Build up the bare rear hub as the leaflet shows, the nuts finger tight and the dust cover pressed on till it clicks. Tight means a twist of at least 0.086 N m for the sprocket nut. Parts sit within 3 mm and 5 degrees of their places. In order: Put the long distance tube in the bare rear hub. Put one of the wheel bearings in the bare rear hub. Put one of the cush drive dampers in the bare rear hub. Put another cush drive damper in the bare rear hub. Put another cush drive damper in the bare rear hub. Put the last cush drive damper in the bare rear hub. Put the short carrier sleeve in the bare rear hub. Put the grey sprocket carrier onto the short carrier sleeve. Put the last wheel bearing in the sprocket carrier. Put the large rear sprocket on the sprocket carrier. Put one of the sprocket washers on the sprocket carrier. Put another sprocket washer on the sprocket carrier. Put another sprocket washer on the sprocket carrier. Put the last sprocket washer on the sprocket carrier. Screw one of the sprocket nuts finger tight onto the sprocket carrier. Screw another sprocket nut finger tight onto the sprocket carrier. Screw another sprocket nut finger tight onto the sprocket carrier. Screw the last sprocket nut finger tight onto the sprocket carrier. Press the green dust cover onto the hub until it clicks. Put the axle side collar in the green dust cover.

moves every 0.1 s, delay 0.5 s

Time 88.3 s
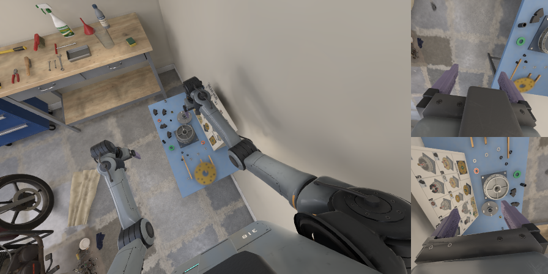C568 R485674361500600500410500457094e537627287 L394691293500600500590500543094e441642215 E475569

hold
B500500502
B501500507
B502500514
B503500521
B504501528
B504501535
B505501542
B506501547
B507501553
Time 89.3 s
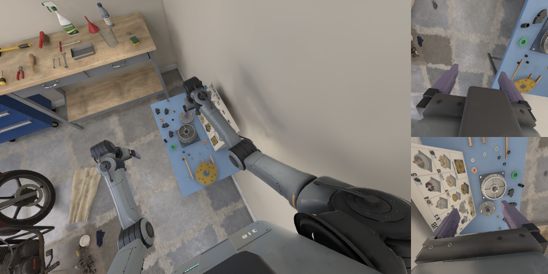C568 R482674361500600500411500455094e535627288 L392691291500600500589500545094e440642214 E475569

B507501558
B508501563
B509501567
B509501571
B509501574
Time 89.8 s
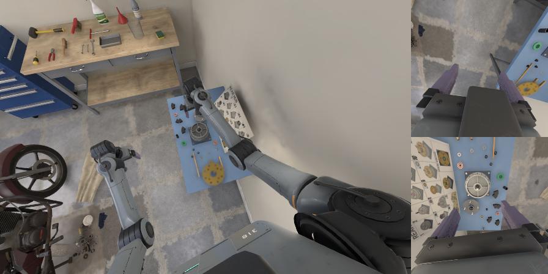C568 R479676357500600500411500455094e532629284 L389693287500600500589500545094e438644210 E475569

B510502577
B510502579
B510502581
B510501582
B511501582
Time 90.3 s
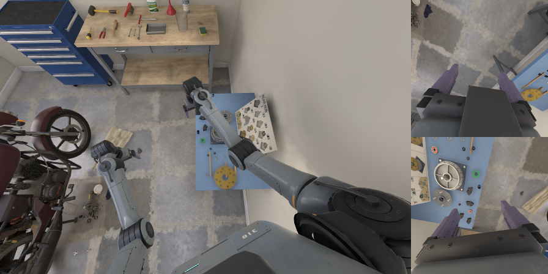C570 R474677351500600500413500450094e530630281 L387694277500600500587500550094e440645203 E475569

B511502581
B510502581
B510502580
B510501577
B510501574
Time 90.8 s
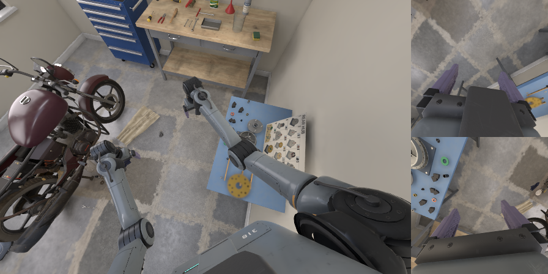C569 R478676355500600500411500454094e535629282 L389693284500600500589500546094e439644210 E475569

B509502571
B508502567
B508501563
B508501558
B507501553
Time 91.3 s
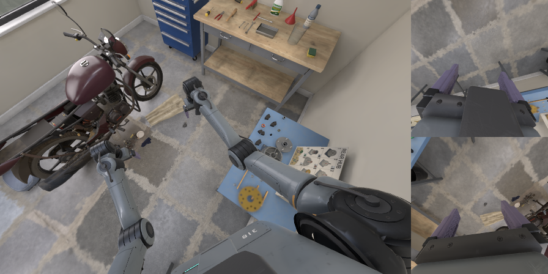C568 R472675357500600500412500453094e527629286 L384692285500600500588500547094e434644210 E475569

B506501548
B505500542
B504500535
B503501528
B503501521
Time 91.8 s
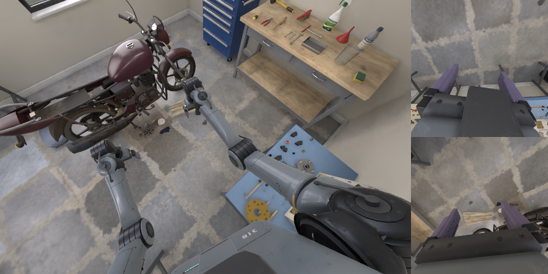C569 R481678354500600500411500454094e537631281 L392695283500600500589500546094e442646208 E475569

B502500515
B501500508
hold
hold
hold
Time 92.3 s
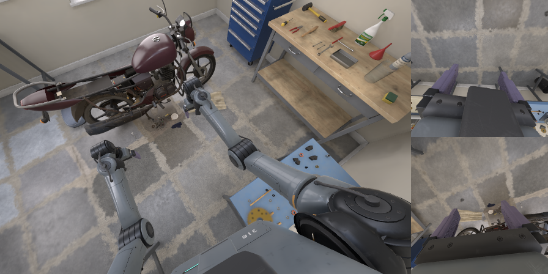C569 R481677354500600500410500456094e533630280 L390694284500600500590500544094e438645208 E475569

hold
hold
E492500
E470500
E437499
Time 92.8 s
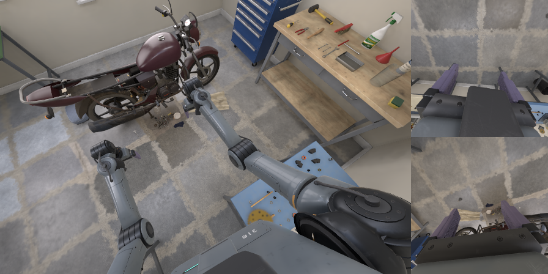C569 R487674358500600500409500458094e537628282 L394691291500600500591500542094e440643212 E475569

E405498
E382498
E373498
E379498
E401499
E435499
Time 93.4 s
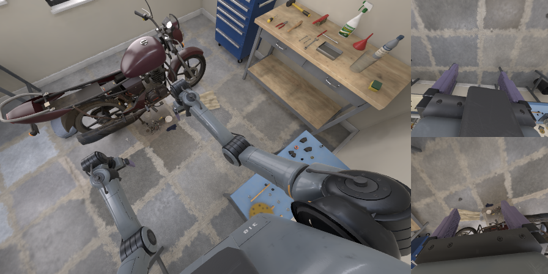C569 R469677351500600500415500447094e528630283 L386694273500600500585500553094e441645201 E462569

hold
hold
hold
hold
hold
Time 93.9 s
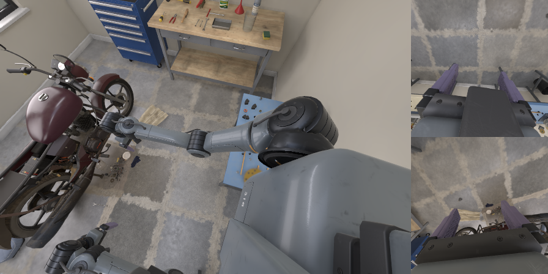C567 R409676315500600500463500407094e497629296 L389693203500600500536500593094e476644178 E429568

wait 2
R499500501
R498499503502499502500
R495497506504498504500
R492497510505496505500
R488495513507495507500
R486492514509493510500
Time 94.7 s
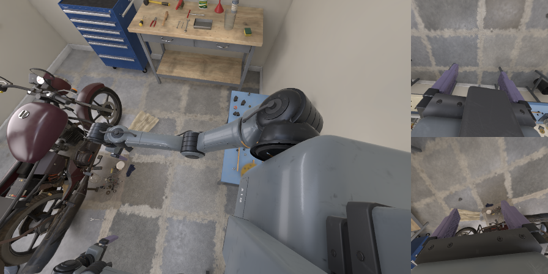C568 R400678302500600500474500404094e489631292 L391695188500600500526500596094e481647173 E425568

R485491513511491512500
R483490511512488513500e509504519
R482489507512485514500e510503522
R483490501511482514500e512503524
R486492494510479514500e514503525
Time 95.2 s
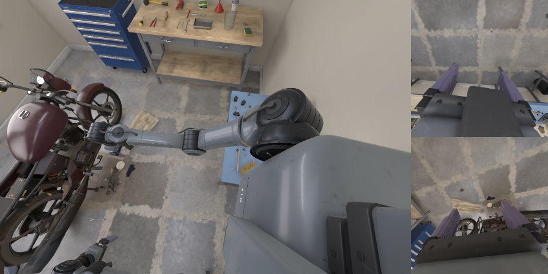C568 R394676308487599511481509402094e491633297 L391695188500600500526500596094e481647173 E425568

R491494488509475513500e516502526
R496497483508471511500e517501528
R503500480508468509500e517499530
R510502487508470506500e518495533
R513500506510477504500e516489537
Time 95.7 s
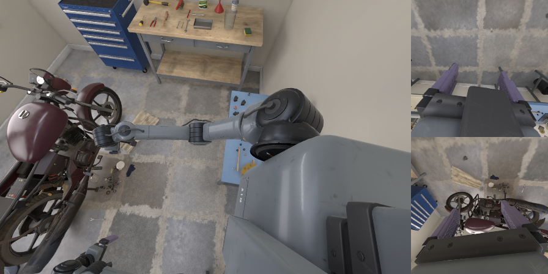C568 R385670310457587524507529405094e497634309 L391695188500600500526500596094e481647173 E425568

R512496528512484503500e515484539
R512494540512487502500e515480540
R515493543512488500500e516476540
R520495544513489499500e518473539
R524496544513489498500e521471537
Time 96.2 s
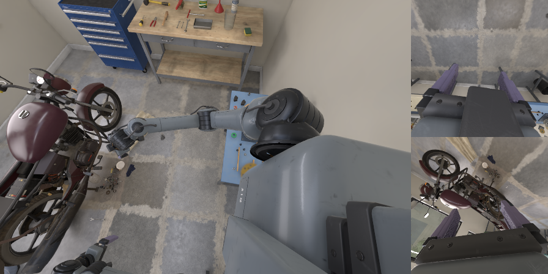C568 R388670304436576509547548426094e506632327 L391695188500600500526500596094e480647173 E425568

R529498545512489496500e524469535
R534499546511490494500e526466533
R539500548511491493500e528464531
R544500547510491492500e531464528
R548500546509492491500e532464523
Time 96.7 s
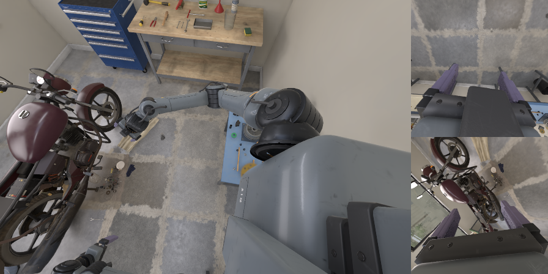C568 R398667328434574513561563453094e517618348 L391695188500600500526500596094e481647173 E425568

R553500546508493490500e535461520
R558500545506495489500e536461516
R562499543505496488500e536461512
R565498539504497488500e537464507
R568496536502498488500e538464503
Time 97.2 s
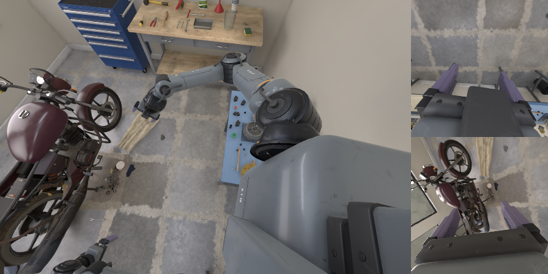C568 R421666353442579517576561478094e533598365 L391695188500600500526500596094e481647173 E425568

R570496532501499488500
R571494528500501488500
R572494522499502488500e537469493
R570493517498502489500e536473490
R569493511497503490500e536475487
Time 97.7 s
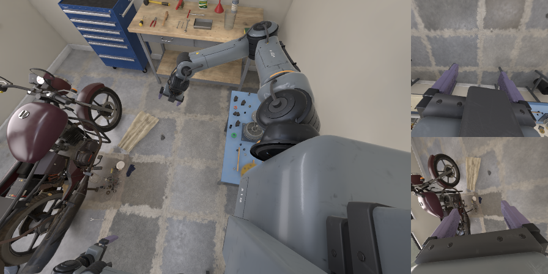C568 R456666376459589520589544489094e555577370 L391695188500600500526500596094e481646173 E425568

R566492507496504491500e534475485
R564492503496504492500e531477483
R560492498496505493500e529480482
R555492495495505494500e528482481
R551493492495505494500e523484482
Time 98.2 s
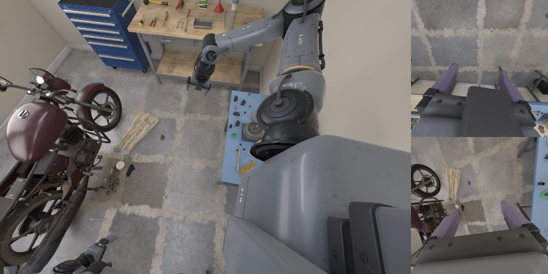C568 R496661387479596519596524485094e575559365 L391695188500600500526500596094e481646173 E425568

R546493490495505495500e521487482
R541494488495505496500e520489482
R536495488495505497500e518490483
R531495488495505498500e516492484
R526496488496504498500e513493486
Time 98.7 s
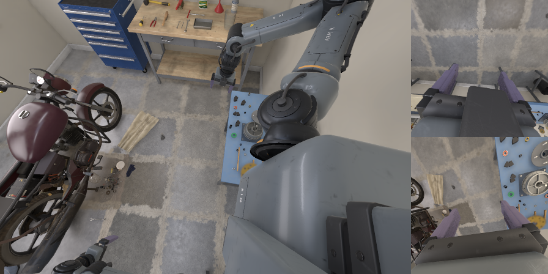C568 R528657386493599512596510475094e592549355 L391695188500600500526500596094e481647173 E425568

R522497489497503498500e510494488
R517497491497502499500e508496490
R513497493497502500500
R508498495
R505500498499501499500
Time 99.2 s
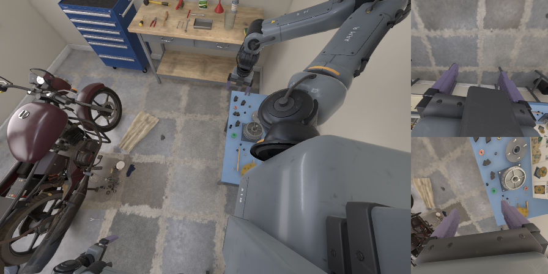C568 R547655379499600504594503466094e601543346 L391696188500600500526500596094e481647173 E425568

R502500499
hold
hold
hold
R500501500 L500501500
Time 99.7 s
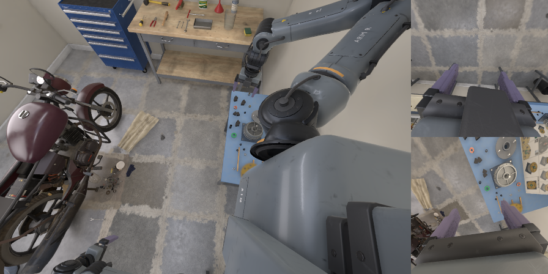C568 R554653375500600500593500463094e604541342 L391695188500600500526500596094e481647173 E425568

R500504500e501505499 L500504500e500503500
R500508500e501509499 L500507500e500508500
R500511500e501512499 L500511500e500512500
R500514500e501515499 L500515500e500515500
R500518500e500518500 L500518500e500518500
R500522500e500520501 L500521500e500520500
R500525500e499522502 L500525500e500520500
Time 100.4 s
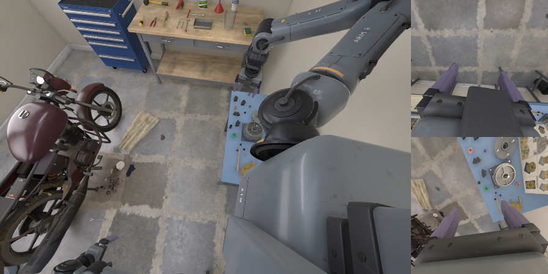C568 R554654375500600500593500463094e604543342 L391697188500600500526500596094e481648173 E425568

R500523500e499521501 L500524500e501520500
R500521500e500520500 L500521500e501520500
R500520500e500519499 L500519500e500520500
R500520500e500520499 L500519500e500520500
R500520500e501520499 L500520500e500520500
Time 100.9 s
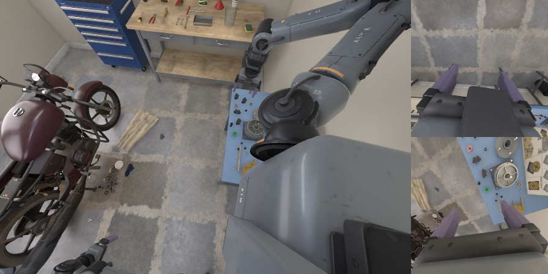C568 R554655377500600500593500462094e605544343 L391697190500600500527500596094e480648174 E425568

R500520500e500520500 L500521500e500520500
R500519500e500519499 L500520500e500520500
R500520500e500520500 L500520500e500520500
R500520500e500520500 L500519500e500520500
R500519500e501520499 L500519500e500520500
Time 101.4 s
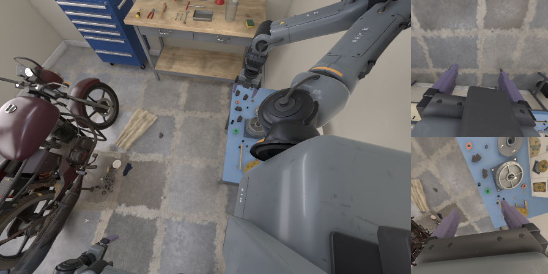C568 R553654379500600500593500463094e603543347 L390696192500600500526500597094e480647177 E425568

R500520500e500520499 L500520500e500520500
R500520500e500520500 L500520500e500520500
R500519500e500519499 L500519500e500520500
R500520500e500520500 L500520500e500520500
R500521500e500520500 L500520500e500520500
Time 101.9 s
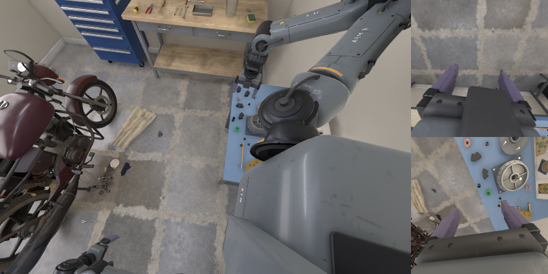C568 R554655378500600500593500463094e605543346 L393697191500600500526500597094e482647176 E425568

R500521500e500520500 L500521500e500520500
R500519500e501520499 L500520500e500520500
R500520500e501520499 L500520500e500520500
R500521500e500520500 L500520500e500520500
R500519500e500519499 L500519500e500520500
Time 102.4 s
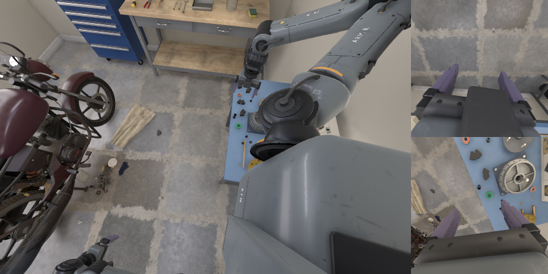C568 R555658375500600500593500463094e605546342 L393700188500600500526500597094e482650173 E425568

R500519500e500520499 L500520500e500520500
R500520500e500520499 L500520500e500520500
R500520500e500520500 L500520500e500520500
R500520500e500520500 L500520500e500520500
R500520500e500520500 L500520500e500520500
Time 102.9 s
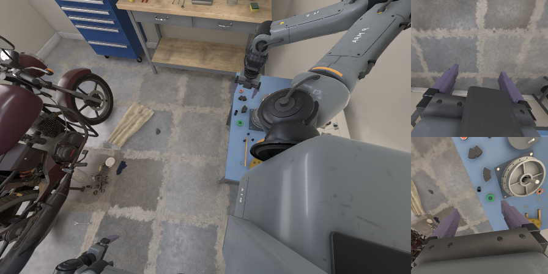C568 R553655378500600500593500463094e603543346 L392697191500600500526500597094e481647176 E425568

R500519500e500520499 L500519500e500520500
R500519500e501520499 L500519500e500520500
R500519500e501519499 L500518500e500520500
R500516500e501518498 L500516500e500520500
R500511500e501515498 L500512500e500517500
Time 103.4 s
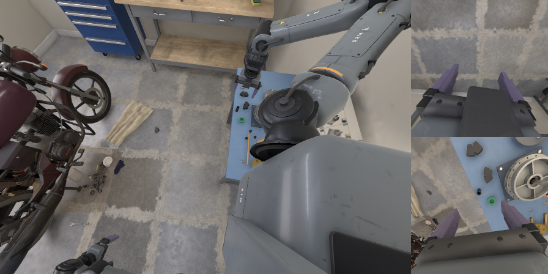C569 R554656374500600500593500463094e604544342 L392698187500600500526500597094e481648172 E425568

R500507500e501509499 L500507500e500510500
R500504500 L500504500
hold
L500501500
hold
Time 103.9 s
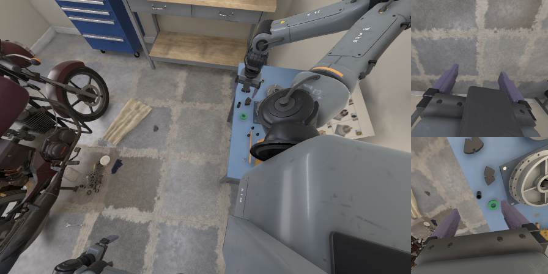C568 R552654376500600500593500462094e603543343 L389696191500600500527500596094e478648175 E425568

hold
R500495500
R500492500
R500504501500499500500
R499519501500498500460
R499529500500498501460
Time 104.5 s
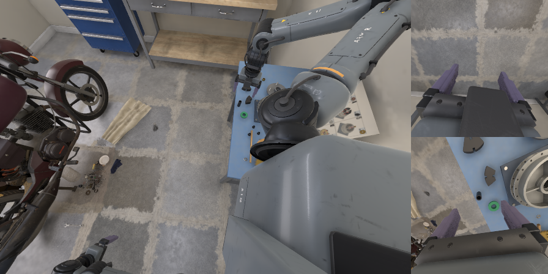C568 R552652378500600500593500464094e603541346 L392694189500600500525500597094e481645175 E425568

R500532500501498501460
R500525500501498500460
R500515500500499500460
R500507501500500500468
R500502500
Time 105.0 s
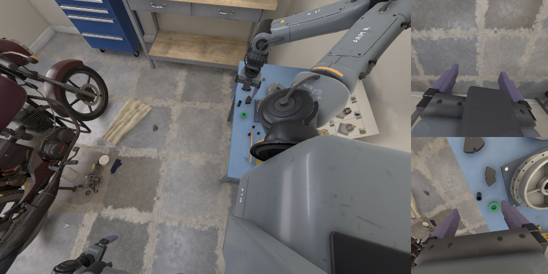C568 R551656379500600500594500466094e601542348 L392694190500600500525500597094e481645175 E425568

hold
hold
hold
hold
hold
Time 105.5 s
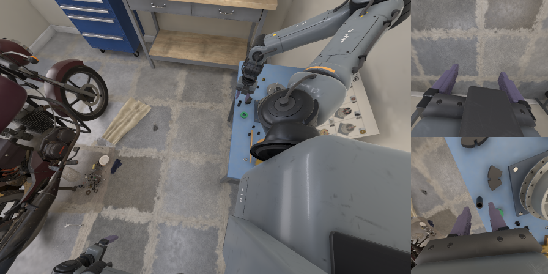C568 R547666375500600500594500466031e594546347 L385695188500600500526500596094e474646172 E425568

R500509500e499507503
R499518500
R499518500 L500500500
R499514500
R500508500
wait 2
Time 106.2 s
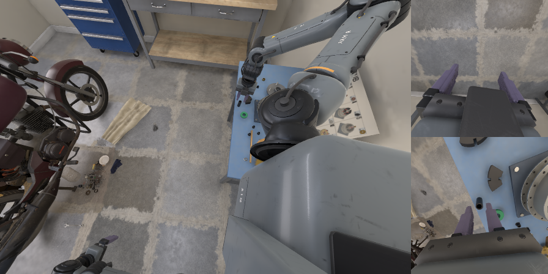C568 R551669379500600500595500467031e598548353 L392694189500600500525500597094e481645175 E425568

R500500500500500499478
R500500500
R500500500500500500500
hold
hold
hold
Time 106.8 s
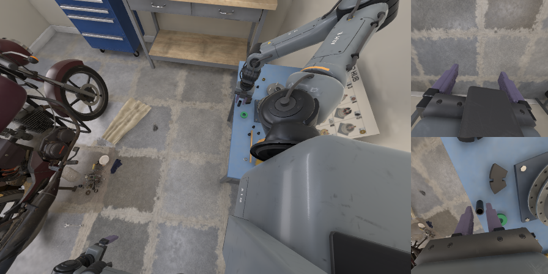C568 R551673379500600500595500467031e596549354 L392694190500600500525500597094e481645175 E425568

hold
hold
R503489499
R508477498
R521465494e522478472
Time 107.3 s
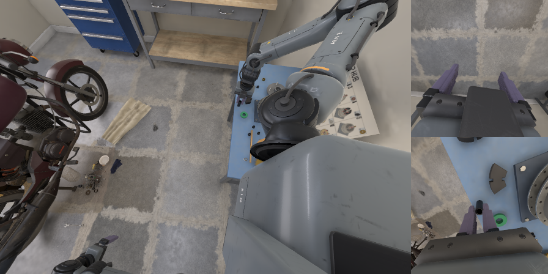C568 R551673379500600500595500467018e596549355 L392694190500600500525500597094e481645175 E425568

R535457490e528471459
R542456487e526467452
R542460487e520469452
R529473491
R514487496
R507494499e493483496
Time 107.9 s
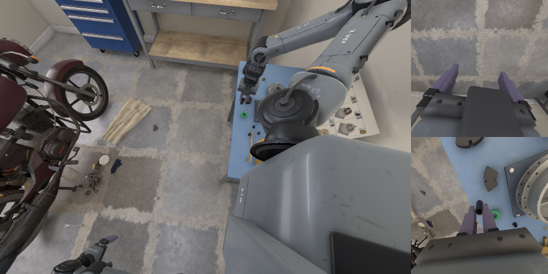C568 R552664373500600500594500466018e597544343 L384695188500600500526500596094e474646172 E425568

R507495500e471461506
R508495498e451448512
R507494497e443452514
R507494498e443462515
R507494498e445473515
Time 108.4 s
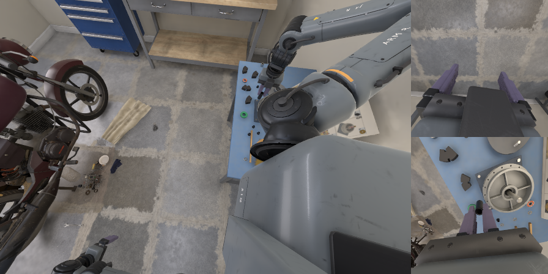C568 R573646372500600500595500467018e609528328 L392694190500600500525500597094e481645175 E425568

R507494497e454482512
R507493497e463489509
R508493498e470492507
R508494498e475496506
R510493497e476497506
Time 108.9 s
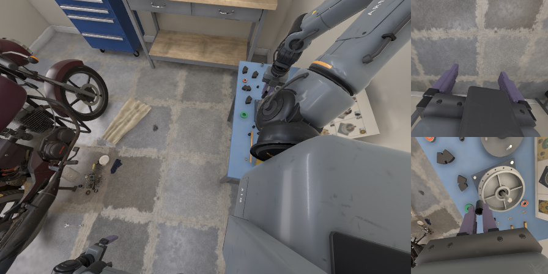C568 R578643371500600500595500467018e580505335 L392694189500600500525500597094e481645175 E425568

R523486493e471497507
R534481490e473499507
R529490492e484505510
R517502495e493510513
R507504498e497507509
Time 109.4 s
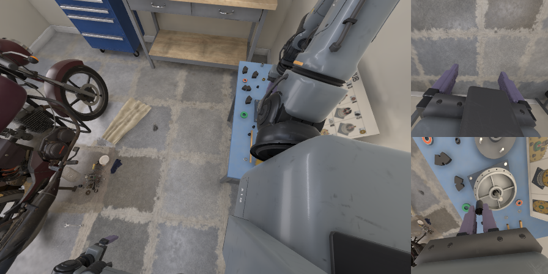C568 R582640370500600500595500467018e563501339 L392694190500600500525500597094e481645175 E425568

R502501500e499502503
hold
hold
hold
hold
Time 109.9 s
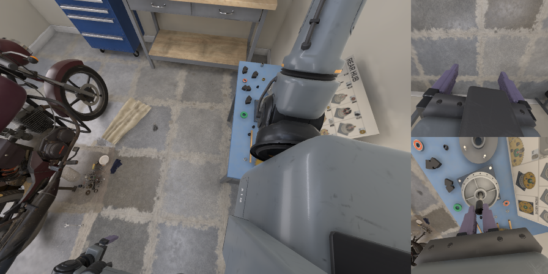C568 R594635366500600500595500468018e555503344 L392694190500600500525500597094e481645175 E425568

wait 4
R499505500e498505505
R499510501e497510511
R499514501e497513515
R500517500e501515515
R500523500
R500527500
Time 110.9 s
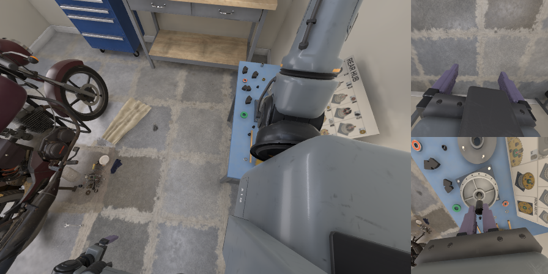C568 R595635366500600500595500467018e555503345 L392694190500600500525500597094e481645175 E425568

R500527500
R500525500
R500522500
R500518500
R500514500
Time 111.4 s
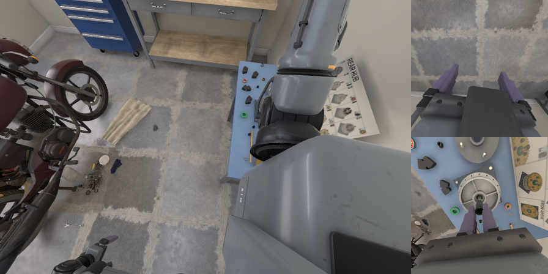C568 R590646362500600500594500466018e552513350 L385695188500600500527500596094e474646172 E425568

R500511501
R500507500
hold
hold
R500500500500500500510
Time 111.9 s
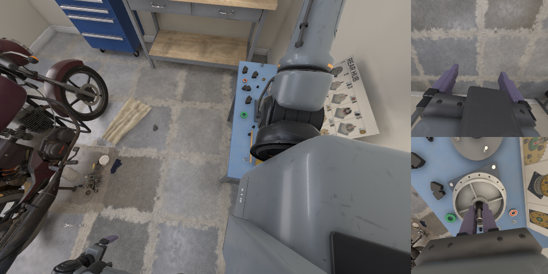C568 R594658366500600500595500467018e561521359 L392694190500600500525500597094e481645175 E425568

R500500500500500500508
hold
hold
hold
hold
hold
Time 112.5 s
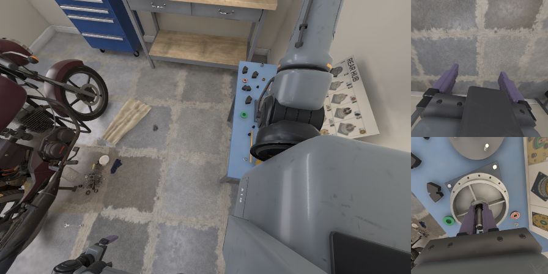C568 R594661366500600500595500467018e561523360 L392694190500600500525500597094e481645175 E425568

hold
R500490500
R500478501
R499464504
R496457508
R490466522
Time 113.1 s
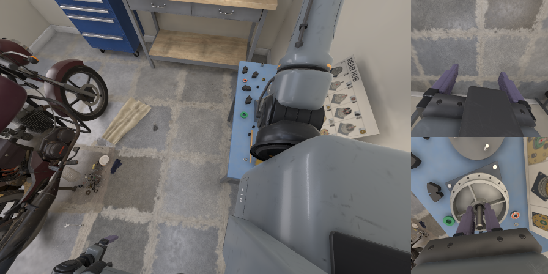C568 R594661366500600500595500467026e561523360 L392694190500600500525500597094e481645175 E425568

R483483537500500500518
R480499547
R478511550
R477518550
R478522549
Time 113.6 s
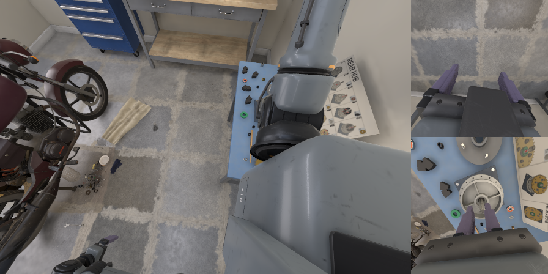C568 R593644369500600500594500467026e556512353 L392694190500600500525500597094e481645175 E425568

R478525548
R479527547
R480530546
R480531544
R483530538
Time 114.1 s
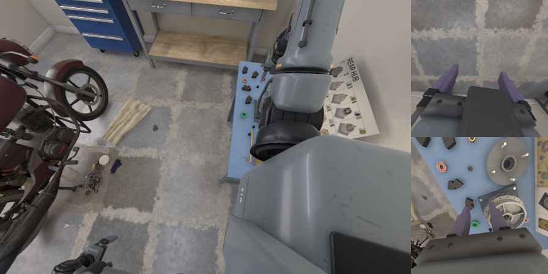C568 R581648395500600500595500467044e553515356 L392694190500600500525500597094e481645175 E425568

R487528531
R492522520
R496515510
R498507504
R500502501
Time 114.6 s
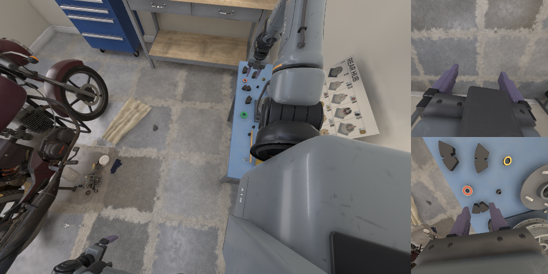C568 R569665423500600500594500467044e556539369 L392694190500600500525500597094e481645175 E425568

hold
hold
hold
hold
hold
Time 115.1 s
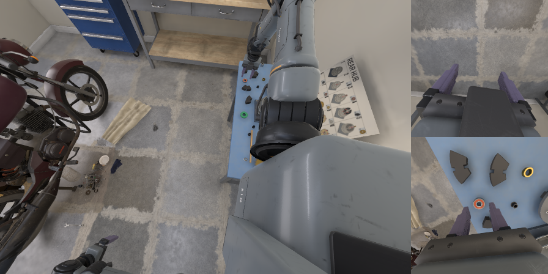C568 R566672428500600500595500467044e557547371 L392694190500600500525500597094e481645175 E425568

R499510500
R499520500
R499521499
R500516500
R500509501500500501500
hold
R500500500500500500500
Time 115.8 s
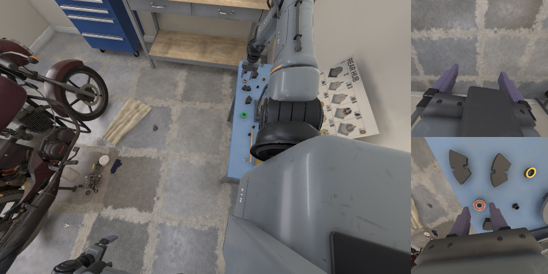C568 R566677428500600500595500467044e558551372 L392694190500600500525500597094e481645175 E425568

R500500500500500500477
hold
hold
hold
hold
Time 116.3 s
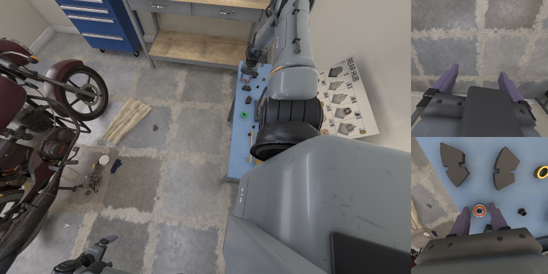C568 R566681428500600500595500467044e559555372 L392694190500600500525500597094e481645175 E425568

hold
hold
hold
R500490499
R501478497
R506465488
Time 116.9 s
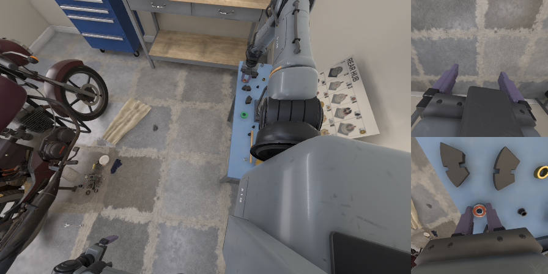C568 R566681428499600500595501467031e559555372 L392694190500600500525500597094e481645175 E425568

R511458476e490453488
R516459465e490452485
R520464457
R522469453
R522474451
R522478450
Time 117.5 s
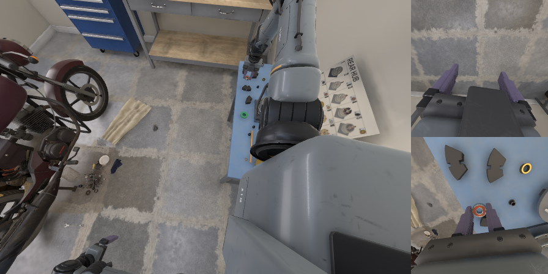C568 R565668419500600501594501466031e551541365 L385695188500600500527500596094e474646172 E425568

R523480449
R524482448
R523485448
R521489453
R518492460e500494494
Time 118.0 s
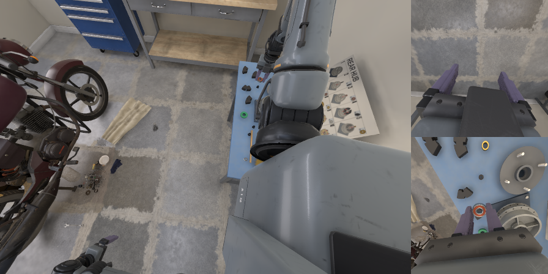C568 R580651397500600501594501467031e553519359 L392694190500600500525500597094e481645175 E425568

R513496471
R508499483
R504501493
hold
R500500500
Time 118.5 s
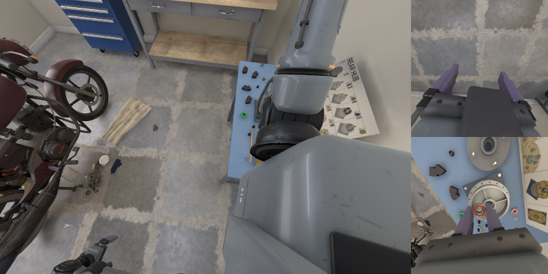C568 R592643371499600500594501467031e553510352 L392694190500600500525500597094e481645175 E425568

hold
hold
hold
hold
R500505500
R500511500
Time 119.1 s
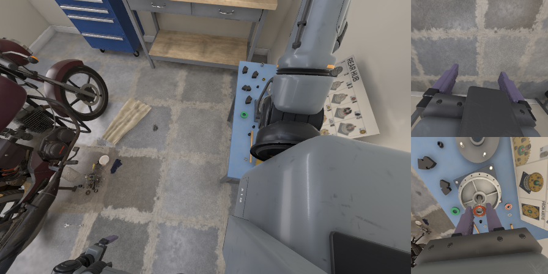C568 R594643366499600500595501467031e554510352 L392694190500600500525500597094e481645175 E425568

R500516500
R500519500
R500525500
R500528500
R500523500
R500516500
R500508500
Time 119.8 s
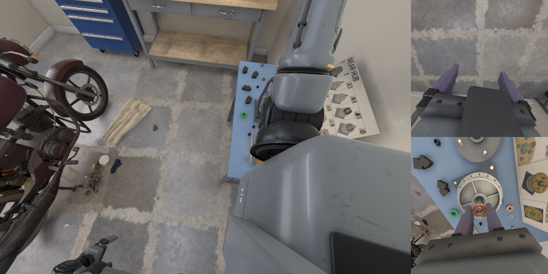C568 R594650366499600500595501467031e557515355 L392694190500600500525500597094e481645175 E425568

hold
hold
R500500500500500500510
R500500500500500500507
hold
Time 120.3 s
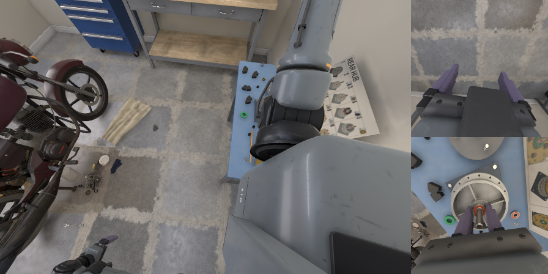C568 R594661366499600500594501467031e561523360 L392694190500600500525500597094e481645175 E425568

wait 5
R500491500
R500480500
R498470502
R494465504
R479472512500497500500
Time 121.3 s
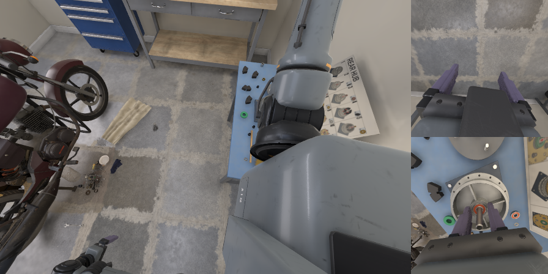C568 R594661366499600500595501467038e561523360 L392694190500600500525500597094e481645175 E425568

R464484521500494500505
R456500526499492500500
R456514526500490500500e484507508
R462529521500489500500e490520518
R471540517500490500500
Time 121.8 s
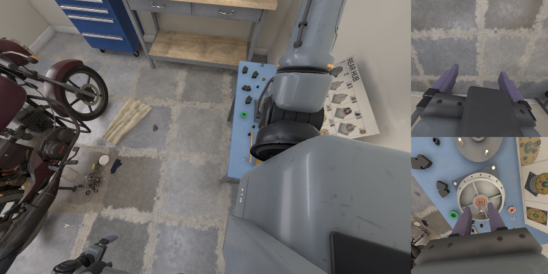C568 R593648367500600500594500467038e556513354 L392694190500600500525500597094e481645175 E425568

R481542511500493500500
R490538506501496500500
R496528502501498500500
R499517500
R500507501
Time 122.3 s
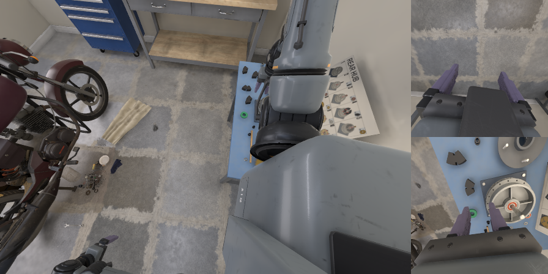C568 R567652375500600500598500482043e542514351 L384695188500600500527500596094e474646172 E425568

hold
R500500500
hold
hold
hold
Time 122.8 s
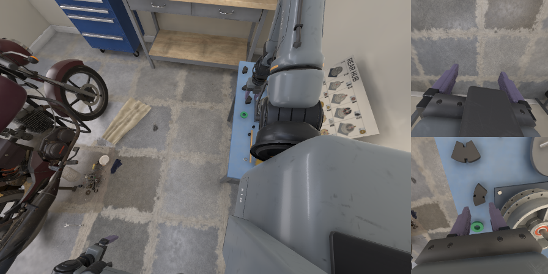C568 R566670383500600500600500491043e550528365 L392694190500600500525500597094e481645175 E425568

hold
R500510500
R500520500500499500500
R500521499
R500516500
R500509501
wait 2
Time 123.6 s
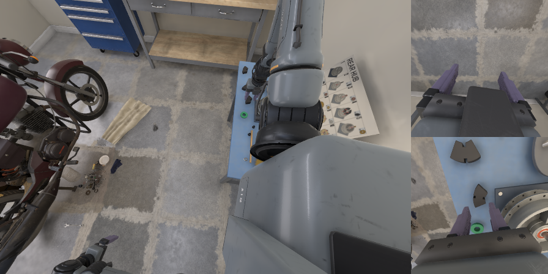C568 R566673383500600500600500491043e551532366 L392694190500600500525500597094e481645175 E425568

R500500499500500500477
hold
R500500500
hold
hold
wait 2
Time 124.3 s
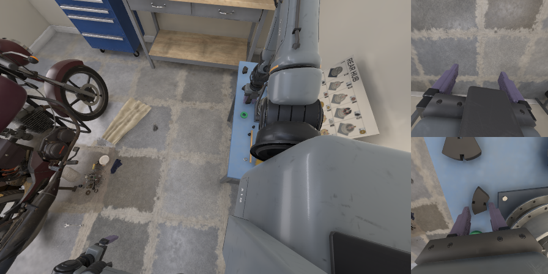C568 R566679383500600500600500492043e552535368 L392694190500600500525500597094e481645175 E425568

hold
R500490500
R501478499
R506463494500497500500
R513454487500492500500e483463481
R522456478499488500500
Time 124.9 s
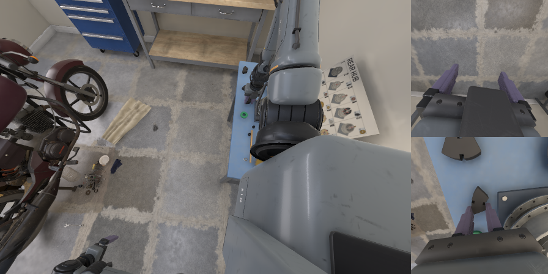C568 R566679383500600500600500492029e552535368 L392694190500600500525500597094e481645175 E425568

R528464470499486500500
R530476467500488500500
R528488470500491500500
R520498478
R512503487
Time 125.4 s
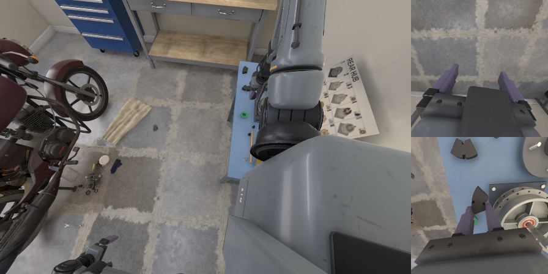C568 R571659377500600500600500503029e546520360 L392694190500600500525500597094e481645175 E425568

R506502494
hold
hold
hold
hold
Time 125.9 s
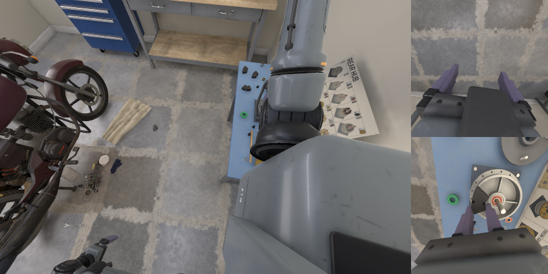C568 R584653364500600500599500516029e548517358 L392694190500600500525500597094e481645175 E425568

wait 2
R501507500500498500500
R501513500500497500500
R501513500
R500511500
hold
R500502500
hold
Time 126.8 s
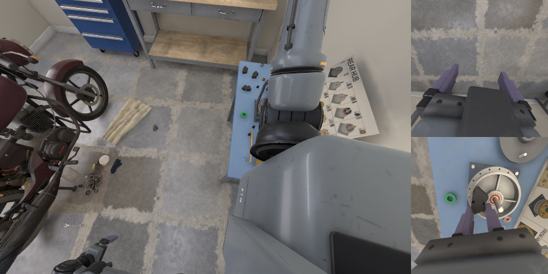C568 R585655363500600500598500518029e549520360 L392694190500600500525500597094e481645175 E425568

hold
R500502500
R500504500
R500503500
R500501500
hold
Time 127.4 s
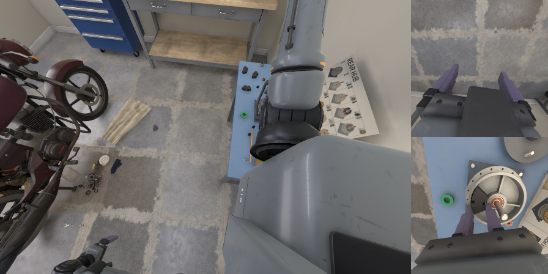C568 R585659363500600500598500519029e550522361 L392694190500600500525500597094e481645175 E425568

hold
R500500500500500500510
R500500500500500500505
hold
hold
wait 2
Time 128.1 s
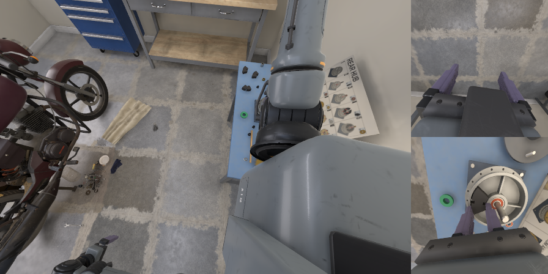C568 R585660363500600500598500519029e551523362 L392694190500600500525500597094e481645175 E425568

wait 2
R500491500
R500480501
R499469503
R497464507500499500500
R490475522500495500500
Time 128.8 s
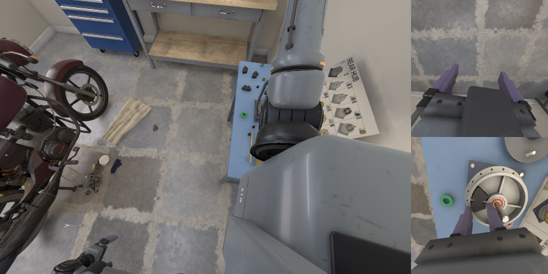C568 R585660363500600500598500519034e551523362 L392694190500600500525500597094e481645175 E425568

R483492538499489501509e487498498
R480506547499481500500
R479515548500474500500
R479521547500470500500
R480524547500470500500
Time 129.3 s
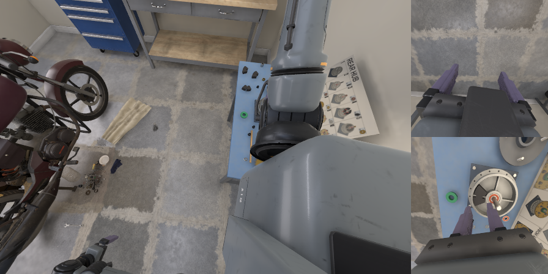C568 R584646366501600501598499520034e544512354 L392694190500600500525500597094e481645175 E425568

R480526546500471500500
R481527543501473500500
R484527537501481500500
R487526529501490500500
R492520518501496500500
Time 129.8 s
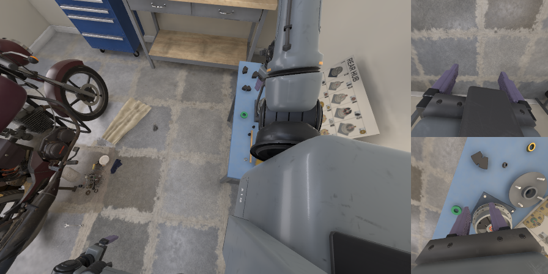C568 R573651389500600499583500556043e541519359 L392694190500600500525500597094e481645175 E425568

R496513509
R499506504
hold
R500500500500500500500
hold
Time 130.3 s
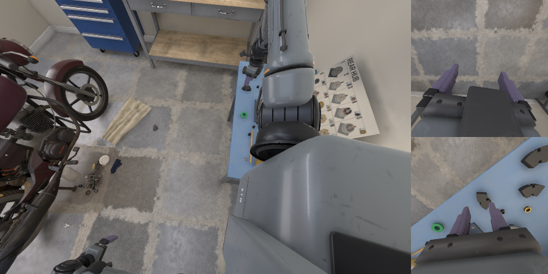C568 R559668407500600500554500584043e538537365 L385695188500600500527500596094e474646172 E425568

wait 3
R500510500
R499520501
R499521500
R500516500
R500509500
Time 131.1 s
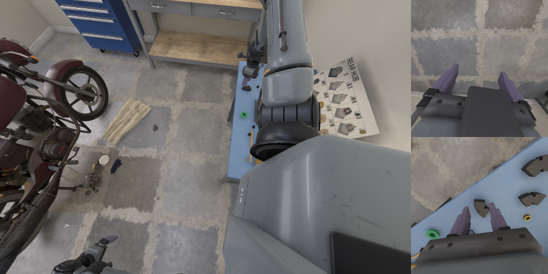C568 R563670413500600500553500585043e543538369 L392694190500600500525500597094e481645175 E425568

hold
hold
R500500500500500500476
hold
hold
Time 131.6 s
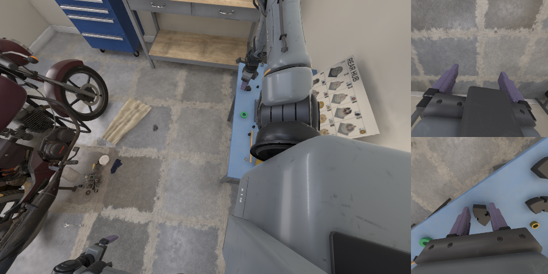C568 R562678413500600500553500585043e546545371 L392694190500600500525500597094e481645175 E425568

hold
hold
hold
hold
hold
R501489498e493492498
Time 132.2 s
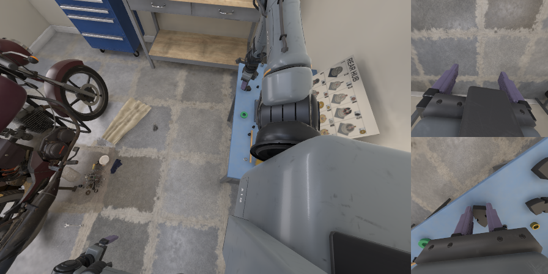C568 R562678413500600500553500585030e546545371 L392694190500600500525500597094e481645175 E425568

R501477494
R503467480500499500500
R507462464
R511464453499498500500
R513470448499498500500
R516475446499498500500e487476484
R519479444499497500500e490482487
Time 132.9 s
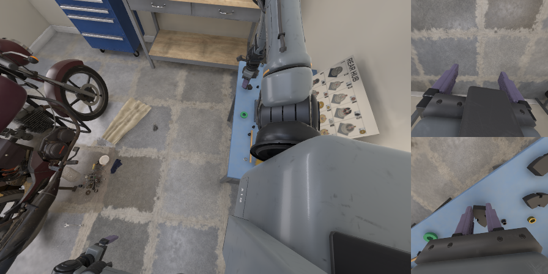C568 R563672411500600500553500585029e543541370 L392694190500600500525500597094e481645175 E425568

R523484444499497500500e497488492
R526489446500498501500e504496498
R529497454e512504504
R531503464499499500500
R525506478
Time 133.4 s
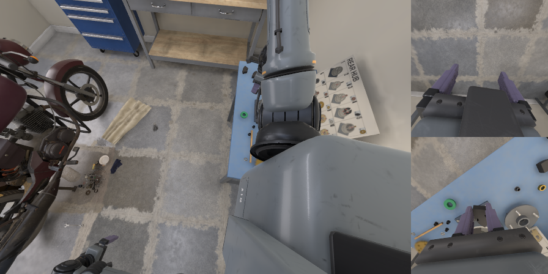C568 R571653381501600500549500587029e534520359 L392694190500600500525500597094e481645175 E425568

R517507491
R508505497
hold
R500500500
hold
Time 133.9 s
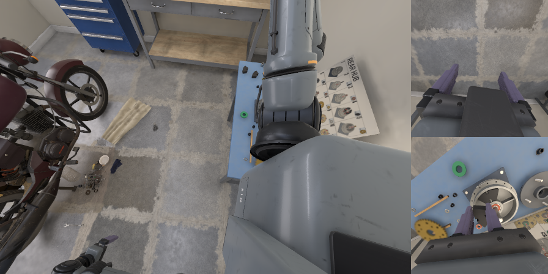C568 R586652359500600500546500589029e540522362 L392694190500600500525500597094e481645175 E425568

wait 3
R500506500500499500500
R500512501
R500513500500499500500
R500511500
hold
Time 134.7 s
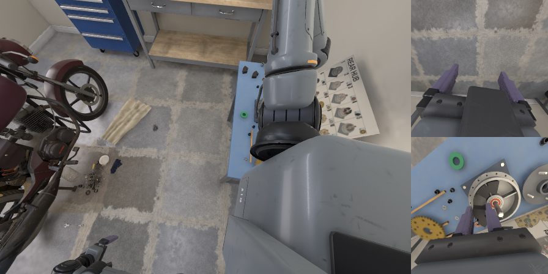C568 R588653358500600500546500589029e542524363 L392694190500600500525500597094e481645175 E425568

hold
R500500500
hold
R500501500
R500503500
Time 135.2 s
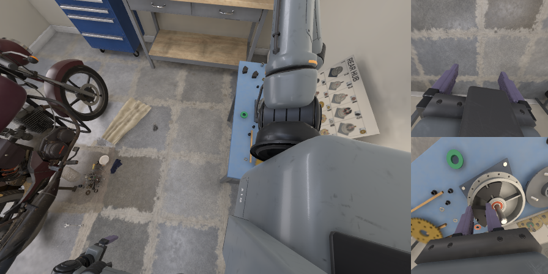C568 R588658358500600499545501589029e545528365 L392694190500600500525500597094e481645175 E425568

R500505500
hold
hold
hold
R500500500500500500510
R500500500500500500505
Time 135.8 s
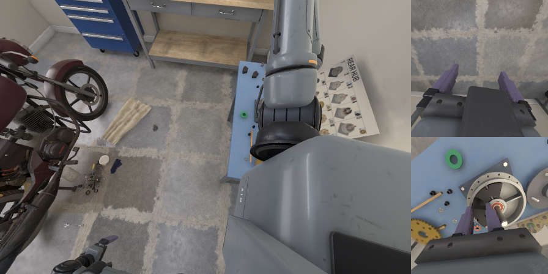C568 R588659358500600500545501589029e546529365 L392694190500600500525500597094e481645175 E425568

hold
hold
hold
hold
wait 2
R500488500
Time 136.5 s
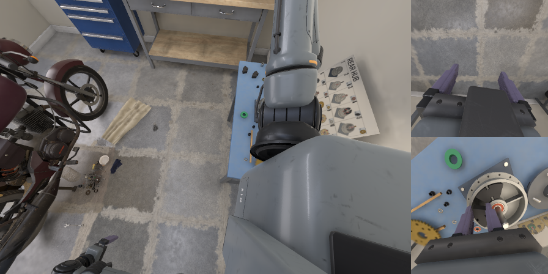C568 R588660358500600500545500589034e546529365 L392694190500600500525500597094e481645175 E425568

R500475501
R500463505
R499457512500501500500
R498468530500506500500
R497484548499513500509
R496499558499524500500
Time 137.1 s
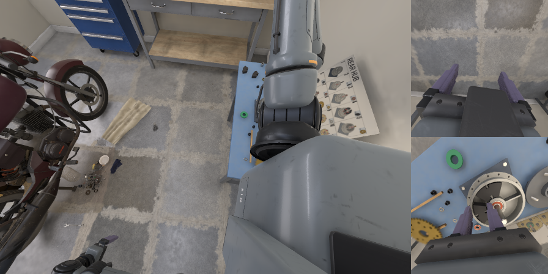C568 R588654358500600500545500589034e543525363 L392694190500600500525500597094e481645175 E425568

R495509561500532500500e515508508
R495516560501536500500e520515512
R496521559501537500500
R496524558501537500500
R496525558501537499500
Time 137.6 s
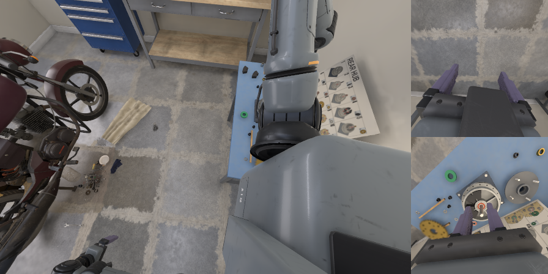C568 R583641370500600499559501581034e532517353 L385695188500600500526500596094e474646172 E425568

R495528557501537499500
R495530555501534500500
R496530549501524500500
R497529541501514499500
R498524527501507499500
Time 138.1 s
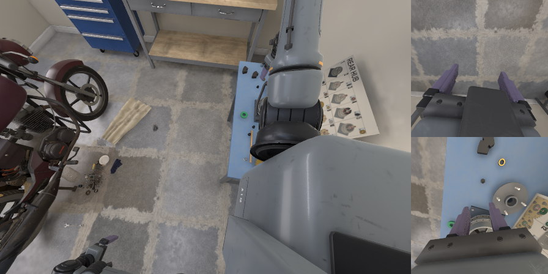C568 R585651407499600499597501526043e549525363 L392694190500600500525500597094e481645175 E425568

R500517513
R501509505
R500503502
hold
R500501500
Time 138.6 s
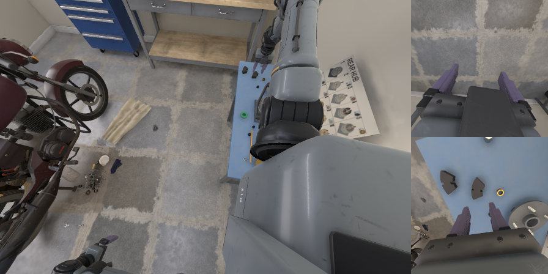C568 R582667434500600499598500479043e562551371 L392694190500600500525500597094e481645175 E425568

hold
hold
hold
R500510500
R500520500
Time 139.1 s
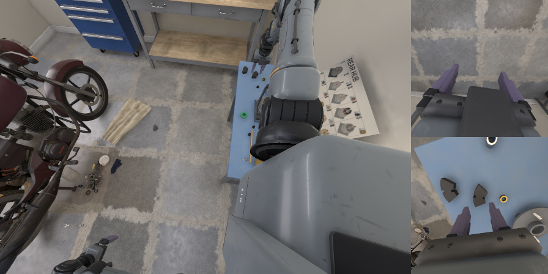C568 R582670436500600500598500479043e562554372 L392694190500600500525500597094e481645175 E425568

R501522499
R501516500
R500508501500500501500
R500502501
hold
R500500500500500500476
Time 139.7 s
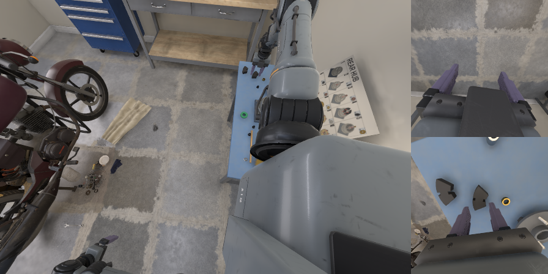C568 R582676436500600500598500479043e563560372 L392694189500600500525500597094e481645175 E425568

hold
R500500500
hold
hold
hold
hold
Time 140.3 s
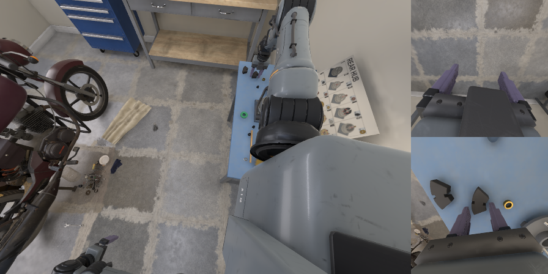C568 R582678436499600500598501479043e564562372 L392694190500600500525500597094e481645175 E425568

hold
R500490498
R501480494500501500500
R503471481500508500500
R505467464499517500500
R507469453499529500500
R508475447499538501500
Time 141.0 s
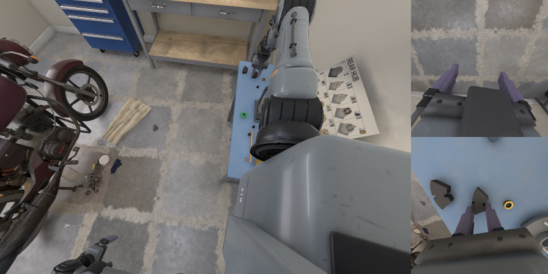C568 R582678436499600500598501479029e564562372 L392694190500600500525500597094e481645175 E425568

R508480445500541501500
R508483444499542500500e506462479
R508485443499541500500e506467479
R508487444499538500500
R508491449499528500500
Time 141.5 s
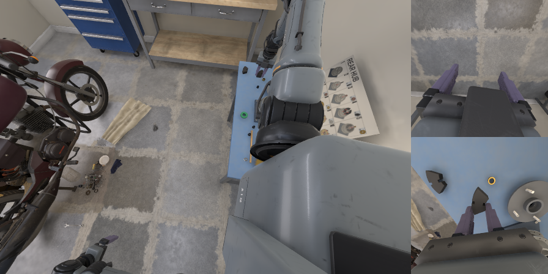C568 R581664417500600500588500453029e557540364 L385695188500600500527500596094e474646172 E425568

R507494457499516500500
R504498470499507500500
R502500482
R501501492500500500500
hold
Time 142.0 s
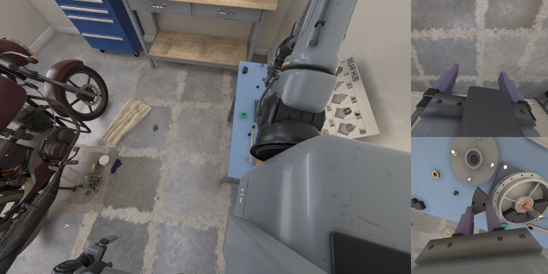C568 R586654384500600501525501403029e562517350 L385695188500600500527500596094e474646172 E425568

hold
hold
hold
hold
hold
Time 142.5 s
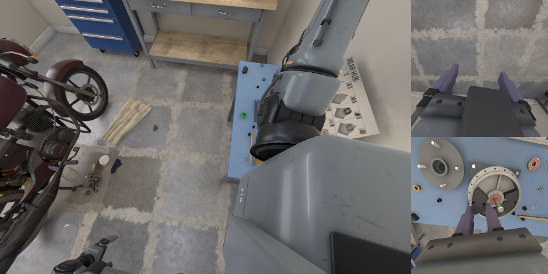C568 R591653376500600501517501401029e567514352 L392694190500600500525500597094e481645175 E425568

R500506499500499500500
R500512499500497500500
R500513499
R500511500
hold
R500502500
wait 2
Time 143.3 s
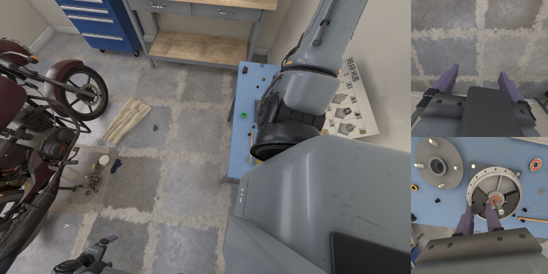C568 R592656376500600500519501402029e568517354 L392694189500600500525500597094e481645175 E425568

R500502500
R500505501
hold
R500501500
hold
hold
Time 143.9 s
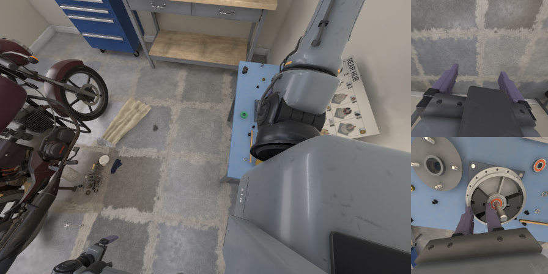C568 R592659376500600501519501402029e569519355 L392694190500600500525500597094e481645175 E425568

R500500500500500500510
R500500500500500500505
hold
hold
hold
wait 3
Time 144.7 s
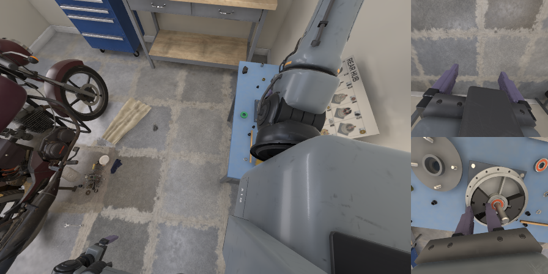C568 R592660376500600501519501402029e569520356 L392694190500600500525500597094e481645175 E425568

R499491503
R497483509500499500500
R492483526500493500500
R486488542500485500509
R483495551500474500500
R482502554500465500500
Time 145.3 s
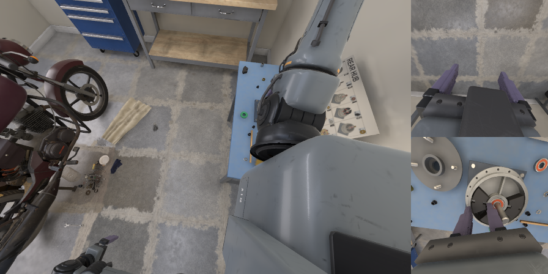C568 R591660376499600500519501402034e569520356 L392694190500600500525500597094e481645175 E425568

R481506554500460500500
R481509554500459500500
R482512554500459500500
R482514554501460500500
R482515553501461500500
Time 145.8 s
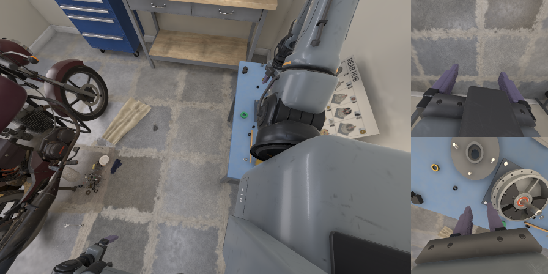C568 R584654399499600500555501416034e563521358 L392694190500600500525500597094e481645175 E425568

R483517551501464500500
R485518545501475500500
R488518537501487499500
R492516524501495499500
R496512513501499500500
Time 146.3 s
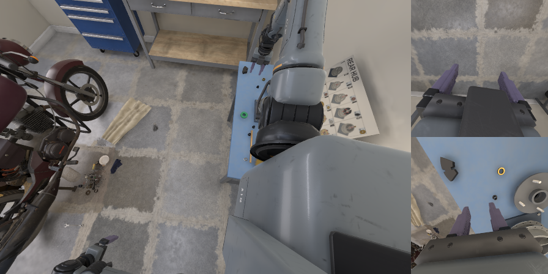C568 R573660429499600499598500480043e557540369 L392694190500600500525500597094e481645175 E425568

R499506506
hold
hold
hold
R500501500
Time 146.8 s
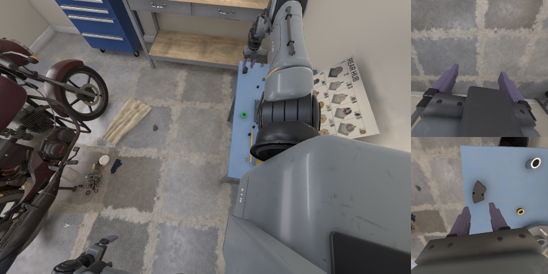C568 R564670442500600499600500504043e552562369 L384695188500600500527500596094e474646172 E425568

hold
hold
hold
R499511500
R499520501
R501520500
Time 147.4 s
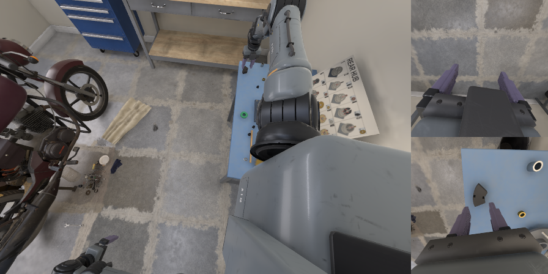C568 R567670446500600500600500505043e557562373 L392694190500600500525500597094e481645175 E425568

R501515501
R501509501
hold
hold
R499500501500500500476
hold
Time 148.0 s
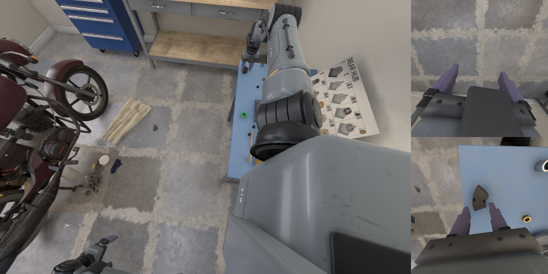C568 R567676446500600500600500505043e558569373 L392694189500600500525500597094e481645175 E425568

hold
hold
hold
hold
hold
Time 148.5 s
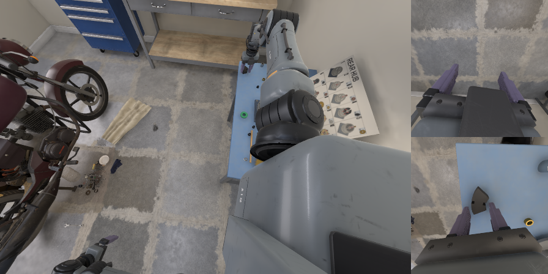C568 R567678447500600500600500505043e557572373 L392694190500600500525500597094e481645175 E425568

hold
R499496499
R500491498
R500488498
R502488497e496484500
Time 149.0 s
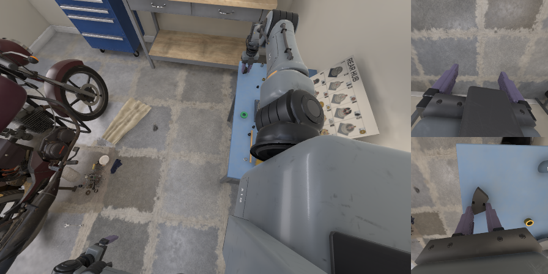C568 R567678447500600500600500505029e557572373 L392694190500600500525500597094e481645175 E425568

R504487493500503500500
R507484486500508500500
R508482482500511500500e494469498
R510482481499512500500e494471496
R511482479499518500500e497472495
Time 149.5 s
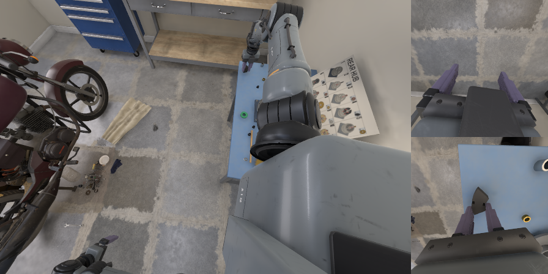C568 R567674446500600500600500505029e557565373 L392694190500600500525500597094e481645175 E425568

R513481474499531500500
R514481470500540500500
R514483470500543500500
R514484470499544500500
R514485470499544500500
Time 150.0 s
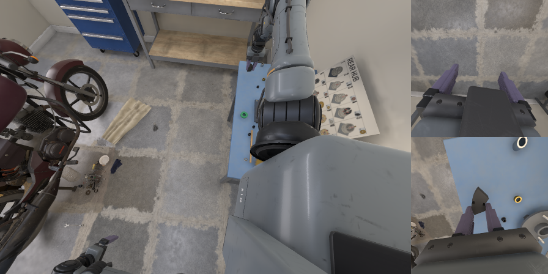C568 R572664436500600500598500482029e555549372 L392694190500600500525500597094e481645175 E425568

R514485471499544500500
R514486470500544500500e512476484
R515487469500544500500
R515487470499543500500e513479483
R514487470499543500500e512480483
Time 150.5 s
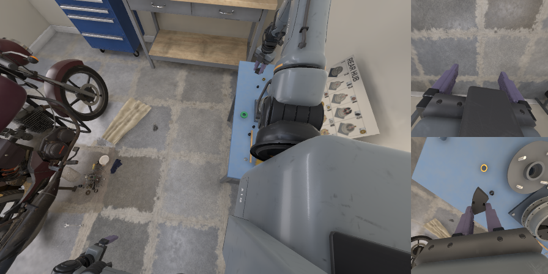C568 R580655420500600500554500416029e560531365 L392694190500600500525500597094e481645175 E425568

R514488470500544500500e514481481
R514489469500544500500e517483479
R515489468499543500500e518484477
R516489467499543500500e518485476
R517490465500544500500e518485474
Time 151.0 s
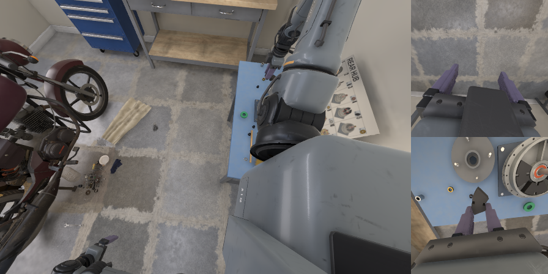C568 R588647403500600500472500404029e568518355 L392694190500600500525500597094e481645175 E425568

R517492462500538500500e510486478
R518494459499526500500e495487488
R516498465499515500500e486492500
R511504479500506500500e486500509
R505506489e491504510
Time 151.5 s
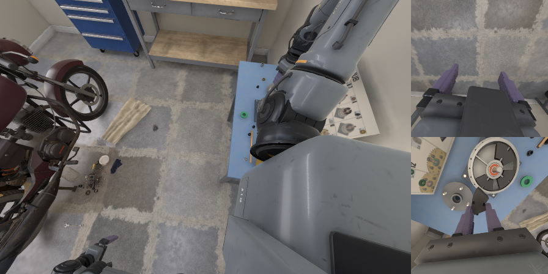C568 R597641385500600501410500457029e578509342 L392694190500600500525500597094e481645175 E425568

R502503496e496503505
Re499501502
hold
hold
hold
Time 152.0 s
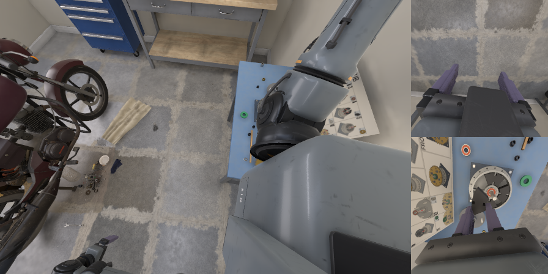C568 R604641369500600500401500483029e573506341 L392694190500600500525500597094e481645175 E425568

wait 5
R499512500
R499524500500499500500
R500531499
R500532499500499500500
R500525500
R500516500
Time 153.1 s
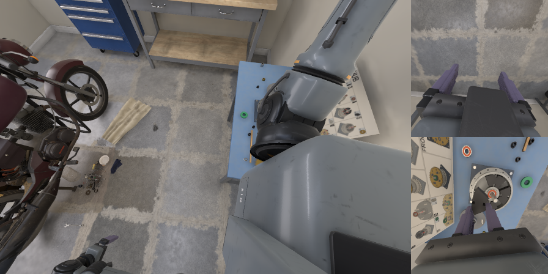C568 R604642369500600500401500483029e574508343 L392694190500600500525500597094e481645175 E425568

R500508500
hold
hold
hold
R500502500
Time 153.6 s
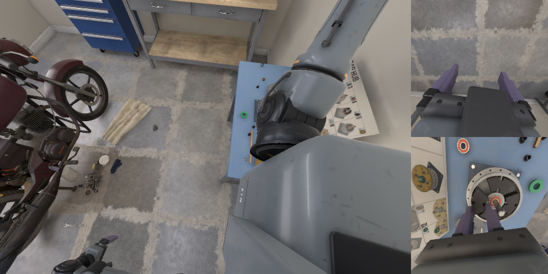C568 R604657369500600500402500481029e579518350 L392694190500600500525500597094e481645175 E425568

R501505500
hold
R500501500
hold
hold
R500500500500500500510
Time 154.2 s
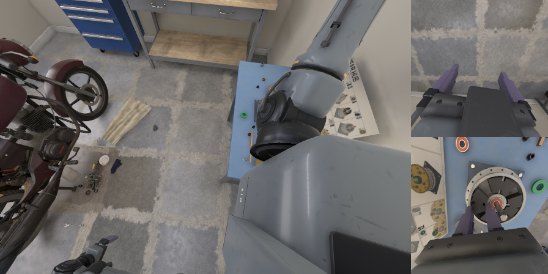C568 R604659369500600500402500481029e579519351 L392694190500600500525500597094e481645175 E425568

R500500500500500500505
hold
hold
hold
hold
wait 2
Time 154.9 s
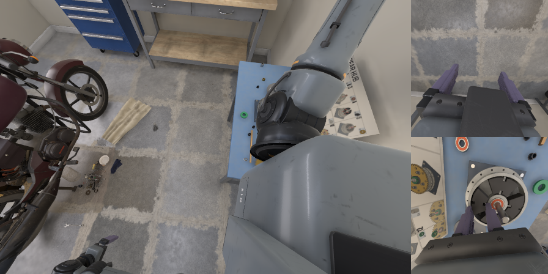C568 R604660369500600500402500481035e579520351 L392694190500600500525500597094e481645175 E425568

R500490500
R500480502
R499476511
R498477522500497500497
R497487538500489500500
R496501551500482500500e490515518
R495510555500476500500e491526525
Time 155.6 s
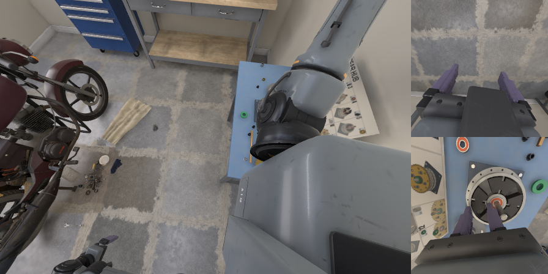C568 R604656370500600500402500481034e578517349 L392694190500600500525500597094e481645175 E425568

R495515554500473500500e493530525
R495518554500472500500e494535525
R495521553501472500500e494539524
R495523552501472500500
R496524549501474500500
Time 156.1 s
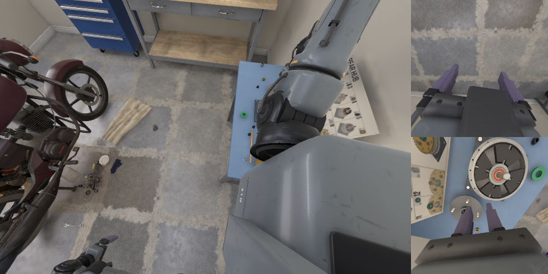C568 R602652391500600500410500457031e573520354 L392694190500600500525500597094e481645175 E425568

R497525543501482500500
R498524535501491500500
R498519522501496500500
R499513511
R500506505
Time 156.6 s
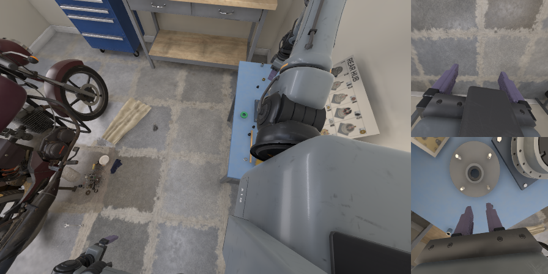C568 R599663420500600499444499417031e571542366 L392694190500600500525500597094e481645175 E425568

hold
R501500500
hold
hold
hold
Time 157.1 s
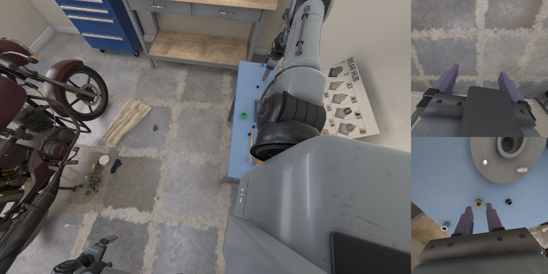C568 R598672431500600500452500412031e571557370 L392694190500600500525500597094e481645175 E425568

hold
R500506500
R500512500
R500517500
R500518500
R500515500
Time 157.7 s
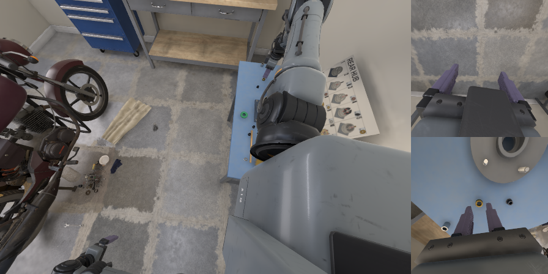C568 R598672431500600500452500412031e571557370 L392694190500600500525500597094e481645175 E425568

R501510500
R500505500
hold
hold
R500500500500500500478
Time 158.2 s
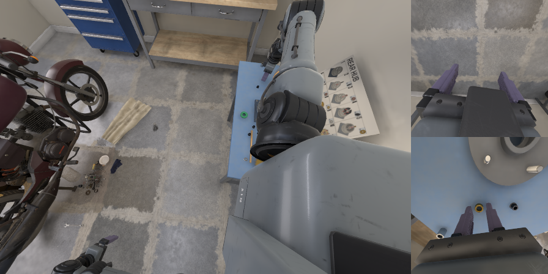C568 R598680431500600500452500413031e570565370 L392694189500600500525500597094e481645175 E425568

hold
hold
hold
hold
hold
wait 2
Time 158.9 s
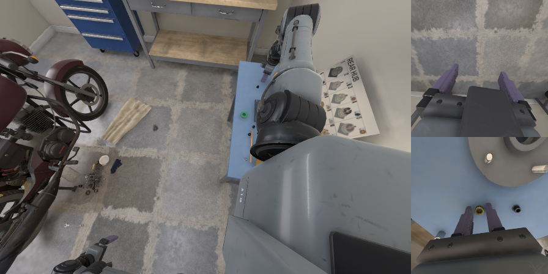C568 R598681432500600500452500412029e570567370 L392694190500600500525500597094e481645175 E425568

R500490499
R500479497
R500466488
R498458476
R497458465
R496464456e491445484
R496469451
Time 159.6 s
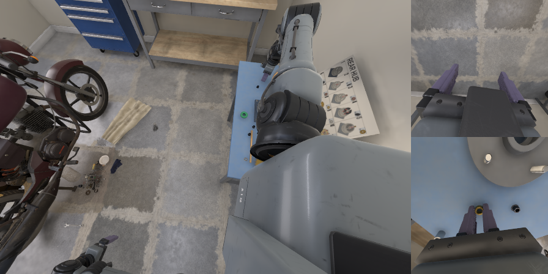C568 R598678431500600501452500413019e571561370 L392694189500600500525500597094e481645175 E425568

R496473449
R496477447
R496480445
R497482444e489469481
R497485445
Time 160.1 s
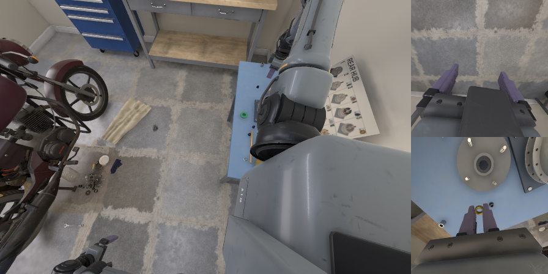C568 R597658414500600501452501412019e568530362 L392694189500600500525500597094e481646175 E425568

R497488451
R497492458
R498496470
R499500482
R500501492
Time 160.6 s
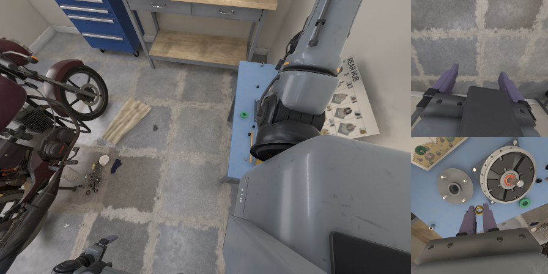C568 R595646384500600501452501412019e563511351 L392694190500600500525500597094e481645175 E425568

hold
hold
hold
hold
hold
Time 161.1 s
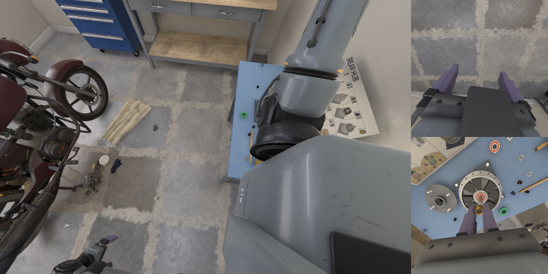C568 R594643366500600500452500412019e562507347 L392694190500600500525500597094e481645175 E425568

hold
R500505500
R500511500
R500515500
R500518500
R500523500
R500526500
R500523500
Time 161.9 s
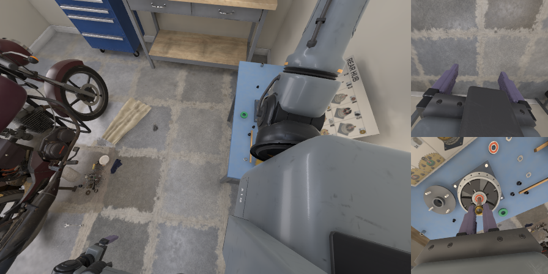C568 R594646366500600500452500412019e563509348 L392694190500600500525500597094e481645175 E425568

R500516500
R500508500
hold
hold
R499500500500500500510
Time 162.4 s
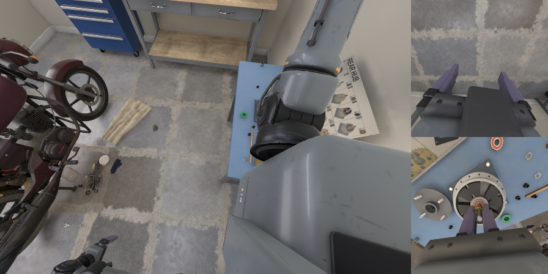C568 R594658366500600500452500412019e567518355 L392694190500600500525500597094e481645175 E425568

R499500500500500500507
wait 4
R500500500
hold
hold
hold
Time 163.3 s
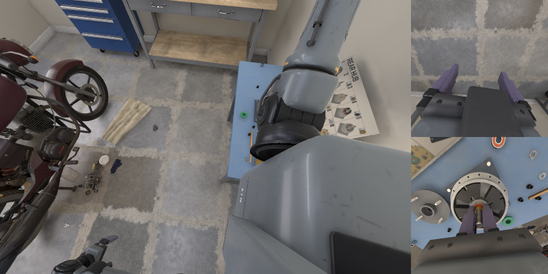C568 R594660366500600500452500413019e568520356 L392694190500600500525500597094e481645175 E425568

R500489500
R500477500
R500465501
R501460502500499500500e482471479
R506470513500496500500
R512487524499490500531
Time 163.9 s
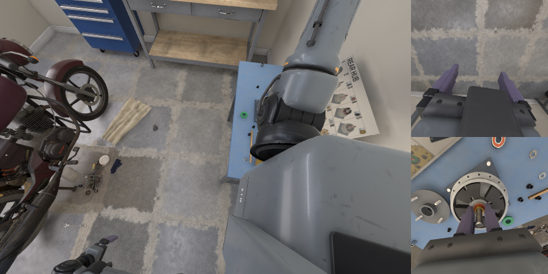C568 R594658366500600500452500413026e567518355 L392694189500600500525500597094e481645175 E425568

R518502533499476500500
R521511538500463500500
R520517538500457500500
R519520536500456500500
R519524535501457500500
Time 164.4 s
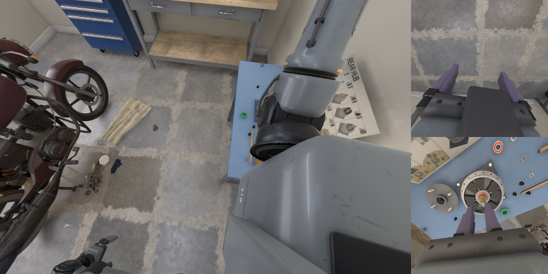C568 R592643367500600500457500410026e557509344 L385695188500600500526500596094e474646172 E425568

R518527533501458500500
R515531528501466500500
R512532523501476500500
R507526514501488500500
R503518507
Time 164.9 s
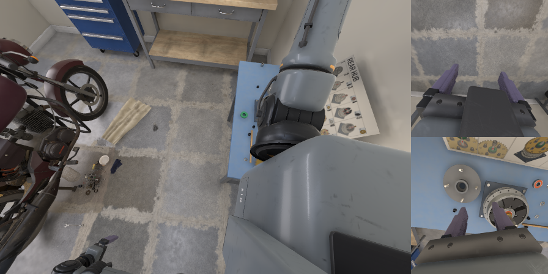C568 R607650391500600499527499404057e564521358 L392694190500600500525500597094e481645175 E425568

R502509503
hold
R500500500500500499500
hold
hold
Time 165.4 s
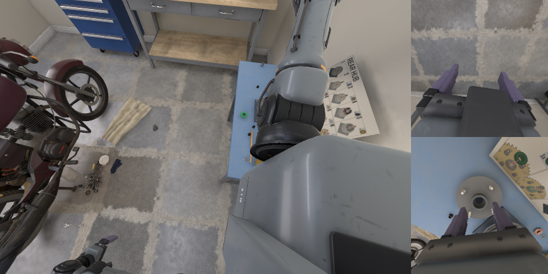C568 R613666403499600500568500427057e569544367 L392694190500600500525500597094e481645175 E425568

hold
hold
R500505500500502500500
R500510500500503500500
R500513499
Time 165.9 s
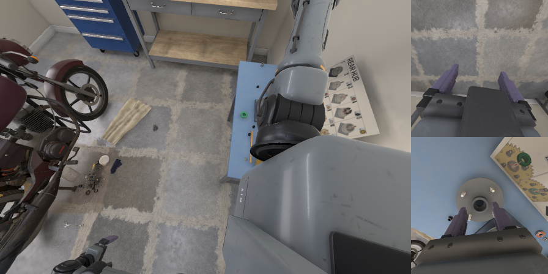C568 R613667403500600500568500426057e569544367 L392694190500600500525500597094e481645175 E425568

R500514500
R499512500
R500509500
R500505500
R500502500
hold
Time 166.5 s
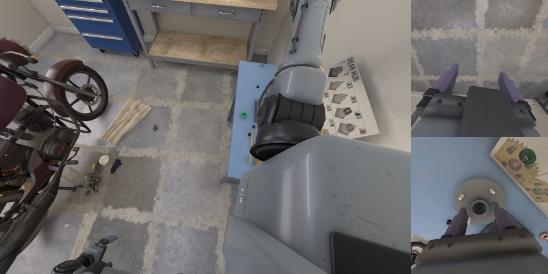C568 R613671403500600500566500425057e570547368 L392694190500600500525500597094e481645175 E425568

R500500500500501500477
hold
hold
hold
hold
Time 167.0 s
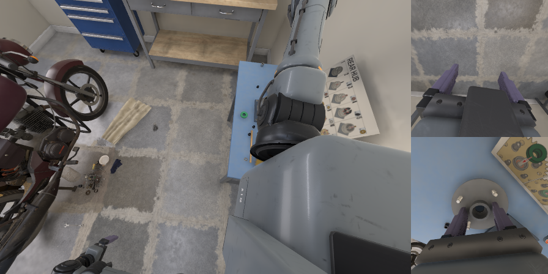C568 R613675403500600500566500425057e570550369 L392694190500600500525500597094e481645175 E425568

hold
hold
hold
R500490500
R500478500
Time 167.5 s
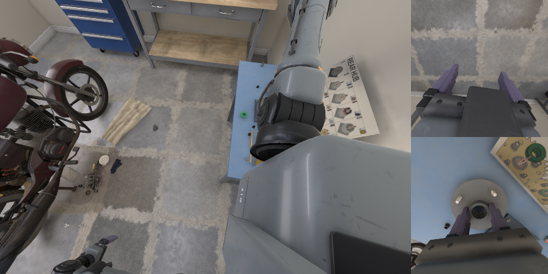C568 R613675403500600500565500424044e570550369 L392694190500600500525500597094e481645175 E425568

R500461499e492469494
R498448496e488460491
R494444489500501500500
R489447481500502500500
R485455470499503500500
R481463462499503500500
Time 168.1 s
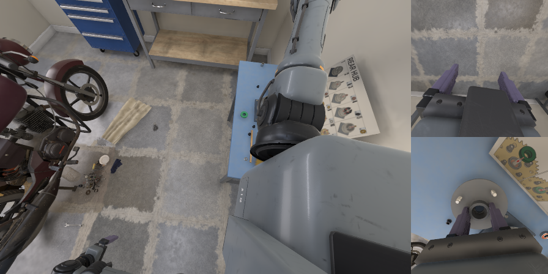C568 R609669398500600500564500423044e565547364 L385694188500600500526500596094e474646172 E425568

R477473456500503500500
R475482454500504501500
R477491456e478483487
R481497462499501500500e482490492
R487501474
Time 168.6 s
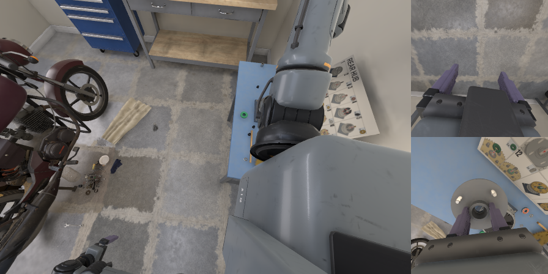C568 R607642392501600500563500422044e560522360 L392694190500600500525500597094e481645175 E425568

R493503486
R498502494
hold
hold
hold
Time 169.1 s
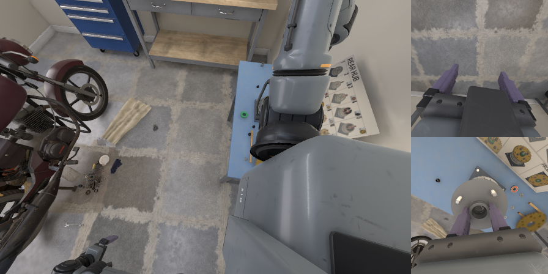C568 R595636369500600500559500419044e548509351 L392694189500600500525500597094e481645175 E425568

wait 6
R500504500500501500500
R500509500500502501500
R500513501
R500516501
R500521500
R500525500
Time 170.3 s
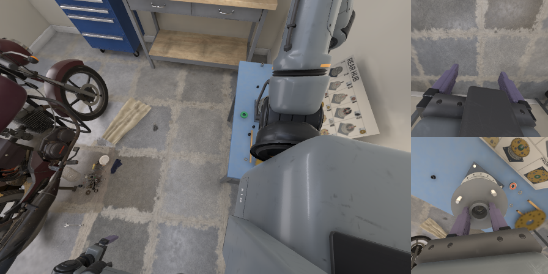C568 R594637366500600500559500419044e547509352 L392694190500600500525500597094e481645175 E425568

R500524500
R500520500
R500516500
R500511500
R500505500
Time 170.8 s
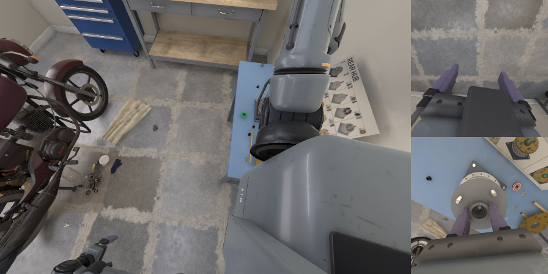C568 R594648366499600500558500418044e553517357 L392694190500600500525500597094e481645175 E425568

hold
hold
R500500501500500500510
R500500501500500500507
hold
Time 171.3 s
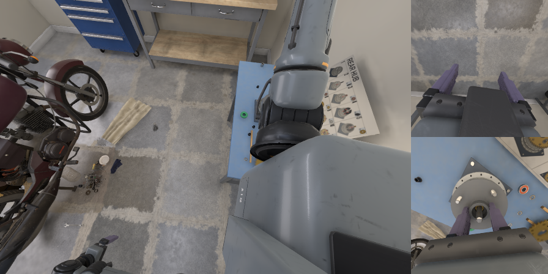C568 R594657366499600500558500418044e556523361 L392694189500600500525500597094e481645175 E425568

R500500500
hold
hold
hold
hold
R500491500
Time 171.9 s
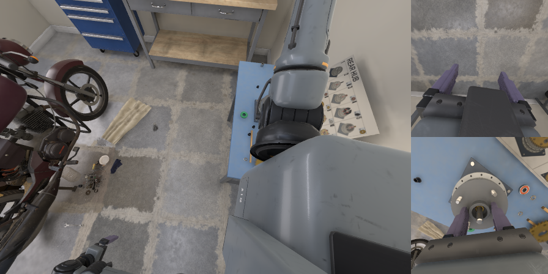C568 R594658367500600500558500418054e556523361 L392694190500600500525500597094e481645175 E425568

R500481500
R500473501
R500469500
R500474500501500500500e486484489
R500484500e490491493
R500493499
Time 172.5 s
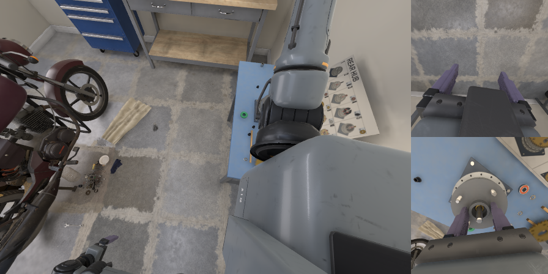C568 R594655366500600500558500418051e555519359 L392694189500600500525500597094e481645175 E425568

hold
hold
hold
R500498500 L500498500
R500492500e500492501 L500492500e500491500
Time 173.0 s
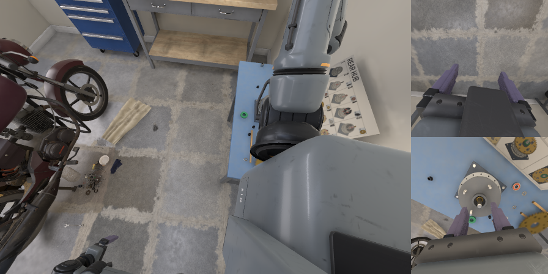C568 R594642366500600501558501418051e549512354 L392694190500600500525500597094e481646175 E425568

R500484500e500483501 L500484500e500482500
R500478501e500478500 L499478501e500478500
R500475500e498476497 L500474500e499479500
R500476500e498477498 L500475500e500480500
R500480500e499480500 L500480500e500480500
R500480500e500480500 L500481500e500480500
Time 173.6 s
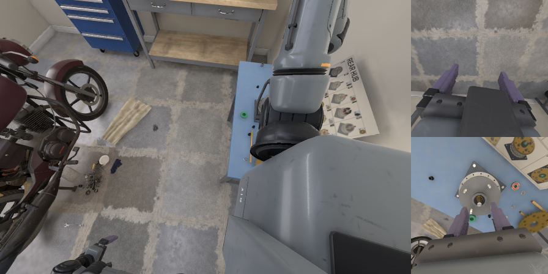C568 R594640366500600500558501418051e549511354 L392693189500600500525500597094e481644175 E425568

R500481500e500480500 L500482500e500480500
R500486500e502484503 L500486500e501480500
Re503492503 Le501488500
hold
hold
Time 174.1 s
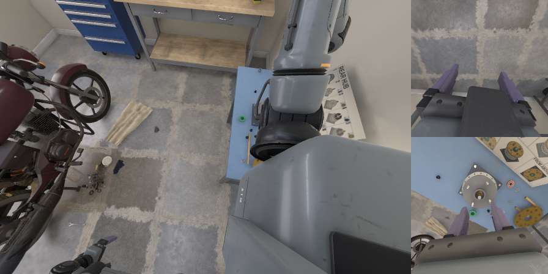C568 R596637366500600500557501418051e550506353 L392689191500600500526500597094e481641176 E425568

hold
hold
B500501499
B501505492
B503512479
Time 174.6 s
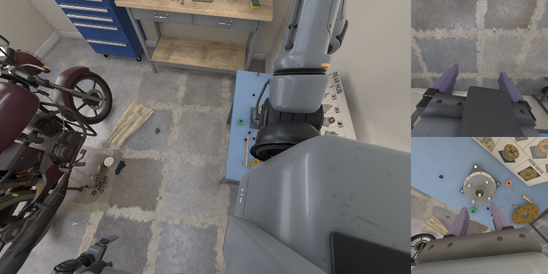C568 R594640366500600500557501418051e549510354 L391692190500600500525500597094e480643176 E425568

B506521465
B509529452
L499499498 B510535441
B512539434
B513541431
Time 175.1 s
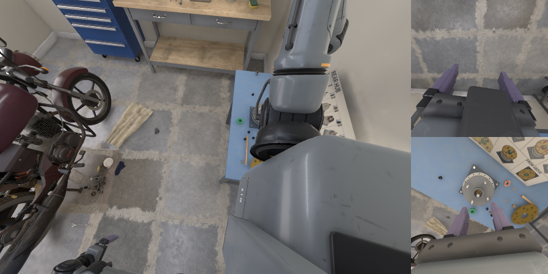C568 R598646365500600501557501418051e552516353 L393698191500600500526500597094e483649175 E425568

B513541430
B512539432
B511536437
B510532446
B508525457
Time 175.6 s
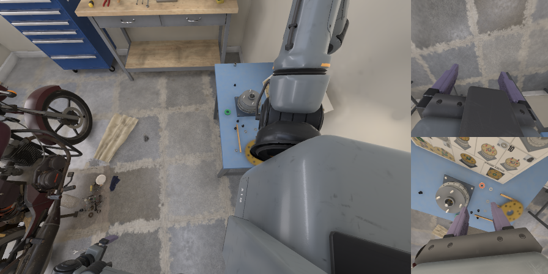C568 R603645353500600501553501415051e558515343 L390697189500600500531500595094e478648169 E425568

B505517471
B502508485
hold
hold
hold
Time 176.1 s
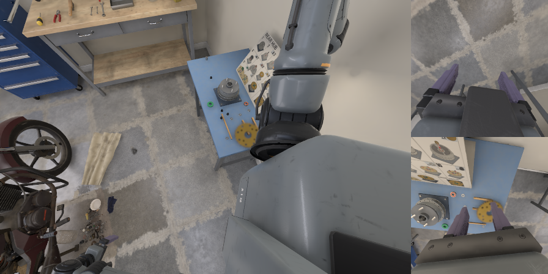C568 R602640358499600500554501416051e557510348 L391692190500600500529500596094e480643172 E425568

hold
hold
hold
R495507506
R489515512500502500493
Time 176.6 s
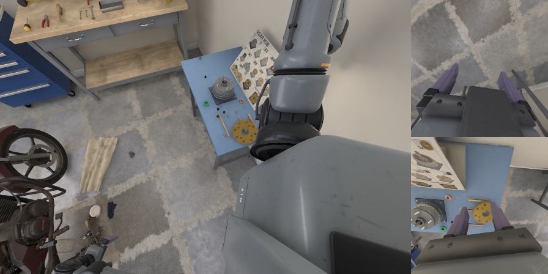C568 R598643361500600501557501418051e554513350 L394696188500600500526500596094e483647172 E425568

R482525520500506500500
R476534527500509500500
R472539531500512500500
R472540532500514499500
R473540531500514499500
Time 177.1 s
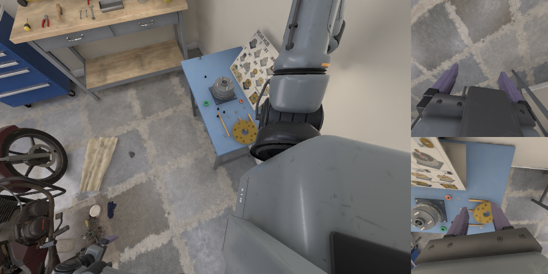C568 R596647364500600500556501417051e554515351 L393696188500600500526500596094e483647172 E425568

R473540530501513500500
R473541530501513500500
R474541529500513500500
R477538525500509500500
R482533520501505500500
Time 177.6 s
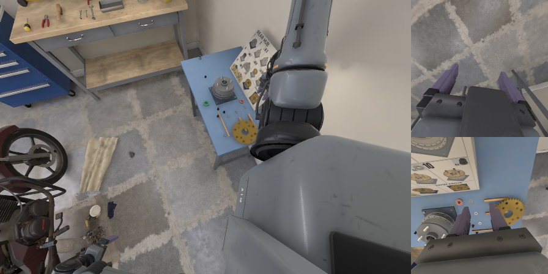C568 R582668381500600500535500406044e559528359 L393696188500600500526500596094e483647172 E425568

R490525512
R495516506
R498507503
R499502501
hold
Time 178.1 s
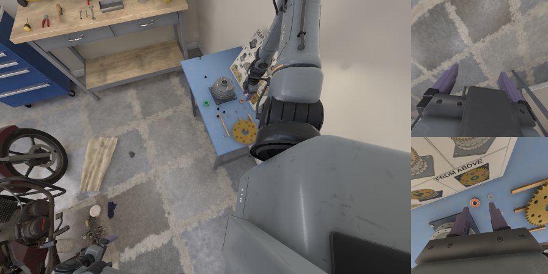C568 R569689395500600500516500401044e564549366 L393696188500600500526500596094e483647172 E425568

hold
hold
hold
hold
R501510499
R501520499499500499500
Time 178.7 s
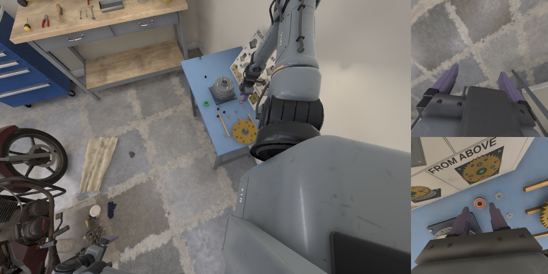C568 R567694397500600500516500401044e565553367 L393696188500600500526500596094e483647172 E425568

R500521499
R500515500
R500508501
hold
R500500500
R500500500501500500477
hold
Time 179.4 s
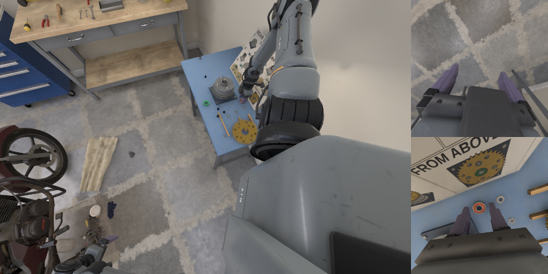C568 R567701396500600499516499401044e567561368 L393695188500600500526500596094e483647172 E425568

hold
hold
hold
hold
hold
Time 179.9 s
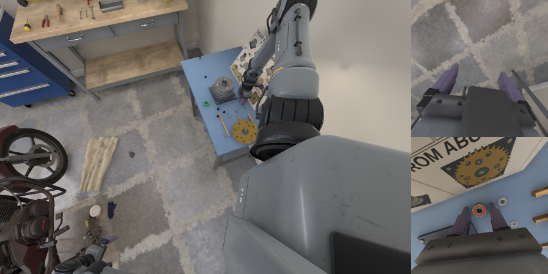C568 R568702397501600500516500401044e567562368 L393696188500600500526500596094e483647172 E425568

hold
R500489500
R499475500
R492460505
R484450510
R473449515e485460492
R465454518
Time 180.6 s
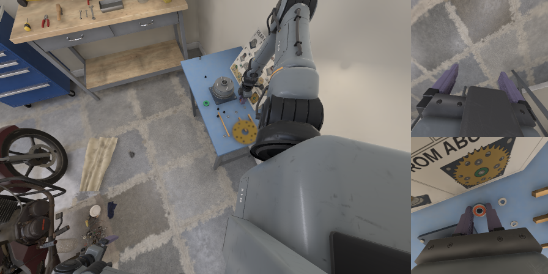C568 R568702397500600500516500401031e566560368 L393696188500600500526500596094e483647172 E425568

R460459521
R458463523
R459471523
R462481521
R473495514
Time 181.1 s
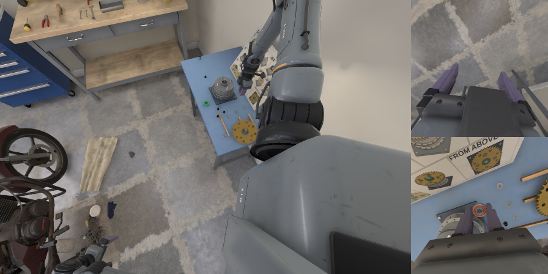C568 R559678402501600501516501401031e560539364 L394696188500600500526500596094e483647172 E425568

R487506507
R496507502
hold
hold
hold
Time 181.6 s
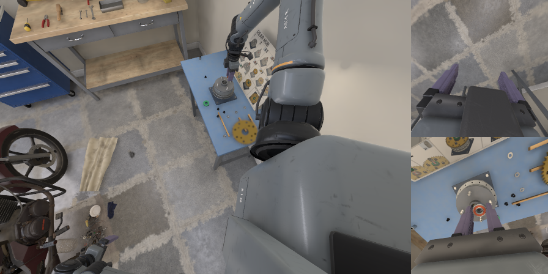C568 R539663413501600500516500401031e555535363 L393696188500600500526500596094e483647172 E425568

hold
hold
hold
R500505500e496504502
R500512500
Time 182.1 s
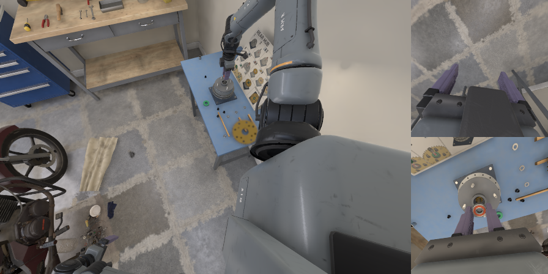C568 R535664414501600500516500401031e554538364 L393696188500600500526500596094e483647172 E425568

R500517500
R500520500
R500519500
R500516500
R500509500
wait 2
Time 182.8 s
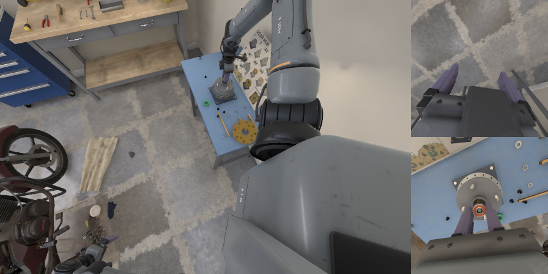C568 R535670415500600500516500401031e553541365 L393695188500600500526500596094e483647172 E425568

R500500500500500500510
R500500500500500500507
hold
hold
hold
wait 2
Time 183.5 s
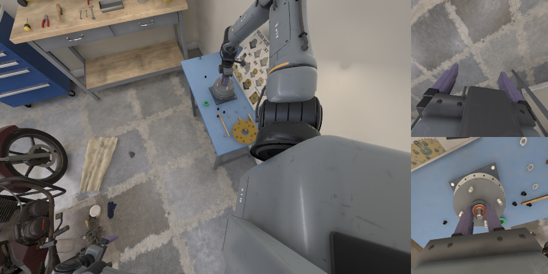C568 R535676415501600500516500401031e554547367 L393696188500600500526500596094e483647172 E425568

hold
R500489500
R501478498
R505474487
R511477472500500500539
R517487457e504466485
R520498447501499499500
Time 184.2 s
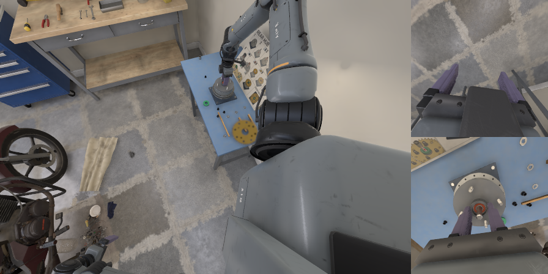C568 R535674414501600500516500401038e554546367 L393696187500600500526500596094e483647172 E425568

R522505443502498499500
R522508443502498500500
R522511444501498500500
R521513445501498500500
R521514445502498500500e502505503
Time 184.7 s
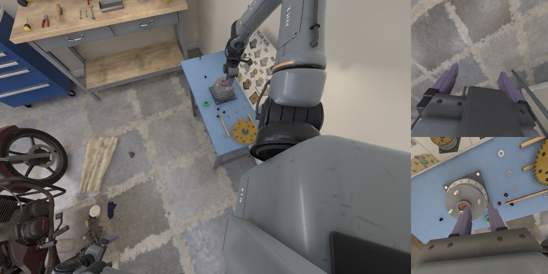C568 R542665397501600502517502401040e556529360 L393696188500600500526500596094e483647172 E425568

R521516445502498500500e501512507
R521518445502499500500
R521519446502499500500
R521521447502498500500
R520524449502498500500
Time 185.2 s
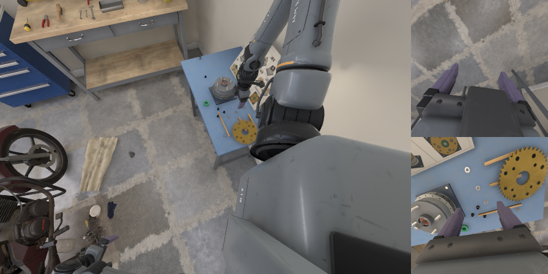C568 R553671366501600506521506402077e559526358 L393695188500600500526500596094e483647172 E425568

R517527455
R514527463
R509522477
R504516490
R501508498
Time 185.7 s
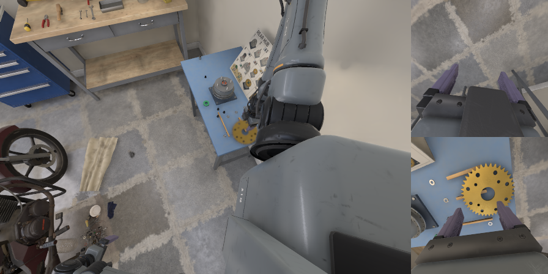C568 R564681338501600510523509403077e563539363 L393696188500600500526500596094e483647172 E425568

R500502500
hold
hold
hold
hold
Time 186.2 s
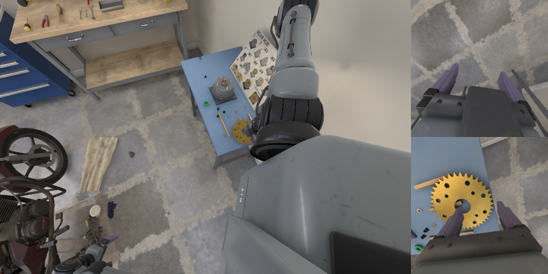C568 R569693325501599510524510403077e569563367 L393696188500600500526500596094e483647172 E425568

hold
R500506499
R500512498501499499500
R500516499
R500517501
R500514501
R500509501
R500504501
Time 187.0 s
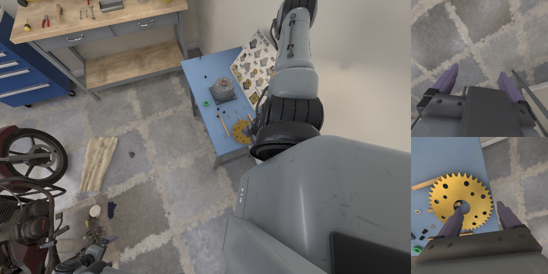C568 R569696324501599511524510404077e570566367 L393696188500600500526500596094e483647172 E425568

hold
R500500500
R500500500500500500478
hold
hold
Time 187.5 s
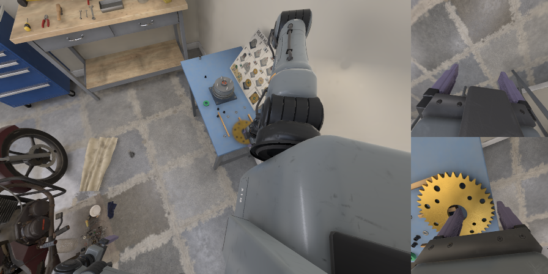C568 R569702325502599511525510404077e571571367 L393696188500600500526500596094e483647172 E425568

hold
hold
hold
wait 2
R500488501
R499475505
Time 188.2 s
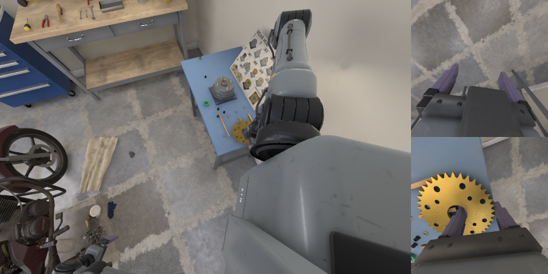C568 R569702325502599511524510404065e571572367 L393696188500600500526500596094e483647172 E425568

R495462521501497500500
R491453536501494500500
R487455546501488500500
R485462551500482500500
R484468554499479501500
R485471557499477501500
R485474559500477500500
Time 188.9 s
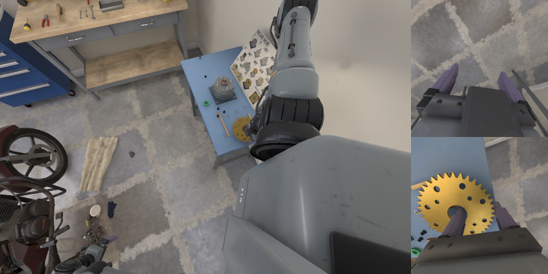C568 R568690330502600509528508404065e566551366 L394696187500600500526500596094e483647172 E425568

R484477559500478500500
R484480560500478500500
R484482561500477500500
R484484561500478500500e487504503
R484487560501481500500e487509506
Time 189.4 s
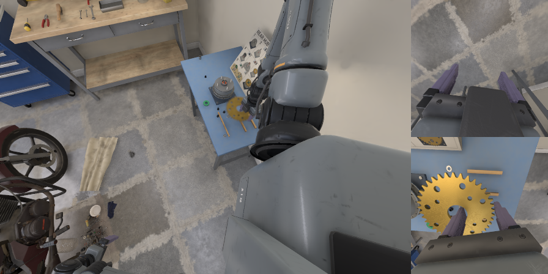C568 R560672358499600504562504421065e558525358 L393696188500600500526500596094e483647172 E425568

R485492556502487500500e492515509
R487497549502493501500e496519510
R491502534501497502500e499518509
R495505518e502514507
R498503507e503507504
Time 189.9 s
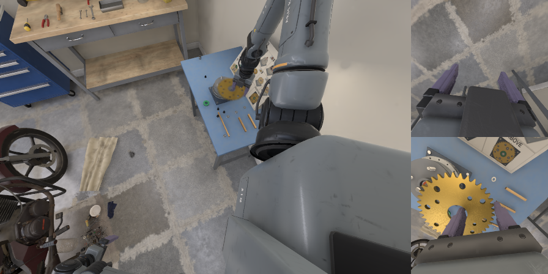C568 R552664391500600500589500455065e551525358 L393696187500600500526500596094e483647172 E425568

Re502502501
hold
hold
hold
hold
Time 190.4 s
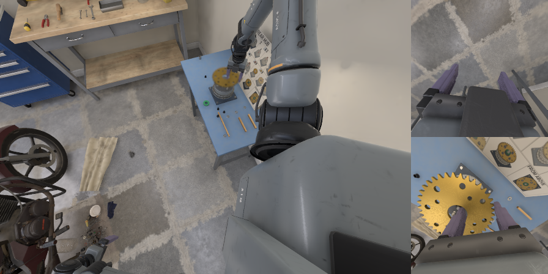C568 R547665410501600500593499464065e549533362 L393695187500600500526500596094e483647172 E425568

hold
hold
R499497502
R499497503
hold
R499497502
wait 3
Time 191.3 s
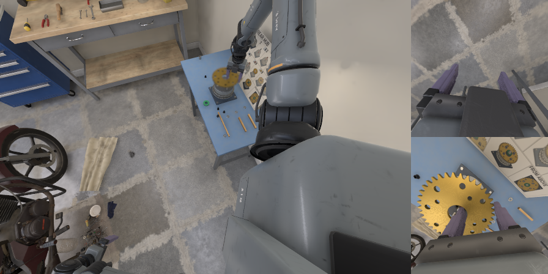C568 R547665410501600501593500464065e549533362 L393696187500600500526500596094e483647172 E425568

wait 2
R500506501
R500515501
R500517500
R499514501501500502500
R499510502
R499507501
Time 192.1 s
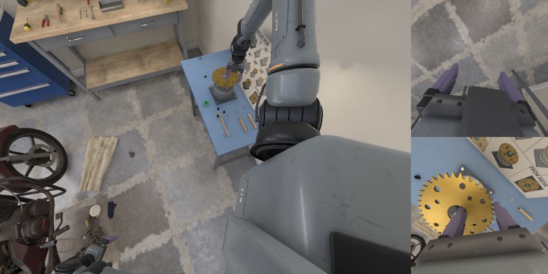C568 R546666411500600501593500464065e550534363 L393696188500600500526500596094e483647172 E425568

R499503501
hold
hold
hold
R500500501500500500510
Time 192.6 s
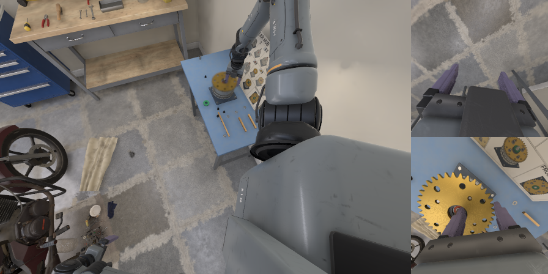C568 R547675410500600501593500464065e551541366 L393696187500600500526500596094e483647172 E425568

R500500501500500500503
hold
hold
hold
hold
hold
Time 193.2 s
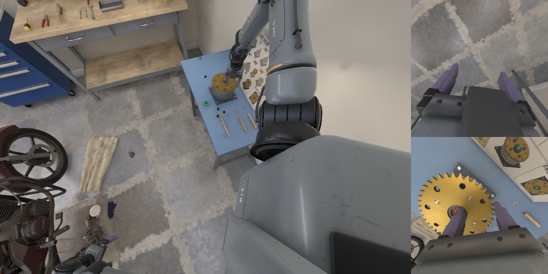C568 R547676410501600500593499464065e551542366 L393696188500600500526500596094e483647172 E425568

hold
hold
R500500499
hold
R500501499
hold
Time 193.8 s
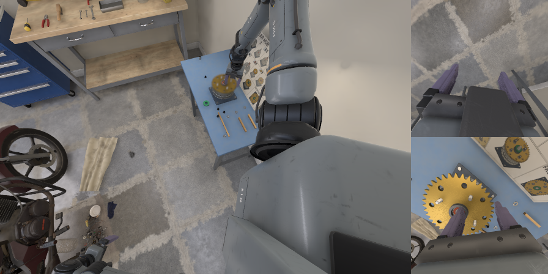C568 R547676410500600501593500464068e551542366 L393696188500600500526500596094e483647172 E425568

hold
R503492497
R508484492
R520484481
R532490468500500500462
R538502461500499500500
R537515461e506503501
R532530467499500500500
R526540474499500500500
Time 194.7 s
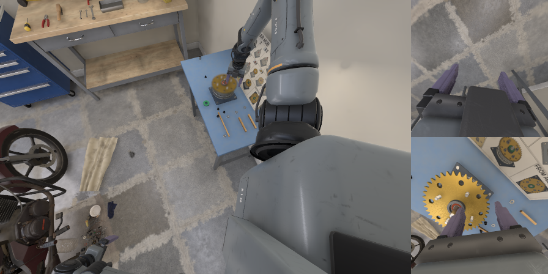C568 R551671406500600501593500464068e552535363 L393696188500600500526500596094e483647172 E425568

R518542482
R510539490
R504529496
R501517499
R500508500
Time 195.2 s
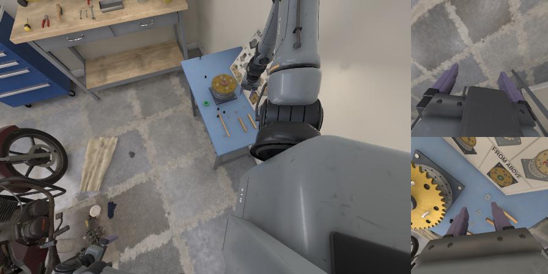C568 R568679388500600500593500464045e555536363 L393696188500600500526500596094e483647172 E425568

hold
hold
hold
hold
hold
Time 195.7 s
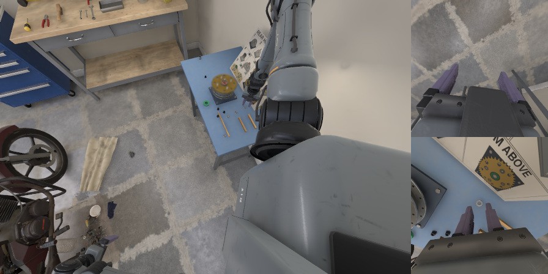C568 R572696384500600500594500465030e562552367 L393696188500600500526500596094e483647172 E425568

hold
R499510501
R499519501
R500520499
R500515500
R500508501
hold
R500501500500500500480
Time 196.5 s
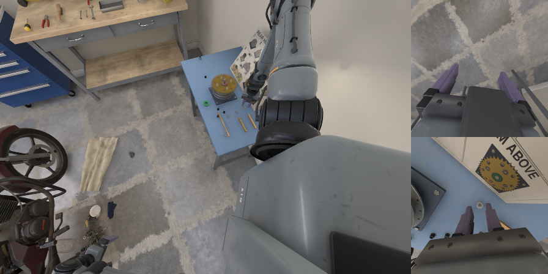C568 R572700384500600500594500465030e563556368 L393696188500600500526500596094e483647172 E425568

hold
hold
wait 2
R500501500500500500503
hold
hold
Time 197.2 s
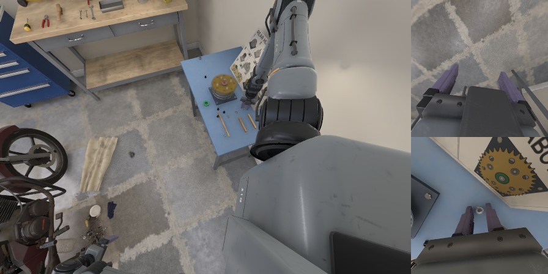C568 R572704384500600500594500465030e565560368 L393696188500600500526500596094e483647172 E425568

hold
R500500500
R500500500500500500508
hold
hold
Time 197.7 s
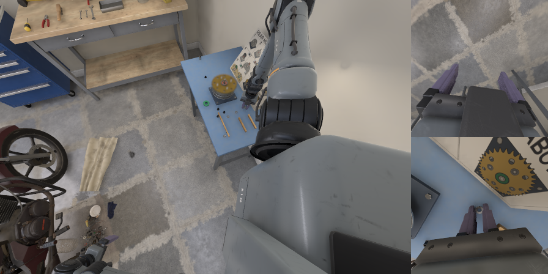C568 R572704384500600500593500464022e565560368 L393696188500600500526500596094e483647172 E425568

hold
R500491500
R500482500
R500480500
R500484500
R500491500
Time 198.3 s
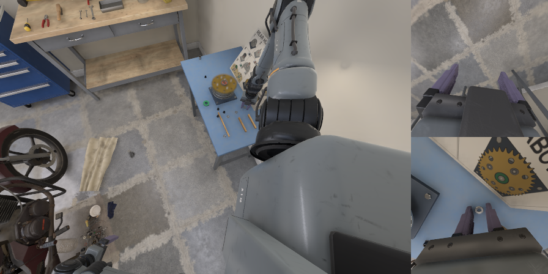C568 R572704384500600500593500464030e565560368 L393696188500600500526500596094e483647172 E425568

hold
hold
hold
hold
hold
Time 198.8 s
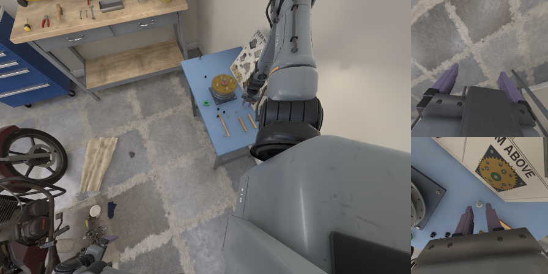C568 R572695384500600500593500464030e562552367 L393696188500600500526500596094e483647172 E425568

hold
R500510500
R499520501
R500520500
R500515500
R500508501
R500503500
R500501500500500500479
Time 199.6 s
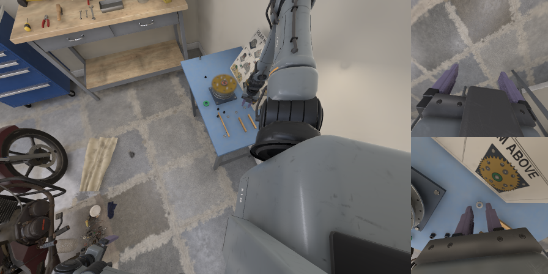C568 R572700384500600500593500464030e563556368 L393696188500600500526500596094e483647172 E425568

hold
hold
hold
hold
hold
hold
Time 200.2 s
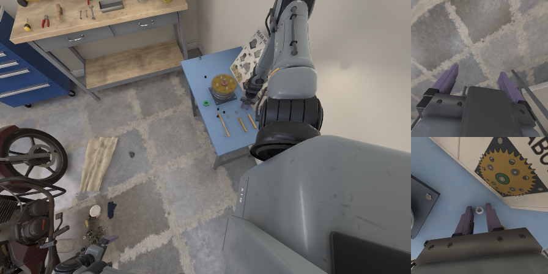C568 R572704384500600500593500464030e565560368 L393696188500600500526500596094e483647172 E425568

hold
R500489500
R499475501
R493461510500501500500
R485453519500504500500
R478454529499507500500
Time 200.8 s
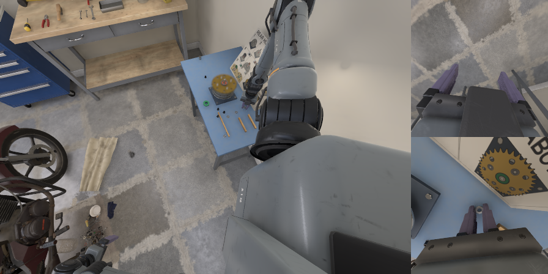C568 R572704384500600500593500464018e565560368 L393696188500600500526500596094e483647172 E425568

R473460536499510500500
R469465541500512500500
R468469542500512500500
R469475540500510500500
R473481536500507500500e491503502
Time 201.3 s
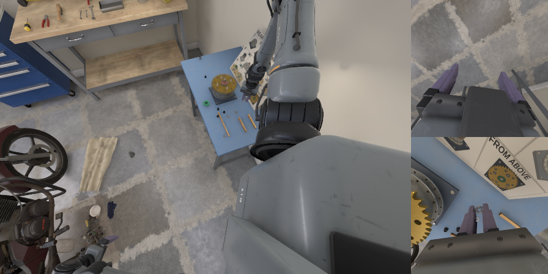C568 R566683392500600500591500459018e558542365 L393696188500600500526500596094e483647172 E425568

R481490526
R488496516
R494500507
hold
R500500500
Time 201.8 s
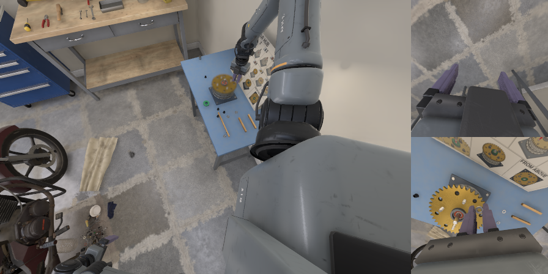C568 R549667414500600500581500442018e555537364 L393696188500600500526500596094e483647172 E425568

hold
hold
hold
hold
R500510500
R500520500
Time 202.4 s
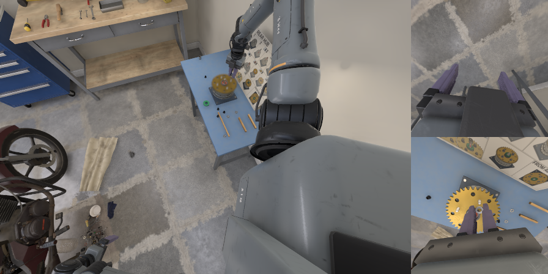C568 R546666419500600500581500442018e554539365 L393696188500600500526500596094e483647172 E425568

R501521500
R500517500
R500515500
R500513500
R500507500
R500502500
hold
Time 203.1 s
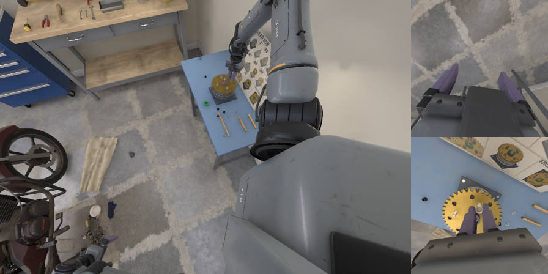C568 R546674419500600500581500442018e555546367 L393696187500600500526500596094e483647172 E425568

hold
R500501500500500500510
R500501500500500500506
hold
hold
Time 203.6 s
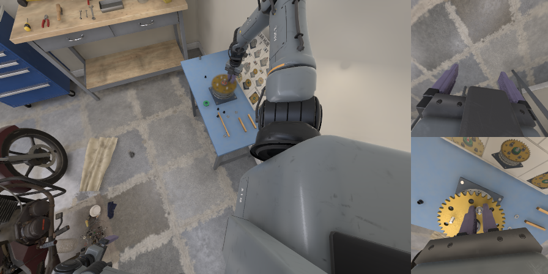C568 R546678419500600500581500442018e555549368 L393696188500600500526500596094e483647172 E425568

hold
hold
hold
hold
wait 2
R500489497
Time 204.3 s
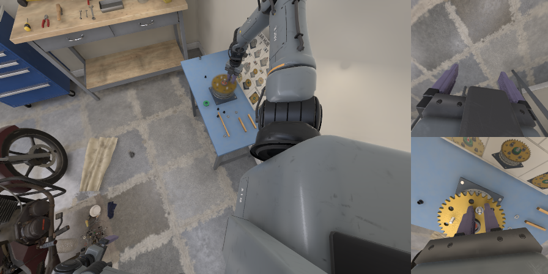C568 R546678419500600500581500442024e555549368 L393696188500600500526500596094e483647172 E425568

R502480491
R507480473500499500500
R512489452500498500505e499466488
R514502442500497500500e499475490
R514515442500496500500e501490496
R513526446499496500500e504505502
R512533451499497500500e506518507
R510539461500497500500
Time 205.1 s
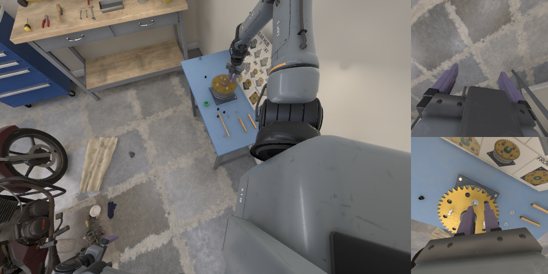C568 R547672413500600500582500442024e555540365 L393696188500600500526500596094e483647172 E425568

R507540473500498500500
R504531485
R501520494
R500509500
hold
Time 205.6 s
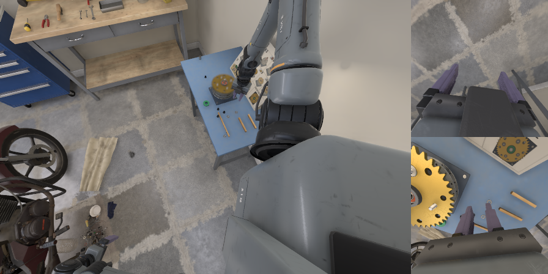C568 R555683380500600500585500448029e557541365 L393696188500600500526500596094e483647172 E425568

R500500500
hold
hold
hold
hold
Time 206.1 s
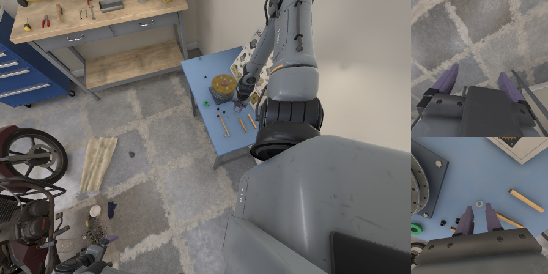C568 R556696375500600500586500449029e560551367 L393696188500600500526500596094e483647172 E425568

R500510500
R500519500
R500520500
R500515500
R500508500
hold
R500501500500500500480
hold
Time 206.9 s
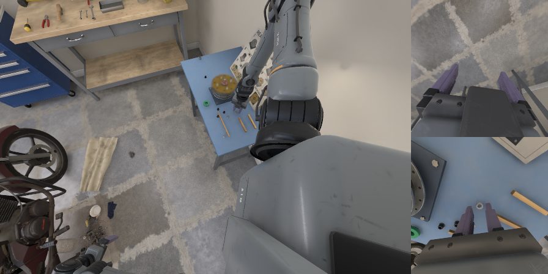C568 R556700375500600500586500449029e562555368 L393696188500600500526500596094e483647172 E425568

hold
hold
hold
hold
hold
hold
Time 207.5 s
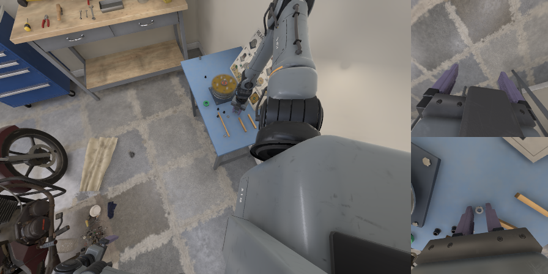C568 R556704375500600500586500449022e563559368 L393696188500600500526500596094e483647172 E425568

R500491500
R500479501
R497464506
R494453512500499500500
R489452522500497500500
R484457531500494500500
R481464538499493500500e486476491
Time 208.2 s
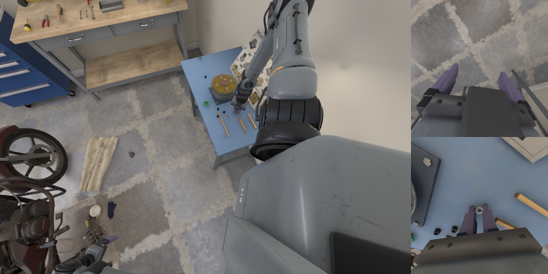C568 R556701375500600500586500449018e562554368 L393696187500600500526500596094e483647172 E425568

R478469542499492500500
R477473545500491500500
R476477547500491500500
R476482548500492500500
R476487548501493500500
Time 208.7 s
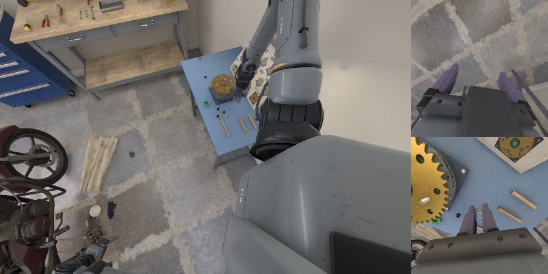C568 R552679384500600501588500453018e556536363 L393696188500600500526500596094e483647172 E425568

R478494543501495500500
R482501537500497500500
R489507524
R494509512
R498506504
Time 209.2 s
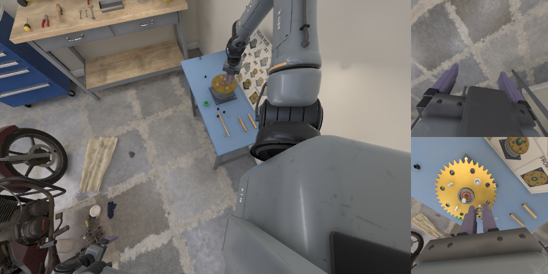C568 R539665409500600500595500468018e550533363 L393695188500600500526500596094e483647172 E425568

hold
hold
hold
hold
hold
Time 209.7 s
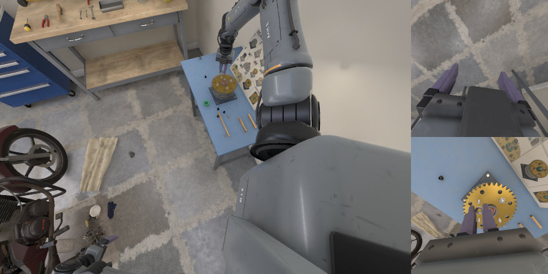C568 R531666426500600499596500473018e545545367 L393695188500600500526500596094e483647172 E425568

hold
R500510500
R500519500
R500521499e497516504
R499517500e496513503
R500515500
R500513500
R500508500
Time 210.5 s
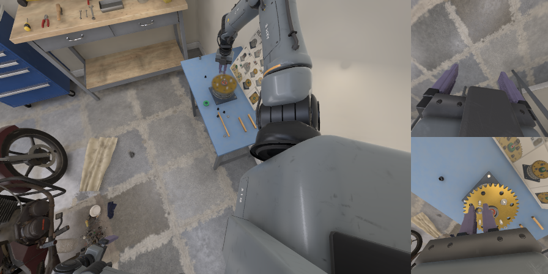C568 R531668426500600500596500473018e545546367 L393695188500600500526500596094e483647172 E425568

hold
hold
R500500500
R500501500500500500510
R500500500500500500506
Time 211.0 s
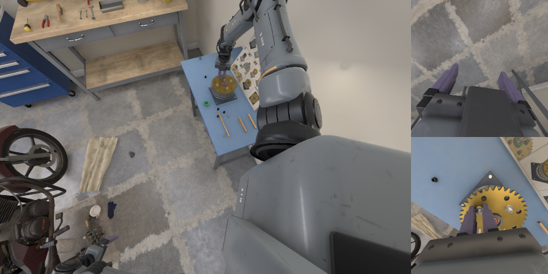C568 R531678426500600500596500473018e544555369 L393696188500600500526500596094e483647172 E425568

hold
hold
hold
hold
hold
hold
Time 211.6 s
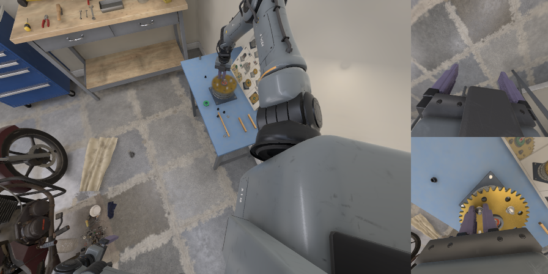C568 R531678426500600500596500473028e544555369 L393696188500600500526500596094e483647172 E425568

R500490499
R500478497
R501468490
R504466478500499500505
R508478463500497500500e504459486
R511496450499494500500e502468487
R511512444499493500500
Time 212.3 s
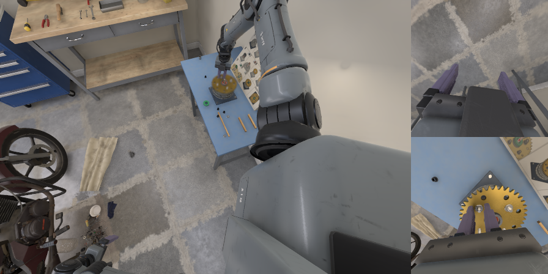C568 R531673426500600500596500473024e544550368 L393696188500600500526500596094e483647172 E425568

R510522445500492500500
R509528448500492500500
R509531450499492500500
R509534452499492500500e500519508
R508537455500492500500
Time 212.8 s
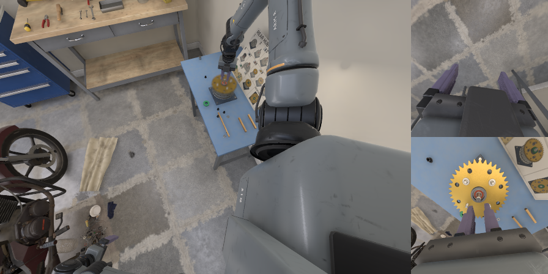C568 R535666404500600500598500481029e547532362 L393696188500600500526500596094e483647172 E425568

R507536461500494500500
R506532468500497500500
R504524480
R501516490
R500507497
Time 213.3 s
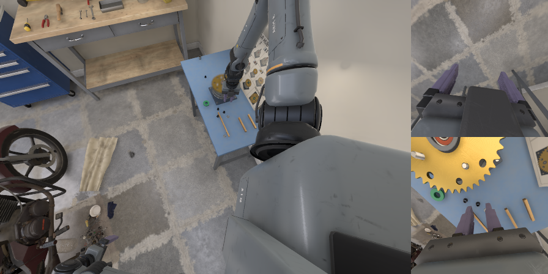C568 R539684377500600500600500496029e548540365 L393696188500600500526500596094e483647172 E425568

R500502499
hold
hold
hold
hold
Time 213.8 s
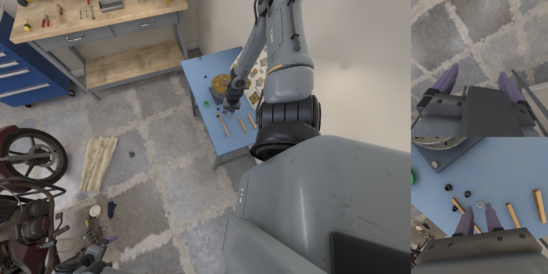C568 R541696367500600500600500499029e553551368 L393696188500600500526500596094e483647172 E425568

hold
R500510499
R500519499
R501520499
R501515500
R500508500
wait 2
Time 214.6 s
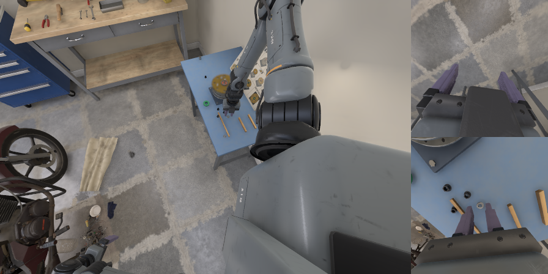C568 R541700366500600500600500499029e556556369 L393696188500600500526500596094e483647172 E425568

R500501500500500500480
hold
hold
hold
hold
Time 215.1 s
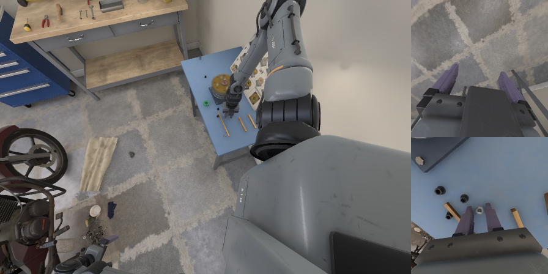C568 R541704366500600500600500499029e558560369 L393696188500600500526500596094e483647172 E425568

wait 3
R499489500
R499476503500498500500
R495463513500491500500e474459494
R491454522500483500500e470451489
R488456529500471500500e472457487
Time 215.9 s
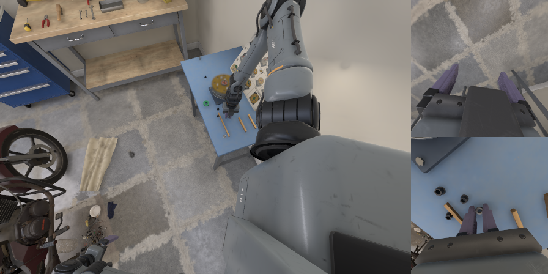C568 R541704367500600500600500499018e558560369 L393696188500600500526500596094e483647172 E425568

R486464533499461500500e475468488
R485470536499457500500e476478489
R483474539500456500500e476485491
R482477542500456500500e477492493
R482479543500458500500e479498495
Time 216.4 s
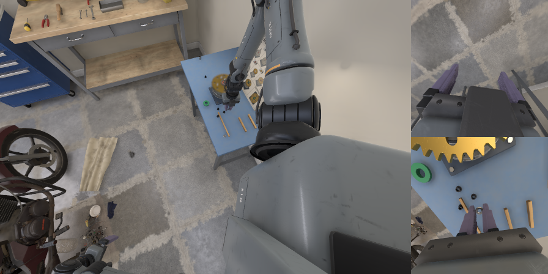C568 R538684375500600501597500526018e545539365 L393695188500600500526500596094e483647172 E425568

R483483542500467500500e484503498
R484488539501478500500e489507501
R488494529501490501500e494509503
R492499517500497501500e498508503
R496500508500500500500e500505502
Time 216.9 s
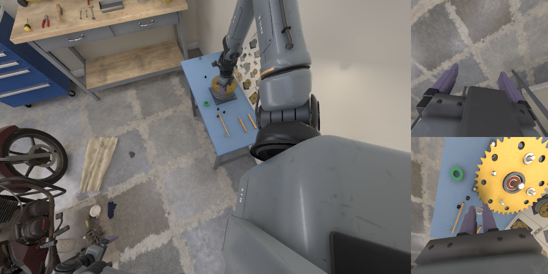C568 R529670397500600499546500589018e532532360 L393696188500600500526500596094e483647172 E425568

hold
R500500500
hold
hold
hold
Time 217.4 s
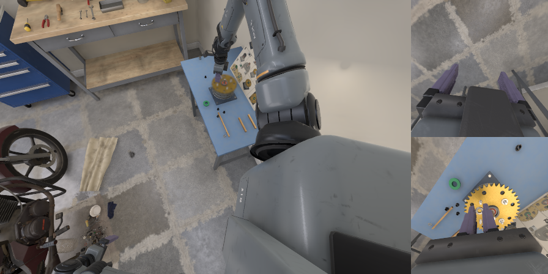C568 R523666411500600500526500596018e529536361 L393696188500600500526500596094e483647172 E425568

hold
R500510500
R501520501
R501521500
R500517500
R500514501
R501512500
R500508500
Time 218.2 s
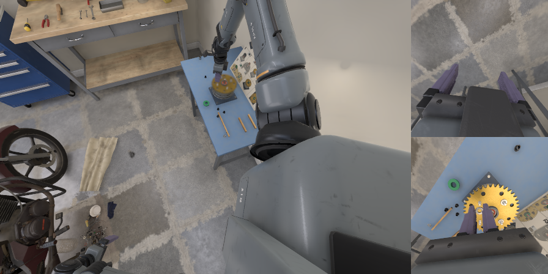C568 R523669411500600500527500596018e529539363 L393696188500600500526500596094e483647172 E425568

hold
hold
hold
R500500500500500500510
R500500500500500500506
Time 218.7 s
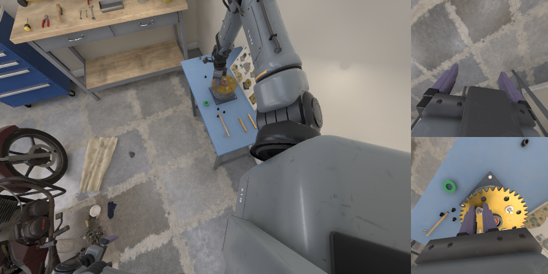C568 R523678411500600500527500596018e530545365 L393696188500600500526500596094e483647172 E425568

hold
hold
hold
hold
hold
hold
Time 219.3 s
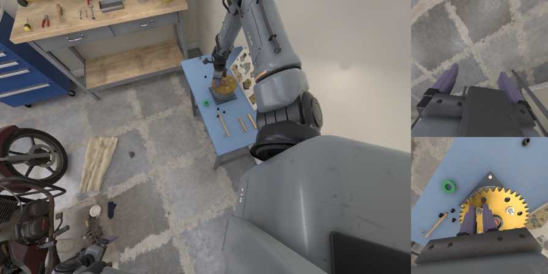C568 R523678411500600500527500596025e530545365 L393696188500600500526500596094e483647172 E425568

hold
R500490499
R501480495
R502477482500499500500
R504481466500497500505
R506490453500492500500e490473485
R507500445499487500500e494481489
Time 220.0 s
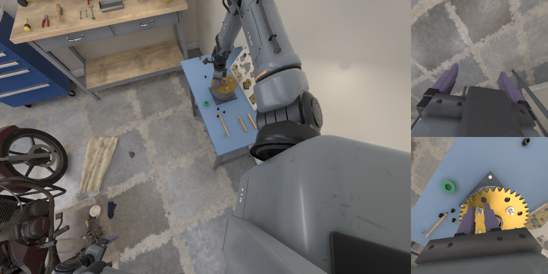C568 R523678411500600500527500596024e530545365 L393696188500600500526500596094e483647172 E425568

R507509443499484499500e501489495
R507513444500483499500e506496500
R506516444500482500500e507503503
R506519445500482500500
R507521446499482500500
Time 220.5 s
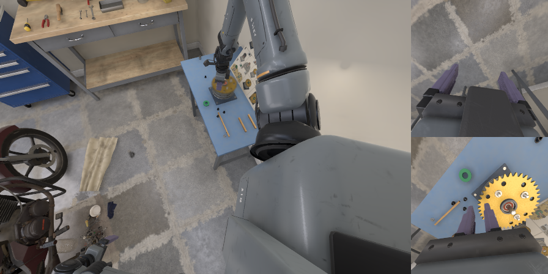C568 R525669391499600500515500599026e527530358 L393696188500600500526500596094e483647172 E425568

R506522447499482500500
R506524448500483500500
R507526450500485500500e514538517
R506525456500490500500e537544520
R504523464500495500500e553547518
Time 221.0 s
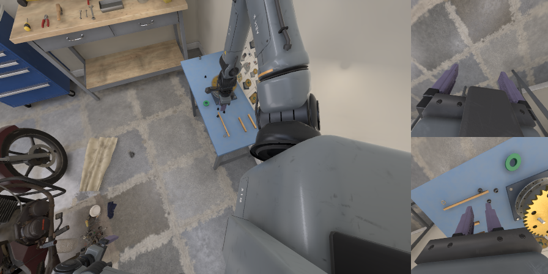C568 R529678360500600500481500598029e529533360 L393695187500600500526500596094e483647172 E425568

R502518477e548539511
R501513488e535530504
R500507496e519516501
R500502499e508505500
Re501500500
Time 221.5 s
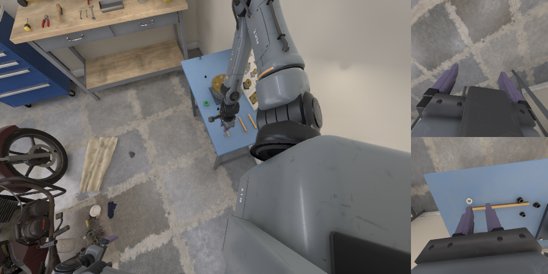C568 R532692334500600500459500591029e543554369 L393696188500600500526500596094e483647172 E425568

hold
hold
hold
hold
R500510498e521519500
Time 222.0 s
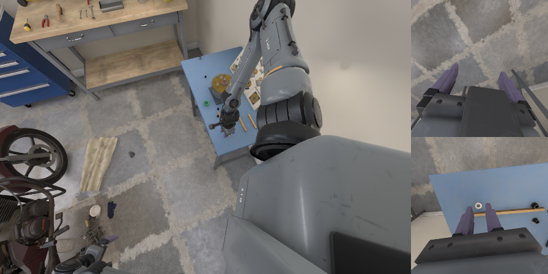C568 R532695331500600500459500591029e552562370 L393695188500600500526500596094e483646172 E425568

R500519497e542536496
R502520496
R501516498
R499509501
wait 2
R500501499500500500480
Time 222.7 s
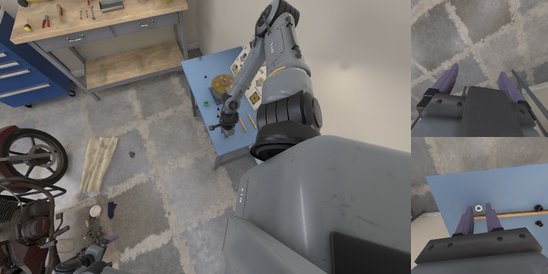C568 R532700331500600500459500591029e562570369 L393696188500600500526500596094e483647172 E425568

hold
hold
hold
hold
hold
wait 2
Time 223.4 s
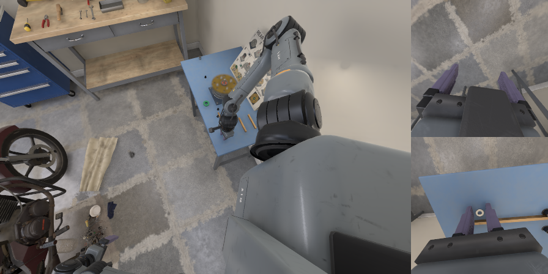C568 R532704330500600500458500591029e569578367 L393696188500600500526500596094e483647172 E425568

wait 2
R500490500
R500477502e462461510
R499467512500498500500e454443506
R501462523500497500500e455433498
R504463537500494500500
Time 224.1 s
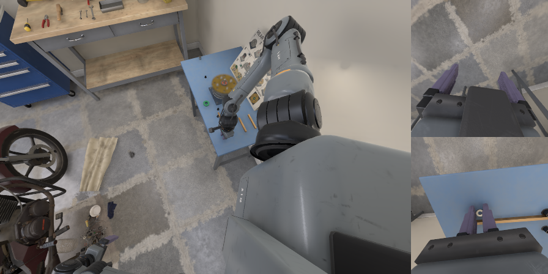C568 R532704330500600500458500591018e570578367 L393696188500600500526500596094e483647172 E425568

R505468548500489500500
R504473555500486500500
R504476557500485500500
R504478558500485500500
R504480558500484500500
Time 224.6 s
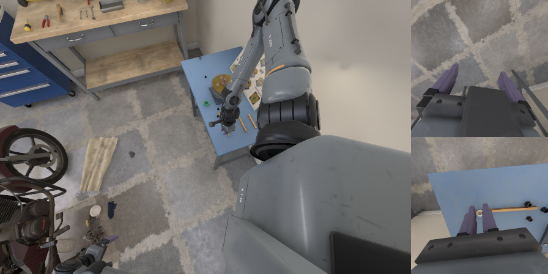C568 R532691335500600501456499590018e551555369 L393696188500600500526500596094e483647172 E425568

R504482558500484500500e493490494
R504484558500485500500
R504487555500489500500
R505490550500493500500
R503494537
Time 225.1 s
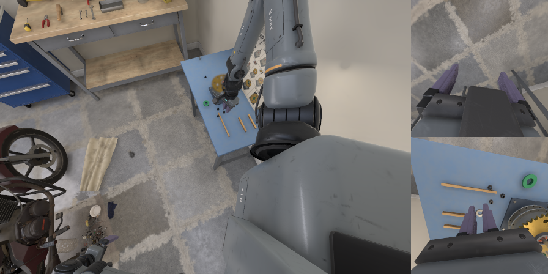C568 R535674368500600500433499574018e542528360 L393696188500600500526500596094e483647172 E425568

R502498523
R501501510501500500500
R500501503
hold
hold
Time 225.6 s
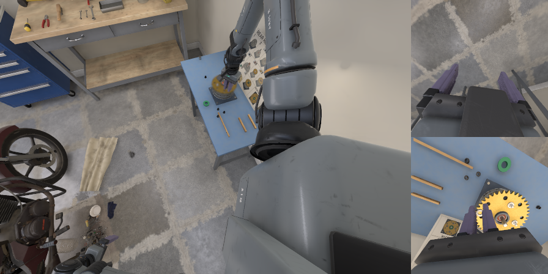C568 R538667398500600500418500558017e541530360 L393696188500600500526500596094e483647172 E425568

hold
hold
hold
R500510500
R499519499
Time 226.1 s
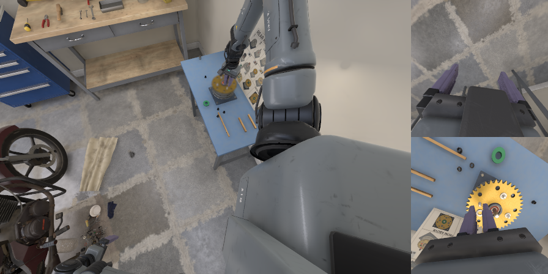C568 R538667402500600501418499558017e541531361 L393696188500600500526500596094e483647172 E425568

R500520499
R500517500
R500515500
R500513500
R500508500
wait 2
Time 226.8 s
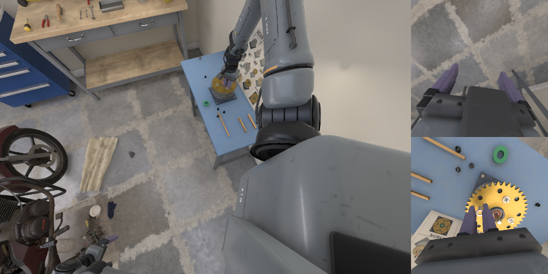C568 R538674402500600500418500558017e542537364 L393696187500600500526500596094e483647172 E425568

R500500500500500500510
R500500500500500500506
hold
hold
hold
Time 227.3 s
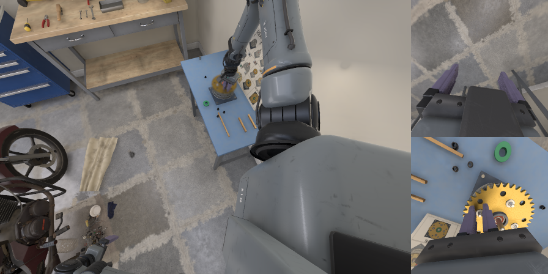C568 R538678402500600501418499558018e543540365 L393696188500600500526500596094e483647172 E425568

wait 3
R499489499
R497480494
R488481480500498500500
R480492465500497500503
R477514460499496499500e487502499
R480534463499496499500e488522508
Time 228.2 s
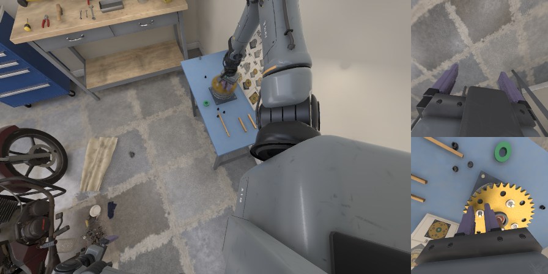C568 R538678402500600501418499558024e543540365 L393696188500600500526500596094e483647172 E425568

R486542473500496500500
R491541484
R496531493500499500500
R499519498
R499509500
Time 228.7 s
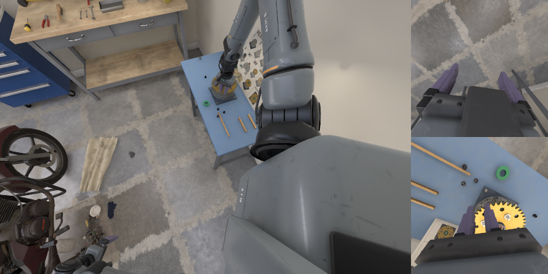C568 R529676387500600500416500554027e537536363 L393696188500600500526500596094e483647172 E425568

hold
hold
hold
hold
hold
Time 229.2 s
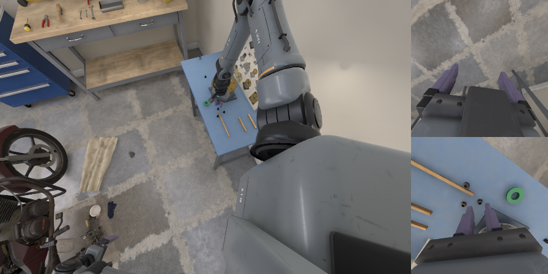C568 R526693381500600500414500551027e538550367 L393696188500600500526500596094e483647172 E425568

hold
R500493500500503500500
R500487500500508500500
R500489500500519500500
R500495500500531500500
R500499500500533500500
R500499500500530500500
R500500500500528500500e508502501
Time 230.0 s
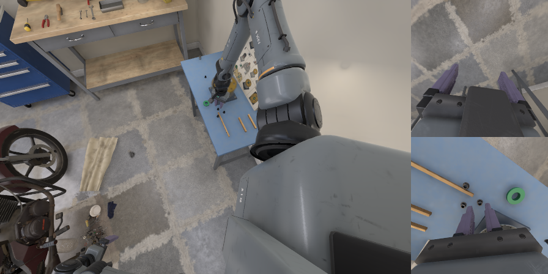C568 R526692381500600500415500553027e538549367 L393696188500600500526500596094e483647172 E425568

R500501500500528500500
R500501500500530500500
R500501500500534500500
R500502500500538500500
R500502500500540500500
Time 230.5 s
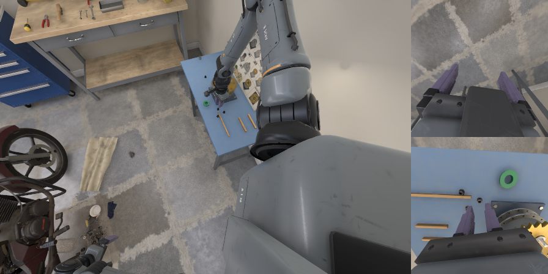C568 R525689381500600500456500590027e545547367 L393696188500600500526500596094e483647172 E425568

R500502500500541500500
R500502500500541500500
R500502500500541500500
R500502500500541500500
R500502501500541500500
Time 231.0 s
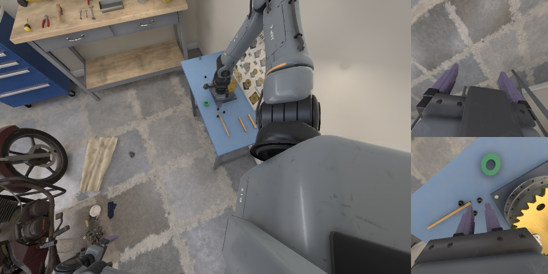C568 R525690381500600500520500598027e552551368 L393696188500600500526500596094e483647172 E425568

R500503500500539500500
R500505500500528499500
R500507500500515499500
R500505500
hold
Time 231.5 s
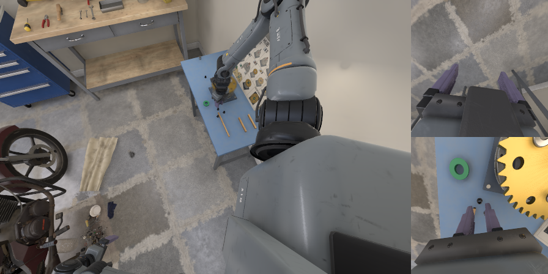C568 R525691381500600500579500561027e558554368 L393696188500600500526500596094e483647172 E425568

R500500500500500500500
R500500500
hold
hold
hold
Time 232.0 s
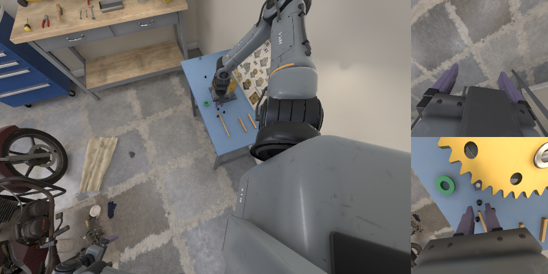C568 R525693381500600500598500521027e561558369 L393696188500600500526500596094e483647172 E425568

R500506500
R500513500
R500517500500501500500
R500518500
R500515500
R501510500
R500505500
hold
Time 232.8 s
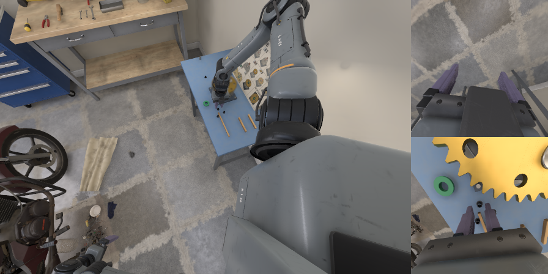C568 R525697381500600500598500521027e563564369 L393696188500600500526500596094e483647172 E425568

hold
R500499500500500500473
hold
hold
hold
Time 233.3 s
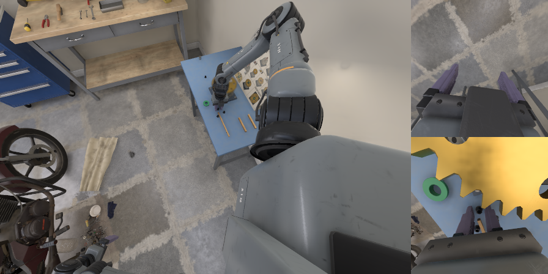C568 R525703381500600500598500520027e565571368 L393696188500600500526500596094e483647172 E425568

hold
hold
hold
hold
R500490500
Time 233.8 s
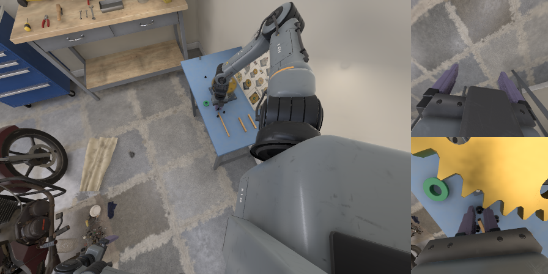C568 R525703381500600500598500520012e565570368 L393696188500600500526500596094e483647172 E425568

R500478501
R500464505500496500500
R500456506500490500500e479447496
R499463508500477500500e481455494
R499475508499464500500e484471494
R500482508499459500500e485480495
R500485510500458500500e485482495
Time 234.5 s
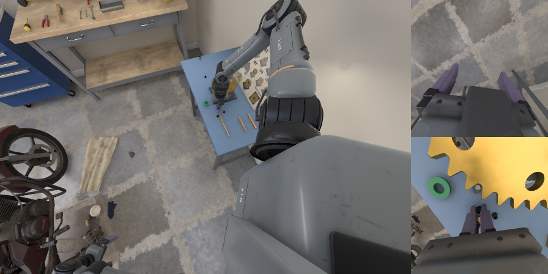C568 R525698381500600500598500520011e562564369 L393696188500600500526500596094e483647172 E425568

R499486511500458500500e484484495
R499487511500458500500e483484494
R499487511500458500500
R499488512500458500500
R499489513500457500500
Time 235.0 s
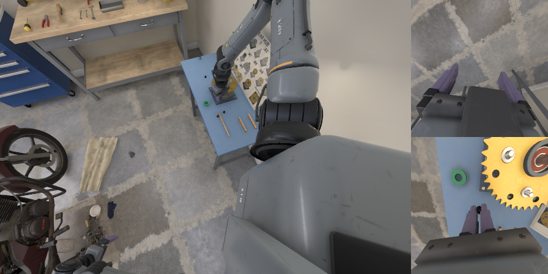C568 R525680385500600500576500565011e553543366 L394696188500600500526500596094e483647172 E425568

R499490513499457500500
R499490514499458500500
R499490515500458501500
R499491515500458501500e480496495
R499492516500459500500
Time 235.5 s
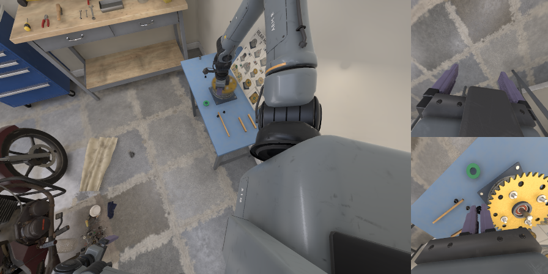C568 R525672392500600500496500600011e542534362 L393696188500600500526500596094e483647172 E425568

R498491521500463500500
R498491525500470500500
R499495522500483500500
R499499516
R500501508
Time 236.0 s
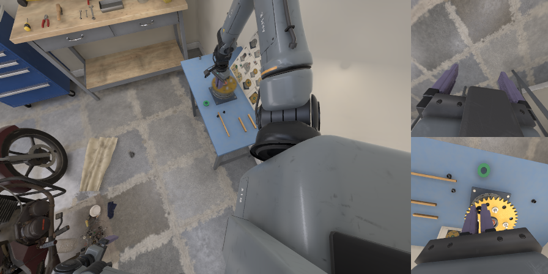C568 R524668399500600500430500571011e534531360 L394696188500600500526500596094e483647172 E425568

R500500502501500500500
hold
hold
hold
hold
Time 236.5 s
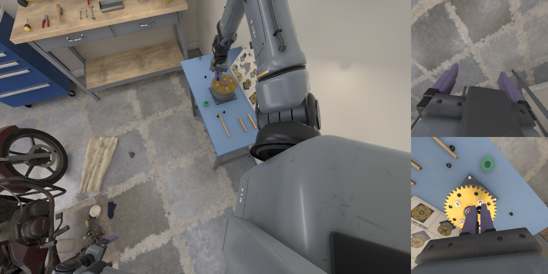C568 R523665411500600500406500534011e529535361 L393696188500600500526500596094e483647172 E425568

hold
R500509500
R500518500
R501520500
R500518500
R499514500
R500510500
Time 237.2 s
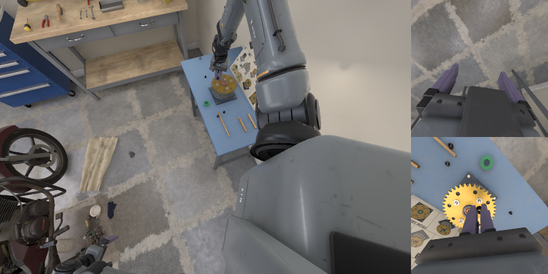C568 R523665411500600501406500534011e529534361 L393696188500600500526500596094e483647172 E425568

R500505500
hold
hold
R500501501500524500500
R500501501500549500500
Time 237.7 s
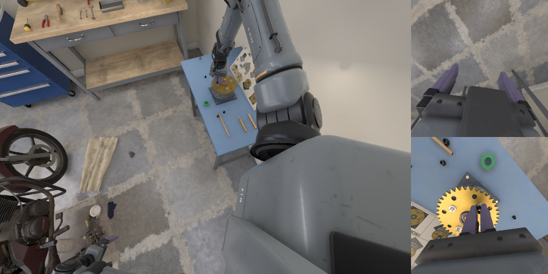C568 R523675411500600500406500534011e529543364 L393696188500600500526500596094e483647172 E425568

R500501501500557500500
R500501501500558500500
R500501501500558500500
R500501501501558500500
R500501501501558500500
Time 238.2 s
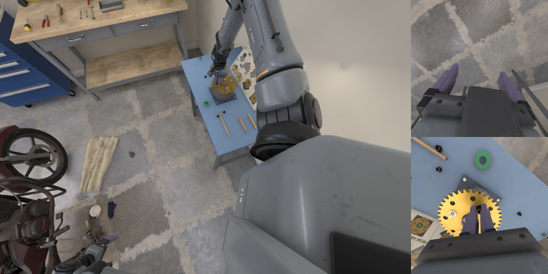C568 R523675411500600500424500565011e534543365 L393696188500600500526500596094e483647172 E425568

R500501501501558500500
R500501501500558500500
R500501501500558501500
R500501501501558500500e517511501
R500501501501558500500
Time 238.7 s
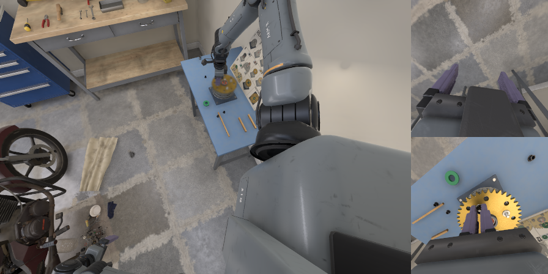C568 R523675411501600500513500599011e545545367 L393696188500600500526500596094e483647172 E425568

R500501501500558500500
R500501501500558500500
R500501501500558500500
R500501501500557500500
R500501501501557500500
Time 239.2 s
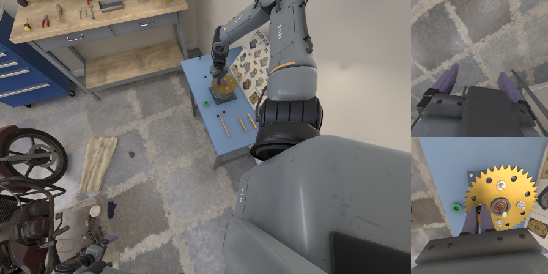C568 R523675411500600500598500522011e558552368 L393696188500600500526500596094e483647172 E425568

R500501500501558500500
R500501500500558500500
R500501500500557500500
R500501500500557500500
R500501500500558500500
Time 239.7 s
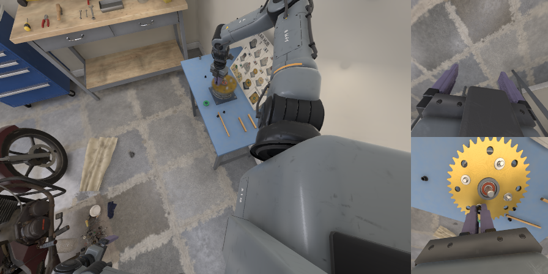C568 R523675411500600500572500430011e563557368 L393696188500600500526500596094e483647172 E425568

R500501500500558500500
R500501500500553500500
R500501500500533500500
R500501500500511500510
R500501500500501500508
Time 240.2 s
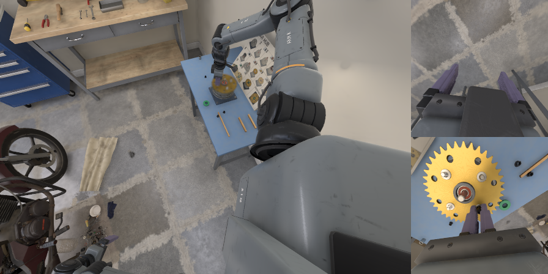C568 R524675411500600500459500409011e566561368 L393696188500600500526500596094e483647172 E425568

hold
hold
hold
hold
R500500501500496500500
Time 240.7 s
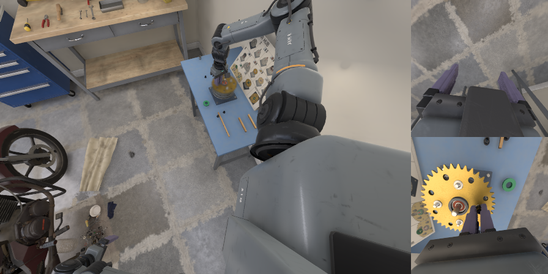C568 R524675411500600500419500441011e566562368 L393696188500600500526500596094e483647172 E425568

R500500500500476500500
R500500500500454500500
R500500500500445500500
R500500500500444500500
R500500500500443500500
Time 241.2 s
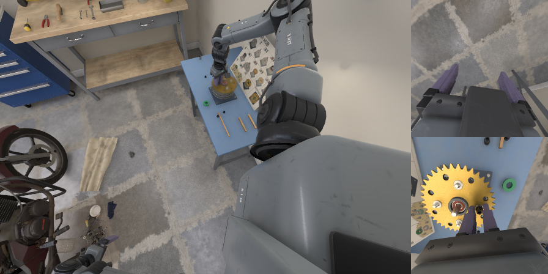C568 R524675411500600500421500439019e566562368 L393696188500600500526500596094e483647172 E425568

R500500500500443500500e496492500
R500500500500443500500
R500500500500443500500
R500499500500444500500
R500499500500444500500
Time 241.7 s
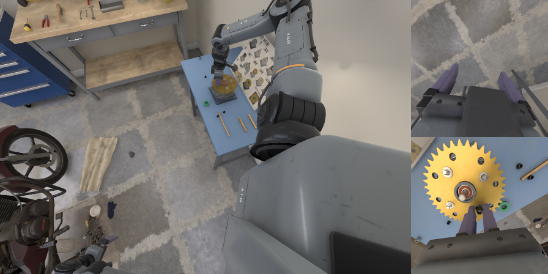C568 R524676411500600500508500400019e565561368 L393696188500600500526500596094e483647172 E425568

R500500501500443500500e490489500
R500500501500443500500
R499500500500443500500
R499500500500443501500
R500500500500444500500
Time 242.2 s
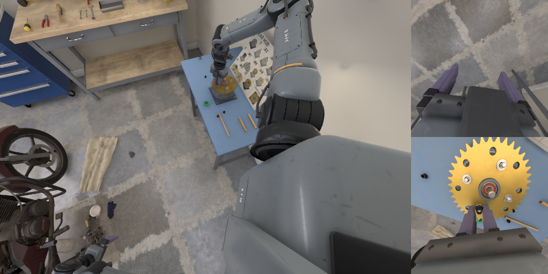C568 R524675411500600500592500461019e562557368 L393696188500600500526500596094e483647172 E425568

R501500500500444500500
R500500500500444500500
R500499500500444500500e477487497
R500499499499443500500
R500500500500443500500
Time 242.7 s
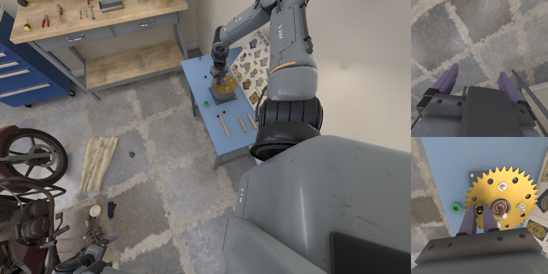C568 R524676411500600500577500564019e555550368 L393696188500600500526500596094e483647172 E425568

R500500500500444501500
R500500500500444500500
R500500500500444500500
R500500500500448500481
R501500500500468500500
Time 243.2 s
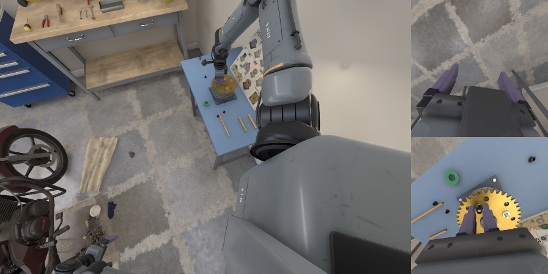C568 R523675411500600500478500598019e542544366 L393696188500600500526500596094e483647172 E425568

R500500500499489500500
hold
hold
hold
R500500501500525500500
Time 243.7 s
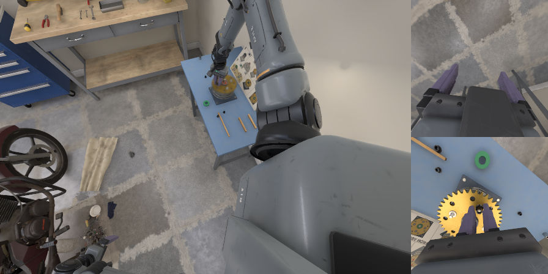C568 R523675411500600500410500544019e532543365 L393696188500600500526500596094e483647172 E425568

R500500501500549500500
R500500501501556500500
R500500501501557500500
R500500501500557500500
R500500501500557500500
R500500501501557500500
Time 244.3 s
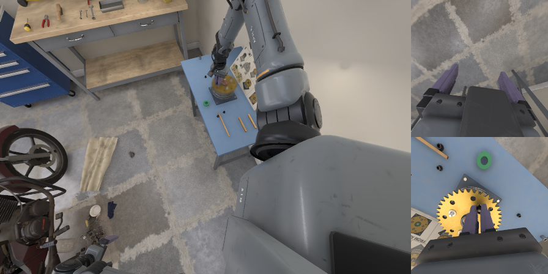C568 R523675411500600499422501562011e536543365 L393696187500600500526500596094e483647172 E425568

R500500501501557500500e519509502
R500500501500557500500
R500500501500557500500
R500500501501557500500
R500500501501557500500
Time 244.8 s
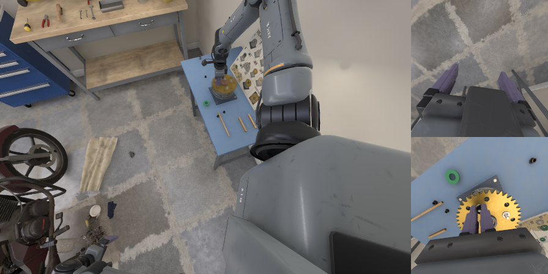C568 R524675411500600500520500598011e549547367 L393696187500600500526500596094e483647172 E425568

R500500501500556500500
R500500501500556500500
R500500501500557500500
R500500501500557500500
R500500501501557500500
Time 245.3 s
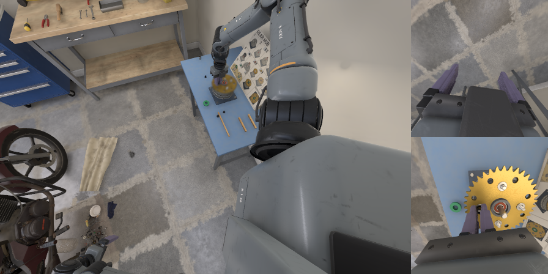C568 R524675411500600500596500527011e559554368 L393695187500600500526500596094e483647172 E425568

R500500500501557500500
R500500500500557500500
R500500500500557500500
R500500500500557500500
R500500500500557500500
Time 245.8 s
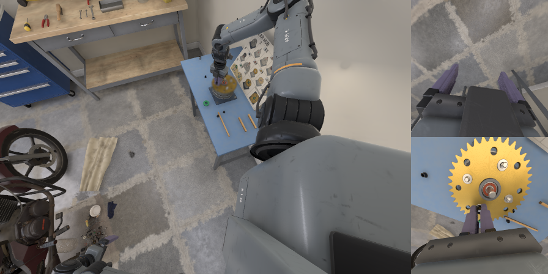C568 R524675411500600500568500427011e564559368 L393695187500600500526500596094e483647172 E425568

R500500500500557500500
R500500500500553500500
R500500500500533500500
R500500500500511500510
R500500500500502500508
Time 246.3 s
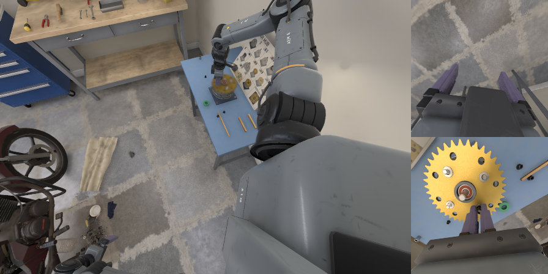C568 R524675411500600500466500406011e566561368 L393696188500600500526500596094e483647172 E425568

hold
hold
hold
hold
R500500500500496500500
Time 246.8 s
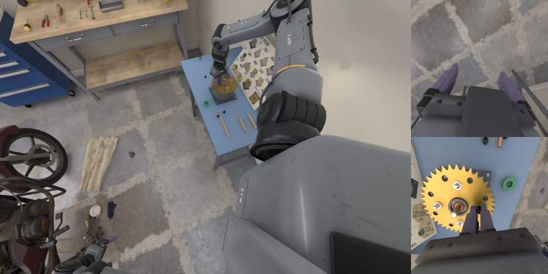C568 R524675411500600500417501444011e566562368 L393696188500600500526500596094e483647172 E425568

R500500500500476500500
R500500500500454500500
R500500500500445500500
R500500500500443500500
R500499500500443500500
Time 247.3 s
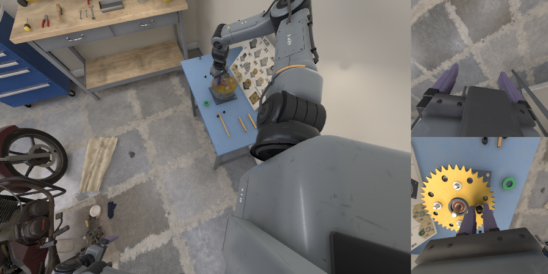C568 R524675411500600500418500443019e566562368 L393696188500600500526500596094e483647172 E425568

R500500500500444500500e496493500
R499500500500444500500
R500500500500443500500
R500499501500443500500
R500500500500443500500
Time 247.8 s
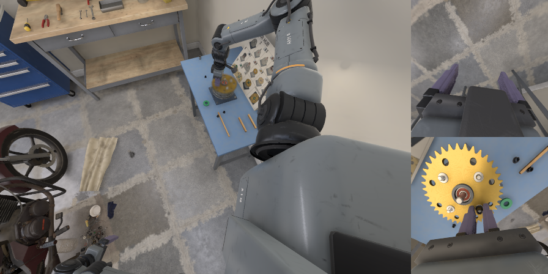C568 R523675411500600500494500400019e565560368 L393696188500600500526500596094e483647172 E425568

R500500500500443500500
R500500500500444500500e489488500
R500500500500444500500
R500500500500443500500
R500500500500443500500
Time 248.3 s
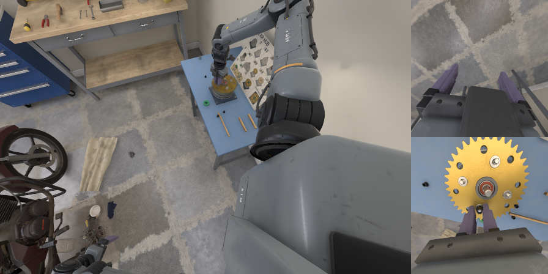C568 R523675411500600500586500448019e563557368 L393695188500600500526500596094e483647172 E425568

R500500500500443500500
R500500500500444500500
R500500500500444500500
R500500500500444500500
R500500500499444500500
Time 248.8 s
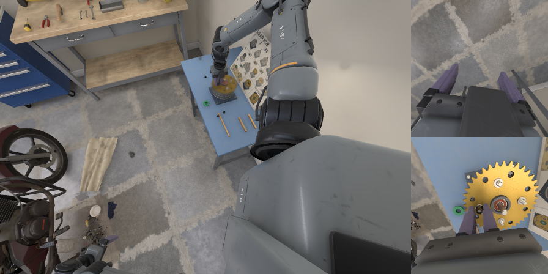C568 R523676411500600500585500552019e555551368 L393696188500600500526500596094e483647172 E425568

R500500501499443500500
R500499501500443501500
R500499500500444501500
R500500500500448500481e474497495
R500500500500468500500
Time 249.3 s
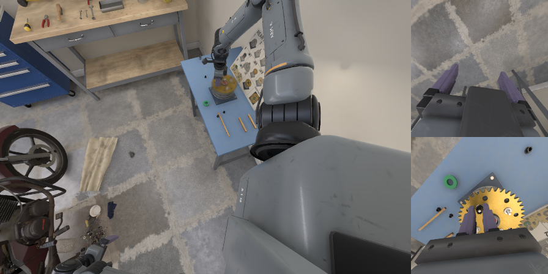C568 R524676411500600500494500600019e544545367 L393696188500600500526500596094e483647172 E425568

R500500500500489500500
hold
hold
hold
hold
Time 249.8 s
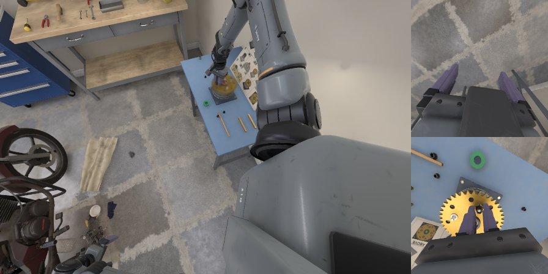C568 R523676411500600500412500547019e532543365 L393696188500600500526500596094e483647172 E425568

hold
R500500500500525500500
R500500500500549500500
R500500500500556500500
R500500500500556500500
R500500500500556500500
R500500501500557500500
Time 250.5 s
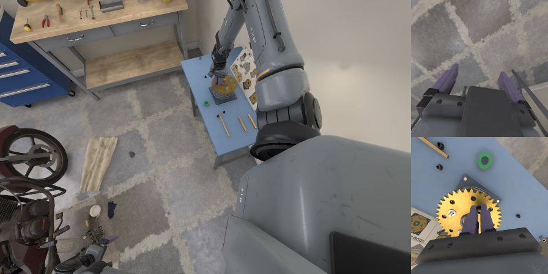C568 R523676411500600500412500548011e534543365 L393696188500600500526500596094e483647172 E425568

R500500501500557500500
R500500500501556500500
R500500500501556500500
R500500500500557500500
R500500501500557500500
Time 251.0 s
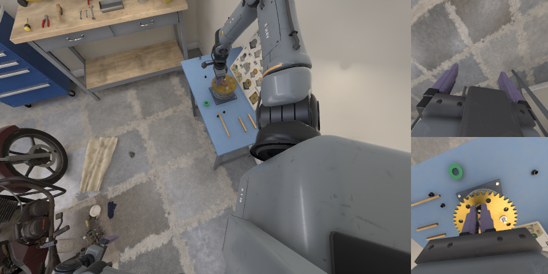C568 R523676411500600500490500599011e545545367 L393696188500600500526500596094e483647172 E425568

R500500501500557500500
R500500501500556500500
R500500501500556500500
R500500501500557500500
R500500501501557500500
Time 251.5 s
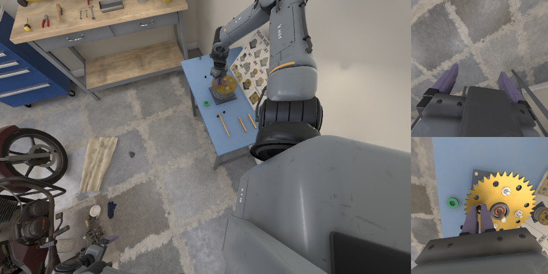C568 R524676411500600500590500545011e559553368 L393696188500600500526500596094e483647172 E425568

R500501501501557500500
R500501501500557500500
R500501501500557500500
R500501501500557500500
R500501500500556500500
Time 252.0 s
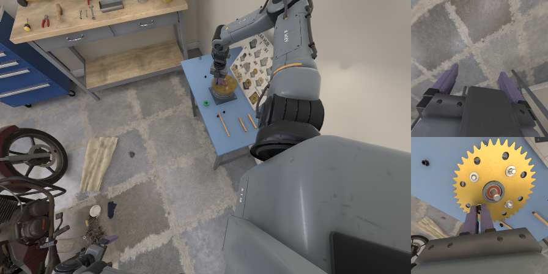C568 R524676411500600500581500441011e564559368 L393696187500600500526500596094e483647172 E425568

R500501500500556500500
R500501500500557500500
R500501501500553500500
R500501501500533500500
R500500500500511500510
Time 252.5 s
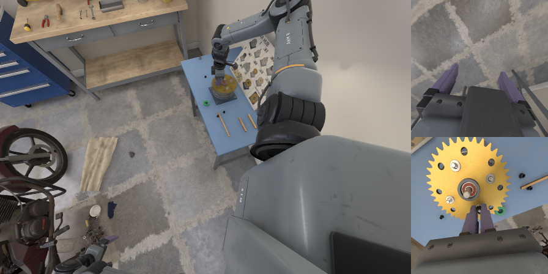C568 R524676411500600500495500400011e565561368 L393696188500600500526500596094e483647172 E425568

R500500500500501500508
hold
hold
R500500500500496500500
R500500500500476500500
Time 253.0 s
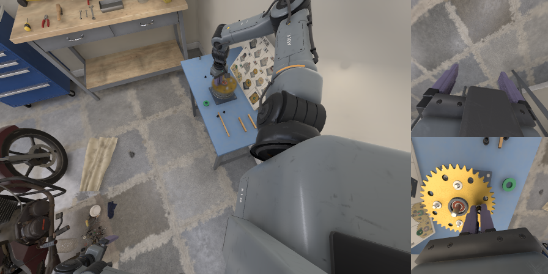C568 R524676411500600500416500445011e566563368 L393696188500600500526500596094e483647172 E425568

R500500500500454500500
R499500500500445500500
R500500500500444500500
R500500501500443500500
R500500501500443500500
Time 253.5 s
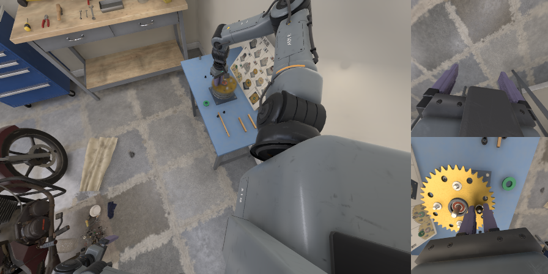C568 R524676411500600500421500439019e566563368 L393696188500600500526500596094e483647172 E425568

R500500500500444500500e495490500
R500500500500444500500
R500500500500443500500
R499500500500443501500
R500500499500443501500
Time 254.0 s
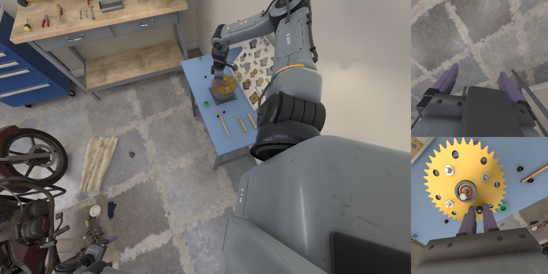C568 R523676411500600500514500401019e565562368 L393696188500600500526500596094e483647172 E425568

R500500500500444500500
R500500500500444500500
R500500500500443500500
R500499500500443500500
R500500500500444500500
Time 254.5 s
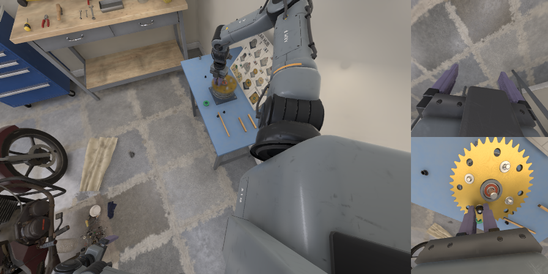C568 R523676411500600500594500467019e562556368 L393696188500600500526500596094e483647172 E425568

R500500501500444500500
R500500500500443500500
R500500500500443501500
R500500500500444501500e476489497
R500500500500444500500
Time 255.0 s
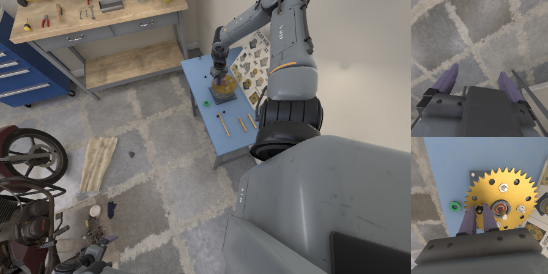C568 R523676411500600500573500568019e555551368 L393696188500600500526500596094e483647172 E425568

R500500500500444500500
R500500500500444500500
R501499500500447500481
R500499500500467500500
hold
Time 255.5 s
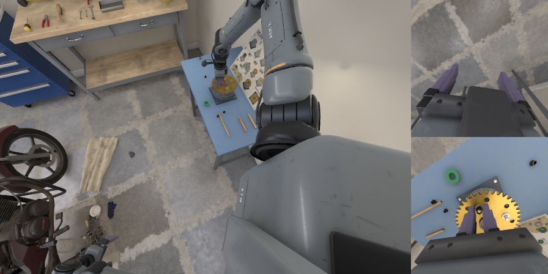C568 R524676411500600500473500596019e542545367 L394696188500600500526500596094e483647172 E425568

hold
hold
hold
hold
hold
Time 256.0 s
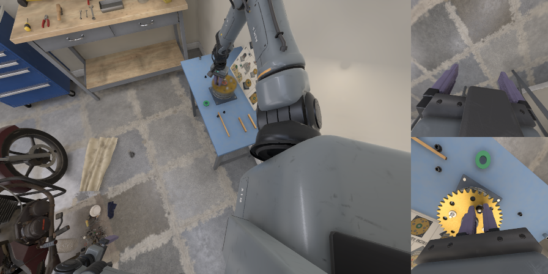C568 R523676411500600500411500545019e533543365 L393696188500600500526500596094e483647172 E425568

R500501500500524500500
R500501501500548500500
R500501501500556500500
R500501501500558500500
R500501501500558500500
R500501501500557500500
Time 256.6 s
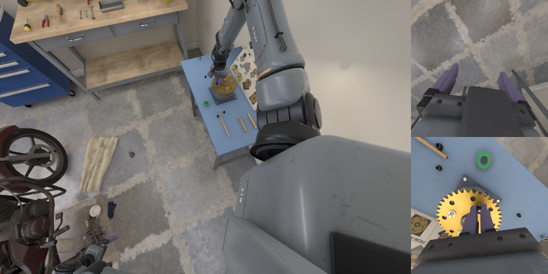C568 R523676411500600500413500550011e533543365 L393696188500600500526500596094e483647172 E425568

R500501501501557500500
R500501501501557500500
R500501501501557501500
R500501501500557501500
R500501501500557500500
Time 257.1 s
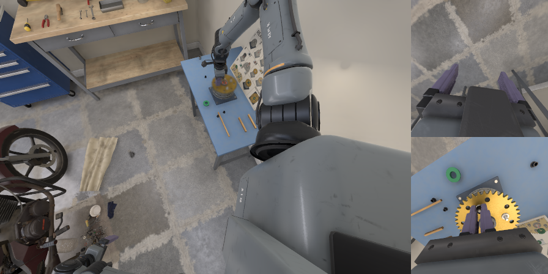C568 R524676411500600499513501599011e548547367 L393696187500600500526500596094e483647172 E425568

R500501501500557500500
R500501501500557500500
R500501501500557500500
R500501501500557500500
R500501501500557500500
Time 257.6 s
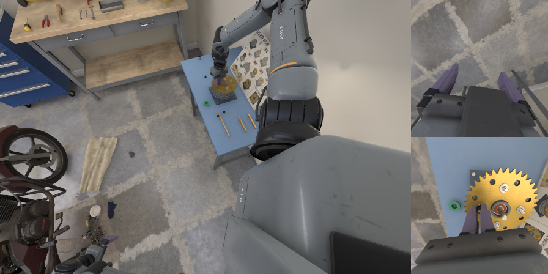C568 R524676411500600500594500534011e559554368 L393696188500600500526500596094e483647172 E425568

R500501501500557500500
R500501501500556499500
R500501501500557499500
R500501500501557500500
R500501500501557500500
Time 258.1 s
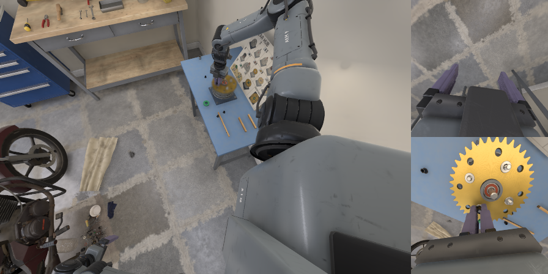C568 R524676411500600500573500431011e564559368 L393696188500600500526500596094e483647172 E425568

R500501500500557500500
R500501500500557500500
R500501500500552500500
R500501500500532500500
R500501500500511500510
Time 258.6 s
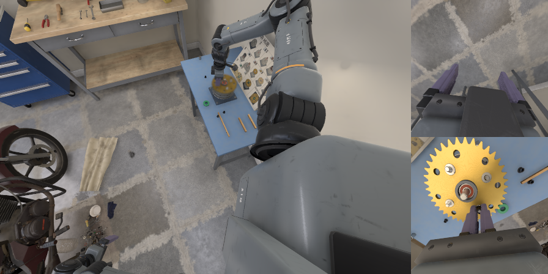C568 R524676411500600500473500404011e566562368 L393696188500600500526500596094e483647172 E425568

R500501500500502500508
hold
hold
hold
hold
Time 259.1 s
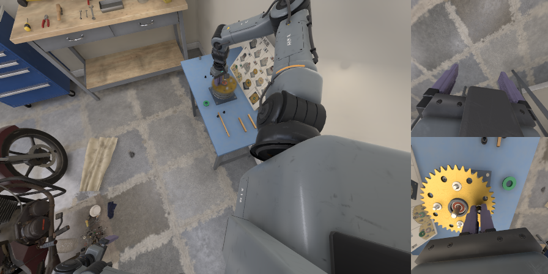C568 R524676411500600500416500446011e566563368 L393696188500600500526500596094e483647172 E425568

R500500500500496500500
R500499500500476500500
R500499500500454500500
R500500501500445500500
R500500500500444500500
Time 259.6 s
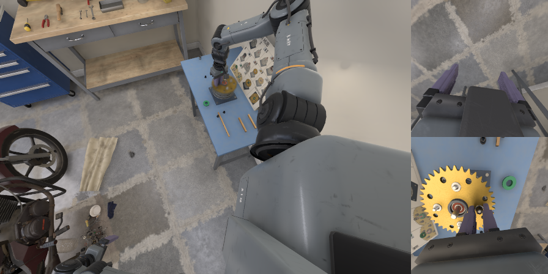C568 R524676411500600500415500447019e566563368 L393696188500600500526500596094e483647172 E425568

R500500500500443500500
R500500500500443500500
R500500500500443500500
R500500500500443500500e495492500
R500500500500443500500
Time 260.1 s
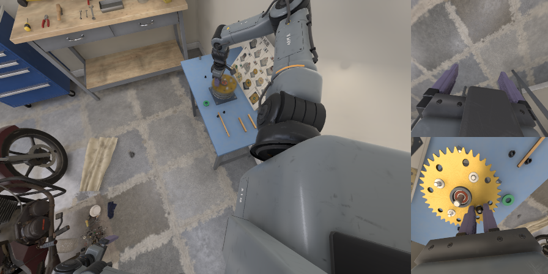C568 R524676411500600500479500402019e566562368 L393696188500600500526500596094e483647172 E425568

R500500500500443500500
R499499500500444500500
R500500500500444500500
R500500501500444500500
R500500500500443500500
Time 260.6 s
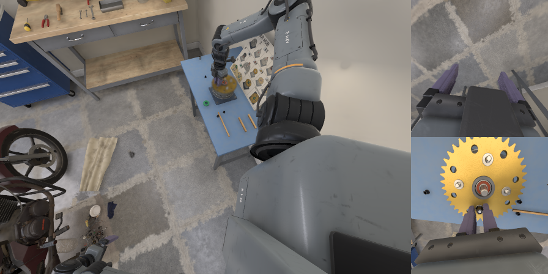C568 R524676411500600500570500429019e564560368 L393696188500600500526500596094e483647172 E425568

R500500500500443500500e484487500
R500500500500443500500
R500500500500444500500
R500500500500444501500
R500500500500444500500
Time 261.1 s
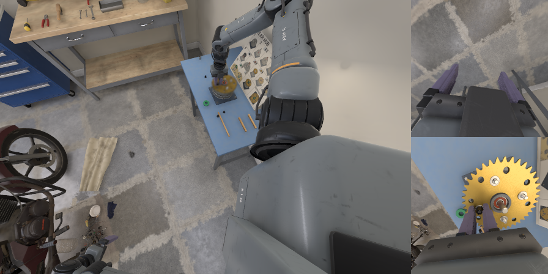C568 R524676411500600500592500539019e559554368 L393695188500600500526500596094e482647172 E425568

R500500500500444500500
R500500500499443500500
R501499500500443500500
R500499500500444500500
R500500500500448500481
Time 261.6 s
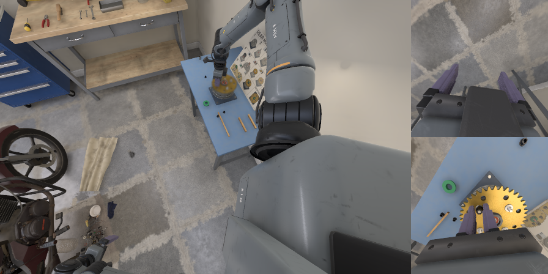C568 R524676411500600500508500600019e549547367 L394696188500600500526500596094e483647172 E425568

R500500500500468500500
R500500500500489500500
hold
hold
hold
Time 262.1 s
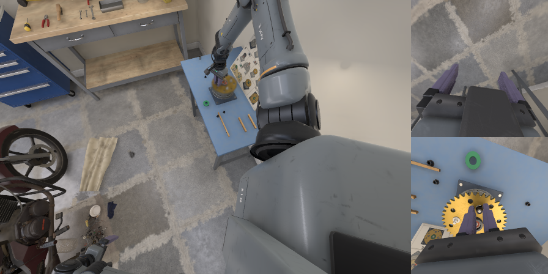C568 R524676411500600500422500562019e539544366 L393696188500600500526500596094e483647172 E425568

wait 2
R500500500500523500500
R500500500500547500500
R500500500500554500500
R500500500500554500500
R500500500500554501500
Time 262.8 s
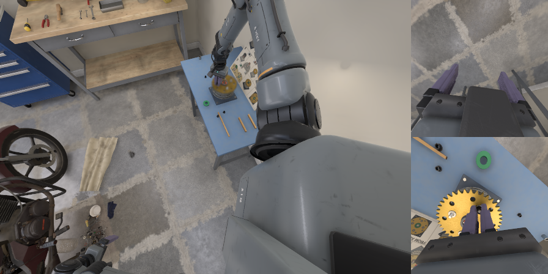C568 R523676411500600500411500546011e535544365 L393696188500600500526500596094e483647172 E425568

R500500500500554501500
R500500500500554500500
R500500500500554500500
R500500500500554500500
R500500500500554500500
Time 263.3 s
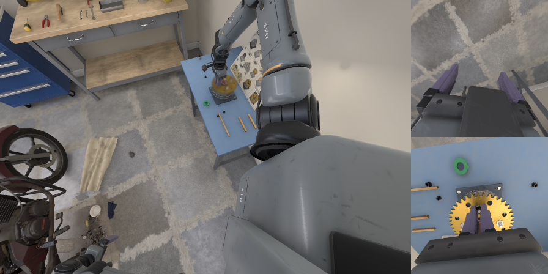C568 R524676411500600500479500598011e547547367 L393696188500600500526500596094e483647172 E425568

R500500500500554500500
R500500500500555500500
R500500500500555500500
R500500500500554500500
R500500500500554500500
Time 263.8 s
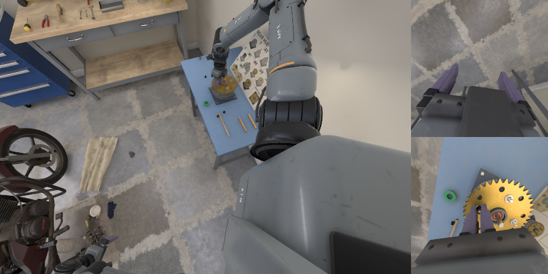C568 R524676411500600500574500567011e558553368 L393696188500600500526500596094e483647172 E425568

R500500500500554500500
R500500499500554500500
R500500499500555500500
R500500499500555500500
R500501499500554500500
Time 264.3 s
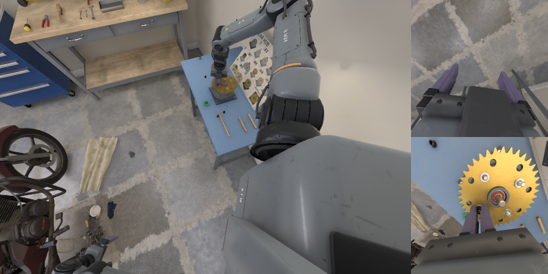C568 R524676411500600500595500469011e563559368 L393696188500600500526500596094e483647172 E425568

R500501499500554500500
R500501499500551500500
R500501499500532500500
hold
R500500499499502500500
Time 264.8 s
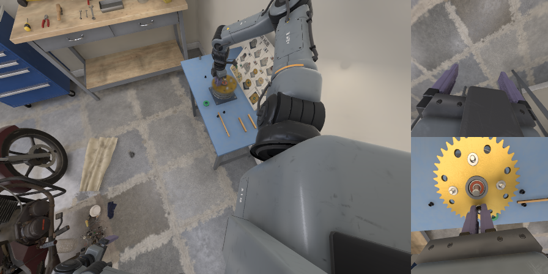C568 R524676411500600500531500405011e565561368 L393696188500600500526500596094e483647172 E425568

hold
hold
R500500499500500500510
R500500499500500500507
hold
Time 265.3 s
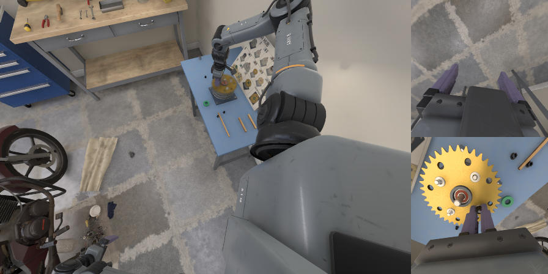C568 R524676411500600501463501407012e566562368 L393696188500600500526500596094e483647172 E425568

hold
hold
hold
hold
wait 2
R500490500
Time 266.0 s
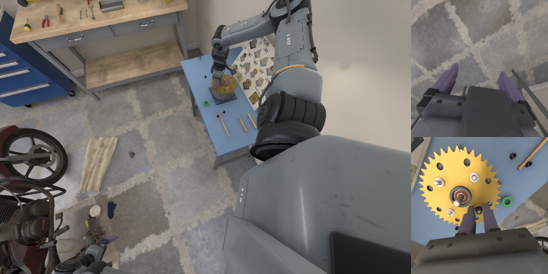C568 R524676410500600500463500407019e566562368 L393696187500600500526500596094e483647172 E425568

R501481498500499500500
R504479490500495500500
R507483479500489500508
R509492472500476500500
R510502470500463500500
R510507472499458500500e497480495
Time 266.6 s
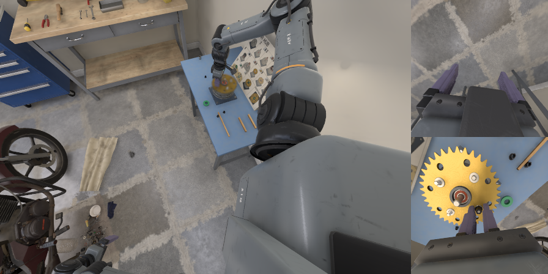C568 R524673410500600500463500407019e567558367 L393696187500600500526500596094e483647172 E425568

R509509474499457500500
R508511476500457500500
R508513476500457500500
R508514477500457500500
R507516478500457500500
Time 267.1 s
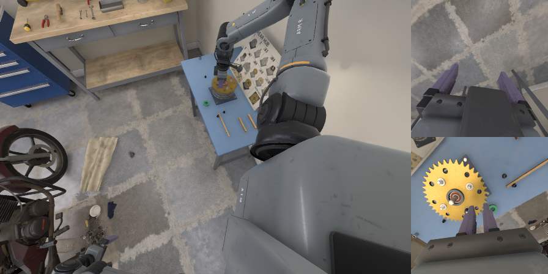C568 R528669397500600501507501400020e568544364 L393696188500600500526500596094e483647172 E425568

R507519480500457500500
R507522482499459500500
R506527484500465500500
R504531486500473500500
R503526491500486500500
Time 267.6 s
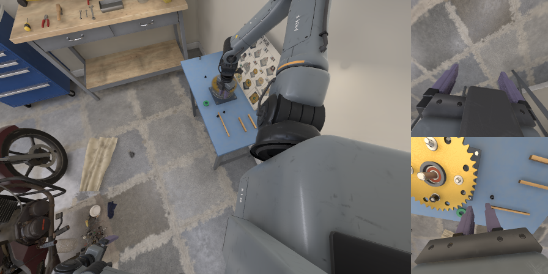C568 R532676384500600501579500438027e565541364 L393696188500600500526500596094e483647172 E425568

R501517497500496500500
R500508500
hold
R500500500
hold
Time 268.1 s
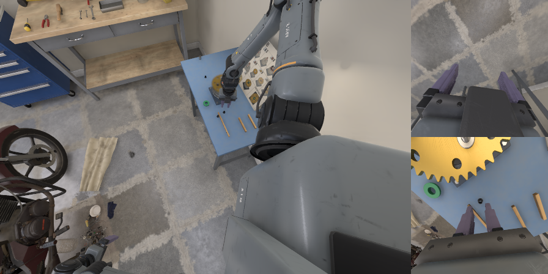C568 R535689376500600500600500495027e563550367 L393696188500600500526500596094e483647172 E425568

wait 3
R500506500500511500500
R499511500500524500500
R499514499500530500500
R500515500500530500500
R500515500500519500500
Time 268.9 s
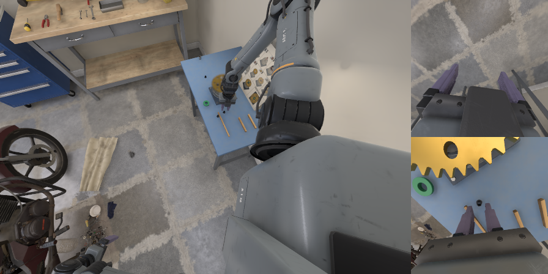C568 R535693375500600500600500499027e564554367 L393696188500600500526500596094e483647172 E425568

R500513500500506500473
R500508500
hold
hold
hold
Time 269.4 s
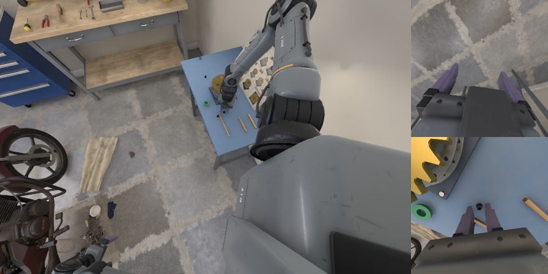C568 R535701375500600500589500454027e566562368 L393696188500600500526500596094e483647172 E425568

hold
hold
hold
R500488500
R500475501500499500500
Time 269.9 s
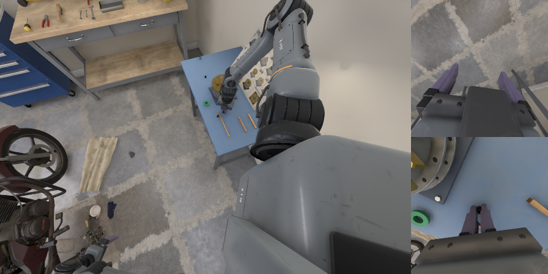C568 R535703375500600500589500454012e566565368 L393696188500600500526500596094e483647172 E425568

R501462507500494500500
R503454512500486500500
R504461515500473500500
R504475515499461500500
R503484514499456500500
R503486515500455500500e487483496
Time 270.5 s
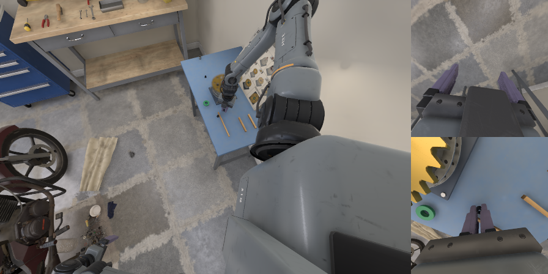C568 R535693376500600500591500458011e565554367 L393696188500600500526500596094e483647172 E425568

R504487515500455500500e485484496
R504488516500455500500e486487497
R503489516500454501500e486489497
R504490516500454501500
R504490517500455500500
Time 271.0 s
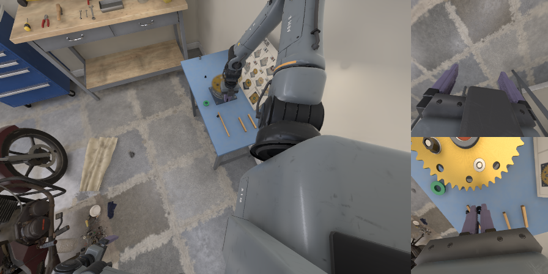C568 R538678384500600500596500527011e560538364 L393696188500600500526500596094e483647172 E425568

R504490518500455500500
R504491519500454500500
R505492518500454500500
R504493518500455500500
R504493518500455500500
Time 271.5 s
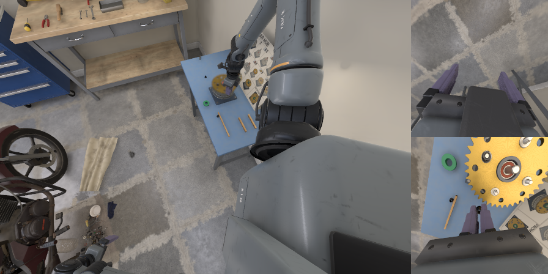C568 R540673392500600500548500587011e553534362 L393696188500600500526500596094e483647172 E425568

R504493519500455500500
R505494520500456500500e482506501
R507494525500460500500
R508494530500467500500
R507497526500482500500
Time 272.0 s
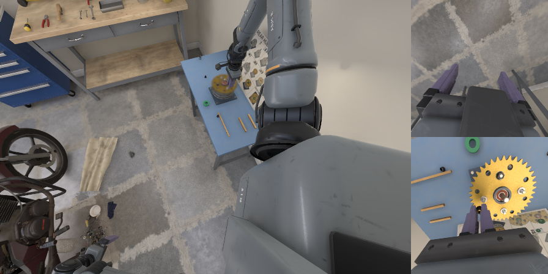C568 R542668402500600500464500593011e545532362 L393696188500600500526500596094e483647172 E425568

R505500518500494500500
R502501509
hold
hold
hold
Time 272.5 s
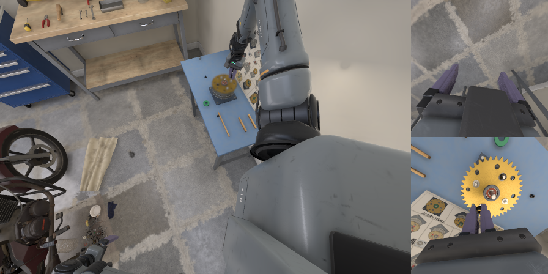C568 R546664417501600500410501544011e538537363 L393696188500600500526500596094e483647172 E425568

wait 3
R500509500
R500518500
R500520499
R500518500
R500514501
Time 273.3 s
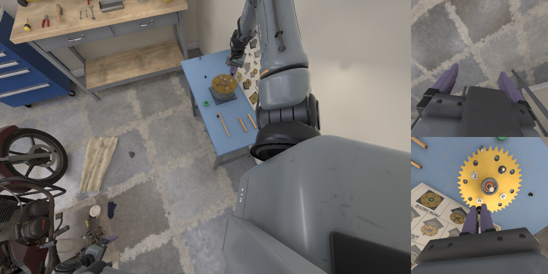C568 R546665419500600500410500544011e538539364 L393696188500600500526500596094e483647172 E425568

R500510500
R500506500501500501500
hold
hold
R500501500500524500500
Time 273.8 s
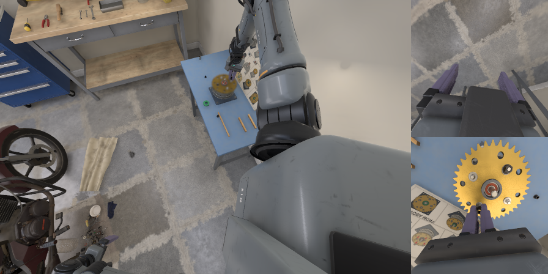C568 R546674419500600500410501544011e540546367 L393696188500600500526500596094e483647172 E425568

R500501500500549500500
R500501500500557500500
R500501500500558500500
R500501500500558500500
R500501500500558500500
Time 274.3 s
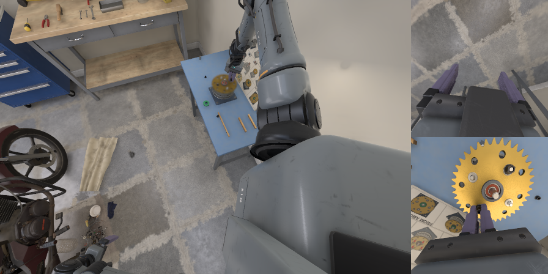C568 R546675419500600500412500548011e540547367 L393696188500600500526500596094e483647172 E425568

R500501500500559500500
R500501500500558500500
R500501500500558500500
R500501500500558500500
R499501500500558500500
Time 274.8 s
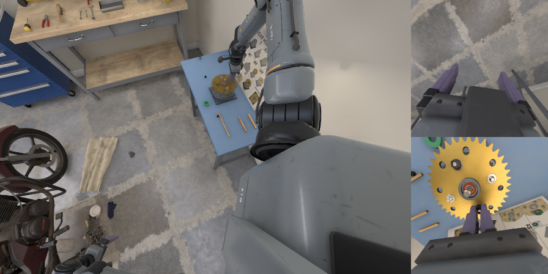C568 R546675419500600500512500599011e553547367 L393696188500600500526500596094e483647172 E425568

R499501500500558500500
R500501500500558500500
R500501501500558500500
R500502501500558499500
R500502501500558499500
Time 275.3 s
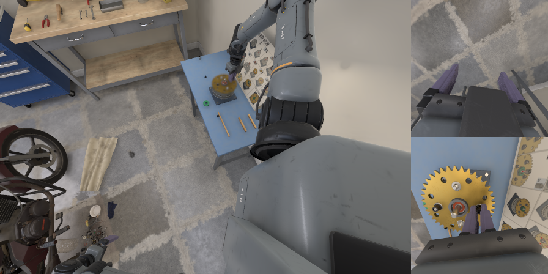C568 R546675419500600499594500533011e562550367 L393696188500600500526500596094e483647172 E425568

R500501501501558500500
R500501501501558500500
R500501501500558500500
R500501501500558500500
R500501501500558500500
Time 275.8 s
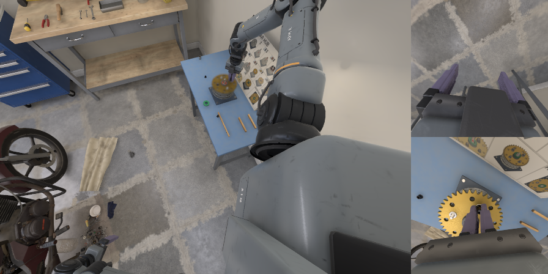C568 R546675419500600499572499431011e568554366 L393696188500600500526500596094e483647172 E425568

R500501500500558500500
R500501500500558500500
R500501500500553500500
R500501500500533500500
R500501500500511500510
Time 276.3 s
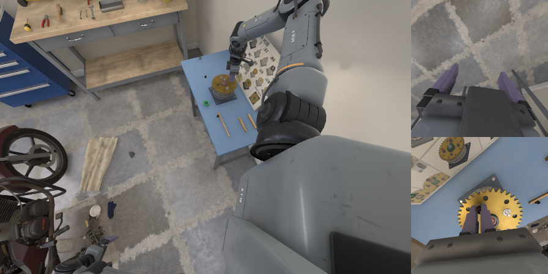C568 R546675419500600500470499405011e571557366 L393696188500600500526500596094e483647172 E425568

R500501500500502500508
hold
R500501500500499500500
R500500500500495500500
R500500500500475500500
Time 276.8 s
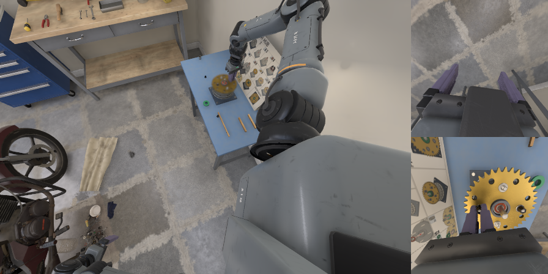C568 R546676419500600500413500450011e573558366 L393696188500600500526500596094e483647172 E425568

R500500500500454500500
R500500500500445500500
R500500500500444500500
R500500500500444500500
R499500500500443500500
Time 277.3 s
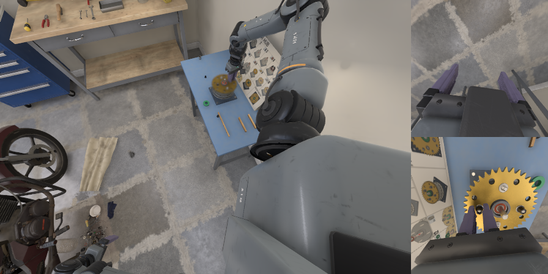C568 R546676419500600500423500436019e572558366 L393696188500600500526500596094e483647172 E425568

R499499500500443500500
R500499500500443501500
R501500501500444501500
R501500500501444500500
R500500500501443500500
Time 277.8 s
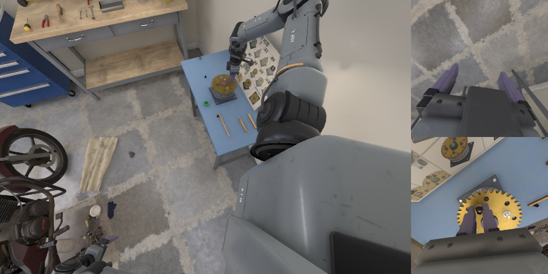C568 R546676419500600499519499402019e570556366 L393696188500600500526500596094e483647172 E425568

R500500500500443500500
R500500500500444500500
R500500500500444500500
R500500500500443500500e484492501
R500499500500443500500
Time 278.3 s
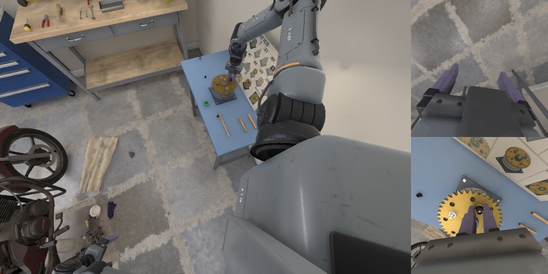C568 R546676419500600500592500461019e567553367 L393696188500600500526500596094e483647172 E425568

R500500500500444500500
R499500500500444501500
R500500500500444500500
R500499501500444500500
R500500500500443500500
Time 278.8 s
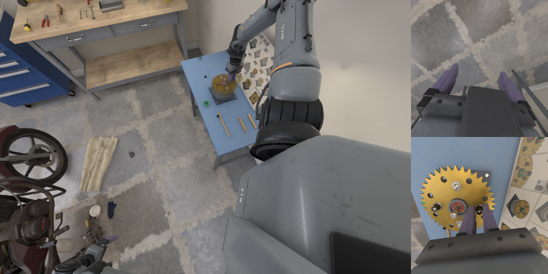C568 R546676419501600500569500572019e559549367 L393696188500600500526500596094e483647172 E425568

R500500500500443500500
R500500500500444500500
R500500500500448500481
R500500500499468500500
R501500500499489500500
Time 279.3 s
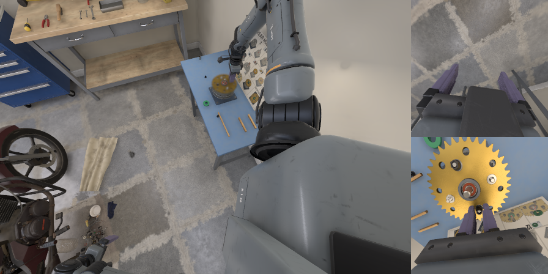C568 R546676419500600500468500595019e549546367 L393696188500600500526500596094e483647172 E425568

hold
hold
hold
hold
hold
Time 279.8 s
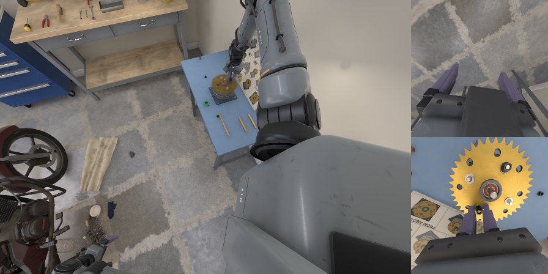C568 R546676419500600500413500550017e542547367 L393696188500600500526500596094e483647172 E425568

R500500500500524500500
R500500500500549500500
R500500500500557500500
R500500500500557500500
R500500500500556500500
R500500500500556500500
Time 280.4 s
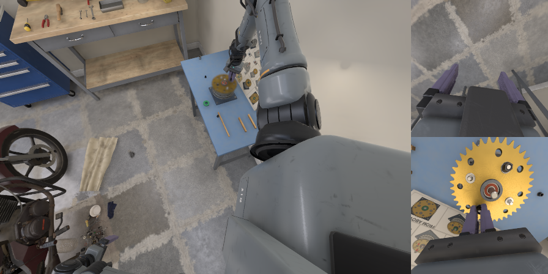C568 R546676419500600500422500562011e544547367 L393696188500600500526500596094e483647172 E425568

R500500500500557500500
R500500501500557500500
R500500501500557500500
R500500500500557500500
R500500500500557500500
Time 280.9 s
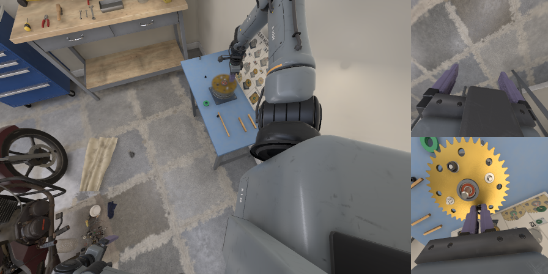C568 R546676419500600500519500598011e555547367 L393696188500600500526500596094e483647172 E425568

R500500500500557500500
R500500501500557500500
R500500501500557500500
R500500501500557499500
R500500500500557500500
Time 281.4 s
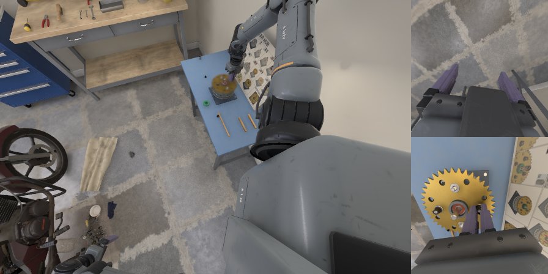C568 R546676419500600500596500527011e564551367 L393696188500600500526500596094e483647172 E425568

R500500500500557500500
R500500500500556500500
R500500500500557500500
R500500500500557500500
R500500500500557500500
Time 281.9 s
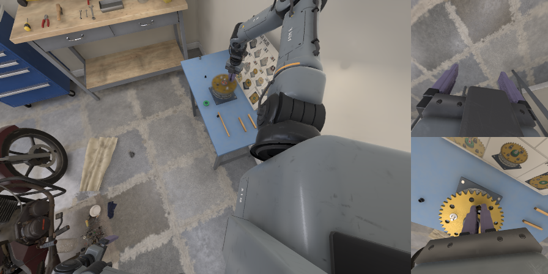C568 R546676419500600500576500435011e568554367 L393696187500600500526500596094e483647172 E425568

R500500500500557500500
R499500500500557500500
R499500500500553500500
R500500500500533500500
R500500500500511500510
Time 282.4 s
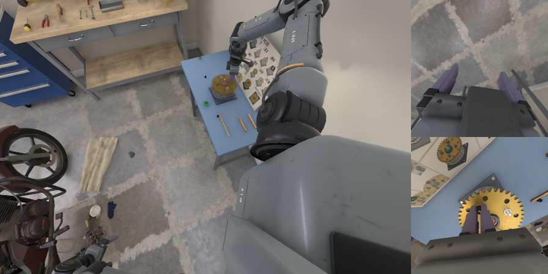C568 R546676419500600500466500406011e572557366 L393696188500600500526500596094e483647172 E425568

R500500500500501500508
hold
hold
hold
hold
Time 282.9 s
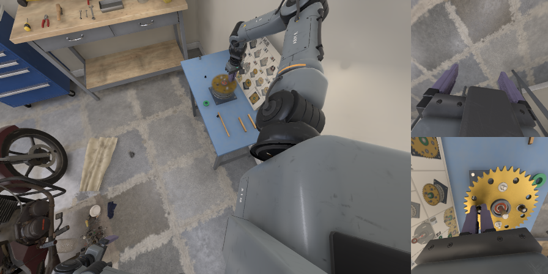C568 R546676419500600500412500453011e573559366 L393696188500600500526500596094e483647172 E425568

R500500500500496500500
R500500500500476500500
R500500500500455500500
R500500500500445500500
R500500500500443500500
R500500500500443500500
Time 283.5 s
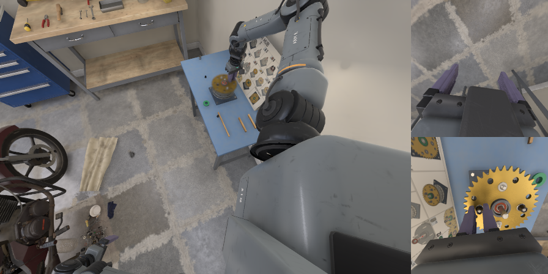C568 R546676419500600500412500452019e573559366 L393696188500600500526500596094e483647172 E425568

R500500500500444500500
R500500500500444500500
R500499500500443500500
R500499500500443500500
R500500500500443500500
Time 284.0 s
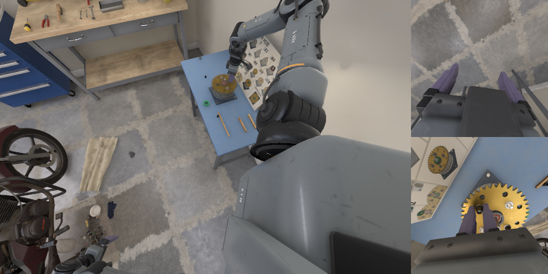C568 R546676419500600500484500401019e571556366 L393696188500600500526500596094e483647172 E425568

R500501500500443500500
R500500500500444500500
R500499500500444500500
R500500501500443500500
R500500500500443500500
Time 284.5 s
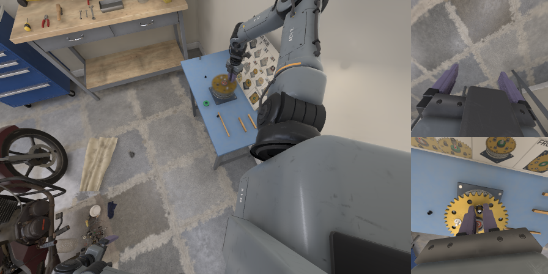C568 R546676419500600500580500440019e567553367 L393696188500600500526500596094e483647172 E425568

R500500500500444500500e483492501
R500500500500444500500
R500500500500443500500
R500500500500444501500
R500500500500444500500
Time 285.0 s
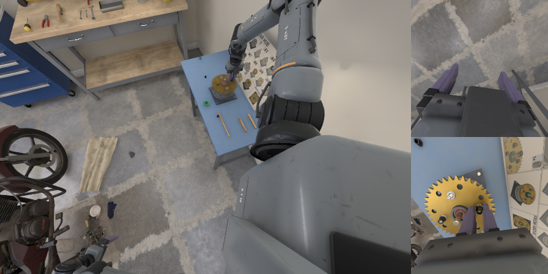C568 R546676419500600500594500533019e563551367 L393696188500600500526500596094e483647172 E425568

R500500500500443500500
R500499501500444500500
R500500500500444500500
R500500500500448500481
R500500500500468500500
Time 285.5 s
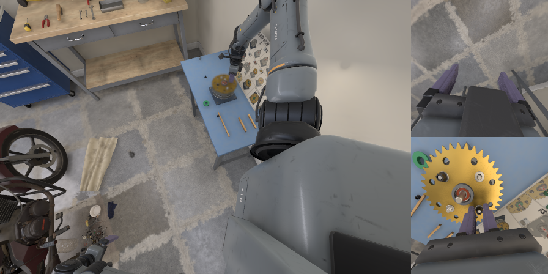C568 R546676419500600500504500600019e552547367 L393696188500600500526500596094e483647172 E425568

R500500500499489500500
hold
hold
hold
hold
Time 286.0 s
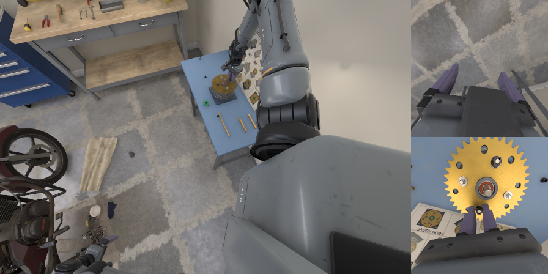C568 R546676419500600500420500560019e543546367 L393696188500600500526500596094e483647172 E425568

hold
R500500501500524500500
R500500501501549500500
R500500501501556500500
R500500501500557500500
R500500501500557500500
R500500500500557500500
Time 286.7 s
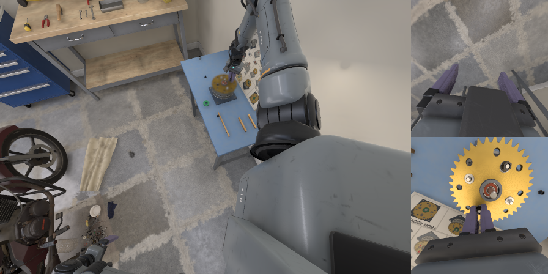C568 R546676419500600500418500557011e544547367 L393696188500600500526500596094e483647172 E425568

R500500500500556500500
R500500500500556500500
R500500500500557500500
R500500500500557500500
R500500500500556500500
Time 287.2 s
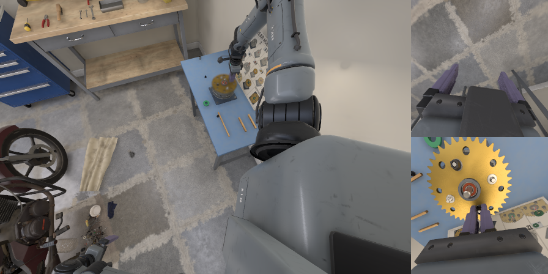C568 R546676419500600500511500599011e555548367 L393696188500600500526500596094e483647172 E425568

R500500500500557500500
R500500500500557500500
R500500500500557500500
R500500500500557500500
R499500500500556500500
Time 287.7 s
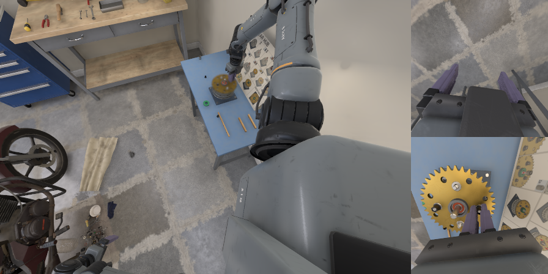C568 R546676419500600500589500546011e562551367 L393696188500600500526500596094e483647172 E425568

R499500500500556500500
R499500500500557500500
R499500500500557500500
R499500500500557500500
R499500500500557500500
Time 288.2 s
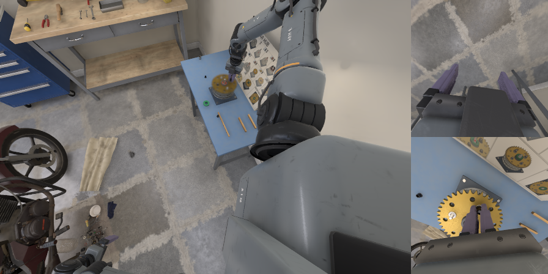C568 R546676419500600500574500433011e569555366 L393696188500600500526500596094e483647172 E425568

R499500500500557500500
R499500500500557500500
R499500501500552500500
R499500501500532500500
R499500501500511501510
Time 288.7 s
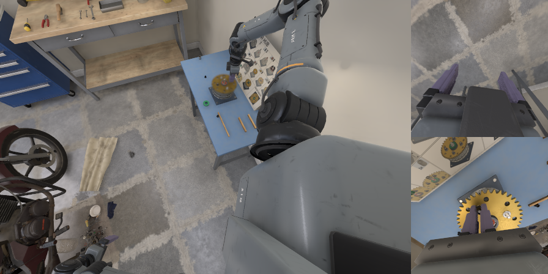C568 R546676419500600500475500403011e571557366 L394696188500600500526500596094e482647172 E425568

R499500501500502501508
hold
R500500500
R501500500500495500500
R501500500500475500500
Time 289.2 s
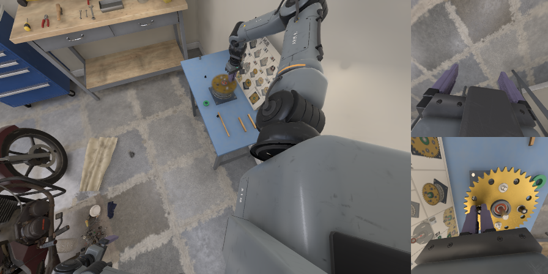C568 R546676419500600500411500454011e573559366 L394696187500600500526500596094e482647172 E425568

R500500500500454500500
R500500500501445500500
R500500500501444500500
R500500500500444500500
R500500500500443500500
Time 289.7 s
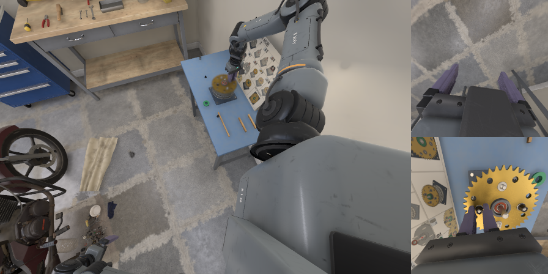C568 R546676419500600500415500447019e572559366 L394696188500600500526500596094e483647172 E425568

R500500500500443500500
R500500500500443500500
R500499500500444500500
R500499500500444500500
R500500500500443500500
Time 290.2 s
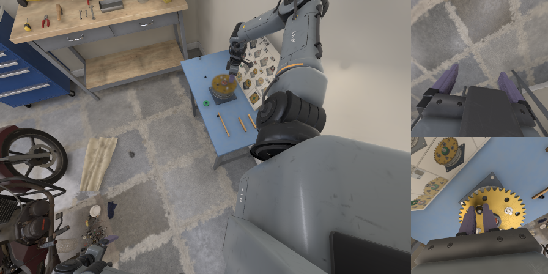C568 R546676419500600500504500400019e570556366 L393696188500600500526500596094e483647172 E425568

R500501500500443500500
R500500500500444500500
R500500500500444500500
R500500500500443501500
R500500500500443501500
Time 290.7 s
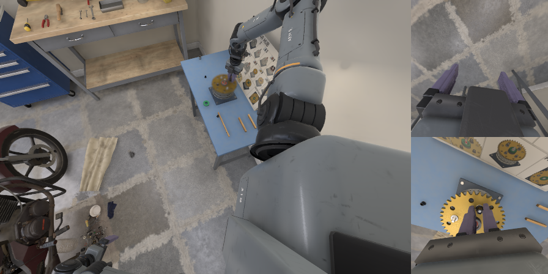C568 R546676419500600500590500457019e567553367 L393696188500600500526500596094e483647172 E425568

R500499500500443500500
R500500500500444500500
R500500500500444500500
R500500500500444500500
R500500500500443501500e479496500
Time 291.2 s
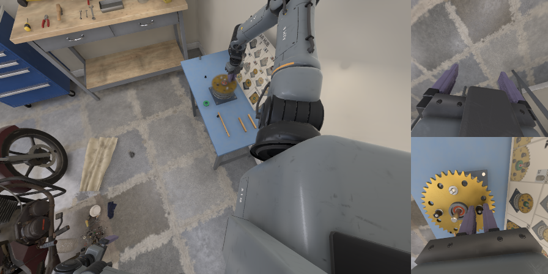C568 R546676419500600500586500551019e562551367 L393696188500600500526500596094e483647172 E425568

R500500500500443500500
R500500500500444500500
R500500501500448500481
R501500500500468500500
R500499500500489500500
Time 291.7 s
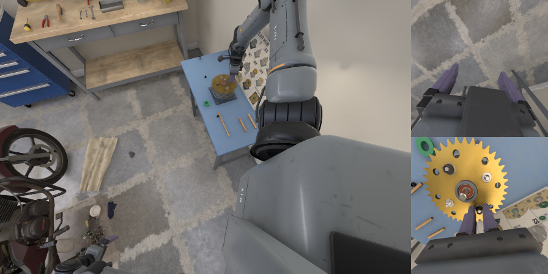C568 R546676419500600500494500600019e554547367 L393696188500600500526500596094e483647172 E425568

hold
hold
hold
hold
hold
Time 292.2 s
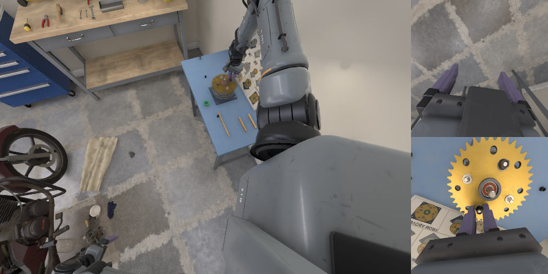C568 R546676419500600500416500554019e543547367 L393695188500600500526500596094e483647172 E425568

R500500500500525500500
R500500500500549500500
R500500500500556500500
R500500500500556501500
R500500500500557501500
R500500501500557500500
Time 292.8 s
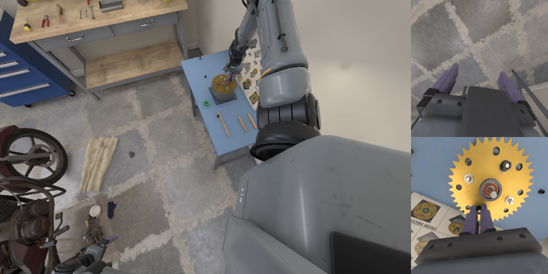C568 R546676419500600500425500566011e545546367 L393695188500600500526500596094e483647172 E425568

R500500501500557500500
R499500501500557500500
R499500501500556500500
R500500501500556500500
R500500501501557500500
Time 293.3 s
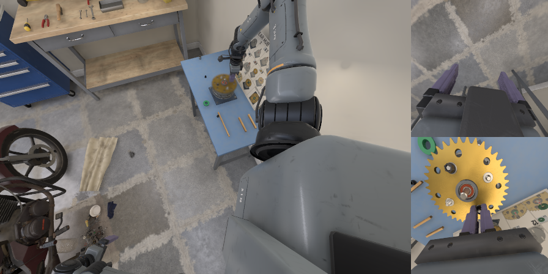C568 R546676419500600500513500599011e554547367 L393695188500600500526500596094e483647172 E425568

R500500501501557500500
R499500501500556500500
R499500501500556500500
R499500501500557500500
R500500501500557500500
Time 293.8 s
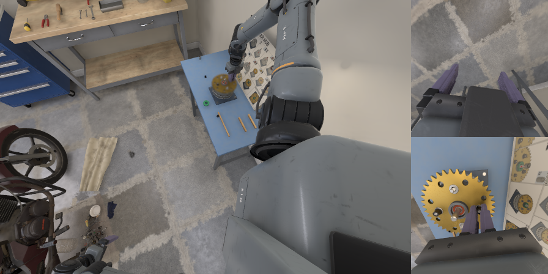C568 R546676419500600500594500534011e563551367 L393695188500600500526500596094e483647172 E425568

R500500501500557500500
R500500500500557500500
R499500500500556500500
R499500500500556500500
R499500500500557500500
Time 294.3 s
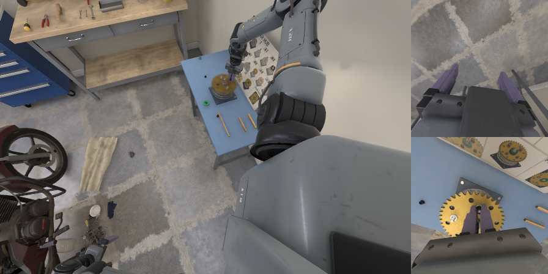C568 R546676419500600500566500424011e569555367 L393695188500600500526500596094e483647172 E425568

R500500500500557500500
R500501500500557500500
R499500500500553500500
R499500500500532500500
R499500500500511500510
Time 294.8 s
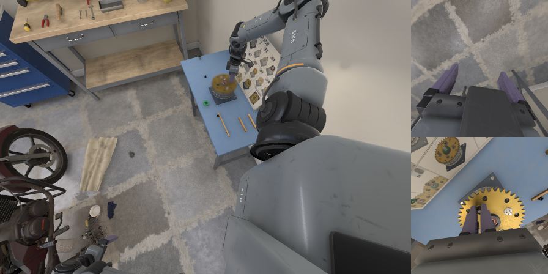C568 R546676419500600500474500404011e571557366 L393695188500600500526500596094e482647172 E425568

R499500500500502500508
hold
hold
hold
hold
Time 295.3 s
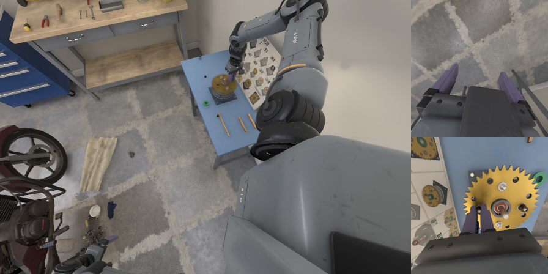C568 R546676419500600500411500455011e573559366 L393695188500600500526500596094e482647172 E425568

R501500500500496500500
R501500500500476500500
R500500500500454500500
R500500500500445500500
R500500500500444500500
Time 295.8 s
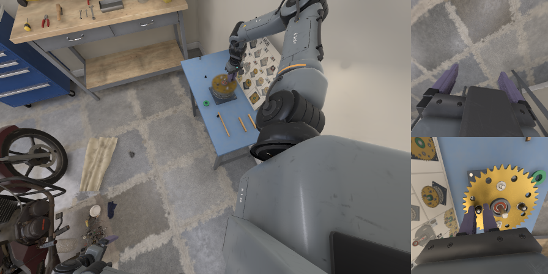C568 R546676419500600500410500455019e573559366 L393695188500600500526500596094e483647172 E425568

R501500500500443500500
R501500500500443500500
R500500500500443500500
R499500500500444500500
R500500500500444500500
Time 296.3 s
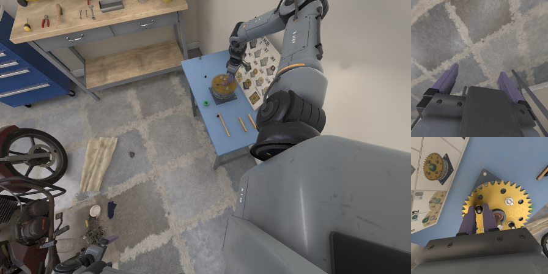C568 R546676419500600500470500405019e571557366 L393695188500600500526500596094e483647172 E425568

R500500501500443500500
R500500501500443500500
R500500500500443501500
R500500499500444501500
R500500500500444500500
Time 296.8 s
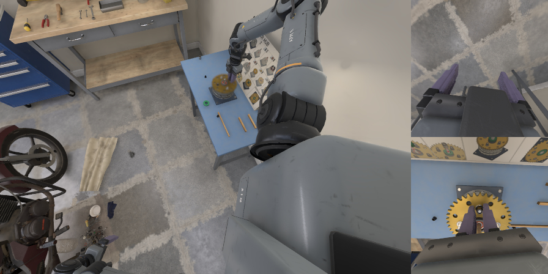C568 R546676419500600500570500429019e568555367 L393695188500600500526500596094e483647172 E425568

R500500500500443500500
R500500500500443500500
R500500500500444500500
R500500501500444500500
R500500500500444501500
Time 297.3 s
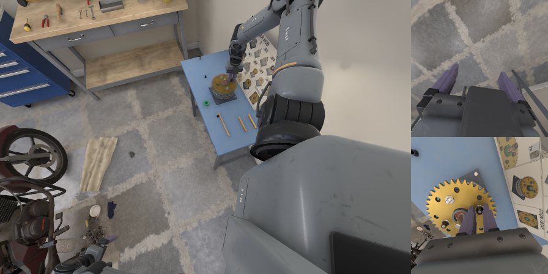C568 R546676419500600500595500530019e564552367 L393695188500600500526500596094e483647172 E425568

R500499500500443501500
R500500500500443500500
R500500500500444500500
R500500500500444500500
R500500500500448500481
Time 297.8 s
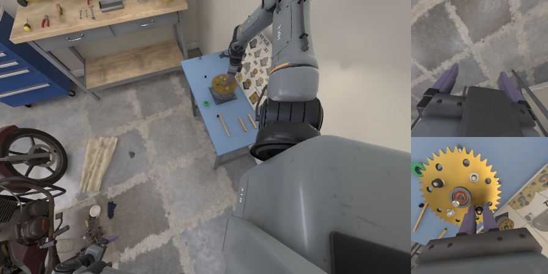C568 R546676419501600500528500596019e558549367 L393695188500600500526500596094e483647172 E425568

R500500500500468500500
R500500500500489500500
hold
hold
hold
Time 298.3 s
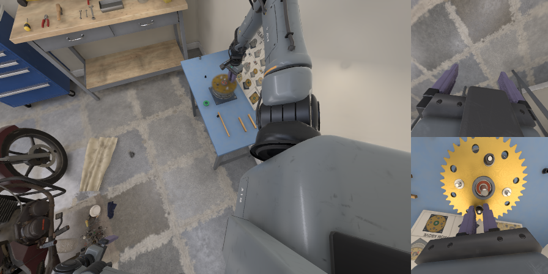C568 R546676419500600500422500563019e546547367 L393695188500600500526500596094e483647172 E425568

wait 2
R500500501500523500500
R500500501500547500500
R500500501500554500500
R500500501500554500500
R500500501500554500500
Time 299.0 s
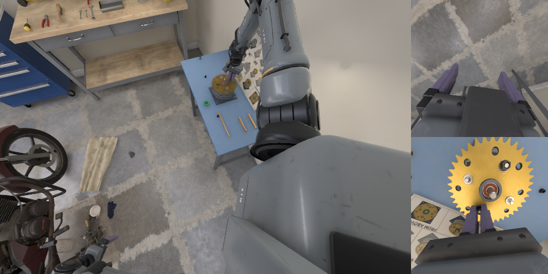C568 R546676419500600500416500555011e545547367 L393695188500600500526500596094e483647172 E425568

R500500501500554500500
R500500501501554500500
R500500501501555500500
R500500501500555500500
R500500501500554500500
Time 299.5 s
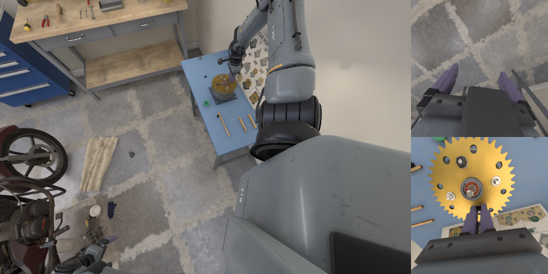C568 R546676419500600500499500600011e555548367 L393695188500600500526500596094e483647172 E425568

R500500501500554500500
R500500501500554500500
R499500501501554500500
R499500501501554500500
R499500501500554500500
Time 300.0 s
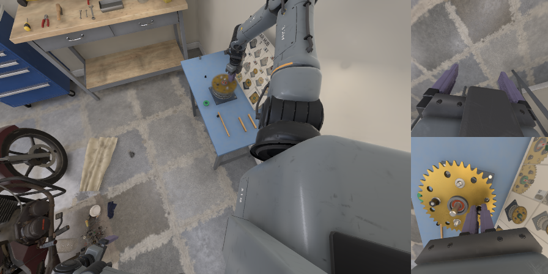C568 R546676419500600500586500551011e563551367 L393695188500600500526500596094e483647172 E425568

R499500501500555500500
R499500501500554500500
R499500501500554500500
R499500501501555500500
R499500502501554500500
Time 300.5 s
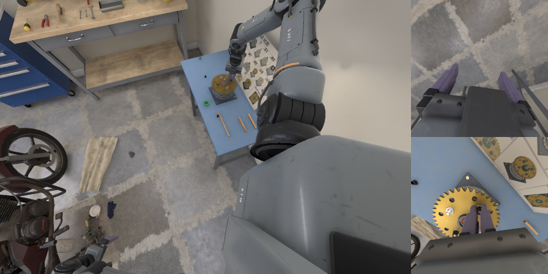C568 R546676419500600500587500451011e568555367 L393695187500600500526500596094e482647172 E425568

R499500502500554500500
R499500502500551500500
R499500502501532500500
hold
R500500501500502501500
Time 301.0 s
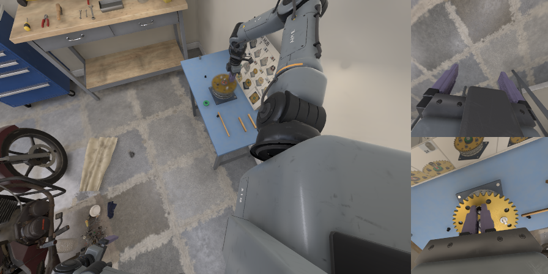C568 R546676419500600500511500401011e570557366 L393695187500600500526500596094e483647172 E425568

hold
hold
R500500501500500500510
R500500501500500500507
hold
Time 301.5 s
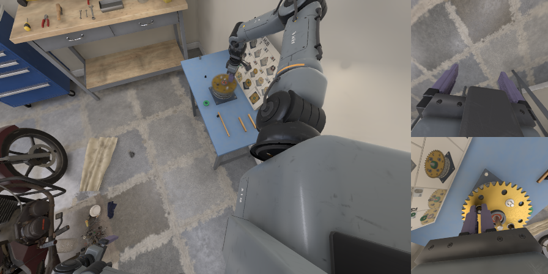C568 R546677419500600500454500411012e572558366 L393695188500600500526500596094e483647172 E425568

hold
hold
hold
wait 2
R499491498
R496482492500499500500
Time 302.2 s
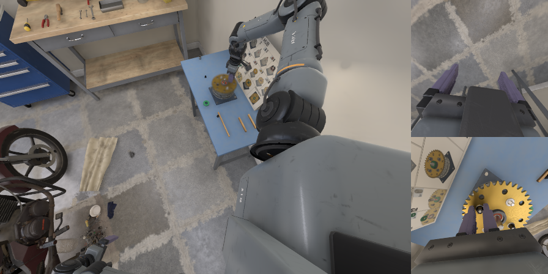C568 R546677419500600500453500411019e572559366 L393695188500600500526500596094e483647172 E425568

R489481475500494500500
R482486457500487500508
R477495447500480500500
R476504445500475500500
R476512445499472500500
R477518447499472500500
R478525449500472500500
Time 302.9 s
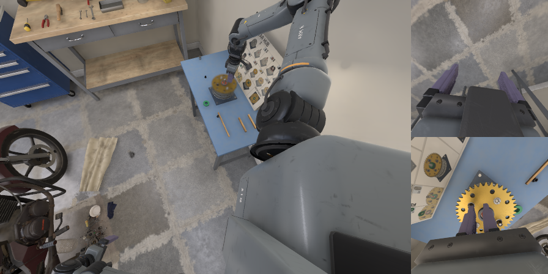C568 R541669409500600500463500407019e575549363 L393695188500600500526500596094e483647172 E425568

R480530453500474500500
R484534463500481500500
R489536473500489500500
R494529485500495500500
R498518495
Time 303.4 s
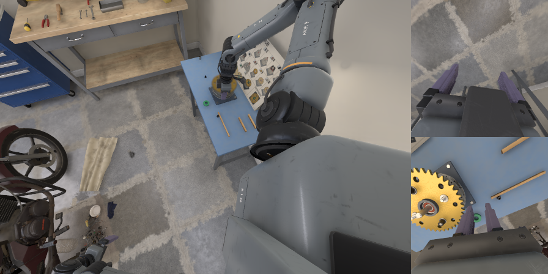C568 R528677379500600500514500401027e574550364 L393695188500600500526500596094e482647172 E425568

R499508500
R500502500
hold
hold
hold
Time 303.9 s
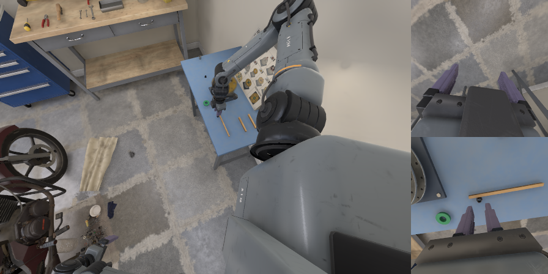C568 R523692366500600500534500406027e569563367 L393695187500600500526500596094e483647172 E425568

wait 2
R500506500499500500500
R500513500
R500517500
R500517500500500501500
R500514500
R500510500
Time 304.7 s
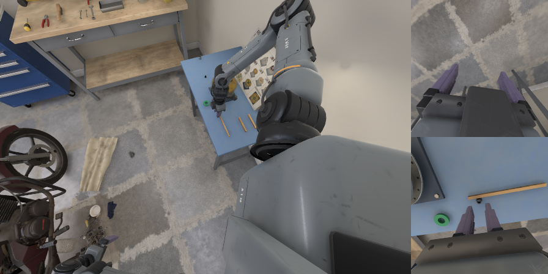C568 R523693366500600500533500406027e569565368 L393695188500600500526500596094e483647172 E425568

hold
R500501500
R500500500500500500473
hold
R500500500
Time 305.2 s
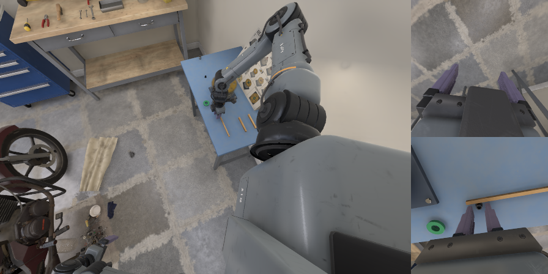C568 R523702366500600499534499406027e567571368 L393695188500600500526500596094e483647172 E425568

hold
hold
hold
hold
hold
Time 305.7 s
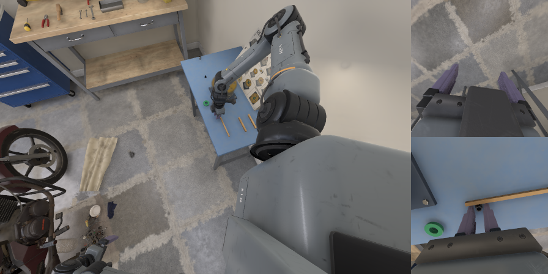C568 R523703366499600499534500406013e567572368 L393695188500600500526500596094e483647172 E425568

R499489500
R499478502499497500500
R503472510499484500500
R508472516500470500500
R509477515500461500500
R507484512500457500500
R505487511500455500500
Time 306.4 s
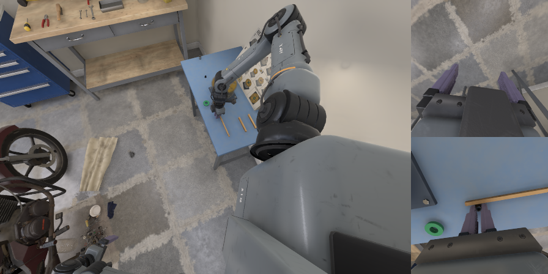C568 R522699366499600499534500406013e568568368 L393695187500600500526500596094e483647172 E425568

R504488511500455500500
R505489512500455500500
R505489512500456500500
R506489512500456500500
R506489512500455500500
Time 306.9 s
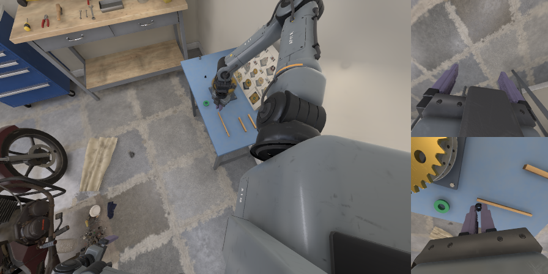C568 R526687373500600499584499446013e570556366 L393695188500600500526500596094e482647172 E425568

R506489512500455500500
R505489513500456500500
R505490513500455500500
R506490513500455500500
R506490513500455500500
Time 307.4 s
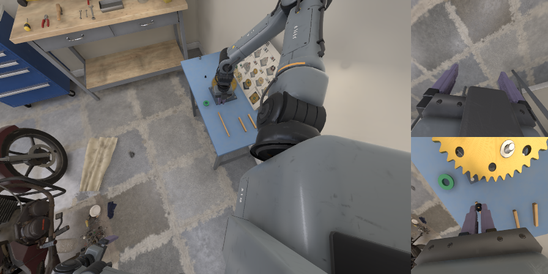C568 R529681380501600499596499529013e569549365 L393695188500600500526500596094e483647172 E425568

R505490513500455500500
R506491513500455500500
R506491513500456500500e495490498
R506491514500456500500
R507490516500456500500
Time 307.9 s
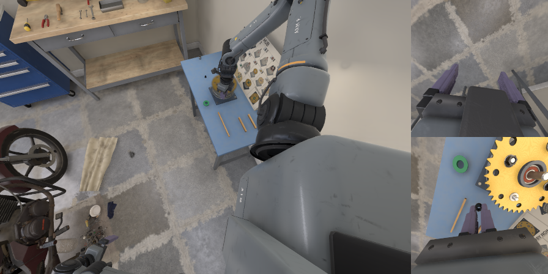C568 R532675387501600501540499592013e567542364 L393695188500600500526500596094e483647172 E425568

R509488520500461500500
R511486524500468500500
R510490521500481500500
R507495515
R503498508
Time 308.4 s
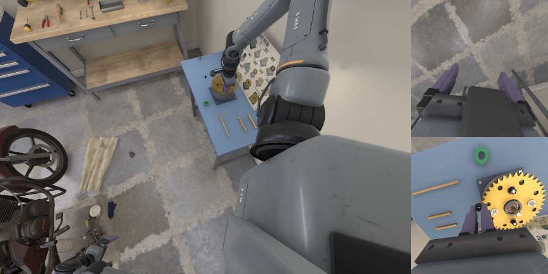C568 R535670395501600501457499590013e563536362 L393696188500600500526500596094e483647172 E425568

R501499503500500500500
R500500500
hold
hold
hold
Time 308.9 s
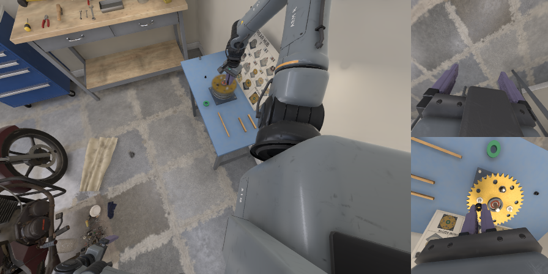C568 R540665405500600502426499567013e560534362 L393696188500600500526500596094e483647172 E425568

hold
R500509500
R500518500
R500520499
R500518500
R500515500
R500510500
R499504501
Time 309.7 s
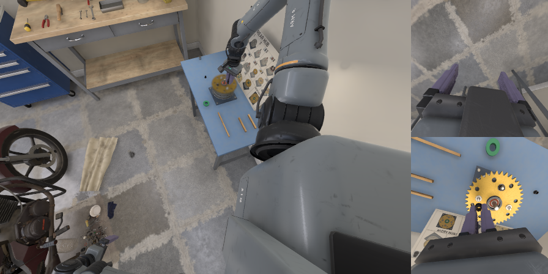C568 R540668405500600501425499567013e560537363 L393696188500600500526500596094e483647172 E425568

hold
R500501500500500500500
hold
R500501500500504500500
R500501499500525500500
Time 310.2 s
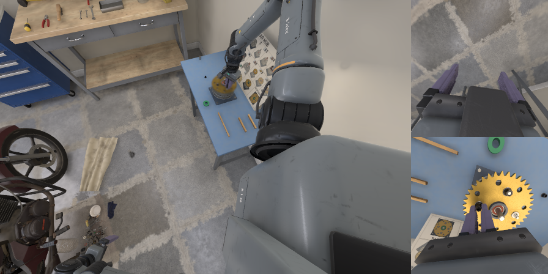C568 R540675405500600501425499567013e561543365 L393696188500600500526500596094e483647172 E425568

R501501498500547500500
R501501497500556500500
R500501497500558500500
R499502497500558500500
R498502497500559500500
R498502497500559500500
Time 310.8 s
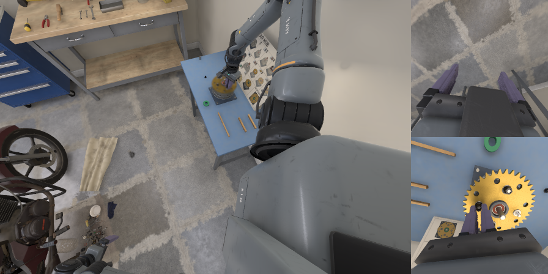C568 R541675405501600501445499584013e563544365 L393696188500600500526500596094e483647172 E425568

R497502498500558500500
R496502498501558500500
R496502499501559500500
R496502500500559500500
R496501501500559500500
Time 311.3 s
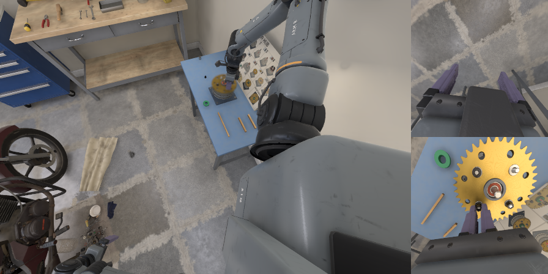C568 R541676403501600500550500586013e569547365 L393696188500600500526500596094e483647172 E425568

R496502502500558500500
R496502502500558500500
R497502503501559500500
R497502504501559500500
R498501504500558500500
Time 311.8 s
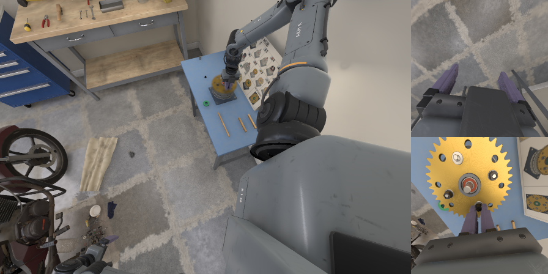C568 R539676402501600499600499504013e572549364 L393696188500600500526500596094e483647172 E425568

R499501504500558500500
R500501504500559500500e506507499
R500501504500559500500e506507499
R501501504500559500500e505505499
R502501503501559500500e505505499
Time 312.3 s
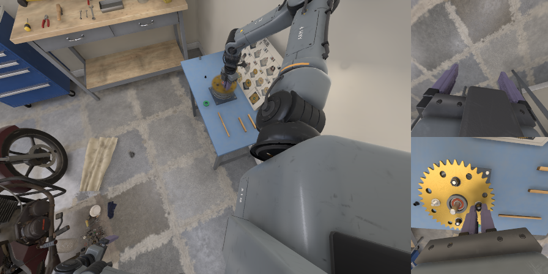C568 R537676403500600499538499408013e575553364 L393696188500600500526500596094e483647172 E425568

R502501503501558500500
R502501502500554500500
R501501501500533500500
R500501501500511500510
R500501500500502500507
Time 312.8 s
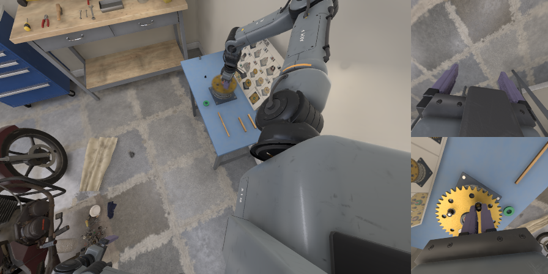C568 R538675405499600500434499425013e577556364 L393696188500600500526500596094e482647172 E425568

hold
hold
hold
hold
R500500500500496500500
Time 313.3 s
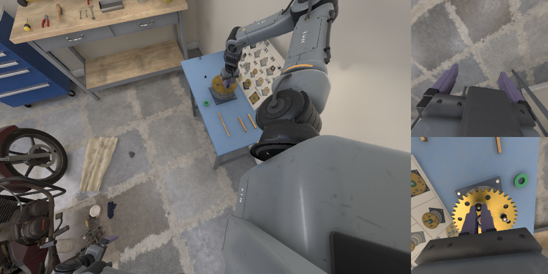C568 R539676405500600500402500479013e578557364 L393696188500600500526500596094e483647172 E425568

R499500499500476500500
R497500499500456501500
R498500498500447500500
R499500497500445500500
R499500497500445500500
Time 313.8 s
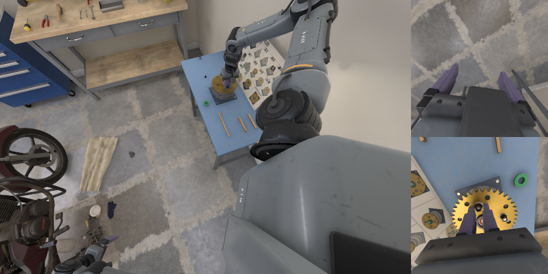C568 R539676405500600501402500478020e578557364 L393696188500600500526500596094e483647172 E425568

R498500497500445500500
R500500497500445500500
R501500498500445500500
R502499499500445500500
R501499499500445500500
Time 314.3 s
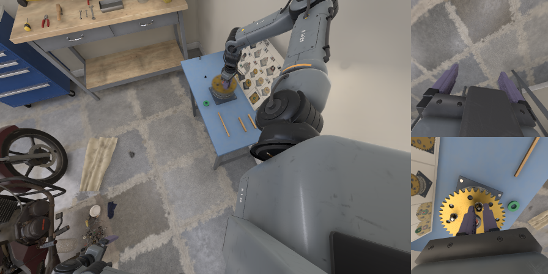C568 R538676404499600500454499411020e576555364 L394696188500600500526500596094e483647172 E425568

R501500499500446500500
R502500499500446500500
R502500500500445500500e498496500
R502500500500445500500
R502500501500445500500
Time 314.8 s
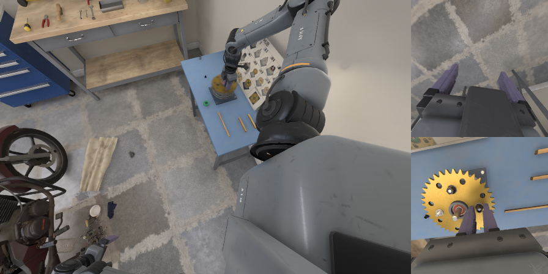C568 R538675403500600499555500417020e574552364 L393696188500600500526500596094e483647172 E425568

R501500501500445501500
R500499501500445501500
R500499501500445500500
R500500501500445500500
R500500501500446500500
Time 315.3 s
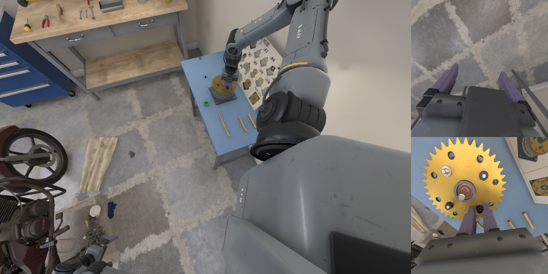C568 R539676403501600499600499506020e572550365 L393696188500600500526500596094e483647172 E425568

R499500501500446501500
R499500501500449501480
R500500500500468500500
hold
R499500500500499500500
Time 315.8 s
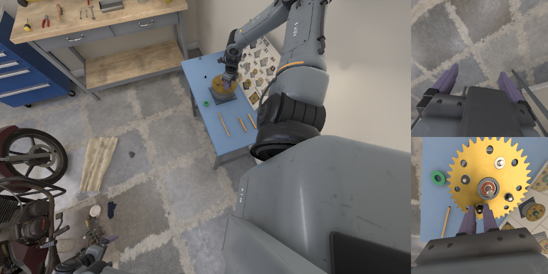C568 R539676404501600500543500590020e567547365 L393696188500600500526500596094e483647172 E425568

hold
hold
hold
hold
R500500501500523500500
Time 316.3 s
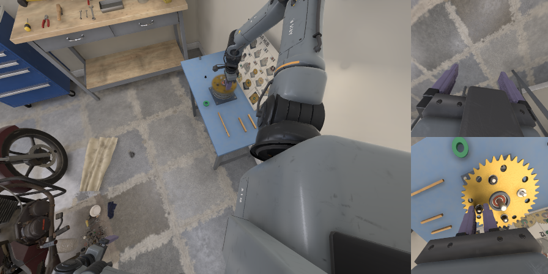C568 R539676404500600500485500599020e565545365 L393696188500600500526500596094e483647172 E425568

R500500500500547500500
R500500500500555500500
R500500500500555500500
R500500500500555500500
R500500500500555500500
R500500500500555500500
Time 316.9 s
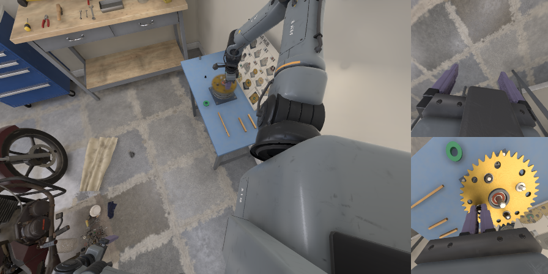C568 R539676404500600500510500599011e565546365 L393696188500600500526500596094e483647172 E425568

R500500500500555500500
R499500500500555500500
R499500500500555500500
R499500500500555500500
R499500500500555500500
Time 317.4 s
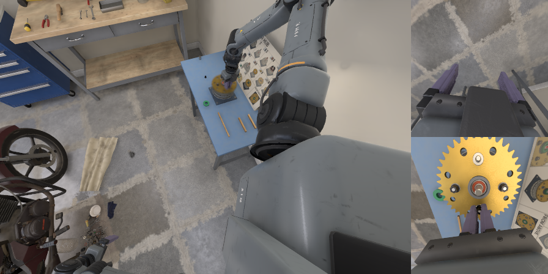C568 R539676404500600500596500530011e571549365 L393696188500600500526500596094e483647172 E425568

R499500500500555500500
R499500500500555500500e507507499
R499500500500555500500
R499500500500555500500
R499500500500555500500
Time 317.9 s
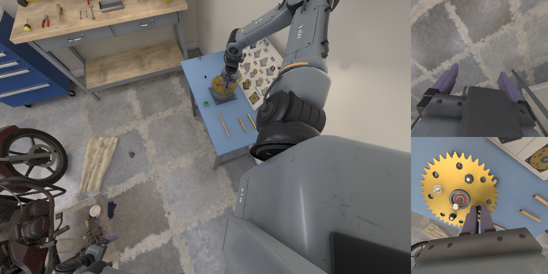C568 R539676404500600500573500431011e574552364 L394696188500600500526500596094e483647172 E425568

R498500500500555501500
R499500501500556501500
R499500501500555500500
R499500501500555500500
R499500501500552500500
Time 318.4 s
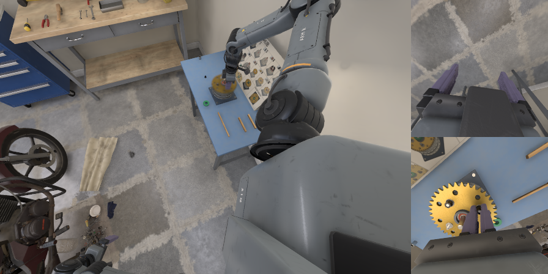C568 R539676404500600500476500403011e577555364 L393696188500600500526500596094e483647172 E425568

R499500501500532500500
R499500501501510501510
R499500501501501501508
R499500501500500500500
hold
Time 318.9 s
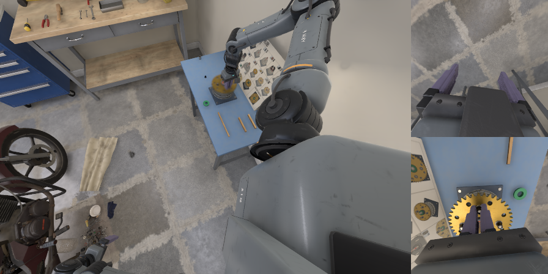C568 R539676403500600500404500472011e578557364 L394696188500600500526500596094e483647172 E425568

R501500500500495500500
R501500500500475500500
R500500500500454500500
R500500500500445500500
R500500500500444500500
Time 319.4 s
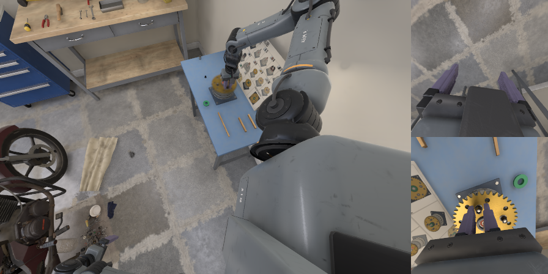C568 R538676404500600500402500482021e578557364 L393696188500600500526500596094e483647172 E425568

R500500500500444500500e499498500
R500499500500443500500
R500500500500443500500
R500500500500443500500
R500500500500443500500
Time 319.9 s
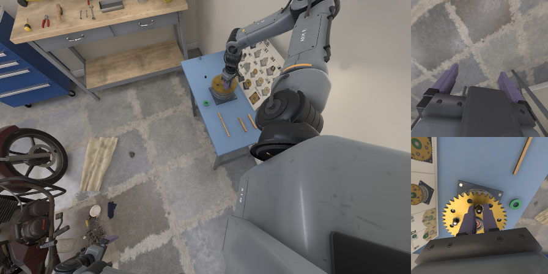C568 R539676404500600500445500417019e577555364 L393696188500600500526500596094e483647172 E425568

R500500500500444500500
R500500500500444500500
R500500500500443500500
R500500500500443500500
R500500500500443500500
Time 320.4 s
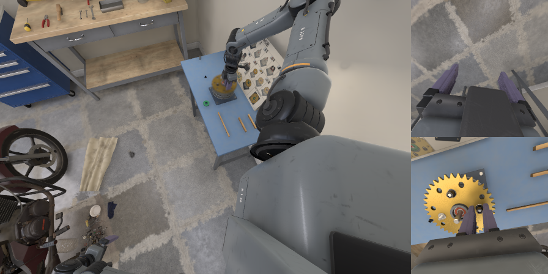C568 R539676404500600500549500413019e575553364 L393696188500600500526500596094e483647172 E425568

R500500500500443500500
R500500500500444500500
R500500500500444500500e497497500
R500500500500444500500
R500500500499443500500
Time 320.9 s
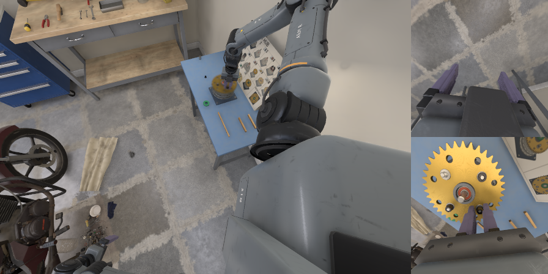C568 R539676404500600500600500492019e572551365 L393696188500600500526500596094e483647172 E425568

R500500500499443500500
R500500501500444501500
R501500500500444500500
R500500500500443500500
R499500500500447500481
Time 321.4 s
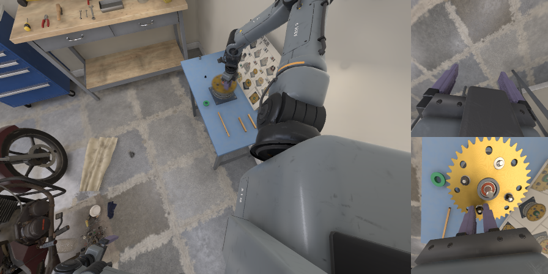C568 R539676404501600500544500590019e568548365 L393696188500600500526500596094e483647172 E425568

R500499500500468500500
R500500500500489500500
hold
hold
hold
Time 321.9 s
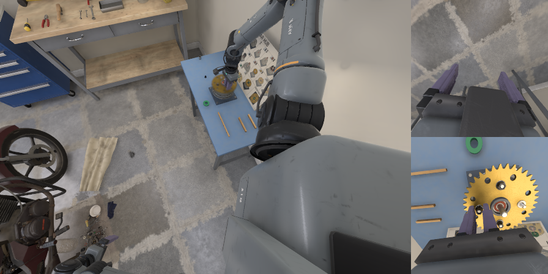C568 R539676404500600500450500587019e564545365 L393696188500600500526500596094e483647172 E425568

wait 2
R500500500500524501500
R500500500500548500500
R500500500500556500500
R500500500500557500500
R500500500500557500500
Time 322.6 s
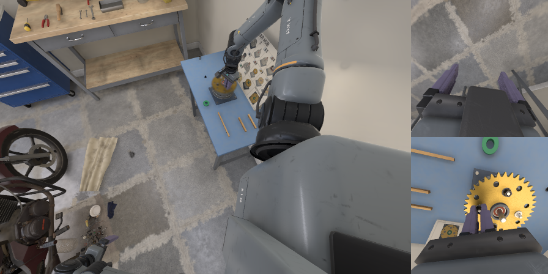C568 R539676404501600500435500576011e562544365 L393696188500600500526500596094e483647172 E425568

R500500500500556500500
R500500500500556500500
R500500500500557500500
R499500500500557500500
R499500500500556500500
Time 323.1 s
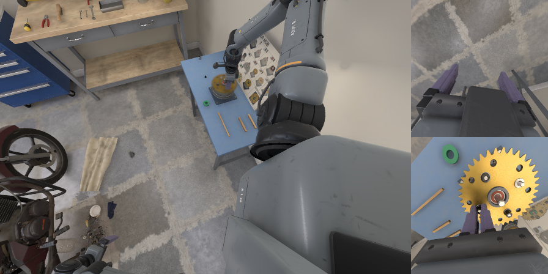C568 R539676404500600500520500598011e566546365 L393696188500600500526500596094e483647172 E425568

R499500500500556500500
R499500500500557500500
R499500500500557500500
R499500500500556500500
R499500500500556500500
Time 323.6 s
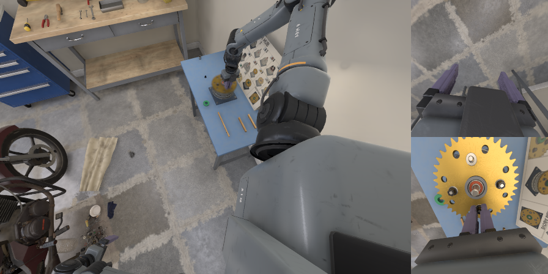C568 R539676404500600500598500518011e572550365 L394696188500600500526500596094e483647172 E425568

R499500500500556500500
R499500500500557500500
R499500500500557500500
R499500500500556500500
R499500500500556500500
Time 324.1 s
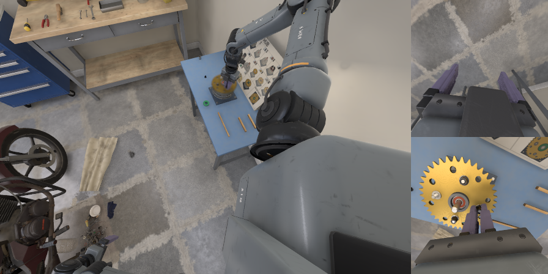C568 R539676404500600500561500421011e574552364 L393696188500600500526500596094e482647172 E425568

R499500500500557500500
R499500500500557500500
R499500500500557500500e506507499
R499500501500553500500
R499500501500532500500
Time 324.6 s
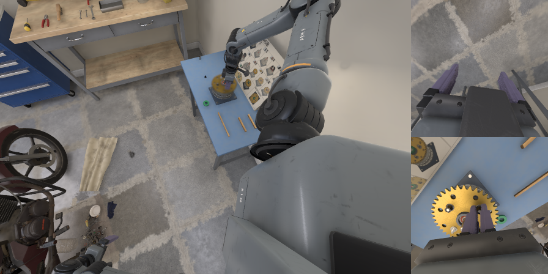C568 R539676404500600500459500409011e577554364 L393696188500600500526500596094e482647172 E425568

R499500501500511500510
R499500501500501500508
hold
hold
R500500500
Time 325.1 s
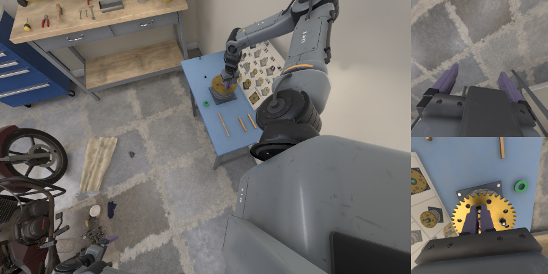C568 R539676404500600500402500479011e579557364 L393696187500600500526500596094e482647172 E425568

R501500499500500500500
R501500500500496500500
R501500500500476500500
R500500500500454500500
R500500500500445500500
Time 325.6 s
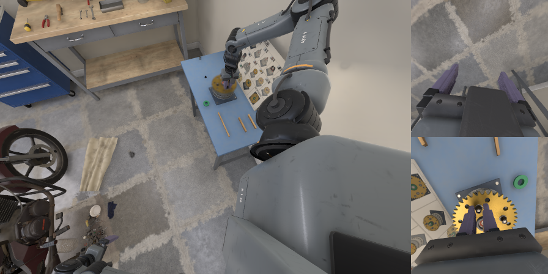C568 R539676404500600500402500480019e579558364 L393696188500600500526500596094e483647172 E425568

R500500500500444501500
R500500500500443501500
R500500500500443500500
R500500500500443500500
R500500500500444500500
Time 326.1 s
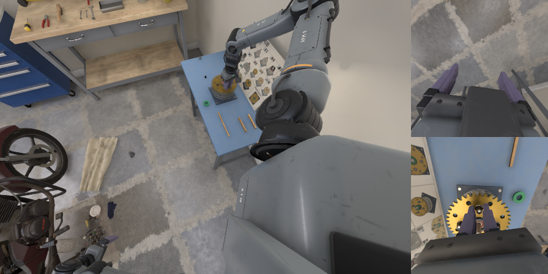C568 R539676404500600500422500438019e578557364 L393696188500600500526500596094e483647172 E425568

R500500500500444500500
R500500500500443500500
R500500500500443500500
R500500500500443500500e498497500
R500500500500443501500
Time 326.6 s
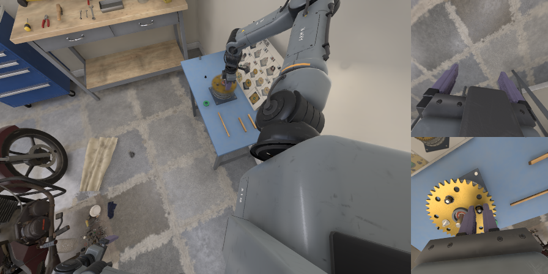C568 R539676404500600499519500402019e576554364 L393696188500600500526500596094e483647172 E425568

R500500500500443501500
R501500500500444500500
R500500500500444500500
R500500500500443500500
R500500500500443500500
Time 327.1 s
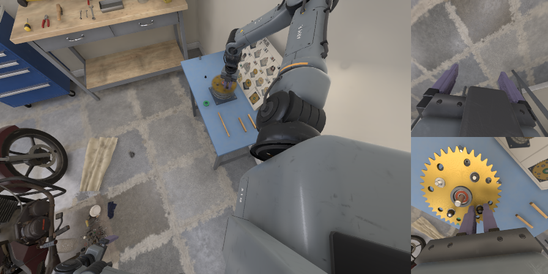C568 R539676404500600499598500483019e573552365 L393696188500600500526500596094e483647172 E425568

R500500500500443500500
R500500500500443501500
R500500500500444501500
R500499500500444500500
R500500500500443500500
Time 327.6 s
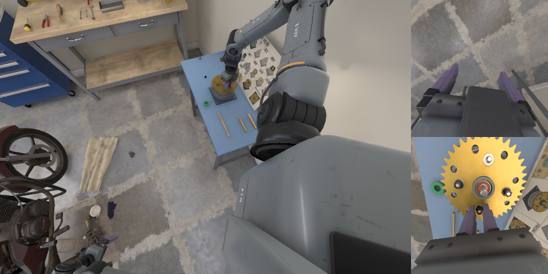C568 R539676404501600500561500579019e569549365 L393696188500600500526500596094e483647172 E425568

R500500500500447500481
R500500500500468500500
hold
R500500500500499500500
hold
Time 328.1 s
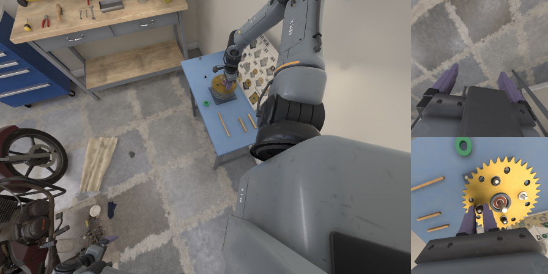C568 R539676404500600500468500595019e565545365 L393696188500600500526500596094e483647172 E425568

R500500500500500500500
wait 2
R500500500500524500500
R500500500500548500500
R500500500500556500500
R500500500500557500500
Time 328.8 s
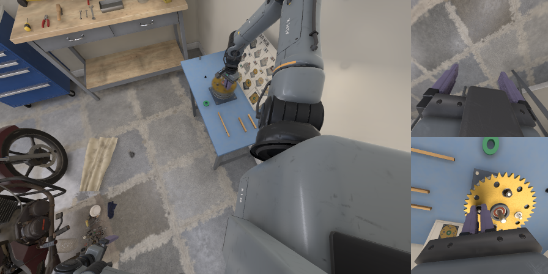C568 R539676404500600500434500575011e561544365 L393696188500600500526500596094e483647172 E425568

R500500500500557500500
R500500500500556500500
R500500500500556500500
R500500500500557500500
R500500500500557500500e510508499
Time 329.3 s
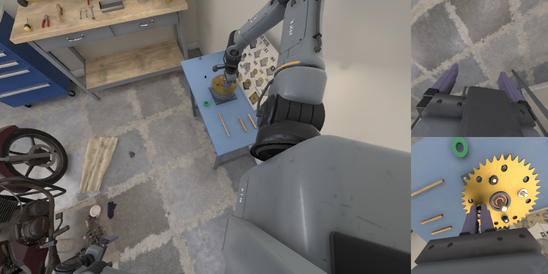C568 R539676404500600500508500600011e566546365 L393696188500600500526500596094e483647172 E425568

R500500500500556500500
R500500500500556500500
R500500500500557500500
R500500500500557500500
R500500500500556500500
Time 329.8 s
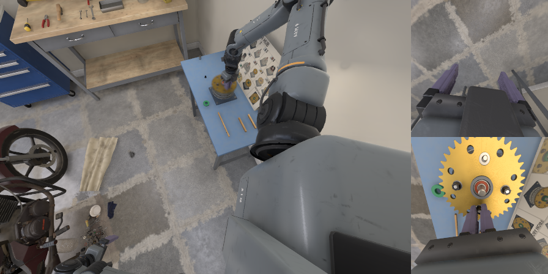C568 R539676404500600500587500549011e570549365 L393696188500600500526500596094e483647172 E425568

R499500500500556500500
R499500500500557500500
R499500500500557500500
R499500500500556500500
R499500500500556500500
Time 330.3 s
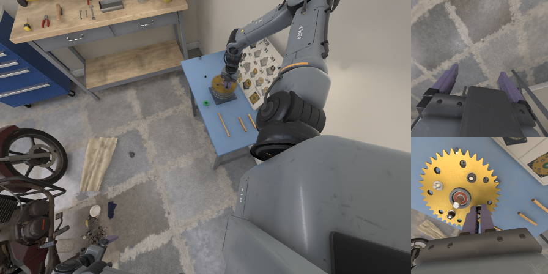C568 R539676404500600500578500437011e574552364 L393696188500600500526500596094e483647172 E425568

R499500500500557500500
R499500500500557500500
R499500500500556500500
R499500501500556500500
R500500501500553500500
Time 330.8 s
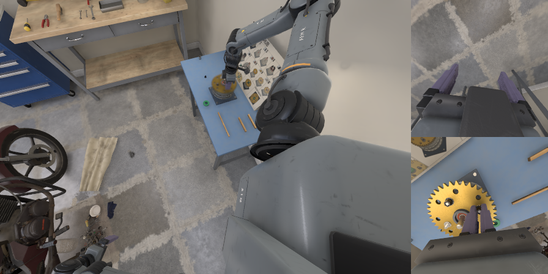C568 R539676404500600500480500402011e576554364 L394696188500600500526500596094e482647172 E425568

R500500501500533501500
R500500501500511501510
R499500501501501500508
hold
R500500500500500500500
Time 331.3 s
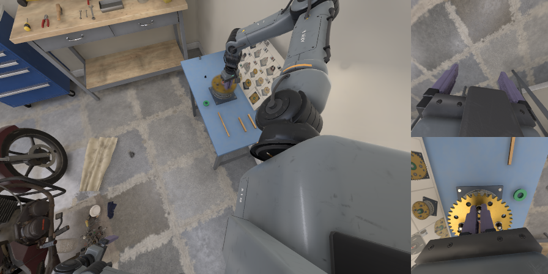C568 R539676404500600500405500470011e578557364 L393696187500600500526500596094e482647172 E425568

R501500500500496500500
R501500500500476500500
R500500500500454500500e500499500
R500500500500445500500
R500500500500444500500
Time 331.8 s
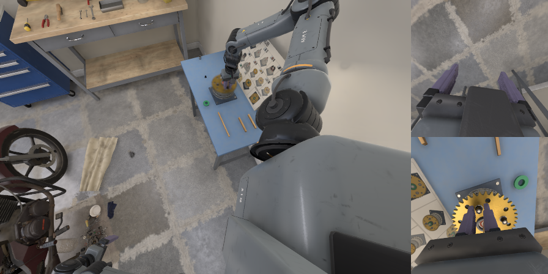C568 R539676404500600501402500479019e578557364 L393696188500600500526500596094e483647172 E425568

R500500500500443500500
R500500500500443500500
R500500500500443500500
R500500500500443500500
R500500500500444500500
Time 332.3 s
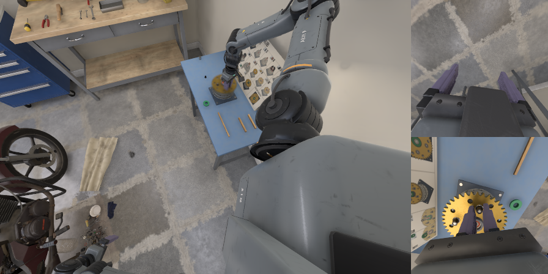C568 R539677404500600500446500416019e577556364 L393696188500600500526500596094e483647172 E425568

R500500500500444500500
R500500500500443500500
R500500500500443500500
R500500499500443500500
R500500499500443500500e497497500
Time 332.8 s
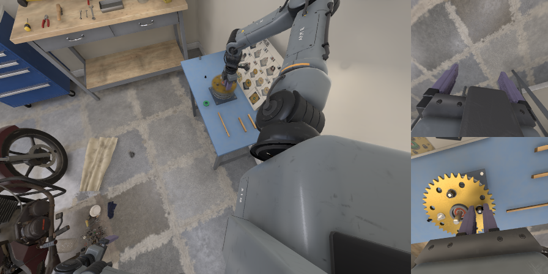C568 R539676404500600500541500409019e575554364 L393696188500600500526500596094e483647172 E425568

R500500500500444500500
R500500500500444500500
R500499500500443500500
R500500500500443501500
R500500500500444500500
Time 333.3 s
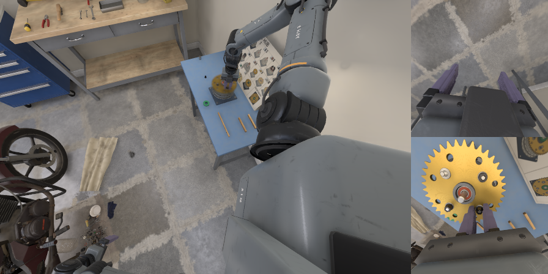C568 R539676404500600500600500505019e572551365 L393696188500600500526500596094e483647172 E425568

R500500500500444500500
R500500501500443500500
R500500501500443500500
R500500500500444500500
R500500500500447500481e493495500
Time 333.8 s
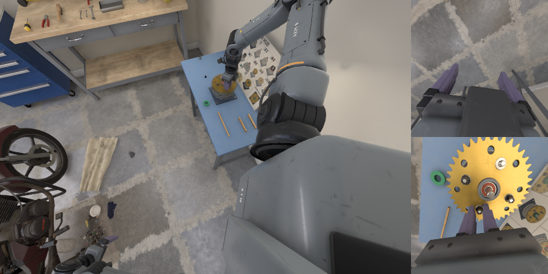C568 R539676404501600500542500591019e568548365 L394696188500600500526500596094e483647172 E425568

R500500500500467500500
hold
R500500499499499500500
hold
hold
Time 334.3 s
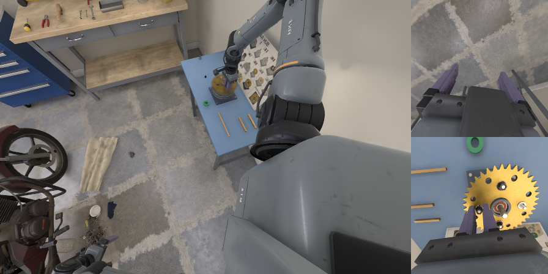C568 R539676404500600501440500580019e563544365 L393695188500600500526500596094e483647172 E425568

hold
hold
R500500501500524500500
R500500501500548500500
R500500501500556500500
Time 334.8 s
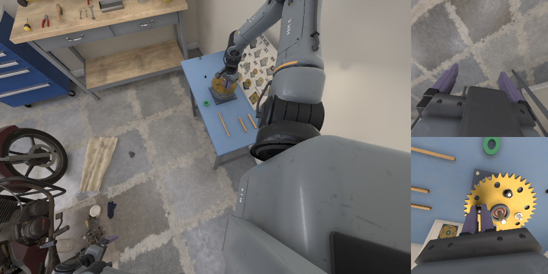C568 R539676404500600500433500574011e563545365 L393696188500600500526500596094e483647172 E425568

R500500501500557500500
R500500500501557500500
R500500500501556500500
R500500500500556500500
R500500500500557500500
R500500500500557500500
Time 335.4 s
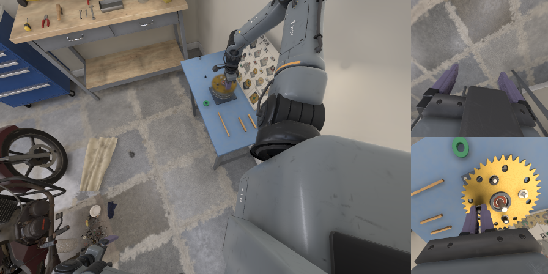C568 R539676404500600500496500600011e566546365 L393696188500600500526500596094e483647172 E425568

R500500500500556500500
R500500500500557500500
R500500500500557500500
R500500500500556500500
R500500500500556500500
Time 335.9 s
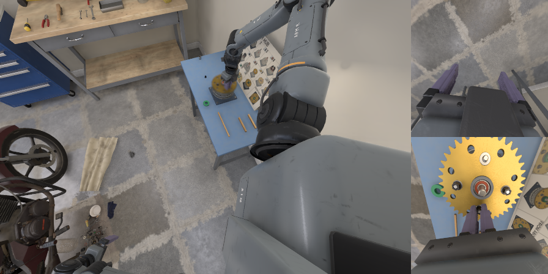C568 R539676404500600500592500540011e571550365 L393696188500600500526500596094e483647172 E425568

R500500500500557500500
R500500500500557500500
R500500501500557500500
R500500501500556500500
R500500501500556500500
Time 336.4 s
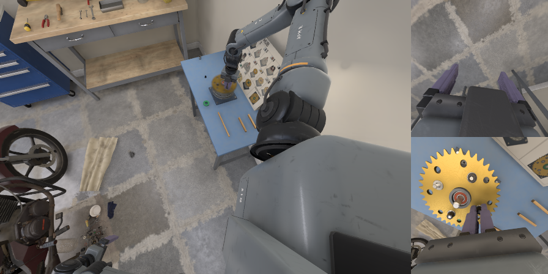C568 R539676404500600500578500438011e574552364 L393696188500600500526500596094e483647172 E425568

R500500501500557500500
R500500501500557500500e506506499
R500500501500557500500
R500500501500556500500
R501500501501553500500
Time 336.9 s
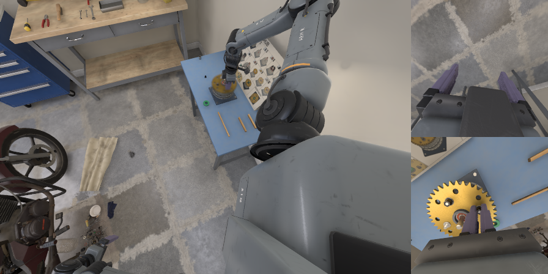C568 R539676404500600500481500402011e576555364 L393696188500600500526500596094e483647172 E425568

R501500501501533500500
R501500500500512500500
hold
hold
R501500500500500500510
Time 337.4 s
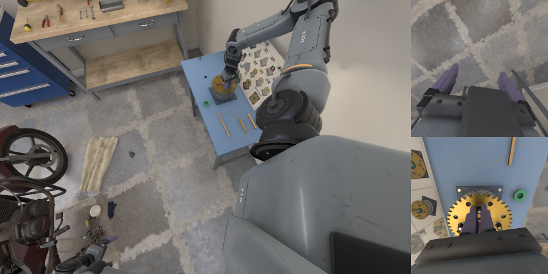C568 R539677404500600500405500469013e578557364 L393696188500600500526500596094e483647172 E425568

R501500500500500500507
hold
hold
hold
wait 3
R499492500
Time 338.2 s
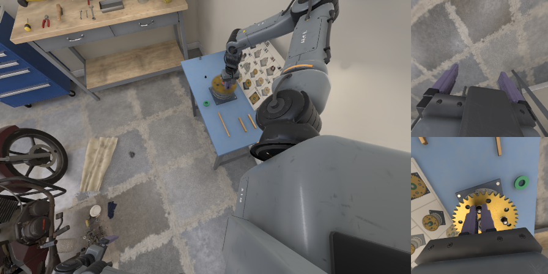C568 R539677404500600500402500478015e579557364 L393696188500600500526500596094e483647172 E425568

R500483500
R500469501
R500459500
R500458500
R500465500
R500475500
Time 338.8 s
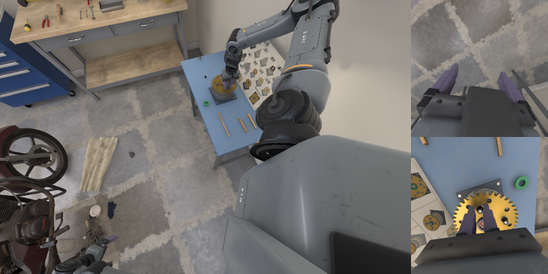C568 R539674404500600500402500479020e580555363 L393696187500600500526500596094e483647172 E425568

R500485500
R500494500
hold
R500500500
hold
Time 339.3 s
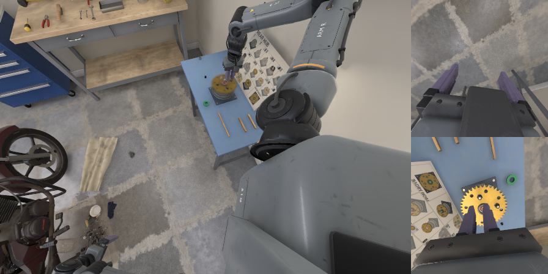C568 R539656404500600501402500479020e585548359 L393696188500600500526500596094e483647172 E425568

B500499501
B497494508
R500500500 B493484522
B489472537
B485461550
B482453560
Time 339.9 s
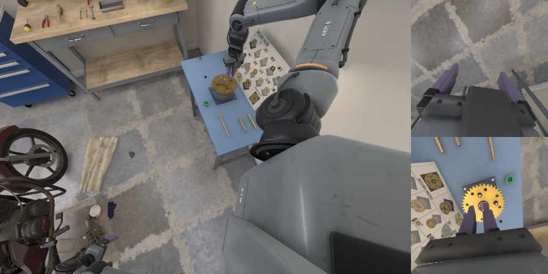C568 R539652404500600500402500478020e586546358 L393696187500600500526500596094e483647172 E425568

B481449567
B481447569
B481448568
B482452563
B484459555
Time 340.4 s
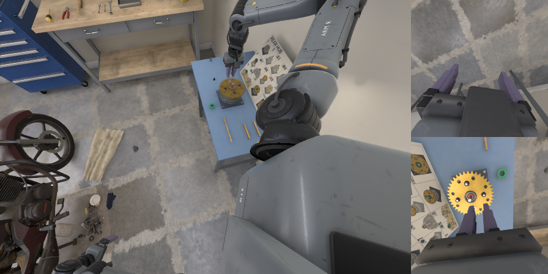C568 R535647410500600500403500476020e585542363 L395691191500600500524500597094e481642177 E425568

B487467543
B491478529
B496490514
hold
hold
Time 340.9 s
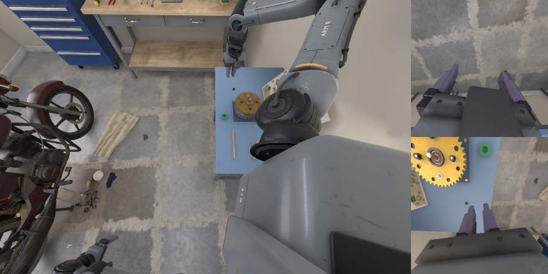C568 R528651409500600500403500474020e576545365 L392695187500600500522500598094e482646175 E425568

hold
hold
hold
hold
R506508502500495500500
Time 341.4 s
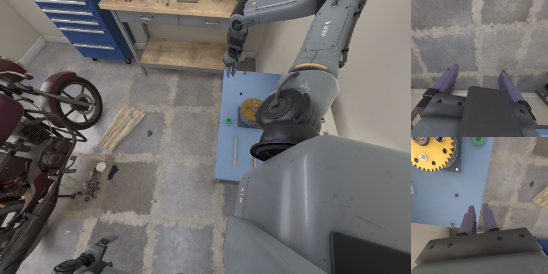C568 R539651405500600500402500479020e586546359 L392695190500600500527500596094e482646174 E425568

R513515504500488500507
R515518505500475500500
R516519506500463500500
R515519505500458500500
R514517505500457500500
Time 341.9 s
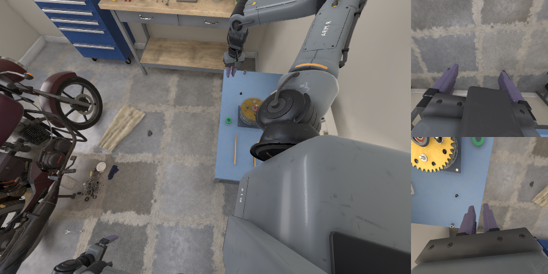C568 R540652406500600500403500476020e586546360 L393695190500600500527500596094e482646174 E425568

R513517505500457500500
R513517505500457500500
R513517504500456500500
R513516505501457500500
R513517504500457500500
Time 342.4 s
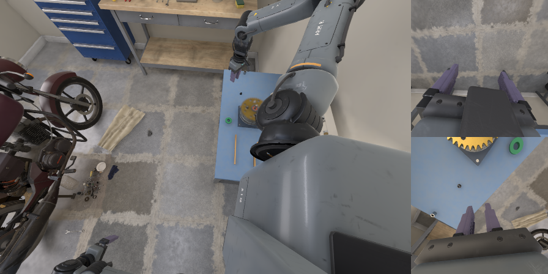C568 R549663409500600500439500421027e583545361 L393695190500600500527500596094e482646174 E425568

R513517504500457500500
R513517504500457500500
R512517504500457500500
R512518504500457501500
R513519505501458501500
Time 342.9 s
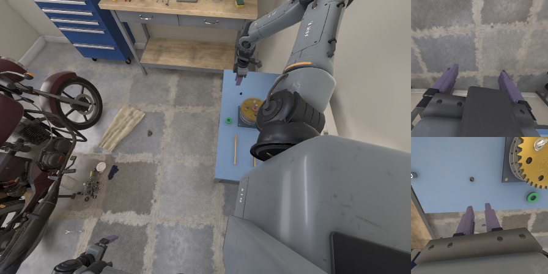C568 R555671411500600500509500400027e579546363 L393695190500600500527500596094e482646174 E425568

R515524505501464500500
R516527505500472500500
R511523504500484500500
R506516503
R503508501
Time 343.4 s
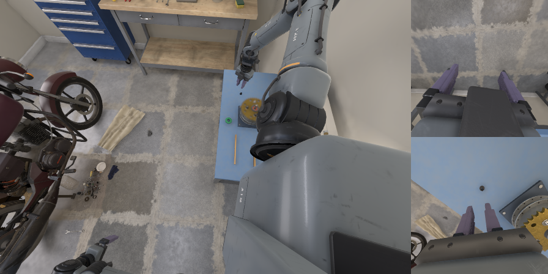C568 R563682414500600500584500446027e573552366 L393695190500600500527500596094e482646174 E425568

hold
hold
hold
hold
hold
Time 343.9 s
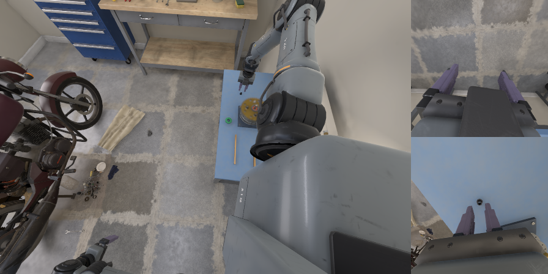C568 R568693415500600499596500471027e571561368 L393695190500600500527500596094e482646174 E425568

hold
R499506501500511500500
R499511501500522500500
R499515499500528500500
R500516500501528500500
R500516500500517500500
R500513500500506500473
R501507499
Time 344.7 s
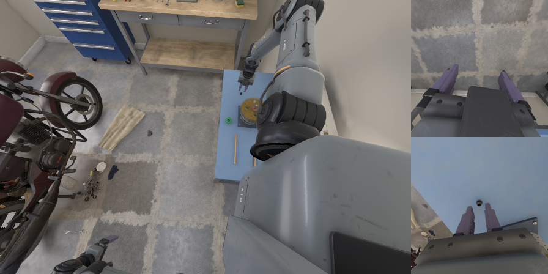C568 R568694416500600500593500464027e571562368 L393695190500600500527500596094e482646174 E425568

hold
hold
hold
hold
hold
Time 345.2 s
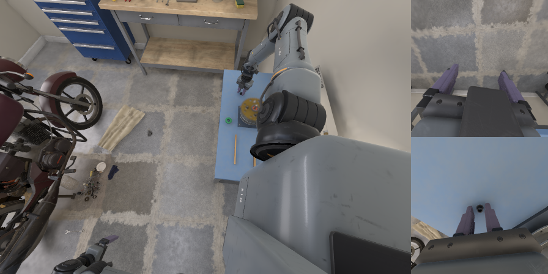C568 R568702415500600500574500433027e570570369 L393695190500600500527500596094e482646174 E425568

hold
R500490499
R501479497500498500500
R503472493500486500500
R505471487500472500500
R504476486500463500500
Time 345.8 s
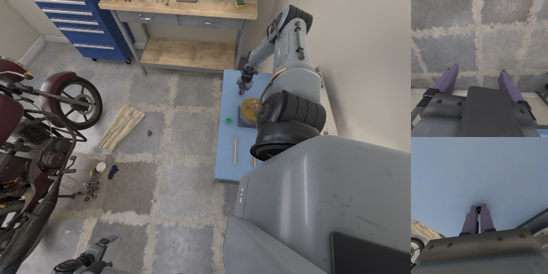C568 R568702415500600500574500433011e570570369 L393695190500600500527500596094e482646174 E425568

R503483487499459500500
R504486488499458500500
R504487489500457500500e499482496
R504487489500457500500
R504488488499457500500
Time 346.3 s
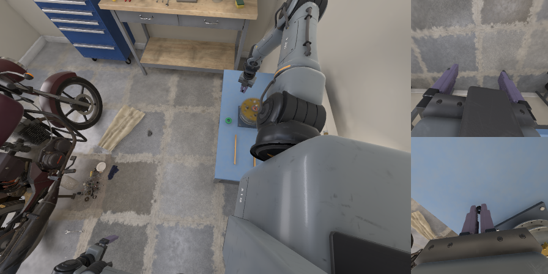C568 R570690411500600501590500457011e572554367 L393695190500600500527500596094e482646174 E425568

R504488487499457500500
R504488487500457501500
R505488487500457501500
R505489487500457500500
R504489487500458500500
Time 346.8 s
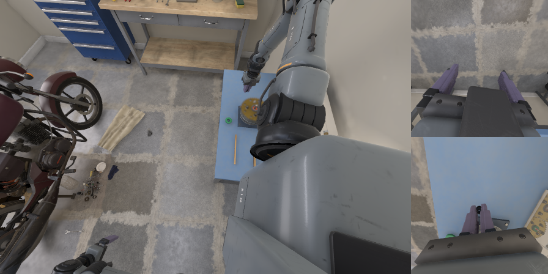C568 R572682405500600500593500537011e570544366 L393695190500600500527500596094e482646174 E425568

R504489487500458500500
R505489487500457500500
R505490486499457500500
R505490485499457500500
R505489484500458500500
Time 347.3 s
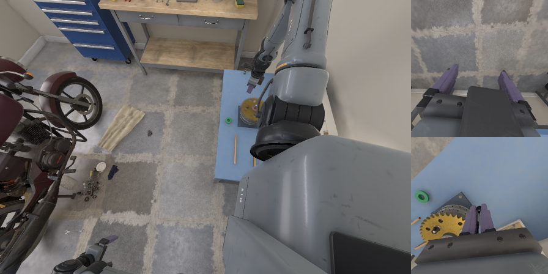C568 R574675397500600500535500594011e564536364 L393695190500600500527500596094e482646174 E425568

R507486480500464500500
R509486476500471500500
R507490480500483500500
R505495485
R502498492
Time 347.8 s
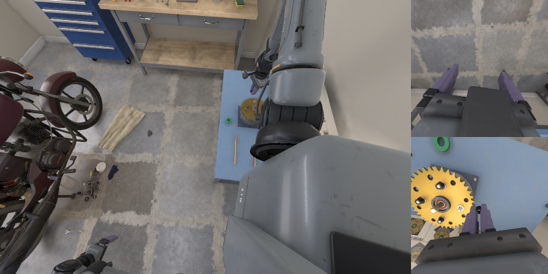C568 R577669389500600500455500589011e555530363 L393695190500600500527500596094e482646174 E425568

R501499498
hold
hold
hold
hold
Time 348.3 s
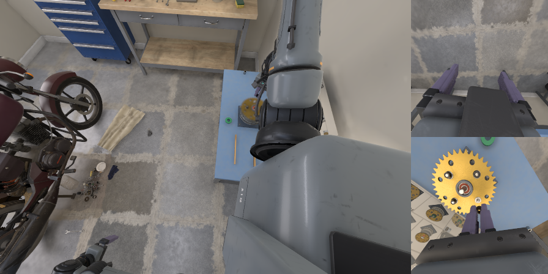C568 R580664379500600500427500568011e552526361 L393695190500600500527500596094e482646174 E425568

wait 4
R499509500
R499518500
R499520499
R500518500
R500514500
R500510500
R500505501
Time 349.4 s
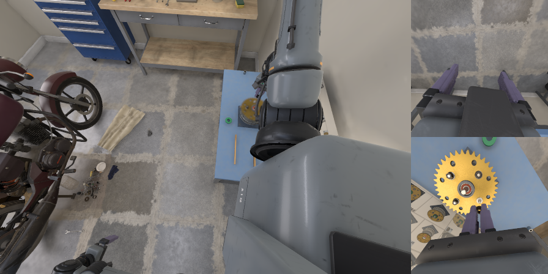C568 R580667379500600500427500568011e553529362 L393695190500600500527500596094e482646174 E425568

hold
hold
R500501500500525500500
R500501500500549500500
R500501500500557500500
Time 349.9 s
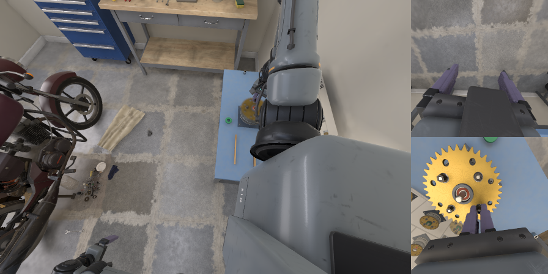C568 R580674379500600500427500568011e555534365 L393695190500600500527500596094e482646174 E425568

R500501500500559500500
R500501501500559500500
R500501501501558500500
R500501501501558500500
R500501501500559500500
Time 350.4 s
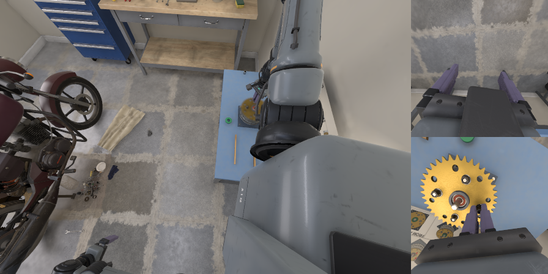C568 R580674379500600500477500597011e559533364 L393695190500600500527500596094e482646174 E425568

R500501501500559500500
R500501501501558500500
R500501501501558500500
R500501501500559500500
R500501501500559500500
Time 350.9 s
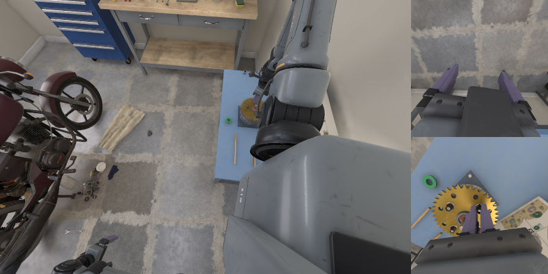C568 R580675379500600500577500563011e566532362 L393695190500600500527500596094e482646174 E425568

R500501501500558500500e517502495
R500501501500558500500
R500501501500559499500
R500501501500559499500
R500501501501558500500
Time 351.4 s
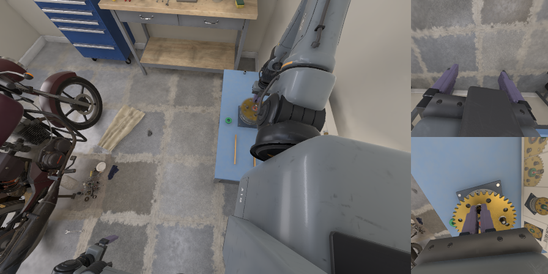C568 R580675379500600500591500459011e574531359 L393695190500600500527500596094e482646174 E425568

R500501501501558500500
R500501501500559500500
R500501500500559500500
R500501500500559500500
R500501500500558500500
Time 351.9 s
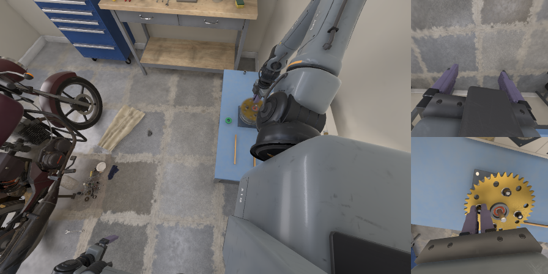C568 R580675379500600500504500400011e582532356 L393695190500600500527500596094e482646174 E425568

R500501500501554500500
R500501500500534500500
R500501500500512500510
R500501500500502500508
hold
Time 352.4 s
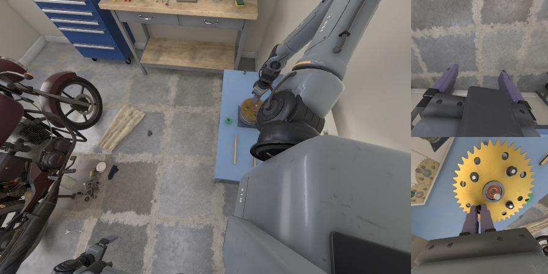C568 R580675379500600499412500453011e590534353 L393695190500600500527500596094e482646174 E425568

hold
R500500500500496500500
R500500500500476500500
R500500500500455500500e492497504
R500500500500445500500
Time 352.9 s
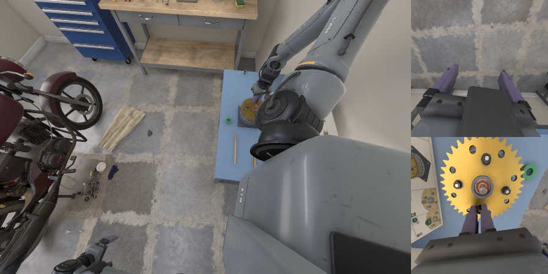C568 R580675379500600500402500481021e592535352 L393695190500600500527500596094e482646174 E425568

R500500500500443500500
R500500500500443500500
R499500500500444501500
R500500500500444500500
R500500500500443500500
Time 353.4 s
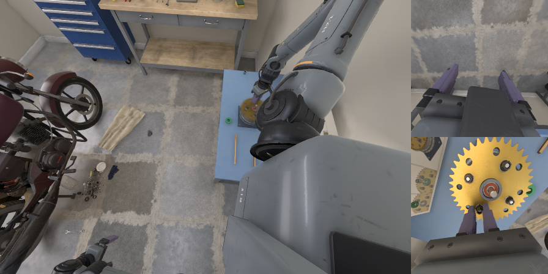C568 R580675379500600500421500439019e590535353 L393695190500600500527500596094e482646174 E425568

R500500500500443500500
R500500500500444500500
R500500500500443500500
R500500500500443500500
R500500500500444500500
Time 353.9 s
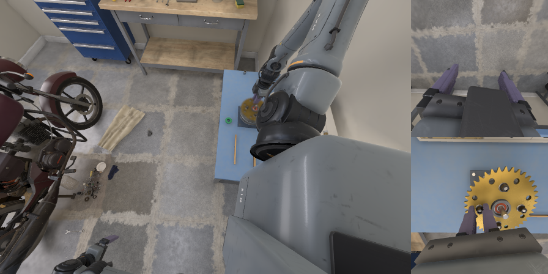C568 R580675379500600500529500404019e580533357 L393695190500600500527500596094e482646174 E425568

R500500500500444500500
R500500500500443500500
R500499500500443500500
R500499500500443501500
R501500500500444500500
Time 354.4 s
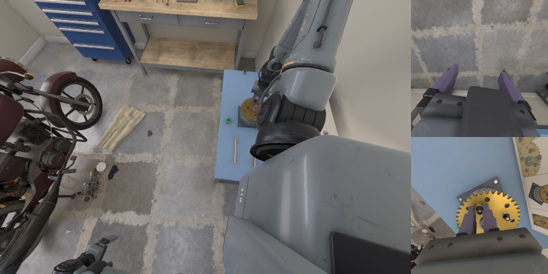C568 R580675379500600500598500481019e572532360 L393695190500600500527500596094e482646174 E425568

R500500500500444500500
R500500500500443500500
R500500500500443500500
R500500500500444500500
R500500500500444500500
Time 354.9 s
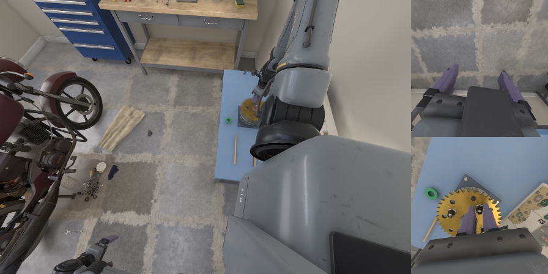C568 R580675379500600500562500578019e565532362 L393695190500600500527500596094e482646174 E425568

R500500500500447500481
R500500500500467500500
hold
R500500500499499500500
hold
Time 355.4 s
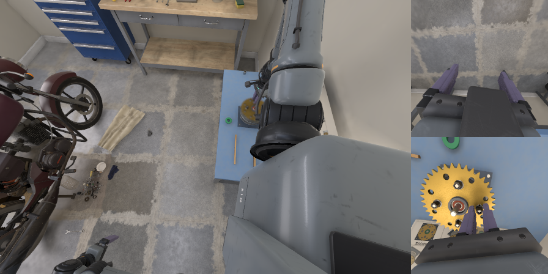C568 R580675379500600500459500591019e558534364 L393695190500600500527500596094e482646174 E425568

R499500500500500500500
hold
hold
R500500500500524500500
R500500500500548500500
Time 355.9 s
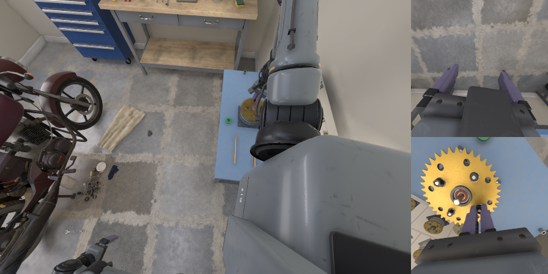C568 R580675379500600500435500576011e556535365 L393695190500600500527500596094e482646174 E425568

R499500500500556500500
R499500500500557500500
R499500500501557500500e517496495
R499500500501557500500
R499500501500556501500
R500500501500556500500
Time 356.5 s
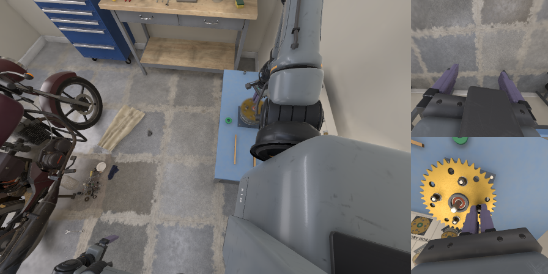C568 R580675379500600500476500597011e558534364 L393695190500600500527500596094e482646174 E425568

R500500501500557500500
R500500501501557500500
R500500501501556500500
R500500501500556500500
R500500501500557500500
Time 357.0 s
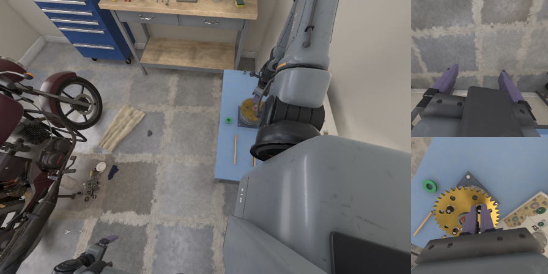C568 R580675379500600500582500557011e568532361 L393695190500600500527500596094e482646174 E425568

R500500501500557500500
R500500501500557500500
R500500501500557499500
R500500501500557499500
R500500501500556500500
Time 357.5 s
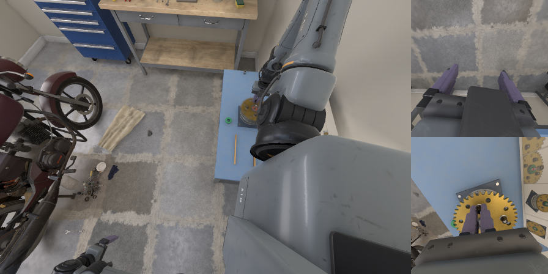C568 R580675379500600500593500464011e573532360 L393695190500600500527500596094e482646174 E425568

R500500500501556500500
R500500500501557500500
R500500500500557500500
R500500500500557500500
R500500500500556500500e518506492
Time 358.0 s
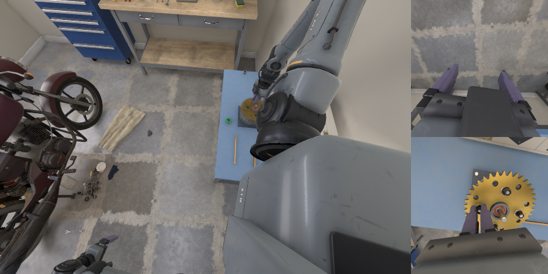C568 R580675379500600499500499400011e582533356 L393695190500600500527500596094e482646174 E425568

R500500500500552500500
R500500500500533500500
R500500500500511500510
R500500500500501500508
hold
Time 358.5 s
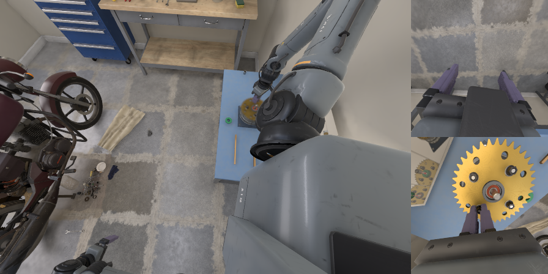C568 R580675379500600500411500454011e590535353 L393695190500600500527500596094e482646174 E425568

hold
hold
hold
R500500500500496500500
R500500500500476500500
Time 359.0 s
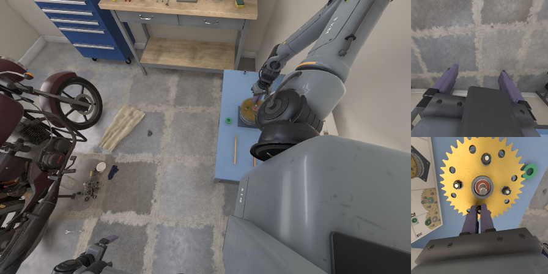C568 R580675379500600500402500481011e593536352 L393695190500600500527500596094e482646174 E425568

R499500500500455501500
R499500500500445501500
R500500500500443500500
R500500500500444500500
R500500500500444500500
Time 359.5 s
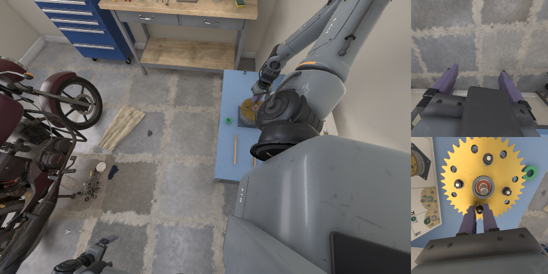C568 R580675379500600500406500466019e591535352 L393695190500600500527500596094e482646174 E425568

R500500500500443500500
R500500500500443500500
R500500500500444500500
R500500500500444500500
R500500500500443500500
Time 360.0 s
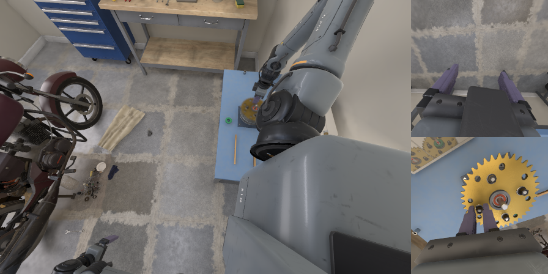C568 R580675379500600500485500401019e583533356 L393695190500600500527500596094e482646174 E425568

R500500500500443500500
R500500500500443501500
R500500500500444501500
R500500501500444500500
R500500500500443500500
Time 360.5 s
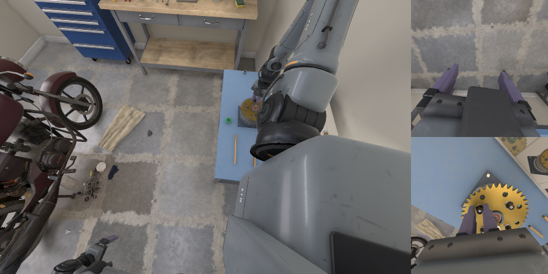C568 R580675379501600500581499442019e575532359 L393695190500600500527500596094e482646174 E425568

R500500500500443500500
R500500500500444500500
R500500500500444501500
R500500500500443501500
R500500500500443500500e492501502
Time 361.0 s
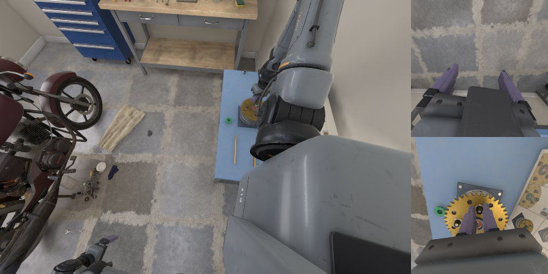C568 R580675379500600500589500545019e568532361 L393695190500600500527500596094e482646174 E425568

R500500500500443500500
R500500500500443500500
R500500500500447500481
R500499500500468500500
R500499500500489500500
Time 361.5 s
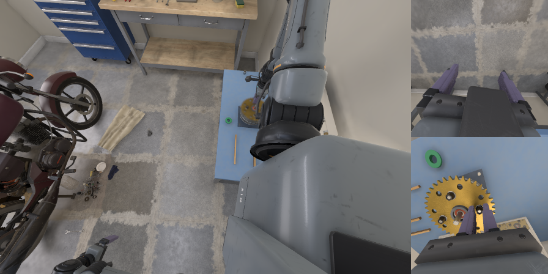C568 R580675379500600500502500600019e561533363 L393695190500600500527500596094e482646174 E425568

R500500500
hold
hold
hold
hold
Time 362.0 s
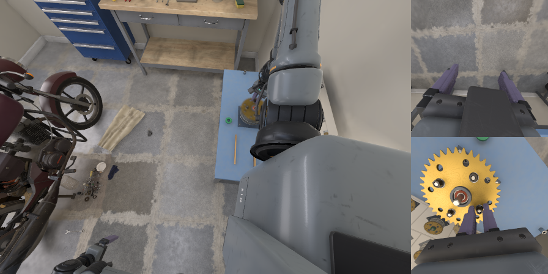C568 R580675379500600500434500575012e557534364 L393695190500600500527500596094e482646174 E425568

R500501500500525500500
R500501500500549500500
R500501500500556500500
R500501500500557500500
R500501500500557500500
R500501500501557500500
R500501500501557500500
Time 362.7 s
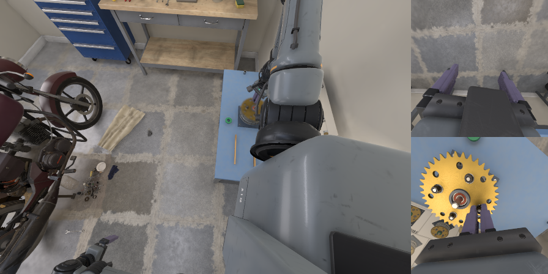C568 R580675379500600500466500594011e559534364 L393695190500600500527500596094e482646174 E425568

R500501501500557500500
R500501501500557500500
R500501501500557500500
R500501500500557500500
R500501500500557500500
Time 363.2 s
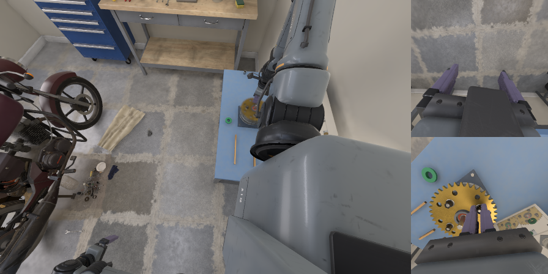C568 R580675379500600500568500574011e566532362 L393695190500600500527500596094e482646174 E425568

R500501500500557500500
R500501500500557499500
R500501500500557499500
R500501500500557500500
R500501500500557500500
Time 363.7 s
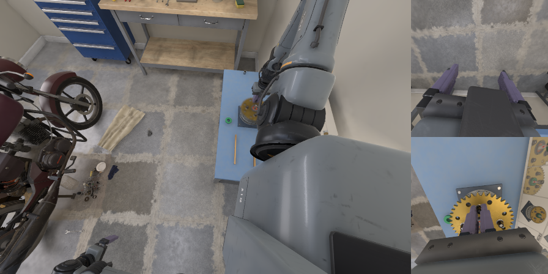C568 R580675379500600500596500474011e573532360 L393695190500600500527500596094e482646174 E425568

R500501500500557500500
R500501500500557500500
R500501500500557500500
R500501500500557500500
R500501500500557500500e517506493
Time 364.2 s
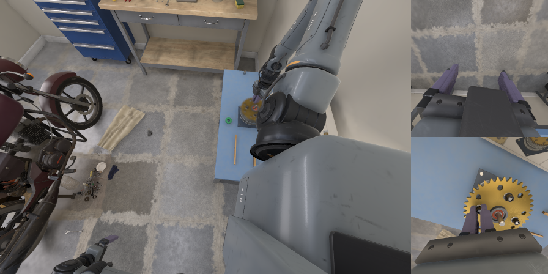C568 R580675379500600500521500402011e580532357 L393695190500600500527500596094e482646174 E425568

R500501500500557500500
R500501500500553500500
R500501500500532500500
R500501500500511500510
R500501500500502500508
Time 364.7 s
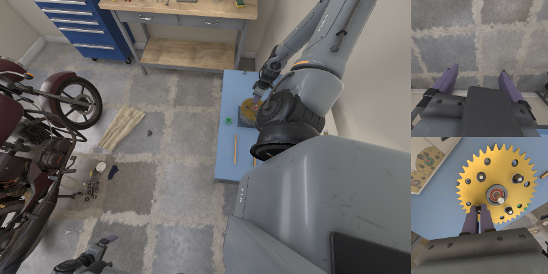C568 R580675379500600500422500437011e588534354 L393695190500600500527500596094e482646174 E425568

hold
hold
hold
hold
R500499500500495500500
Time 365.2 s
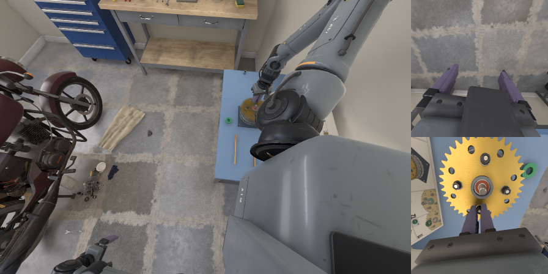C568 R580675379500600500401500483011e592536352 L393695190500600500527500596094e482646174 E425568

R500499500500475500500
R500500500500454500500
R500501500500445500500
R500500500500444500500
R500500500500444500500
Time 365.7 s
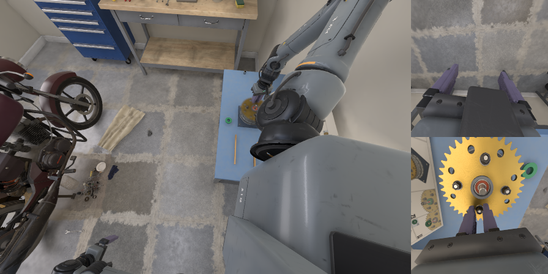C568 R580675379500600500402500480019e592536352 L393695190500600500527500596094e482646174 E425568

R500500500500443500500
R500500500500443500500
R500500500500444500500
R500500500500444500500
R500500500500443500500
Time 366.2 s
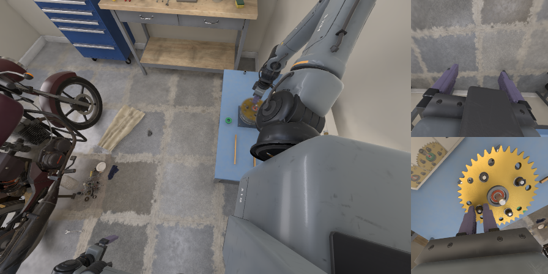C568 R580675379500600500453500412019e586534355 L393695190500600500527500596094e482646174 E425568

R500500500500443500500
R500500500500443500500e490500504
R500500500500443500500
R500500501500444500500
R500500500500444500500
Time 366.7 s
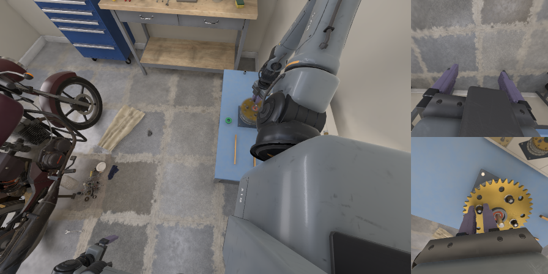C568 R580675379500600500565500424019e576532359 L393695190500600500527500596094e482646174 E425568

R500500500500443501500
R500500500500443501500
R500500500500444500500
R500500500500444500500
R500500500500443500500
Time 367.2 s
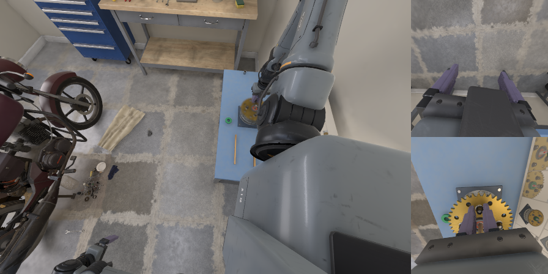C568 R580676379501600500597499523019e570532361 L393695190500600500527500596094e482646174 E425568

R500500500500443500500
R500500500500443500500
R500500500500443500500
R500500500500448500481
R500500500500468500500
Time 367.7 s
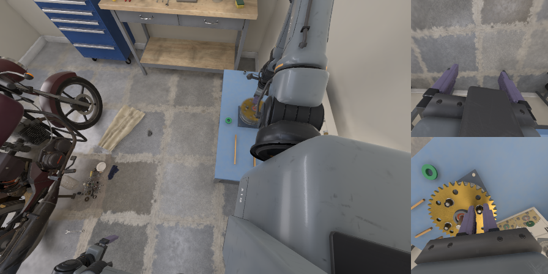C568 R580676379500600500524500597019e563533363 L393695190500600500527500596094e482646174 E425568

R500500500500489500500
hold
hold
hold
hold
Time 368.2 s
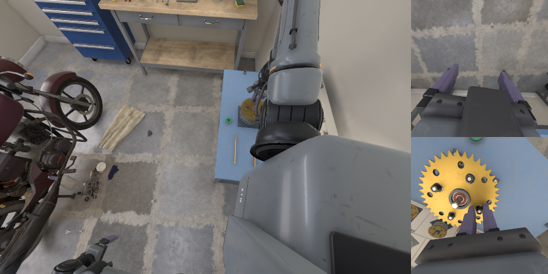C568 R580676379500600500437500577019e557535365 L393695190500600500527500596094e482646174 E425568

hold
R500500500500524500500
R500500500500548500500
R500500500500556500500
R500500500500557500500
R500500500500557500500
R500500500500556500500
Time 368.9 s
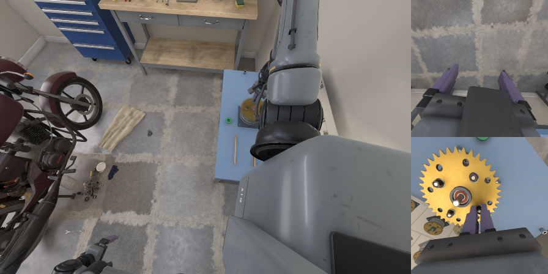C568 R580676379500600500448500585011e557535365 L393695190500600500527500596094e482646174 E425568

R500500500500556500500
R500500501500557500500
R500500501500557500500
R500500501500556500500
R500500501500556500500e516499495
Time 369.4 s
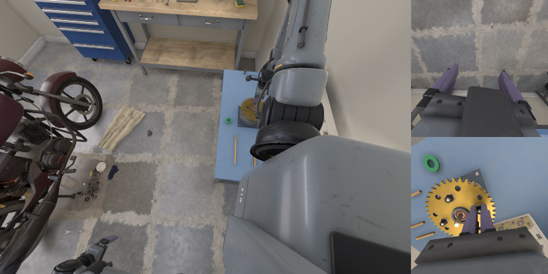C568 R580676379500600500551500586011e564533363 L393695190500600500527500596094e482646174 E425568

R500500501500557500500
R500500501501557499500
R500500501500557499500
R500500501500557500500
R500500500501556500500
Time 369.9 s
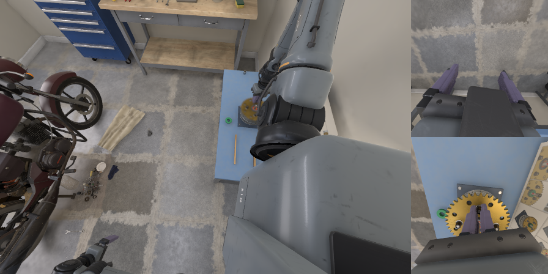C568 R580676379500600500600500506011e570533361 L393695190500600500527500596094e482646174 E425568

R500500500500556500500
R500500500500557500500
R500500500500557500500
R500500500500556500500
R500500500500556500500
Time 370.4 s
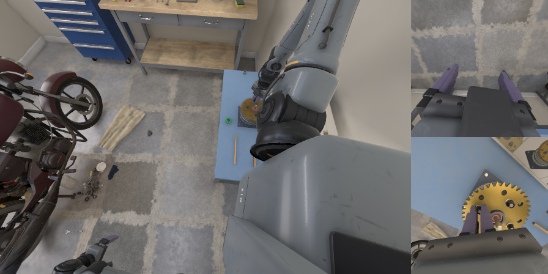C568 R580676379500600500542500409011e579533358 L393695190500600500527500596094e482646174 E425568

R500500500500556500500
R500500500500557500500e517505492
R500500500500553500500
R500500500500532500500
R500500500500511500510
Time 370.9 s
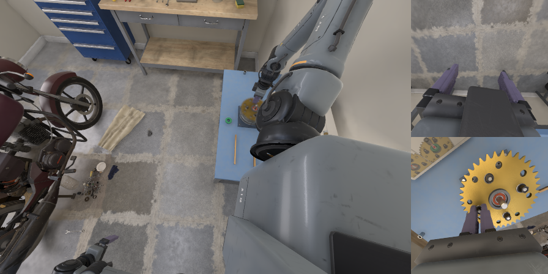C568 R580676379500600500439500421011e586534355 L393695190500600500527500596094e482646174 E425568

R500500500500502500508
hold
hold
hold
hold
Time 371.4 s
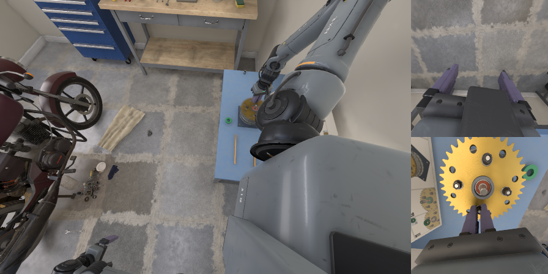C568 R580676379500600500402500481011e592536352 L393695190500600500527500596094e482646174 E425568

R499500500500496500500
R500500500500476500500
R500500500500454500500
R500500500500445500500
R500500500500444500500
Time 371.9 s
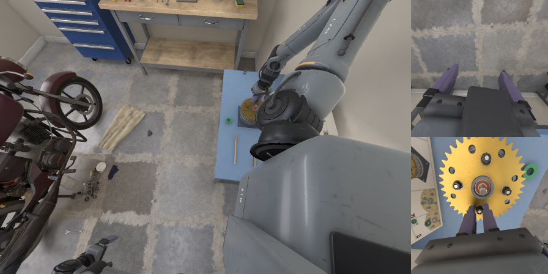C568 R580676379500600500402500482019e592536352 L393695190500600500527500596094e482646174 E425568

R500500500500443500500
R500500500500443500500
R500500500500444500500
R500500500500443500500
R500500500500443500500
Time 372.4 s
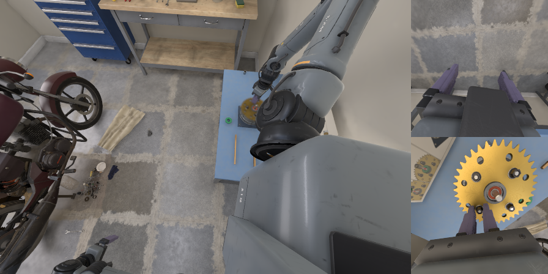C568 R580676379500600500444500417019e586534355 L393695190500600500527500596094e482646174 E425568

R500500500500444500500
R500500500500443500500
R500500500500443500500
R500500500500444500500
R500500500500444500500
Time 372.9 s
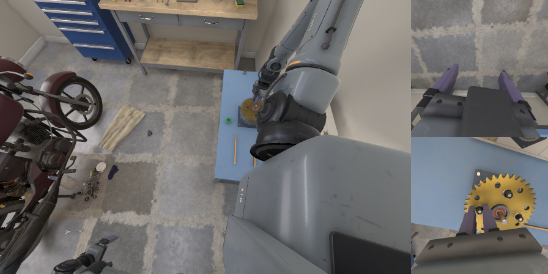C568 R580676379500600500539500408019e580533358 L393695190500600500527500596094e482646174 E425568

R499500500500443500500e491500503
R500500500500443500500
R500500500500443500500
R500500500500444500500
R500500500499444500500
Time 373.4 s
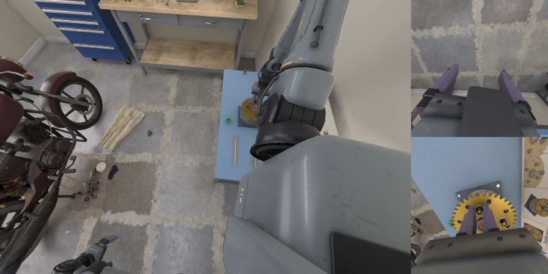C568 R580676379500600500600500502019e570532361 L393695190500600500527500596094e482646174 E425568

R500500500499443500500
R500500500500443501500
R500500500500444501500
R500500500500444500500
R500500500500447500481
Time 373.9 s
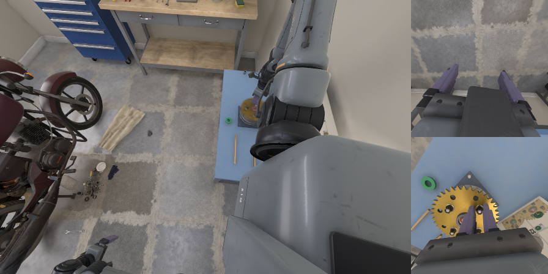C568 R580676379500600500553500584019e566533362 L393695190500600500527500596094e482646174 E425568

R500500500500467500500
R501500500500489500500
hold
hold
hold
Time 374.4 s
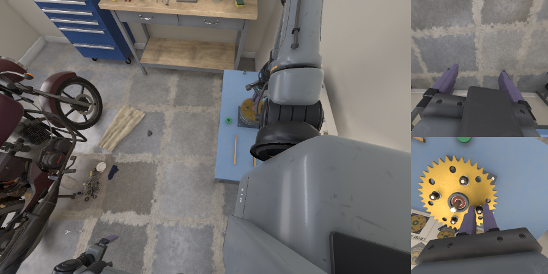C568 R580676379500600500443500582019e557535365 L393695190500600500527500596094e482646174 E425568

hold
hold
R500500500500523500500
R500500500500547500500
R500500500500555500500
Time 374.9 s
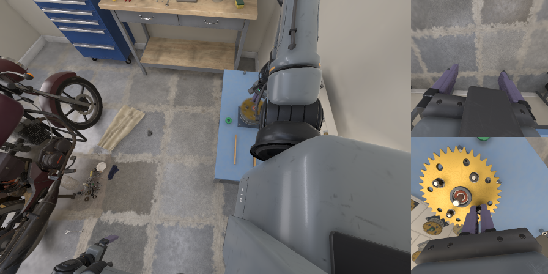C568 R580676379500600500435500576011e557535365 L393695190500600500527500596094e482646174 E425568

R500500500500555500500
R499500500500554500500
R499500500500554500500
R499500501500555500500
R499500501500555500500
R499500501500555500500
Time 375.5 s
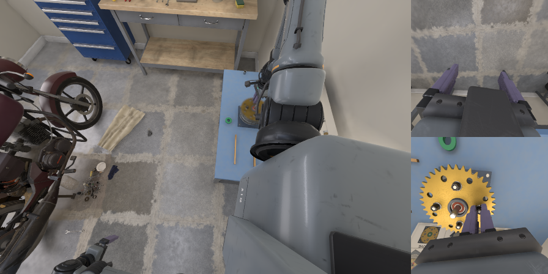C568 R580676379500600500507500600011e562534364 L393695190500600500527500596094e482646174 E425568

R499500501500555500500
R499500501500554500500
R499500501500554500500
R499500501500555500500
R499500501500555500500
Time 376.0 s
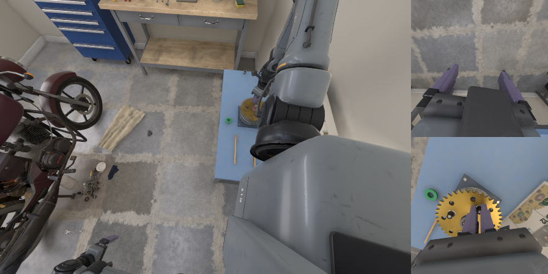C568 R580676379500600500590500544011e568533362 L393695190500600500527500596094e482646174 E425568

R499500501500555500500
R499500501500555499500e516501494
R499500501500554499500
R499500501501554500500
R499500501501555500500
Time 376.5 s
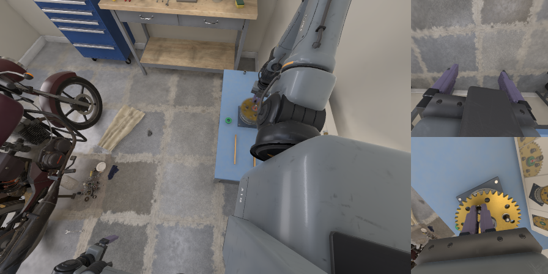C568 R580676379500600500582500443011e575533359 L393695190500600500527500596094e482646174 E425568

R499500501500555500500
R499500501500555500500
R499500500500551500500
R499500500501532500500
hold
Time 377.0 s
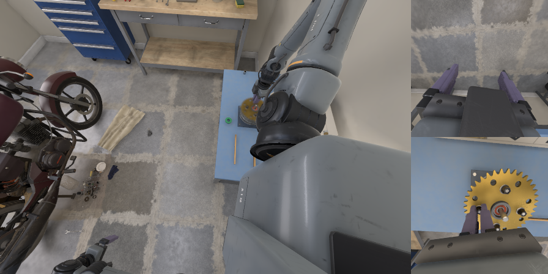C568 R580676379501600500492500400011e583534356 L393695190500600500527500596094e482646174 E425568

R499500500500502501500
hold
hold
hold
hold
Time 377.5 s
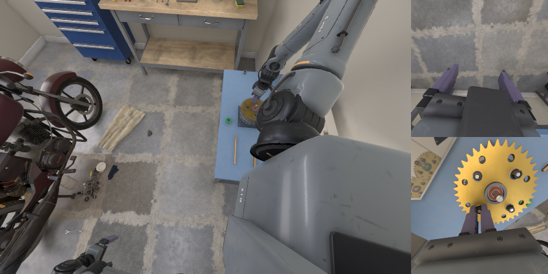C568 R580676379501600500430501429012e587535354 L393695190500600500527500596094e482646174 E425568

R499500499
hold
hold
R499500499499500500510
R499500499499500500507
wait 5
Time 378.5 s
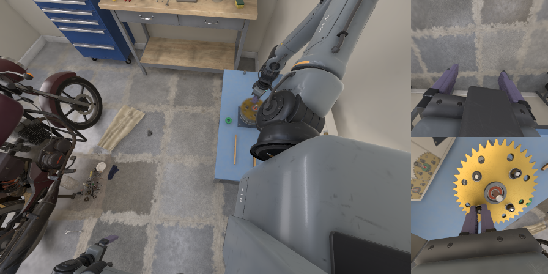C568 R579676379500600500430500429012e587535354 L393695190500600500527500596094e482646174 E425568

hold
hold
hold
R501500500
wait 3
R499491499
R496483497
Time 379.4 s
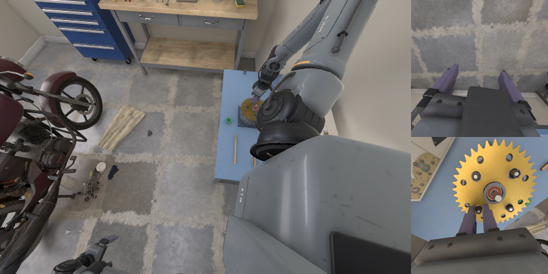C568 R579676379500600499430500429019e587535354 L393695190500600500527500596094e482646174 E425568

R483478491500497500500
R468477483500493500537
R458486478500488500500
R453499476500484500500
R453512476500483500500
R456522478500483500500
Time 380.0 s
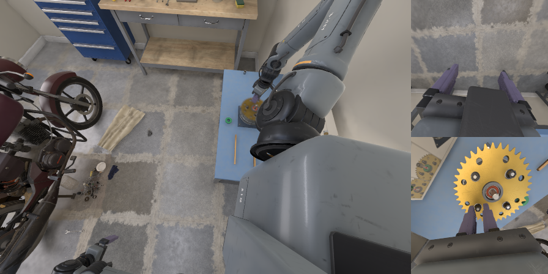C568 R579672378500600499430500429019e588532353 L393695190500600500527500596094e482646174 E425568

R463532481500483500500
R471540484500484500500
R480541489500489500500
R488537494500495500500
R496526498500498500500
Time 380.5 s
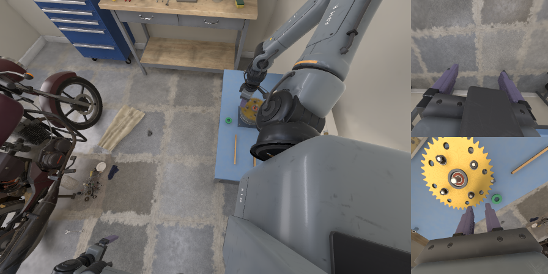C568 R554669366500600500451500413042e582533356 L393695190500600500527500596094e482646174 E425568

R499516500
R500507500
R500502500
hold
hold
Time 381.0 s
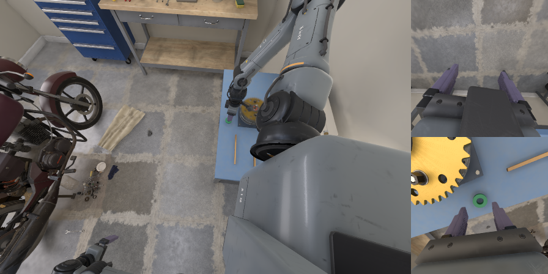C568 R542690359501600500470500405056e575554366 L393695190500600500527500596094e482646174 E425568

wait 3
R500510500
R500520500500500501500
R500520500
R500515501
R500508501
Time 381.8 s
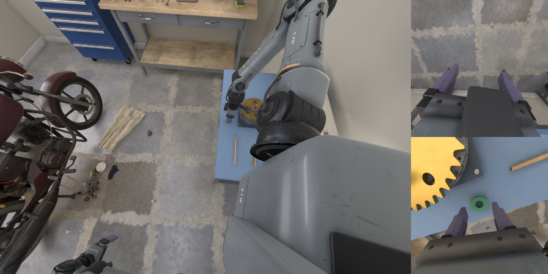C568 R542693360501600500470500404056e574555367 L393695190500600500527500596094e482646174 E425568

R500503500
hold
R500500500500500500477
hold
hold
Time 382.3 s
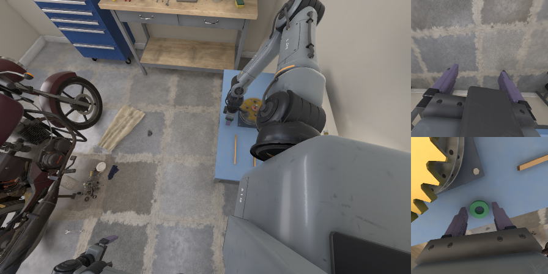C568 R542701360500600500470500404056e572562368 L393695190500600500527500596094e482646174 E425568

hold
hold
hold
hold
hold
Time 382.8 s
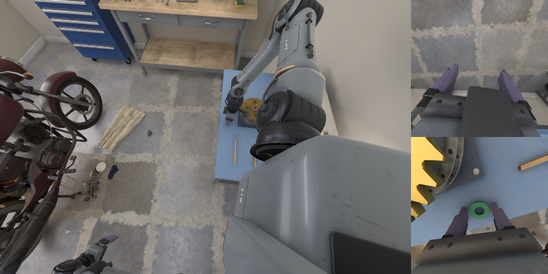C568 R542701360500600500470500404043e572563368 L393695190500600500527500596094e482646174 E425568

R500488500
R500473500
R503457501
R508446502e520450483
R521445504
R534451506
R547460509
R553470511
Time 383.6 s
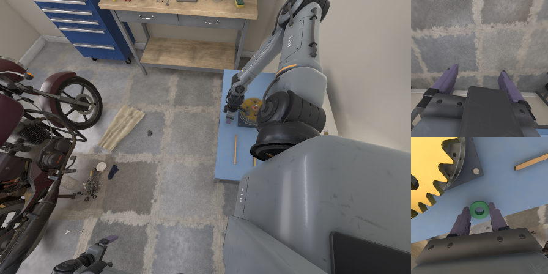C568 R542693360500600500470500404043e575552366 L393695190500600500527500596094e482646174 E425568

R553481511
R548489510
R535496507
R521501504
R509503502
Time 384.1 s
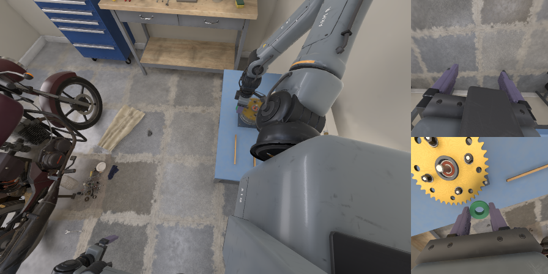C568 R559667363500600500470500404043e584525350 L393695190500600500527500596094e482646174 E425568

hold
R500500500
hold
hold
hold
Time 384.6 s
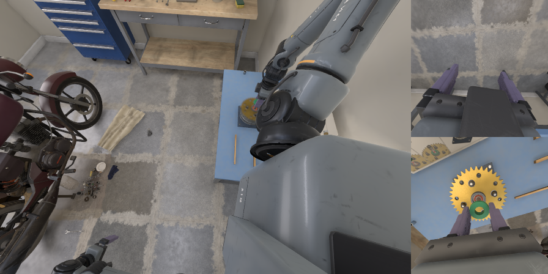C568 R578663367500600500470500404043e587521346 L393695190500600500527500596094e482646174 E425568

hold
R500509500
R499518500
R499521500
R500519500
R500515499
R500511500
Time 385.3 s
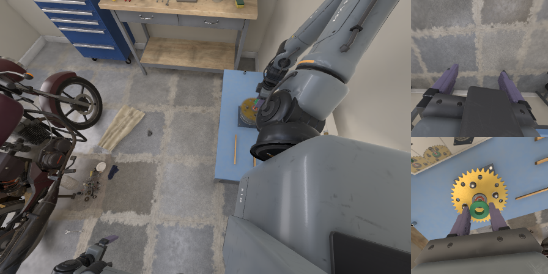C568 R579664367500600500470500404043e587521346 L393695190500600500527500596094e482646174 E425568

R500509500
R500508500
R500508500
R499506500
R500501500
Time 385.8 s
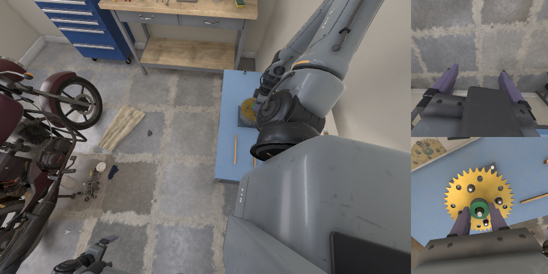C568 R578674367500600500470500404043e586530353 L393695190500600500527500596094e482646174 E425568

R500497500
R500496500
hold
hold
R500496501
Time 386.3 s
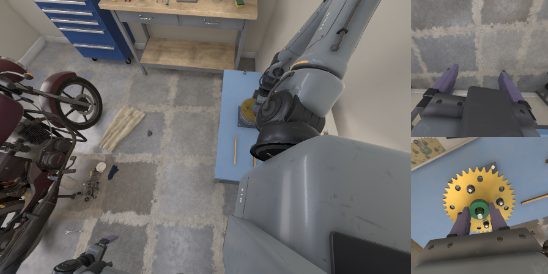C568 R578675367500600500470500405042e586531353 L393695190500600500527500596094e482646174 E425568

hold
hold
R500499501
R500502501500500500510
R500502501500500500509
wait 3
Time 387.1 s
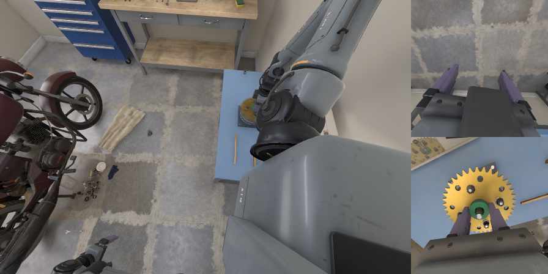C568 R578675367500600500470500404042e586531353 L393695190500600500527500596094e482646174 E425568

hold
hold
hold
R500490500
R500479502
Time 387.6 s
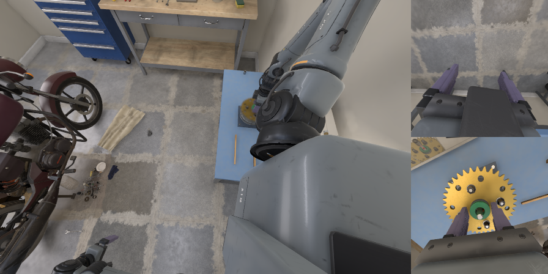C568 R578675367500600500470500404051e586531353 L393695190500600500527500596094e482646174 E425568

R501475513500499500500
R501478527500497499481
R501488543499489496500
R502499554498479493500
R503506559499470489500
R504509560501464487500
R503511560504462486500
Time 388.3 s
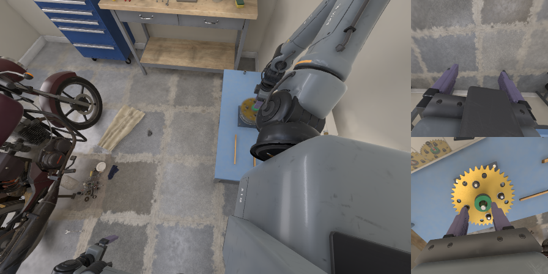C568 R579666373500600500472500404051e586524349 L393695190500600500527500596094e482646174 E425568

R503513561506462486500
R503514562507461487500
R502515562509461488500
R501516562511461490500
R500517562513461492500
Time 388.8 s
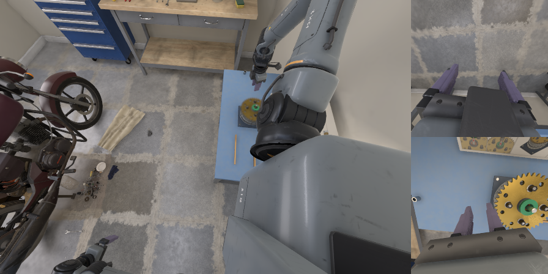C568 R580668401517598503522499402032e575532359 L393695190500600500527500596094e482646174 E425568

R498518562513464494500
R498518559512468495500
R498519552509478497500
R499519542506488499500
R499516527503495500500
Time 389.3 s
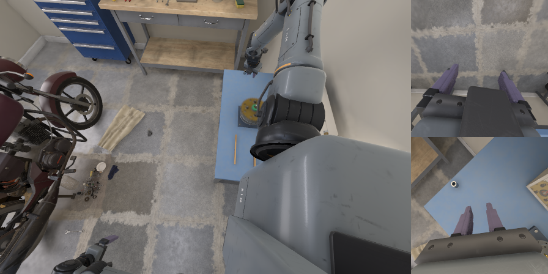C568 R581677439523589539586500449032e567553368 L393695190500600500527500596094e482646174 E425568

R499512514
R499506506
hold
hold
hold
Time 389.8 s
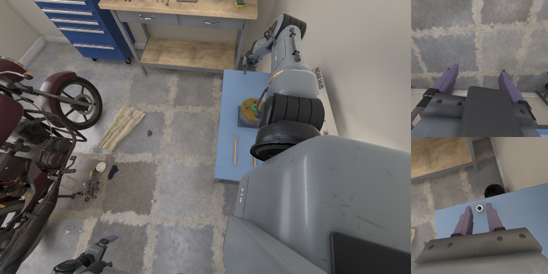C568 R581687464511583555598499482032e569579368 L393695190500600500527500596094e482646174 E425568

R500501500
hold
hold
hold
R499505497
R499511494
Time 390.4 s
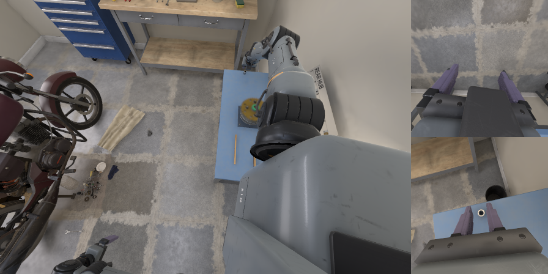C568 R581689466511582556598500482032e569583368 L393695190500600500527500596094e482646174 E425568

R500518495
R501520501
R500516504
R500509504
R500504503501499500500
hold
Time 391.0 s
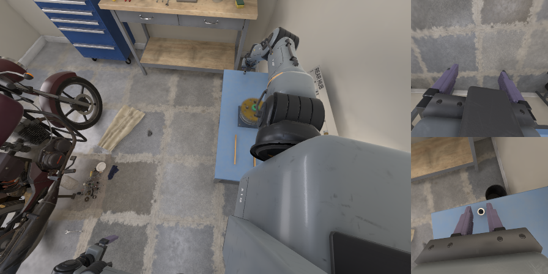C568 R581692464511582556598500482032e568587367 L393695190500600500527500596094e482646174 E425568

R501500501500500500500
R501499500500500500477
R500500500
hold
hold
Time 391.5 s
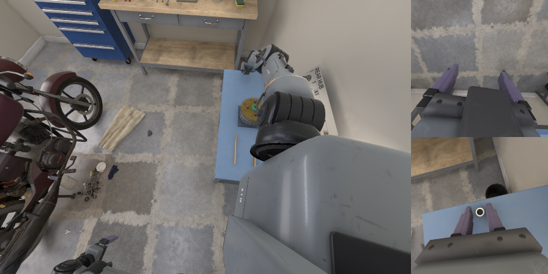C568 R581698466510582557598500483032e566597365 L393695190500600500527500596094e482646174 E425568

hold
hold
hold
hold
R500490498
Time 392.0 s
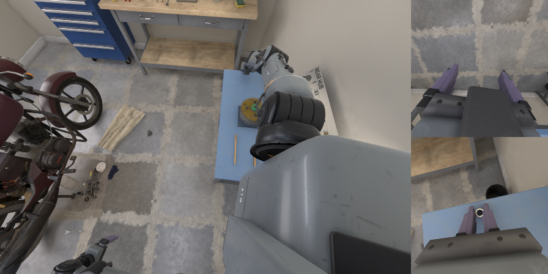C568 R581698466510582557599500483019e566597364 L393695190500600500527500596094e482646174 E425568

R500481495
R500475487500502500500
R499475475500504500500
R499475467499507500500
R500475459499515501500
R502474451499522500500
R502475447499526500500e498456495
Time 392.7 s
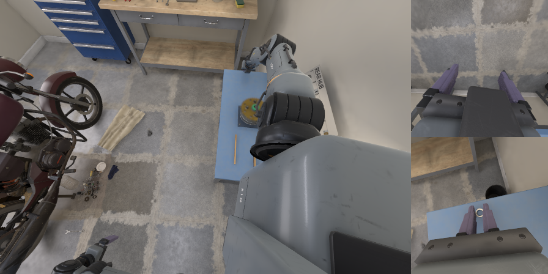C568 R581691463511581557598500481019e569582368 L393695190500600500527500596094e482646174 E425568

R501477445499528500500
R502478444499528500500
R501479443500528499500
R501481442500529499500
R500482441499529500500
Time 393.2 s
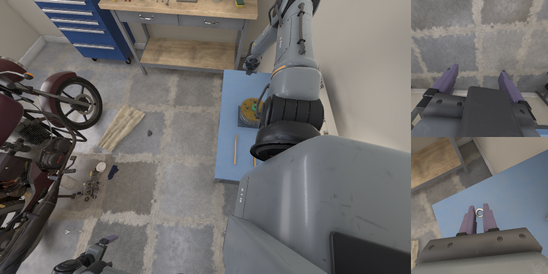C568 R581677439527582551588500452019e566553368 L393695190500600500527500596094e482646174 E425568

R500483441499529500500
R500484441499529499500
R499486440499526500500
R498489441499522500500
R498493447500515499500
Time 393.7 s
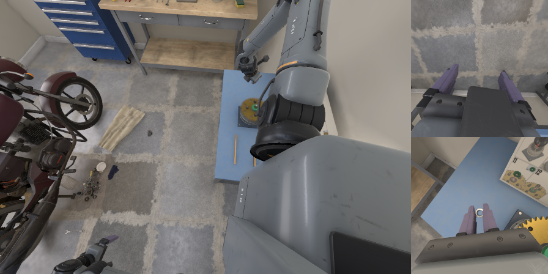C568 R581666407549582530551501414019e567540365 L393695190500600500527500596094e482646174 E425568

R499498457500508499500
R499504472499503500500
R499506486
R499504494
hold
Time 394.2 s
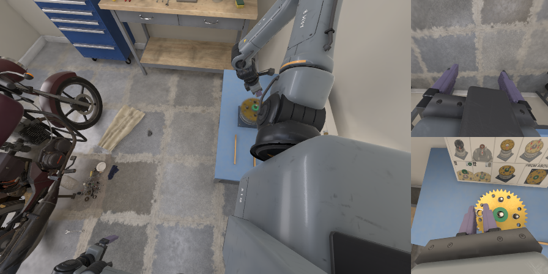C568 R580659375557582507512501401019e569535362 L393695190500600500527500596094e482646174 E425568

hold
hold
hold
hold
hold
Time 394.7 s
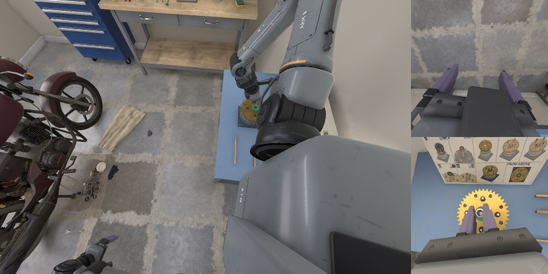C568 R580660367557582505509500400019e569536363 L393695190500600500527500596094e482646174 E425568

R494505500
R489510499
R489511499
R494511499
R502514500
R511518501
R515517501
R512513501
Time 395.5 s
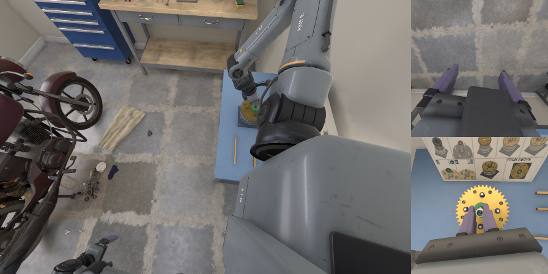C568 R576664367558582505509500400019e569541365 L393695190500600500527500596094e482646174 E425568

R512511501
hold
hold
R507502501
R504499501
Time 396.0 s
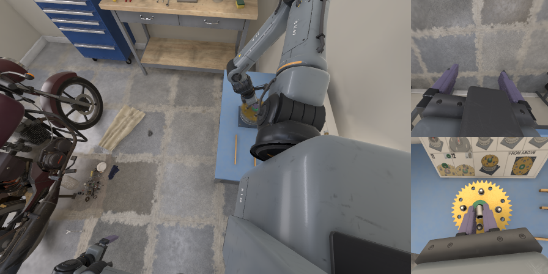C568 R578670367557582505509499400020e568545366 L392695190500600500527500596094e482646174 E425568

R502497500
R501496500
hold
hold
R501499500
hold
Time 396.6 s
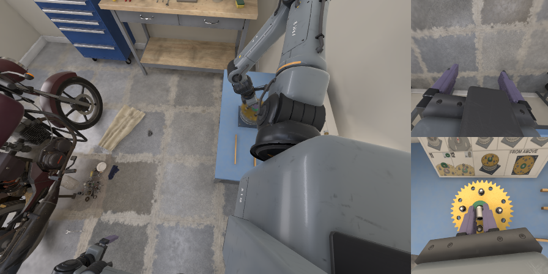C568 R578670367557582505509500400019e569546366 L393695190500600500527500596094e482646174 E425568

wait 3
R502501500499500511500
R502502499499500520500
R504504500499500516500
R506508500
R506507500
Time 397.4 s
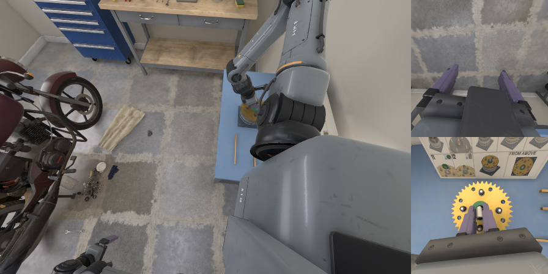C568 R578669367557582505509500400019e568545366 L393695190500600500527500596094e482646174 E425568

hold
hold
hold
R504504500
R503500500
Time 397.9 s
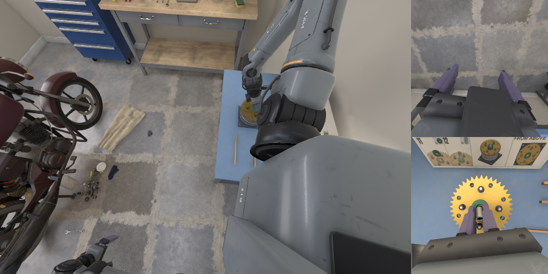C568 R578670367539592504509500400019e571534361 L392695190500600500527500596094e482646174 E425568

R502498500
R501496500
R501496501
hold
hold
hold
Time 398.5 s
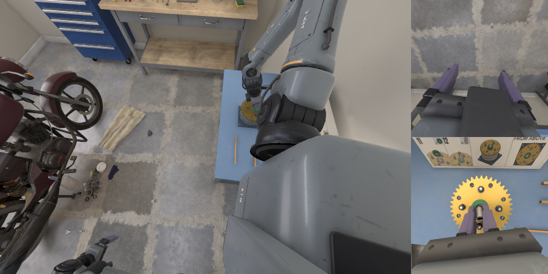C568 R578670367539592504509500400019e571534361 L393695190500600500527500596094e482646174 E425568

R501500500
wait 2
R502503499
R504506499
R505507500500500500500
R506507500
hold
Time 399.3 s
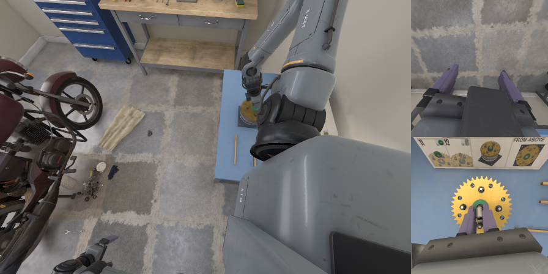C568 R578669367539592504509500400019e571533361 L393695190500600500527500596094e482646174 E425568

R506507500
hold
hold
R503503500
R499498500
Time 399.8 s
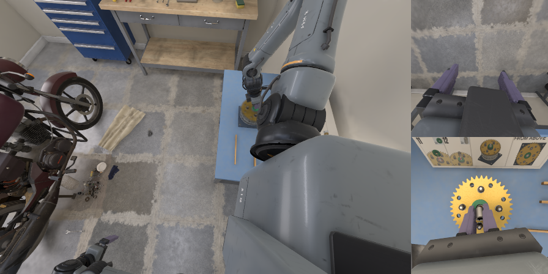C568 R578670367539592504509500400019e571534361 L393695190500600500527500596094e482646174 E425568

R495493500
R492488499
R492483499
R493481501
R496489510500500501500
R497502521500500504500
R495513535499500512500
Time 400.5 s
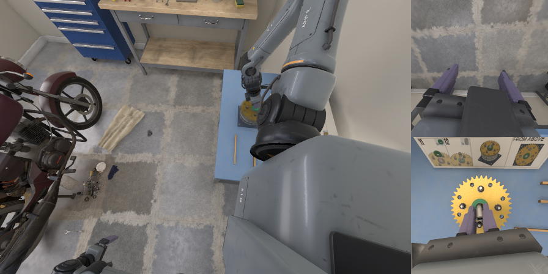C568 R577668367539592504509500400019e571533361 L393695190500600500527500596094e482646174 E425568

R493520547498500519500
R492526552497500524500
R492531550498500526500
R492537544498501527500
R492542537498501526500
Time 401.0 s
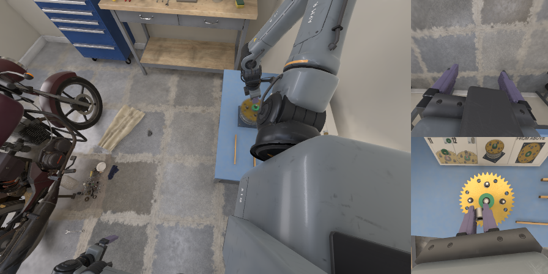C568 R574664373535594504509500400019e572528358 L393695190500600500527500596094e482646174 E425568

R494542526499500519500
R496540515500500512500
R497530507
R498519502
R500509501
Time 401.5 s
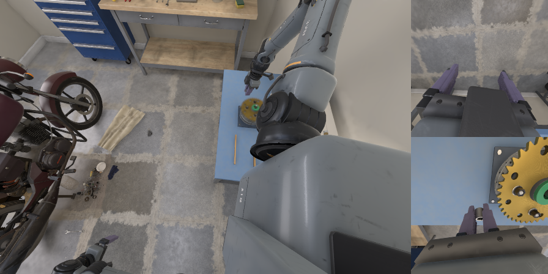C568 R569683401485599498508499400019e579547363 L393695190500600500527500596094e482646174 E425568

hold
hold
hold
hold
hold
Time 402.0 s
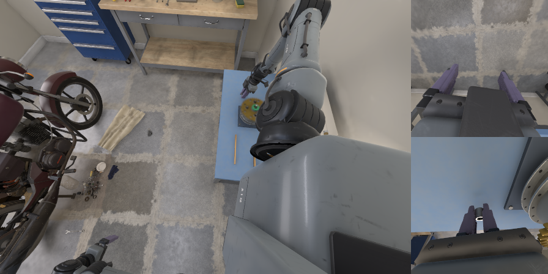C568 R568697405474597498508500400019e576563367 L393695190500600500527500596094e482646174 E425568

hold
R500506500
R500511500
R500512499
R500509500
R500505500
R500502500500500500513
hold
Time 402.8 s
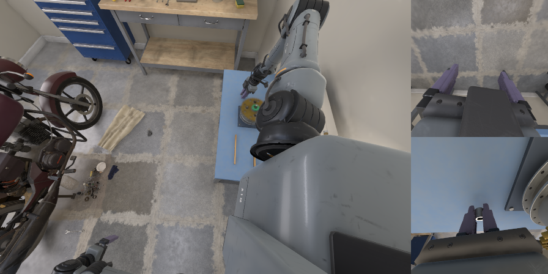C568 R568699405474597498508500400019e575566367 L393695190500600500527500596094e482646174 E425568

hold
hold
hold
hold
hold
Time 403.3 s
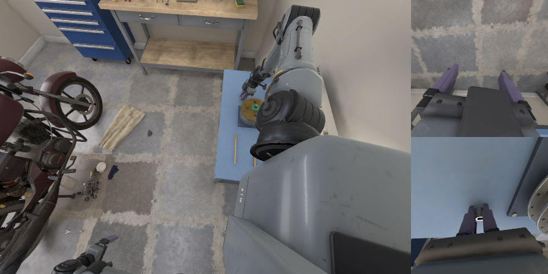C568 R568702405474597498508500400019e574568368 L393695190500600500527500596094e482646174 E425568

hold
R501497501501500492500
R502495501502500483500
R501493500502500482500
R501494499501500486500
R501496499500500492500
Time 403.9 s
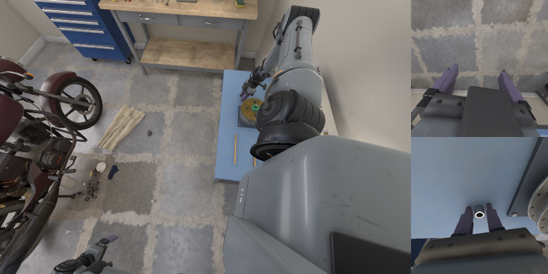C568 R568702405474597498508500400032e574568368 L393695190500600500527500596094e482646174 E425568

R500498500500500497478
hold
hold
hold
hold
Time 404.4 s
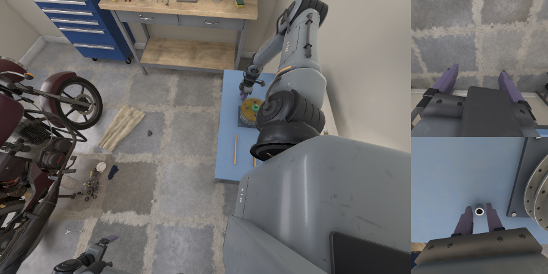C568 R569700405499600500508500400032e575563367 L393695190500600500527500596094e482646174 E425568

hold
hold
hold
R500489500
R501475499
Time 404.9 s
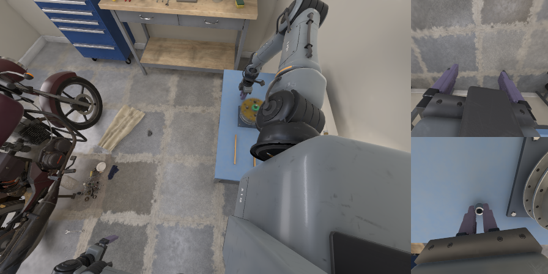C568 R569699405500600500508500400019e575563367 L393695190500600500527500596094e482646174 E425568

R503458495
R504447486
R507448473
R510455461
R512463452
R513469448e518461469
R512478449
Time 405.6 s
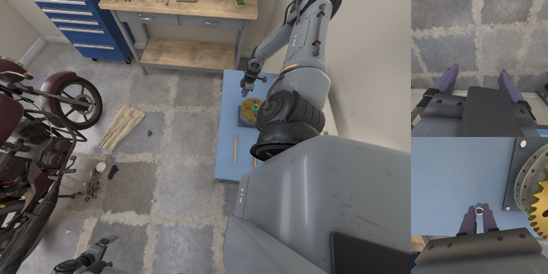C568 R569689404500600501508501400019e578553365 L393695190500600500527500596094e482646174 E425568

R512486453
R509494466
R505499480
R502500491
hold
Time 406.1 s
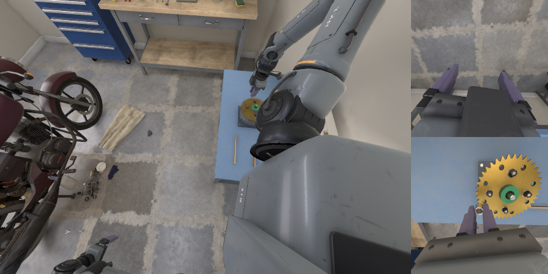C568 R575664380500600501508501400019e590524347 L393695190500600500527500596094e482646174 E425568

hold
hold
hold
hold
hold
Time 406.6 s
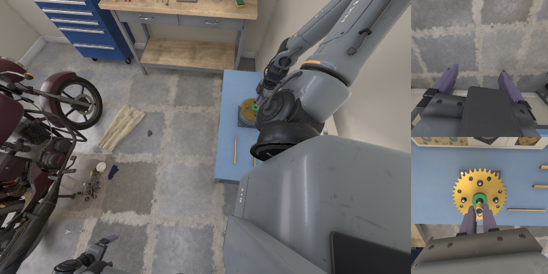C568 R578661367500600500508500400019e591521343 L393695190500600500527500596094e482646174 E425568

R500505500
R500509500
R500509500
R500507500
R500504500
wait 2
R500505500
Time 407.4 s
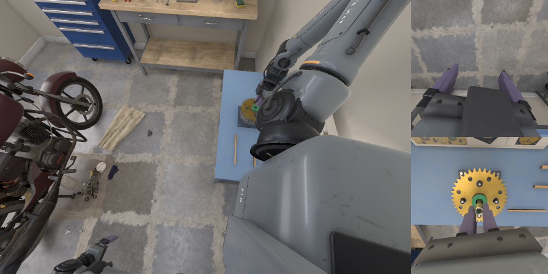C568 R578664367500600500508500400019e591523345 L393695190500600500527500596094e482646174 E425568

R500510500
R500512500
R500513500
R500512500
R500509500
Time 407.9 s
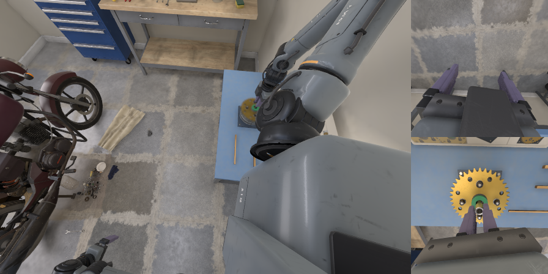C568 R578666367500600500508500400019e591525346 L393695190500600500527500596094e482646174 E425568

hold
R500501500
hold
hold
R500500500500500500510
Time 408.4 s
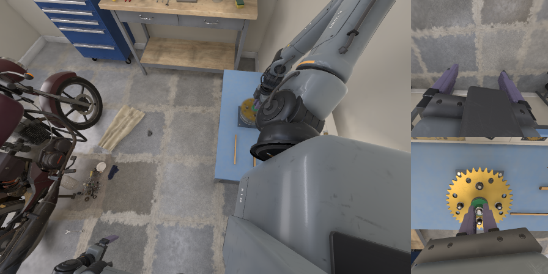C568 R578672367500600500508500400019e591530350 L393695190500600500527500596094e482646174 E425568

R500500500500500500508
hold
hold
hold
hold
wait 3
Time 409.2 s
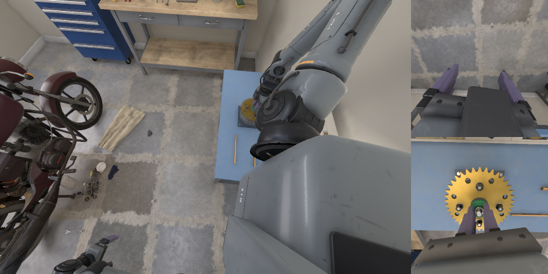C568 R578673367500600500508500400028e591530350 L393695190500600500527500596094e482646174 E425568

hold
R500492500
R500481500
R497467501
R493457501500500500533
R484455502
R475458502
R470467503
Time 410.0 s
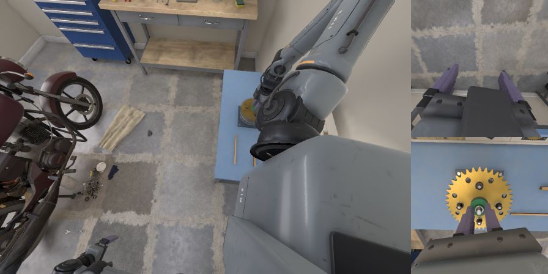C568 R578669367500600501508501400027e591527348 L393695190500600500527500596094e482646174 E425568

R470478503
R477488502
R486494501
R493498501
hold
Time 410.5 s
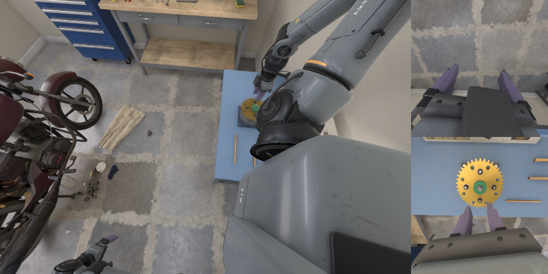C568 R570648368500600501508501400042e589513337 L393695190500600500527500596094e482646174 E425568

hold
hold
hold
hold
hold
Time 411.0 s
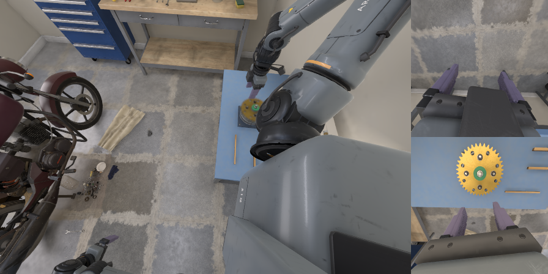C568 R561643369500600501508501400060e586509336 L393695190500600500527500596094e482646174 E425568

hold
hold
hold
hold
hold
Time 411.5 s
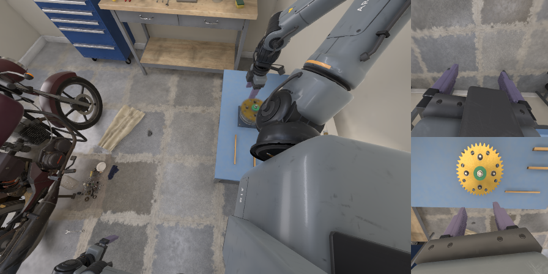C568 R561643369500600501508501400060e586509335 L393695190500600500527500596094e482646174 E425568

hold
hold
hold
hold
hold
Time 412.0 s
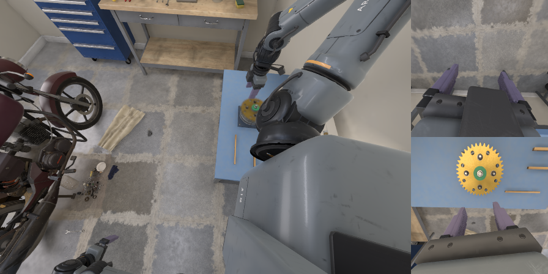C568 R561643369500600501508501400060e586509335 L393695190500600500527500596094e482646174 E425568

done
